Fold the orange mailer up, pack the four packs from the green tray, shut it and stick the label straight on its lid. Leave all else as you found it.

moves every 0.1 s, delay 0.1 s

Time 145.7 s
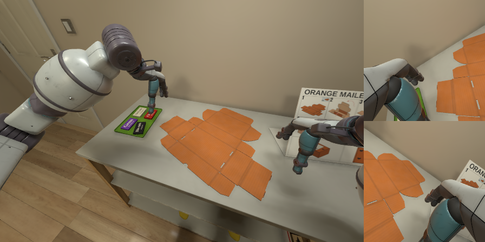C540 R593585314500600500527500596119t521486652i530630654m506630655e633614226 L475568368500600500472500404119t522514652i530370654m506370654e369567313

hold
B498502500
B493507499
B486513498
B478520497
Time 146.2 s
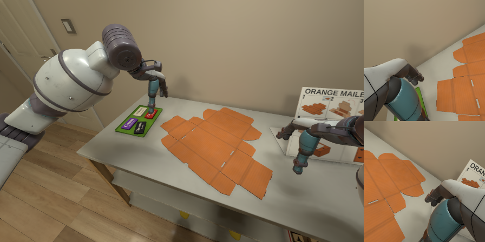C540 R593586314500600500527500596119t521486652i530630654m506630655e632614225 L475568368500600500472500404119t522514652i530370654m506370654e368567312

B472526497
B467531496
B464534495
B462535495
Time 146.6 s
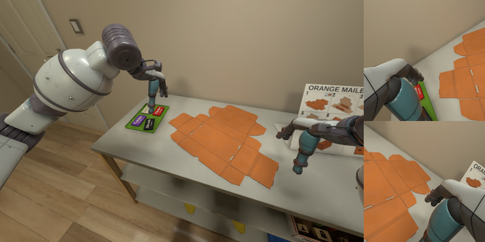C540 R593585314500600500527500596119t521486652i530630654m506630655e635614227 L475568368500600500472500404119t522514652i530370654m506370654e371567314

B462536495
B463535495
B466532495
B470528496
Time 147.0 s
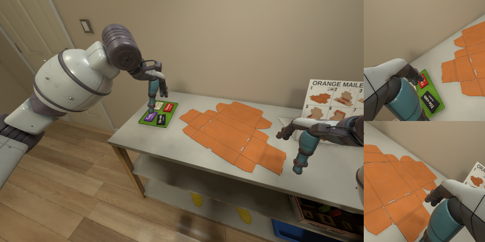C540 R593585314500600500527500596119t521486652i530630654m506630655e635614228 L475568368501600500472501404119t522514652i530370654m506370654e371567314

B475523497
B481517498
B488511499
hold
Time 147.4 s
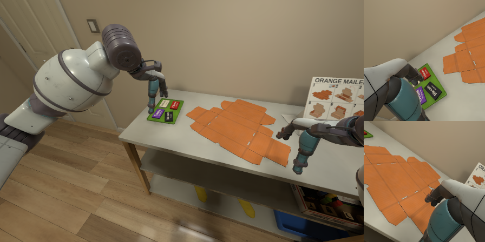C540 R593585314500600500527500596119t521486652i530630654m506630655e634614227 L475568368501600501472501404119t522514652i530370654m506370654e370567314

hold
hold
hold
hold
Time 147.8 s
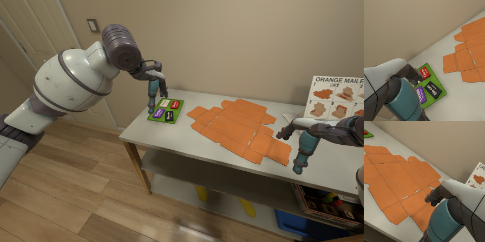C540 R593586314500600500527500596119t521486652i530630654m506630655e633614226 L475568368500600500472500404119t522514652i530370654m506370654e369567313

hold
hold
hold
hold
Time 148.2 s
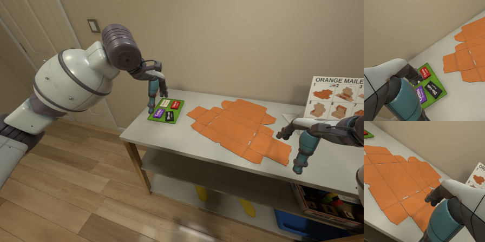C540 R593585314500600500527500596119t521486652i530630654m506630655e633614226 L475568368500600500472500404119t522514652i530370654m506370654e369567313

R500496500e501495499 L500495500e503501500
R500489500e503488499 L500489500e506500501
R500482500e503480498 L500482500e507495500
R500478500e503476498 L500478499e507490500
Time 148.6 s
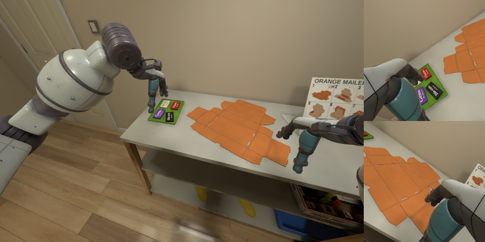C540 R593585314500600500527500596119t521486652i530630654m506630655e634614226 L475567369501600500472501404119t522514652i530370654m506370654e370570314

R500473500501500500500e503473500 L500473499501500500500e507486501
R500472499e503474502 L500472500e508485502
R500475500e502475501 L501475500e507485502
R500480500e501477498 L500480500e504484500
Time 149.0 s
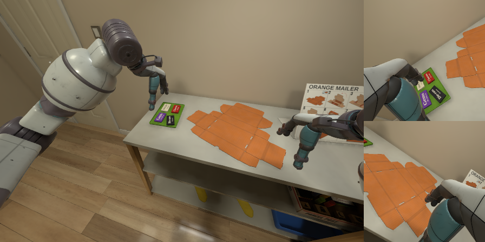C540 R594582316500600501527499596119t521486652i530630654m506630655e635612229 L476565371501600501472501404119t522514652i530370654m506370654e374574316

R500480500e501478498 L500480500e503484499
R500480500e500478498 L500480500e503483499
R500479500e500477498 L500479500e504482499
R500479500e501477497 L500479500e503482499
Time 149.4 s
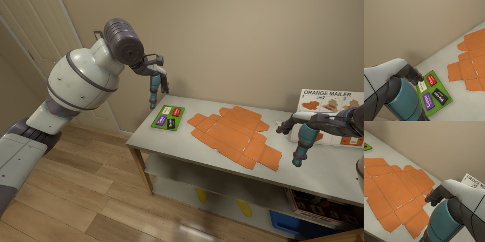C540 R594583318500600501527499596119t521486652i530630654m506630655e637611230 L476565373501600501472501404119t522514652i530370654m506370654e376576318

R500478500e501476498 L500478500e504482499
R500479500e500477497 L500479500e503482498
R500478500e500476496 L500478500e503482497
R500478500e500475495 L500478500e503481497
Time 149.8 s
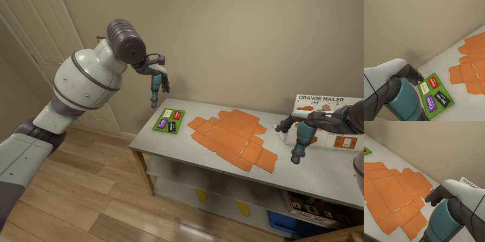C540 R595583321500600501527499596119t521486652i530630654m506630655e638610232 L477565376501600501472501404119t522514652i530370654m506370654e379577320

R500479500e500475494 L500479500e503481496
R500482500e500476492 L500482500e503483495
R500486500e500477489 L500487500e502485493
R500492500e499483488 L500493500e502490493
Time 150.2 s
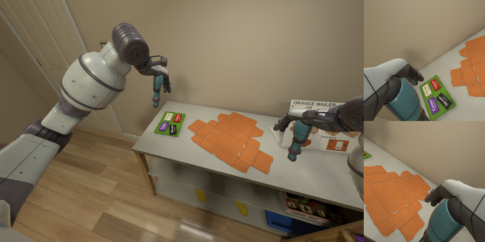C540 R596585325500600501527499596119t521486652i530630654m506630655e639611234 L478567379501600501471501404119t522514652i530370654m506370654e381580322

R500499500499500500500e499492492 L500500500499500500500e503499496
L500503500
hold
hold
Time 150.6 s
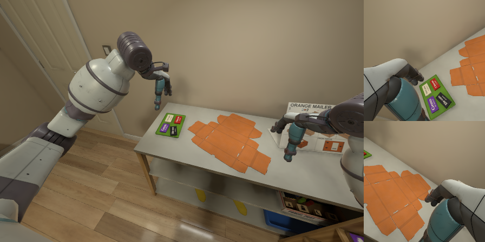C540 R597589327500600500528500596119t521486652i530630654m506630655e639611232 L479572381501600500472500404119t522514652i530370654m506370654e382583322

hold
R510512515502501499500e512490487 L515511512502502500500t500499500i500501500m500502500
R520526531504503498500e512492482 L531524526503505499500t500495501i500505501m500505500
R527534539505504498500e503503486 L540532533503506499500t500492501i500508501m500508500
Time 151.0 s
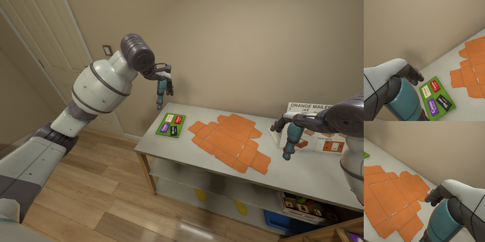C540 R600592331501600501529498596119t521486652i530630654m506630655e641610231 L483575385501600502470502405119t522513652i530372654m506371654e384584323

R527535540506504499500e495512492 L539532535503506498500t500490501i500510501m500510500
R525534539506504499500 L537532534504506498500t500490500i500510500m500511500
R524532538506503498500 L536531532504506498500t500489500i500510500m500511500
R524531538507503497500e483519502 L537530531504506498500t499496500i500501500m500501500
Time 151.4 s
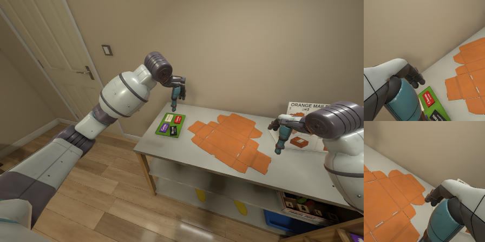C540 R611608349503600508534491594119t521486652i530630654m506630654e639612228 L501589400503600505460506409093t522499653i530386655m506385654e398592327

R525533538507504497500 L537531532504506497500t500489501i500506500m500504500
R525535538506504498500 L538532532505506497500t500497500i500501500m500502500
R526534539506504498500 L537532532505506497500t500497500i500503500m500505500
R525534539506504497500 L537532532505506498500t500499500i500501500m500501500
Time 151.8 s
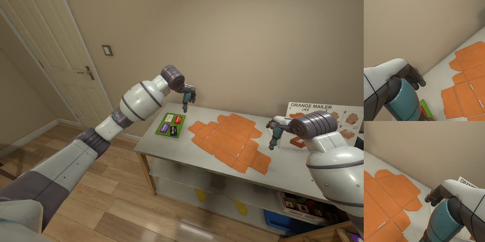C540 R622622365507599515539484591119t521486652i530630654m506630654e633619231 L517602413507599509452511413083t522493653i530389655m506388654e410598329

R524534538506504497500 L537532532504505498500t500485500i500510500m500505500
R525534538506504497500 L537531533504505498500t500501500i500499500m500501500e532506505
R524535537506503498500 L538532533505506497500t500502500i500499500e532504505
R519537528505502498500 L537531533505506497500t500508500i500497500m499500500
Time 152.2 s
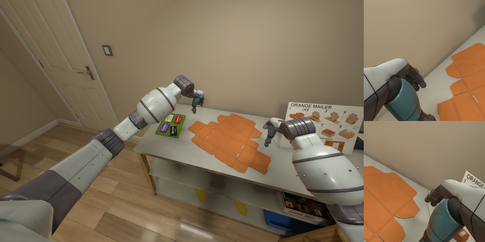C540 R632636382510597521543477587119t521486652i530630654m506630654e627622237 L532615427510599513446516418078t521489654i530391655m506391654e425600332

R512538516 L537532532504506497500m500501500
R505526506 L537531532505506498500m500501500
R502509502 L538531531505506498500
L537531532505505498500
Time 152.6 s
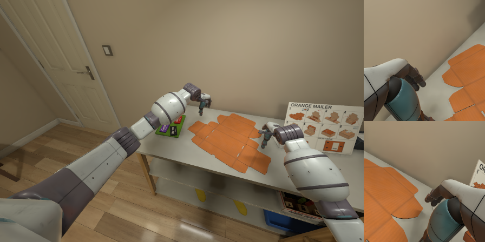C540 R636646386512597523543474586119t521486652i530630654m506630654e624625238 L548628440514598516439521424080t521493654i530391655m506391654e442599334

R500500500 L535532531504505497500
L526537524503503498500
L515537515
L505526507
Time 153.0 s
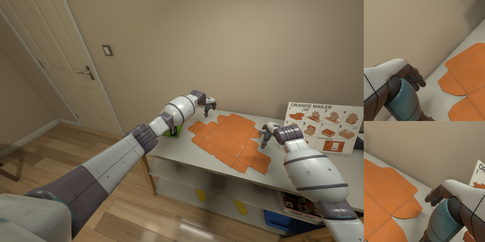C540 R636646386512597523543474586119t521486652i530630654m506630654e623625238 L559641450517597518436524428081t522493654i530391655m506391654e457596335

hold
L499500501
hold
R500502500 L500503500
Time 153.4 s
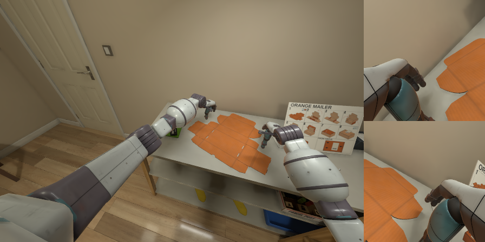C540 R636646386512596524543474586119t521486652i530630654m506630654e624625238 L560645451517597519436526428081t522493654i530391655m506391654e461597334

R500509500 L500510500
R500516499 L500518499
R500517499 L500519499
R499512500 L500513499
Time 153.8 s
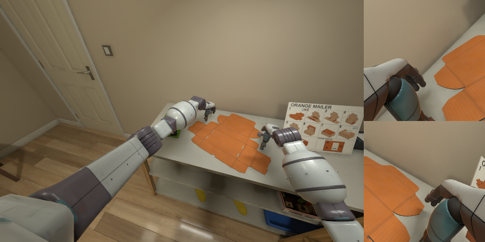C540 R636651386512597523543474586119t521486652i530630654m506630654e622627237 L560651450517597519436525427081t522493654i530391655m506391654e462599333

R493507499 L500507493
R486505497 L498505486e484511496
R485502495 L493502483500499500500
R488500494500499500500 L487502483500498500500t500501499
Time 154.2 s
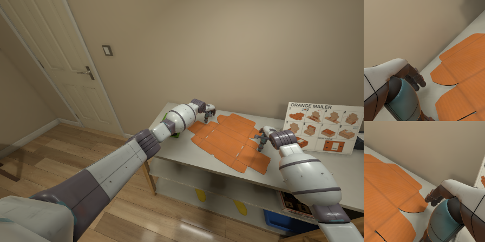C540 R631654385512596524543474586119t521486652i530630654m506630654e621629236 L559653446517597520436526427079t521491654i530391655m506391654e457603331

R489500493500498500500 L482501480500496500500
R489500491500498500500 L477501476500495500500
R486500490500498500500e504501490 L472501471500493500500t500503500
R484500489500497500500e504500490 L468501468500492500500
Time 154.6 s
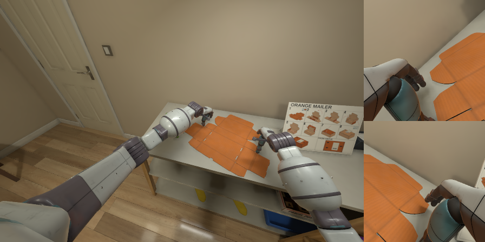C540 R627654382511596524541473587119t521486652i530630654m506630654e620630233 L551653438515597521441526424079t521491653i530391655m506391654e447609328

R483500488499496500500 L466500466500492500500
R484500489500496500500 L466501465500492500500
R484500489500497500500 L467501465499492500500
R483500489500497501500 L468501465499492501500t501501500
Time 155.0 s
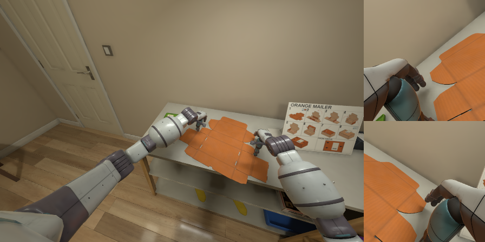C540 R620654377510596525536473589119t521486652i530630654m506630654e622630228 L537653424514596523450527417080t521492653i530391655m506391654e430620318

R482500489500497501500 L468501465500492501500e466514477
R482501489500497500500t502500500 L468500464500492501500
R481500489500497500500 L468501463499492501500
R481500490500497500500t502499500 L470501464499492500500
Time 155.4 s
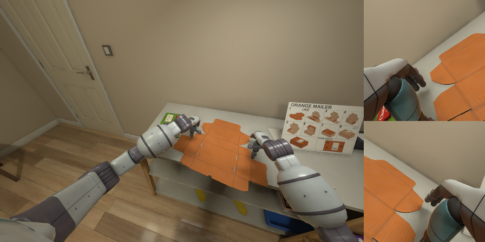C540 R613654372509596525532473591119t520487652i530630654m506630654e622632224 L524653409511596524460527412080t521493653i530391655m506391654e416626308

R482500490499497500500 L472500466499492500500
R484501491499498500500t503499500 L474500469499493501500t502501500
R487500493500499501500 L479500475500494501500
R490501495500499501500t503500500 L485500481500496501500t502501500e486502488
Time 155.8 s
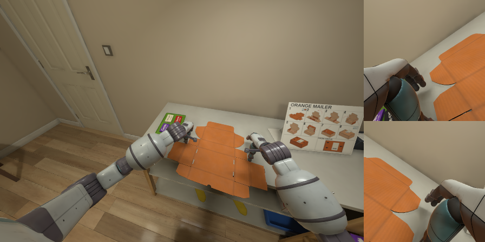C540 R605654368508596525528474592119t520486652i530630654m506630654e621633221 L512653396508596525469526409081t521493653i530391655m506391654e405631297

R494500497500499500500 L492500488499497501500e492500494
R497501499t504500500 L496500494t503501500
hold
hold
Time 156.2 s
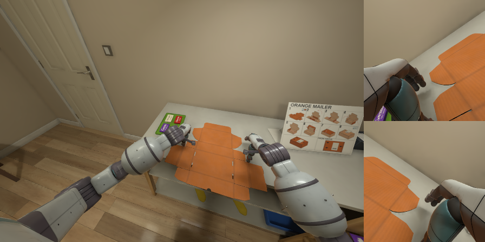C540 R603654367508596525527473593119t521486651i530630654m506630654e621633220 L508653392507597525472526407081t520493653i530391655m506391654e401632293

R499500500 Lt503500501
hold
Rt504500500 Lt504499501
Lt504499500
hold
Rt504501500 Lt504499500
hold
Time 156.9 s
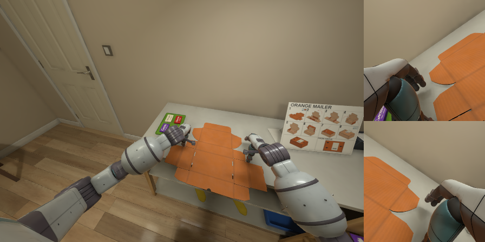C540 R603654367508596525527474593119t521486651i530630654m506630654e621633220 L508653392506597525472526407081t521493653i530391655m506391654e401632293

Rt505502500
Rt505502500
Rt506504501 Lt505499500
hold
Rt508503501
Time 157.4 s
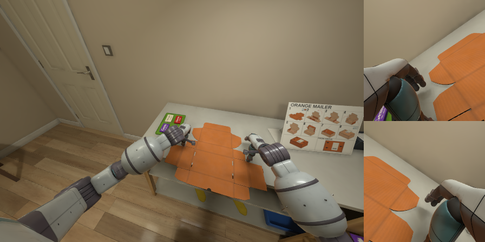C540 R603654367508596525527474593119t521488651i530630654m506630654e621633220 L508653392506597525472526407080t521492653i530391655m506391654e400632293

Rt506502501
hold
L501500500500499499500
hold
Lt506500500
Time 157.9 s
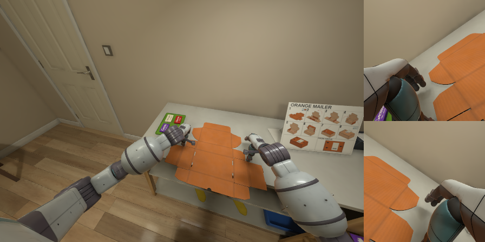C540 R603654367508597525526474593119t522490652i530630654m506630654e621633220 L508653392507597525472526407080t521492653i530391655m506391654e400632293

R500499501 L501499500
R501490502 L501490502
R500480502 L501480505499499499500
R486482494498501501500 L502481503494491496500t505500500
R469492484495501502500t505500500e495503504 L503490499488483492500
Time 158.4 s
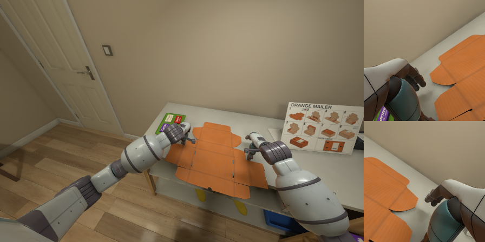C540 R604650367508596525527474593119t522491652i530630654m506630654e622632221 L508649393507597525472526407080t522492653i530391655m506391654e401631295

R459499479494501503500 L506496495484478490500
R458500478494502503500t506499500 L506497494483477490500t505501501e536511504
R459501478493502502500t497496500 L505498495483477491500t497500500e534509504
R458501478493501502500t495496500 L503499495483477491500t496500500
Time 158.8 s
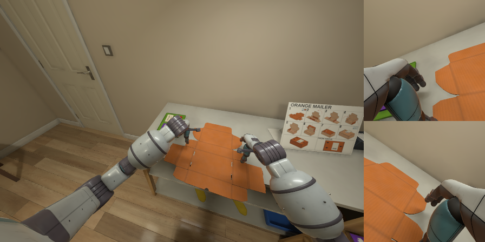C540 R589648359505598518528481594119t527491652i530630654m506630654e619635221 L510647391515599508501507400080t526493653i530391655m506391654e413635296

R459500478493501502500t496497500 L502498495483477491500t496500500
R459501477493501502500 L501497495483478491500
R459501477492500502500 L500495495484478492500
R461502479493500502500 L498495494484478492500
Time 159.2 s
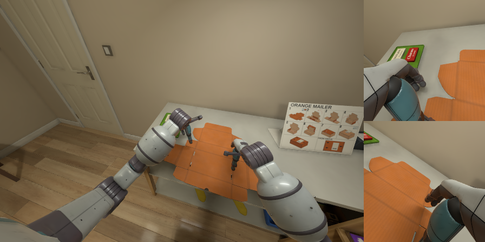C540 R572649349502600509530490595119t522486652i530630654m506630654e612639223 L512646388530595491531481407081t522493653i530391655m506391654e426638296

R474510486495500501500 L497496495483478491500
R489519494e495504496 L497496494483478491500e526503501
R498522500e500502493 L498496494483478491500e518499504
R501519501 L498496495484479492500e498493510
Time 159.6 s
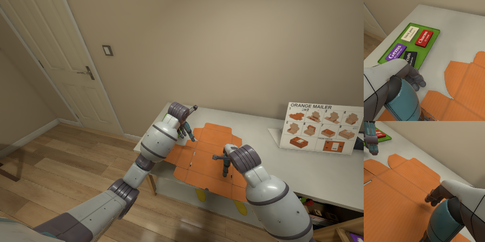C540 R561653343501600503530497595119t522486652i530630654m506630654e607642224 L512644385547586481553455428081t521493653i530391655m506391654e438641295

R500512500 L498505496489486495500e486493508
L497516498e487499501
R499502500 L499515499
hold
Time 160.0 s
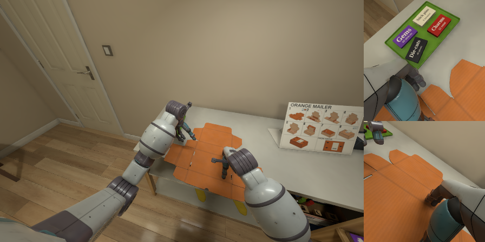C540 R561658343501600503530497595119t521486652i530630654m505631654e607643222 L511645383558579479562441448081t521493653i530391655m506392654e436639297

L501500501
hold
hold
hold
R500502498506500498500 L500501502500501500500
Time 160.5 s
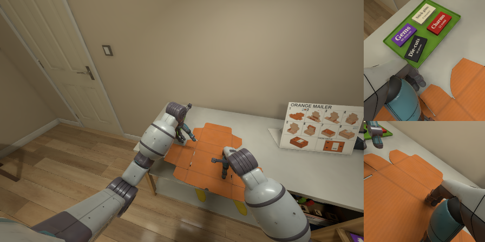C540 R561658343501600503530497595119t521486652i530630654m506630654e606643222 L511647383558579479562441448081t521493653i530391655m506392654e436640297

R499501496513500496500 L500501503500502500500
R499499494516500495500 L500501503500502500500
R499499494516500496500t501502501 L502501503500502500500
R500501497511500497500 L508502501
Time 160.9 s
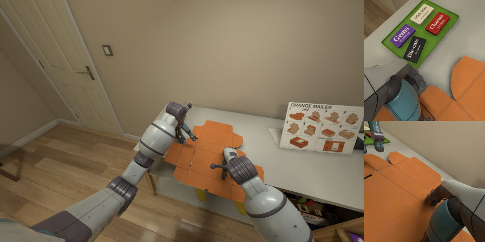C540 R561656343505599516529483594119t521485651i530630654m506631654e607644215 L511647384557579477561441447081t521493653i530391655m506392654e435639298

L514501497
L517500495
R501505501500500500500m500499500 L517499495
R501508503494500502500t501502501 L513497496
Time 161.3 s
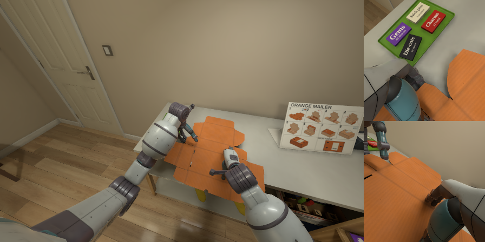C540 R560655342507597524529475592119t521486652i530630654m506630654e607644210 L517647382557579477560441446081t521493653i530391655m506392654e440639298

R502510505487500504500 L508494498
R502511506485500504500e499496526 L507492499
R501511505487500504500m500498501e499496522 L508491499e502496505
R501508502492500502500t502502501 L513486496501500499500i500502499e496492510
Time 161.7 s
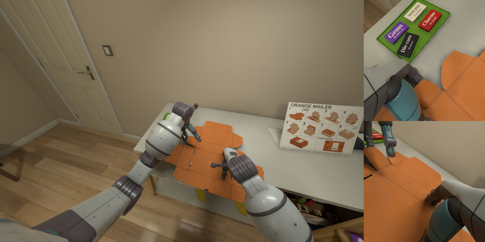C540 R561657343502600507530493595119t521486652i530630654m506631654e607643221 L521645381557579477560441446081t521493653i530391655m506392654e442638299

L518483493502500499500e497492511
L524485491503500499500e506496506
L528491490503501499500e506496506
Rm500498501 L530499489503501499500e501496505
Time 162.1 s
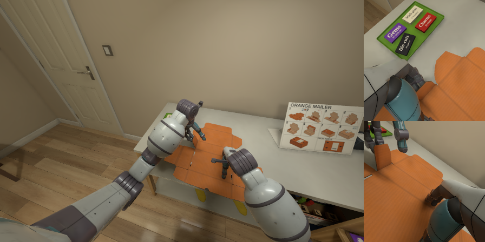C540 R561658343501600503530497595119t521486652i530630654m506631654e607643222 L527639379558579479560442445081t521493653i530391654m506392654e442636302

R500506500 L528507490503500499500e503500501
Rm500498501 L524514491503500498500i501502501e506506493
L521519492503500498500e500505494
L516521494i500500501e491500499
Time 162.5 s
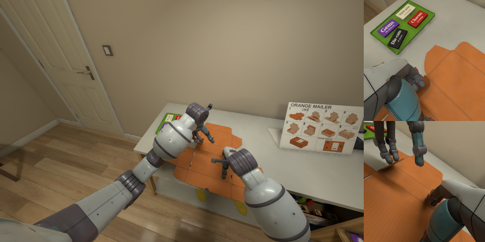C540 R561658343501600503530497595119t521486652i530630654m506631654e607643222 L539641374559579483559444442080t521493653i530392654m506392654e444636302

L510520496501500499500e491500499
Rm500497501 L504513499
L501502499501500499500i500499500
Rm500497501 L497483498504500498500m500497501
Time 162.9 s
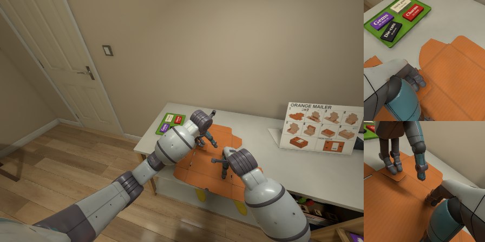C540 R561658344501600503530497595119t521486652i530630654m506631654e607643222 L543648373559579485558445440079t521493653i530392655m506394654e441637302

L492463498507500497500m500497501
L482453497509500496500e481496503
Rt501503501 L473458492509500496500e473497500
L467475482e468503490
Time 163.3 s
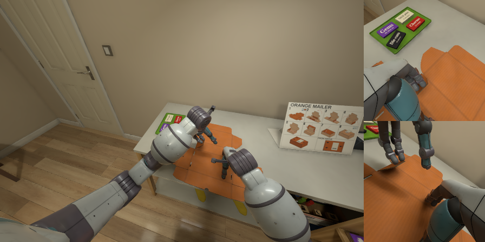C540 R561658344501600503530497595119t522486652i530630654m506630654e606643222 L539635372562578492556448435081t521493653i530392655m506391655e437636303

L465493472502500499500m500501500e467508481
L465502466e465510476
Rt502503501 L465504465499501500500
L465502466
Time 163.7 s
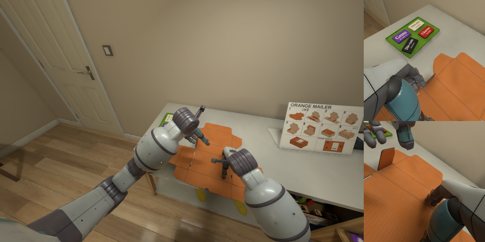C540 R561658343501600503530497595119t521486652i530630654m506631655e607643222 L524629359564577497555451433081t521493653i530391655m506391655e419639293

L464504466
Rt501504501 L465510467e462504470
L467516469498500501500e461502468
L467522471497500501500
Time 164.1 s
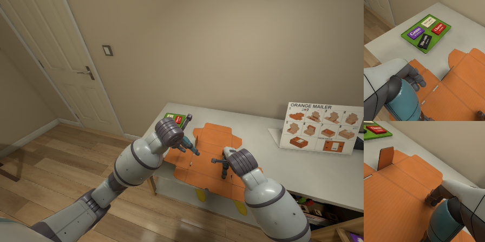C540 R561658343501600503530497595119t522486652i530630654m506631654e607643222 L511631347564577496555451433081t521493653i530391655m506392655e408641284

L468525473496501501500
L469527473496501501500
L471525475497500501500
L482517484
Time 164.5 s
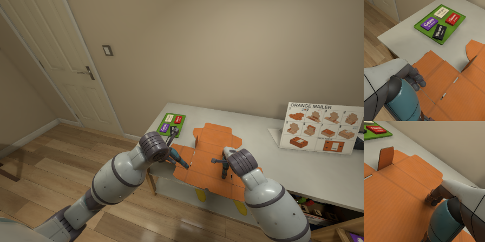C540 R561658343501600503530496595119t521486651i530630654m506631655e607643222 L497640335563577493555449434081t521493653i530391655m506392655e392641268

Rt502505501m500496501 L493507495
hold
Rt502505501
hold
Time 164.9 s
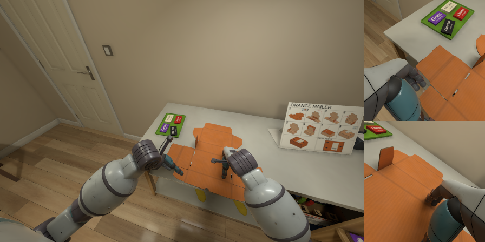C540 R561658343501600503530496595119t522486651i530630654m506631654e607643222 L492645331563577492556448435081t521493653i530391655m506392655e386640261

Rt502506502
Rt502507502
Rt501505501
L501501501
hold
Rm500495501
hold
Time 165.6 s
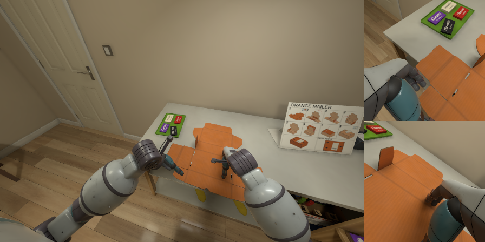C540 R561658343501600503530497595119t522488652i530630654m506631654e607643222 L492645331563577492556448435081t521493653i530391655m506392655e386640261

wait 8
Rm500494501 L500504501
L499522500e493498491
L501539499e491500482
L510539495
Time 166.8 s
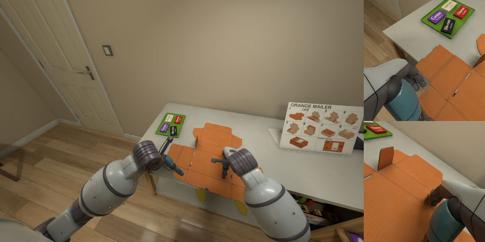C540 R561658343501600503530497595119t522488652i530630654m506631654e607643222 L492648331563577492556448435081t521493653i530391655m506392655e385640260

L520525493500500500500
L520501494
L514481497
L509471499
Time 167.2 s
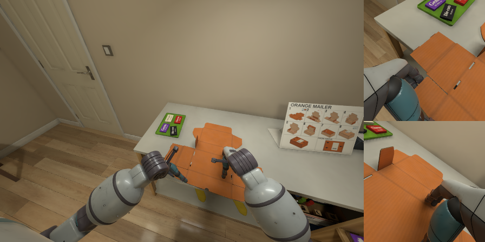C540 R561658343501600503530497595119t522488652i530630654m506631654e607643222 L498658328563577492556448435081t521493653i530391655m506392655e388643256

Rt500503500 L510470499
L514471498i500502500e519502522
L518474496
L522480493
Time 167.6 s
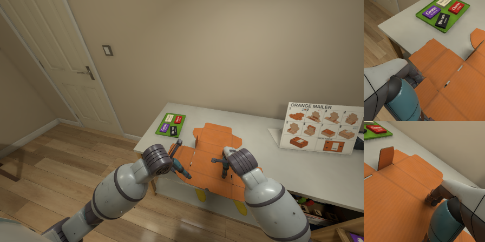C540 R561658344501600503530497595119t522488651i530630654m506630654e607643222 L503645327563577492556448435081t521493653i530391655m506392655e398645265

L526486492
L529494491i500502500
L530502491i500502499
L527510491e520506502
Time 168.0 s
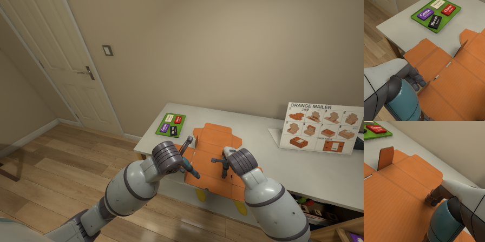C540 R561658344501600503530497595119t522488651i530630654m506630654e607643222 L514640323563578492556448435081t521493653i530391655m506392655e410649269

L524516492e514505498
L518519494e508505494
L513518496i500499501e503504492
L508517498
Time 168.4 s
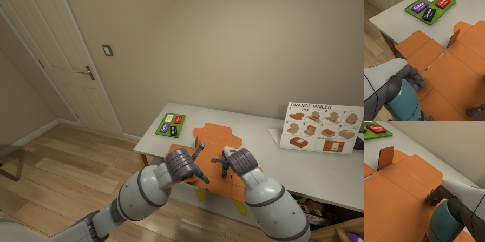C540 R561658343501600503530497595119t522488651i530630654m506630654e607643222 L522645320562578492556448435080t521493653i530393654m506391655e414650268

L505514499
L502509499m499499500
L501502500
L499488501499500500500
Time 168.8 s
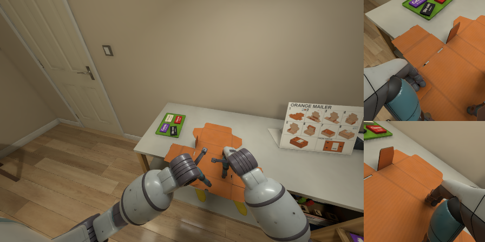C540 R561658344501600503530497595119t522488651i530630654m506630654e607643222 L524650319562578492556448435080t521493653i530392655m506393654e414651266

L498474503498500500500e512497517
L496465505m500498500e498483540
L487459508505500498500e476473545
L479458511511500496500e467475529
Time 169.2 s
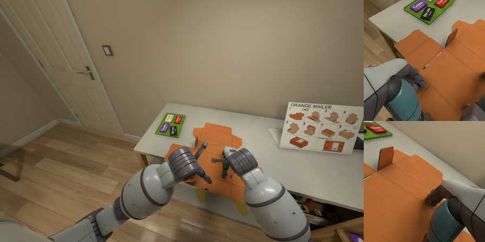C540 R561658344501600503530497595119t522488651i530630654m506630654e606643222 L523639320563578492556448435081t521493653i530392655m505391654e412645279

L484473506509501497500
Rt500504501 L494490502m500501500
hold
hold
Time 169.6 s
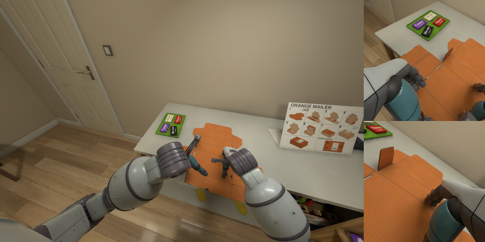C540 R561658344501600503530497595119t522488651i530630654m506630654e607643222 L518629323565576500554453430081t521493653i530392655m505391654e407642281

hold
hold
Rm500496501
hold
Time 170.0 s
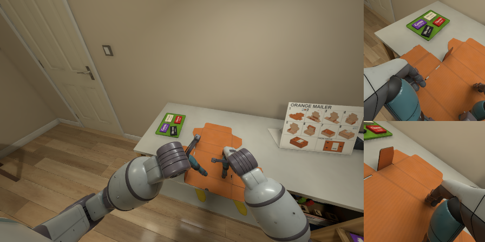C540 R561658344501600503530497595119t522488651i530630654m506630654e607643222 L518629323565576499554453430081t521493653i530392655m505391654e407642281

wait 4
Rm500497502
hold
hold
Rm500497501
hold
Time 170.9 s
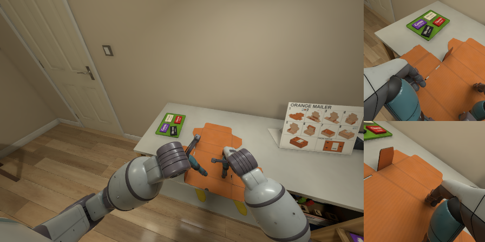C540 R561658344501600503530497595119t522488651i530630654m506630655e607643222 L518629323565576499554453430081t521493653i530392655m505391654e407642281

Rm500497500
L501500502t500502500i500498500m500498500
R500498500 L503501512503508504500t500505500i500494500m500495500
R501486500499501501500t500509503i500499500 L505503526507518510500t500508500i500491500m500491500
R507479503498508505500t500512503i500496501m500496500 L506503534509523514500t500510500i500489500m500489500
R515480507496517510500t499513501i500493501m500495499 L506503535509524515500t500511500i500489500m500489500e491469540
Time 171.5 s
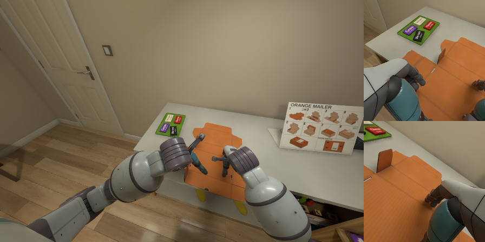C540 R562653343498600502534499594111t522496654i530628654m506627655e606643224 L519631331554584494543466417097t521501654i530383655m505383654e405635291

R520484508495522513500t499511500i500491501m500492500 L507503534509525514500t500511499i500491500m500489500
R521484509495524514500i500490500m500491500 L507503534510525514500t501509498i500492499m500490500
R521485508495524513500t500501500i500490500m500489500 L510508529510525514500
R521487508494524513500t500501500i500490500m500489500 L514514524510525514500
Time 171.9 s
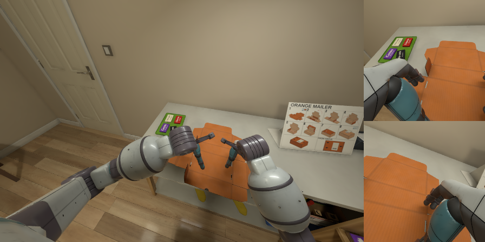C540 R570646347478598499562515577089t521506654i530615655m506616655e598645232 L522633344532594490516485402119t522512652i530372654m505370655e403624305

R523492507494524513500t501511500i500496501m500498500e485502518 L517519520510525513500
R524498506494524513500t500498500i500501500m500500499e486502514 L517520519510525513500t500501500
R525502505495524513500t500499500i500499500m500498500 L517520519510525514500
R524502504495524513500t500505500i500496500m500496500 L517520518509524513500e508484518
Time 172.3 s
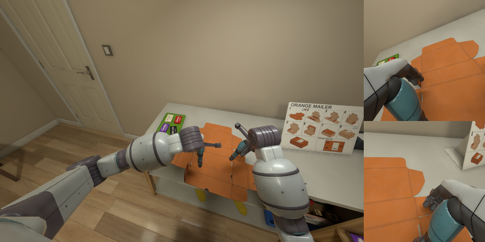C540 R577644350461592501578532554082t521510654i530612655m506612654e593645237 L527640352511599495486497401119t522514652i530371654m505369655e405619311

R524502504494524512500t500498499i500502499m500499500 L512528512507517509500e504493508
R524502505494524512500t500499499i500501499m500499500e498496512 L505536505e498505495
R524502505495524512500i500499500e523488505 L500535499e496511489
R525502504495523512500i500497500e538484499 L499525499
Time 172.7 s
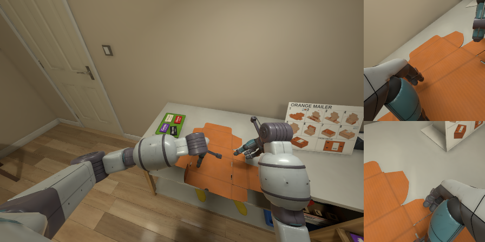C540 R588644352445582512583553518082t521508653i530611654m506609654e591644242 L530654356500600502467502406119t522514652i530371654m505369655e407617314

R517508502497516508500e534486493 L501513499
R508516501e525492488 L501506499
R501516500500501501500e514497490 Lm501500500
Re506499496 L500504500
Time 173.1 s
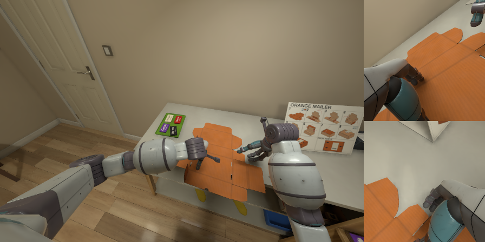C540 R592649353440578518580560504080t521508653i530608655m506609655e602641239 L530657356500600503467503406119t521514652i530371654m505369654e406618313

R500501501500500500500
R500500501 Lt500499500m501501501
hold
hold
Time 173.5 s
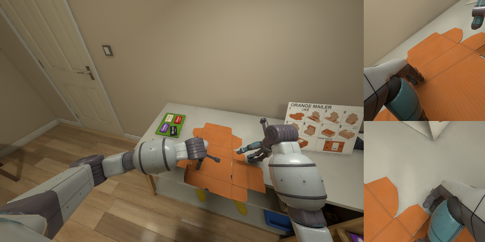C540 R592649353440578518580560504080t521508653i530608655m506609655e602640238 L530657356500600503467503406119t521515651i530371654m505369654e406618313

Lm502501501
hold
R500501502
Lt501498501
hold
R501500500 Lt501497501
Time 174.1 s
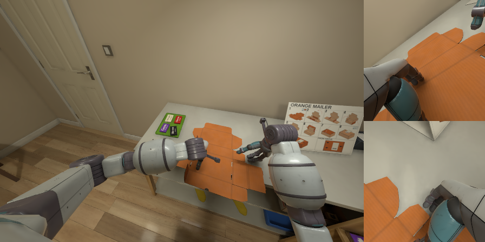C540 R592649354440578518580560504080t521508653i530608655m506609655e602640239 L530657356500600504468504405119t521515651i530371654m506369655e406618313

hold
R501500501 L500503499502501499500
R500500503e506496500 L500502497508501497500m501502500
R500500504e511494500 L499499496513500496500
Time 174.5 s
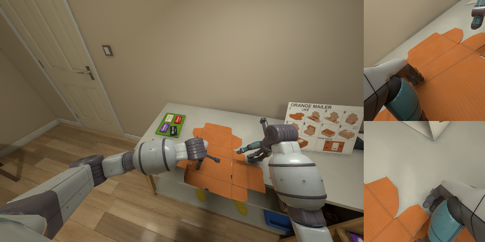C540 R592649354440578518580560504080t521508653i530608655m506609655e602640239 L530657356501600505467505406119t521514651i530371654m507370655e406618312

R501500503e512493500 L498498494516500496500t501496501m499500500
R497501503e512493500 L499499495514500496500
R490499505e513491502 Lm499499500
R484500507e513490504 L500504500t501496501
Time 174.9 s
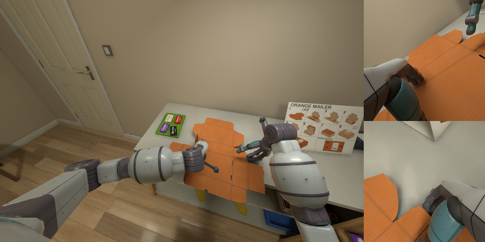C540 R592649355441578518580560504080t521508653i530608655m506609655e607637239 L530654355506597522468523408119t521514651i530371654m506370655e402620309

R484500508e513490505 Lt502495501
R486499506e512490505 L500507502498500501500
R490495504e510491504 L501510505491500503500t502494501
R494492503e509491504 L502512507486500504500
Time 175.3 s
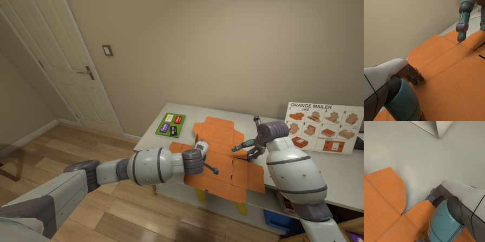C540 R586649357441579518580560504081t521508653i530610654m506609655e612633241 L530654355506597522467522408119t521514651i530371654m506369654e402620308

R494492503e508492504 L502512507486500504500
R491489505501500500500i500498500e511489506 L501510505490500503500
R485484506502500499500e517482509
R478483507503499499500e518479512 Lm500501501
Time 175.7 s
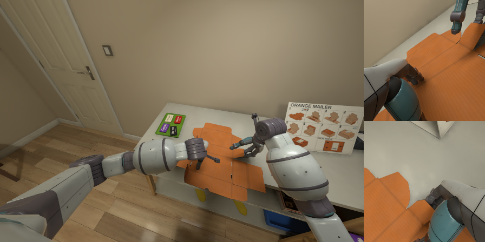C540 R582645358441578519580560504081t521508653i530609654m506609655e616629243 L530657356500600503466503406119t522511652i530371654m505369654e406618313

R473486509503499499500e508486514
R471495510503500500500e494498513 Lm501501501
R471502510503500500500i500498501
R473511509503500499500
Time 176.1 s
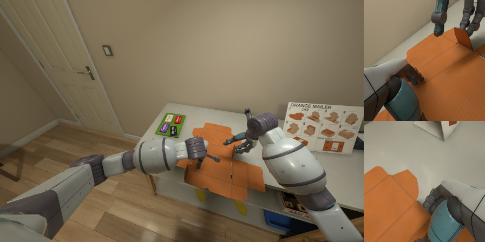C540 R570640362442578522581558507081t521508653i530609654m506609655e617625249 L530657356500600503467503406119t522509652i530371654m506370654e407618313

R476517508503500499500
R480522506503500499500 L500507500499500500500
R487521505i500501499
R493516503
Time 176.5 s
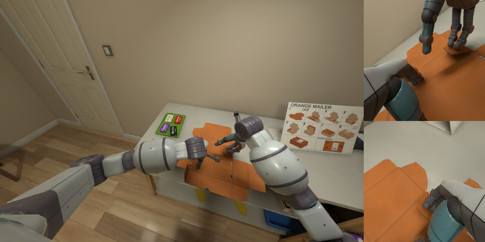C540 R562646365443578525582556509080t521508653i530607655m506609654e613628250 L530657356500600503467503406119t523509652i530371654m506370654e407618313

R498509501 Lm500501501
R501494499503500500500 Lt500499500
R504473495507500499500m499503501e511495494
R510456489509500497500e519491491
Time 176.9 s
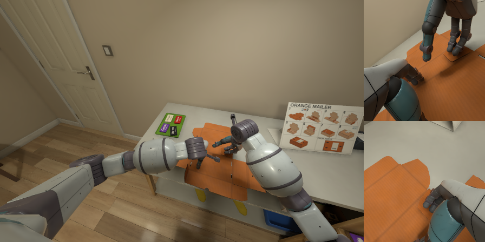C540 R560647365444578527583555512080t521508653i530608654m506608654e613628248 L530657356500600503467503406119t522509652i530371654m506370654e406618313

R516453482510500497500e523490485
R516467471508500498500e522494475
R512486461e520499465 Lt499499500
R508499454e518502460
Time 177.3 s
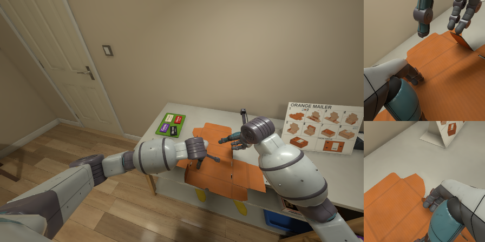C540 R565631358447576537585550518080t521508653i530608654m506609655e621626242 L530656356500600503467503406119t522510652i530371654m506370655e406618313

R506504451e517502457
R506504451499500500500e517499456
R507504451e517496455
R507507452e517495453
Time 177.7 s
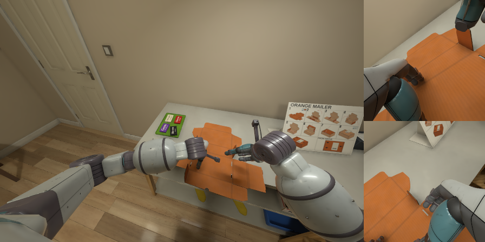C540 R568631335448576538585550518080t521508653i530608654m506609655e630626220 L530657356501600503467503406119t522510651i530371654m506370655e406618313

R507513454e515493451
R507520456497499501500e514491450
R508524459497499501500e513488449 L500507500
R508528459496500501500e512486449
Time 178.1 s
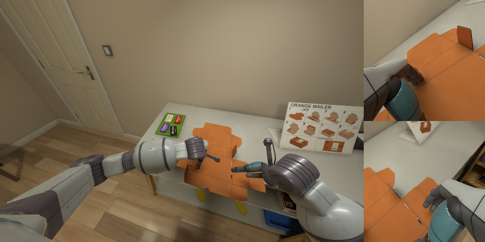C540 R571635318447576537585550518081t521508653i530608654m506609655e634623204 L530657356501600503467503406119t522510651i530371654m506370655e406618313

R508528460497500501500e511483450
R506522469497500501500e509484461
R503511485
Lm500501500
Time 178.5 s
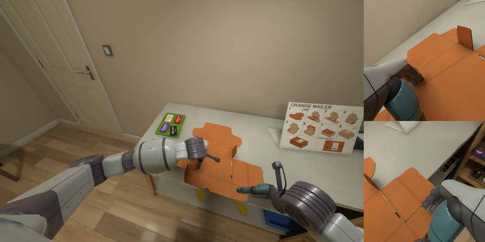C540 R574646302446577534584552516081t521508653i530608654m505609655e639617184 L530656356500600503467503406119t522510651i530371654m506370655e406618313

hold
hold
hold
hold
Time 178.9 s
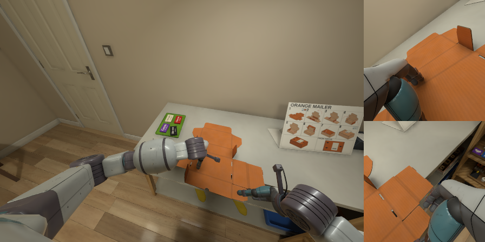C540 R574646301446577534584552515081t521508653i530608654m505609655e639617183 L530657356500600503467503406119t522510651i530371654m506370654e407618313

Lm500500501
hold
hold
hold
Lm501500500
hold
hold
hold
hold
hold
Lm500500501
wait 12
Lm501499501
hold
hold
hold
hold
hold
hold
hold
Lm500499500
R501501502500499500500 L500507501499500500500 B500501499
R503501504 L500507502499499500500 B498504496
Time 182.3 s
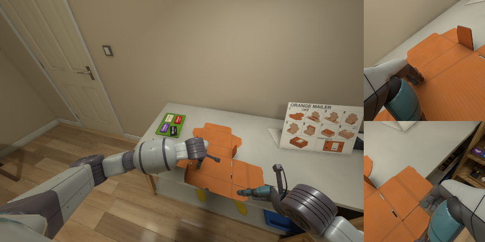C540 R574646301446577534584552515081t521508653i530608654m505609655e639617183 L530657356500600503467503406119t522510651i530371654m506370655e407618313

R504500506500498500500 L500507503t500498501 B497508492
R503500507 L500507503499498500500 B496511490
R504500508500498500500 L500507504499498500500t501498501 B495512489
R505501509500498500500 L500507504499498500500 B495512489
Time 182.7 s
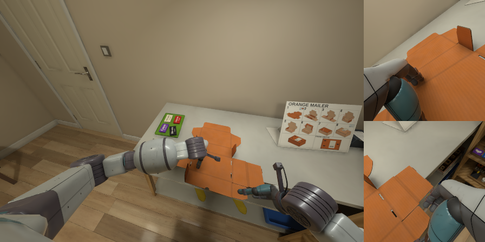C540 R575646303445577532583552517081t521508653i530608654m505609655e639616184 L530657358500600503469503405119t521510652i530371654m505370655e407618313

R505500508500498500500 L500507503t501499500 B496511490
R503500506 L500507502499499501500t501499500 B497509492
R502501504500499500500 L500507502 B498505495
R502501502
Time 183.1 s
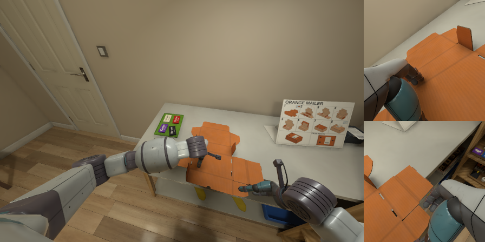C540 R577646305444577531583552519081t521508653i530608654m505609655e640616186 L531657359500600503471503404119t522509652i530371654m506369654e409618313

hold
hold
L500507500499500500500
hold
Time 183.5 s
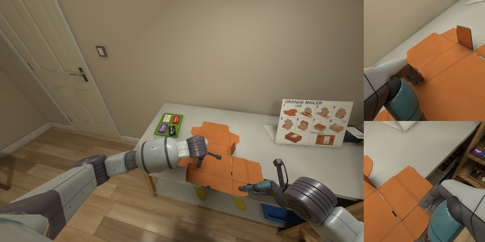C540 R577646306444577531583552520081t521508653i530608654m505609655e640616186 L531657359500600503472503404119t522510652i530371654m505370654e408618313

hold
hold
L501501501500500500500
Lm501500500
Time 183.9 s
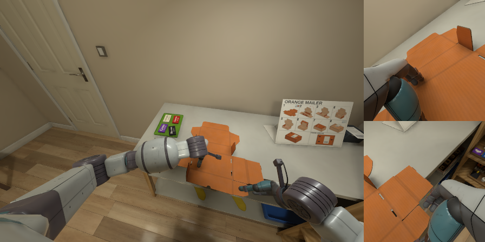C540 R577646305444577531583552520081t521508653i530608654m505609655e640616186 L531657359500600503472503404119t522510652i530371654m506369655e409619313

Lm501500500
hold
hold
hold
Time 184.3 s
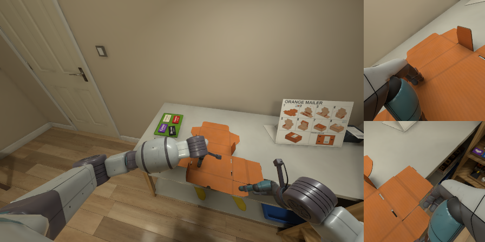C540 R577646305444577531583552520081t521508653i530608654m505609655e640616186 L531657359501600503472503404119t522510652i530371654m506369655e409619313

L500501500m500501500
hold
Lm499501500
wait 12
Lt500499500
Lm500501500
hold
hold
hold
hold
hold
hold
Lm501500500
hold
hold
hold
hold
hold
hold
hold
Lm499500500
hold
hold
Lt500499500
hold
hold
hold
hold
Lm500500501
hold
hold
R499522499 Lt500502501
R497541499 Lt500502500
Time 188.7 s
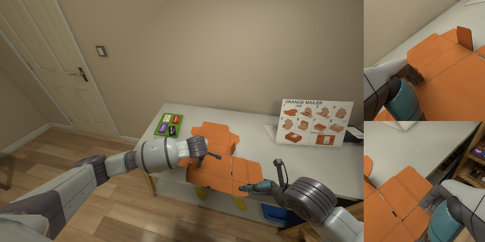C540 R577647306444577531583552520081t521508653i530608654m505609655e639616185 L531657359501600503472503404118t522509651i530371654m506370655e409619313

R487541501499499500500 Lt500501500
R479524505 Lt500499500
R480501506 Lt500499500m500500499
R486482504e497506516 Lt500498500
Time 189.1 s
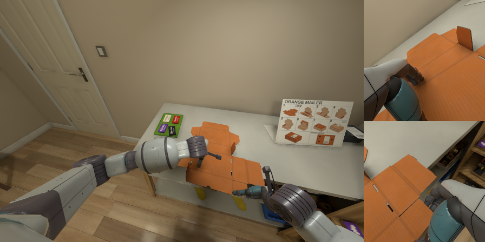C540 R571661306444577529583553520081t521508653i530608654m505609655e633624186 L531657359501600503472503404119t522510652i530371654m506370655e408619313

R491471504e501501518
R491469504e500502519
R488470505e497505523
R484474506500500500500i500499501e494508526
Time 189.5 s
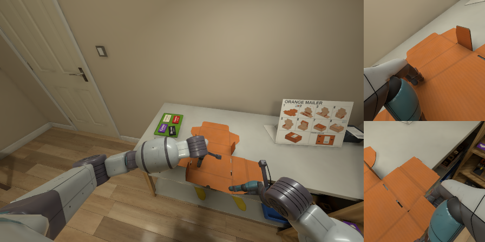C540 R567649308444577530583552520081t521508653i530609654m505609655e633625194 L531657359500600503472503404119t521510651i530371654m506370654e409619313

R478480507 Lt501499500
R474485508i501498501
R471493508 Lt502499501
R470501509i501497500 Lm500500501
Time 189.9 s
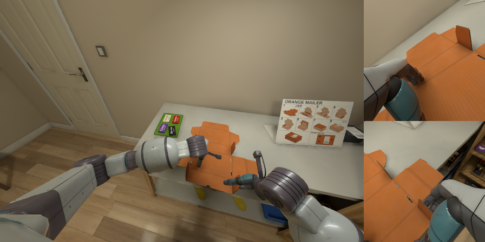C540 R559642310444577530583552520081t521508653i530610655m505609655e629629203 L531657359500600503472503404119t521510651i530371654m506370654e409618313

R471510509
R475516508e483512512
R481518505m500499500e488508505
R488518503i499501500
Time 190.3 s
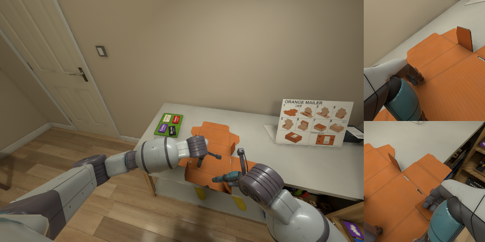C540 R548645314444577530583552520080t521508653i530607655m505610654e620636211 L531657359500600503472503404118t522509652i530371654m506370655e409618313

R492517502
R495514501
R497509501m501500500 Lt501499500m500500499
R499501501
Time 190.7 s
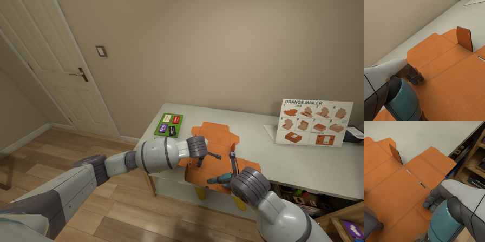C540 R543652315444578530583552520080t521508653i530608655m506607654e617638210 L531657359501600503472503404118t523509652i530371654m506370655e409619313

R503480501498500501500m500502501
R507459500m500502501e506493522
R516450498505500499500e516486511 Lt500501500
R522454495511500497500e523483493 Lm501501501
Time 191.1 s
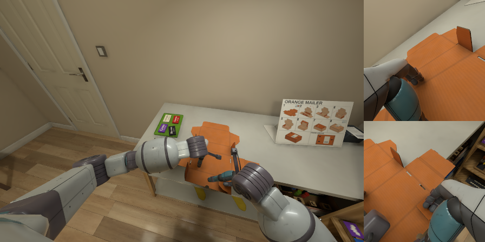C540 R545641315444578530583552520080t521508653i530608655m506609655e620635215 L531657359501600503472503404118t523508652i530371654m506369654e409618313

R517471495510500498500e518488489 Lt499500500
R507489498e508495494
Re501500498
R500500502 Lm500501500
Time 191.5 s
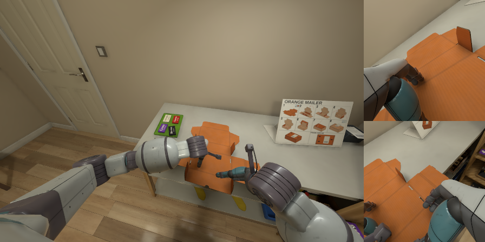C540 R551631314446575538584548525080t521508653i530608655m506609655e624632213 L531657359500600503472503404118t522508652i530371654m506370655e408619313

Lm499500500
hold
hold
hold
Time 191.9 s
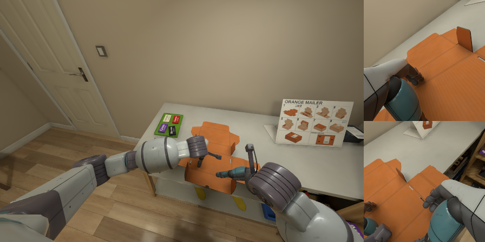C540 R551631314446575538584548525080t521508653i530608655m506609655e624632212 L531657359501600503472503404118t522509652i530371654m506370655e409619313

hold
R500500500
hold
hold
Lm499499500
Lt499500500
hold
hold
hold
Lm500500499
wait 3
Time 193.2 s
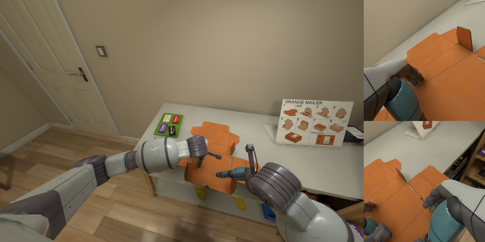C540 R551631314446575538584548525080t521508653i530608655m506609655e624632212 L531657359500600503472503404118t522509652i530371654m505370654e409619313

Lm500500501
hold
hold
hold
hold
Lm501500500
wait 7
R499502502504490493500 L500503500
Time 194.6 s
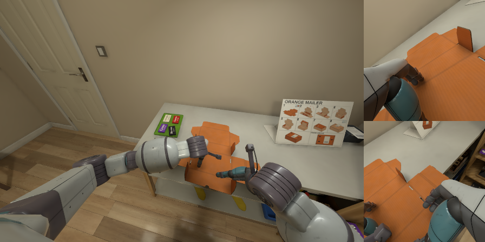C540 R551631314446575538584548525080t521508653i530608655m506609655e624632212 L531657359500600503472503404118t522509652i530371654m506370655e409619313

R497504505507480486500 L500506500
R497505505509475483500 L500508500
R496505505509475483500 L500510500
R496505505510475484500
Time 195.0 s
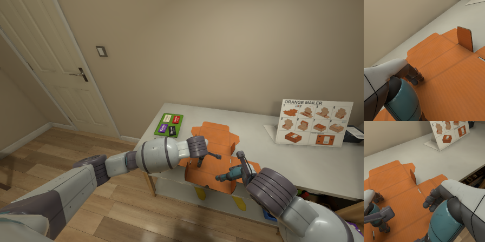C540 R550633316453583531579525555080t521508653i530608655m506609655e632625212 L531657360501600503472503404119t522510652i530371654m506370654e409619313

R496505506510475484500e523477493 Lt500499500
R496506505510475484500
R496505505509475484500 Lm500500501
R496506505509475484500
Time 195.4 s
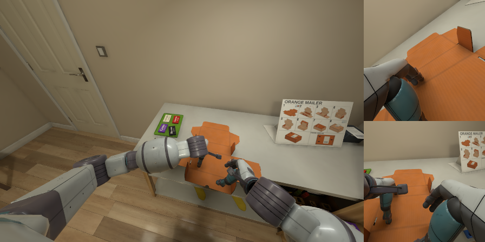C540 R549635317462588527561501580080t521508653i530608655m506609655e639618210 L531657360501600503472503404119t522510652i530371654m506370654e409619313

R496506505510475484500
R496508502511477483500
R498511498514480483500 Lt501499500
R499518492518485483500e506494472
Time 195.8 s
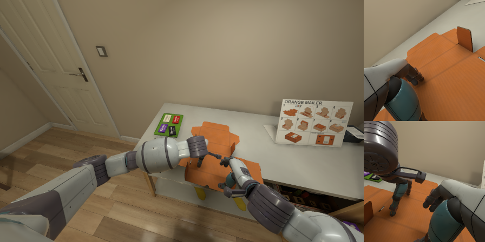C540 R547638318475592530528477593080t521508653i530608655m506609655e644611207 L531657359501600503472503404119t522510652i530371654m506370654e409619313

R500523486521490483500e499502462 Lt501498500
R500526482522493483500e493507458 Lm500499501
R500526483522494484500e491508458
R500533490517495488500e489511468 Lt501498501
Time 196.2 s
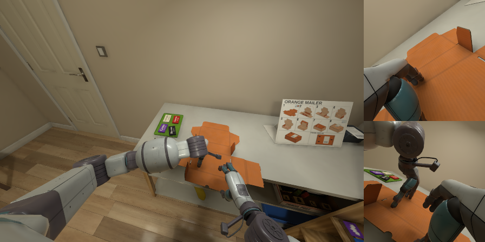C540 R548648312494582557503443582080t521508653i530608655m506609655e644612190 L531657360501600503472503404119t522510651i530371654m506369655e409619313

R500544500510497493500e486516482
R503541511505498497500
R505527519 Lm501500500
R506510519499500500500
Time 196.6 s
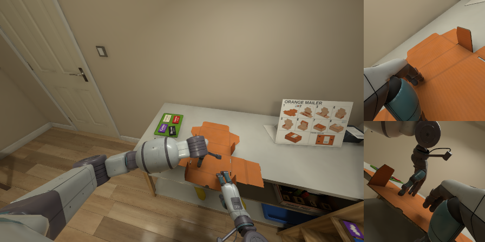C540 R549663315497576565496435576080t521508653i530608655m506609655e639617186 L531657360501600503472503404119t522510652i530371654m506370655e409619313

R504497514498501501500
R503487507497502500500
R501479503496503500500 Lt501498500
R501474504495503500500e508493514 Lm500499500
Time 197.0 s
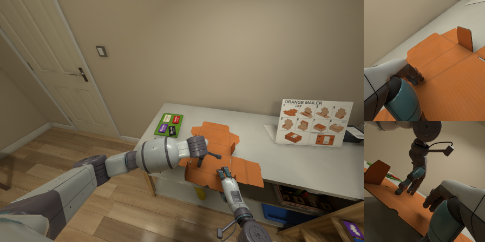C540 R550660319498578562498438578080t521508653i530608655m506609655e639618189 L531657360501600503472503404119t522510652i530371654m506370654e409619313

R502472508494503500500e508492519
R504472513494503500500t500501501e506494523 Lt501499500
R505473517493504500500e504496526
R506476520492504500500t500504501e502497530
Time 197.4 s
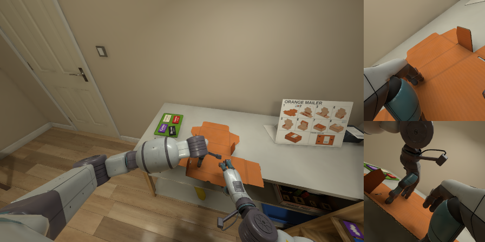C540 R552647323501583555502445583085t521503653i530608655m506609655e642615198 L531657359500600503472503404119t522510652i530371654m506369654e409619313

R507479524492504500500t500506501e501497533
R507486523493504500500t500507501e499499529 Lm501499501
R506491520495503500500t500508501e498500523
R505495516496503501500t500510500e498500518
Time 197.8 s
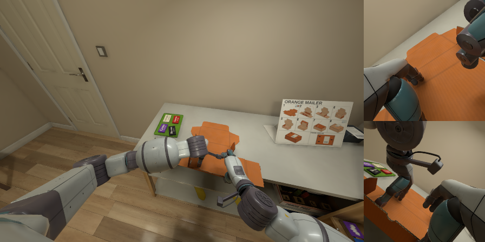C540 R554642330503588548506452588086t521502653i530608655m506609655e642614208 L531657360501600503472503404119t523510651i530371654m506370654e409619313

R505497513496502501500t500511500
R503498510497501500500t500511500
Rt500510500 Lm501500501
R498504495502499500500
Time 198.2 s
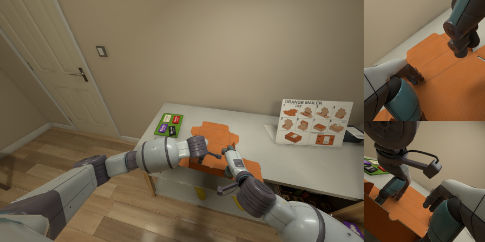C540 R556641334504590544509456590082t521506653i530608655m506609655e642614214 L531657360501600503472503404119t523510651i530371654m506369654e409619313

R494509481507497499500 L499509499
R491516470509495499500 L499499499
R489520466509495499500e502501460 L500482499t499496502i500502501
R486514468506490495500t501502500 L503475506498507499500t498488503i500507501m500505500
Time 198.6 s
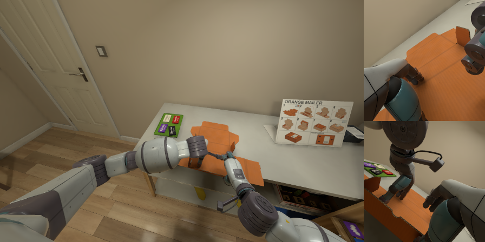C540 R552645323502585553503447585075t521514653i530608655m506609655e642614201 L531654359500600503472503404118t523509652i530371654m507369655e409618313

R481502471502483488500t500497500 L507481513495518497500t498487502i500510501m499508499
R480496476499479483500t500494500 L509493518493525496500t499487500i500512500m499511499e486477512
R481495481498478481500t500494500 L510495520493527494500i500510500m499510500e488476513
R484497485497477481500 L510494521493527494500t500500499i500510500m500510500
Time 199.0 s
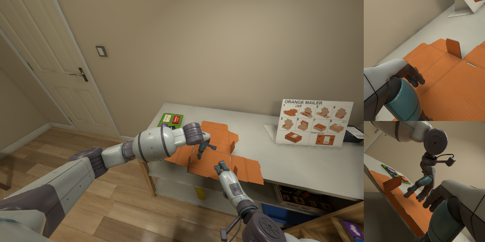C540 R545644313506583555469449580079t521509653i530608655m506609655e647607199 L535649365504600495444498417090t521493654i530385655m506380654e405610319

R486499487497477481500 L510495520492527494500t500499500i500505500m500511500
R487499489497477481500t500499500 L511493520492527494500i500504500m500505500
R486499490497477481500 L511494521492527493500m500505500
R487502491497477481500e510477528 L511496519492527493500t500492500i500505500m500501500
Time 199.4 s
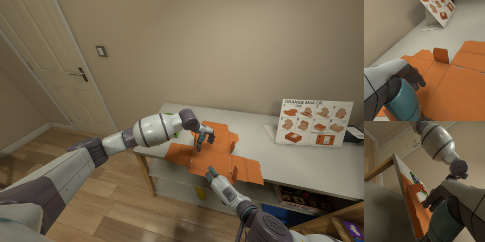C540 R540644309511582556437463568080t521508653i530608655m506609655e651601204 L538646371505599484419495442083t521493653i530391655m506389654e406604324

R490509491497477481500 L509501516492527494500t501481499i500512500m500506500
R493515492497477481500 L508503514493527494500t500499500i500501500m500501500
R494518491496478481500 L509504513493527494500t500507500i500496500
R494519491496478481500 L509504512493527495500
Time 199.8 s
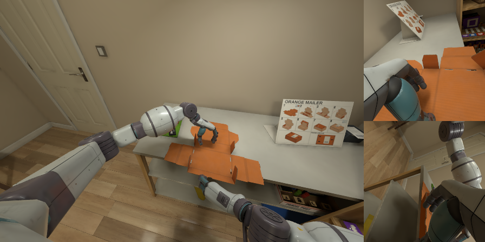C540 R536647305516580558411486543081t521508653i530608655m506609655e654593214 L542646377504596472402498478068t522484653i530397655m506393655e416600329

R494519491497477481500 L509505512493527495500
R496515494497483485500 L508504513493527495500
R498508497498492493500 L509505512493527496500
L507510508495520497500
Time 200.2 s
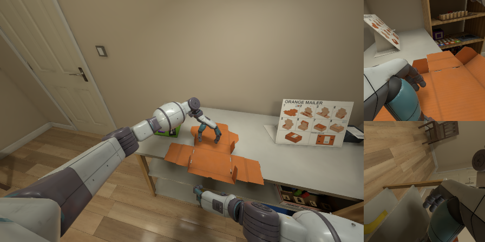C540 R534654302518577561402509518081t521508653i530608655m506609655e654588226 L545648383497592460403507522080t521492653i530392655m506391654e443597335

L504519502
R500500499499500500500 L500524500500502501500
L499521500
L499515500
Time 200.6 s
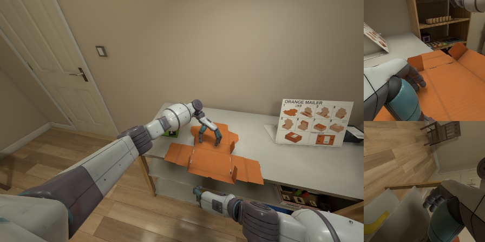C540 R534654302518578560402509518081t521508653i530608655m506609655e654588227 L546655384495591459405508530080t522492653i530392655m506391654e452597335

hold
Lt497501500
Lt497501500
Lt496501500
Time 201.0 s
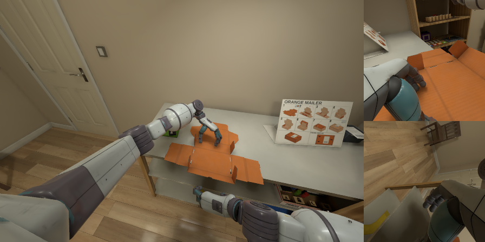C540 R534654302518578560402509518081t521508653i530608655m506609655e654588227 L547656384494591460405507530080t524492653i530392655m506392654e453597336

hold
R502501505 Lt495501500
R507504518500499500500e502491508 Lm500499501
R512506531500498500500 Lt494501500
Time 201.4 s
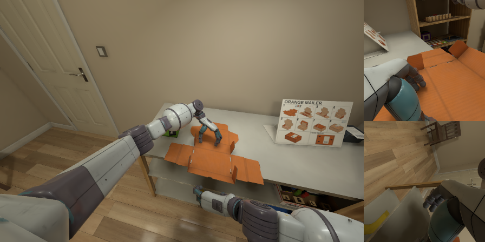C540 R535654303518578560402509518081t521508653i530608655m506609655e654588227 L547655384494591460405507530079t524492653i530392655m506392654e453597336

R513503537499498500500 L498511499498500499500
R512497534498498501500
R508485528497499501500 Lt493502499
R505475522496500502500 Lm499499501
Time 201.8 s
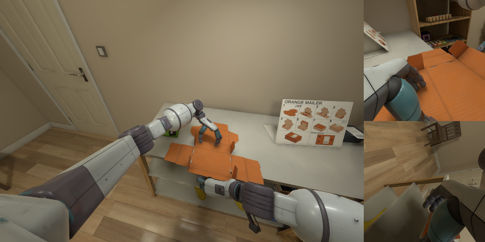C540 R540654317516579559402509515081t522508653i530608655m506609655e655582233 L547655384494591459405507530079t524492654i530392655m506392654e453597336

R502470520495500502500 Lt492502499
R501469521495501502500e501473520
R501469522495501502500 Lt492502500
R501469522496501502500t498500500
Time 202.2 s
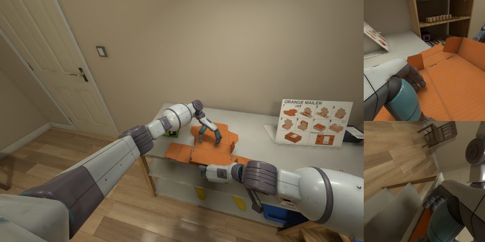C540 R541640325514583554401507515081t523507654i530608655m507608655e656569242 L547655384494591459405507529080t523492653i530392655m505392654e453597336

R501471523496501501500
R502472525496501501500t497500499m499500499 Lt492503500
R502474528497501502500 Lt491503499m500498501
R502476530497502502500m498501500
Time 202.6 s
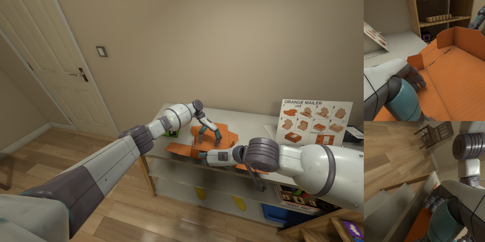C540 R541630333514586550401506516081t521507653i530608655m506608654e656563247 L547655384494591459405507529079t522492654i530392655m505392654e453597336

R503478530496502502500
R503480532495502502500t500501500e494481519
R504483534493502503500t501500501 Lt491503499m501497501
R504486536491502503500m499502501
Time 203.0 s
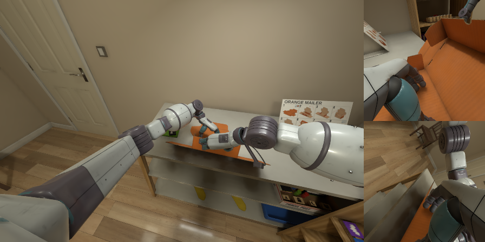C540 R543620347511590543402504518080t520508653i530608655m505608654e653554256 L547655384494591459405507529080t522492653i530392655m506392654e453597336

R505490538491502503500m500502500
R505493539491502503500t501500500 Lt490503499
R507497539490502503500m500502500
R507499539490502503500m500503501e484499524
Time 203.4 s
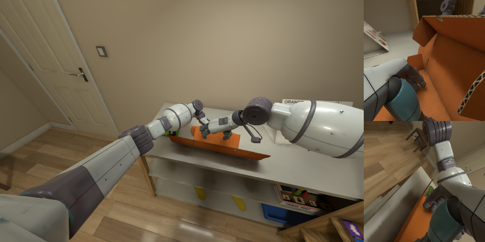C540 R545616361508595530402502520080t521507653i530608655m506608654e647552266 L547655384494591459405507529080t522492653i530392655m506391655e453597336

R508502537490503503500e483501524
R508505534489503503500e483504523 Lm499498501e500501499
R507510525488504504500e484507519
R505512516488505504500
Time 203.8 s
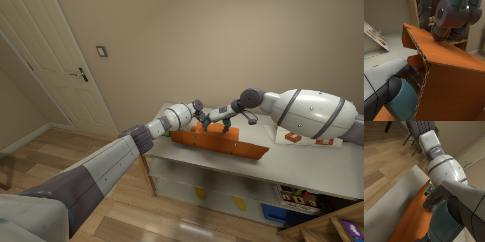C540 R548617373503599515403499524081t521507653i530608655m506609655e640553275 L547655384494591459405507529080t522492653i530392655m506391655e453597336

R502514507492506503500 Lt490504499
R501514502496506502500
R501514501499506501500
R501513500499506501500m500499500
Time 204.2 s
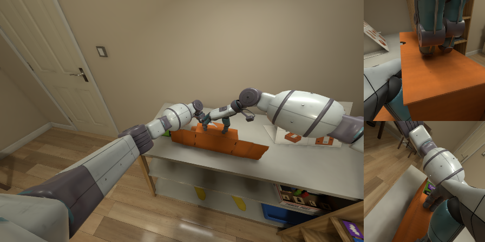C539 R548620375500600508405498532082t521507653i530608655m506610655e639555276 L547656385494591459405507529080t521492653i530392655m506391655e453597336

R501513498
R501513497500501501500
R501513498m500498500 Lm500499500
hold
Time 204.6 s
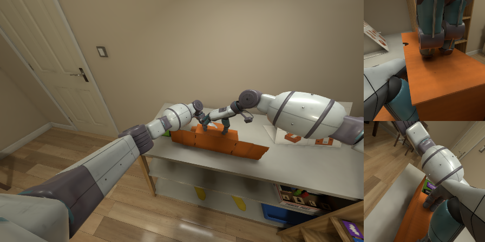C539 R548620374501600508406498535083t520506653i530608655m505610654e640555276 L547656385494591459405507529080t521492653i530392655m505391655e453597337

Rt503502501
Rm501498500
R502513500499500500500m501497500
R501511501498500497500 Lt492504499
R501509502498501494500t503503500
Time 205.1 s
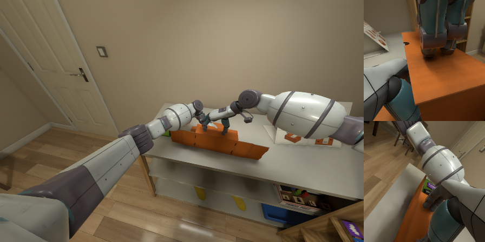C539 R547620374502600508406499535082t521507654i529608655m506610654e639554277 L547656385494591459405507529080t521492653i530392655m506391654e453597337

R502509503498504495500t501501500
R502510503498507497500t499500500m500497501e499492503
R503510504498508498500t499499500i501500500
R503510505499509497500
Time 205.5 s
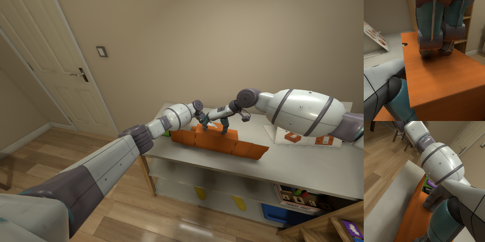C539 R548619374505600506409502541080t522508654i529609655m506607655e639551277 L547655384494591459405507529080t521493653i530392655m506391654e453597337

R503510505499509497500
R502509505499508497500m500501500
Ri500499500
Rm500502500
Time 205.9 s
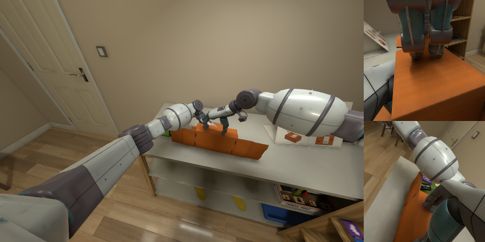C539 R548619376506600505414503550080t522508654i530609654m506607655e639550277 L547655384494591459405507529080t521493653i530392655m506391654e453597336

R501509501499500498500
Ri500498500 Lt492504500
R502509501499500499500
R502509500501500502500
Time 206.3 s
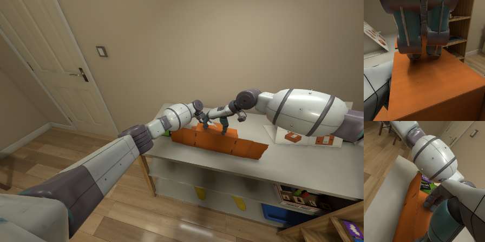C539 R548619376506600505414503551081t522508654i530609654m506608655e639550277 L547655384494591459405506529080t521492653i530392655m506391655e453597336

R503509500502500505500
R504508500503500507500
R504510500503499507500t499499500
R502511498502494505500i500501501 Lt493505498
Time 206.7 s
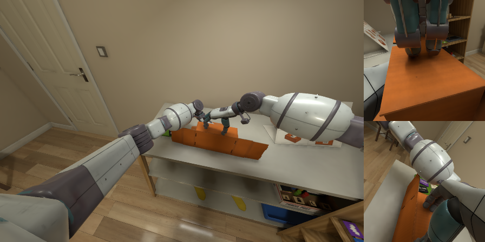C539 R549619376497600509414493551079t520509653i530607654m506609655e643554273 L547655384493591459405506529080t521492654i530392655m506391655e453596337

R500512497501490503500t501498500
R499513497500488502500t503497500i500501500
R499513497499489501500e497509502 Lm501500500
R499514499498493498500t504498500
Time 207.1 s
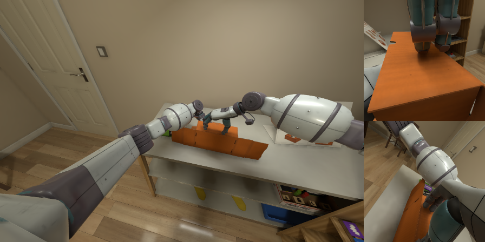C539 R548619374496599510408492539080t519508653i530609655m506609655e642556273 L547655384494591459405507529080t521493653i530392655m506391654e453597336

R499515500498497496500t505498500
R500514501
R501513500499500500500t505498500 Lm499500501
R502512500m500501500
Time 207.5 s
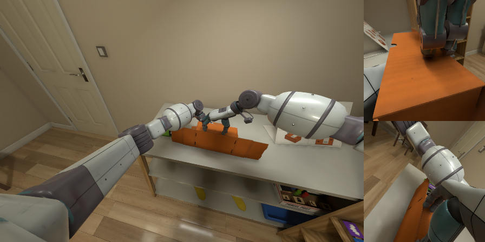C539 R547620374501600508406498535081t520507653i530609655m506608654e640554276 L547655384494591459405506529081t521493653i530392655m507391654e453597336

Rt505498501
Lt493504500
R502512500t505499501 Lm499500500
R502513499m499501501
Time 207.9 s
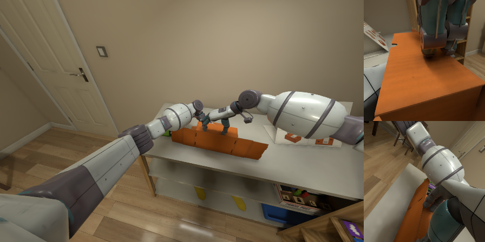C539 R547620374501600508406498535081t520507653i530609655m506608654e640554276 L547655384494591459405507530080t521493653i530392655m506391655e453597336

R502514498t505499500
R501514498t506499500m499502501 L498510502t493507499i500497500m499498500
L498501506499498499500t493508499i500496500m499496500
R502514500 L498490513501497499500t494509499i500497500m499496500
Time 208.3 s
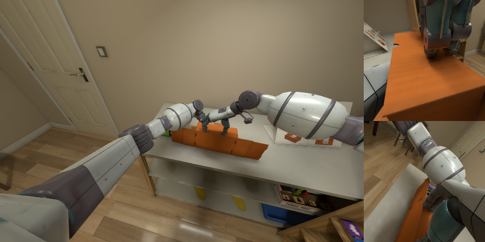C539 R547620373501600508406498535081t521507653i530609655m506608654e640554276 L547655384493591459405506530081t521493653i530391655m506391654e453596337

L500480526507498501500
Rt506499501 L502474535512499503500t504498501m501500500
L500472535515499501500t506496501
Rm499503501 L494470529515500498500t505495501
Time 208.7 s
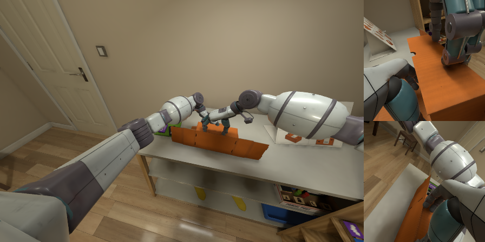C540 R547620373501600508406498535081t521507653i530609655m506608654e640554275 L546646395492595470404501527091t517500653i530389655m505388654e454591339

Rt506499501 L485464520512500497500t503497500e469485507
L478459513508500498500e464484506
L472459508505500498500e463486504
Rt506499500 L468463505503500499500
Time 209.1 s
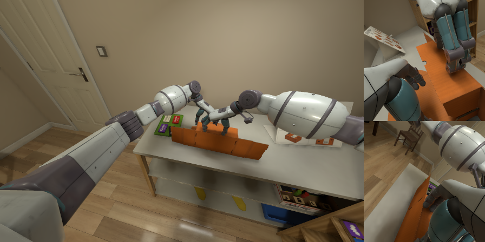C540 R547620373501600508406499535081t521507654i530609655m506608654e640554275 L540630403495599486404499527087t521496653i530389655m506388654e443583342

L464466503502500499500
L463469502501498499500t500498500i500501500m500502500
L467478499501492500500t500495500i500505500m500506500
L474486495501485501500t500492500i500508500m500509500
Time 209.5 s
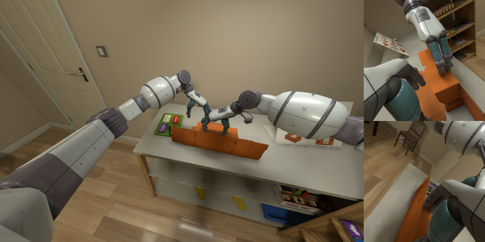C540 R547620373501600508406498535081t521507653i530609655m506609654e640554275 L525616404497599490403500525085t521495653i530389655m506389654e427580342

L481494491500477501500t500490500i500510500m500510500e453502487
Rm499503501 L486498490500472500500t500489500i500511500m500511500
L487499489501470500500t500490500i500510500m500506500
L488500489501470500500t500498500i500505500m500505500
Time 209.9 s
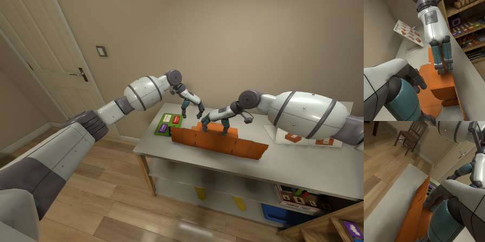C540 R547620373501600508406498535081t521507653i530609655m506608654e640554275 L516612399500600491401499485058t521482653i530403655m506402655e404580335

L488500489501470500500t500498500i500503500m500504500
L488500489501470500500t500498500
L487500488501470501500t500496500
L487500488501470501500t500495499i500505499m500502499
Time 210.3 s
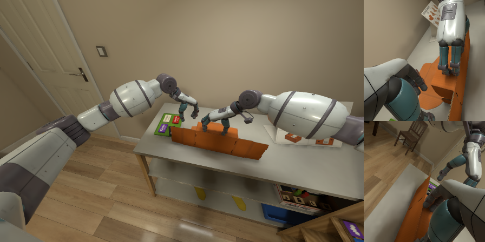C540 R547620373501600508406498535081t521507653i530609655m506609654e640554275 L511611395503600493414499449053t521480653i530406655m506406655e393580330

L485502486501470501500t500499500i500501500m500501500
L483503484501470500500e481499488
L479504480501470501500m500499500
L477506477500470501500
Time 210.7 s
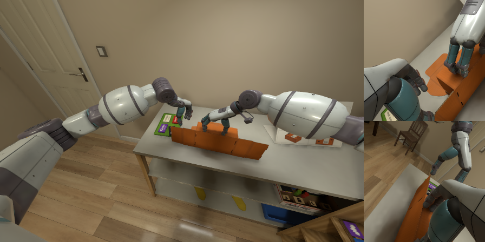C540 R547620373501600508406498535081t521507653i530609655m506609654e640554275 L503611387505600497449500414050t521478653i530407655m506407654e381580323

L477507475500470501500
Rm500503501 L476507476501470502500
L476507476501470502500
L478507478500473502500e500505497
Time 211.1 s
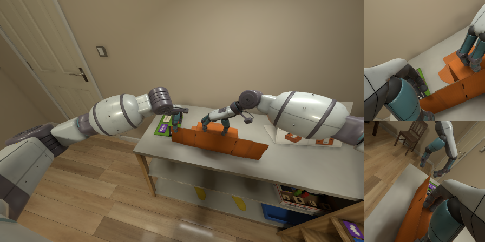C540 R547620373501600508406498535081t522507653i530609655m506609654e640554275 L494613377506600500485501401051t521478653i530407655m506406654e377582319

L487504487499483502500
Rm499503501
hold
hold
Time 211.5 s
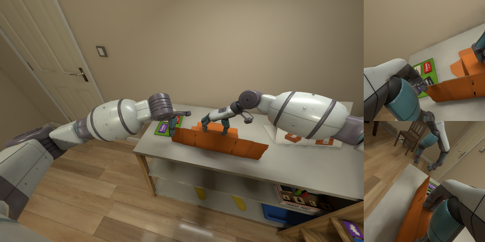C540 R547620373501600508406498535081t522507653i530609655m506609655e640554275 L489614372505600502506501400051t521478653i530407655m506406654e377584318

Rt505499500
hold
L501503502
hold
hold
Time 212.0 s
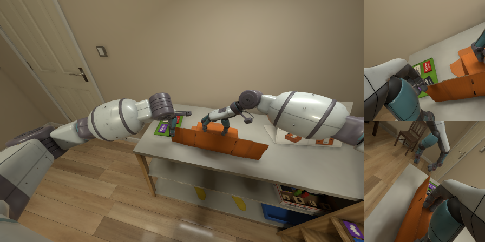C540 R547620373501600508406498535081t522507653i530609655m506609655e640554275 L489614373504600501505501400051t521478653i530407655m506406654e377584319

hold
R500514492504501500500 L498513494507500498500
R498514485509501499500t504500501 L495523486513500497500
R496515480511500498500 L495528485512500497500
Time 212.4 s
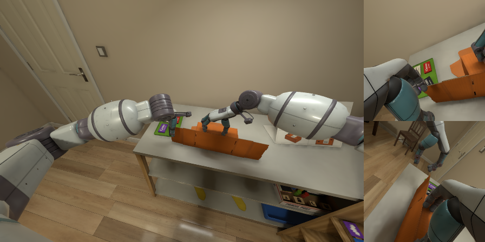C540 R547620371502599512406498535081t521508653i530609655m506609655e642553272 L488618371505600507505507400051t521478653i530407655m506406654e373586314

R496515481511500499500e513501482 L498524493508500498500
R499515489507500500500e509502487 L501526501504500499500
R501514497m499503500 L503523508
L507514519e507503505
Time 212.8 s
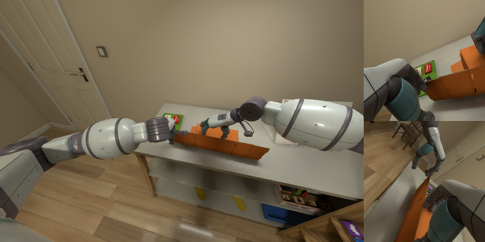C539 R545620366506597525406497534081t521508654i530609655m506609655e646552268 L488627369508598518506517402051t521478653i530407655m506406654e371590310

Rt505499500 L511502530499498499500e515502513
Rt505499500 L516496535500497498500e521504516
L520497534500496498500i500499500e525506516
Rm500503501 L521497533500496498500
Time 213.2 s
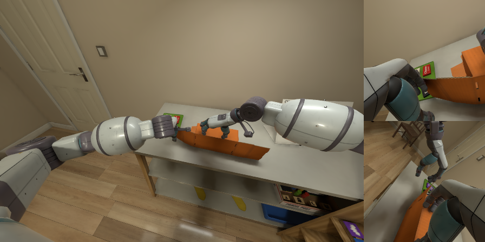C540 R545620366506597524406497534081t521507653i530609655m505609654e646552268 L492628378509598517508517402050t521478653i530408655m506406654e377591314

R502513501499501502500 L523498532500496497500t500498500i501500500m500501501
R503513504496501503500 L525501529498497497500t500496499i500502499m500501500
R504513508494500504500m500502501 L527503526495499498500t501491499i500506499m500502500
R504513510493500504500 L528504523494500499500t501481497i500513498m500506499e531501518
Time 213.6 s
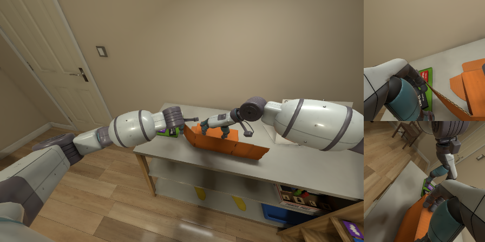C540 R546620367506597523406497535081t521508653i530609655m505609654e646552269 L501627391512598516514515402048t521476653i530408655m506407655e389595321

R505513511492500503500 L528505521494501499500t502471493i500519496m500510498e529499517
R505513511492500504500m500502501 L526507518494503499500t503469490i500521494m500512496
R504513509493500504500 L523507516495505499500t502481494i500513497m500510498
R504514506495501503500m500502501 L518506511496505499500t498522506i500484504m500497502
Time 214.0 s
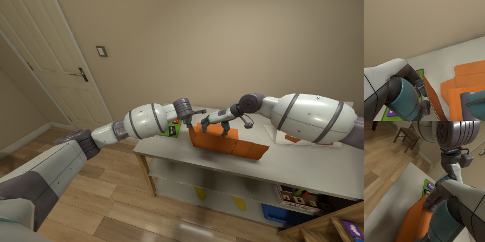C540 R547619371502599512406498535081t522507653i530609655m506609654e642553273 L513629399513599506512504401001t524445646i530429650m506418651e403595328

R503514504497501502500 L512504507497504499500i500482505
R502514501498500502500m500502501 L506502504
Lt499511502i500493501
L501502502t500506501
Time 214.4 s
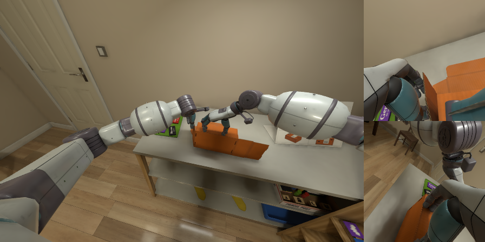C540 R547619372501600508406498535081t522507653i530609655m506609655e641554275 L518630401514599501507500400035t521468653i530412655m506414654e406595329

Lt501504501
hold
Li501501500
Rt503500501 L505503501500504499500t501496500i500504500m500502500
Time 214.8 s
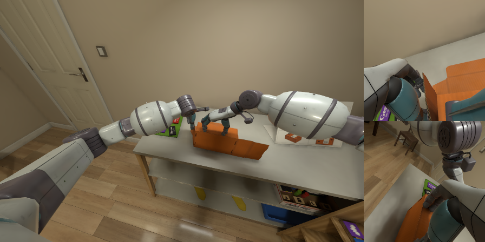C540 R547619372501600508406498535081t522507653i530609655m506609655e641554275 L518630401514599502507501400040t520473654i530410655m506414654e406595329

L513504500501511497500t501494499i500503499m500501500
L516506499501516496500t502486497i500508498m500504499
Rm499502500 L513506499500518495500t502481495i500511497m500505498
L509505500499518496500t503481495i500512497m500506498e489496497
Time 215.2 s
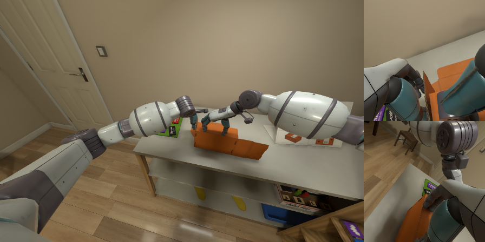C540 R547619372501600508406499535081t522508654i530609655m506609655e640553275 L523631400519598499487502401022t521460651i530418653m506417653e403595328

Rt503499500 L506504501499517496500t502484496i500510498m500506499e489494498
L505504500499516497500t501489497i500508498m500505499e490494498
R502514500 L505505499499517497500t500496499i500505499m500504500
L506505499498517497500t499505502i500501501m500500501
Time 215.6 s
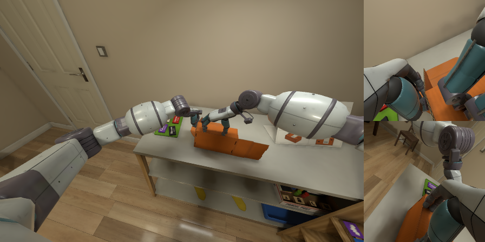C540 R547620372502600508406499535081t522507653i530609655m506608654e641553275 L525632400522597493463502407000t523444647i530426652m506424652e400593328

L505507498498517497500t500509503m500498501
Rt502500500 L504508498498517497500t500511504i500499501m500497501
Rm499503501 L505508497498517497500t500511504i500498501m500497501
Rt502501500 L505509496497517497500t501509503
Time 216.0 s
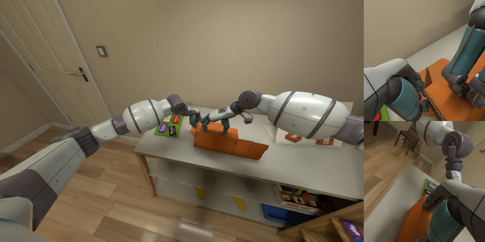C540 R547620372502600508406499535082t522506653i530609655m506608654e641553275 L526633399523597487445502417009t521452650i529424653m506422653e399592328

L505510495496517497500t501508502i501497501m500498501
L505510495495517497500t501509502i501496501m500497501
L504510495495517497500t501508501i501496501
L503509496496513497500t501506501e507501503
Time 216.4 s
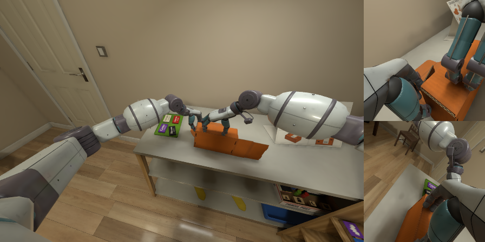C540 R547620372501600508406499535081t522507653i530609655m506609654e641554275 L527636397523594476425502434025t521464653i529418654m506418654e401592329

Rm500502502 L502506497498507499500t501504500i501499500
Lt501501500
Rt502501501 L501503499499501500500
Lt500499500i500502500
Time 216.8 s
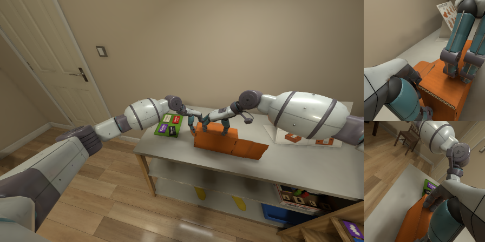C540 R547620372501600508406498535081t522507653i530609655m506609655e640554275 L527637397522594474421502439030t522467653i530416655m506418654e401592329

Rt501501501m499502501
L502505498498504500500i500501500
Rt501501500 L501509496495510498500t500495499i500503499m500502499
Rm500502500 L501512495494514497500t500496499
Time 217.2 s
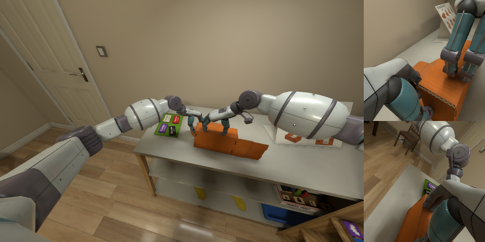C540 R547620372501600508406498535081t521507654i530609655m505609655e641554275 L527637396522593470417502444029t521466653i530415655m506418654e403593329

L500512496493516498500t500498500m500501500
Rm500502500 L501511497494517499500t500502501i500502500m500498501
L501510498495518499500t500503501
L501510498495518499500
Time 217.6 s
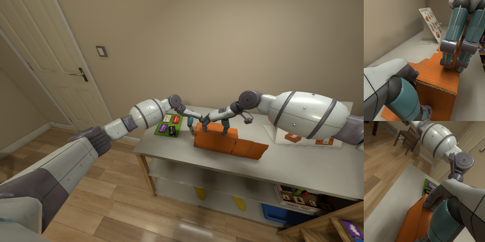C540 R547620372501600508406499535081t521507653i530609655m506609654e640553275 L527640394517589459406502465029t521466653i529414655m506418655e412595331

L500509499495518500500
L500510498495518501500i501505500
L500511497494518501500i501506500
L500512495492517501500i501507499
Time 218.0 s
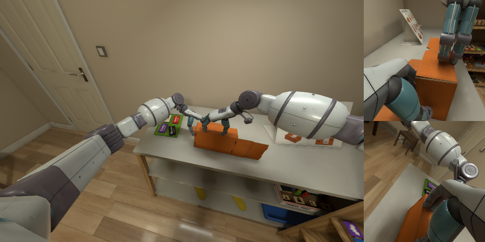C540 R547620372501600508406499535081t521508653i530609655m506609654e640553275 L527643393508587451401501486030t521467653i530414655m506417655e421595334

L500511494492517501500i500507499
L501512492491516501500
Rm500501500 L502512492491516502500i500505499
L501512492491516502500
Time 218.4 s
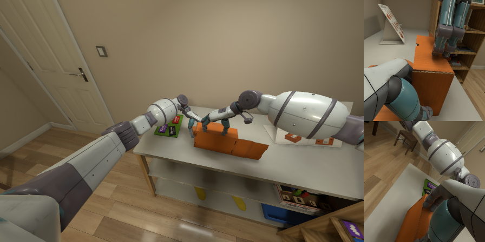C540 R547620372501600508406499535081t521508653i530609655m506609654e640553275 L526646390496580440400501509028t521467653i530418655m506417655e437594337

L500513489490515503500
L499511490491511503500
Rt501500500m500500501
Ri500499500 Li499504499
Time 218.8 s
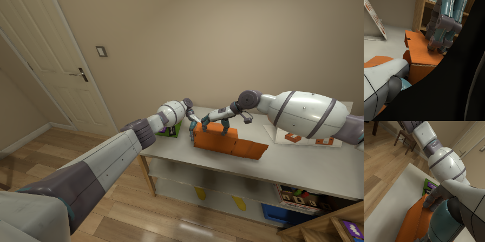C540 R547620372502600507406499535081t522508653i530609654m506610654e640553275 L526650385483572433403501526029t521467653i530417655m506417655e457590339

L498502501500501501500
Rt501500501
Li500506499
Lt500496500i501503500m500504500
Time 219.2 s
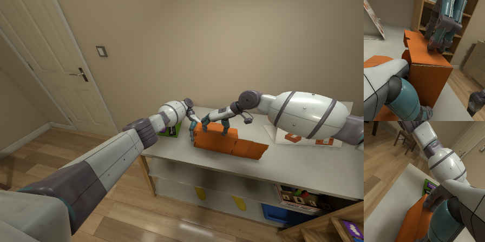C540 R547620372501600508406498535081t521507653i530608654m506609654e640554275 L526650385482572433404501527029t521467653i529416655m506417655e458590339

Lt500494500i501502500m500505500
Rm500500501 Li501501500m500506500
Lt500495500m500501500
Lt501494498i500508498m500503498
Lt502481494i500517496m500508497
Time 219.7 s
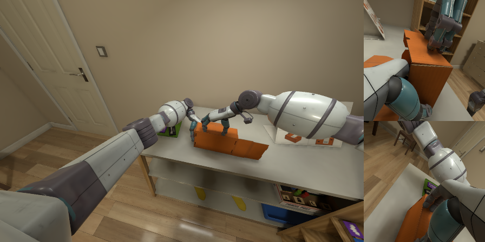C540 R547620372501600508406499535081t521507654i530608654m506609655e640553275 L526650385482572433404501527024t521462654i530415655m506420655e458590339

Lt504469488i499525492m500513495
Rt501500500 Lt504466486i499525491m501512495
Lt504466486m501512495
Li500519494
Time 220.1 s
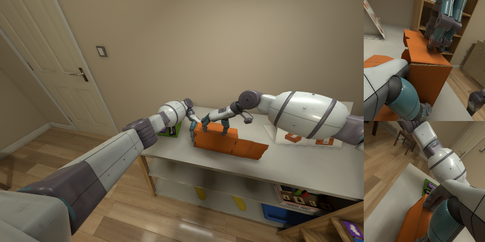C540 R547620372501600508406499535081t521507654i530608654m506608655e640553275 L525650385481572433404500527013t521458652i529423653m506425653e458590339

Rm500502500 Li500511497m500507498
Rt501503500 L504500502
Li500511496
Rt502503500m500502500
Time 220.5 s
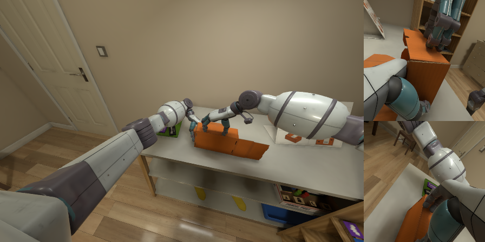C540 R547620372502600508407499536082t521506653i530608654m505608654e641553275 L525650385481572433404500527003t521453651i529429652m506429653e458590339

Rt502504500
Rm500503500
Rm500503501
Rt502504501
Rt502505501
L503501502500496500500
L500501503500488500500e466510498
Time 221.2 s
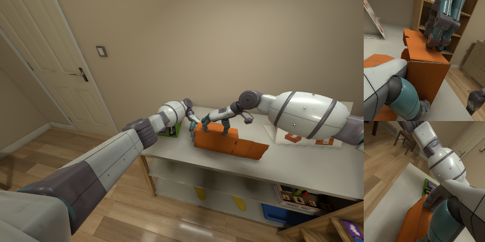C540 R547620372501600508407499535082t521506653i530609654m505608654e641554275 L525650385481572433404500527003t521453651i529429652m506429653e458590339

L498501504500484500500
Rm501502501 L497502504500484500500t504470487i500513495m500510496
hold
L500502503500499499500t505471488m500513495
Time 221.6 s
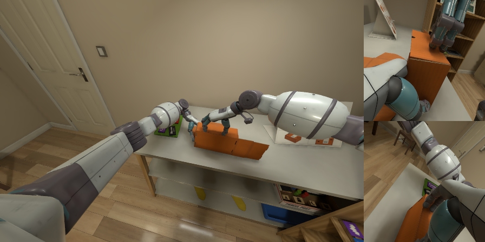C540 R548620373502600508407499536081t521507653i530608654m505609654e641553275 L524650386493572430401500510004t521452651i530429652m506426654e444594337

Rt503505501 L502502503500507500500
L503503501500513500500
L503503500500517501500
L503503499500519501500
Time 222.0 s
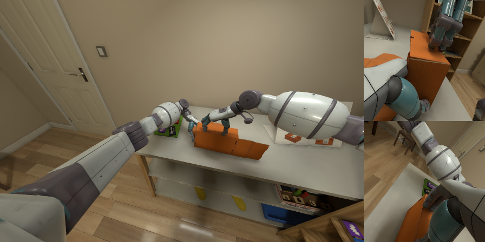C540 R547620373502600508407499536081t521507653i530608654m506609655e641553275 L524650386488572431402501518003t521452651i530429653m505427654e450593338

L503503498500518501500
L503504497500516501500
L502504495500515502500
L500502497501511502500e545483493
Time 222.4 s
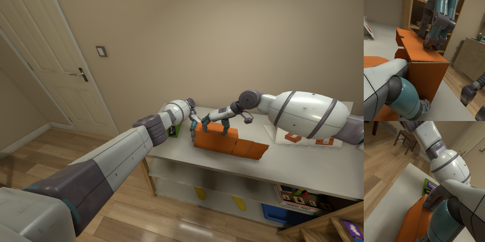C540 R547620372502600508406499535081t522507654i530608654m506609655e640553275 L524650385473572436409501541003t522452652i530428653m505430653e472584339

L500501499
Rt503505500m499501500 Lt502469486i500516494m501507496
hold
Ri500501500
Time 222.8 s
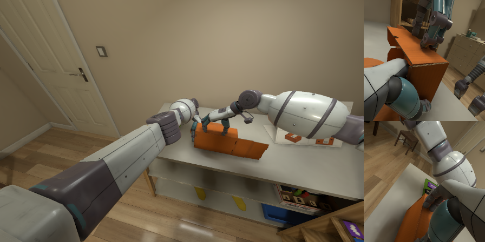C540 R547620372502600507406499535081t521507653i530608654m507609654e640553275 L524650384466571439413500548003t523453652i530428653m506431653e484580337

hold
Rm499500500
R500513500
R500511500m498500501
R500510499t502506501 L499501501500502500500
R500508499m499500501 L499500500t500469486m501507497e490504502
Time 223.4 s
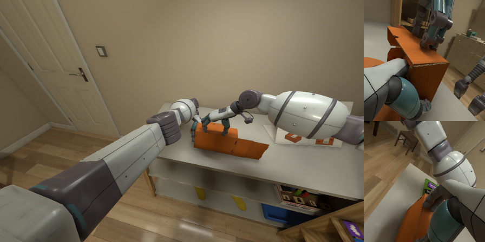C540 R547620372501600507406499535081t522507653i530608654m506609655e640553274 L524650384466571439413500549003t523453652i530428653m506431652e484580337

L499500499500503500500e488504503
R500508500m500499500 L499500499500504500500e495500501
L499500499e501497500
Rt501505500 L500500499500502500500e501498500
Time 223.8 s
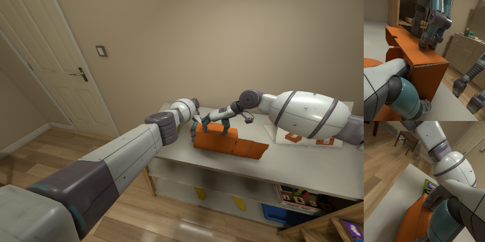C540 R547619372501600507406498535081t522508654i530609654m505609655e641553274 L524650383464571440414500551003t523453652i530428653m507431653e481580337

Le500499500
Rt499504500 Le500500500
Rt499503500 Le500499500
Rm500499500 Le499499500
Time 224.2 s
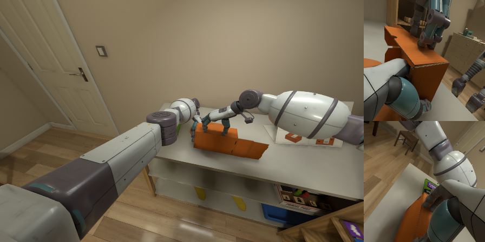C540 R547619372501600507406499535080t523509654i530609654m505609655e640553274 L524650383464571440414500552003t523454652i530428653m507432653e482580337

Rt498503500 Le499500500
Le500500500
Rm501499500 Le500500500
Rt498503500 Le500499500
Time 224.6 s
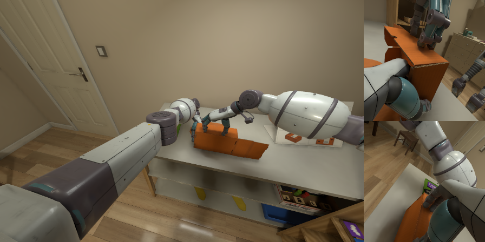C540 R547619372501600507407499536080t523508653i530609654m505609655e640553274 L524650383464571440414500552003t523454652i530428653m507432653e481580337

Le500499500
Lt497475489i499511496m500504498e500499500
Rt497502499 Lt496482492i500506498m499501499e500500500
L500500502501497500500t495487495i500503500m499499500
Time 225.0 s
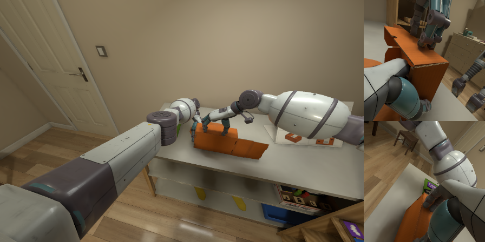C540 R547619372501600507407499536080t523508653i530609654m506608655e641553274 L524650383464571440414500552003t523454652i530428653m507431653e481580337

Rt497502500 L499500503501491500500t495490496i500501500
L497500504500486499500t495493498i500499501m500499501
L497501503500482499500t497495498
Rm500501500 L498501504500480499500t499497499
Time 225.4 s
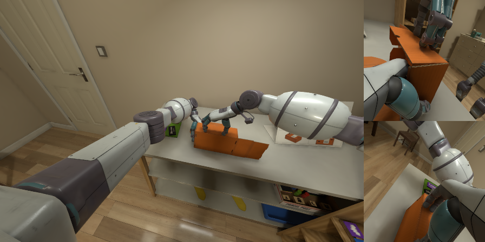C540 R547619372501600508407498536080t521507653i530609654m506608654e641554274 L524650384470572437409499542006t520453652i530426654m506428654e466582340

L498501504500479499500t499498499i500501500
R500508500 L498501504499479498500m500503498
L498501504499479498500t500498500i500502500m500503499
Rt500502500 L498501504500481499500
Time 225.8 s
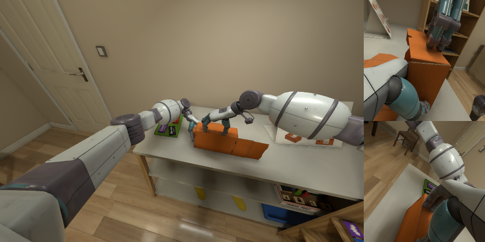C540 R547619372501600508407498536080t520508653i530609654m506608654e641554274 L524649385492572431401500512007t519454652i530426654m506427655e438587340

Rm501501500 L498501503500488499500t501497500i500501500
hold
Rt501502501m501502501 Lt501498499
hold
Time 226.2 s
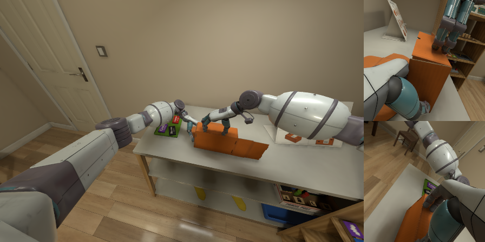C540 R547619372501600508407498536080t520508653i530609654m506608654e641553274 L524649385502572430400501498008t519455653i530428654m506425656e431589339

Lt501493498i500503499m501506497
Lt503481494i500510496m501510495
Rt501501500m500502500 Lt505470488i500517493m501514493
Lt505469486i499517492m500515492
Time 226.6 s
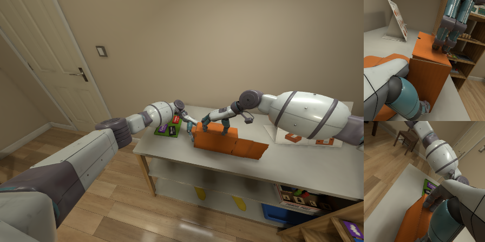C540 R547619372501600508407498536080t520508654i530609654m506608654e641553274 L524650385502572430400501498004t520453652i530430653m506426655e431589339

Rm499502500 L501501502500501501500t505469486i499517492m500516492
Rt502501500 L502501501500506501500
L502501501500510500500i500517493
Rm500502501 L502501500500511500500
L502501499500512501500
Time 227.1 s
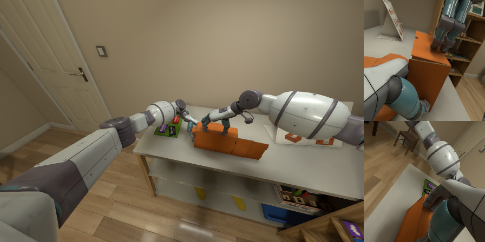C540 R547619372501600508406498535081t520508653i530609654m506608654e641554274 L524649385497572430400501506003t520452652i530430653m505427655e437588340

Rt502501500 L502501499500512501500
L502501498500513501500
Rt502500500 L502501498500513501500
L502501498500513501500i499518492m501512494
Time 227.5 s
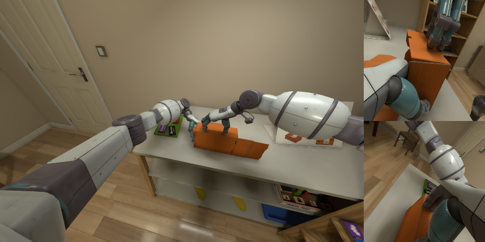C540 R547619372501600508406498535081t521508653i530609654m506609655e641554274 L524650384483572432403501525003t521453652i530430653m505429654e453585341

L502501498500513501500
L501501498500513501500
Rt502501501m499501500 L501501498500513501500
L501501497501512501500m501509496
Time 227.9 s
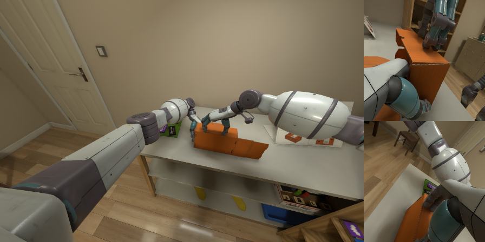C540 R547619372501600507406498535081t521507653i530609654m506609655e640554274 L524650384473572435408500539003t522453652i529429653m505431653e464583340

Rm499500500 L501501498501509501500
L500501499500506500500
L500501499500505500500t502467485m501507497e524495495
L501502497500505501500e521495495
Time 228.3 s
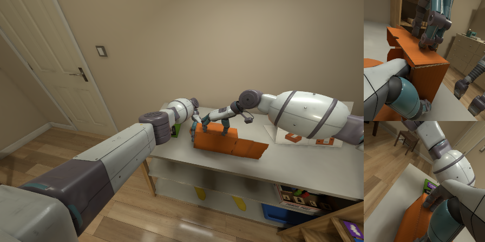C540 R547619372501600507406499535081t522507654i530609654m505609655e640553274 L524650383466572439413500549003t523454653i528429653m505432653e475581339

Rt500501500 L501503495499505501500
Rm500499500 L500502497500505501500
Rt499501500 L500500500501505500500
Rt499501500 L500500502t500466485m501505498
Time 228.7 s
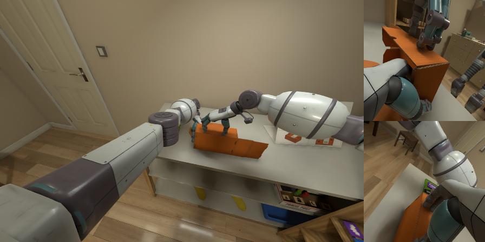C540 R547620372501600507406498535082t523507654i530609654m505609654e640554275 L524650383462571441416500554003t523455653i528429652m506433652e484580336

Rt498501500
Rm501499500 L500500501
hold
Lt499466484i501519492m500505497
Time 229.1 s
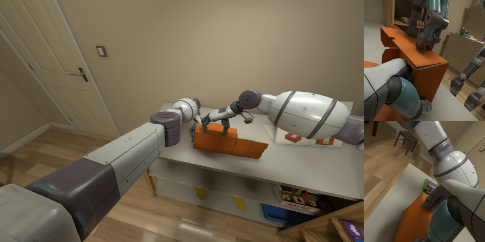C540 R547620372501600507407498535082t523507653i530609654m505609654e640553274 L524650383462572441416500555003t523455653i528429653m506433653e485580336

hold
Rt497501499 L500501501500500500500
hold
Rt497501500 L500500500
Rt497502500
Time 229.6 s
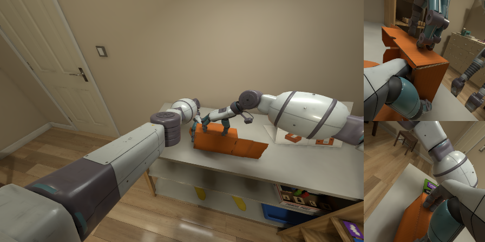C540 R547620372501600507407498536082t522507653i530609654m506609654e640554274 L524650383463572441415501553003t524455653i530429653m506433652e485580336

Ri500499500 Lt498472488i499516494m500503498
Rt497502500 Lt499489496i500506498m500501499
Lt500501500i501500500m500499500
Rt496502501m500499501 Li501499500
Lm500499500
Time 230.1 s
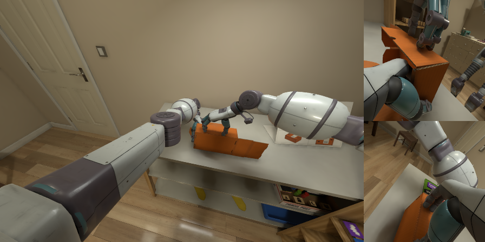C540 R547620372501600507407498536081t522507653i530609654m506609654e640554274 L524650383463572441416500554005t524456653i530428653m506433652e485580336

Lt500500499i500499500m500499500
Lt500502500i500498500m500497500
Lt499507500i500493501m500492501
Lt498512500i499486501m500487502
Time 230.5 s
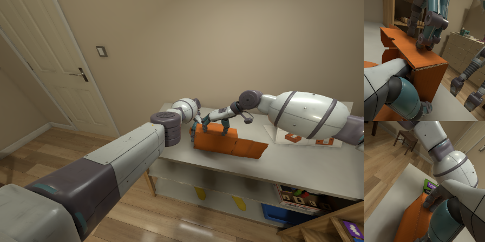C540 R547620372501600507407498536080t521507654i530608654m506608655e641553275 L524650383462572441416500555010t524458653i530425653m506430652e485580336

Lt498512500i499480501m500486502
Rm500500499 Lt499511500i499474501m500486501
Rt497502499 Lt499510500i500472500m500487500
Ri500501500 Lt500511500i501472499m500488500
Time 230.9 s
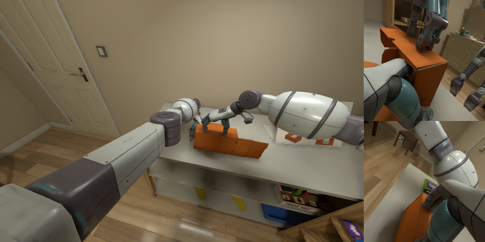C540 R547620372501600507407499536081t520506654i530608654m506607655e641553274 L524650383462572442416500555037t522470653i529411653m506415655e485580336

Rt498504499 Lt500511500i501473498m500488500
Rt498505500m500501500 Lt500510500i502477498m500491500
Lm500494500
Rt499507500i499501500 Li503488499
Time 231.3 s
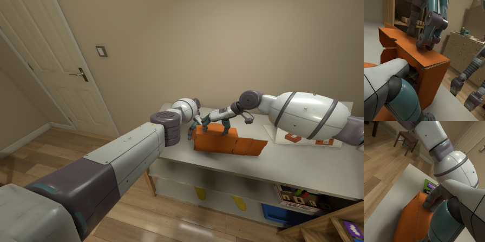C540 R547620372500600507407498535083t520504653i531608654m506608654e641554274 L524650383462572441416500554069t521483653i528386653m506400655e485579336

Li503492499
Rt499508500 Li503494500
Rt499508501 L501502501500496500500i503497500e471504508
Rt499509501i499500501 L500502502500491500500i503499501e446507514
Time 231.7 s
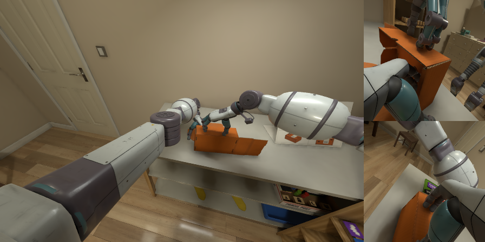C540 R547620372501600507407498535083t521505652i530609654m506609654e641554274 L524650383463572441416500554075t521487653i529383653m506398654e485579336

L496502504500486500500i502501501
L497502504500483499500i500508501
Ri500499500 L498501505500481499500i499511501
L498500504499480499500i498511500
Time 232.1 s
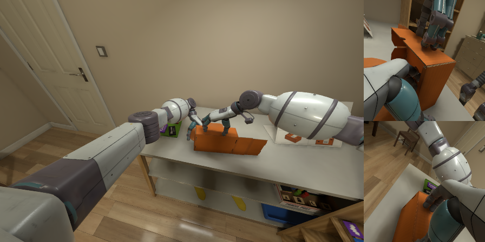C540 R548620372501600507407498535082t520507653i529609655m506609654e641554274 L524650384474572435407499536074t521487653i531386654m506398654e463582341

R499499500t500505500i501502499m500502500 L498496507504480498500i499507500
R499484500t500504501i501503500 L499490512513482497500i499505500
R506474498501504501500t501503500i501499500m500497500 L500482518521484496500i500503500
R523480491500516501500t501503500i500494500m500492500e520483476 L502479525527486496500i500503500e442481499
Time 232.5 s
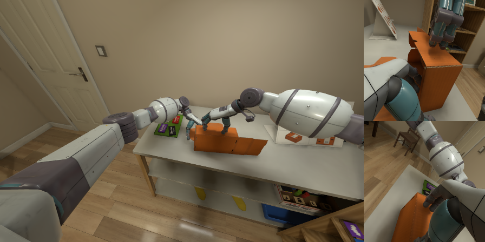C540 R548614371500600508407498537079t520511654i530611655m506610654e642551272 L525647388494582443400498509069t521487653i530396654m506398654e432583340

R539493484499526502500t501506500i500490500m500489501e528484462 L506483528526490497500
R546498482499530503500t501508500i500489500m500489500e529487456 L516490525519495497500
R546500484499530503500t500509500i500489500m500495500e526490457 L525500518510501497500
R545500486499530502500t500502500i500495500m500495500 L533505512500506497500
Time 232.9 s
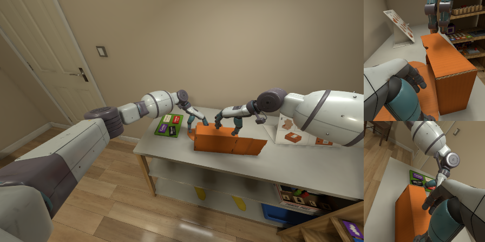C540 R563612366500600506426496567061t522518654i530600655m506598655e650547261 L529643400501594466400501500068t521487653i530398654m506398654e425578342

R544500486499530501500t500502500i500495500m500496500 L538508506494508497500
R544498485499530501500m500499500 L539509502492509497500
R541498483499530502500t501516497i500489498m500496498 L532510493493508498500
R533502480499530502500t500501500i500499500m500499500e510500471 L516513479
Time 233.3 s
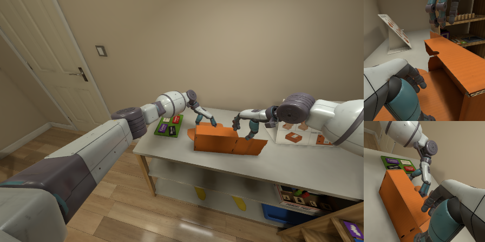C540 R581611359500600504461496592052t522521654i530593655m506595654e659544243 L544645401501591459401506511068t521487653i530398654m506398654e448579343

R525505479499530501500t500499500i500502500e507501478 L501517468499501500500
R519505479499530500500e506503481 L492519465500500500500e459516495
R519506479499530501500e504505485 L493522470e469515495
R523506479499530501500t500499500e503504487 L497519484e487510496
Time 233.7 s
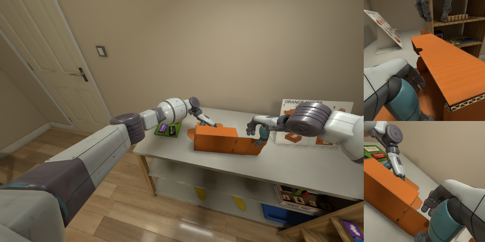C540 R593613349498600503509497600050t522523653i530593654m506593655e664546231 L545653387499590457401506514068t521487653i530398654m506398654e443586341

R525508479498530501500e502504491 L501518494
R524507479498530501500e501503494 L501515500m500500501
R519507482498526501500e501504496 L499517499t499498500
R510505492498514500500e500502500 L498517499m498497501
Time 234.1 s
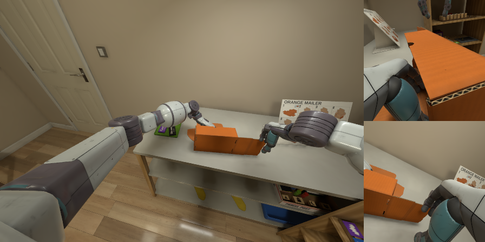C539 R601615342496600503546499589050t521523653i530593654m506593655e664547228 L545656388500591458401506514069t523489653i530398654m507401653e443587341

Lt498496500m498496502
R500502504499500499500 Lm497497502
Lt497496500m497496502
hold
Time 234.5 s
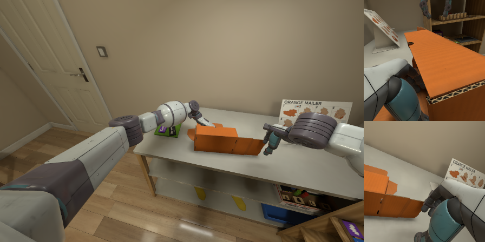C540 R603616341497600503552499585050t521523653i530593654m506593655e664548228 L545656387499591458401506515068t523488653i530398654m507399653e444587341

R501501502499500500500 Lt496495500m496496503
hold
R504502500 L503517497m496495503 B501500502
R508502494500501500500 L509517493499501501500t496495500m496495503 B503501506
R513502488500503500500 L516518489499502501500t496494501 B505502511
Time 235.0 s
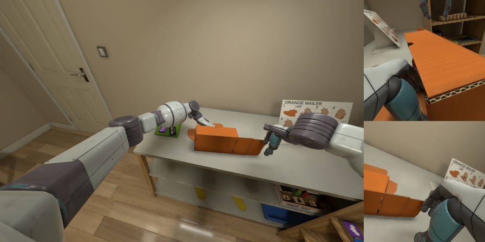C539 R604616340497600502553500585050t521523653i530593654m506593655e665548227 L546656387500591458401507515068t522488653i530398654m506400654e444587341

R517502484499504500500 L522518485499503501500m496494503 B507502515
R519502480499504500500 L525518483498503501500t496492500m496492503 B508502518
R521502478500504500500 L527518481498503501500t496496500m497493503 B509503519
R521501477500504500500 L527518480499503501500t499495499i500503500m499497501e518507497 B509503519
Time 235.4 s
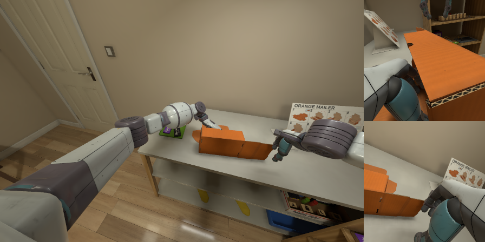C539 R610616331498600502557499582050t521523653i530593654m506593655e666548216 L555656381497590457402506520069t522489654i530398654m506401654e451588340

R519501479499504501500 L525518481499503500500t500491500i500505500m500499501e517506497 B508503518
R516501483499503501500 L521518484499503500500t500487499i500507499m500500501 B507502516
R511502488500502500500 L515518487t499488500i500504500m499499501 B505502512
R507502493 L509517491499500500500t498490500i500501500m498498501 B503501506
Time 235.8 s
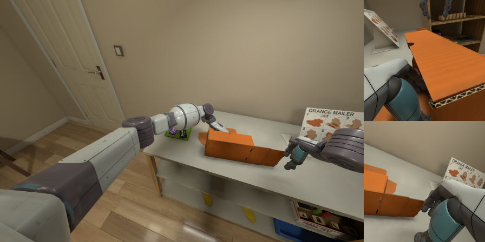C540 R617616321497600503561499579050t521523653i530593654m506593655e667546203 L565656374495591458403506525065t525489653i530404654m508403653e457588340

Lt497492500i500497501
Lt497494500m498497502
Lt497494500i500497500
Lt497495500i500498500m498496502
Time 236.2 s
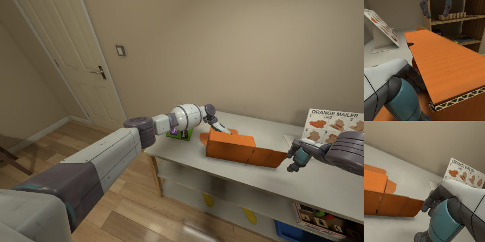C540 R618616320497600503562499579050t521523653i530593654m506593655e667546202 L565656373494591458403506525067t524490653i530401655m507403652e458588340

Li500498500
Lt497495500
hold
Li500499500
hold
Lm498495502
R502503503 L501502502500500500500t497496500
R504509506500498500500 L501499502
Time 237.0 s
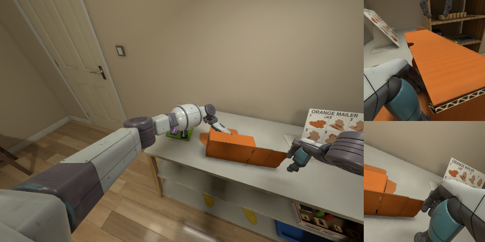C540 R618616320497600503561499579050t521523653i530593654m506593655e667546202 L565656373494591458403506525068t524490653i530399655m507403652e458588340

R507516510499496500500 L500498501
R508521511499495500500 L493499493498497500500i500499500m500497501
R508521510500495500500 L487500487498495500500
R507521510500495500500 L488505489m500499500
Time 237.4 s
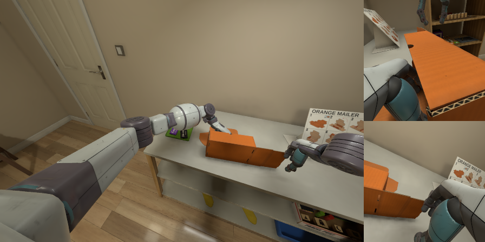C540 R620623323497600502556500583050t521523653i530593654m506593655e667548203 L563655370495590457403505522068t521486653i530398655m506398655e451589339

R506521510500495500500 L495509495
R506515507500496500500 L500514499499500500500
R504508505 L500518499
R503503516500501501500 L499518498m499500501
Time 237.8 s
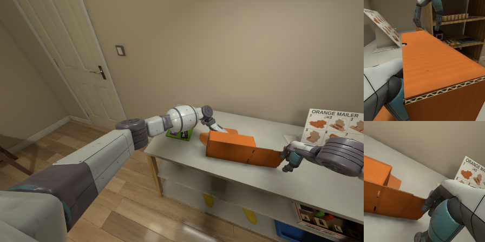C540 R623629327497600501552500586050t521523653i530593654m506593655e667550205 L562656370497590457403507522068t523488653i530398655m507399654e449590339

R503503533500503501500e498502529 L498518498
R502504544500504501500 Lt498497500m498499502
R498504546501504501500t500501500i500499500m500499500
R493504544502504502500t500503500
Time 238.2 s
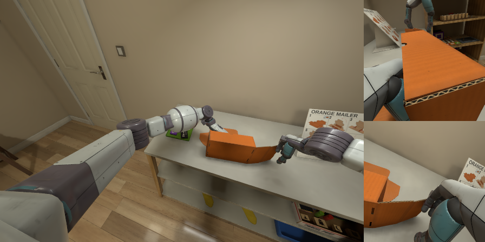C540 R623630342496600502556501583050t521523653i530592654m506593655e666552219 L563656370496590457403506522069t523488653i530398655m507399653e451590339

R490504541502504503500t500508499i500496499m500497499 L498518498t497496500m497499502
R485505538502503503500t501518497i500490499m500494499e491505536
R480506535503501503500t502529492i500482496m500490497e491504532 Lt496496500m496499502e499504498
R478506528503498503500t503531490i500479495m500488497 Lm496498503
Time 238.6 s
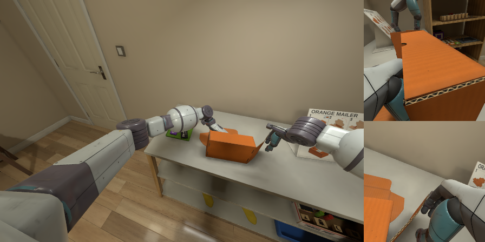C540 R617631357491599505559501581024t522540650i530582653m506587653e662554235 L562656370496590457403506522069t523488653i530398655m507399653e450590340

R480505522502494503500t502520494m500490498 Lt496495500
R483506516502489503500t500504500i500495499m500494500
R484507513503486504500t499494504i500501501m500498501
R486508510503484505500t498478507i500510504m500504503 Lt496494500
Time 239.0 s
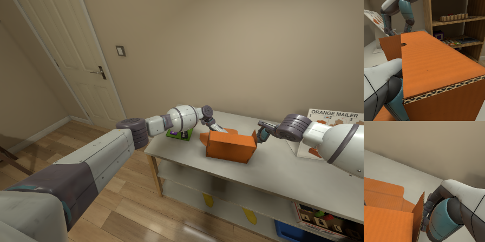C539 R608633364486599507548501588000t523555647i530572651m506577652e660556239 L562656370497590457403507522068t522487653i530398655m506399654e450590340

R489507508502482505500i500511504
R493506505501482504500t499482505i500511504e502496496
R496505503501482504500t500489503e502494496 Lt495493500m496497503
R495505503501482504500t501491502
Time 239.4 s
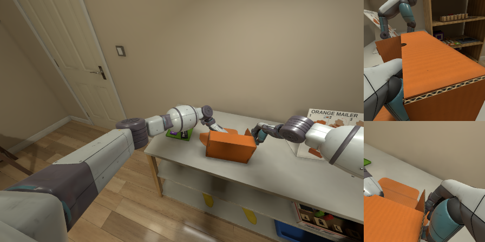C539 R604634366480598505527501596026t520535653i530583655m506581654e660556238 L562656370497590457403507522068t522488653i530398655m506399654e450590340

R495506502500482504500
R495508502500483504500i501500500 Lt495492500
R495509502499483504500t502499500i501499499 Lm497496502
R495509501499482504500t503501500i501498499
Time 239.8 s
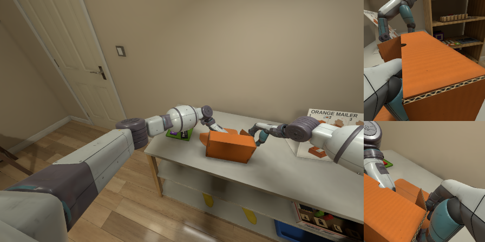C539 R603635366474597500499500600034t520529654i530585655m506582654e661555238 L562656370497590457403507522068t522487654i530398655m506399655e450590340

R496509501499482504500m500501500 Lt495492499
R496510500498482504500t503502500i501497500e497505507
R496510499498482505500t503502500 Lt495492499m497496502
R496510498497483505500t503503499
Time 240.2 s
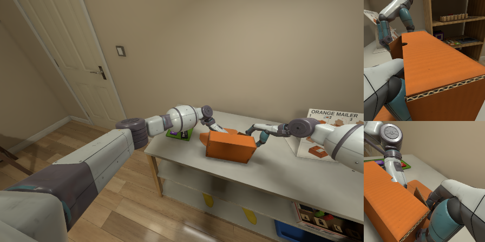C539 R602637365471595492474500597033t521530654i530584655m506582654e659557241 L562656370497590457403507522068t522487653i530398655m506398654e450590340

R496511497497483506500t502503499i500496499
R497509499498489504500t502504499
R498508500498495502500t501502500
Rt501505499i500496499m500499499 Lt495492499
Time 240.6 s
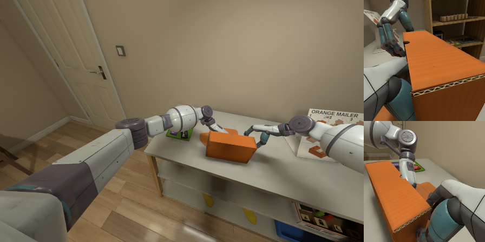C539 R601638364468594486459500591031t521532653i530583654m506582654e658562244 L562656370497590457403507522068t522486653i530398655m506398654e450590340

Rt501510498i500493499m500497499
Rt502513497i500492498m500496499
hold
Rt503511498
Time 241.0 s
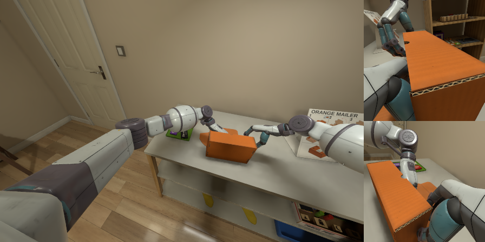C539 R600638364467593485459500591025t520534652i530581654m506579653e658562244 L562656370497590457403507522068t522486653i530398655m506398654e450590340

Rt503508499i499494499 Lt494492500
R500504502t503507499i499496499m500501500
R500505502499499501500t503506499 Lt494491500
R500508500498494503500
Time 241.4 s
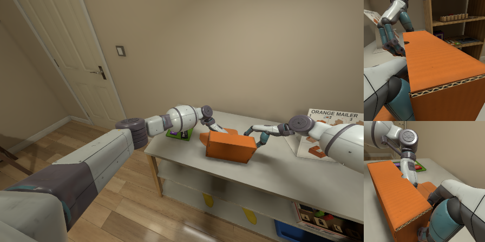C539 R600638364467593485458500591025t520535653i529581654m506579653e658562244 L562656370497590457403507522067t522486653i530398655m506398654e450590340

R500512498496488505500t503505499i500496499
R500514496495484506500t501501500i500499500
R499514497495483506500t499498500i500501500
R499513498495483505500e486511523
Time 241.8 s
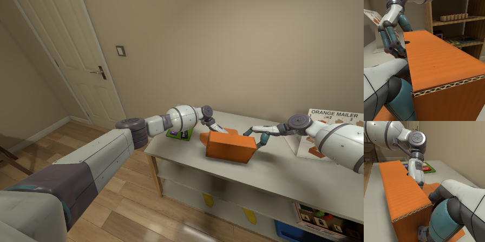C540 R600641362465590474441500581025t520536652i529584655m506579653e654568250 L562656370497590457403507522067t522486654i530398655m506397654e450590340

R500512499496482503500e484509526 Lt494492499m497497502
R501510499496482503500i500496500e483507527
R501511498495482503500 Lm497498502
R500512498494482503500i501494499
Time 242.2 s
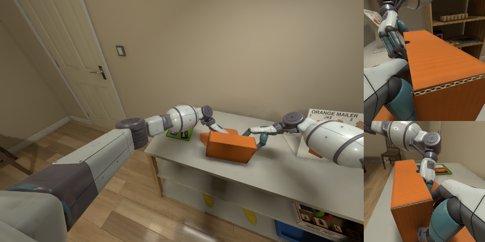C539 R600643361467587464425499567028t519535652i529586655m506579653e649571258 L562656370497590457403507522067t521485654i530398655m506397654e450590340

R499513497493483503500i501493499 Lt494493499
R499513495492483503500i501493499
R498514493491483503500i500494499
R497514494491483503500i500494499 Lt494493499
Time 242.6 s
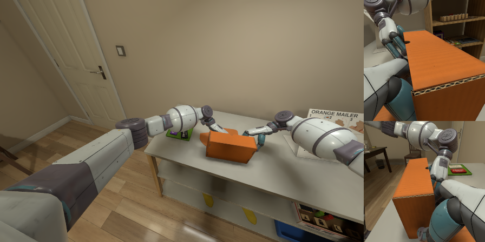C539 R599647358474581448410499544026t519535652i530582655m506580653e637576273 L562656370497590457403507522067t521486653i530398655m506397654e450590340

R497514494490484503500m500499500 Lm497498502
R496513492489485503500
R496514490489486502500
R499510493493491501500
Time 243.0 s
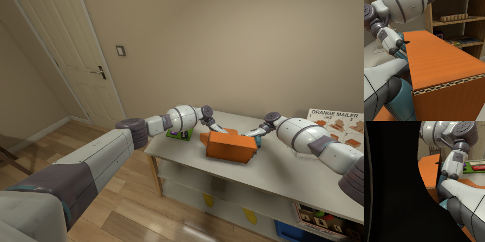C540 R597650355481574435404499527025t519535652i530582655m506579653e628579282 L562656370497590457403507522067t521486653i530398655m506397654e450590340

R502506497 Lt494493499m497499502
hold
Ri500495498
Rt502499501i500497499m500501501
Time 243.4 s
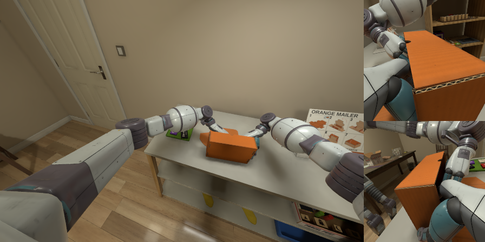C540 R597651354484571431403499522026t519534652i530582655m506579653e623580286 L562656370497590457403507522068t521486653i530398655m506397654e450590340

Rt502503501i500499500m500498501
Ri500501500m500497501
Rt501504500m500499500
Rt501505499i500496499m500498499
Rt502517495i500487497m500494497
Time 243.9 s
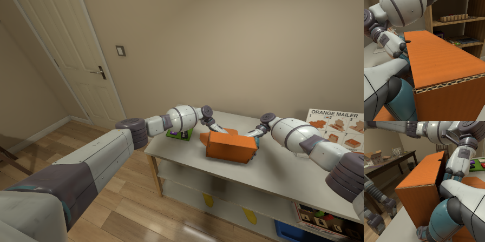C540 R597651353484571431402500522025t521536653i529584654m506579655e623580286 L562656370498590457403508522068t521486653i530398655m506398654e450590340

Rt503529490i500479494m500489496
Rt504533487i500476492m500488495
Ri500478493 Lt494492500
Rt504531488m501490497
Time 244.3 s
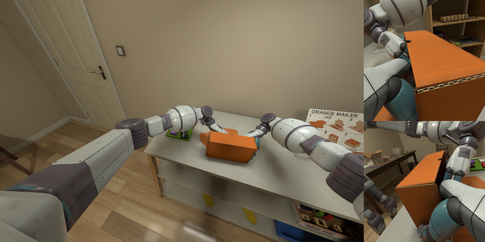C539 R597652353485571431402500522010t521543651i529574652m506572652e623580285 L562656370497590457403507521068t521486653i530398655m506398654e449590340

R500502503t504529489i500487496 Lt494492500
Rm501494498e499496503
Rt504528489i500489497m500493498
Ri500488496m500492497
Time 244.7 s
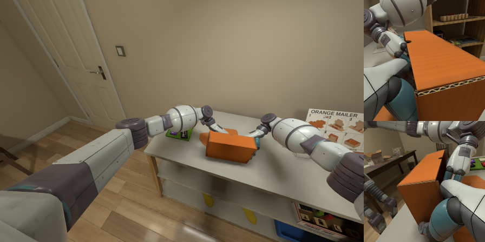C539 R598652353485571431402500522004t521546651i529570652m506570652e623580286 L562656370497590457403507522067t521486653i530398655m506398654e450590340

Rt504529488
hold
Rt504530487 Lt494491499
hold
Lm497497503
R498502504499501500500
R501502503499508500500
R504502503500515500500
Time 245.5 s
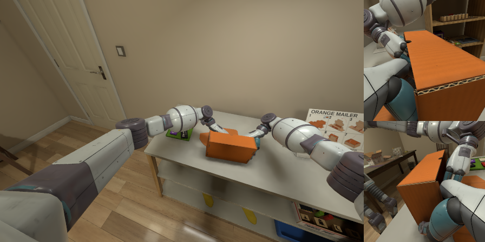C539 R598652353485570431402500522004t521546651i529569652m506570652e622580286 L562656370497590457403507522067t521486653i530398655m506398655e450590340

R505502503501516500500
R505502503501513500500m501490496 Lt494493499m497497502
R503502503500505500500
R501502503500497501500t505527488m500487494
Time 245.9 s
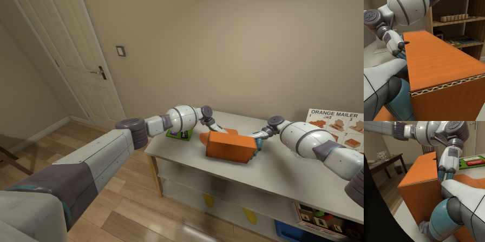C539 R599652353472571435409500541004t520548651i529570652m506573654e631580278 L562656370498590457403508521066t521485653i530398655m506398655e449590340

R500503503500489500500
R499503502500484500500 Lt495494500
R498503501499482500500
R498503501499481500500e474495525 Lt495495499m497498501
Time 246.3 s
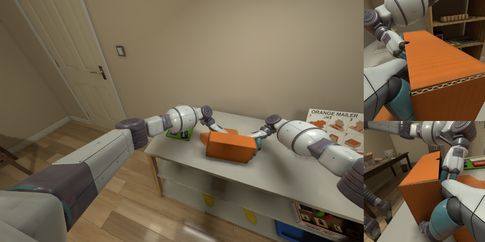C539 R599652353482571432403499525003t520547651i529571652m505571653e623580285 L562656370498590457403508521066t521484653i530398655m506398655e450590340

R498503500499480499500
R498503500499481499500i501486494m501491496 Lt495496499
R499503500499488499500
Lt495496500
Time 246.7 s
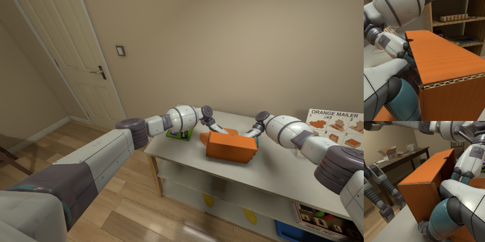C540 R598651352498571430400500502003t523546652i529571652m505568652e616579292 L562656370497590457403507522066t521485653i530398655m506398654e450590340

R502502499t501530487m501495498
R502502499500498500500
R502502499 Lt495496500
hold
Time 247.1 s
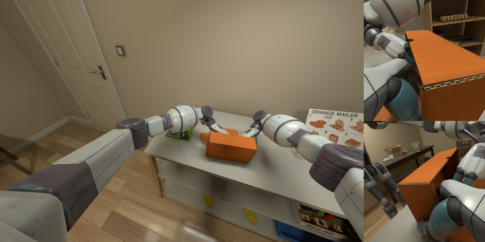C540 R598652352501571430400500499003t524546652i529571652m506568652e614579293 L562656370497590457403507522066t521485653i530398655m506398654e450590340

R502502499499498500500t499530486i500487495 Lt495497500
R502502499499496500500
R501502499499494500500
R501502498499493500500 Lm496497502
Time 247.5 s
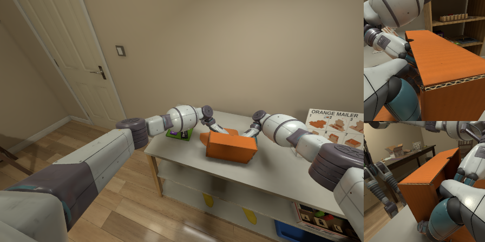C540 R598652352503571430400500496003t524546652i529571652m507568652e613579294 L562656370497590457403507522066t521485653i530398655m506398654e450590340

R501502498499493500500
R501502498499493500500 Lt495498500
R502502498499493500500
Lm496497503
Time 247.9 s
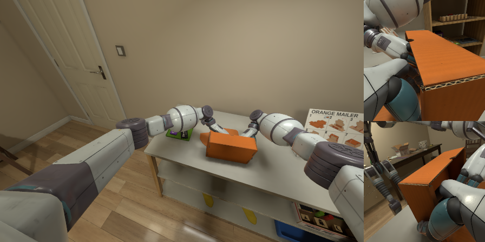C540 R598651352507571430401500489003t524545652i529571652m507567652e611579295 L562656370497590457403507522066t521485653i530398655m506398654e450590340

R502502499
Rt497530486m500496498
Lt495499500
Lm496497502
hold
Rt496528488i501488497m500497499
Rt494521491i501493499m500499500 Lm496496502
Rt493515494i501497500m500502501
R504502499500505500500t493511496i501500501m500503501 Lt495499500
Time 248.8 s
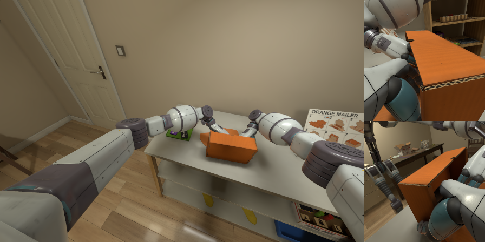C540 R598651352508571430401500488004t524545652i529571652m506568652e610579296 L563656370497590457403507522066t521485653i530398655m506398655e450590340

R505503500499513500500t494508497i501502501m500503501
R506502501499518500500t495506498i501503502 Lt495500500
R506503501499519500500t497504498i501503501e527500480
R505503502500520500500t498502499e529499477 Lm496495501
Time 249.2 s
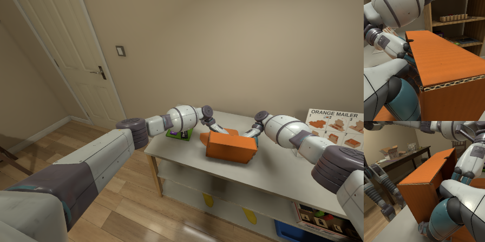C539 R599651352493570429401501511006t520546652i530573653m506572654e618579290 L562656370497590457403507522066t521486654i530398655m506399655e450590340

R505503503500520500500t499500499e529501474 Lm496495501
R505503503500520501500t500501500i500500501m500497499e529502472 Lt496500499
R505503503500519501500i500499500m500497499
R504502503500513501500t501501501
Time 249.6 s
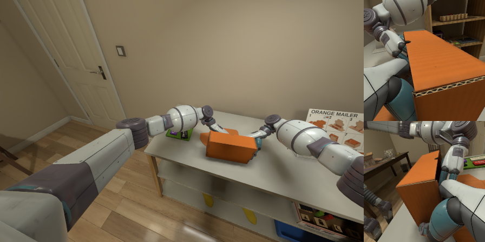C539 R599651353474570434407501537009t519545652i530574654m506573654e629580280 L562656370497590457403507522067t521485653i530398655m506398654e450590340

Lt496501500
hold
Rt501501500
Rm500496498
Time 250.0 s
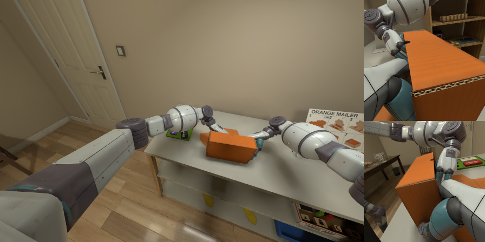C539 R599651353471570435409500541009t520544653i530574653m506573655e631580277 L563656370497590457403507522067t521485653i530398655m506398654e450590340

hold
R503504503
R503505504 Lt497501501m497495503
R503505504
R503505503m500495498 Lt497502501
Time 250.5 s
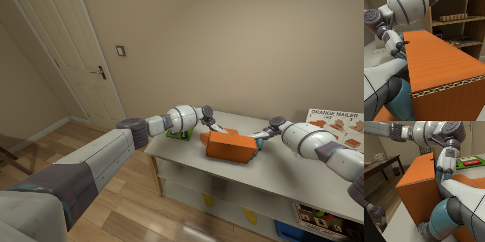C539 R599652353470570435409500541009t520544653i530574653m506574655e631580278 L563656370497590457403507522066t521485653i530398655m506398654e450590340

hold
Lt497503500
hold
Rt501510497i499494499m500492497
Rt502521492i499486495m500488494 Lt497503499
Rt504530487i499481492m501484492 Lt497504499
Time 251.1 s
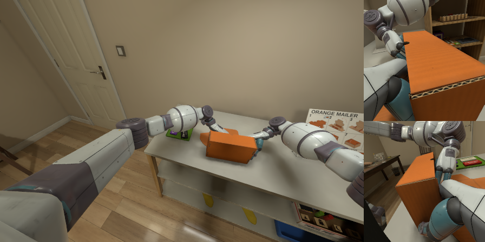C539 R599652353470570435409500541005t520546652i529571653m506573655e631580278 L563656370497590457403507522066t521485654i530398655m506398655e450590340

hold
R502503503500497499500m501483492 Lm497495502
R502503503500493499500
R501503502500490500500 Lm497494502
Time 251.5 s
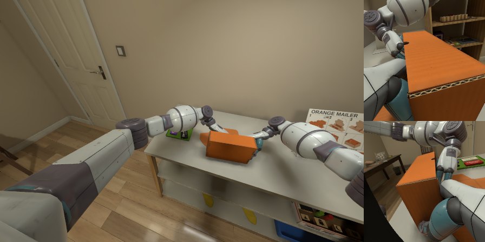C539 R599652353473571435408500538004t520547652i529570653m506573654e630580279 L563656370497590457403508522067t521486653i530398655m506399655e450590340

R500503502499488500500
R500503501499488500500
R500503501499488499500
R500503500499487499500 Lt497504501
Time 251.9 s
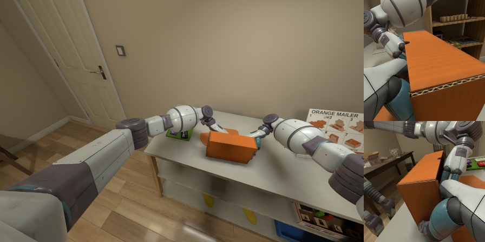C540 R599652353483571431403499523003t521547652i529570653m506571653e624580285 L563656370497590457403508522067t521486653i530398655m506398655e450590340

R500503500499487500500
R500504500499487500500
R501504499499487499500 Lm496494501
R501504499500487499500t501529487m501489494
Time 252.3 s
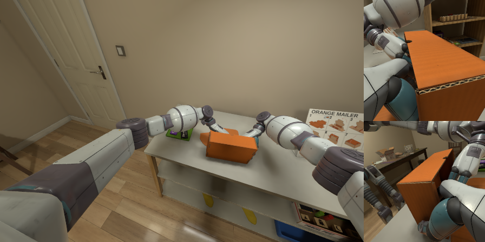C540 R599652353497571429400500504003t523546652i528571652m506568652e615580292 L563656370497590457403507522066t522485654i530398655m506398655e450590340

R501504498500487500500 Lt497505500
R501504498499487500500e488496510
R501504498499487499500e488494510 Lm496495502
R501504498499490499500e493495506 Lt497506499
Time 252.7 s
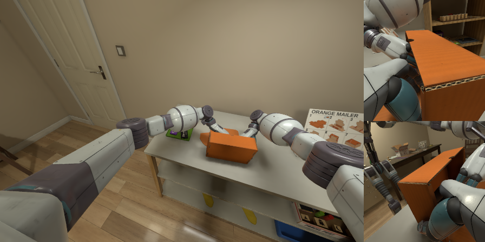C540 R598652353508571430401500489003t524546652i528571652m506567652e611579295 L563656370496590457403507522066t522485654i530398655m506397654e451589340

Rt498531487m500491496
hold
Lt496506500m496495503
Lm496495503
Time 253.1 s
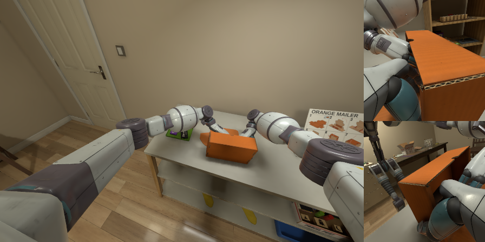C540 R598652352511571430401500484003t523545653i528571652m505566652e608578297 L563656370497590457403508522067t522486653i530398655m506398654e450590340

hold
Rt497532486
R504504499500503500500
R506504500500511500500
R507504501499517500500
R507504501499519500500
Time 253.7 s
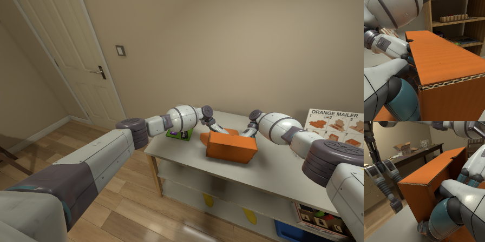C540 R598652353504571430400500495003t522546653i528571652m505567652e613579294 L563656370498590457403508522067t522486653i530398655m506398654e450590340

R506504501500518500500 Lt496506501
R505503501500516500500t498530486e526499480
R504503501500512500500m502488494 Lm497494502
Lt496506500
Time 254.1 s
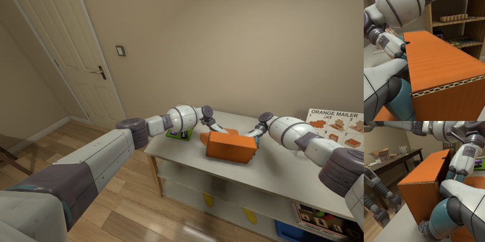C539 R599652353487571430402500519003t520547652i528571652m505570653e621579287 L563656370497590457403507522067t521486654i530398655m505398655e450590340

Rt499528487m501486493
hold
Lt496506499
L500509504
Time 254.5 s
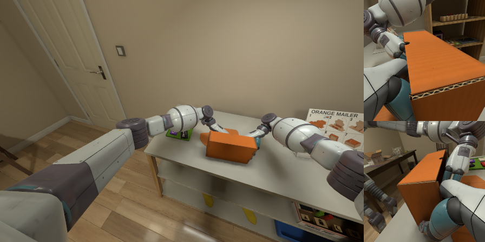C539 R599652353485571431402500522003t520547652i528571652m505571653e622579287 L563656370497590457403507522067t521486654i530398655m505398655e450590340

L503493512499500500500
L507481525500500500500
L510475535t501501500i500497500m500497499
L501479537501495502500t503502500i500494500m503498498e519479506
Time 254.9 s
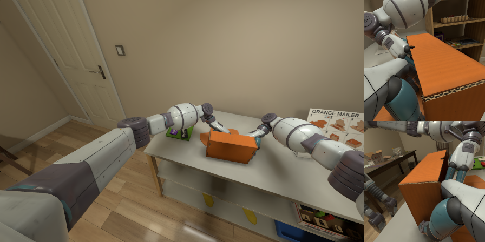C540 R599652352485571431402500522003t520547652i528571652m505570653e623578285 L563651374497590457403508522075t518491653i530398655m503393656e453587339

Rt499525489i501486495 L485486534503489503500t503505500i500491500m503496498e488483507
Rt499526489i501484495 L466490533505481504500t502508500i500489500m502493499e453488507
Rt499528488i501483494m502485493 L453494531506476505500t501510500i500489500m501491500e432490504
Rm502485492 L447496529507473505500t501509500i500491500m500492500e425489500
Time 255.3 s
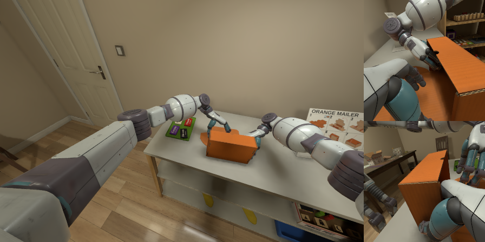C540 R599652353484571431402500522003t520547652i530570653m505570653e622578286 L558644389500592460400503508086t521495653i530389655m506388654e450580343

Rt499529487i499485493 L447496527507472505500m500495500e428486496
L448495527507472505500e434482494
Rt498526489i499488495m500486493 L449495528507473505500e442480493
R499501500505500499500t497519493i500492497m499488494 L449496528507473505500e450479492
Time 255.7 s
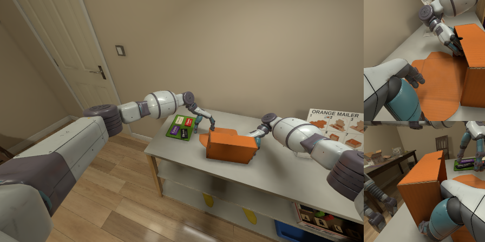C540 R599652353485571431402500522003t520546652i530570653m507570653e622578286 L537642402506595471405497468104t522504653i530380655m506380654e421574342

R497499501512501497500t498522491i500489496m499487493 L451496528507473506500e457478491
R495497501517501496500t499526489i499487495m500486492 L464499531507473506500e476480496
R495497500519501496500t500529487i499485494m501485492 L483505535508473506500
R495498502520501496500 L497508540508473506500
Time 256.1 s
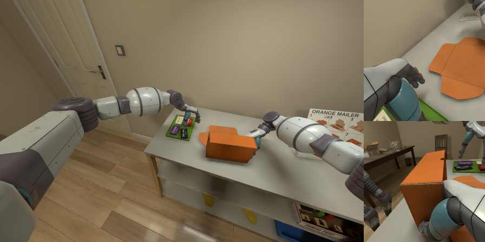C540 R598651354488582444402501522003t520546652i530570653m505570653e634574276 L517640417508599485429495430104t522505653i530380655m506380654e405564340

R496499502520501496500m501485492 L502509542507472506500
R495499501519501496500e526491470 L502509542507472507500
R494500500519502496500e524492470 L501509542508472507500
R494501501520502496500e522494469 L501507531507479505500
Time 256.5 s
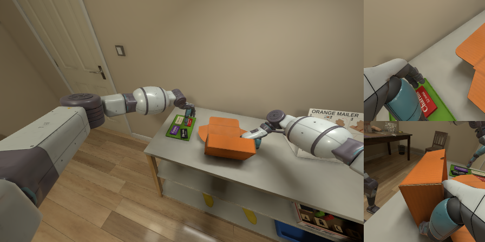C540 R595651355494594468403502523003t519546652i530569653m505570653e644570264 L516643434504600496462498407104t522505653i530380655m506380654e416564344

R495502501520501496500e519496470 L501504515
R494503500519501496500e517498472 L500502504502498502500
R493504500519501496500e515499473
R494505500519501496500e514500472
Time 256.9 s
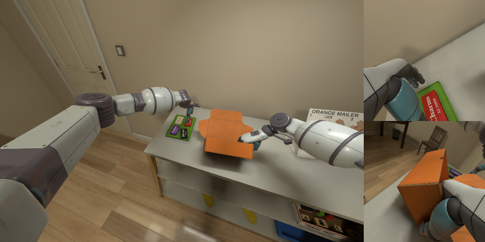C540 R593651356499600491403502525003t519546652i530569653m505570653e650568256 L516644441501600501475502403104t522505653i530380655m506380654e420564344

R495506501520500496500e512501475
R494507502519500496500
R494508502519501495500
R494509502519501495500
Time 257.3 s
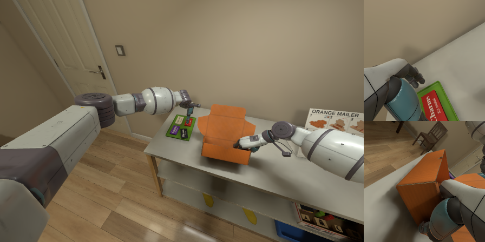C540 R591652358506598518403501525003t520546652i529569653m505569653e655568245 L517644440501600502475502403104t522505653i530380655m506380654e420564344

R494510502519501495500
R495510503519500495500
R494511503519500495500
R495512504518501495500
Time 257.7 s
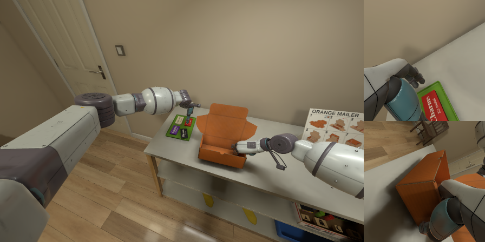C540 R588655360514587547404501527003t519546652i529570653m505569653e658571236 L517644441501600502475502403104t522505653i530380655m506380654e420564344

R495512504518501495500 L500501500
R496509504514500496500e498515490
R497506501507500498500e499508495
Re499503500
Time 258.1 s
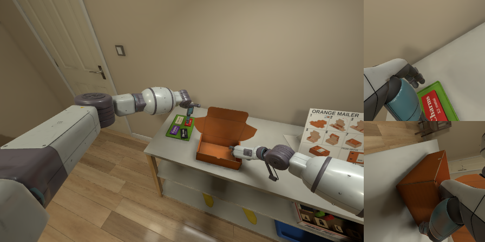C540 R587657362519574564404501528003t519546652i529570653m505569653e657576232 L517644440501600502475502403104t522505653i530380655m506380654e420564344

Rt501529488m502485492
hold
hold
hold
L500500499
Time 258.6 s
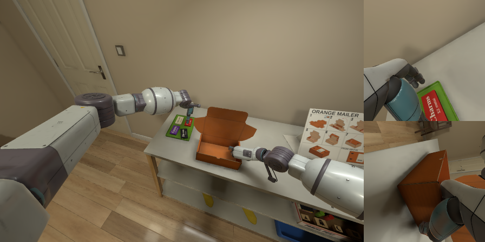C540 R587657362520573566404501528003t519546652i529569653m506569653e657576232 L517644441501600502475502403104t522505653i530380655m506380654e420564344

hold
hold
hold
R500507501t501526489i500487494m501486492 L501518502
R500509501t500518494i500492497m501490495 L502533502
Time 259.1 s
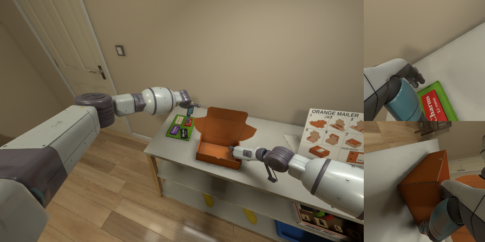C540 R587657362520573566404501528003t519546652i529569653m506569653e657576232 L517644440501600502475502403104t522505653i530380655m506380654e421565344

Rt500506498i500497499m501497498 L502534501e510514499
Rt501500500i500501500m501500500 L500520502
Rt501500500i500501500m500501500 L500512502
Rt501500500 L500513500
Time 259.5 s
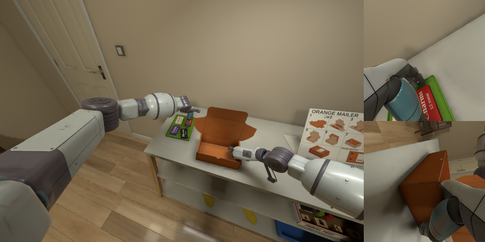C540 R586658362520573566404501528006t518543653i529569652m506570652e657577232 L517655441501600502475502403104t522505653i530380655m506380654e424570344

R502507501i500503501m499502500 L501508501
Rt501499499i500505501m500504500 L500508500
Rt502493500i501512502m500508501 Lt500495500i500502499m500504500
Rt503490500i501517502m500509501 Lt500494500i500503499m500506500
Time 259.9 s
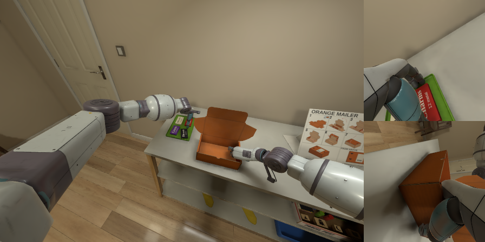C540 R587658363520573566404501528009t519542652i529570652m505573653e657577233 L517656441501600502475502403103t521505653i530381655m506380654e424570344

Ri501520503m500507501 Li500504500
Rt501497501i502521504m500504501 Lt500491501i500506500
Ri502520504 Lt501491501i500507500m500506501
Ri502519504m500501501 Lt501491501
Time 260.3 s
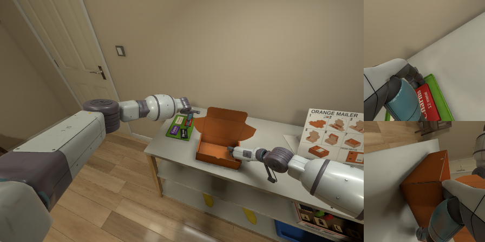C540 R587658362520573566404501528027t521533653i529579652m505581654e657576233 L517656441501600502475502403099t521503652i530385655m505383654e424571344

Ri502517503 Li500506500m500506501
R500508502i503514503 Lt501497501i500501501
Lm500506501
Ri503509502
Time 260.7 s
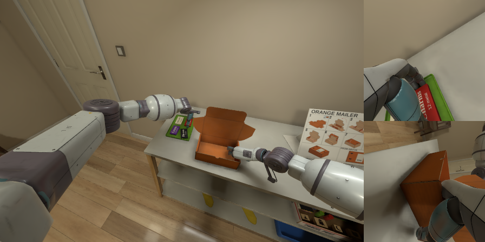C540 R587657362519572566404500528032t521534654i529590655m505582655e657576232 L517656441501600502475502403094t521502653i530389655m505386654e424570344

Ri503506501 Lt500498500i500499499
Ri503504501 Lm500505500
Ri503502501 Li500498500
Ri503500501 Lm500505500
Ri503499500 Lm500500501
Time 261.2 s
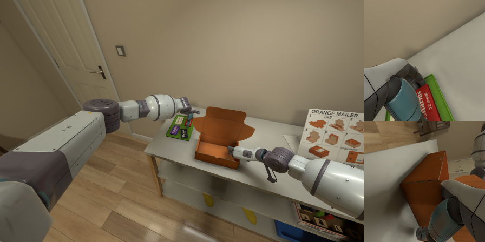C540 R586657363519572566404499528033t521534654i529591656m505582655e657576232 L518656441501600502475502403094t521502653i530387654m505388654e424570344

Ri503498500 Lt500492501i500506500m500501500
Ri503498500 Lt501487501i500509500m500503500
Ri503497500 Lt501484501i500510500m500505500
Ri502496499 Li500507500
Ri502495499 Lt501484501i500508500m500505500
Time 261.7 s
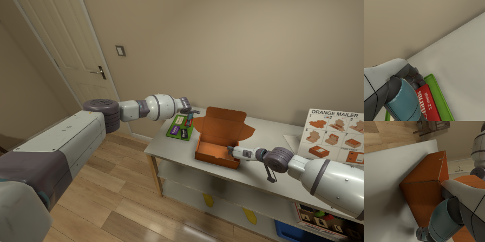C540 R586657363518572567404499528032t521534654i530590656m505582655e657576232 L518656441501600502475502403091t521501653i530390655m505388654e424570344

R502500498i502494499 Li500509500m500505500
R501484492i502493499
R499467489
R498458488i499499500
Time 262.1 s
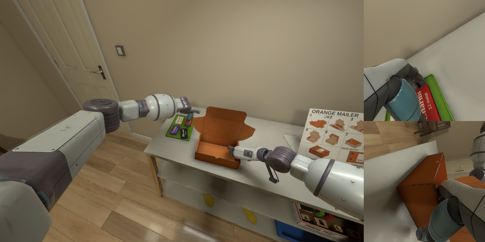C540 R586652360519573566404500528029t521534654i532583655m505582655e658575230 L517656441501600502475502403090t521501653i530391654m505390654e424570344

R497464489i498500500 L500501500
R498472492i498499500 L500488500
R498484495i499499500 L500482501
R499493498 L500486501
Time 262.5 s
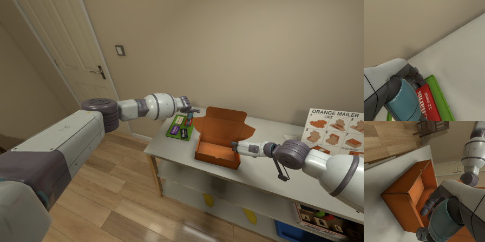C540 R585637355520573565404501528028t521534654i530582654m505582655e661568224 L517652441501600502475502403090t521500653i530390654m505389654e422568344

R499499499
L500501500
hold
hold
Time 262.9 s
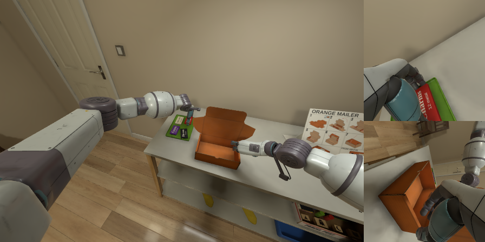C540 R584637355520573565404501528028t521534654i530582655m505582655e661568224 L517651441501600502475502403090t521500653i530390654m505389654e422568344

hold
R499500498
R499499498
R499500499
hold
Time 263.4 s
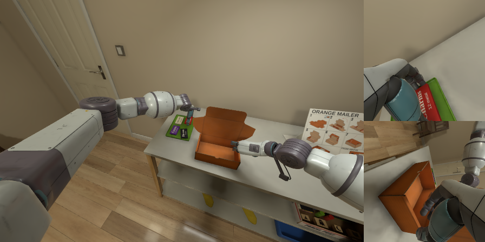C540 R584637354520573565404501528028t521534654i530582655m505582655e661568224 L517651441501600502475502403090t521500653i530390654m505389654e422568344

hold
hold
R506496499501495500500t500498500i500502500m500502500 L497495491500504500500
R512492498503490501500t500495500i500505500m500506500 L494490483500508500500e478490497
R516489499504488501500t500491500i500508500m500509500 L492486479500510500500
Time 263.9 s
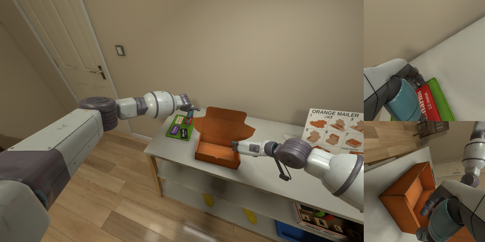C540 R585635354517572567403501524030t521533654i530583655m505583655e662564222 L516650438500600502472502404090t521500653i530390654m505389654e418566343

R516490499504489501500t500489500i500510500m500510500 L494486478500511500500
R516490500503489501500t500489500i500511500m500511500e502502488 L494487478499511500500
R519489501504487501500t500489500i500511500m500511500e500514485 L493486477499512500500
R521487501505484501500t500489500i500511500m500511500e499519485 L492485473499514500500
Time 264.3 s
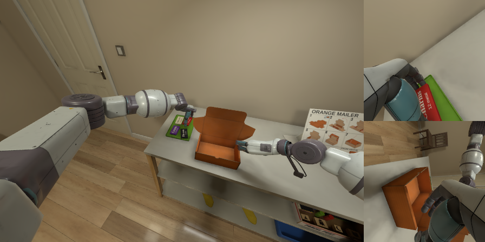C540 R592631355505569573400499508054t521521654i530595655m505596655e664564218 L514644430500600502457502410090t521500653i530390654m505389654e407562341

R523485500506483501500t500488500i500511500m500511500 L491484470499515499500
R525483500506482501500t500488500i500511500m500511500 L489484465499517499500e468487489
R532479501508477502500i500508500 L485487453499521500500e462486484
R537476502509473502500 L482490442499525500500e457488480
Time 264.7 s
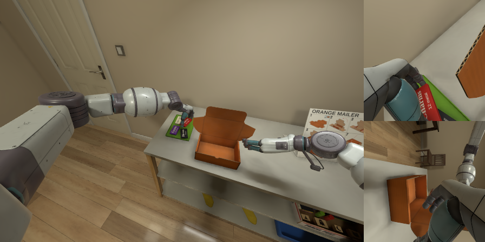C540 R600625355488563577401498486079t521508654i530608655m505608655e663568215 L510638418501600503440503420090t521500653i530390654m505389654e397559338

R537477503509474502500 L480493437498526500500e457490477
R529482503507479501500e494511521 L480493437498527499500e460491477
R517489502504488500500 L481491438498527499500e463491476
L486493439497527500500e473496481
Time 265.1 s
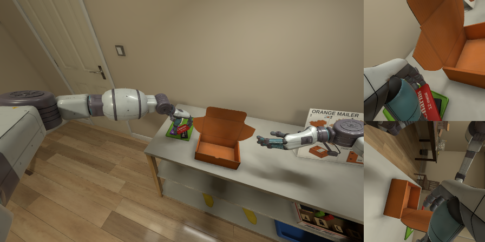C540 R614614355457552574413499450088t521504654i530612655m505612655e661572221 L501634390502600503413503451090t521500653i530390654m505389654e376553326

R500499501 L504492450498526500500e491498493
L526497461498524500500e512502509
L548500474498523500500e534506524
L560502481498523500500e549509531
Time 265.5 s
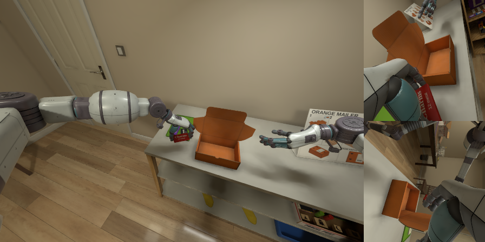C540 R614613356456552573414500449088t521504654i530612655m505612655e661572223 L504632373502600502402503480090t521500653i530390654m505389654e375553326

L565500485498523500500e556511531
L564500484499522500500e560512529
L563501483500521500500e562513526
L561506485500518500500e561514521
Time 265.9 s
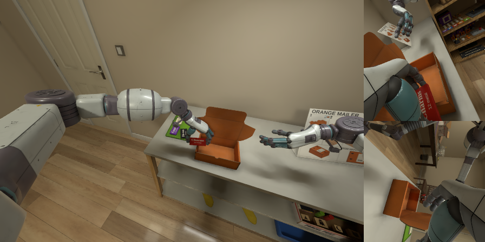C540 R614614355456552573414500449088t521504654i530612655m505612655e661572222 L532633364502600499401502517090t521500653i530390654m505389654e403559340

L555517493500510499500e555516515
L544533499e545520508
L526551500e531528501
L512554500e518529497
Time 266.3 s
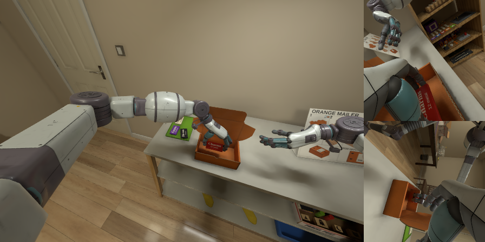C540 R614614355456552573414500449088t521504654i530612655m505612655e660572222 L551640361501600499405502530090t521500653i530390654m505389654e419564344

L502539500
L499518501
L499507501
L499508499t500490501i499506500m501503500
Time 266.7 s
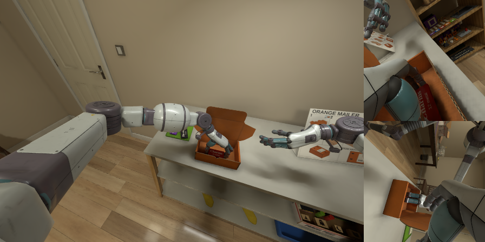C540 R614614355456552573414500449088t521504654i530612655m505612655e661572222 L555655361502600499404502529090t521500653i530390654m505389654e425573343

Lt500498500i500501500m500501500
Lt500501500i500499500m500499500
hold
Lt500501500i500499500m500499500
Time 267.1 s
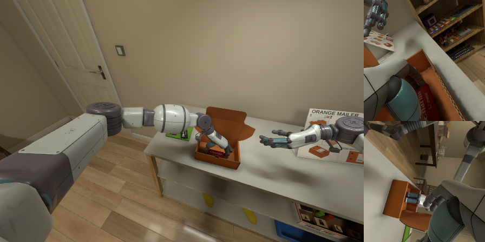C540 R614614355456552573414500449088t521504654i530612655m505612655e661572222 L555657361502600499404502529092t521501653i530389654m506389654e425573343

Lt500501500i500499500m500499500
Lt500504500i500496500m500496500
Lt500507500i500490500m500492500
Lt500509500m500491500
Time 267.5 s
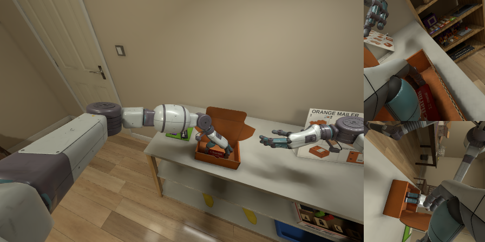C540 R614614355456552573414500449088t521504654i530612655m505612655e661572222 L555657361502600500404502529095t521503653i530387654m506387654e425573343

hold
Lm500495501
hold
L499494500t500498500m500499500
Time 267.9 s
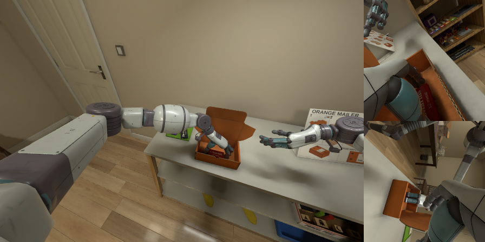C540 R614614355456552573414500449088t521504654i530612655m505612655e661572222 L555657361502600499404502529112t521511653i530378654m505378654e425574343

L499473500t500497501i500501501m500501500e497484504
L498452501t500493502i499504501m500503500e492472505
L490445501t500489502i499507501m500504500e485470503
L478455500499499501500t500499500i500501500m500502500e475476499
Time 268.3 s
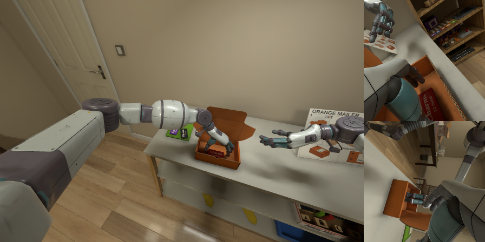C540 R614614356456552573414500449088t521504654i530612655m505612655e661572222 L554644361502600500404502529106t521507654i530381655m506379655e421565344

L461470504499494501500t500500499i500498499e459481493
L447484508499488500500t500504499i500498499e447485487
L440494512499484500500t500503499i500498499e440488481
L439498513500482500500t500499499i500499500e442489477
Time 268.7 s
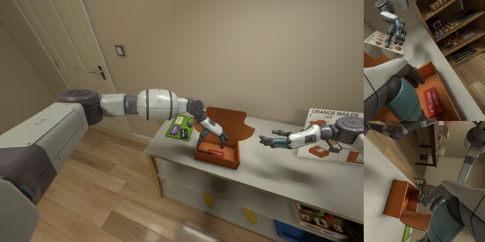C540 R614614355456552573414500449088t521504654i530612655m505612655e661572222 L536632363502600500402502517104t521505654i530381654m506381654e400558339

L439499514500481500500e444489474
L440499514500481500500t500498500e447489472
L441500514499480501500e452491471
L448500518500479501500e460492473
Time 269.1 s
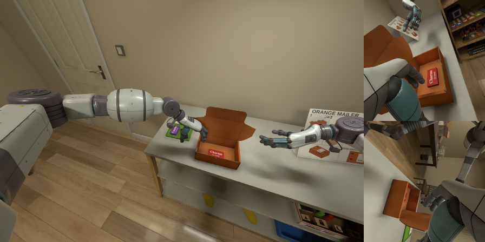C540 R614614355456552573414500449088t521504654i530612655m505612655e661572222 L514632369503600500400503493103t521504653i530380655m506381654e383554331

L466501528500476501500e478495484
L483504536500473501500e494498496
L492503541500471501500e504500503
L493504541501470501500e506503505
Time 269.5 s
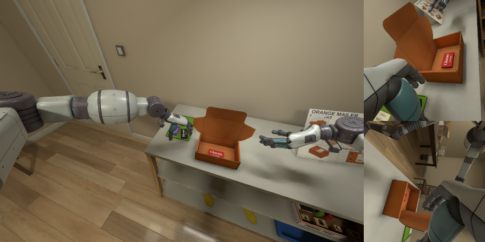C540 R614614356456552573414500449088t521504654i530612655m505612655e661572222 L499633380502600500409502459103t521504653i530380655m506381654e373552324

L492502541501470500500e509505506
L491504540501471501500e512508508
L491506543502471501500e516509510
L491516544502472501500e520513512
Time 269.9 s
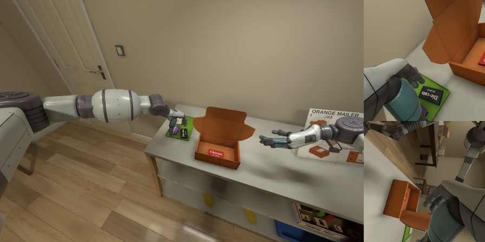C540 R614614356456552573414500449088t521504654i530612655m505612655e661572222 L494634397502600500434501425103t521504653i530380655m506381654e376554326

L491526547501473501500e524517513
L492529543501478501500e524518512
L495520525501487501500
L499506509
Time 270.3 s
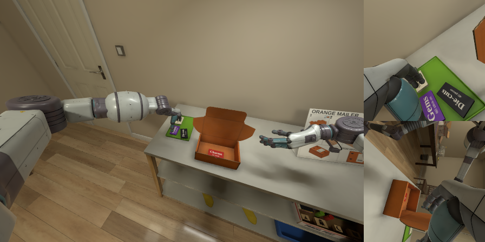C540 R614614355456552573414500449088t521504654i530612655m505612655e661572222 L490644416501600500469500405103t521504653i530380655m506381654e385561331

hold
hold
hold
hold
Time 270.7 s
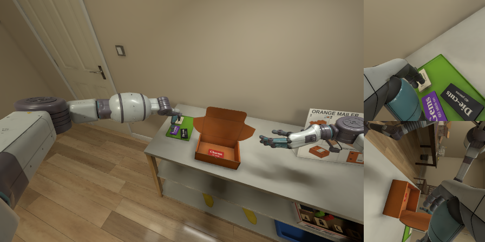C540 R614614356456552573414500449088t521504654i530612655m505612655e661572222 L490644417501600501470501405103t521504653i530380655m506381654e386561332

L501501501
hold
R500499500
hold
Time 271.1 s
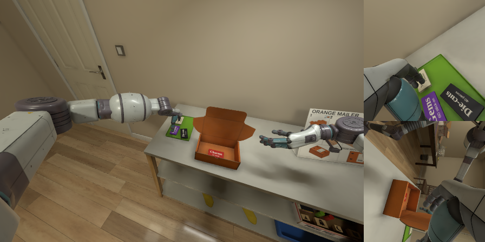C540 R614614355456552573414500449088t521504654i530612655m505612655e661572222 L490644417501600501470501405103t521504653i530380655m506381655e386561332

hold
L499518500i500501500m500501500
L499533500500499500500t500498500i500502500
L499533499t500494501i500504501m500502500
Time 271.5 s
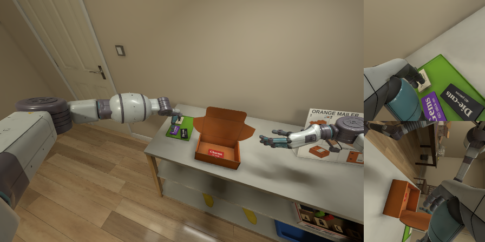C540 R614614356456552573414500449088t521504654i530612655m505612655e661572222 L490649418500600501470501405102t521504653i530380655m506381654e387565332

L500519501t500499500i500501500m501500500e504507501
L500512500t500501500e503503501
L500511499m500499500e503504500
L500508499i500499500
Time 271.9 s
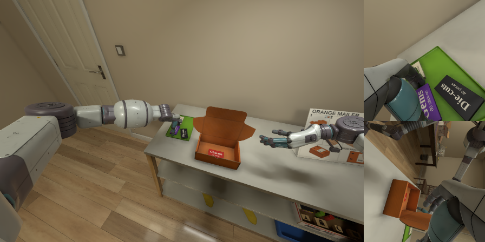C540 R614614356456552573414500449088t521504654i530612655m505612655e661572222 L490656418501600502471502404099t521502654i530382655m506382654e389567332

L500508499t500500499i500501500m500502500
Lt500497500i500505500m500505500
Lt501496500i500504500
Lt501493501i500504500m500506501
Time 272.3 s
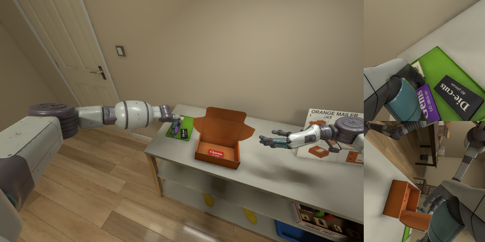C540 R614614356456552573414500449088t521504654i530612655m505612655e661572223 L490657418501600502471502404098t521503653i530385655m505382654e389567332

Li500505500
L499508499500500500500m500506501
L499508499t501494500i500505500
Lt501499500i500499500
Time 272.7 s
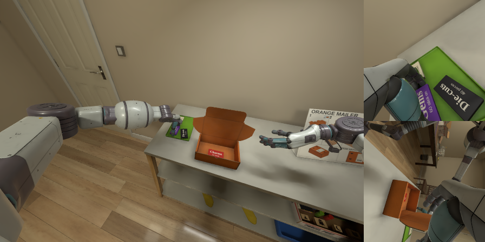C540 R614614356456552573414500449088t521504654i530612655m505612655e661572223 L490657418501600502471502404095t520502653i530389655m505384654e389567332

Lm501505500
Lm501505500
Lm500505501
Lm500505501
Lm500505501
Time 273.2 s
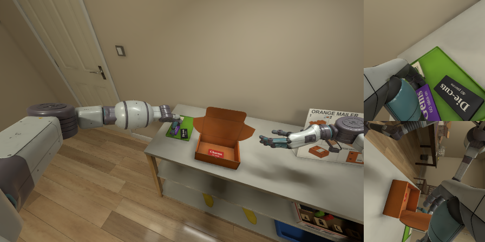C540 R614614356456552573414500449088t521504654i530612655m505612655e661572223 L490657418501600502471502404095t520503653i530388655m506386654e389567332

Lm500505500
hold
Lm500505500
Lm500505501
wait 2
Lt501495501i500501500m500501500
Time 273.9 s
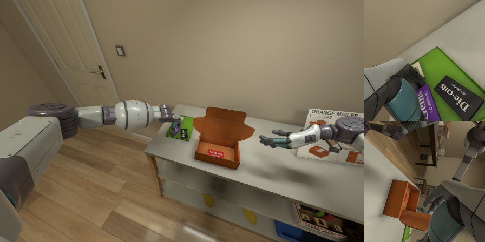C540 R614614356456552573414500449088t521504654i530612655m505612655e661572223 L490657418501600502471502404094t520503653i530388655m506388654e389567332

Lt501490501i500504500m500502500
Lt501485502i500507501m500504500
L499506499t501485501i500507500m500506500
L499495499t501485501i500507500
L499483500
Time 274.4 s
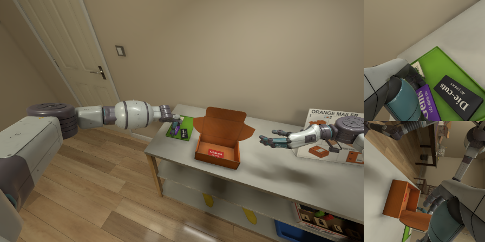C540 R614614356456552573414500449088t521504654i530612655m505612655e661572223 L490657418501600502471502404091t520500653i530389655m506388654e389567332

L500482501
hold
hold
hold
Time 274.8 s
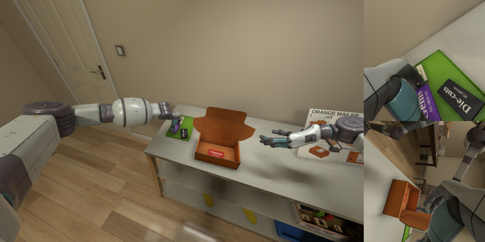C540 R614614356456552573414500449088t521504654i530612655m505612655e661572222 L490652418501600502471502404089t521499653i530389654m506389654e388565332

L507483482500513500500e489486497
L514467464500525500500e478476492
L516461453500531500500e477475490
L517471449499532500500e481480491
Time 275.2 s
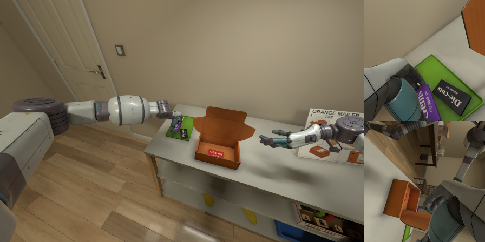C540 R614614355456552573414500449088t521504654i530612655m505612655e661572221 L493645410501600502455502411089t521499653i530389654m506389654e383560329

L518480449499532499500e486483493
L519489448498532499500
L520490447498532499500
L521491447498532500500
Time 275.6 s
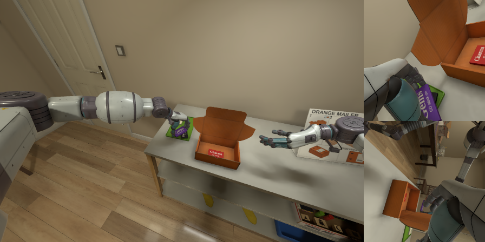C540 R614614356456552573414500449088t521504654i530612655m505612655e661572222 L500636389501600502420502440089t521499653i530389654m506389654e377553327

L529492454498531500500
L540495462498530500500e525501517
L552499473498529500500e541504525
L561501481498529500500e553509529
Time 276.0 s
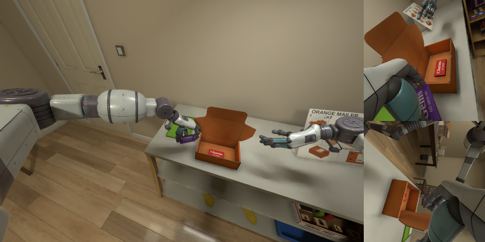C540 R614614356456552573414500449088t521504654i530612655m505612655e661572222 L515632369502600501401502485089t521499653i530389654m506389654e386553333

L565502484499529500500e562513529
L565504485499527499500e565516525
L562509490499518499500e563516520
L556520495499509500500e558518514
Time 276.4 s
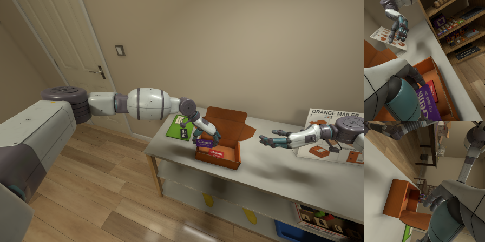C540 R614614356456552573414500449088t521504654i530612655m505612655e661572222 L538633362502600500402502521089t521499653i530389654m506389654e405557341

L538541497500503500500e542526506
L519553500t499488501i500508501e524529499
L504543500
L499521500
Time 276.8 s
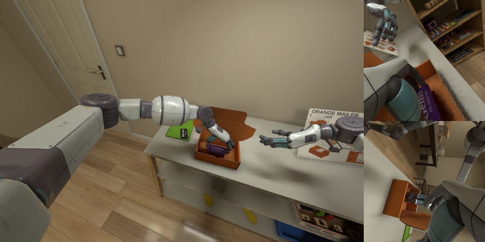C540 R614614356456552573414500449088t521504654i530612655m505612655e660572222 L555648361501600498405501530089t521499653i530389655m506389654e424567345

L498508501
L499508499t500491501i500505500m500504500
L500506500t500497500i500502500m500501500
Lt501500500i500499500m500499500
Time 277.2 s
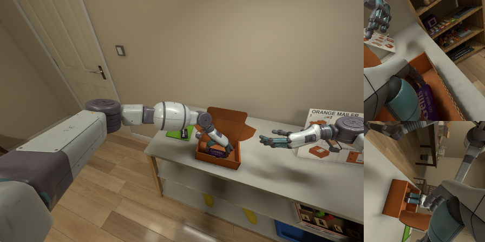C540 R614614356456552573414500449088t521504654i530612655m505612655e661572222 L555654361502600499404502529090t520500653i530390655m506389654e426571344

hold
Lt500500501i500499500m500499500
Li500499500m500499500
Lt500502500i500497500m500497500
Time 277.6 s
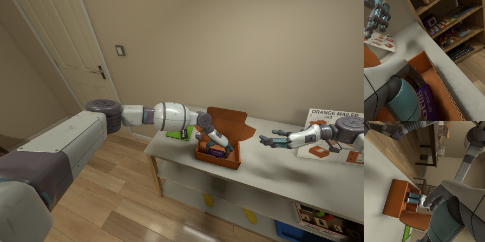C540 R614614356456552573414500449088t521504654i530612655m505612655e661572222 L555655361502600499404502529093t520502653i530388655m506387654e425571344

Lt500506500i500491500m500491500
Lt501507500
Lt501503500
L500496500t501499500
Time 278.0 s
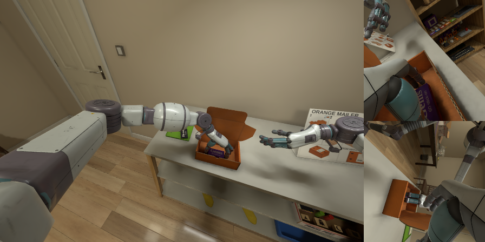C540 R614614356456552573414500449088t521504654i530612655m505612655e661572222 L555655361502600499404502529108t520508653i530379655m505379654e425571344

L500475500i500499500
L498454500t500499500e492474505
L487448500e482469503
L473457499t500499500i500501500m500502500e470475498
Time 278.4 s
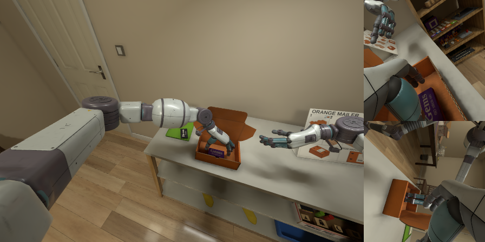C540 R614614356456552573414500449088t521504654i530612655m505612655e661572222 L554642361502600500404502529107t521506653i530378655m505378654e421562345

L457474505499494500500i500501500m500501500e456482491
L445488510499488500500t500495501i500503501m500502501e446487485
L438498514499484500500t500499500i500501500m500501501e441490480
L438499514500483500500t500497500i500502500m500502500e443491477
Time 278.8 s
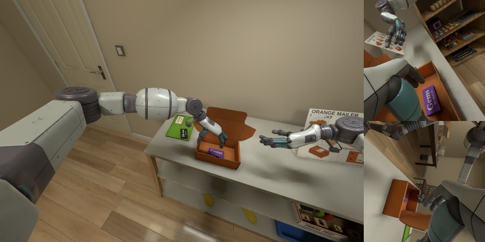C540 R614614356456552573414500449088t521504654i530612655m505612655e661572222 L539633363502600500402502521105t521505654i530379655m505379654e406557342

L440499514500483501500t500494501i500504501m500503500e447491475
L440499514500483501500t500502499i500499499m500500499e449491472
L440500514499483501500t500503499e451493470
L442500517500482500500t500504499m500498500e457492471
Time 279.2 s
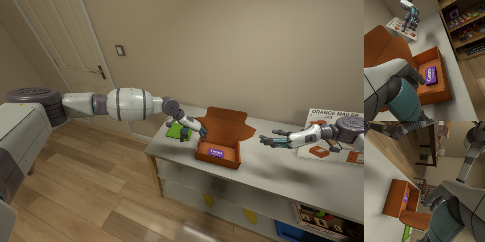C540 R614614356456552573414500449088t521504654i530612655m505612655e661572222 L510632370502600500400502493099t521501654i530382655m506382654e378552328

L458501528500479500500i500499500
L476502542500476501500
L493502554500473501500
L503504561500472501500e521499516
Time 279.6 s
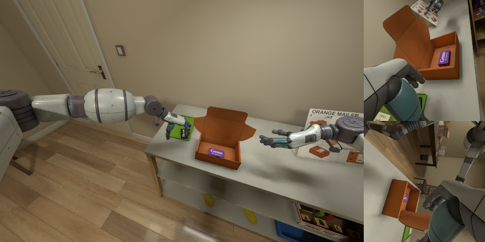C540 R614613356456552573414500449088t521504654i530612655m505612655e661572222 L495632384502600500408502462104t521504653i530380655m506380655e373551324

L506504564501471501500e528500520
L506503564501471501500e531502521
L505503563502470501500e533505520
L505504563502471501500e537508521
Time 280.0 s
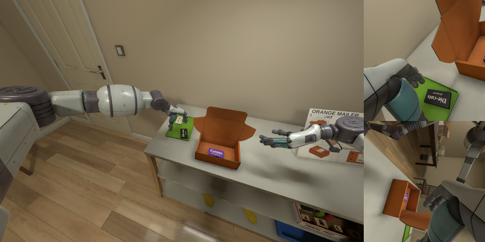C540 R614614355456552573414500449088t521504654i530612655m505612655e661572222 L496634410501600499431500427104t521504653i530380655m506380655e385552332

L506510562502474501500e541510520
L506520560502478501500e545514520
L506524559502480501500e548516518
R500501500 L505526553502482501500e548518516
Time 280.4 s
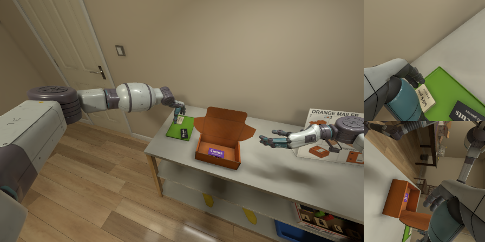C540 R614614356456552573414500449088t521504654i530612655m505612655e661572222 L497638432501600500458500409103t521504653i530380655m506380655e398555339

L504516534502489501500
hold
L501499501
L500499499502500500500
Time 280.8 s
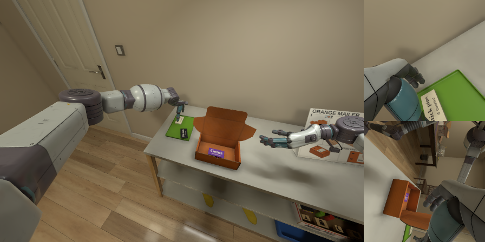C540 R614614355456552573414500449088t521504654i530612655m505612655e661572222 L498644447500600500474500403103t521504653i530380655m506380655e411559342

hold
hold
L502518502500501500500t500499500i500501500m500501500
L502533502500502500500t500496501i500502501
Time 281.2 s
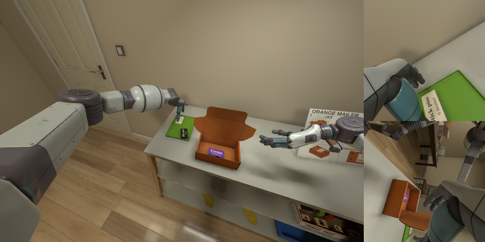C540 R614614355456552573414500449088t521504654i530612655m505612655e661572222 L498644447501600502474502403103t521504653i530380655m506380655e411560343

L500533501t500499500i500501500
L500519501
L500512500e504503500
L500514499
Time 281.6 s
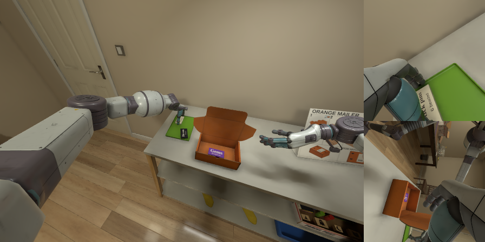C540 R614614355456552573414500449088t521504654i530612655m505612655e661572222 L499655448501600502472502404100t521502654i530382655m506382654e414566342

L499514499t500497500i500502500m500503500
Lt500495500i500505500m500505500
L499513500m500505500
Lt500495500i501501500m500505500
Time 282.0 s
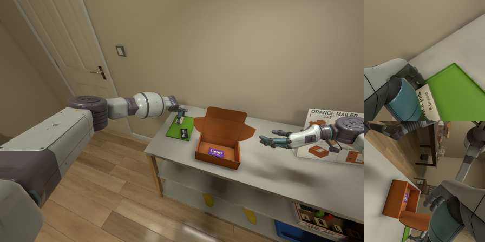C540 R614614356456552573414500449088t521504654i530612655m505612655e661572223 L499656449502600505472505404097t521501653i529381654m505385654e414566343

Lt500494500m500505500
Lt500498500i501504501m501500500
Lt500494501i500507501m500501500
Lt500489501i500511501m500503500
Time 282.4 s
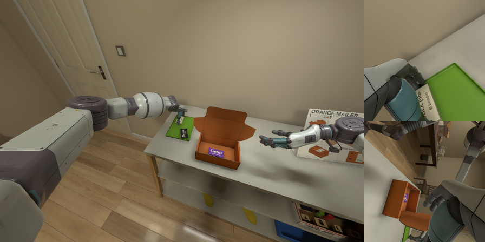C540 R614614356456552573414500449088t521504654i530612655m505612655e661572223 L499656449502600505472505404095t521500653i529381654m506387654e414566343

Lt500486501i500512501m500504500
hold
L499505498t500488501i500512502m500505500
L499492498
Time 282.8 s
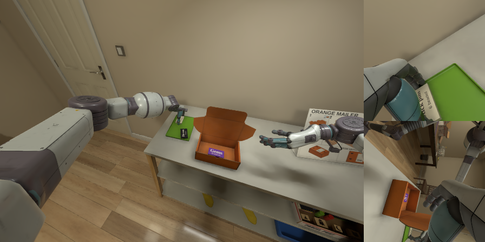C540 R614614356456552573414500449088t521504654i530612655m505612655e661572223 L499656449502600504472505404091t522497653i529383654m505386654e414566343

L499486499
L500488500t500490500m501507499
Lt500492500i500504500m501506500
hold
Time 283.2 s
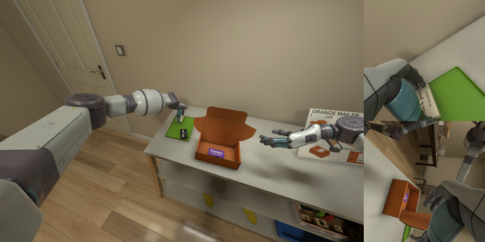C540 R614613356456552573414500449088t521504654i530612655m505612655e661572222 L499651448501600502472502404080t522491654i529392655m506389654e413564343

Lm500507500
Li500504500
hold
L499500499
hold
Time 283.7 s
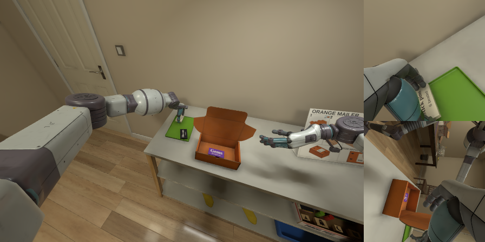C540 R614614355456552573414500449088t521504654i530612655m505612655e661572222 L499651448501600502472502404080t522492654i529393655m506389655e413564342

L499500499
hold
hold
L502488479500510500500e480489495
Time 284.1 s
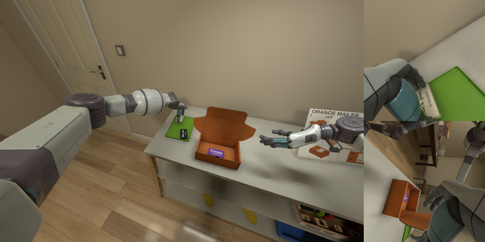C540 R614614356456552573414500449088t521504654i530612655m505612655e661572222 L499651447501600502472502404080t522492654i529393655m506389655e413564342

L503474457500519500500e460480490
L502465446500523500500e454477486
L503470443499524500500e459482485
L505478442499524499500e463486485
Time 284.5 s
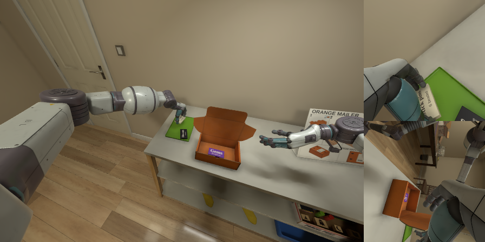C540 R614614356456552573414500449088t521504654i530612655m505612655e661572222 L500640428500600503445503417080t522492654i529393655m506389655e396556338

L505489439498524499500e467491485
L505494437497524500500e471493485
L504492437498524500500e474493485
L504493437498523499500e477495486
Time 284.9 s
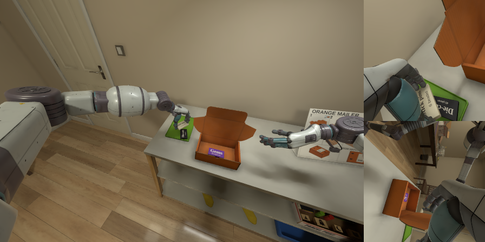C540 R614614356456552573414500449088t521504654i530612655m505612655e661572222 L502636402501600503420502440080t522492654i529393655m506389655e383552331

L504493437498523499500e479496487
L505492437498524500500e483496489
L508493440498524500500e488498492
L525496454498524500500e509502506
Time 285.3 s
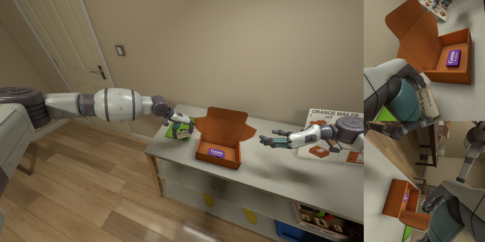C540 R614614356456552573414500449088t521504654i530612655m505612655e661572222 L503633379501600502406502466080t522492654i529393655m506389655e377551327

L544500470498524500500e532506521
L558501480498525500500e548509529
L562501484498525500500e555512529
L562501484499524500500e558513526
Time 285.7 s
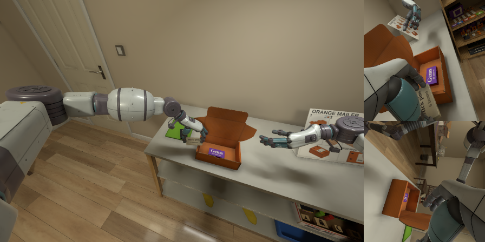C540 R614614355456552573414500449088t521504654i530612655m505612655e661572222 L525632366502600500400502505080t522492654i529393655m506389655e392554336

L560502485499523500500e560514523
L559507489499517499500e560514519
L556516494500509499500e556515514
L540533498500504500500e542521507
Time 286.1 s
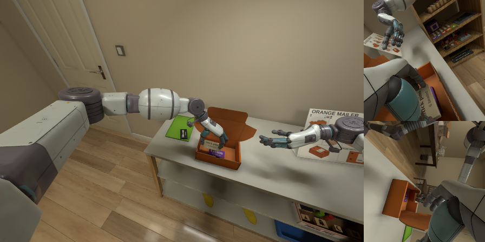C540 R614614356456552573414500449088t521504654i530612655m505612655e661572222 L547634362502600499404502529080t522492654i529393655m506389655e412558343

L521548499500501500500e526527501
L506539500
L501519500
L498508501
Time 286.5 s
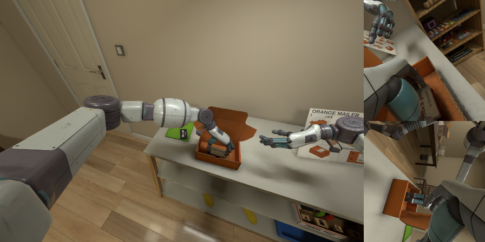C540 R614614355456552573414500449088t521504654i530612655m505612655e661572222 L556649361502600498405502531080t522492654i529393655m506389655e425567344

L498510500t500493500i501503500m500505500
L498510500t500498500i500501500m500502500
L498510500t500499500i500499500m500500501
Lt500500501m500499501
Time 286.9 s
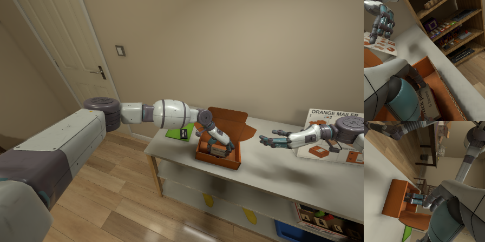C540 R614614356456552573414500449088t521504654i530612655m505612655e661572222 L556649361504600499405504531081t522493654i529393655m506389654e425569345

Lt500500501i500498500m500498501
Lt500501500i500498500
Lt500503500i500499501m500497500
Lt500509499i500493500m500493499
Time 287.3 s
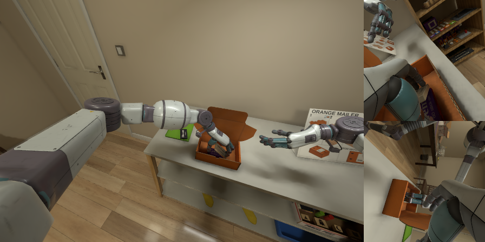C540 R614614356456552573414500449088t521504654i530612655m505612655e661572222 L556651361502600499405503531085t521494654i529389655m506387655e425569344

Lt500514499i500488500m500491500
Lt500514499i501488499
Lt500511498i501495499m500497500
Li500501499
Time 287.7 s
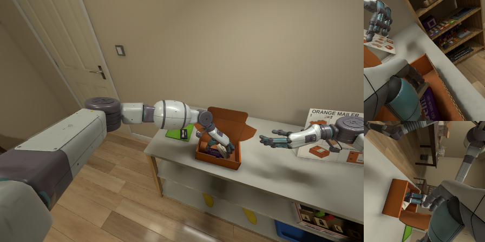C540 R614614356456552573414500449088t521504654i530612655m505612655e661572222 L555651361502600499405502530110t521508653i530376655m505378655e426569344

Lt500498500i500502500
Lt500496501
L500496501t500496501
L500476501
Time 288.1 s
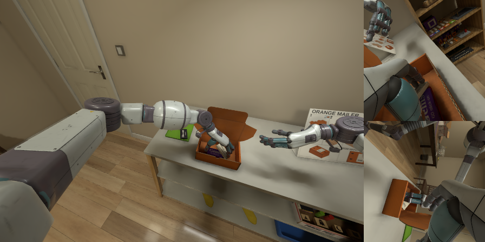C540 R614614356456552573414500449088t521504654i530612655m505612655e661572222 L555651361502600499405502530108t522507653i530378655m505378655e425569344

L497455501i500501500m500501500e491474504
L482452501t500496500i500504500m500505500e477471501
L464464500t500492500i500508500m500508500e463479495
L448481506500498500500t500490500i500510500m500511500e451489488
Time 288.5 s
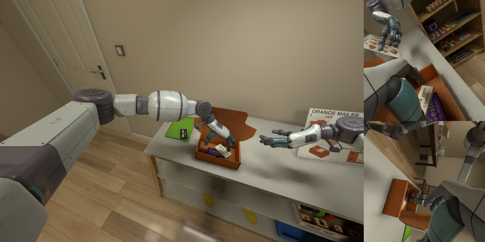C540 R614614356456552573414500449088t521504654i530612655m505612655e660572222 L550635361502600500405502530102t522504654i530381655m506381655e420561345

L440493513500497500500t500490500i500510500m500511500e449494484
L437501516499497501500t500490500i500511500m500511500e449498481
L438501515499497501500t500490500i500511500m500511500e452498480
L439500515499496501500t500490500i500510500m500510500e453497478
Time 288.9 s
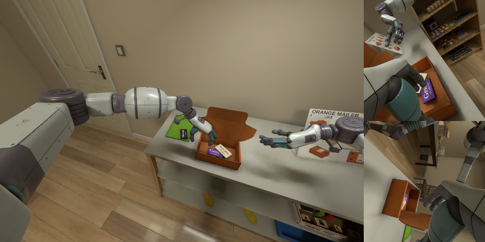C540 R614614356456552573414500449088t521504654i530612655m505612655e661572222 L526632366502600500404502526076t522491654i530395655m506394655e400557339

L438499515499496500500t500491500i500504500m500505500e456497476
L438500515499496500500t500498500i500503500m500503500e458497475
L443501518500496501500t500498500i500502500e466497478
L472504532499493501500t500501500e492500495
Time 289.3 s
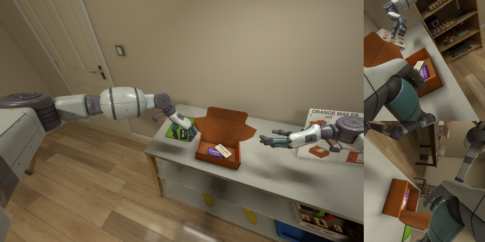C540 R614614355456552573414500449088t521504654i530612655m505612655e661572222 L498632374502600500402502520060t522483654i530402655m506402655e377556327

L504505549499490501500t500495499i500504499m500503499e520502513
L523510558500488501500t500498500i500500499m500501500e537506523
L526514559501488501500i500499500e539507522
L522525553501490501500e541514520
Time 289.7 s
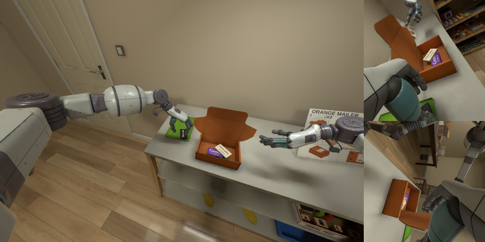C540 R614614356456552573414500449088t521504654i530612655m505612655e661572222 L501634393502600499400502506056t522480653i530404654m506404654e384557331

L517533543501493500500e539519516
L510525525501496500500
L505510510
hold
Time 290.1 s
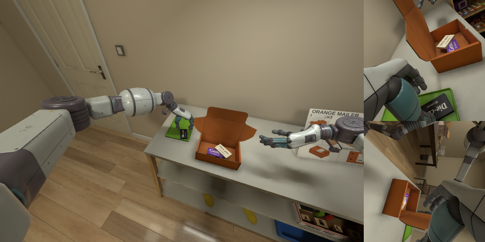C540 R614614356456552573414500449088t521504654i530612655m505612655e661572222 L506645407502600498400502498057t522481654i530403655m506403655e399563337

hold
hold
hold
hold
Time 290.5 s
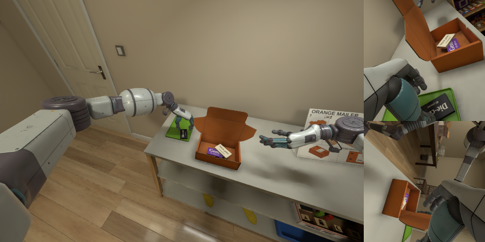C540 R614614356456552573414500449088t521504654i530612655m505612655e661572222 L507645408502600500400502498057t522481654i530403655m506403655e399564338

L502500500
hold
L501499500
hold
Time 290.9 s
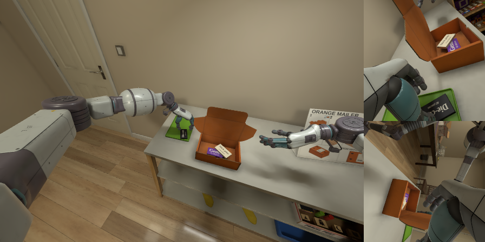C540 R614614356456552573414500449088t521504654i530612655m505612655e661572222 L507645408502600500400502498057t522481654i530403655m506403655e399564338

hold
L497518497t500501500m500499500
L494533495
L495533495
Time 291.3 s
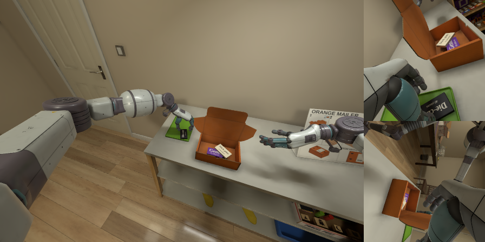C540 R614614356456552573414500449088t521504654i530612655m505612655e661572222 L506649407502600499400502498058t522481654i530403655m506403655e399565338

L498518499e501507499
L500512500e502503500
L500511500e503504500
L500510499t499498500i500502500m500502500
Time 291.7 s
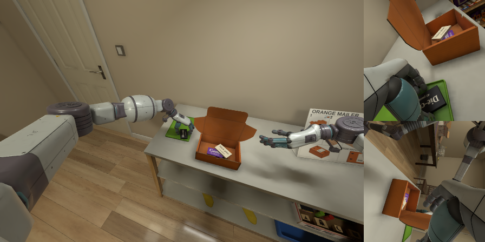C540 R614614356456552573414500449088t521504654i530612655m505612655e661572223 L506656407501600500400501498058t522482653i530403655m506402655e400569337

Lt499495500i500505500m500505500
Li500505500m500505500
Lt500495500i500505500m500505500
Li500505500m500505500
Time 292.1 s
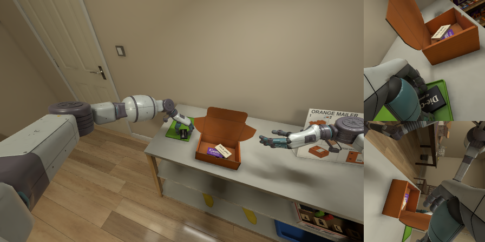C540 R614614356456552573414500449088t521504654i530612655m505612655e661572223 L506656407500600500400500498054t521482653i530407655m506407655e401569338

Lt500494500i500505500m500505500
Li500506500m500505500
Li500506500m500502500
Lt500498500i500506500m500500499
Lt500497500i500502500m500501500
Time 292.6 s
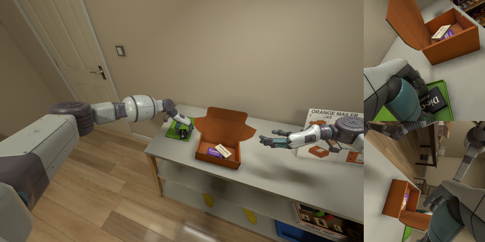C540 R614614356456552573414500449088t521504654i530612655m505612655e661572223 L506656407501600500400501498050t521482654i530412655m506412654e401569338

Lt500492499i500504499m500503499
Lt501487498i500507498m500504499
L499507500t501484498i500509498m500504499
L500496500
L500484500m500504499
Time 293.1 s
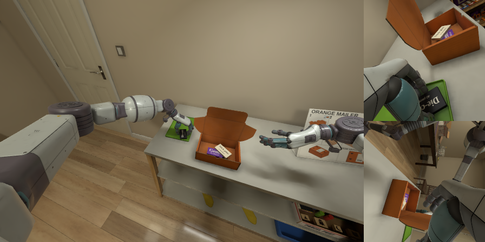C540 R614614356456552573414500449088t521504654i530612655m505612655e661572222 L505656407501600499400501498047t521481653i530414655m506413654e400569337

L500483500
L499491500
hold
L501500500
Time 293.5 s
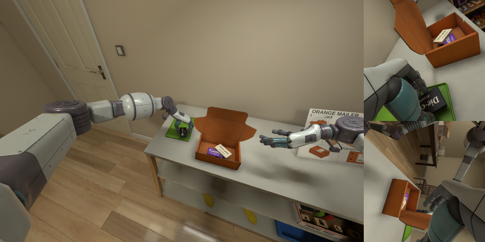C540 R614614356456552573414500449088t521504654i530612655m505612655e661572222 L505652407502600500400502498046t522480653i530413655m506413654e399567337

L500497498500498500500
L496482488500490500500e478480494
L491464477500480500500e461462488
L488462470501476500500
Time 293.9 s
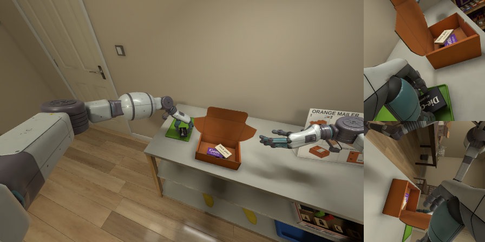C540 R614614355456552573414500449088t521504654i530612655m505612655e661572221 L504647403501600500401501488046t521480653i530413655m505413654e390559334

L488474468500477500500
L488484468499478500500e467485481
L489488469499477500500e468503478
L488491467499476500500e470516476
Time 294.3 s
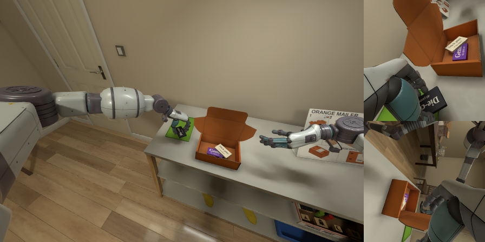C540 R614614356456552573414500449088t521504654i530612655m505612655e661572222 L499636390501600501410502456046t521480653i530413655m505413654e376552327

L493491467500475500500e478523480
L502491467500475500500e491521489
L522494471500477500500e511518505
L544498479500481501500e534518522
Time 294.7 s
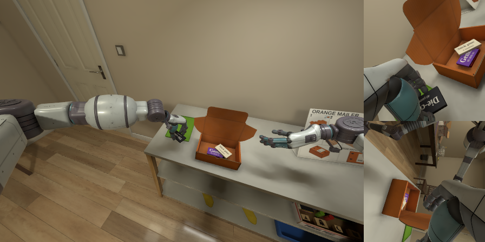C540 R614614356456552573414500449088t521504654i530612655m505612655e661572222 L497632378502600501429502430046t522480653i530413655m505413654e370559321

L560502483500484501500e553519533
L565503484500485501500e563520535
L565501484500485501500e568519532
L564502482500485501500e573519529
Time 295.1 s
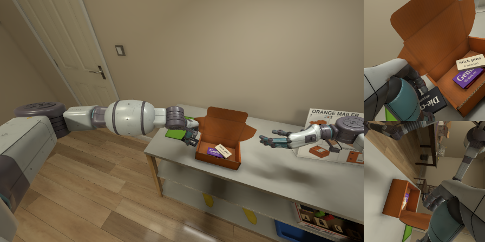C540 R614614355456552573414500449088t521504654i530612655m505612655e661572222 L521632368502600501451502413046t522480653i530413655m505413654e395568334

L563503484501487501500e575517524
L563509487501490501500e575517518
L556520493500493501500e565518510
L542537496500497501500e548523502
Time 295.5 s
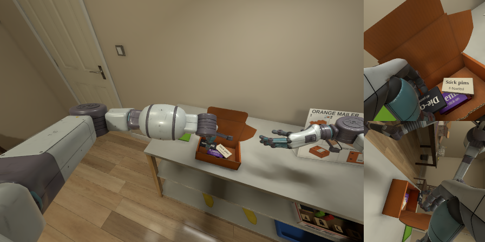C540 R614614356456552573414500449088t521504654i530612655m505612655e661572222 L547634363501600502467502405046t522480653i530413655m505413654e424576342

L525540498e528522498
L510526499e512514497
L502513500e503506498
L499509500
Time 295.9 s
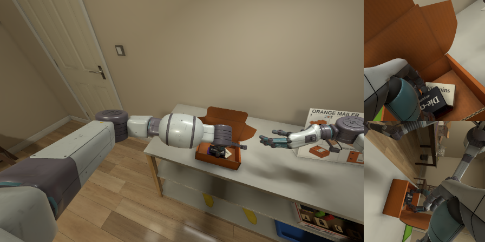C540 R614614355456552573414500449088t521504654i530612655m505612655e661572222 L556646362500600501469501405046t522480653i530413655m505413654e431581341

L500508500t500493499i500504499m500503499
Lt500501500i500501500m500501500
L500503500i500499500m500499500
Li500498500
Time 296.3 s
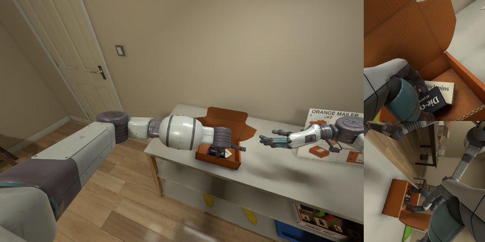C540 R614614356456552573414500449088t521504654i530612655m505612655e661572222 L556648363501600502469502405048t521482653i530414654m505413654e431583341

Lt500499500m500498500
Lt501500500i500498500m500498500
Lt500504500i500494500m500494500
Lt500507500i500486500m500487500
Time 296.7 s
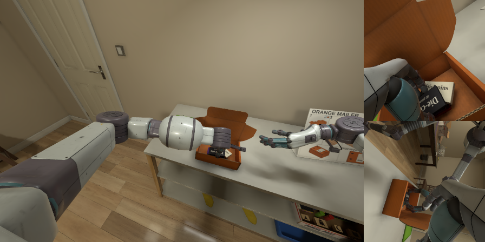C540 R614614356456552573414500449088t521504654i530612655m505612655e661572222 L556648362501600502469502405050t522482653i530411654m505411654e431583341

Lt500505500m500485500
Lt500501500i500494500m501488500
Lt500498500m501495500
Lt500497500m500501500
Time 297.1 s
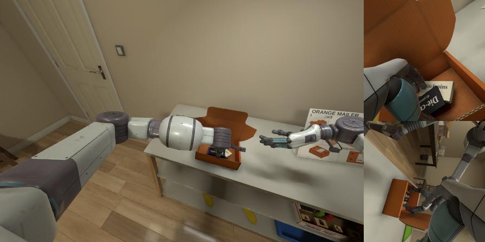C540 R614614356456552573414500449088t521504654i530612655m505612655e661572222 L556649362500600502469502405069t521487653i530399654m506396654e431583341

L499488500i500501500m500504500
L497466500m500504500e496483506
L491453500502500499500t500504500i500495500m500498500e489476506
L481456499506500498500t500507500i500492500m500493500e478479503
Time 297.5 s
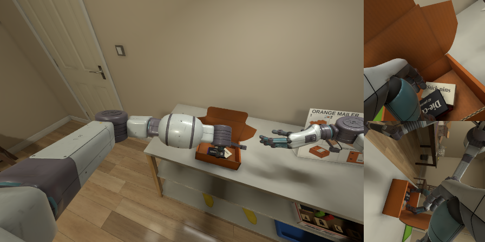C540 R614614355456552573414500449088t521504654i530612655m505612655e661572222 L555640362501600502469502405065t522485653i530400654m506399654e429577342

L481463498512500496500t500507500e477486500
L493467498520500494500e489494500
L506467498526500492500e501498501
L512467497529500492500e508501501
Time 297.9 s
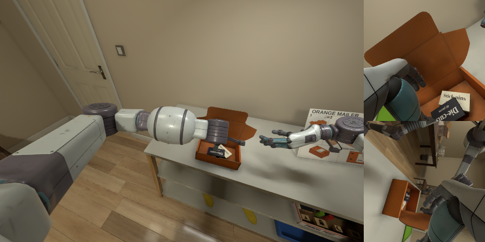C540 R614614356456552573414500449088t521504654i530612655m505612655e661572222 L551624363508597524470525408079t521492653i530392654m506392654e423573343

L510467498529500491500e508502501
L505466499529500491500e506501501
L501466501529500491500e504500501
L501464503529500491500e504498501
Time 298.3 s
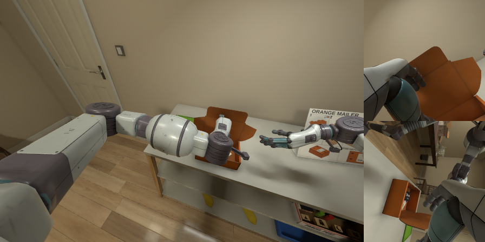C540 R614614355456552573414500449088t521504654i530612655m505612655e661572222 L554608363520577560476563426079t521492653i530392654m506392654e425573343

L503464507526500492500e505495502
L506461515523500493500e505490503
L506467517517500495500e504489503
L503483510
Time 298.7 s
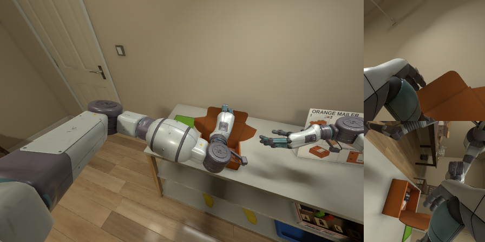C540 R614614356456552573414500449088t521504654i530612655m505612655e661572222 L555594368527552581484585450079t521492653i530392654m506392654e426571344

L501497502502500499500
hold
hold
L500501500
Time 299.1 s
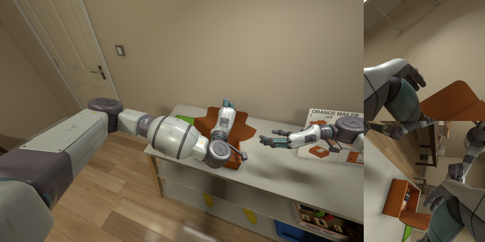C540 R614614356456552573414500449088t521504654i530612655m505612655e661572222 L556589370528546584486589456079t521492653i530392654m506392654e427570344

hold
hold
L499500500
hold
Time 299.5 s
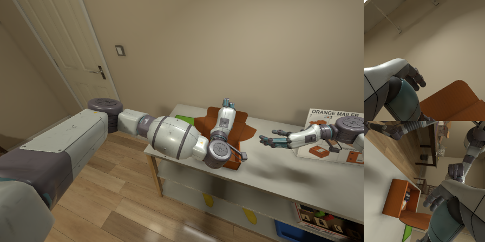C540 R614614356456552573414500449088t521504654i530612655m505612655e661572222 L556589370528546584486589456079t521492653i530392654m506392654e427570344

hold
hold
L506509515
L512517529e508505500
L515521536e510503501
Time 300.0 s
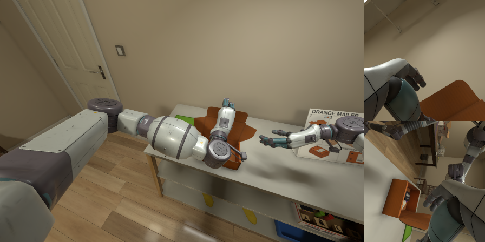C540 R614614356456552573414500449088t521504654i530612655m505612655e661572222 L557591374528546584486589456079t521492653i530392654m506392654e428571344

L514519533e510503501
L507516520e506505500
L501512503502500500500e502507498
L497508491508500497500e502510497
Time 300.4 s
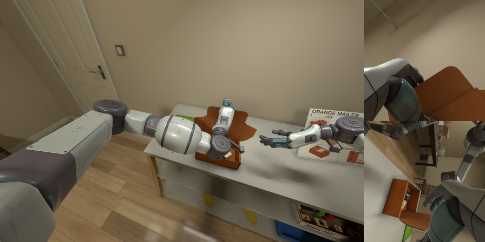C540 R614614355456552573414500449088t521504654i530612655m505612655e661572222 L562599384527546585486589456079t521492653i530392654m506392654e431573344

L495507486514500495500e504514496
L494512483516500495500e505518495
L495513483515500496500e506517495
L495516483510500497500e504516495
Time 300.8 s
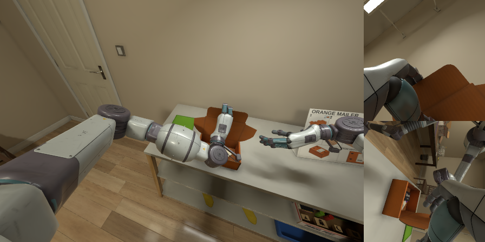C540 R614614356456552573414500449088t521504654i530612655m505612655e661572222 L560601380530530591491595471080t521492653i530390654m506392654e432578343

L495519483i500505501e502515495
L495522486501500500500i500510501e501514496
L496527489i500515502m500502500e502514495
L498530493i500520503e502514495
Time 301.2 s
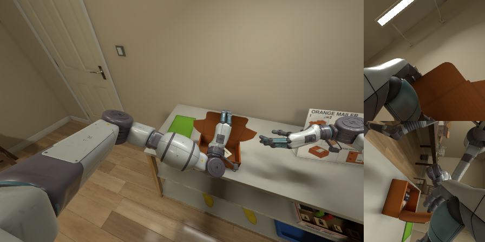C540 R614614356456552573414500449088t521504654i530612655m505612655e661572223 L558605373531520593494598481088t521492653i530379653m506389654e433583342

L499527497i500524503m500506501e502512495
L499521498497499502500i500517501e501509497
L498517498495500502500m500501500e499506497
L499519500493500503500e498505498
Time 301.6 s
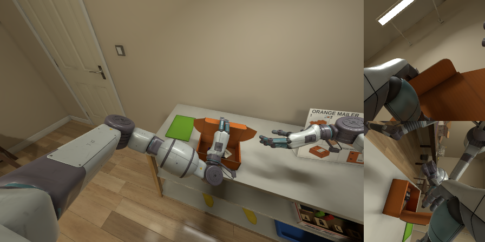C540 R614614356456552573414500449088t521504654i530612655m505612655e661572222 L557614369531521593494598480080t521492653i530393655m506391655e434588339

L500520505492500503500
L501516506493500503500
L501508504495500502500
L499495500491499504500m500505500
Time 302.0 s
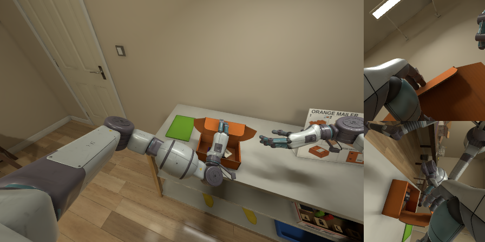C540 R614614356456552573414500449088t521504654i530612655m505612655e661572222 L557619370530530591491596472081t521492653i530392655m506389654e433589339

L498480497485499505500i500510499e489482506
L498471497482500506500i500507499e488475508
L499470499482500506500i500503499m500499500e489474508
L500470502482500506500i500499500e491475507
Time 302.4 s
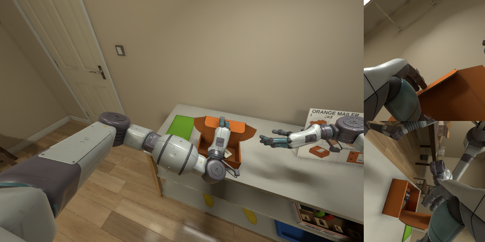C540 R614613356456552573414500449088t521504654i530612655m505612655e661572222 L556611368527549583485587454074t521492653i530401654m506393654e428581341

L498471504483501505500t500499500i500498500m500499500e489474506
L477478508485503505500t500503500i500490501m500497500e465472501
L454486512487506505500t500504500i500488500m500496500e437470493
L442491514488510505500e419466483
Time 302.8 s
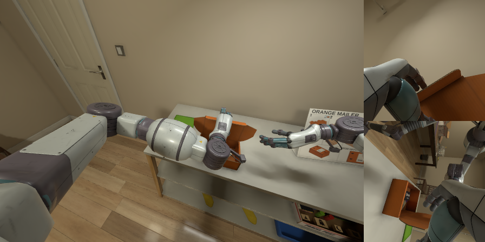C540 R614614356456552573414500449088t521504654i530612655m505612655e660572222 L553603369524567571478575437077t522492653i530398655m506392654e421572343

L442494513487514506500e415462475
L447497512486520508500e416457468
L453501510486524509500e422458463
L462501507492525508500e439464465
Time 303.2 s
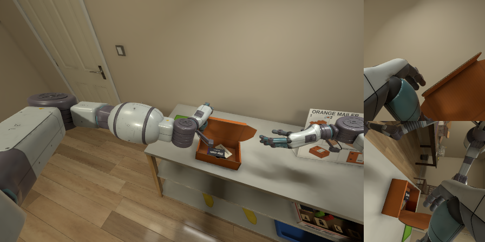C540 R614614356456552573414500449088t521504654i530612655m505612655e661572222 L531601374528580552458559431087t521496653i530388654m506388654e389557334

L471501504499525507500e457472471
L482505502508525506500e471486478
L490505501514525505500
L494508500517525505500
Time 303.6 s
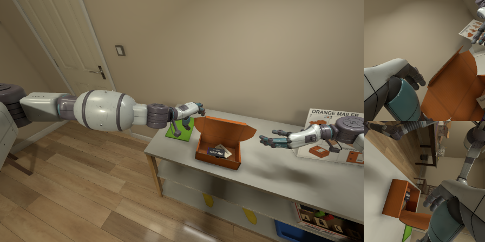C540 R614614356456552573414500449088t521504654i530612655m505612655e661572222 L518602376535584541428553456087t521496653i530388654m506388654e368546321

L494508501518525505500
L494508500519525504500
L494507500519525504500
L494508501519524505500
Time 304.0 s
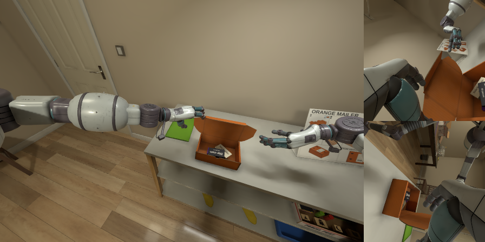C540 R614614356456552573414500449088t521504654i530612655m505612655e661572222 L516604375546574549416554498087t521496653i530388654m506388654e363548316

R498500501 L494508502519524505500
R486500503 L496509504519525505500
R473499505501501500500 L498510507518525506500
R465499507 L502511511518524506500
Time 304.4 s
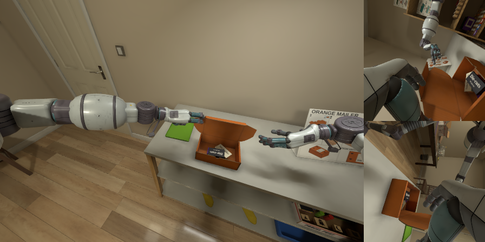C540 R612614356456552573414500449088t521504654i530612655m505612655e660573223 L515605376557565550418544537087t521496653i530388654m506388654e363550316

R467499507501501501500 L505511514519524505500
R477499505 L507512515519524505500
R488500502 L508512516519524506500
R496499500500500500500 L509511516519524506500
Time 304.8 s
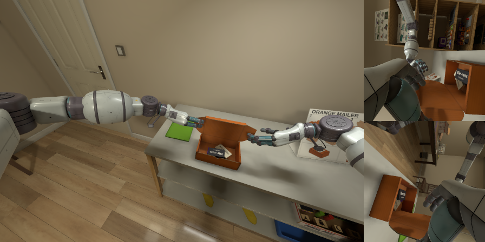C540 R599613359457551575413500450088t521504654i530612655m505612655e659575225 L518609381572555543438521576087t521496653i530388654m506388654e373552324

L508510515518523506500
L505508510511514505500
L502504505504505503500
hold
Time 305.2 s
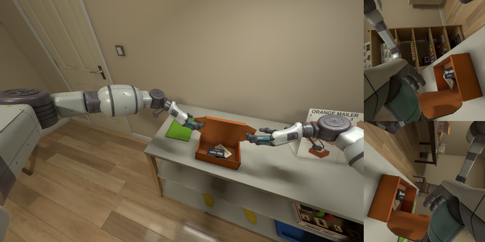C540 R598613359457551574413500450088t521504654i530612655m505612655e659575225 L520612385579551535459501591087t521496653i530388654m506388654e380553329

hold
hold
hold
R497505510e498501510 L513508508500499500500
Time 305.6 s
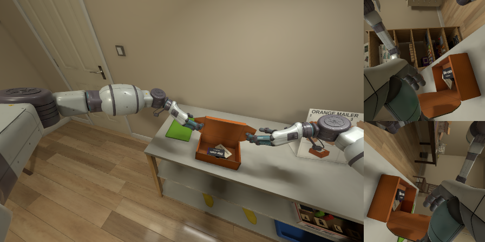C540 R598613359457551575413500450088t521504654i530612655m505612655e659575225 L520612386578552534460500591087t521496653i530388654m506388654e381552330

R493509520e494505520 L524514515
R491512526e491509525 L530519520500498500500
R492511527e490509524 L528515520
R491511524e489509524 L518510511
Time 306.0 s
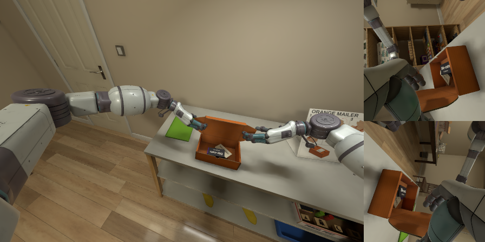C540 R595616367457551574413500450088t521504654i530612655m505612655e656578234 L530617392578552536458500591087t521496653i530388654m506388654e392556335

R491509521i500499500m500498500e490507521 Lt500498500i500503500m500502500
R494505511500502500500t500503500i500495500m500495500 L498499498500498500500t500495500i500506500m500505500
R497502502500504500500 L497500497500497500500i500506500
R500500496500504500500i500495500m500495500 L498500498500497500500t500495500m500505500
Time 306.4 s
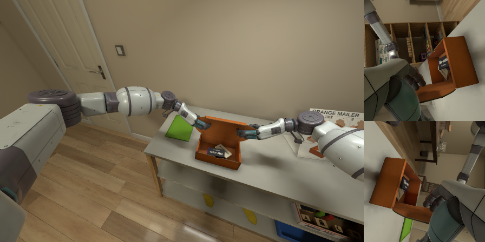C540 R592620374458551575413499451084t521505654i530609655m505609655e654580239 L533619393577552537457501590080t522493653i530392654m506391654e393557336

R501500495500505500500t500504500i500495500m500495500 L499500497500497500500t500498500i500502500m500501500
R500500495500507500500t500507500i500495500m500495500 L499500495500493500500t500494500i500505500m500502500
R497500494500510500500t500499500i500499500m500499500 L499500493500489500500t500499500i500504500m500503500
R496500492500515500500t500503500i500497500m500498500 L498499491500485500500t500496500m500504500
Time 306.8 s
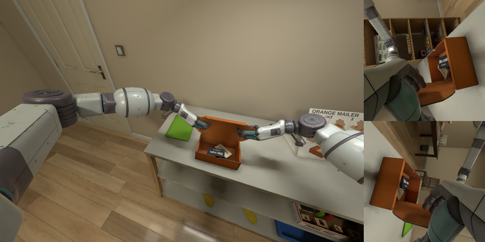C540 R592620372465551578409499459072t521510654i530603655m505603655e655579233 L532619392574552543449501586072t522488653i530397654m506394654e389556334

R495499490500518500500t500499500i500499500 L498499489501482500500t500497500i500503500m500502500
R496500489501519500500t500504500i500495500m500495500e511485474 L499499488501481500500t500499500i500502500
R496500490501519500500t500507500i500495500m500494500 L500499489500481500500t500501500i500505500m500504500
R495500491500518500500t500499500i500495500m500500499 L501499490500483500500i500505500m500505500
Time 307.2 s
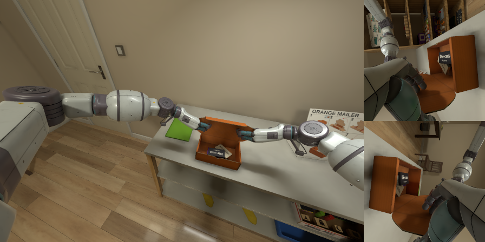C540 R592620370483552584402500480071t521510654i530601655m505602655e659576226 L531619389562552559431500573067t522486653i530400654m506397654e385551332

R494501493500516500500i500495500 L501501491500485500500i500505500
R495500495500513500500t501500500i500499500m500498500 L501501493500487500500i500504500m500505500
R495500496500510500500t501508500i500497500m500495500 L501500494500490500500m499505500
R496500496500509500500t501514499i500495499m500494499 L501500495500491500500t500499500m499505500
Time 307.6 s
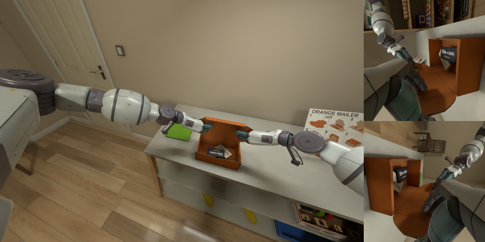C540 R591620367503551586400500503069t521509654i530595655m506601654e662568222 L531619386548551571417500556065t521489653i530406654m506400655e386540334

R496500496500508500500t501514499i500494499m500494499 L501500495499491501500i500504500m500507500
R496500496500508500500t501513499i500494499m500495499 L502500495500492501500i500507500m500509500
R496500497500508500500t501511499i500494499m500494500 L502500495500492501500i500510500m500511500
R497500497500509500500t500509499i500495499m500494500 L502501495500493500500i500499500m500503500
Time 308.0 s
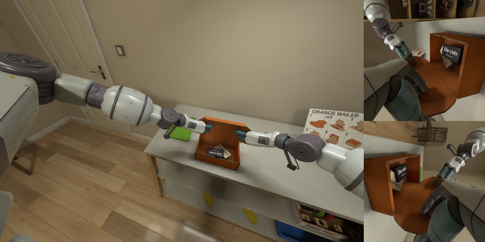C540 R589620365514551585401500516050t522521653i530589654m506593653e663566221 L530619384538552577410500544059t521490653i530412654m506410655e392530336

R496499497500507500500t500509499i500495500m500495500 L503500494499494500500t500493500i500499500m500498499
R494500497499505500500t500508499i500495500m500495500 L504500493499496501500t501488500i500500499m500498499
R493499497499504500500t500508499i500496500m500496500 L505499492499497501500t501486500i500505499m500500499
R492501496499504501500t500508500i500496500m500496500 L505500491499497501500
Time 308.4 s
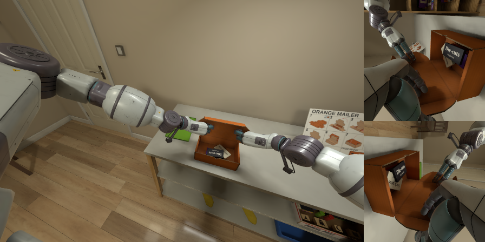C540 R587620363521552583403500524036t522528652i530582653m506587653e661573219 L531619382532553579407500537052t522485653i530413654m506411654e396526337

R494501496499503500500t500507500i500496500m500496500 L504500492499497501500t500488499i500507500m500506500
R497500498t500507500i500496500m500496500 Lt500490499i500507500m500507500
Rt500507499i500495500m500495500 Lt500491499i500507500m500507500
Rt500507499i500495500m500495500 Lt500492499i500506499m500506500
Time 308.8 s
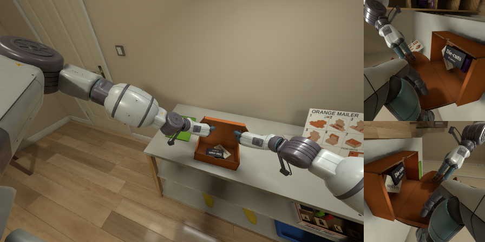C540 R585620362523553581404500527026t522533652i530578653m506582653e660575219 L532619380529554579406500534034t522474653i530421654m506417654e398524338

Rt500507499m500495500 L500500500t500492499i500506499m500506500
R498500499499501500500t500507499i500496499m500496500 L500500498500499500500t500491499i500505499m500505499
R496500498499502500500t499496501i500503501m500501501 L501501495t500493499i500504500m500504500e499504500
R494500497499503500500i500501501m500499501 L503500492499498500500m500503500e501504501
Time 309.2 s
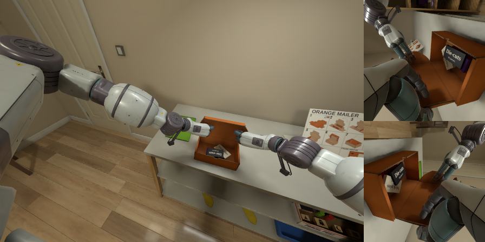C540 R585620361524554581404500528016t522538652i530572653m506576654e660576219 L532619379528554580406500533022t521468652i530428653m506424653e398524338

R493501497499503500500i500500502m500497501 L504500492499498500500t501494499i500502500m500502500e503502502
R493501497499502500500 L504501493499498501500t501492498i500504499m500504499e503504502
R495500499499501500500i500496500m500495500 L504500496499499501500t501492498i500505499m500504499e501505501
R496500500499501500500i500494500m500495500 L504500497499499500500t501492499e502503501
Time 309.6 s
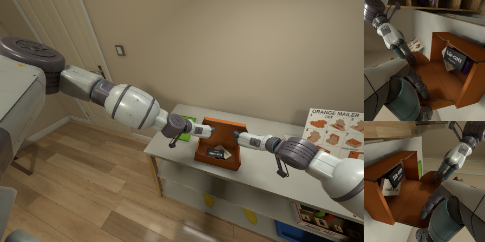C540 R582620360526555580405500531023t521531653i530574655m506574655e659578219 L533619377526555580405500531016t522466652i530431653m506426653e399525338

R495501500i500494500m500495500 L504501496i500503500m500502500
R495500500499501500500i500494500m500495500 L504500496499500500500t501494499m500502500
R495501499t500503500i500497500m500497500 L504501497t500494499i500502500m500503500
R496500499499501500500t501507499i500498499m500500499 L503500497499499500500t501494499i500503500m500503500
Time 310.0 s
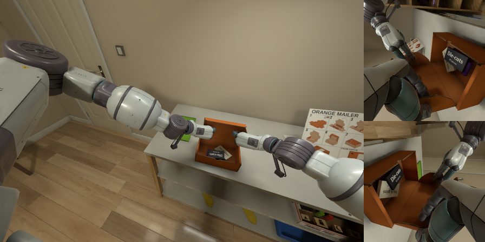C540 R581621360527556578405500532017t521530653i530566655m506568655e659580221 L534620375525556579405500530007t522461651i530435652m506431653e400526339

R497500500t501512498i500496498m500500499 L503500498t501494499m500503500
R498500500t501515497i500494497m500498498 Lt501494499i500503500
L501500499t501493499m500502500
R499500500t500510498i500496499m500497499 Li500503499m500502500
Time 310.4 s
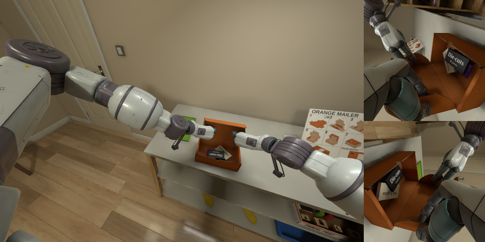C540 R580621360527556578406500533005t522538652i530561653m506566653e658581221 L535620375524557579404500529003t522459652i530437653m506434653e401525340

Rm500498500 Lt501493499i499504499m500503500
Rt500508498i500496499m500498500 Lt501492498i499505499
Rm500498500 Lm500502500
R500501500t500509498i499495499m500498500 Lt501491498i500506498m500502500
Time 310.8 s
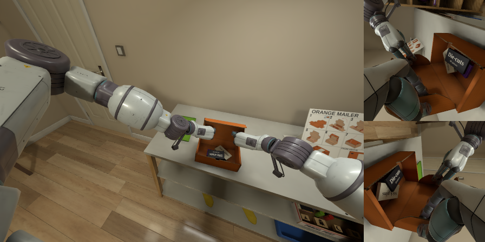C540 R579621360527556578406500533001t522541652i530560653m506564653e658581221 L535620374524557579404500529001t521459652i529438653m506437653e401525340

R499506493506499499500m500498500 L497506493506500499500
R498513484513498496500i499495498m500498500e499515474 L493513485513499496500t501490498m500502500
R496519479516498495500t501510498i500494498m500498500e497521468 L490519480517498495500
R497520481516499495500i500493498e493527468 L491520482516499495500i500506498e483559493
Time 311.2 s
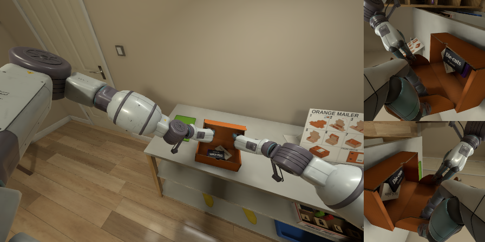C540 R579623356528547584405500531000t521541652i529560654m506561653e658586213 L533622371525547585404500528000t521458652i530439653m506439653e397538339

R498522483515500495500e488533467 L493521485515500495500e484557490
R500524485514500496500e485536467 L491524487514500496500
R502523487513500496500t502507498i500495498e482536467 L491522489513500496500
R503521490510500497500t501502500i500499500m500499500 L493520492510500497500
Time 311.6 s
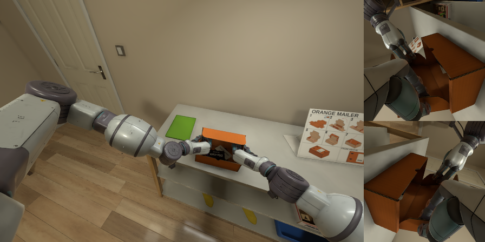C540 R578631349529527592405499530000t521541653i529559654m506561653e653598200 L530629365527527593404500528000t520458652i530439654m506438653e392557335

R503515493507501497500t500499500i500501500m500500499 L495514496507500498500t503490498i499507498m500504499
R504510496m500500499 L496509498
Rt500498500i500500499m500500499 L497505500
Rt500498500i500503501 L498503502500499500500
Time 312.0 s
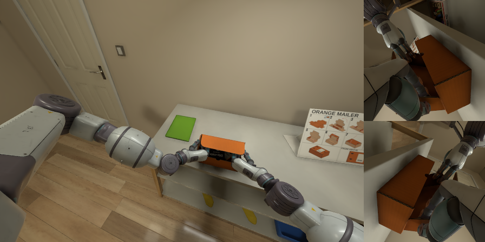C540 R578635346529518594405499530002t521541653i530562655m505564654e648606194 L529633363528518594404501528000t521456653i529437655m505436655e391562334

R504502498t500496500i500506501m500502499 Lt503492498i500510496m501506497
R502501491t500493500i500510499m500509500
R500500483t501490500i500518498m500516499
R499499473t501491500i500523496m501519499
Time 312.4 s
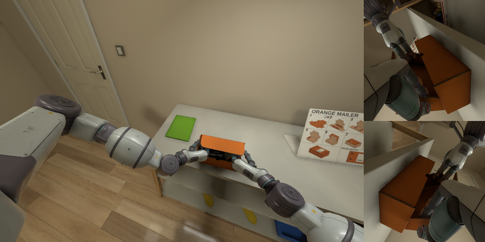C540 R578635344530519594405499530015t521535653i530569656m505571654e648605191 L528634363527518594404501528000t521457653i530439654m506437654e391562334

R501496467t501495500i500521497m501511500
R505496465t500499501i500505501m500502501
R510494468499502502500t500496501i500500502m500503501
R517490476494507510500t500493501i500501502m500506501
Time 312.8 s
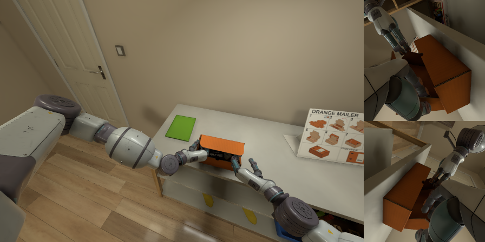C540 R579634332530519594405499530039t521529653i530590653m506585654e649602180 L528634363527518595404501528000t521457653i530439654m506437654e391562334

R522484485488512518500
R525482490485515521500t500497499
R522480493485515521500t500501499
R512474499486515521500t500502500 L499502501t503491497i499508497m500504498
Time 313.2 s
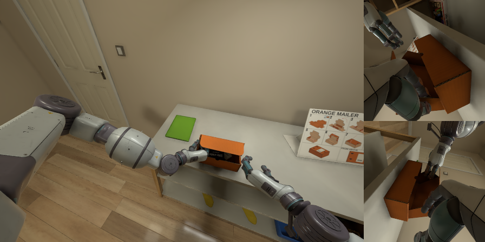C540 R587629324537539584412485545048t521522654i530591655m506590655e654589174 L528634363527518595404501528000t521457653i530439654m506437654e391562334

R503466506486515521500t500502500
R497462509485514521500
R496461511485514521500
R488466516485514521500
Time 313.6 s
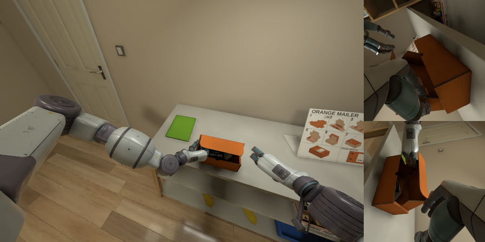C540 R590615324536570562433472569046t522525653i530591655m506590655e660579185 L528634363527518595404501528000t521457653i529439654m505438654e391562334

R477473522486514521500
R468479528486514520500e481546572
R463481532486513519500
R458487532488511517500
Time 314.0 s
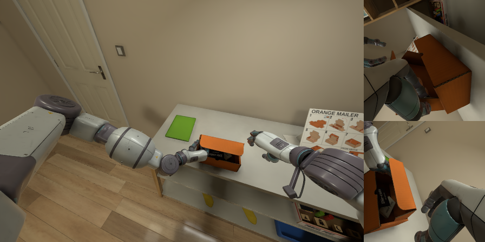C540 R582606331524587542455472585046t522525653i530591655m506591655e656591204 L528634363527518595404501527000t521458653i529439654m505438654e391563334

R451498528491509513500
R447506525494507509500
R446511523495505507500
R456511518497504505500 Lm501503499
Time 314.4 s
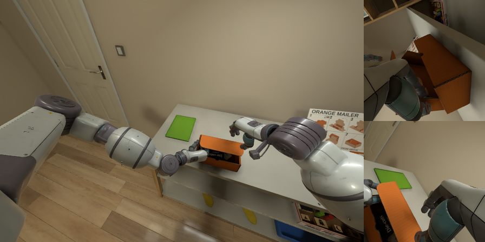C540 R562604343510596526472477593046t522525653i530591655m506591655e641607235 L528634363527518595404501527000t521458653i529439654m505438654e391562334

R476506510
hold
R501500499
hold
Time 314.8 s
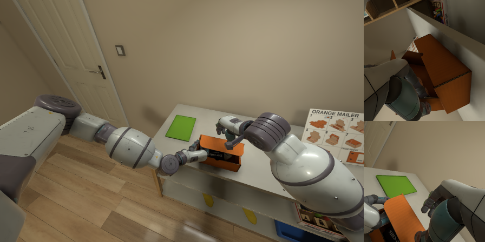C540 R550607348507597523477479595046t522525653i530591655m506591655e632613246 L528634363527518595404501527000t521458653i529439654m506438654e392562334

hold
R499511507500501500500
R500521513502501499500
R500521510504501499500
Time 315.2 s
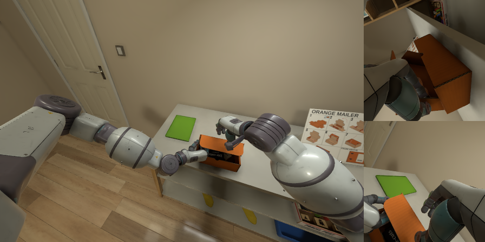C540 R550608348507597524477479595046t522525653i530591655m506591655e631614245 L528634363527518595404501527000t521458653i529439654m506438654e391562334

R501513503506501498500 Lt502492498i500506498m500502499
R500509498507500498500 Lt501497499i500502499m500501499
R500508497507500498500 Lt500501500i500499500m500499500
R500506499505500498500
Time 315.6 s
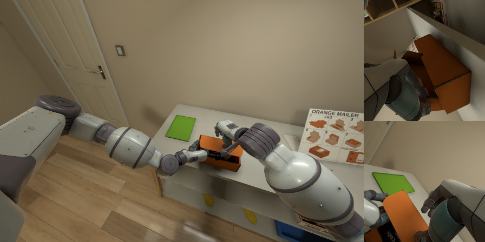C540 R550615351510595530477473593045t521525653i530591655m506591655e630617241 L528634363527518595404501527000t521458653i529439654m506438654e391563334

R500505501502500499500 L499500501i500496501m500499500
Lt500501500i500493502m500498500
Rt500498501 L498499499t500503500i500495500m500496500
L495498489t501507500i500490500m500489500
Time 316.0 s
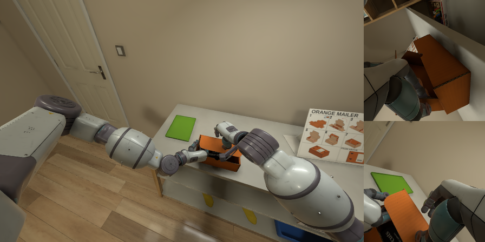C540 R550615350511594534477470592044t521527653i530591655m506591655e630618239 L528634363527518595404500527002t521460653i529438654m506436654e391563334

R501503501t500498501 L490497478t501509500i500484499m500483500
L485496473t501509500i501480499m500480500e484501491
Rt500497501 L481495475t500505500i501488500m499483499e476505485
Re503498498 L479495478t500502500m499489499e470509479
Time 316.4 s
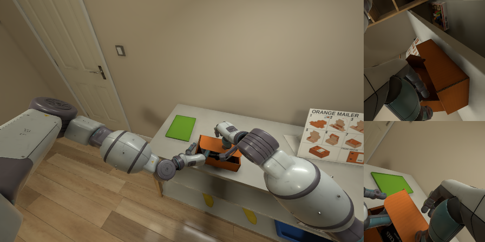C540 R550615350511594534477470592044t521526653i530591655m506591655e630619239 L523633354527518595404500527031t521470653i529419654m507417654e385564330

L474496482498500500500t500502501i500497501m499491500e467503478
Rt500497500 L462495497490500502500t500506500i500494500m499492500e457479473
L451495512480500505500t500505500i500495500e448458466
L453493525476500506500t500507500i500493500m500499501e453454466
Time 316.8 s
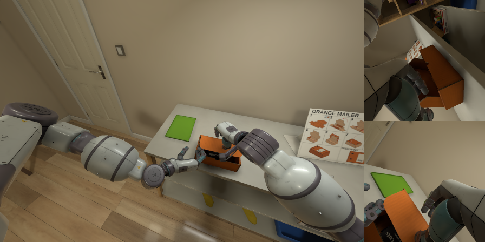C540 R550616350511593534477469592046t521524654i530591655m506591655e630618238 L509632350526527593404500527044t521474653i530414654m505405653e367557319

L463495531476500506500t500508500i500492500m500500501e465465472
L478494538478499505500t500510500i500490500m500497501e484473487
L491493544481499504500t500511500i500489500m500493500e502472504
Rt501500499 L499494546482499504500t500502500i500498500m501500500e517466518
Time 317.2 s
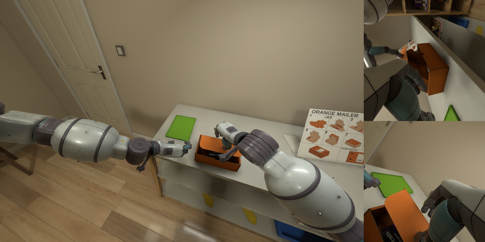C540 R550616350511593534477469592047t521523654i530591655m506591655e631618239 L496630363522557579404501527060t521483653i530404654m505402654e359545313

Rt501501499 L503494545484499504500t500502500i500498500m500499500e528457526
L505494541485500504500t500504500i500497500m500497500e538448530
Rt500502500 L506495538486500504500t500508500i500492500m500492500e547438531
Rt500502500 L507495531489499503500t500511500i500490500m500490500e546446526
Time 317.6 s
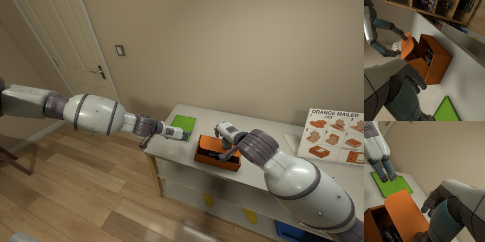C540 R550616350511593534477469592047t522523653i530591655m506591655e631618238 L497629378520572567404502527067t521487653i530400654m506400654e368531320

Rt500502500 L508497520493499502500t500511500i500489500m500489500
L508500512495499502500t500512500i500489500m500489500
L508499510496499502500t500508500i500492500m500492500
L509499510496499501500t500503500
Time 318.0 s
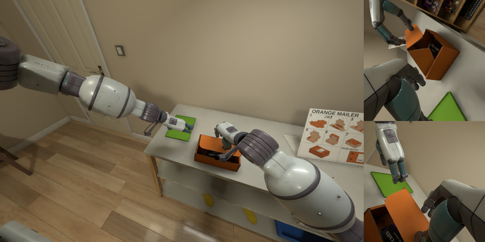C540 R550616350511593534477469592046t522525653i530591655m506591655e630618238 L499628387517580558403502526093t521501653i530387655m506387654e383515328

L509500510497500501500t500499500
L509500510497500501500t500497500e521488508
Rt499501501i500499500 L508500510496500501500e520489507
L508500511496500501500e515498507
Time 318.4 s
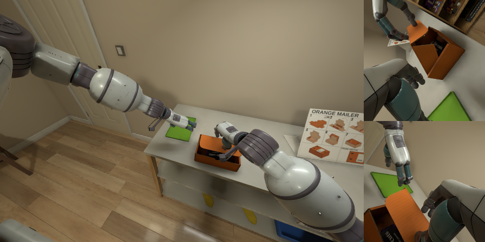C540 R550616350511593534477469592045t522525653i530591655m506591655e630618239 L503628391516583554403502525100t521503653i530383655m506382654e393509332

L510500512495500502500e515499507
L520501526490499503500e538496515
L533500540485499504500e562498523
L546499535485500504500e566501522
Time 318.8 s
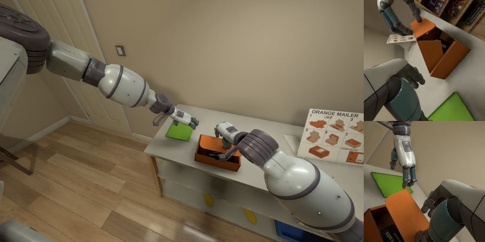C540 R550616351511593534477469592045t521526654i529591655m506591655e631618239 L508629398513588546403501525098t521502653i530383655m506382654e403508337

Re500503500 L550505516487500504500e557510518
L553503497491499502500e544513513
Rt500499499 L554504483493499502500e536515510
L555507475494500501500e535514508
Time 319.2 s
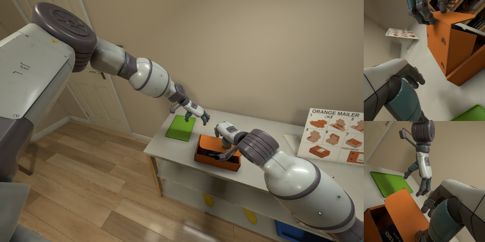C540 R550616350511593534477469592044t521526654i530591655m506591655e630618238 L530629404508596527403501524098t521502653i530383655m506382654e430512345

Rt501499499 L557507475494500501500e542509506
L558507476493500501500
L554510476494500502500
Rt501500500 L534521481496500501500
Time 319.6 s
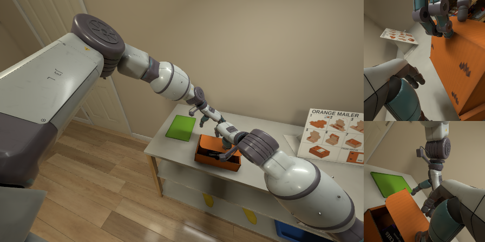C540 R550616350511593534477469592045t521525653i530591655m506591655e630618239 L551632394506598518403501524098t521502653i530383655m506382654e445515346

L512534487
L497535493
L496521497
Rt500500501 L498508499
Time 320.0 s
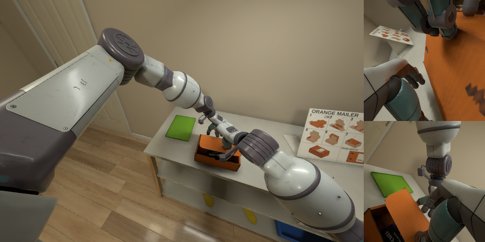C540 R550616350511593534477469592046t522525653i530591655m506591655e630618239 L560643388504599515403501524099t521502653i530382655m506382654e454522347

Ri501499500
hold
Ri501499499
hold
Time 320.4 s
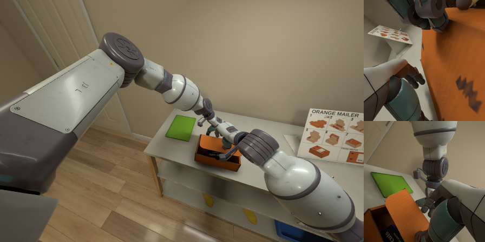C540 R550616350511593534477469592045t522525654i530591655m506591655e630618239 L559645387505599515403501524099t521502653i530382655m506382654e453523348

hold
Ri500499500
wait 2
Ri499499500
Rt500500499 L500500501
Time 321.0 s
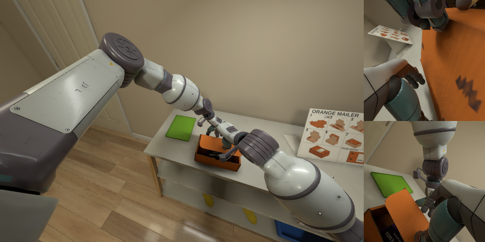C540 R550616350511593534477469592045t522525654i531591654m506591655e630618239 L559645387505599515403501524099t521502653i530382655m506382654e453523348

hold
hold
Rt500501500
hold
hold
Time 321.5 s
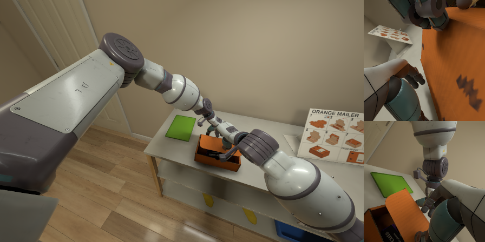C540 R550616350511593534477469592046t522525653i530591654m506591655e630618238 L559645388505599515403501524099t521502653i530382655m506382654e453523348

Ri500498501
L500500500
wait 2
L499500497
R500502500501500500500t499501500i500499499 L498500495
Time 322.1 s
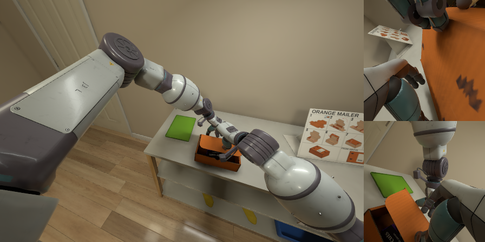C540 R550616350511593534477469592045t522525653i530590655m506591655e630618238 L559645387505599515403501524099t521502653i530382655m506382654e453523348

R500505499508500498500 L497500494500499500500
R499510497515500495500 L497500494
R499515495518500494500t500501501 L498500496
R499518495519500494500
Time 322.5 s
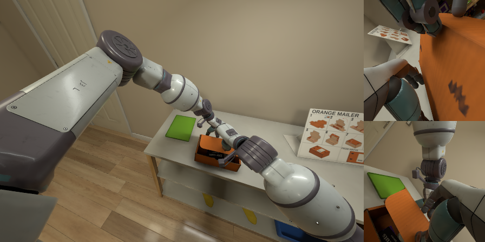C540 R550617350514589544476460589045t521525653i530590654m506591655e630621233 L558646385505599515403501523099t521502653i530382655m506382654e452522347

R499521495517499494500i501500500
R499524496514499495500
R499525497509500497500e493511473
R499524498503500499500e496506484 Lt501501500
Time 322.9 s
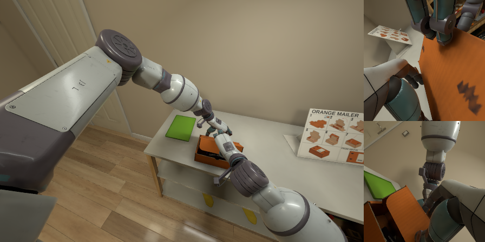C540 R549624349520575563472443577044t521526654i530591655m506591655e627628218 L558645385505599515403501523099t521502653i530382655m506382654e452522348

R500521500497500501500t500500499i500499500
R500520501492500503500
R501514503488500504500
R502510503484499505500 Lt501500500
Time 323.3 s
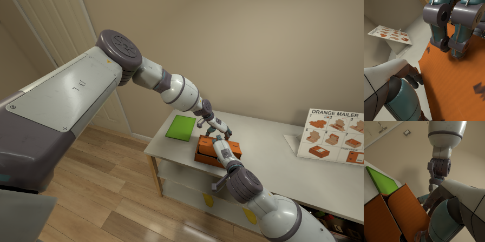C540 R549632348519577561473445579047t521524653i530591655m506591655e626630215 L558645385505599515403501523099t521502653i529382655m506382654e452522348

R502507504481499505500i500498500
R502505504480500506500t499505500
R502504504480500506500t499505499e507484531 L500501500
R502503504480500506500t498506499i499497500 Li501499500
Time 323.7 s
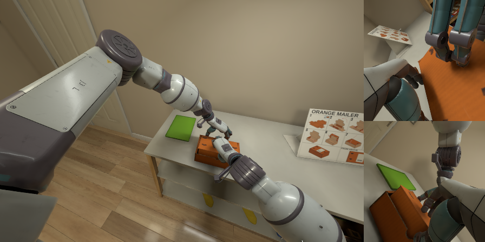C540 R549636348511592538476465591049t522522654i530592655m506591655e630624227 L558645385505599515403501523099t521502653i529382655m506382654e452522348

R502502503479500506500t498507499
R501502503479499506500
R501503503480499506500
R501506503481500505500t498505499i501496499
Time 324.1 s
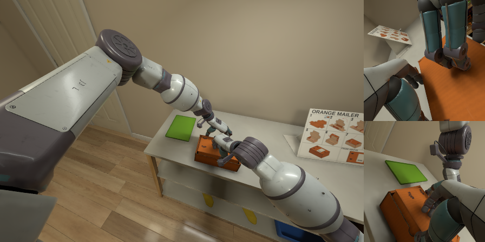C540 R549636348504599515478487597047t522524653i529592655m506591655e630620236 L558645385505599515403501523099t521502653i530382655m506382654e452522348

R501507503481500505500 Li501500500
R500506503483500505500t500498500
R500504502489500503500t501496501 Lt501499499
R500502500i500502501
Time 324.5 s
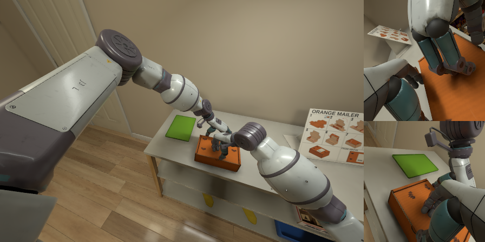C540 R550639348497599489478510597041t520529652i530589654m506591655e628617245 L558645385505599515403501523100t521502653i530382654m506382654e452522347

Li500501500
Lt500501500
Rm500501501
hold
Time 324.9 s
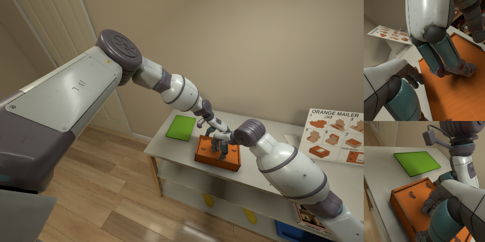C540 R549639348496599485478513597045t521525653i530591655m506590654e627617247 L558645385505599515403501523098t522501652i530382654m506382654e452522348

hold
hold
Rm500502501
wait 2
Li500500501
hold
Rm500502501
hold
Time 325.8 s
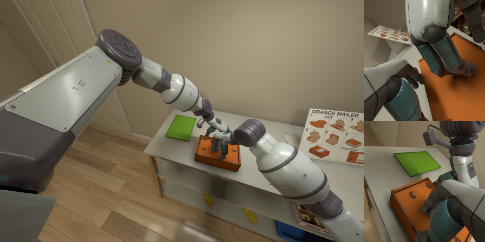C540 R549639348496599485478513597045t521525653i530591655m506590654e627617247 L558645385505599515403501523099t522502653i530382655m506382654e452522348

Rm500503501 Li499501500
hold
hold
Li500500499
hold
hold
Lt500500501
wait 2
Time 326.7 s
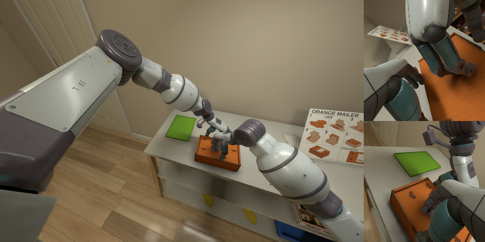C540 R549639348496599485478513597046t521525653i530591655m506591654e627617247 L558645385505599515403501523099t521502653i529383654m506382654e452522348

hold
hold
Rm499503501
hold
Lt500499499
hold
hold
Lt500501500
Rm500503502
Rm501503502
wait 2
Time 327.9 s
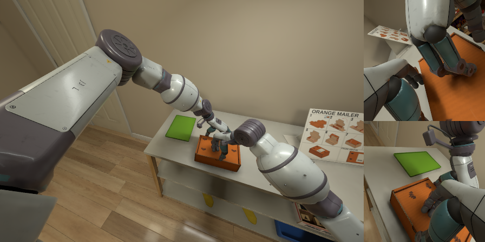C540 R549639348496599485478513597046t521525653i530591655m506591654e627617247 L558645385505599515403501523099t521502653i529383654m506382654e452522348

Rm500504501
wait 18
Rm499504501
hold
hold
hold
hold
hold
Rm500504502
hold
hold
hold
Rm501504501
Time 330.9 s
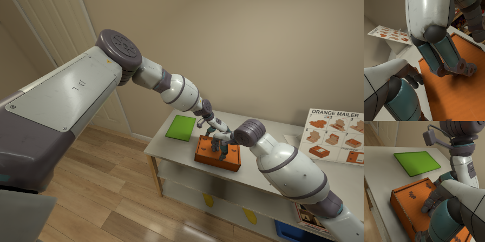C540 R549639348496599485478513597046t521525653i530591655m506591655e627617247 L558645385505599515403501523099t521502653i529383654m506382654e452522348

hold
hold
hold
hold
hold
hold
hold
Rm499504502
hold
hold
hold
hold
Rm500505501
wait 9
Rm501504502
hold
hold
hold
hold
hold
Rm499504502
hold
Rm499504501
hold
hold
R501488493500501501500t500503500i500496500m500499501 L501491507t500496500i501503500m500503500
R501476483502502500500t500506500i500493500m500495500 L500479513t500493500i501507500m500506500
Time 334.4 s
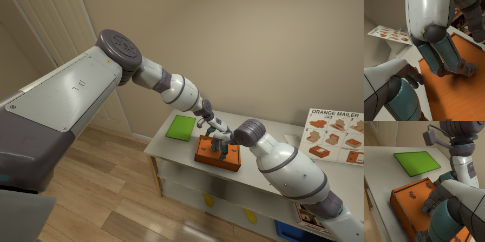C540 R549639348496599485478513597046t521525653i530591655m505591654e627617247 L558645385505599515403501523099t521502653i529383654m506382654e452522348

R496481464505505499500 L493459517t500490500i500510500m500509500
R488499446507508498500t500505500i500493500m500493499e511508461 L485450514500499500500t500489500i500511500m500511500e479472494
R484519440509509498500t500504500i500493500m500494500e507516450 L483460507501494498500t500489500i500511500m500511500e474475494
R482533445509509498500t500504500i500493500m500495500e501521446 L486480499501489497500t500488500i500511500m500511500e479480495
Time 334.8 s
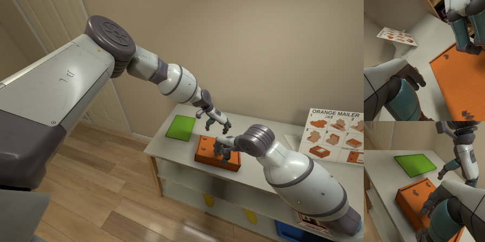C540 R547633334496600492485507599034t521531653i530584655m505586655e631618237 L555631391505599515403501523080t522492653i530393654m506391654e448513346

R483546453508509499500t500504500i500493500m500495500 L490496495501486496500t500489500i500511500m500511500
R486550461508509498500t500505500i500493500m500495500 L493495496502484496500t500490500i500511500m500511500
R488556465508508498500t500505500i500493500m500495500 L492497494502484496500t500491500i500511500m500511500
R489556469508508498500t500505500i500493499m500495500e485519449 L491496493502485496500t500491500i500511500m500511500
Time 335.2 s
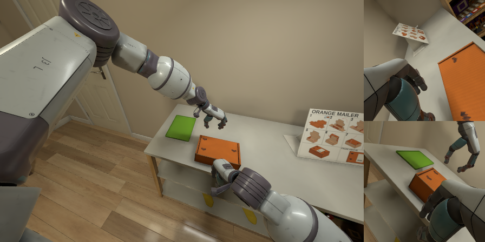C540 R541650314498600505498495600021t521535653i530575655m505579655e629627215 L551625390507598518400506504052t522479653i530407654m506405654e441505343

R491548475506507498500t500505500i500493499m500495500 L492497494502489497500t500491500i500504500m500505500
R493536483505505498500t500505500i500494500m500495500 L495498497502493498500t500493500i500504500m500505500
R494530487504504499500t500505500i500496500m500495500 L498500499501495498500t500497500m500503500
R495530487504504499500t500506500m500494500 L497501499500495499500t500501500i500499500m500501500e495498499
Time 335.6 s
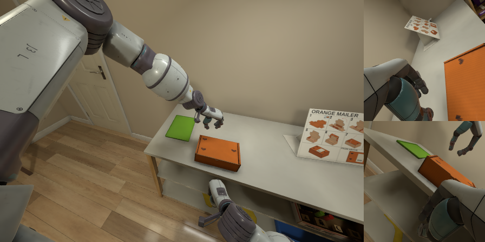C540 R537669305501599515507485599008t521542653i530567655m506573655e624634197 L548624388508597523401512487033t522469653i530415654m506415654e441498341

R493538481505505499500t500506500m500494500 L497501498500496500500t500497499i500503499m500501499
R490548474507506498500t500506500m500495500e481510463 Lt500499500i500501500m500501500
R487556467507507498500t500502500m500499500e476511459 Lt500498500m500501500
R487558466508508498500t500505498i500497499m500498499e473510460 Lt500495499i500502500m500502500
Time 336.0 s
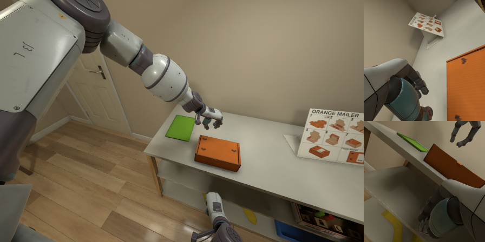C540 R534684297504598521514478597000t521548654i530565655m505566655e617637184 L547624387508597523402513482028t522467653i530418654m506417654e440497341

R487558466508508499500t501508497i500494498m500497498e470510462 Lt500501500i500499500m500500501
R487557466508507498500t501512496i500492497m501495498e470509466 Lt500499500i500501500m500501500
R490541475505505499500t500504499i500497499m500499500 Lt500502501i500499500m500499500
R495518489t500502500
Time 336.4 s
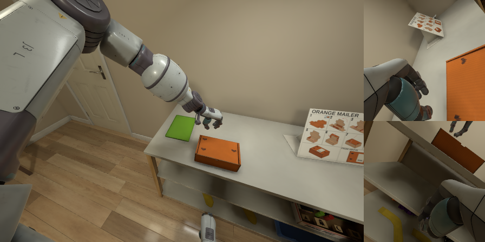C540 R529708283508595531524468592000t521551653i530564655m506563653e605641169 L547624387508597523402513482027t522466653i530418654m506418655e440497341

Ri499498499
R501501500t501503499
R501501500500500500500
hold
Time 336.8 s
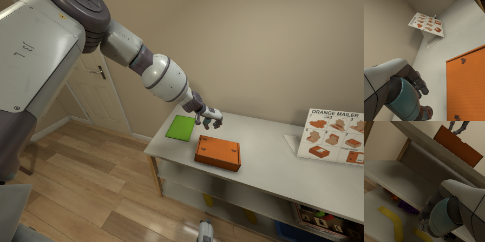C540 R527713280509594533526466590000t521550653i530565655m506563654e602642166 L547624388508597523402512482028t522466653i530418654m506417654e440497341

hold
L500499499
Rt500502499
Ri500498499
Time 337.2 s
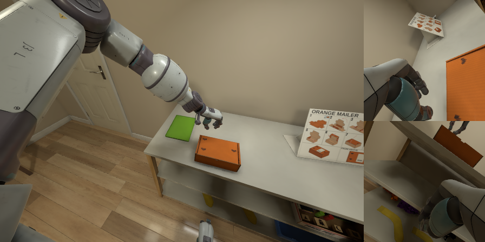C540 R528713280509594533526466590000t521550653i530565655m506563654e602642167 L547624387508597523402513482028t522466653i530418654m506417654e440497341

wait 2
B501499499
B504497493
B509492484
B515487473
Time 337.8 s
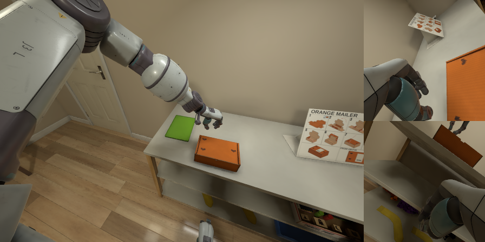C540 R528713281509594533526466590000t521550653i530565654m506563654e603642167 L547623388508597523402513482028t522466653i530418654m506417654e440497341

B520481462
B525476452
B530471444
B533468437
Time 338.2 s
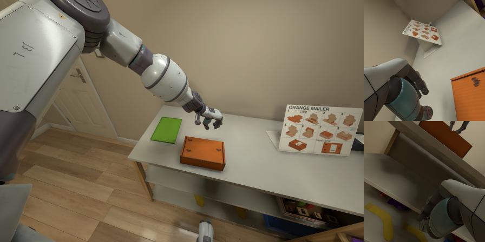C540 R528713280509594533526466590000t521550653i530565654m506563654e603642167 L547624387508597523402513482028t522466653i530418654m506417654e440497341

Rt501503499i500497499 B536465431
B538462426
B540460423
Rt501503500 B541459421
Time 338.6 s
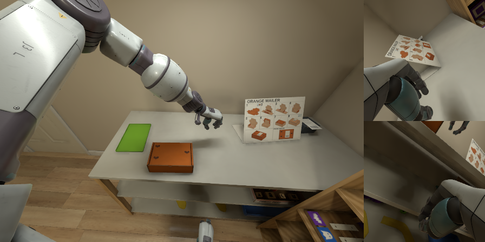C540 R528713280509594533526466590000t521550652i530565654m506563654e603642166 L547624387508597523402513482028t522466653i530418654m506417654e440497341

B542459420
B541459420
Rt501502499 B540460423
B538462427
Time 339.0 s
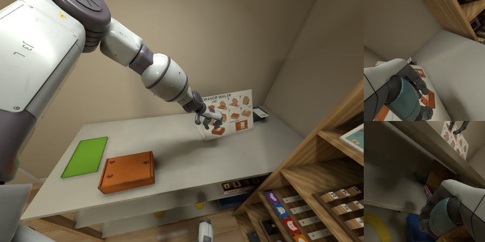C540 R528713280509594532526466591000t521550653i530565654m506563654e604642165 L547624387508597523402512482028t522466653i530418654m506417654e447497343

B535465432
B532469438
B528473446
B524478455
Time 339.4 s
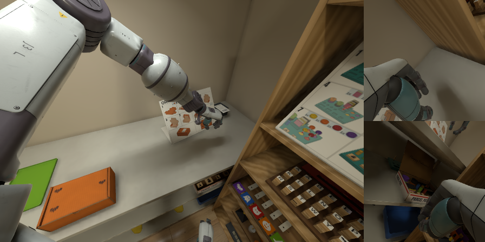C540 R527713280509594532526466591000t521550653i530565654m506563654e602642166 L547624387508597523402512482028t522466653i530418654m506417654e440496340

B519483465
B514488475
B508493485
hold
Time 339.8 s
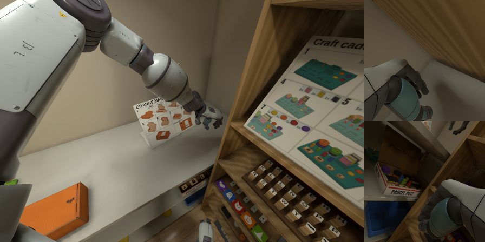C540 R527713280509594533526466590000t521550653i530565654m506563654e602642166 L547624387508597523402512482028t522466653i530418654m506417654e440496341

hold
hold
hold
hold
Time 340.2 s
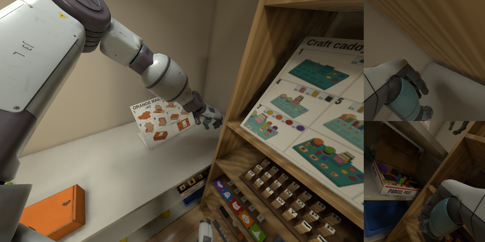C540 R528713281509594533526466590000t521550653i530565654m506563654e603642167 L547623387508597523402512482028t522466653i530418654m506417654e440497341

L497502519501489497500
L492502538503479494500
L488503547503474492500
L489502548504473491500e486528509
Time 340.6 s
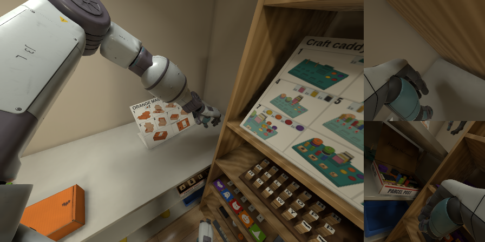C540 R527713280509594533526466590000t521550653i530565654m506563654e602642167 L545624395508596526407517468028t522466653i530418654m506417654e438499342

L490503547504473491500e481539510
L490503546504473492500e476548510
L492502544505473492500e479554509
L493506539505473492500e486557508
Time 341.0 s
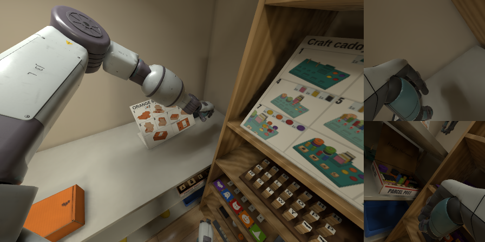C540 R528712281509594533526466590000t521550653i530565654m506563654e602642167 L542624415509594533428529437028t522466653i530418654m506417654e432513345

L497506535505473492500e499553507
L500506531504473492500e512543506
L502505529505473492500e524533505
L503506529505473493500e533529504
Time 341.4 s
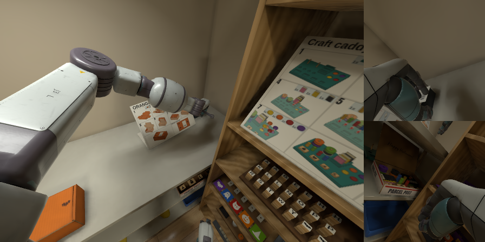C540 R528712280509594533526466590000t521550653i530565654m506563654e603642166 L540627431505591541465540415028t522466653i530418654m506417654e434536348

L503506530505473493500e537526502
L502506527504475493500e538524501
L501504517503484495500e525514500
L501501506502493499500e512506500
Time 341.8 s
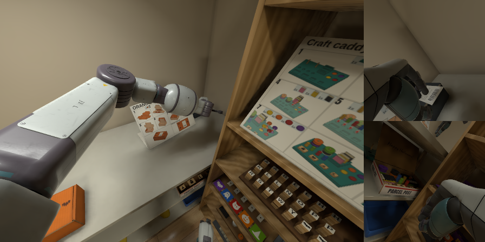C540 R527713280509594533526466590000t521550653i530565654m506563654e602642167 L541630443499589545501545411028t522466653i530418654m506417654e447545349

Le504502500
hold
L500499501501500500500
hold
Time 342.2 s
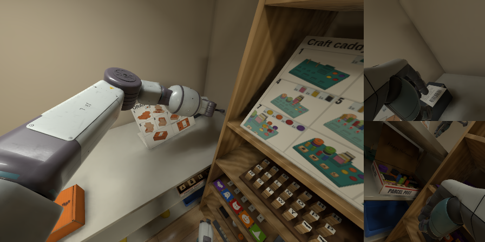C540 R528713280509594533526466590000t521550653i530565654m506563654e603642167 L541629444498589546504546412028t522466653i530418654m506417654e448546349

L501505501506498496500t500498500i500502500m500502500
L504510503515493490500t500496499i500501500m500501500
L507518505521490485500t500499500i500500501e518539496
L510519507524489483500t500499500i500499500e528545493
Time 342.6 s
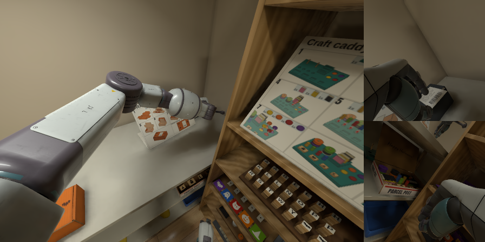C540 R528713280509594533526466590000t521550653i530565654m506563654e603642167 L542632445503582557514557419025t522464653i530419654m506419654e451555349

L510520508526491485500t500496499i500502499m500501499e535549489
L509522509526492490500t500501500i500501500m500501500e539558483
L506519512522495496500e535557480
L503514514515498501500e526545482
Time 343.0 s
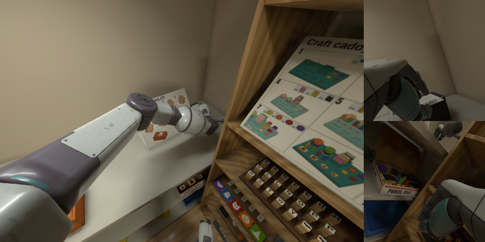C540 R528713280509594533526466590000t521550653i530565654m506563654e602642167 L546637449508560580534574441022t522462653i530420654m506419654e461570345

Ri500498499 L499506517509499502500e519527487
L498505517
Ri500498500 L499502513502500501500t500498500i500504500m500503500
Lt500496500i500506500m500505500
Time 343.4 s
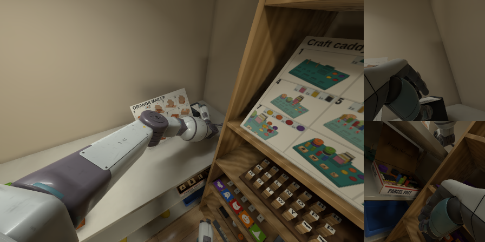C540 R528713280509594533526466590000t521550653i530565654m506563654e602642167 L546641456505549587534581453025t522465653i530419655m506419654e470583339

L500500501i500506500
Lt500496500i500506500m500505500
Lt500497500i500506500m500505500
Ri500498499 Lt499497500i500506500m500505500
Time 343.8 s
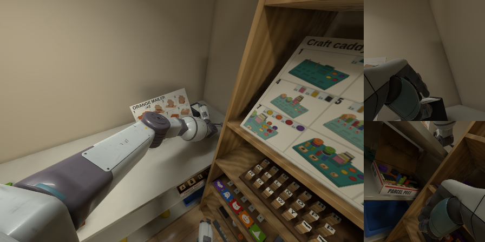C540 R528713280509594533526466590000t521550653i530565655m506563654e602642167 L546641458505548588534582454015t522461653i530426655m506425654e471584338

Lt499496500i500506500m500505500
Li500506500m500499500
Lt500496500m500499499
Lt500495500
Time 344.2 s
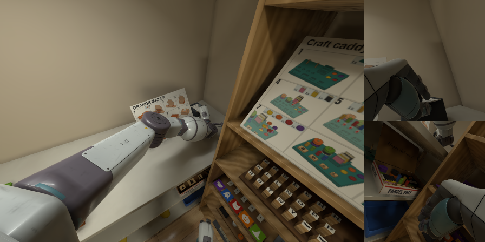C540 R528713280509594533526466590000t521550653i530565655m506563654e602642167 L546641458505548588534582454006t521457653i530434655m506427655e471584339

hold
Lt500499500i500503499m500501500
Lt501495498i500507498m500503499
Lt501491497i500509497m500504499
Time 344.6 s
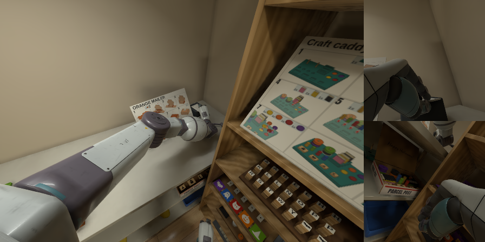C540 R528713280509594533526466590000t521550653i530565655m506563654e602642167 L546641458505548588534582454003t521455654i530435655m506426654e471584338

L501493500t501489496i499509496
Rt501503500i499497499 L501480500i499509497m500504499
L501469499t501490497m500503499
L501466497i500509497e484476511
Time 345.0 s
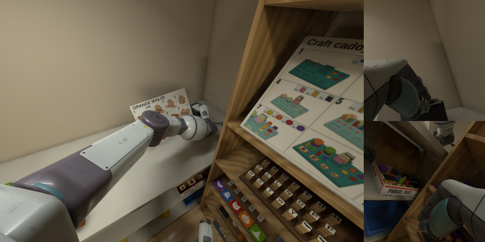C540 R528713280509594533526466590000t521550653i530565655m506563654e602642166 L546636458505547588534582454000t521452652i529437655m506429654e468580340

Rt501503499i500497499 L499467497t502493498i500507497e485476510
Rt501502499i500498499 L500467497t502491497i500508497e485477509
L500468496500501500500t502492497i499507497e484479508
L501471493500503500500t501494498i499506497e482479507
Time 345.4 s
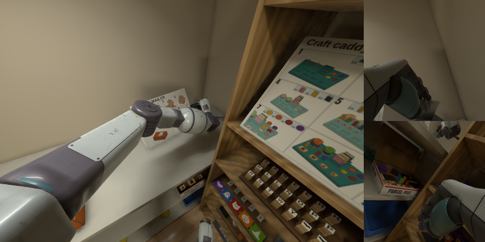C540 R528713280509594533526466590000t521550653i530565655m506563654e602642167 L546622456505548588534582454000t521452652i530438655m506430654e461570345

L500476490501507500500t501495499i499505498m500501500e475480507
L500483486501513500500t502493498i500506498m500501499e467482507
L499491482501517500500t502494498e461484505
L498491480502518500500t502493498i500507497m500502499e460483503
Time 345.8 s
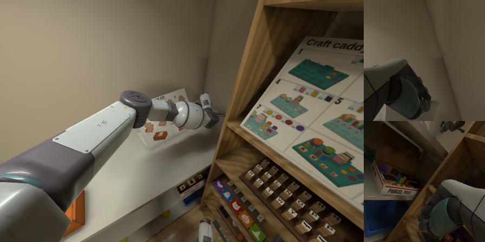C540 R527713280509594533526466590000t521550653i530565655m506563654e602642167 L547614452513547587529583451000t521452652i530437655m506430654e452564347

L496494475502519500500t502492497i499508497e458485502
L493497468501519500500t502491497e455486500
L490499463501519500500e453487497
L489498462502520499500e450497493
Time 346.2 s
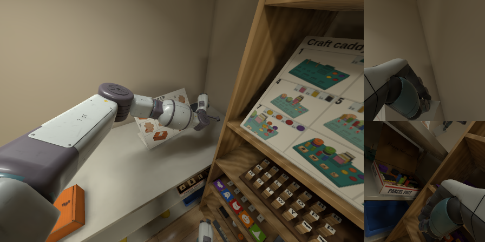C540 R527713280509594533526466590000t521550653i530565655m506563654e602642166 L546611441535545582515584448000t521452652i530438655m506430653e435557348

L489501461501519500500e450505490
L489502459501517500500e455502490
L489501456502516499500
L490503453501515499500e459509486
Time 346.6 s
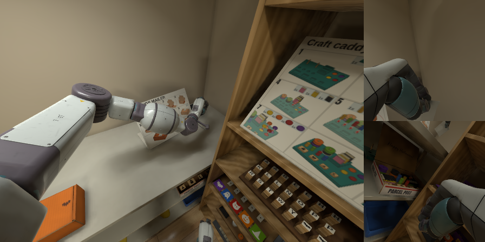C540 R528713280509594533526466590000t521550653i530565655m506563654e603642167 L542610424554543572502585447000t521452652i530438655m506430653e416557344

L489503452501513500500
L489504452501513500500
L490504451501511500500e472501488
L491504451501508500500e478500490
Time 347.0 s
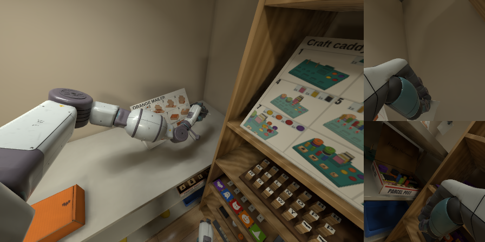C540 R528713280509594533526466590000t521550653i530565655m506563654e603642167 L538611404567542562492586450000t521452652i530438655m506430653e400559339

L492503451500506499500e481501491
L492505451500505500500e482504491
L492504450500504500500e484505491
L491504450500504500500e484506490
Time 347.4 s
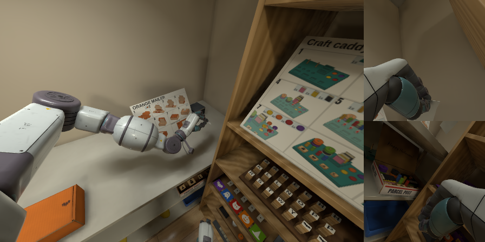C540 R527713280509594533526466590000t521550653i530565655m506563654e602642166 L534612383572542556488586451000t521452652i530438655m506430653e392559335

L494503461e489505493
L497503481e495503497
Le500501500
L501501501500501500500
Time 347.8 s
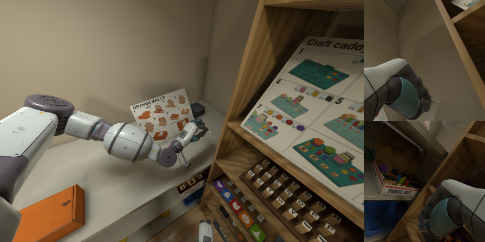C540 R528713280509594533526466590000t521550653i530565655m506563654e603642167 L532613367573542554486586452000t521452652i530438655m506430653e387561332

hold
hold
hold
Lm501503499
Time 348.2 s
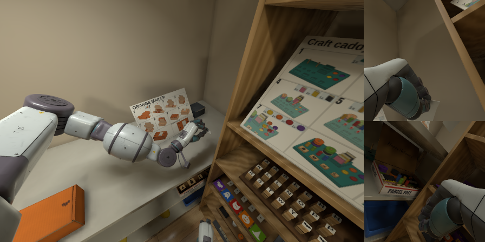C540 R528712280509594533526466590000t521550653i530565655m506563654e602642166 L532613367574542553486586452000t521452652i530438655m506430653e387561332

L500501500
hold
hold
hold
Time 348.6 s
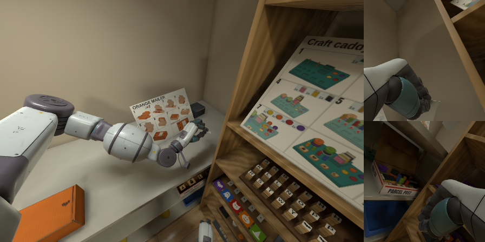C540 R528712280509594533526466590000t521550653i530565655m506563654e602642166 L532613367574542553486586452000t521452652i530438655m506431653e387561332

B498501503
B494505511
L499500499 B487509522
B480513533
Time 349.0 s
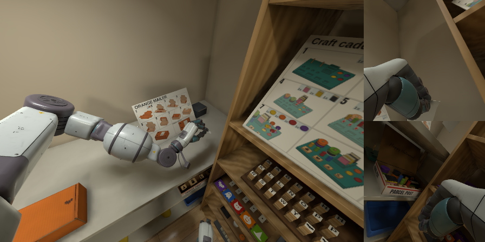C540 R527713280509594533526466590000t521550653i530565655m506563654e601642166 L531613367574542553485586452000t521452652i530438655m506431653e386561331

B473517544
B467521554
B462524563
B459527570
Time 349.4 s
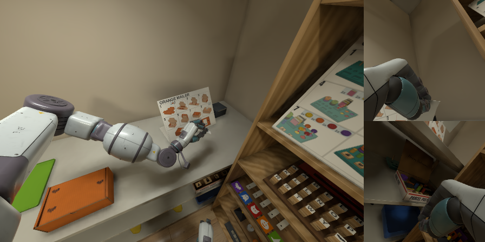C540 R527713280509594533526466590000t521550653i530565655m506563654e603642165 L531613367574542553486586452000t521452652i530438655m506431653e392561336

B455528575
B453529579
B451530581
B451530581
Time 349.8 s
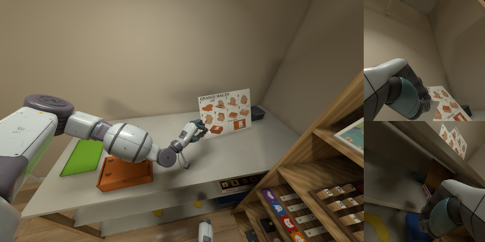C540 R528713280509594533526466590000t521550653i530565655m506563654e602642166 L532613367574542553486586452000t521452652i530438655m506431653e387561332

B452529579
B454528576
B457526571
B461524565
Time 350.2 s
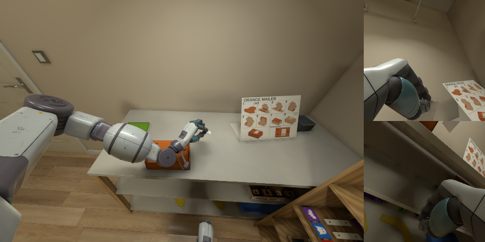C540 R528712280510594533526466590000t521550653i530565655m506563654e603642166 L532613367574542553486586452000t521452652i530438655m506431653e387561332

B467522557
B473518547
B479514536
B485510525
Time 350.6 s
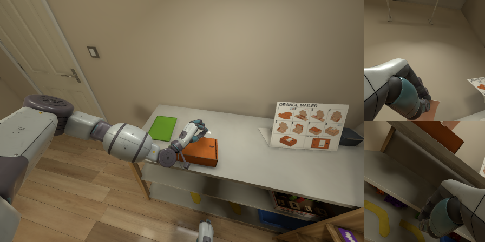C540 R528712280510594533526466590000t521550653i530565655m506563654e603642167 L532613367574542553486587452000t521452652i530438655m506431653e388561332

B492506514
hold
hold
hold
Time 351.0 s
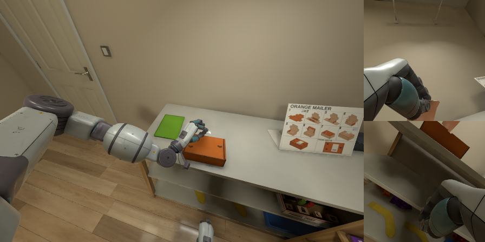C540 R528712280509594533526466590000t521550653i530565655m506563654e602642166 L532613367574542553486586452000t521452652i530438655m506431653e387561332

hold
hold
hold
hold
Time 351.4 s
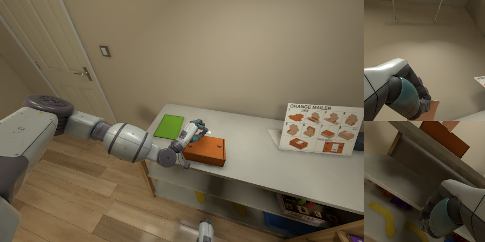C540 R528712280509594533526466590000t521550653i530565655m506563654e603642167 L532613367574542553486586452000t521452652i530438655m506431653e387561332

Lt503492498m500503498
hold
hold
R512479510498496500500
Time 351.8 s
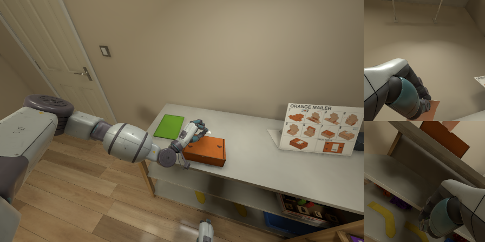C540 R528712280509594533526466590000t521550653i530565655m506563654e602642166 L532613367574542553486586452000t521452652i530438655m506431653e387561332

R525459520496491500500e541480516
R532448525496489500500e553472524
R532449524495489500500e552469526
R532448524495489499500e550466528
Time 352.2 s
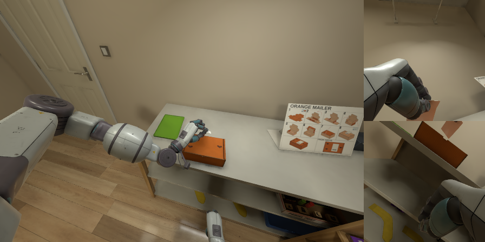C540 R537697287506595529515470594000t521550653i530565655m506563654e615635172 L531613367574542553486586452000t521452652i530438655m506431653e387561332

R530447525495489499500e548463529
R527447524495489500500e544462530
R524445525496489500500e541460530
R522445524496489500500e537459530
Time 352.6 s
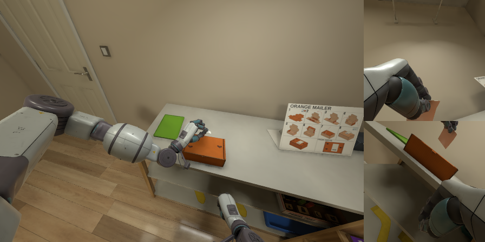C540 R549675297503597523500477597000t521550653i530565655m506563654e635621184 L532613367574542553486586452000t521452652i530438655m506431653e387561332

R522444524495489500500e534457530
R521444524495489500500e531456528 Lm500501500
R521444526495489500500e527456527 L501500499
R519449533495489500500e520463531 L506503494500499500500
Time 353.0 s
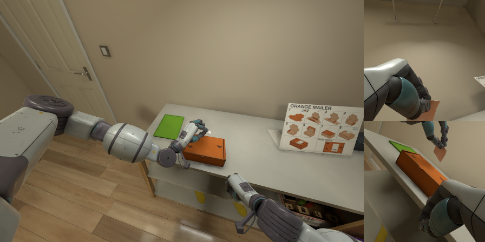C540 R558652307501598518484483597000t521550653i530565655m506563654e650603196 L532613367574542553486586452000t521452652i530438655m506431653e387561332

R516455540495488500500e513472537 L511507488500498500500t502493498i500507497
R514459547495488500500e507479542 L515509486500497500500t502495499i500506498
R513461551495488500500 L514508487500497500500i500505498
R510466554495489500500 L509504492m499501499
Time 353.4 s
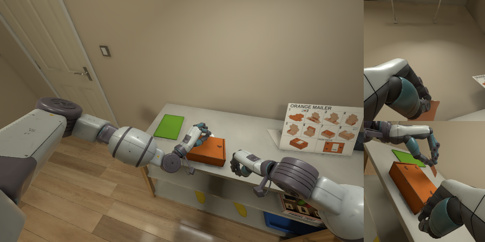C540 R566632326499600510466490593000t521550653i530565655m506563654e656589215 L537616362572542556488587452000t521453653i530438655m506431653e393566334

R506474555495490500500
R500484559496492500500 L500499500
R497493562497493500500
R495498563498493500500
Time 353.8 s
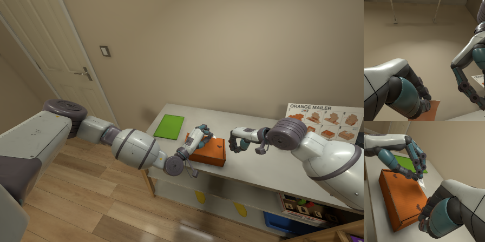C540 R567624351499600503454497589000t521550653i530565655m506563654e650590238 L538616361572542556488587451000t521452653i530438655m505430653e395567335

R496498559498494499500
R497498537499496499500e485498532
R499499513e496497511
hold
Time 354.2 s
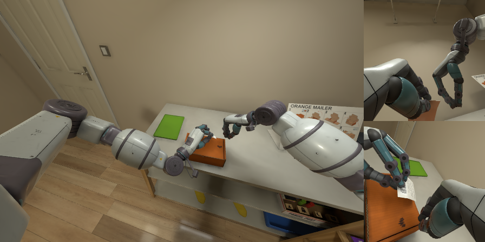C540 R566624367499600500448499585000t521550653i530565655m506563654e643590252 L538617361572542556488586451000t521452653i530438655m505430653e395567334

hold
hold
R500501501
L500501502
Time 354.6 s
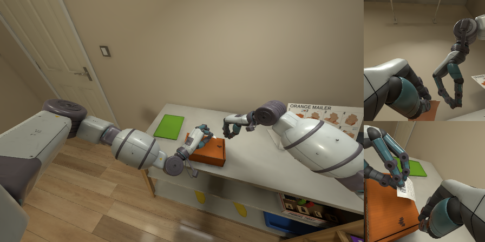C540 R566624367499600501448499586000t521550653i530565655m506563654e643590252 L538616361572542556488587451000t521452653i530438655m505430653e394567335

L501501502
hold
hold
hold
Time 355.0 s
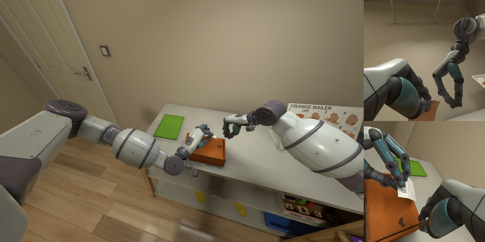C540 R566624367499600501448499586000t521550653i530565655m506563654e643590252 L538616362572542556488587451000t521452653i530438655m505430653e395567335

hold
L499505499499498496500
L499509497498497491500e508518499
L500512495498496489500e510523498
L500512496498496490500m501501500e511523497
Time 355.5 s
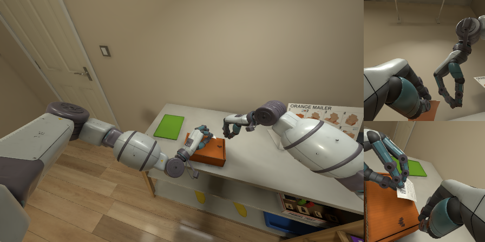C540 R566624367499600501448499586000t521550653i530565655m506563654e643590252 L538618361573538557494586450000t521452653i530438655m505430653e396571334

L500512496497496490500t502494498i499507497e511524496
L500512496497496490500t501495499i499506498e510523496
L500507497499497494500
hold
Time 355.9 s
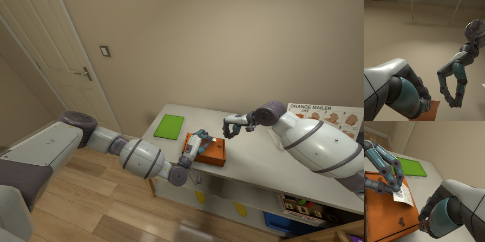C540 R566624367499600501448499586000t521550653i530565655m506563654e643590252 L538623360575530560509584446000t521452653i530438655m506430653e400580333

Lt502495498
hold
hold
hold
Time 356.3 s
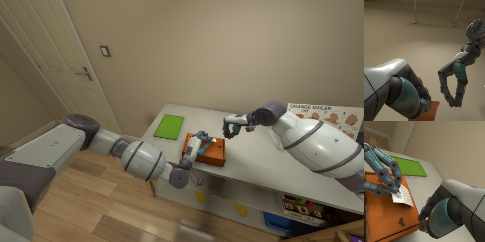C540 R566624367499600501448499586000t521550653i530565655m506563654e643590252 L538623359574528560511584447000t521453653i530438655m506430653e401582333

hold
L500499499
hold
hold
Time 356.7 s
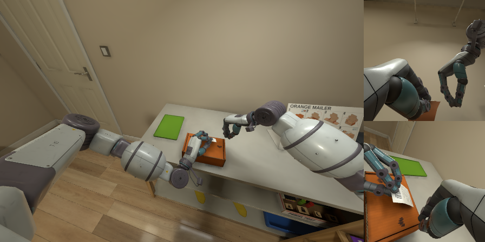C540 R566624367499600501448499586000t521550653i530565655m506563654e643590252 L538623359574528560511584447000t521453653i530438655m506430653e401582333

hold
L500503501500500499500
R498501501 L499506501499501498500
R486504504 L499508500499501498500
R473508508 L498508500500500498500
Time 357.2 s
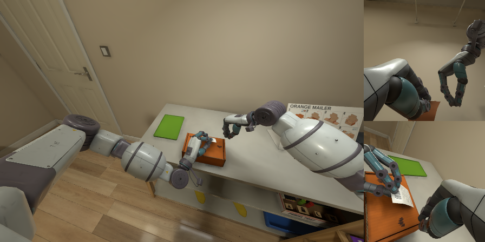C540 R566624367499600501448499586000t521550653i530565655m506563654e643590252 L538624359575528560512583446000t521453653i530438655m506430653e401583333

R465510510 L498511498
R465510511 L497513495e503506499
R466511510 L498513493
R468513509 L499513492
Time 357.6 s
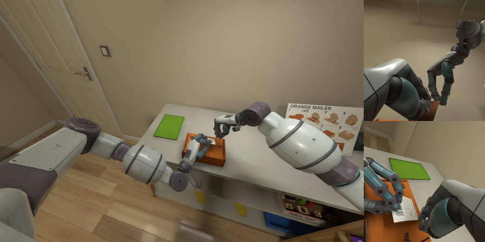C540 R553628371499600501448499586000t521550653i530565655m506563654e636594260 L537629358576526560514583446000t521453653i530438655m506430653e401585331

R473520506 L499515492
R479526504 L498514493
R488524501 L499508496
R496515500
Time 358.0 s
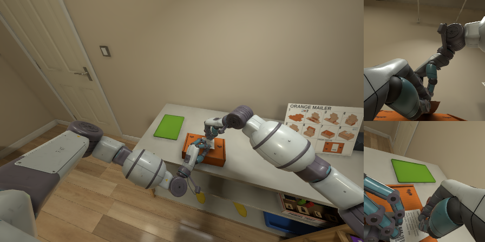C540 R542636374500600501448499586000t521550653i530565655m506563654e629600265 L536634355576526560514583446000t521453653i530438655m506430653e402589330

R500511500
R501511500
R501515500t501506498i500495499m500499500
R501518500t501511496i500492497m501498498 Lt503492498m500502499
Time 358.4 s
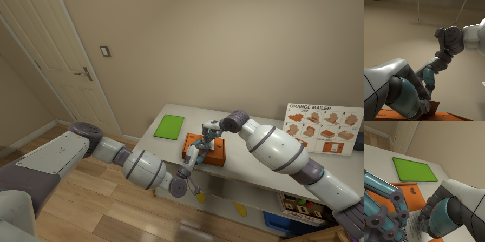C540 R540640374499600502448498586000t521550653i530565654m506563654e627602265 L536635355576526560514583446000t521453653i530438655m506430653e402590331

Lt503491498i500506498
R501519500m500498499 Lt502493498i500505498
Rt502511497e501504497 L500499501t501498499i500502499m500501499
L500498502t500501500i499500500m500499500
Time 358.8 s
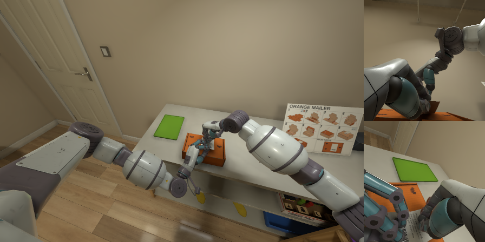C539 R540640375499600502448498586000t521550652i530563654m506562653e627602266 L536635356576526560514583446000t521453653i530438655m506431653e402590331

L500497502t500501500i500499500e500495503
L500497502t501501500i500499500m500498501
L501497502t501501500i500499500
L501497503t502502499i500490502m500496500
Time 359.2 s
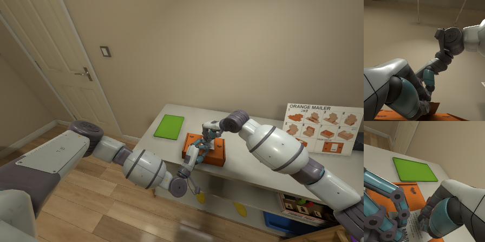C539 R540640375499600501448498586000t521551652i530564654m506562653e628601266 L536634356576526560514583446001t519456653i530440654m506430653e403589332

L501496503t502506499i500485500m500493500
L501496503t503508500i500482500m500492501
L500498501t504507500m500495501
L500499500t505505501i500493500m500499501
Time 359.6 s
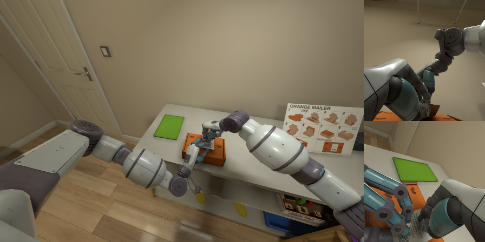C539 R540640374499600501448498586000t521551652i530564654m506562653e628601266 L536633356575526560514583446015t518462652i529429655m506423654e402588332

L500500499t506503500
hold
L501500498t507500500
L501499497t507499501
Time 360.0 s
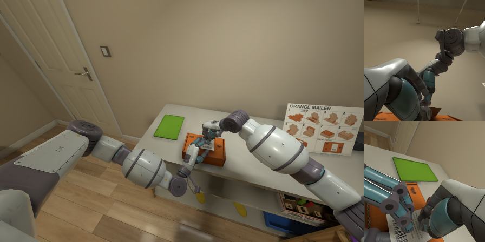C540 R540640374499600501448499586000t521551652i530564654m506562653e628601266 L536633356575526560514583447025t519467653i529422655m506422655e402588331

L500499497t507498501
Lt508497500
L501500498
Lt507497500
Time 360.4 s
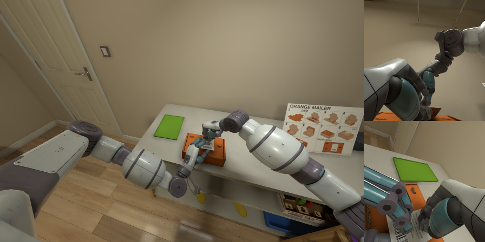C540 R540640374499600501448499585000t521551652i530564654m506562653e628601266 L536633355575526560514583447024t520466654i529422655m506422655e402588331

Lt507497500
hold
hold
hold
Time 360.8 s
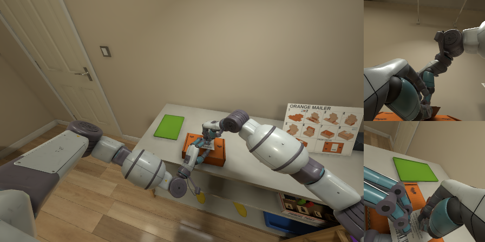C540 R540640374499600501448499585000t521551652i530564654m506562653e628601266 L536633355575526560514583447021t522463653i529422655m506422655e402589331

hold
L500501502t497500500
Lt495499500
Lt495499500
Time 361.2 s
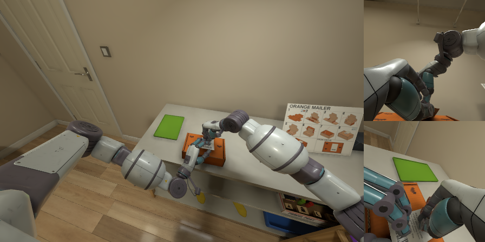C539 R540640375499600501448498586000t521551652i530564654m506562653e628601266 L536632354576526560514583446020t527463653i529422655m506422655e402589331

hold
hold
hold
hold
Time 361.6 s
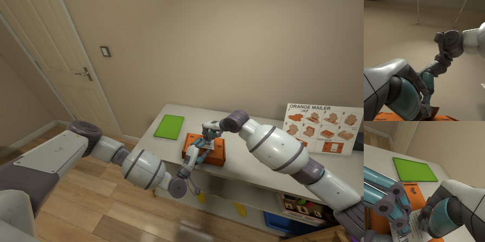C539 R540640375499600502448498586000t521551652i530564654m506562653e628601266 L536632354576526560514583446019t522462653i529422655m506422655e402589331

hold
hold
hold
hold
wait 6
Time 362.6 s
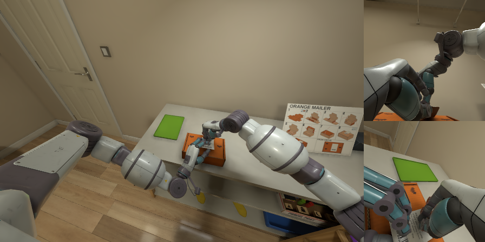C539 R540640375499600502448498586000t521551652i530564654m506562653e628601266 L536632354576526560514583446019t522462653i529422655m506422655e402589331

hold
L501503504
L501504505
hold
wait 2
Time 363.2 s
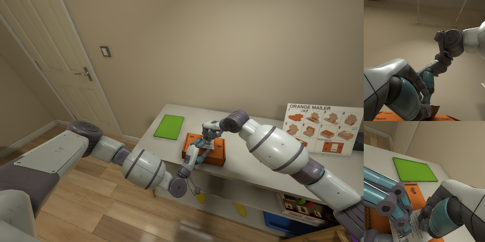C539 R540640375499600502448498586000t521551652i530564654m506562653e628601266 L536633355576526560514583446019t522462653i529422655m506422655e402589331

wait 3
L500502501
L498501494
L496500486e497501498
L495500482e497501498
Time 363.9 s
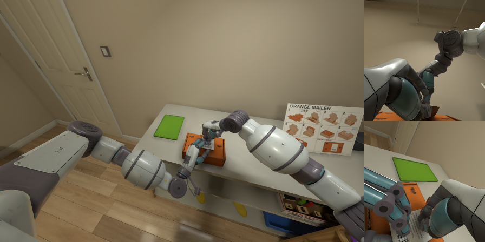C539 R540640375499600502448498586000t521551652i530564654m506562653e628601266 L535632352576526560514583446019t522462653i529422655m506422655e401589331

R501516500 L492498483t500502500i501499500m500498500e494501497
R500506498 L478493489t500505500i501495500m500495500e478493493
R499496495500501500500 L462485496t500508500i500492500m500492500e461481489
R497494489i499492497 L451481507t500510500i500489500m500490500e450472484
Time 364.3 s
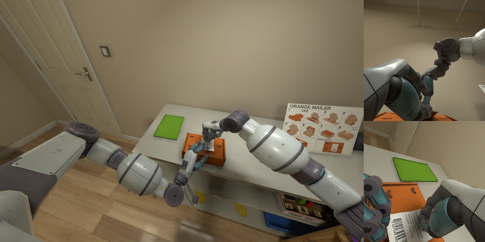C540 R540639374499600501448498586000t521552652i530564654m506562653e628601266 L531631345575527560513583446023t522464653i530421655m506420655e397588329

R496497484 L449482515t500511500i500489500m500489500e443476473
R497508486 L449485519t500512500i500489500m500489500e444476470
R498516492 L448487520t500512500i500489500m500489500e450472471
R500515497 L449487522t500512500i500489500m500489500e455469472
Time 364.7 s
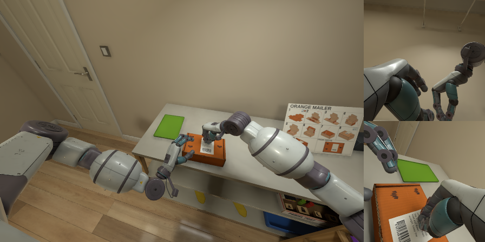C540 R539639369499600502449498586000t521552652i530564654m506562653e630602263 L510623350575527560513583446048t522476653i530407655m506407655e375578319

R500510499 L452487522t500511500i500489500m500489500e459471471
R500503497 L464492517t500509500i500491500m500491500e471480477
R499495493 L478495510e483488486
R498494488 L491497505
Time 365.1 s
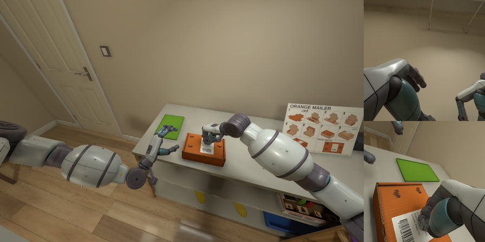C540 R539640368499600502449498586000t520552652i530564654m506562653e630602262 L491618358576527560513583446075t521490654i530394655m506394655e359567308

R497497485 L497499501
R497508487 L500500500
R498515493
R499514497
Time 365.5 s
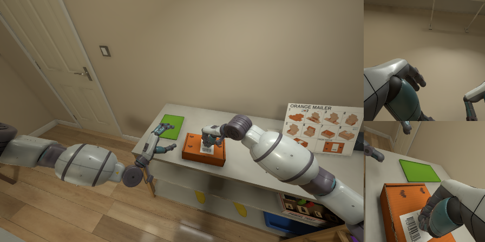C540 R538639362499600502449498586000t520552652i530564654m506562653e631603259 L488617359576526560513583446080t521492654i530391655m506392655e356565306

R499509498
R498502496t502507498i500491498m501499500
R498494493t502503499i500493499m500501500
R497493488t502504499i500496498
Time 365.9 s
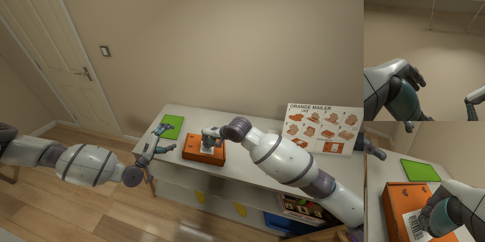C540 R537640360499600502449498586000t520551653i530564655m506562654e632603258 L488617359576526560514583446080t521492654i530391655m506392655e356565306

R496497484t501504499i499498498
R497509486t502506498i499498498
R498515493t502508498i500499499m500499500
R499513498i500498499
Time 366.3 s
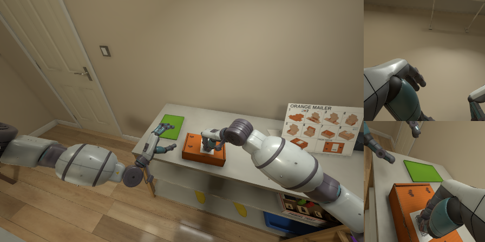C540 R536639356499600502449498586000t520548653i529561654m506563653e633604256 L488617359576526560514583446080t521492654i530391655m506392655e357565306

R500508499t503509498i500501500
R503491499t503497500i500510502m500511502e505492501
R510474498t502474502i501532503m499525504
R527468495t502462501i501545501m500538502
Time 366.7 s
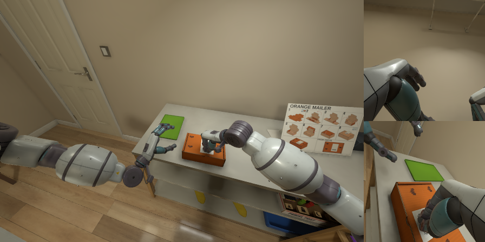C540 R536639354499600501449499586000t520549653i530562655m505564654e633603255 L488617359576526560514583446080t521492654i530391655m506392655e357565306

R544477489t500463500i500539498m501528500
R554483487t500478498m501517498
R555484487m500511498
R554485488m500508499e528474466
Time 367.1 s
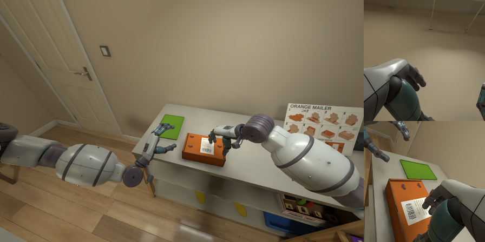C540 R552628351499600502449498586073t521510654i530607655m506601656e643595247 L488617359576526560514583446080t521492654i530391655m506392655e357565306

R553485489
R552485489
R548486489
R531491493
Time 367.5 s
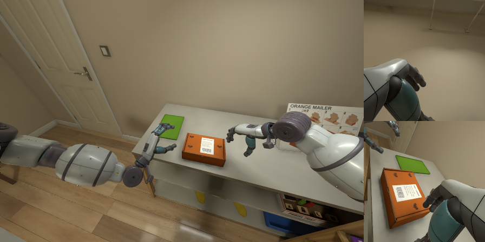C540 R577621345499600502449498586081t521507653i530609655m506608655e656583228 L488617359576526560514583446080t521492654i530391655m506392655e357565306

R512497497
hold
hold
hold
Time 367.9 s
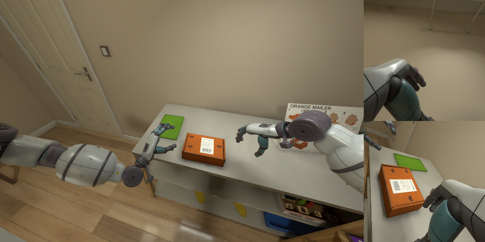C540 R582619344499600502449498586081t521507653i530609655m506608655e657581226 L488617359576526560514583446080t521492654i530391655m506392655e356565306

hold
L500499499
L500499498
R499500499 L500499497
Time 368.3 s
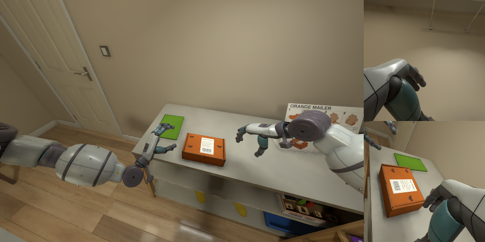C540 R582619344499600502449498586081t521507653i530609655m506608655e657581227 L488617359576526560514583446080t521492654i530391655m506392655e356565306

hold
hold
hold
R480505512496510499500
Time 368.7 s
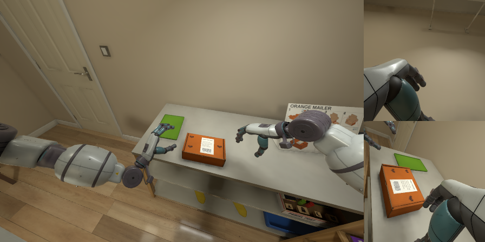C540 R582619344499600502449498586081t521507653i530609655m506608655e657581226 L488616358576526560514583446080t521492654i530391655m506392655e356565306

R458509525491520498500
R445510532489525497500
R445509533490526496500e458517572
R446510531491525496500e454513569
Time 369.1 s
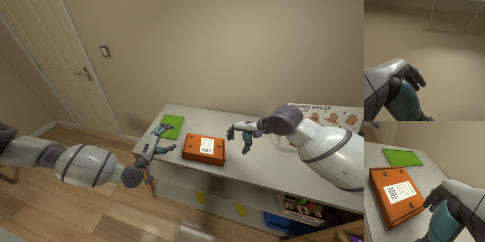C540 R569622351500600491470509595081t521507653i530609655m506608655e648588245 L488616358576526560514583446080t522492654i530391655m506392655e356565306

R448512528492522496500
R451521523495514498500
R456529519 L500500500
R473527511
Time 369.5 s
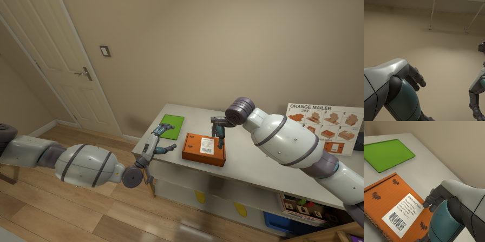C540 R545630363499598479500521598081t521507653i530609655m506608655e625596272 L488617358576526560514583446080t522492654i530391655m506392655e356565306

R490519504
R499514500
R501513499
R501510499
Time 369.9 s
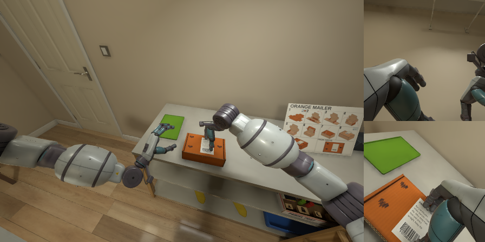C540 R540637365499598479500521598081t521507653i530609655m506608655e623599272 L488616358576526560514583446080t522492654i530391655m506392655e356565306

R501506499
R503489496e504491503
R508472493498499499500e510483503
R522468486501495500500
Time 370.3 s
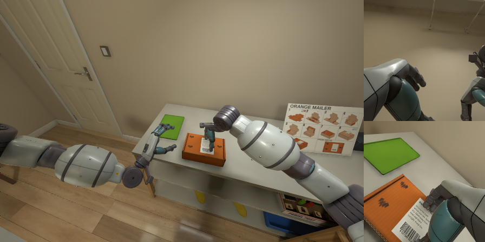C540 R541636365499598480500520598081t521507653i530609655m506609655e624599271 L488617358576527560514583446080t522492654i530391655m506392655e356565306

R536479477502491501500
R545487473503489501500i500499500
R546488473504489501500
R545488474504489502500e538483451
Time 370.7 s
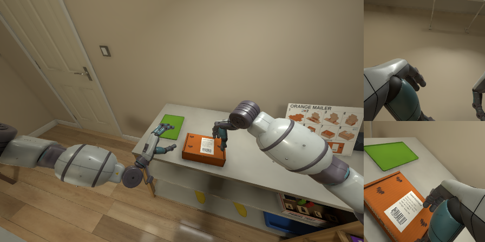C540 R554626357501599484489516598081t521507653i530609655m506609655e636593261 L488616358576526560514583446080t522492654i530391655m506392655e356565306

R544489474504489502500e536480449
R545488474504490502500
R542489475503490501500
R527493484502494501500
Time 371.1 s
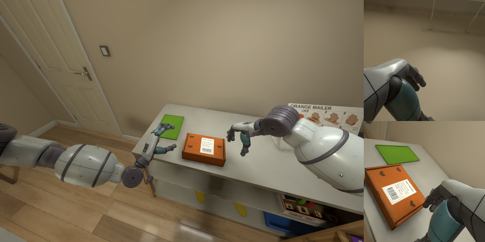C540 R572621346501600491474509596081t521507653i530608655m506609655e651586239 L488617358576526560514583446080t522492654i530391655m506392655e356565305

R510497495
hold
R499501502499500500500
hold
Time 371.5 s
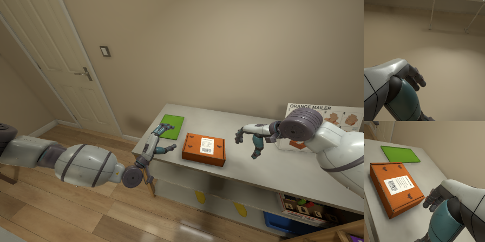C540 R579619342501600493468507595081t521507653i530608655m506609655e655582231 L488617358576526560514583446080t522492654i530391655m506392655e356565306

hold
hold
hold
hold
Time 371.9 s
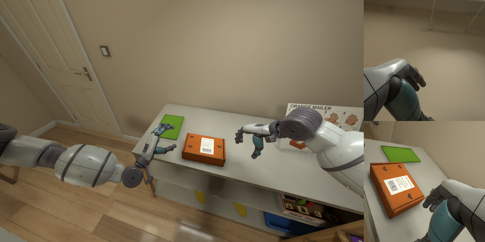C540 R579619342501600493468507595081t521507653i530608655m506609655e655582232 L488616359576526560514583446080t522492654i530391655m506392655e356565306

hold
hold
hold
hold
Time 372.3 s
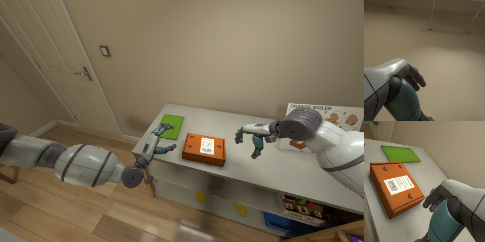C540 R579619342501600493468507595081t521507653i530608655m506609655e655582231 L488617358576526560514583446080t522492654i530391655m506392655e356565306

hold
hold
hold
hold
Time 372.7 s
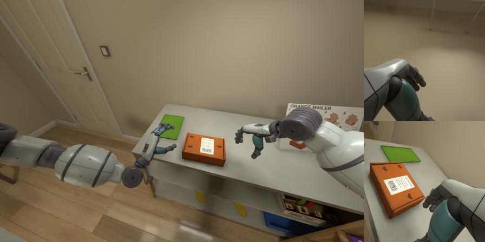C540 R579619342501600493468507595081t521507653i530608655m506609655e655582231 L488617358576526560514583446080t522492654i530391655m506392655e356565306

done
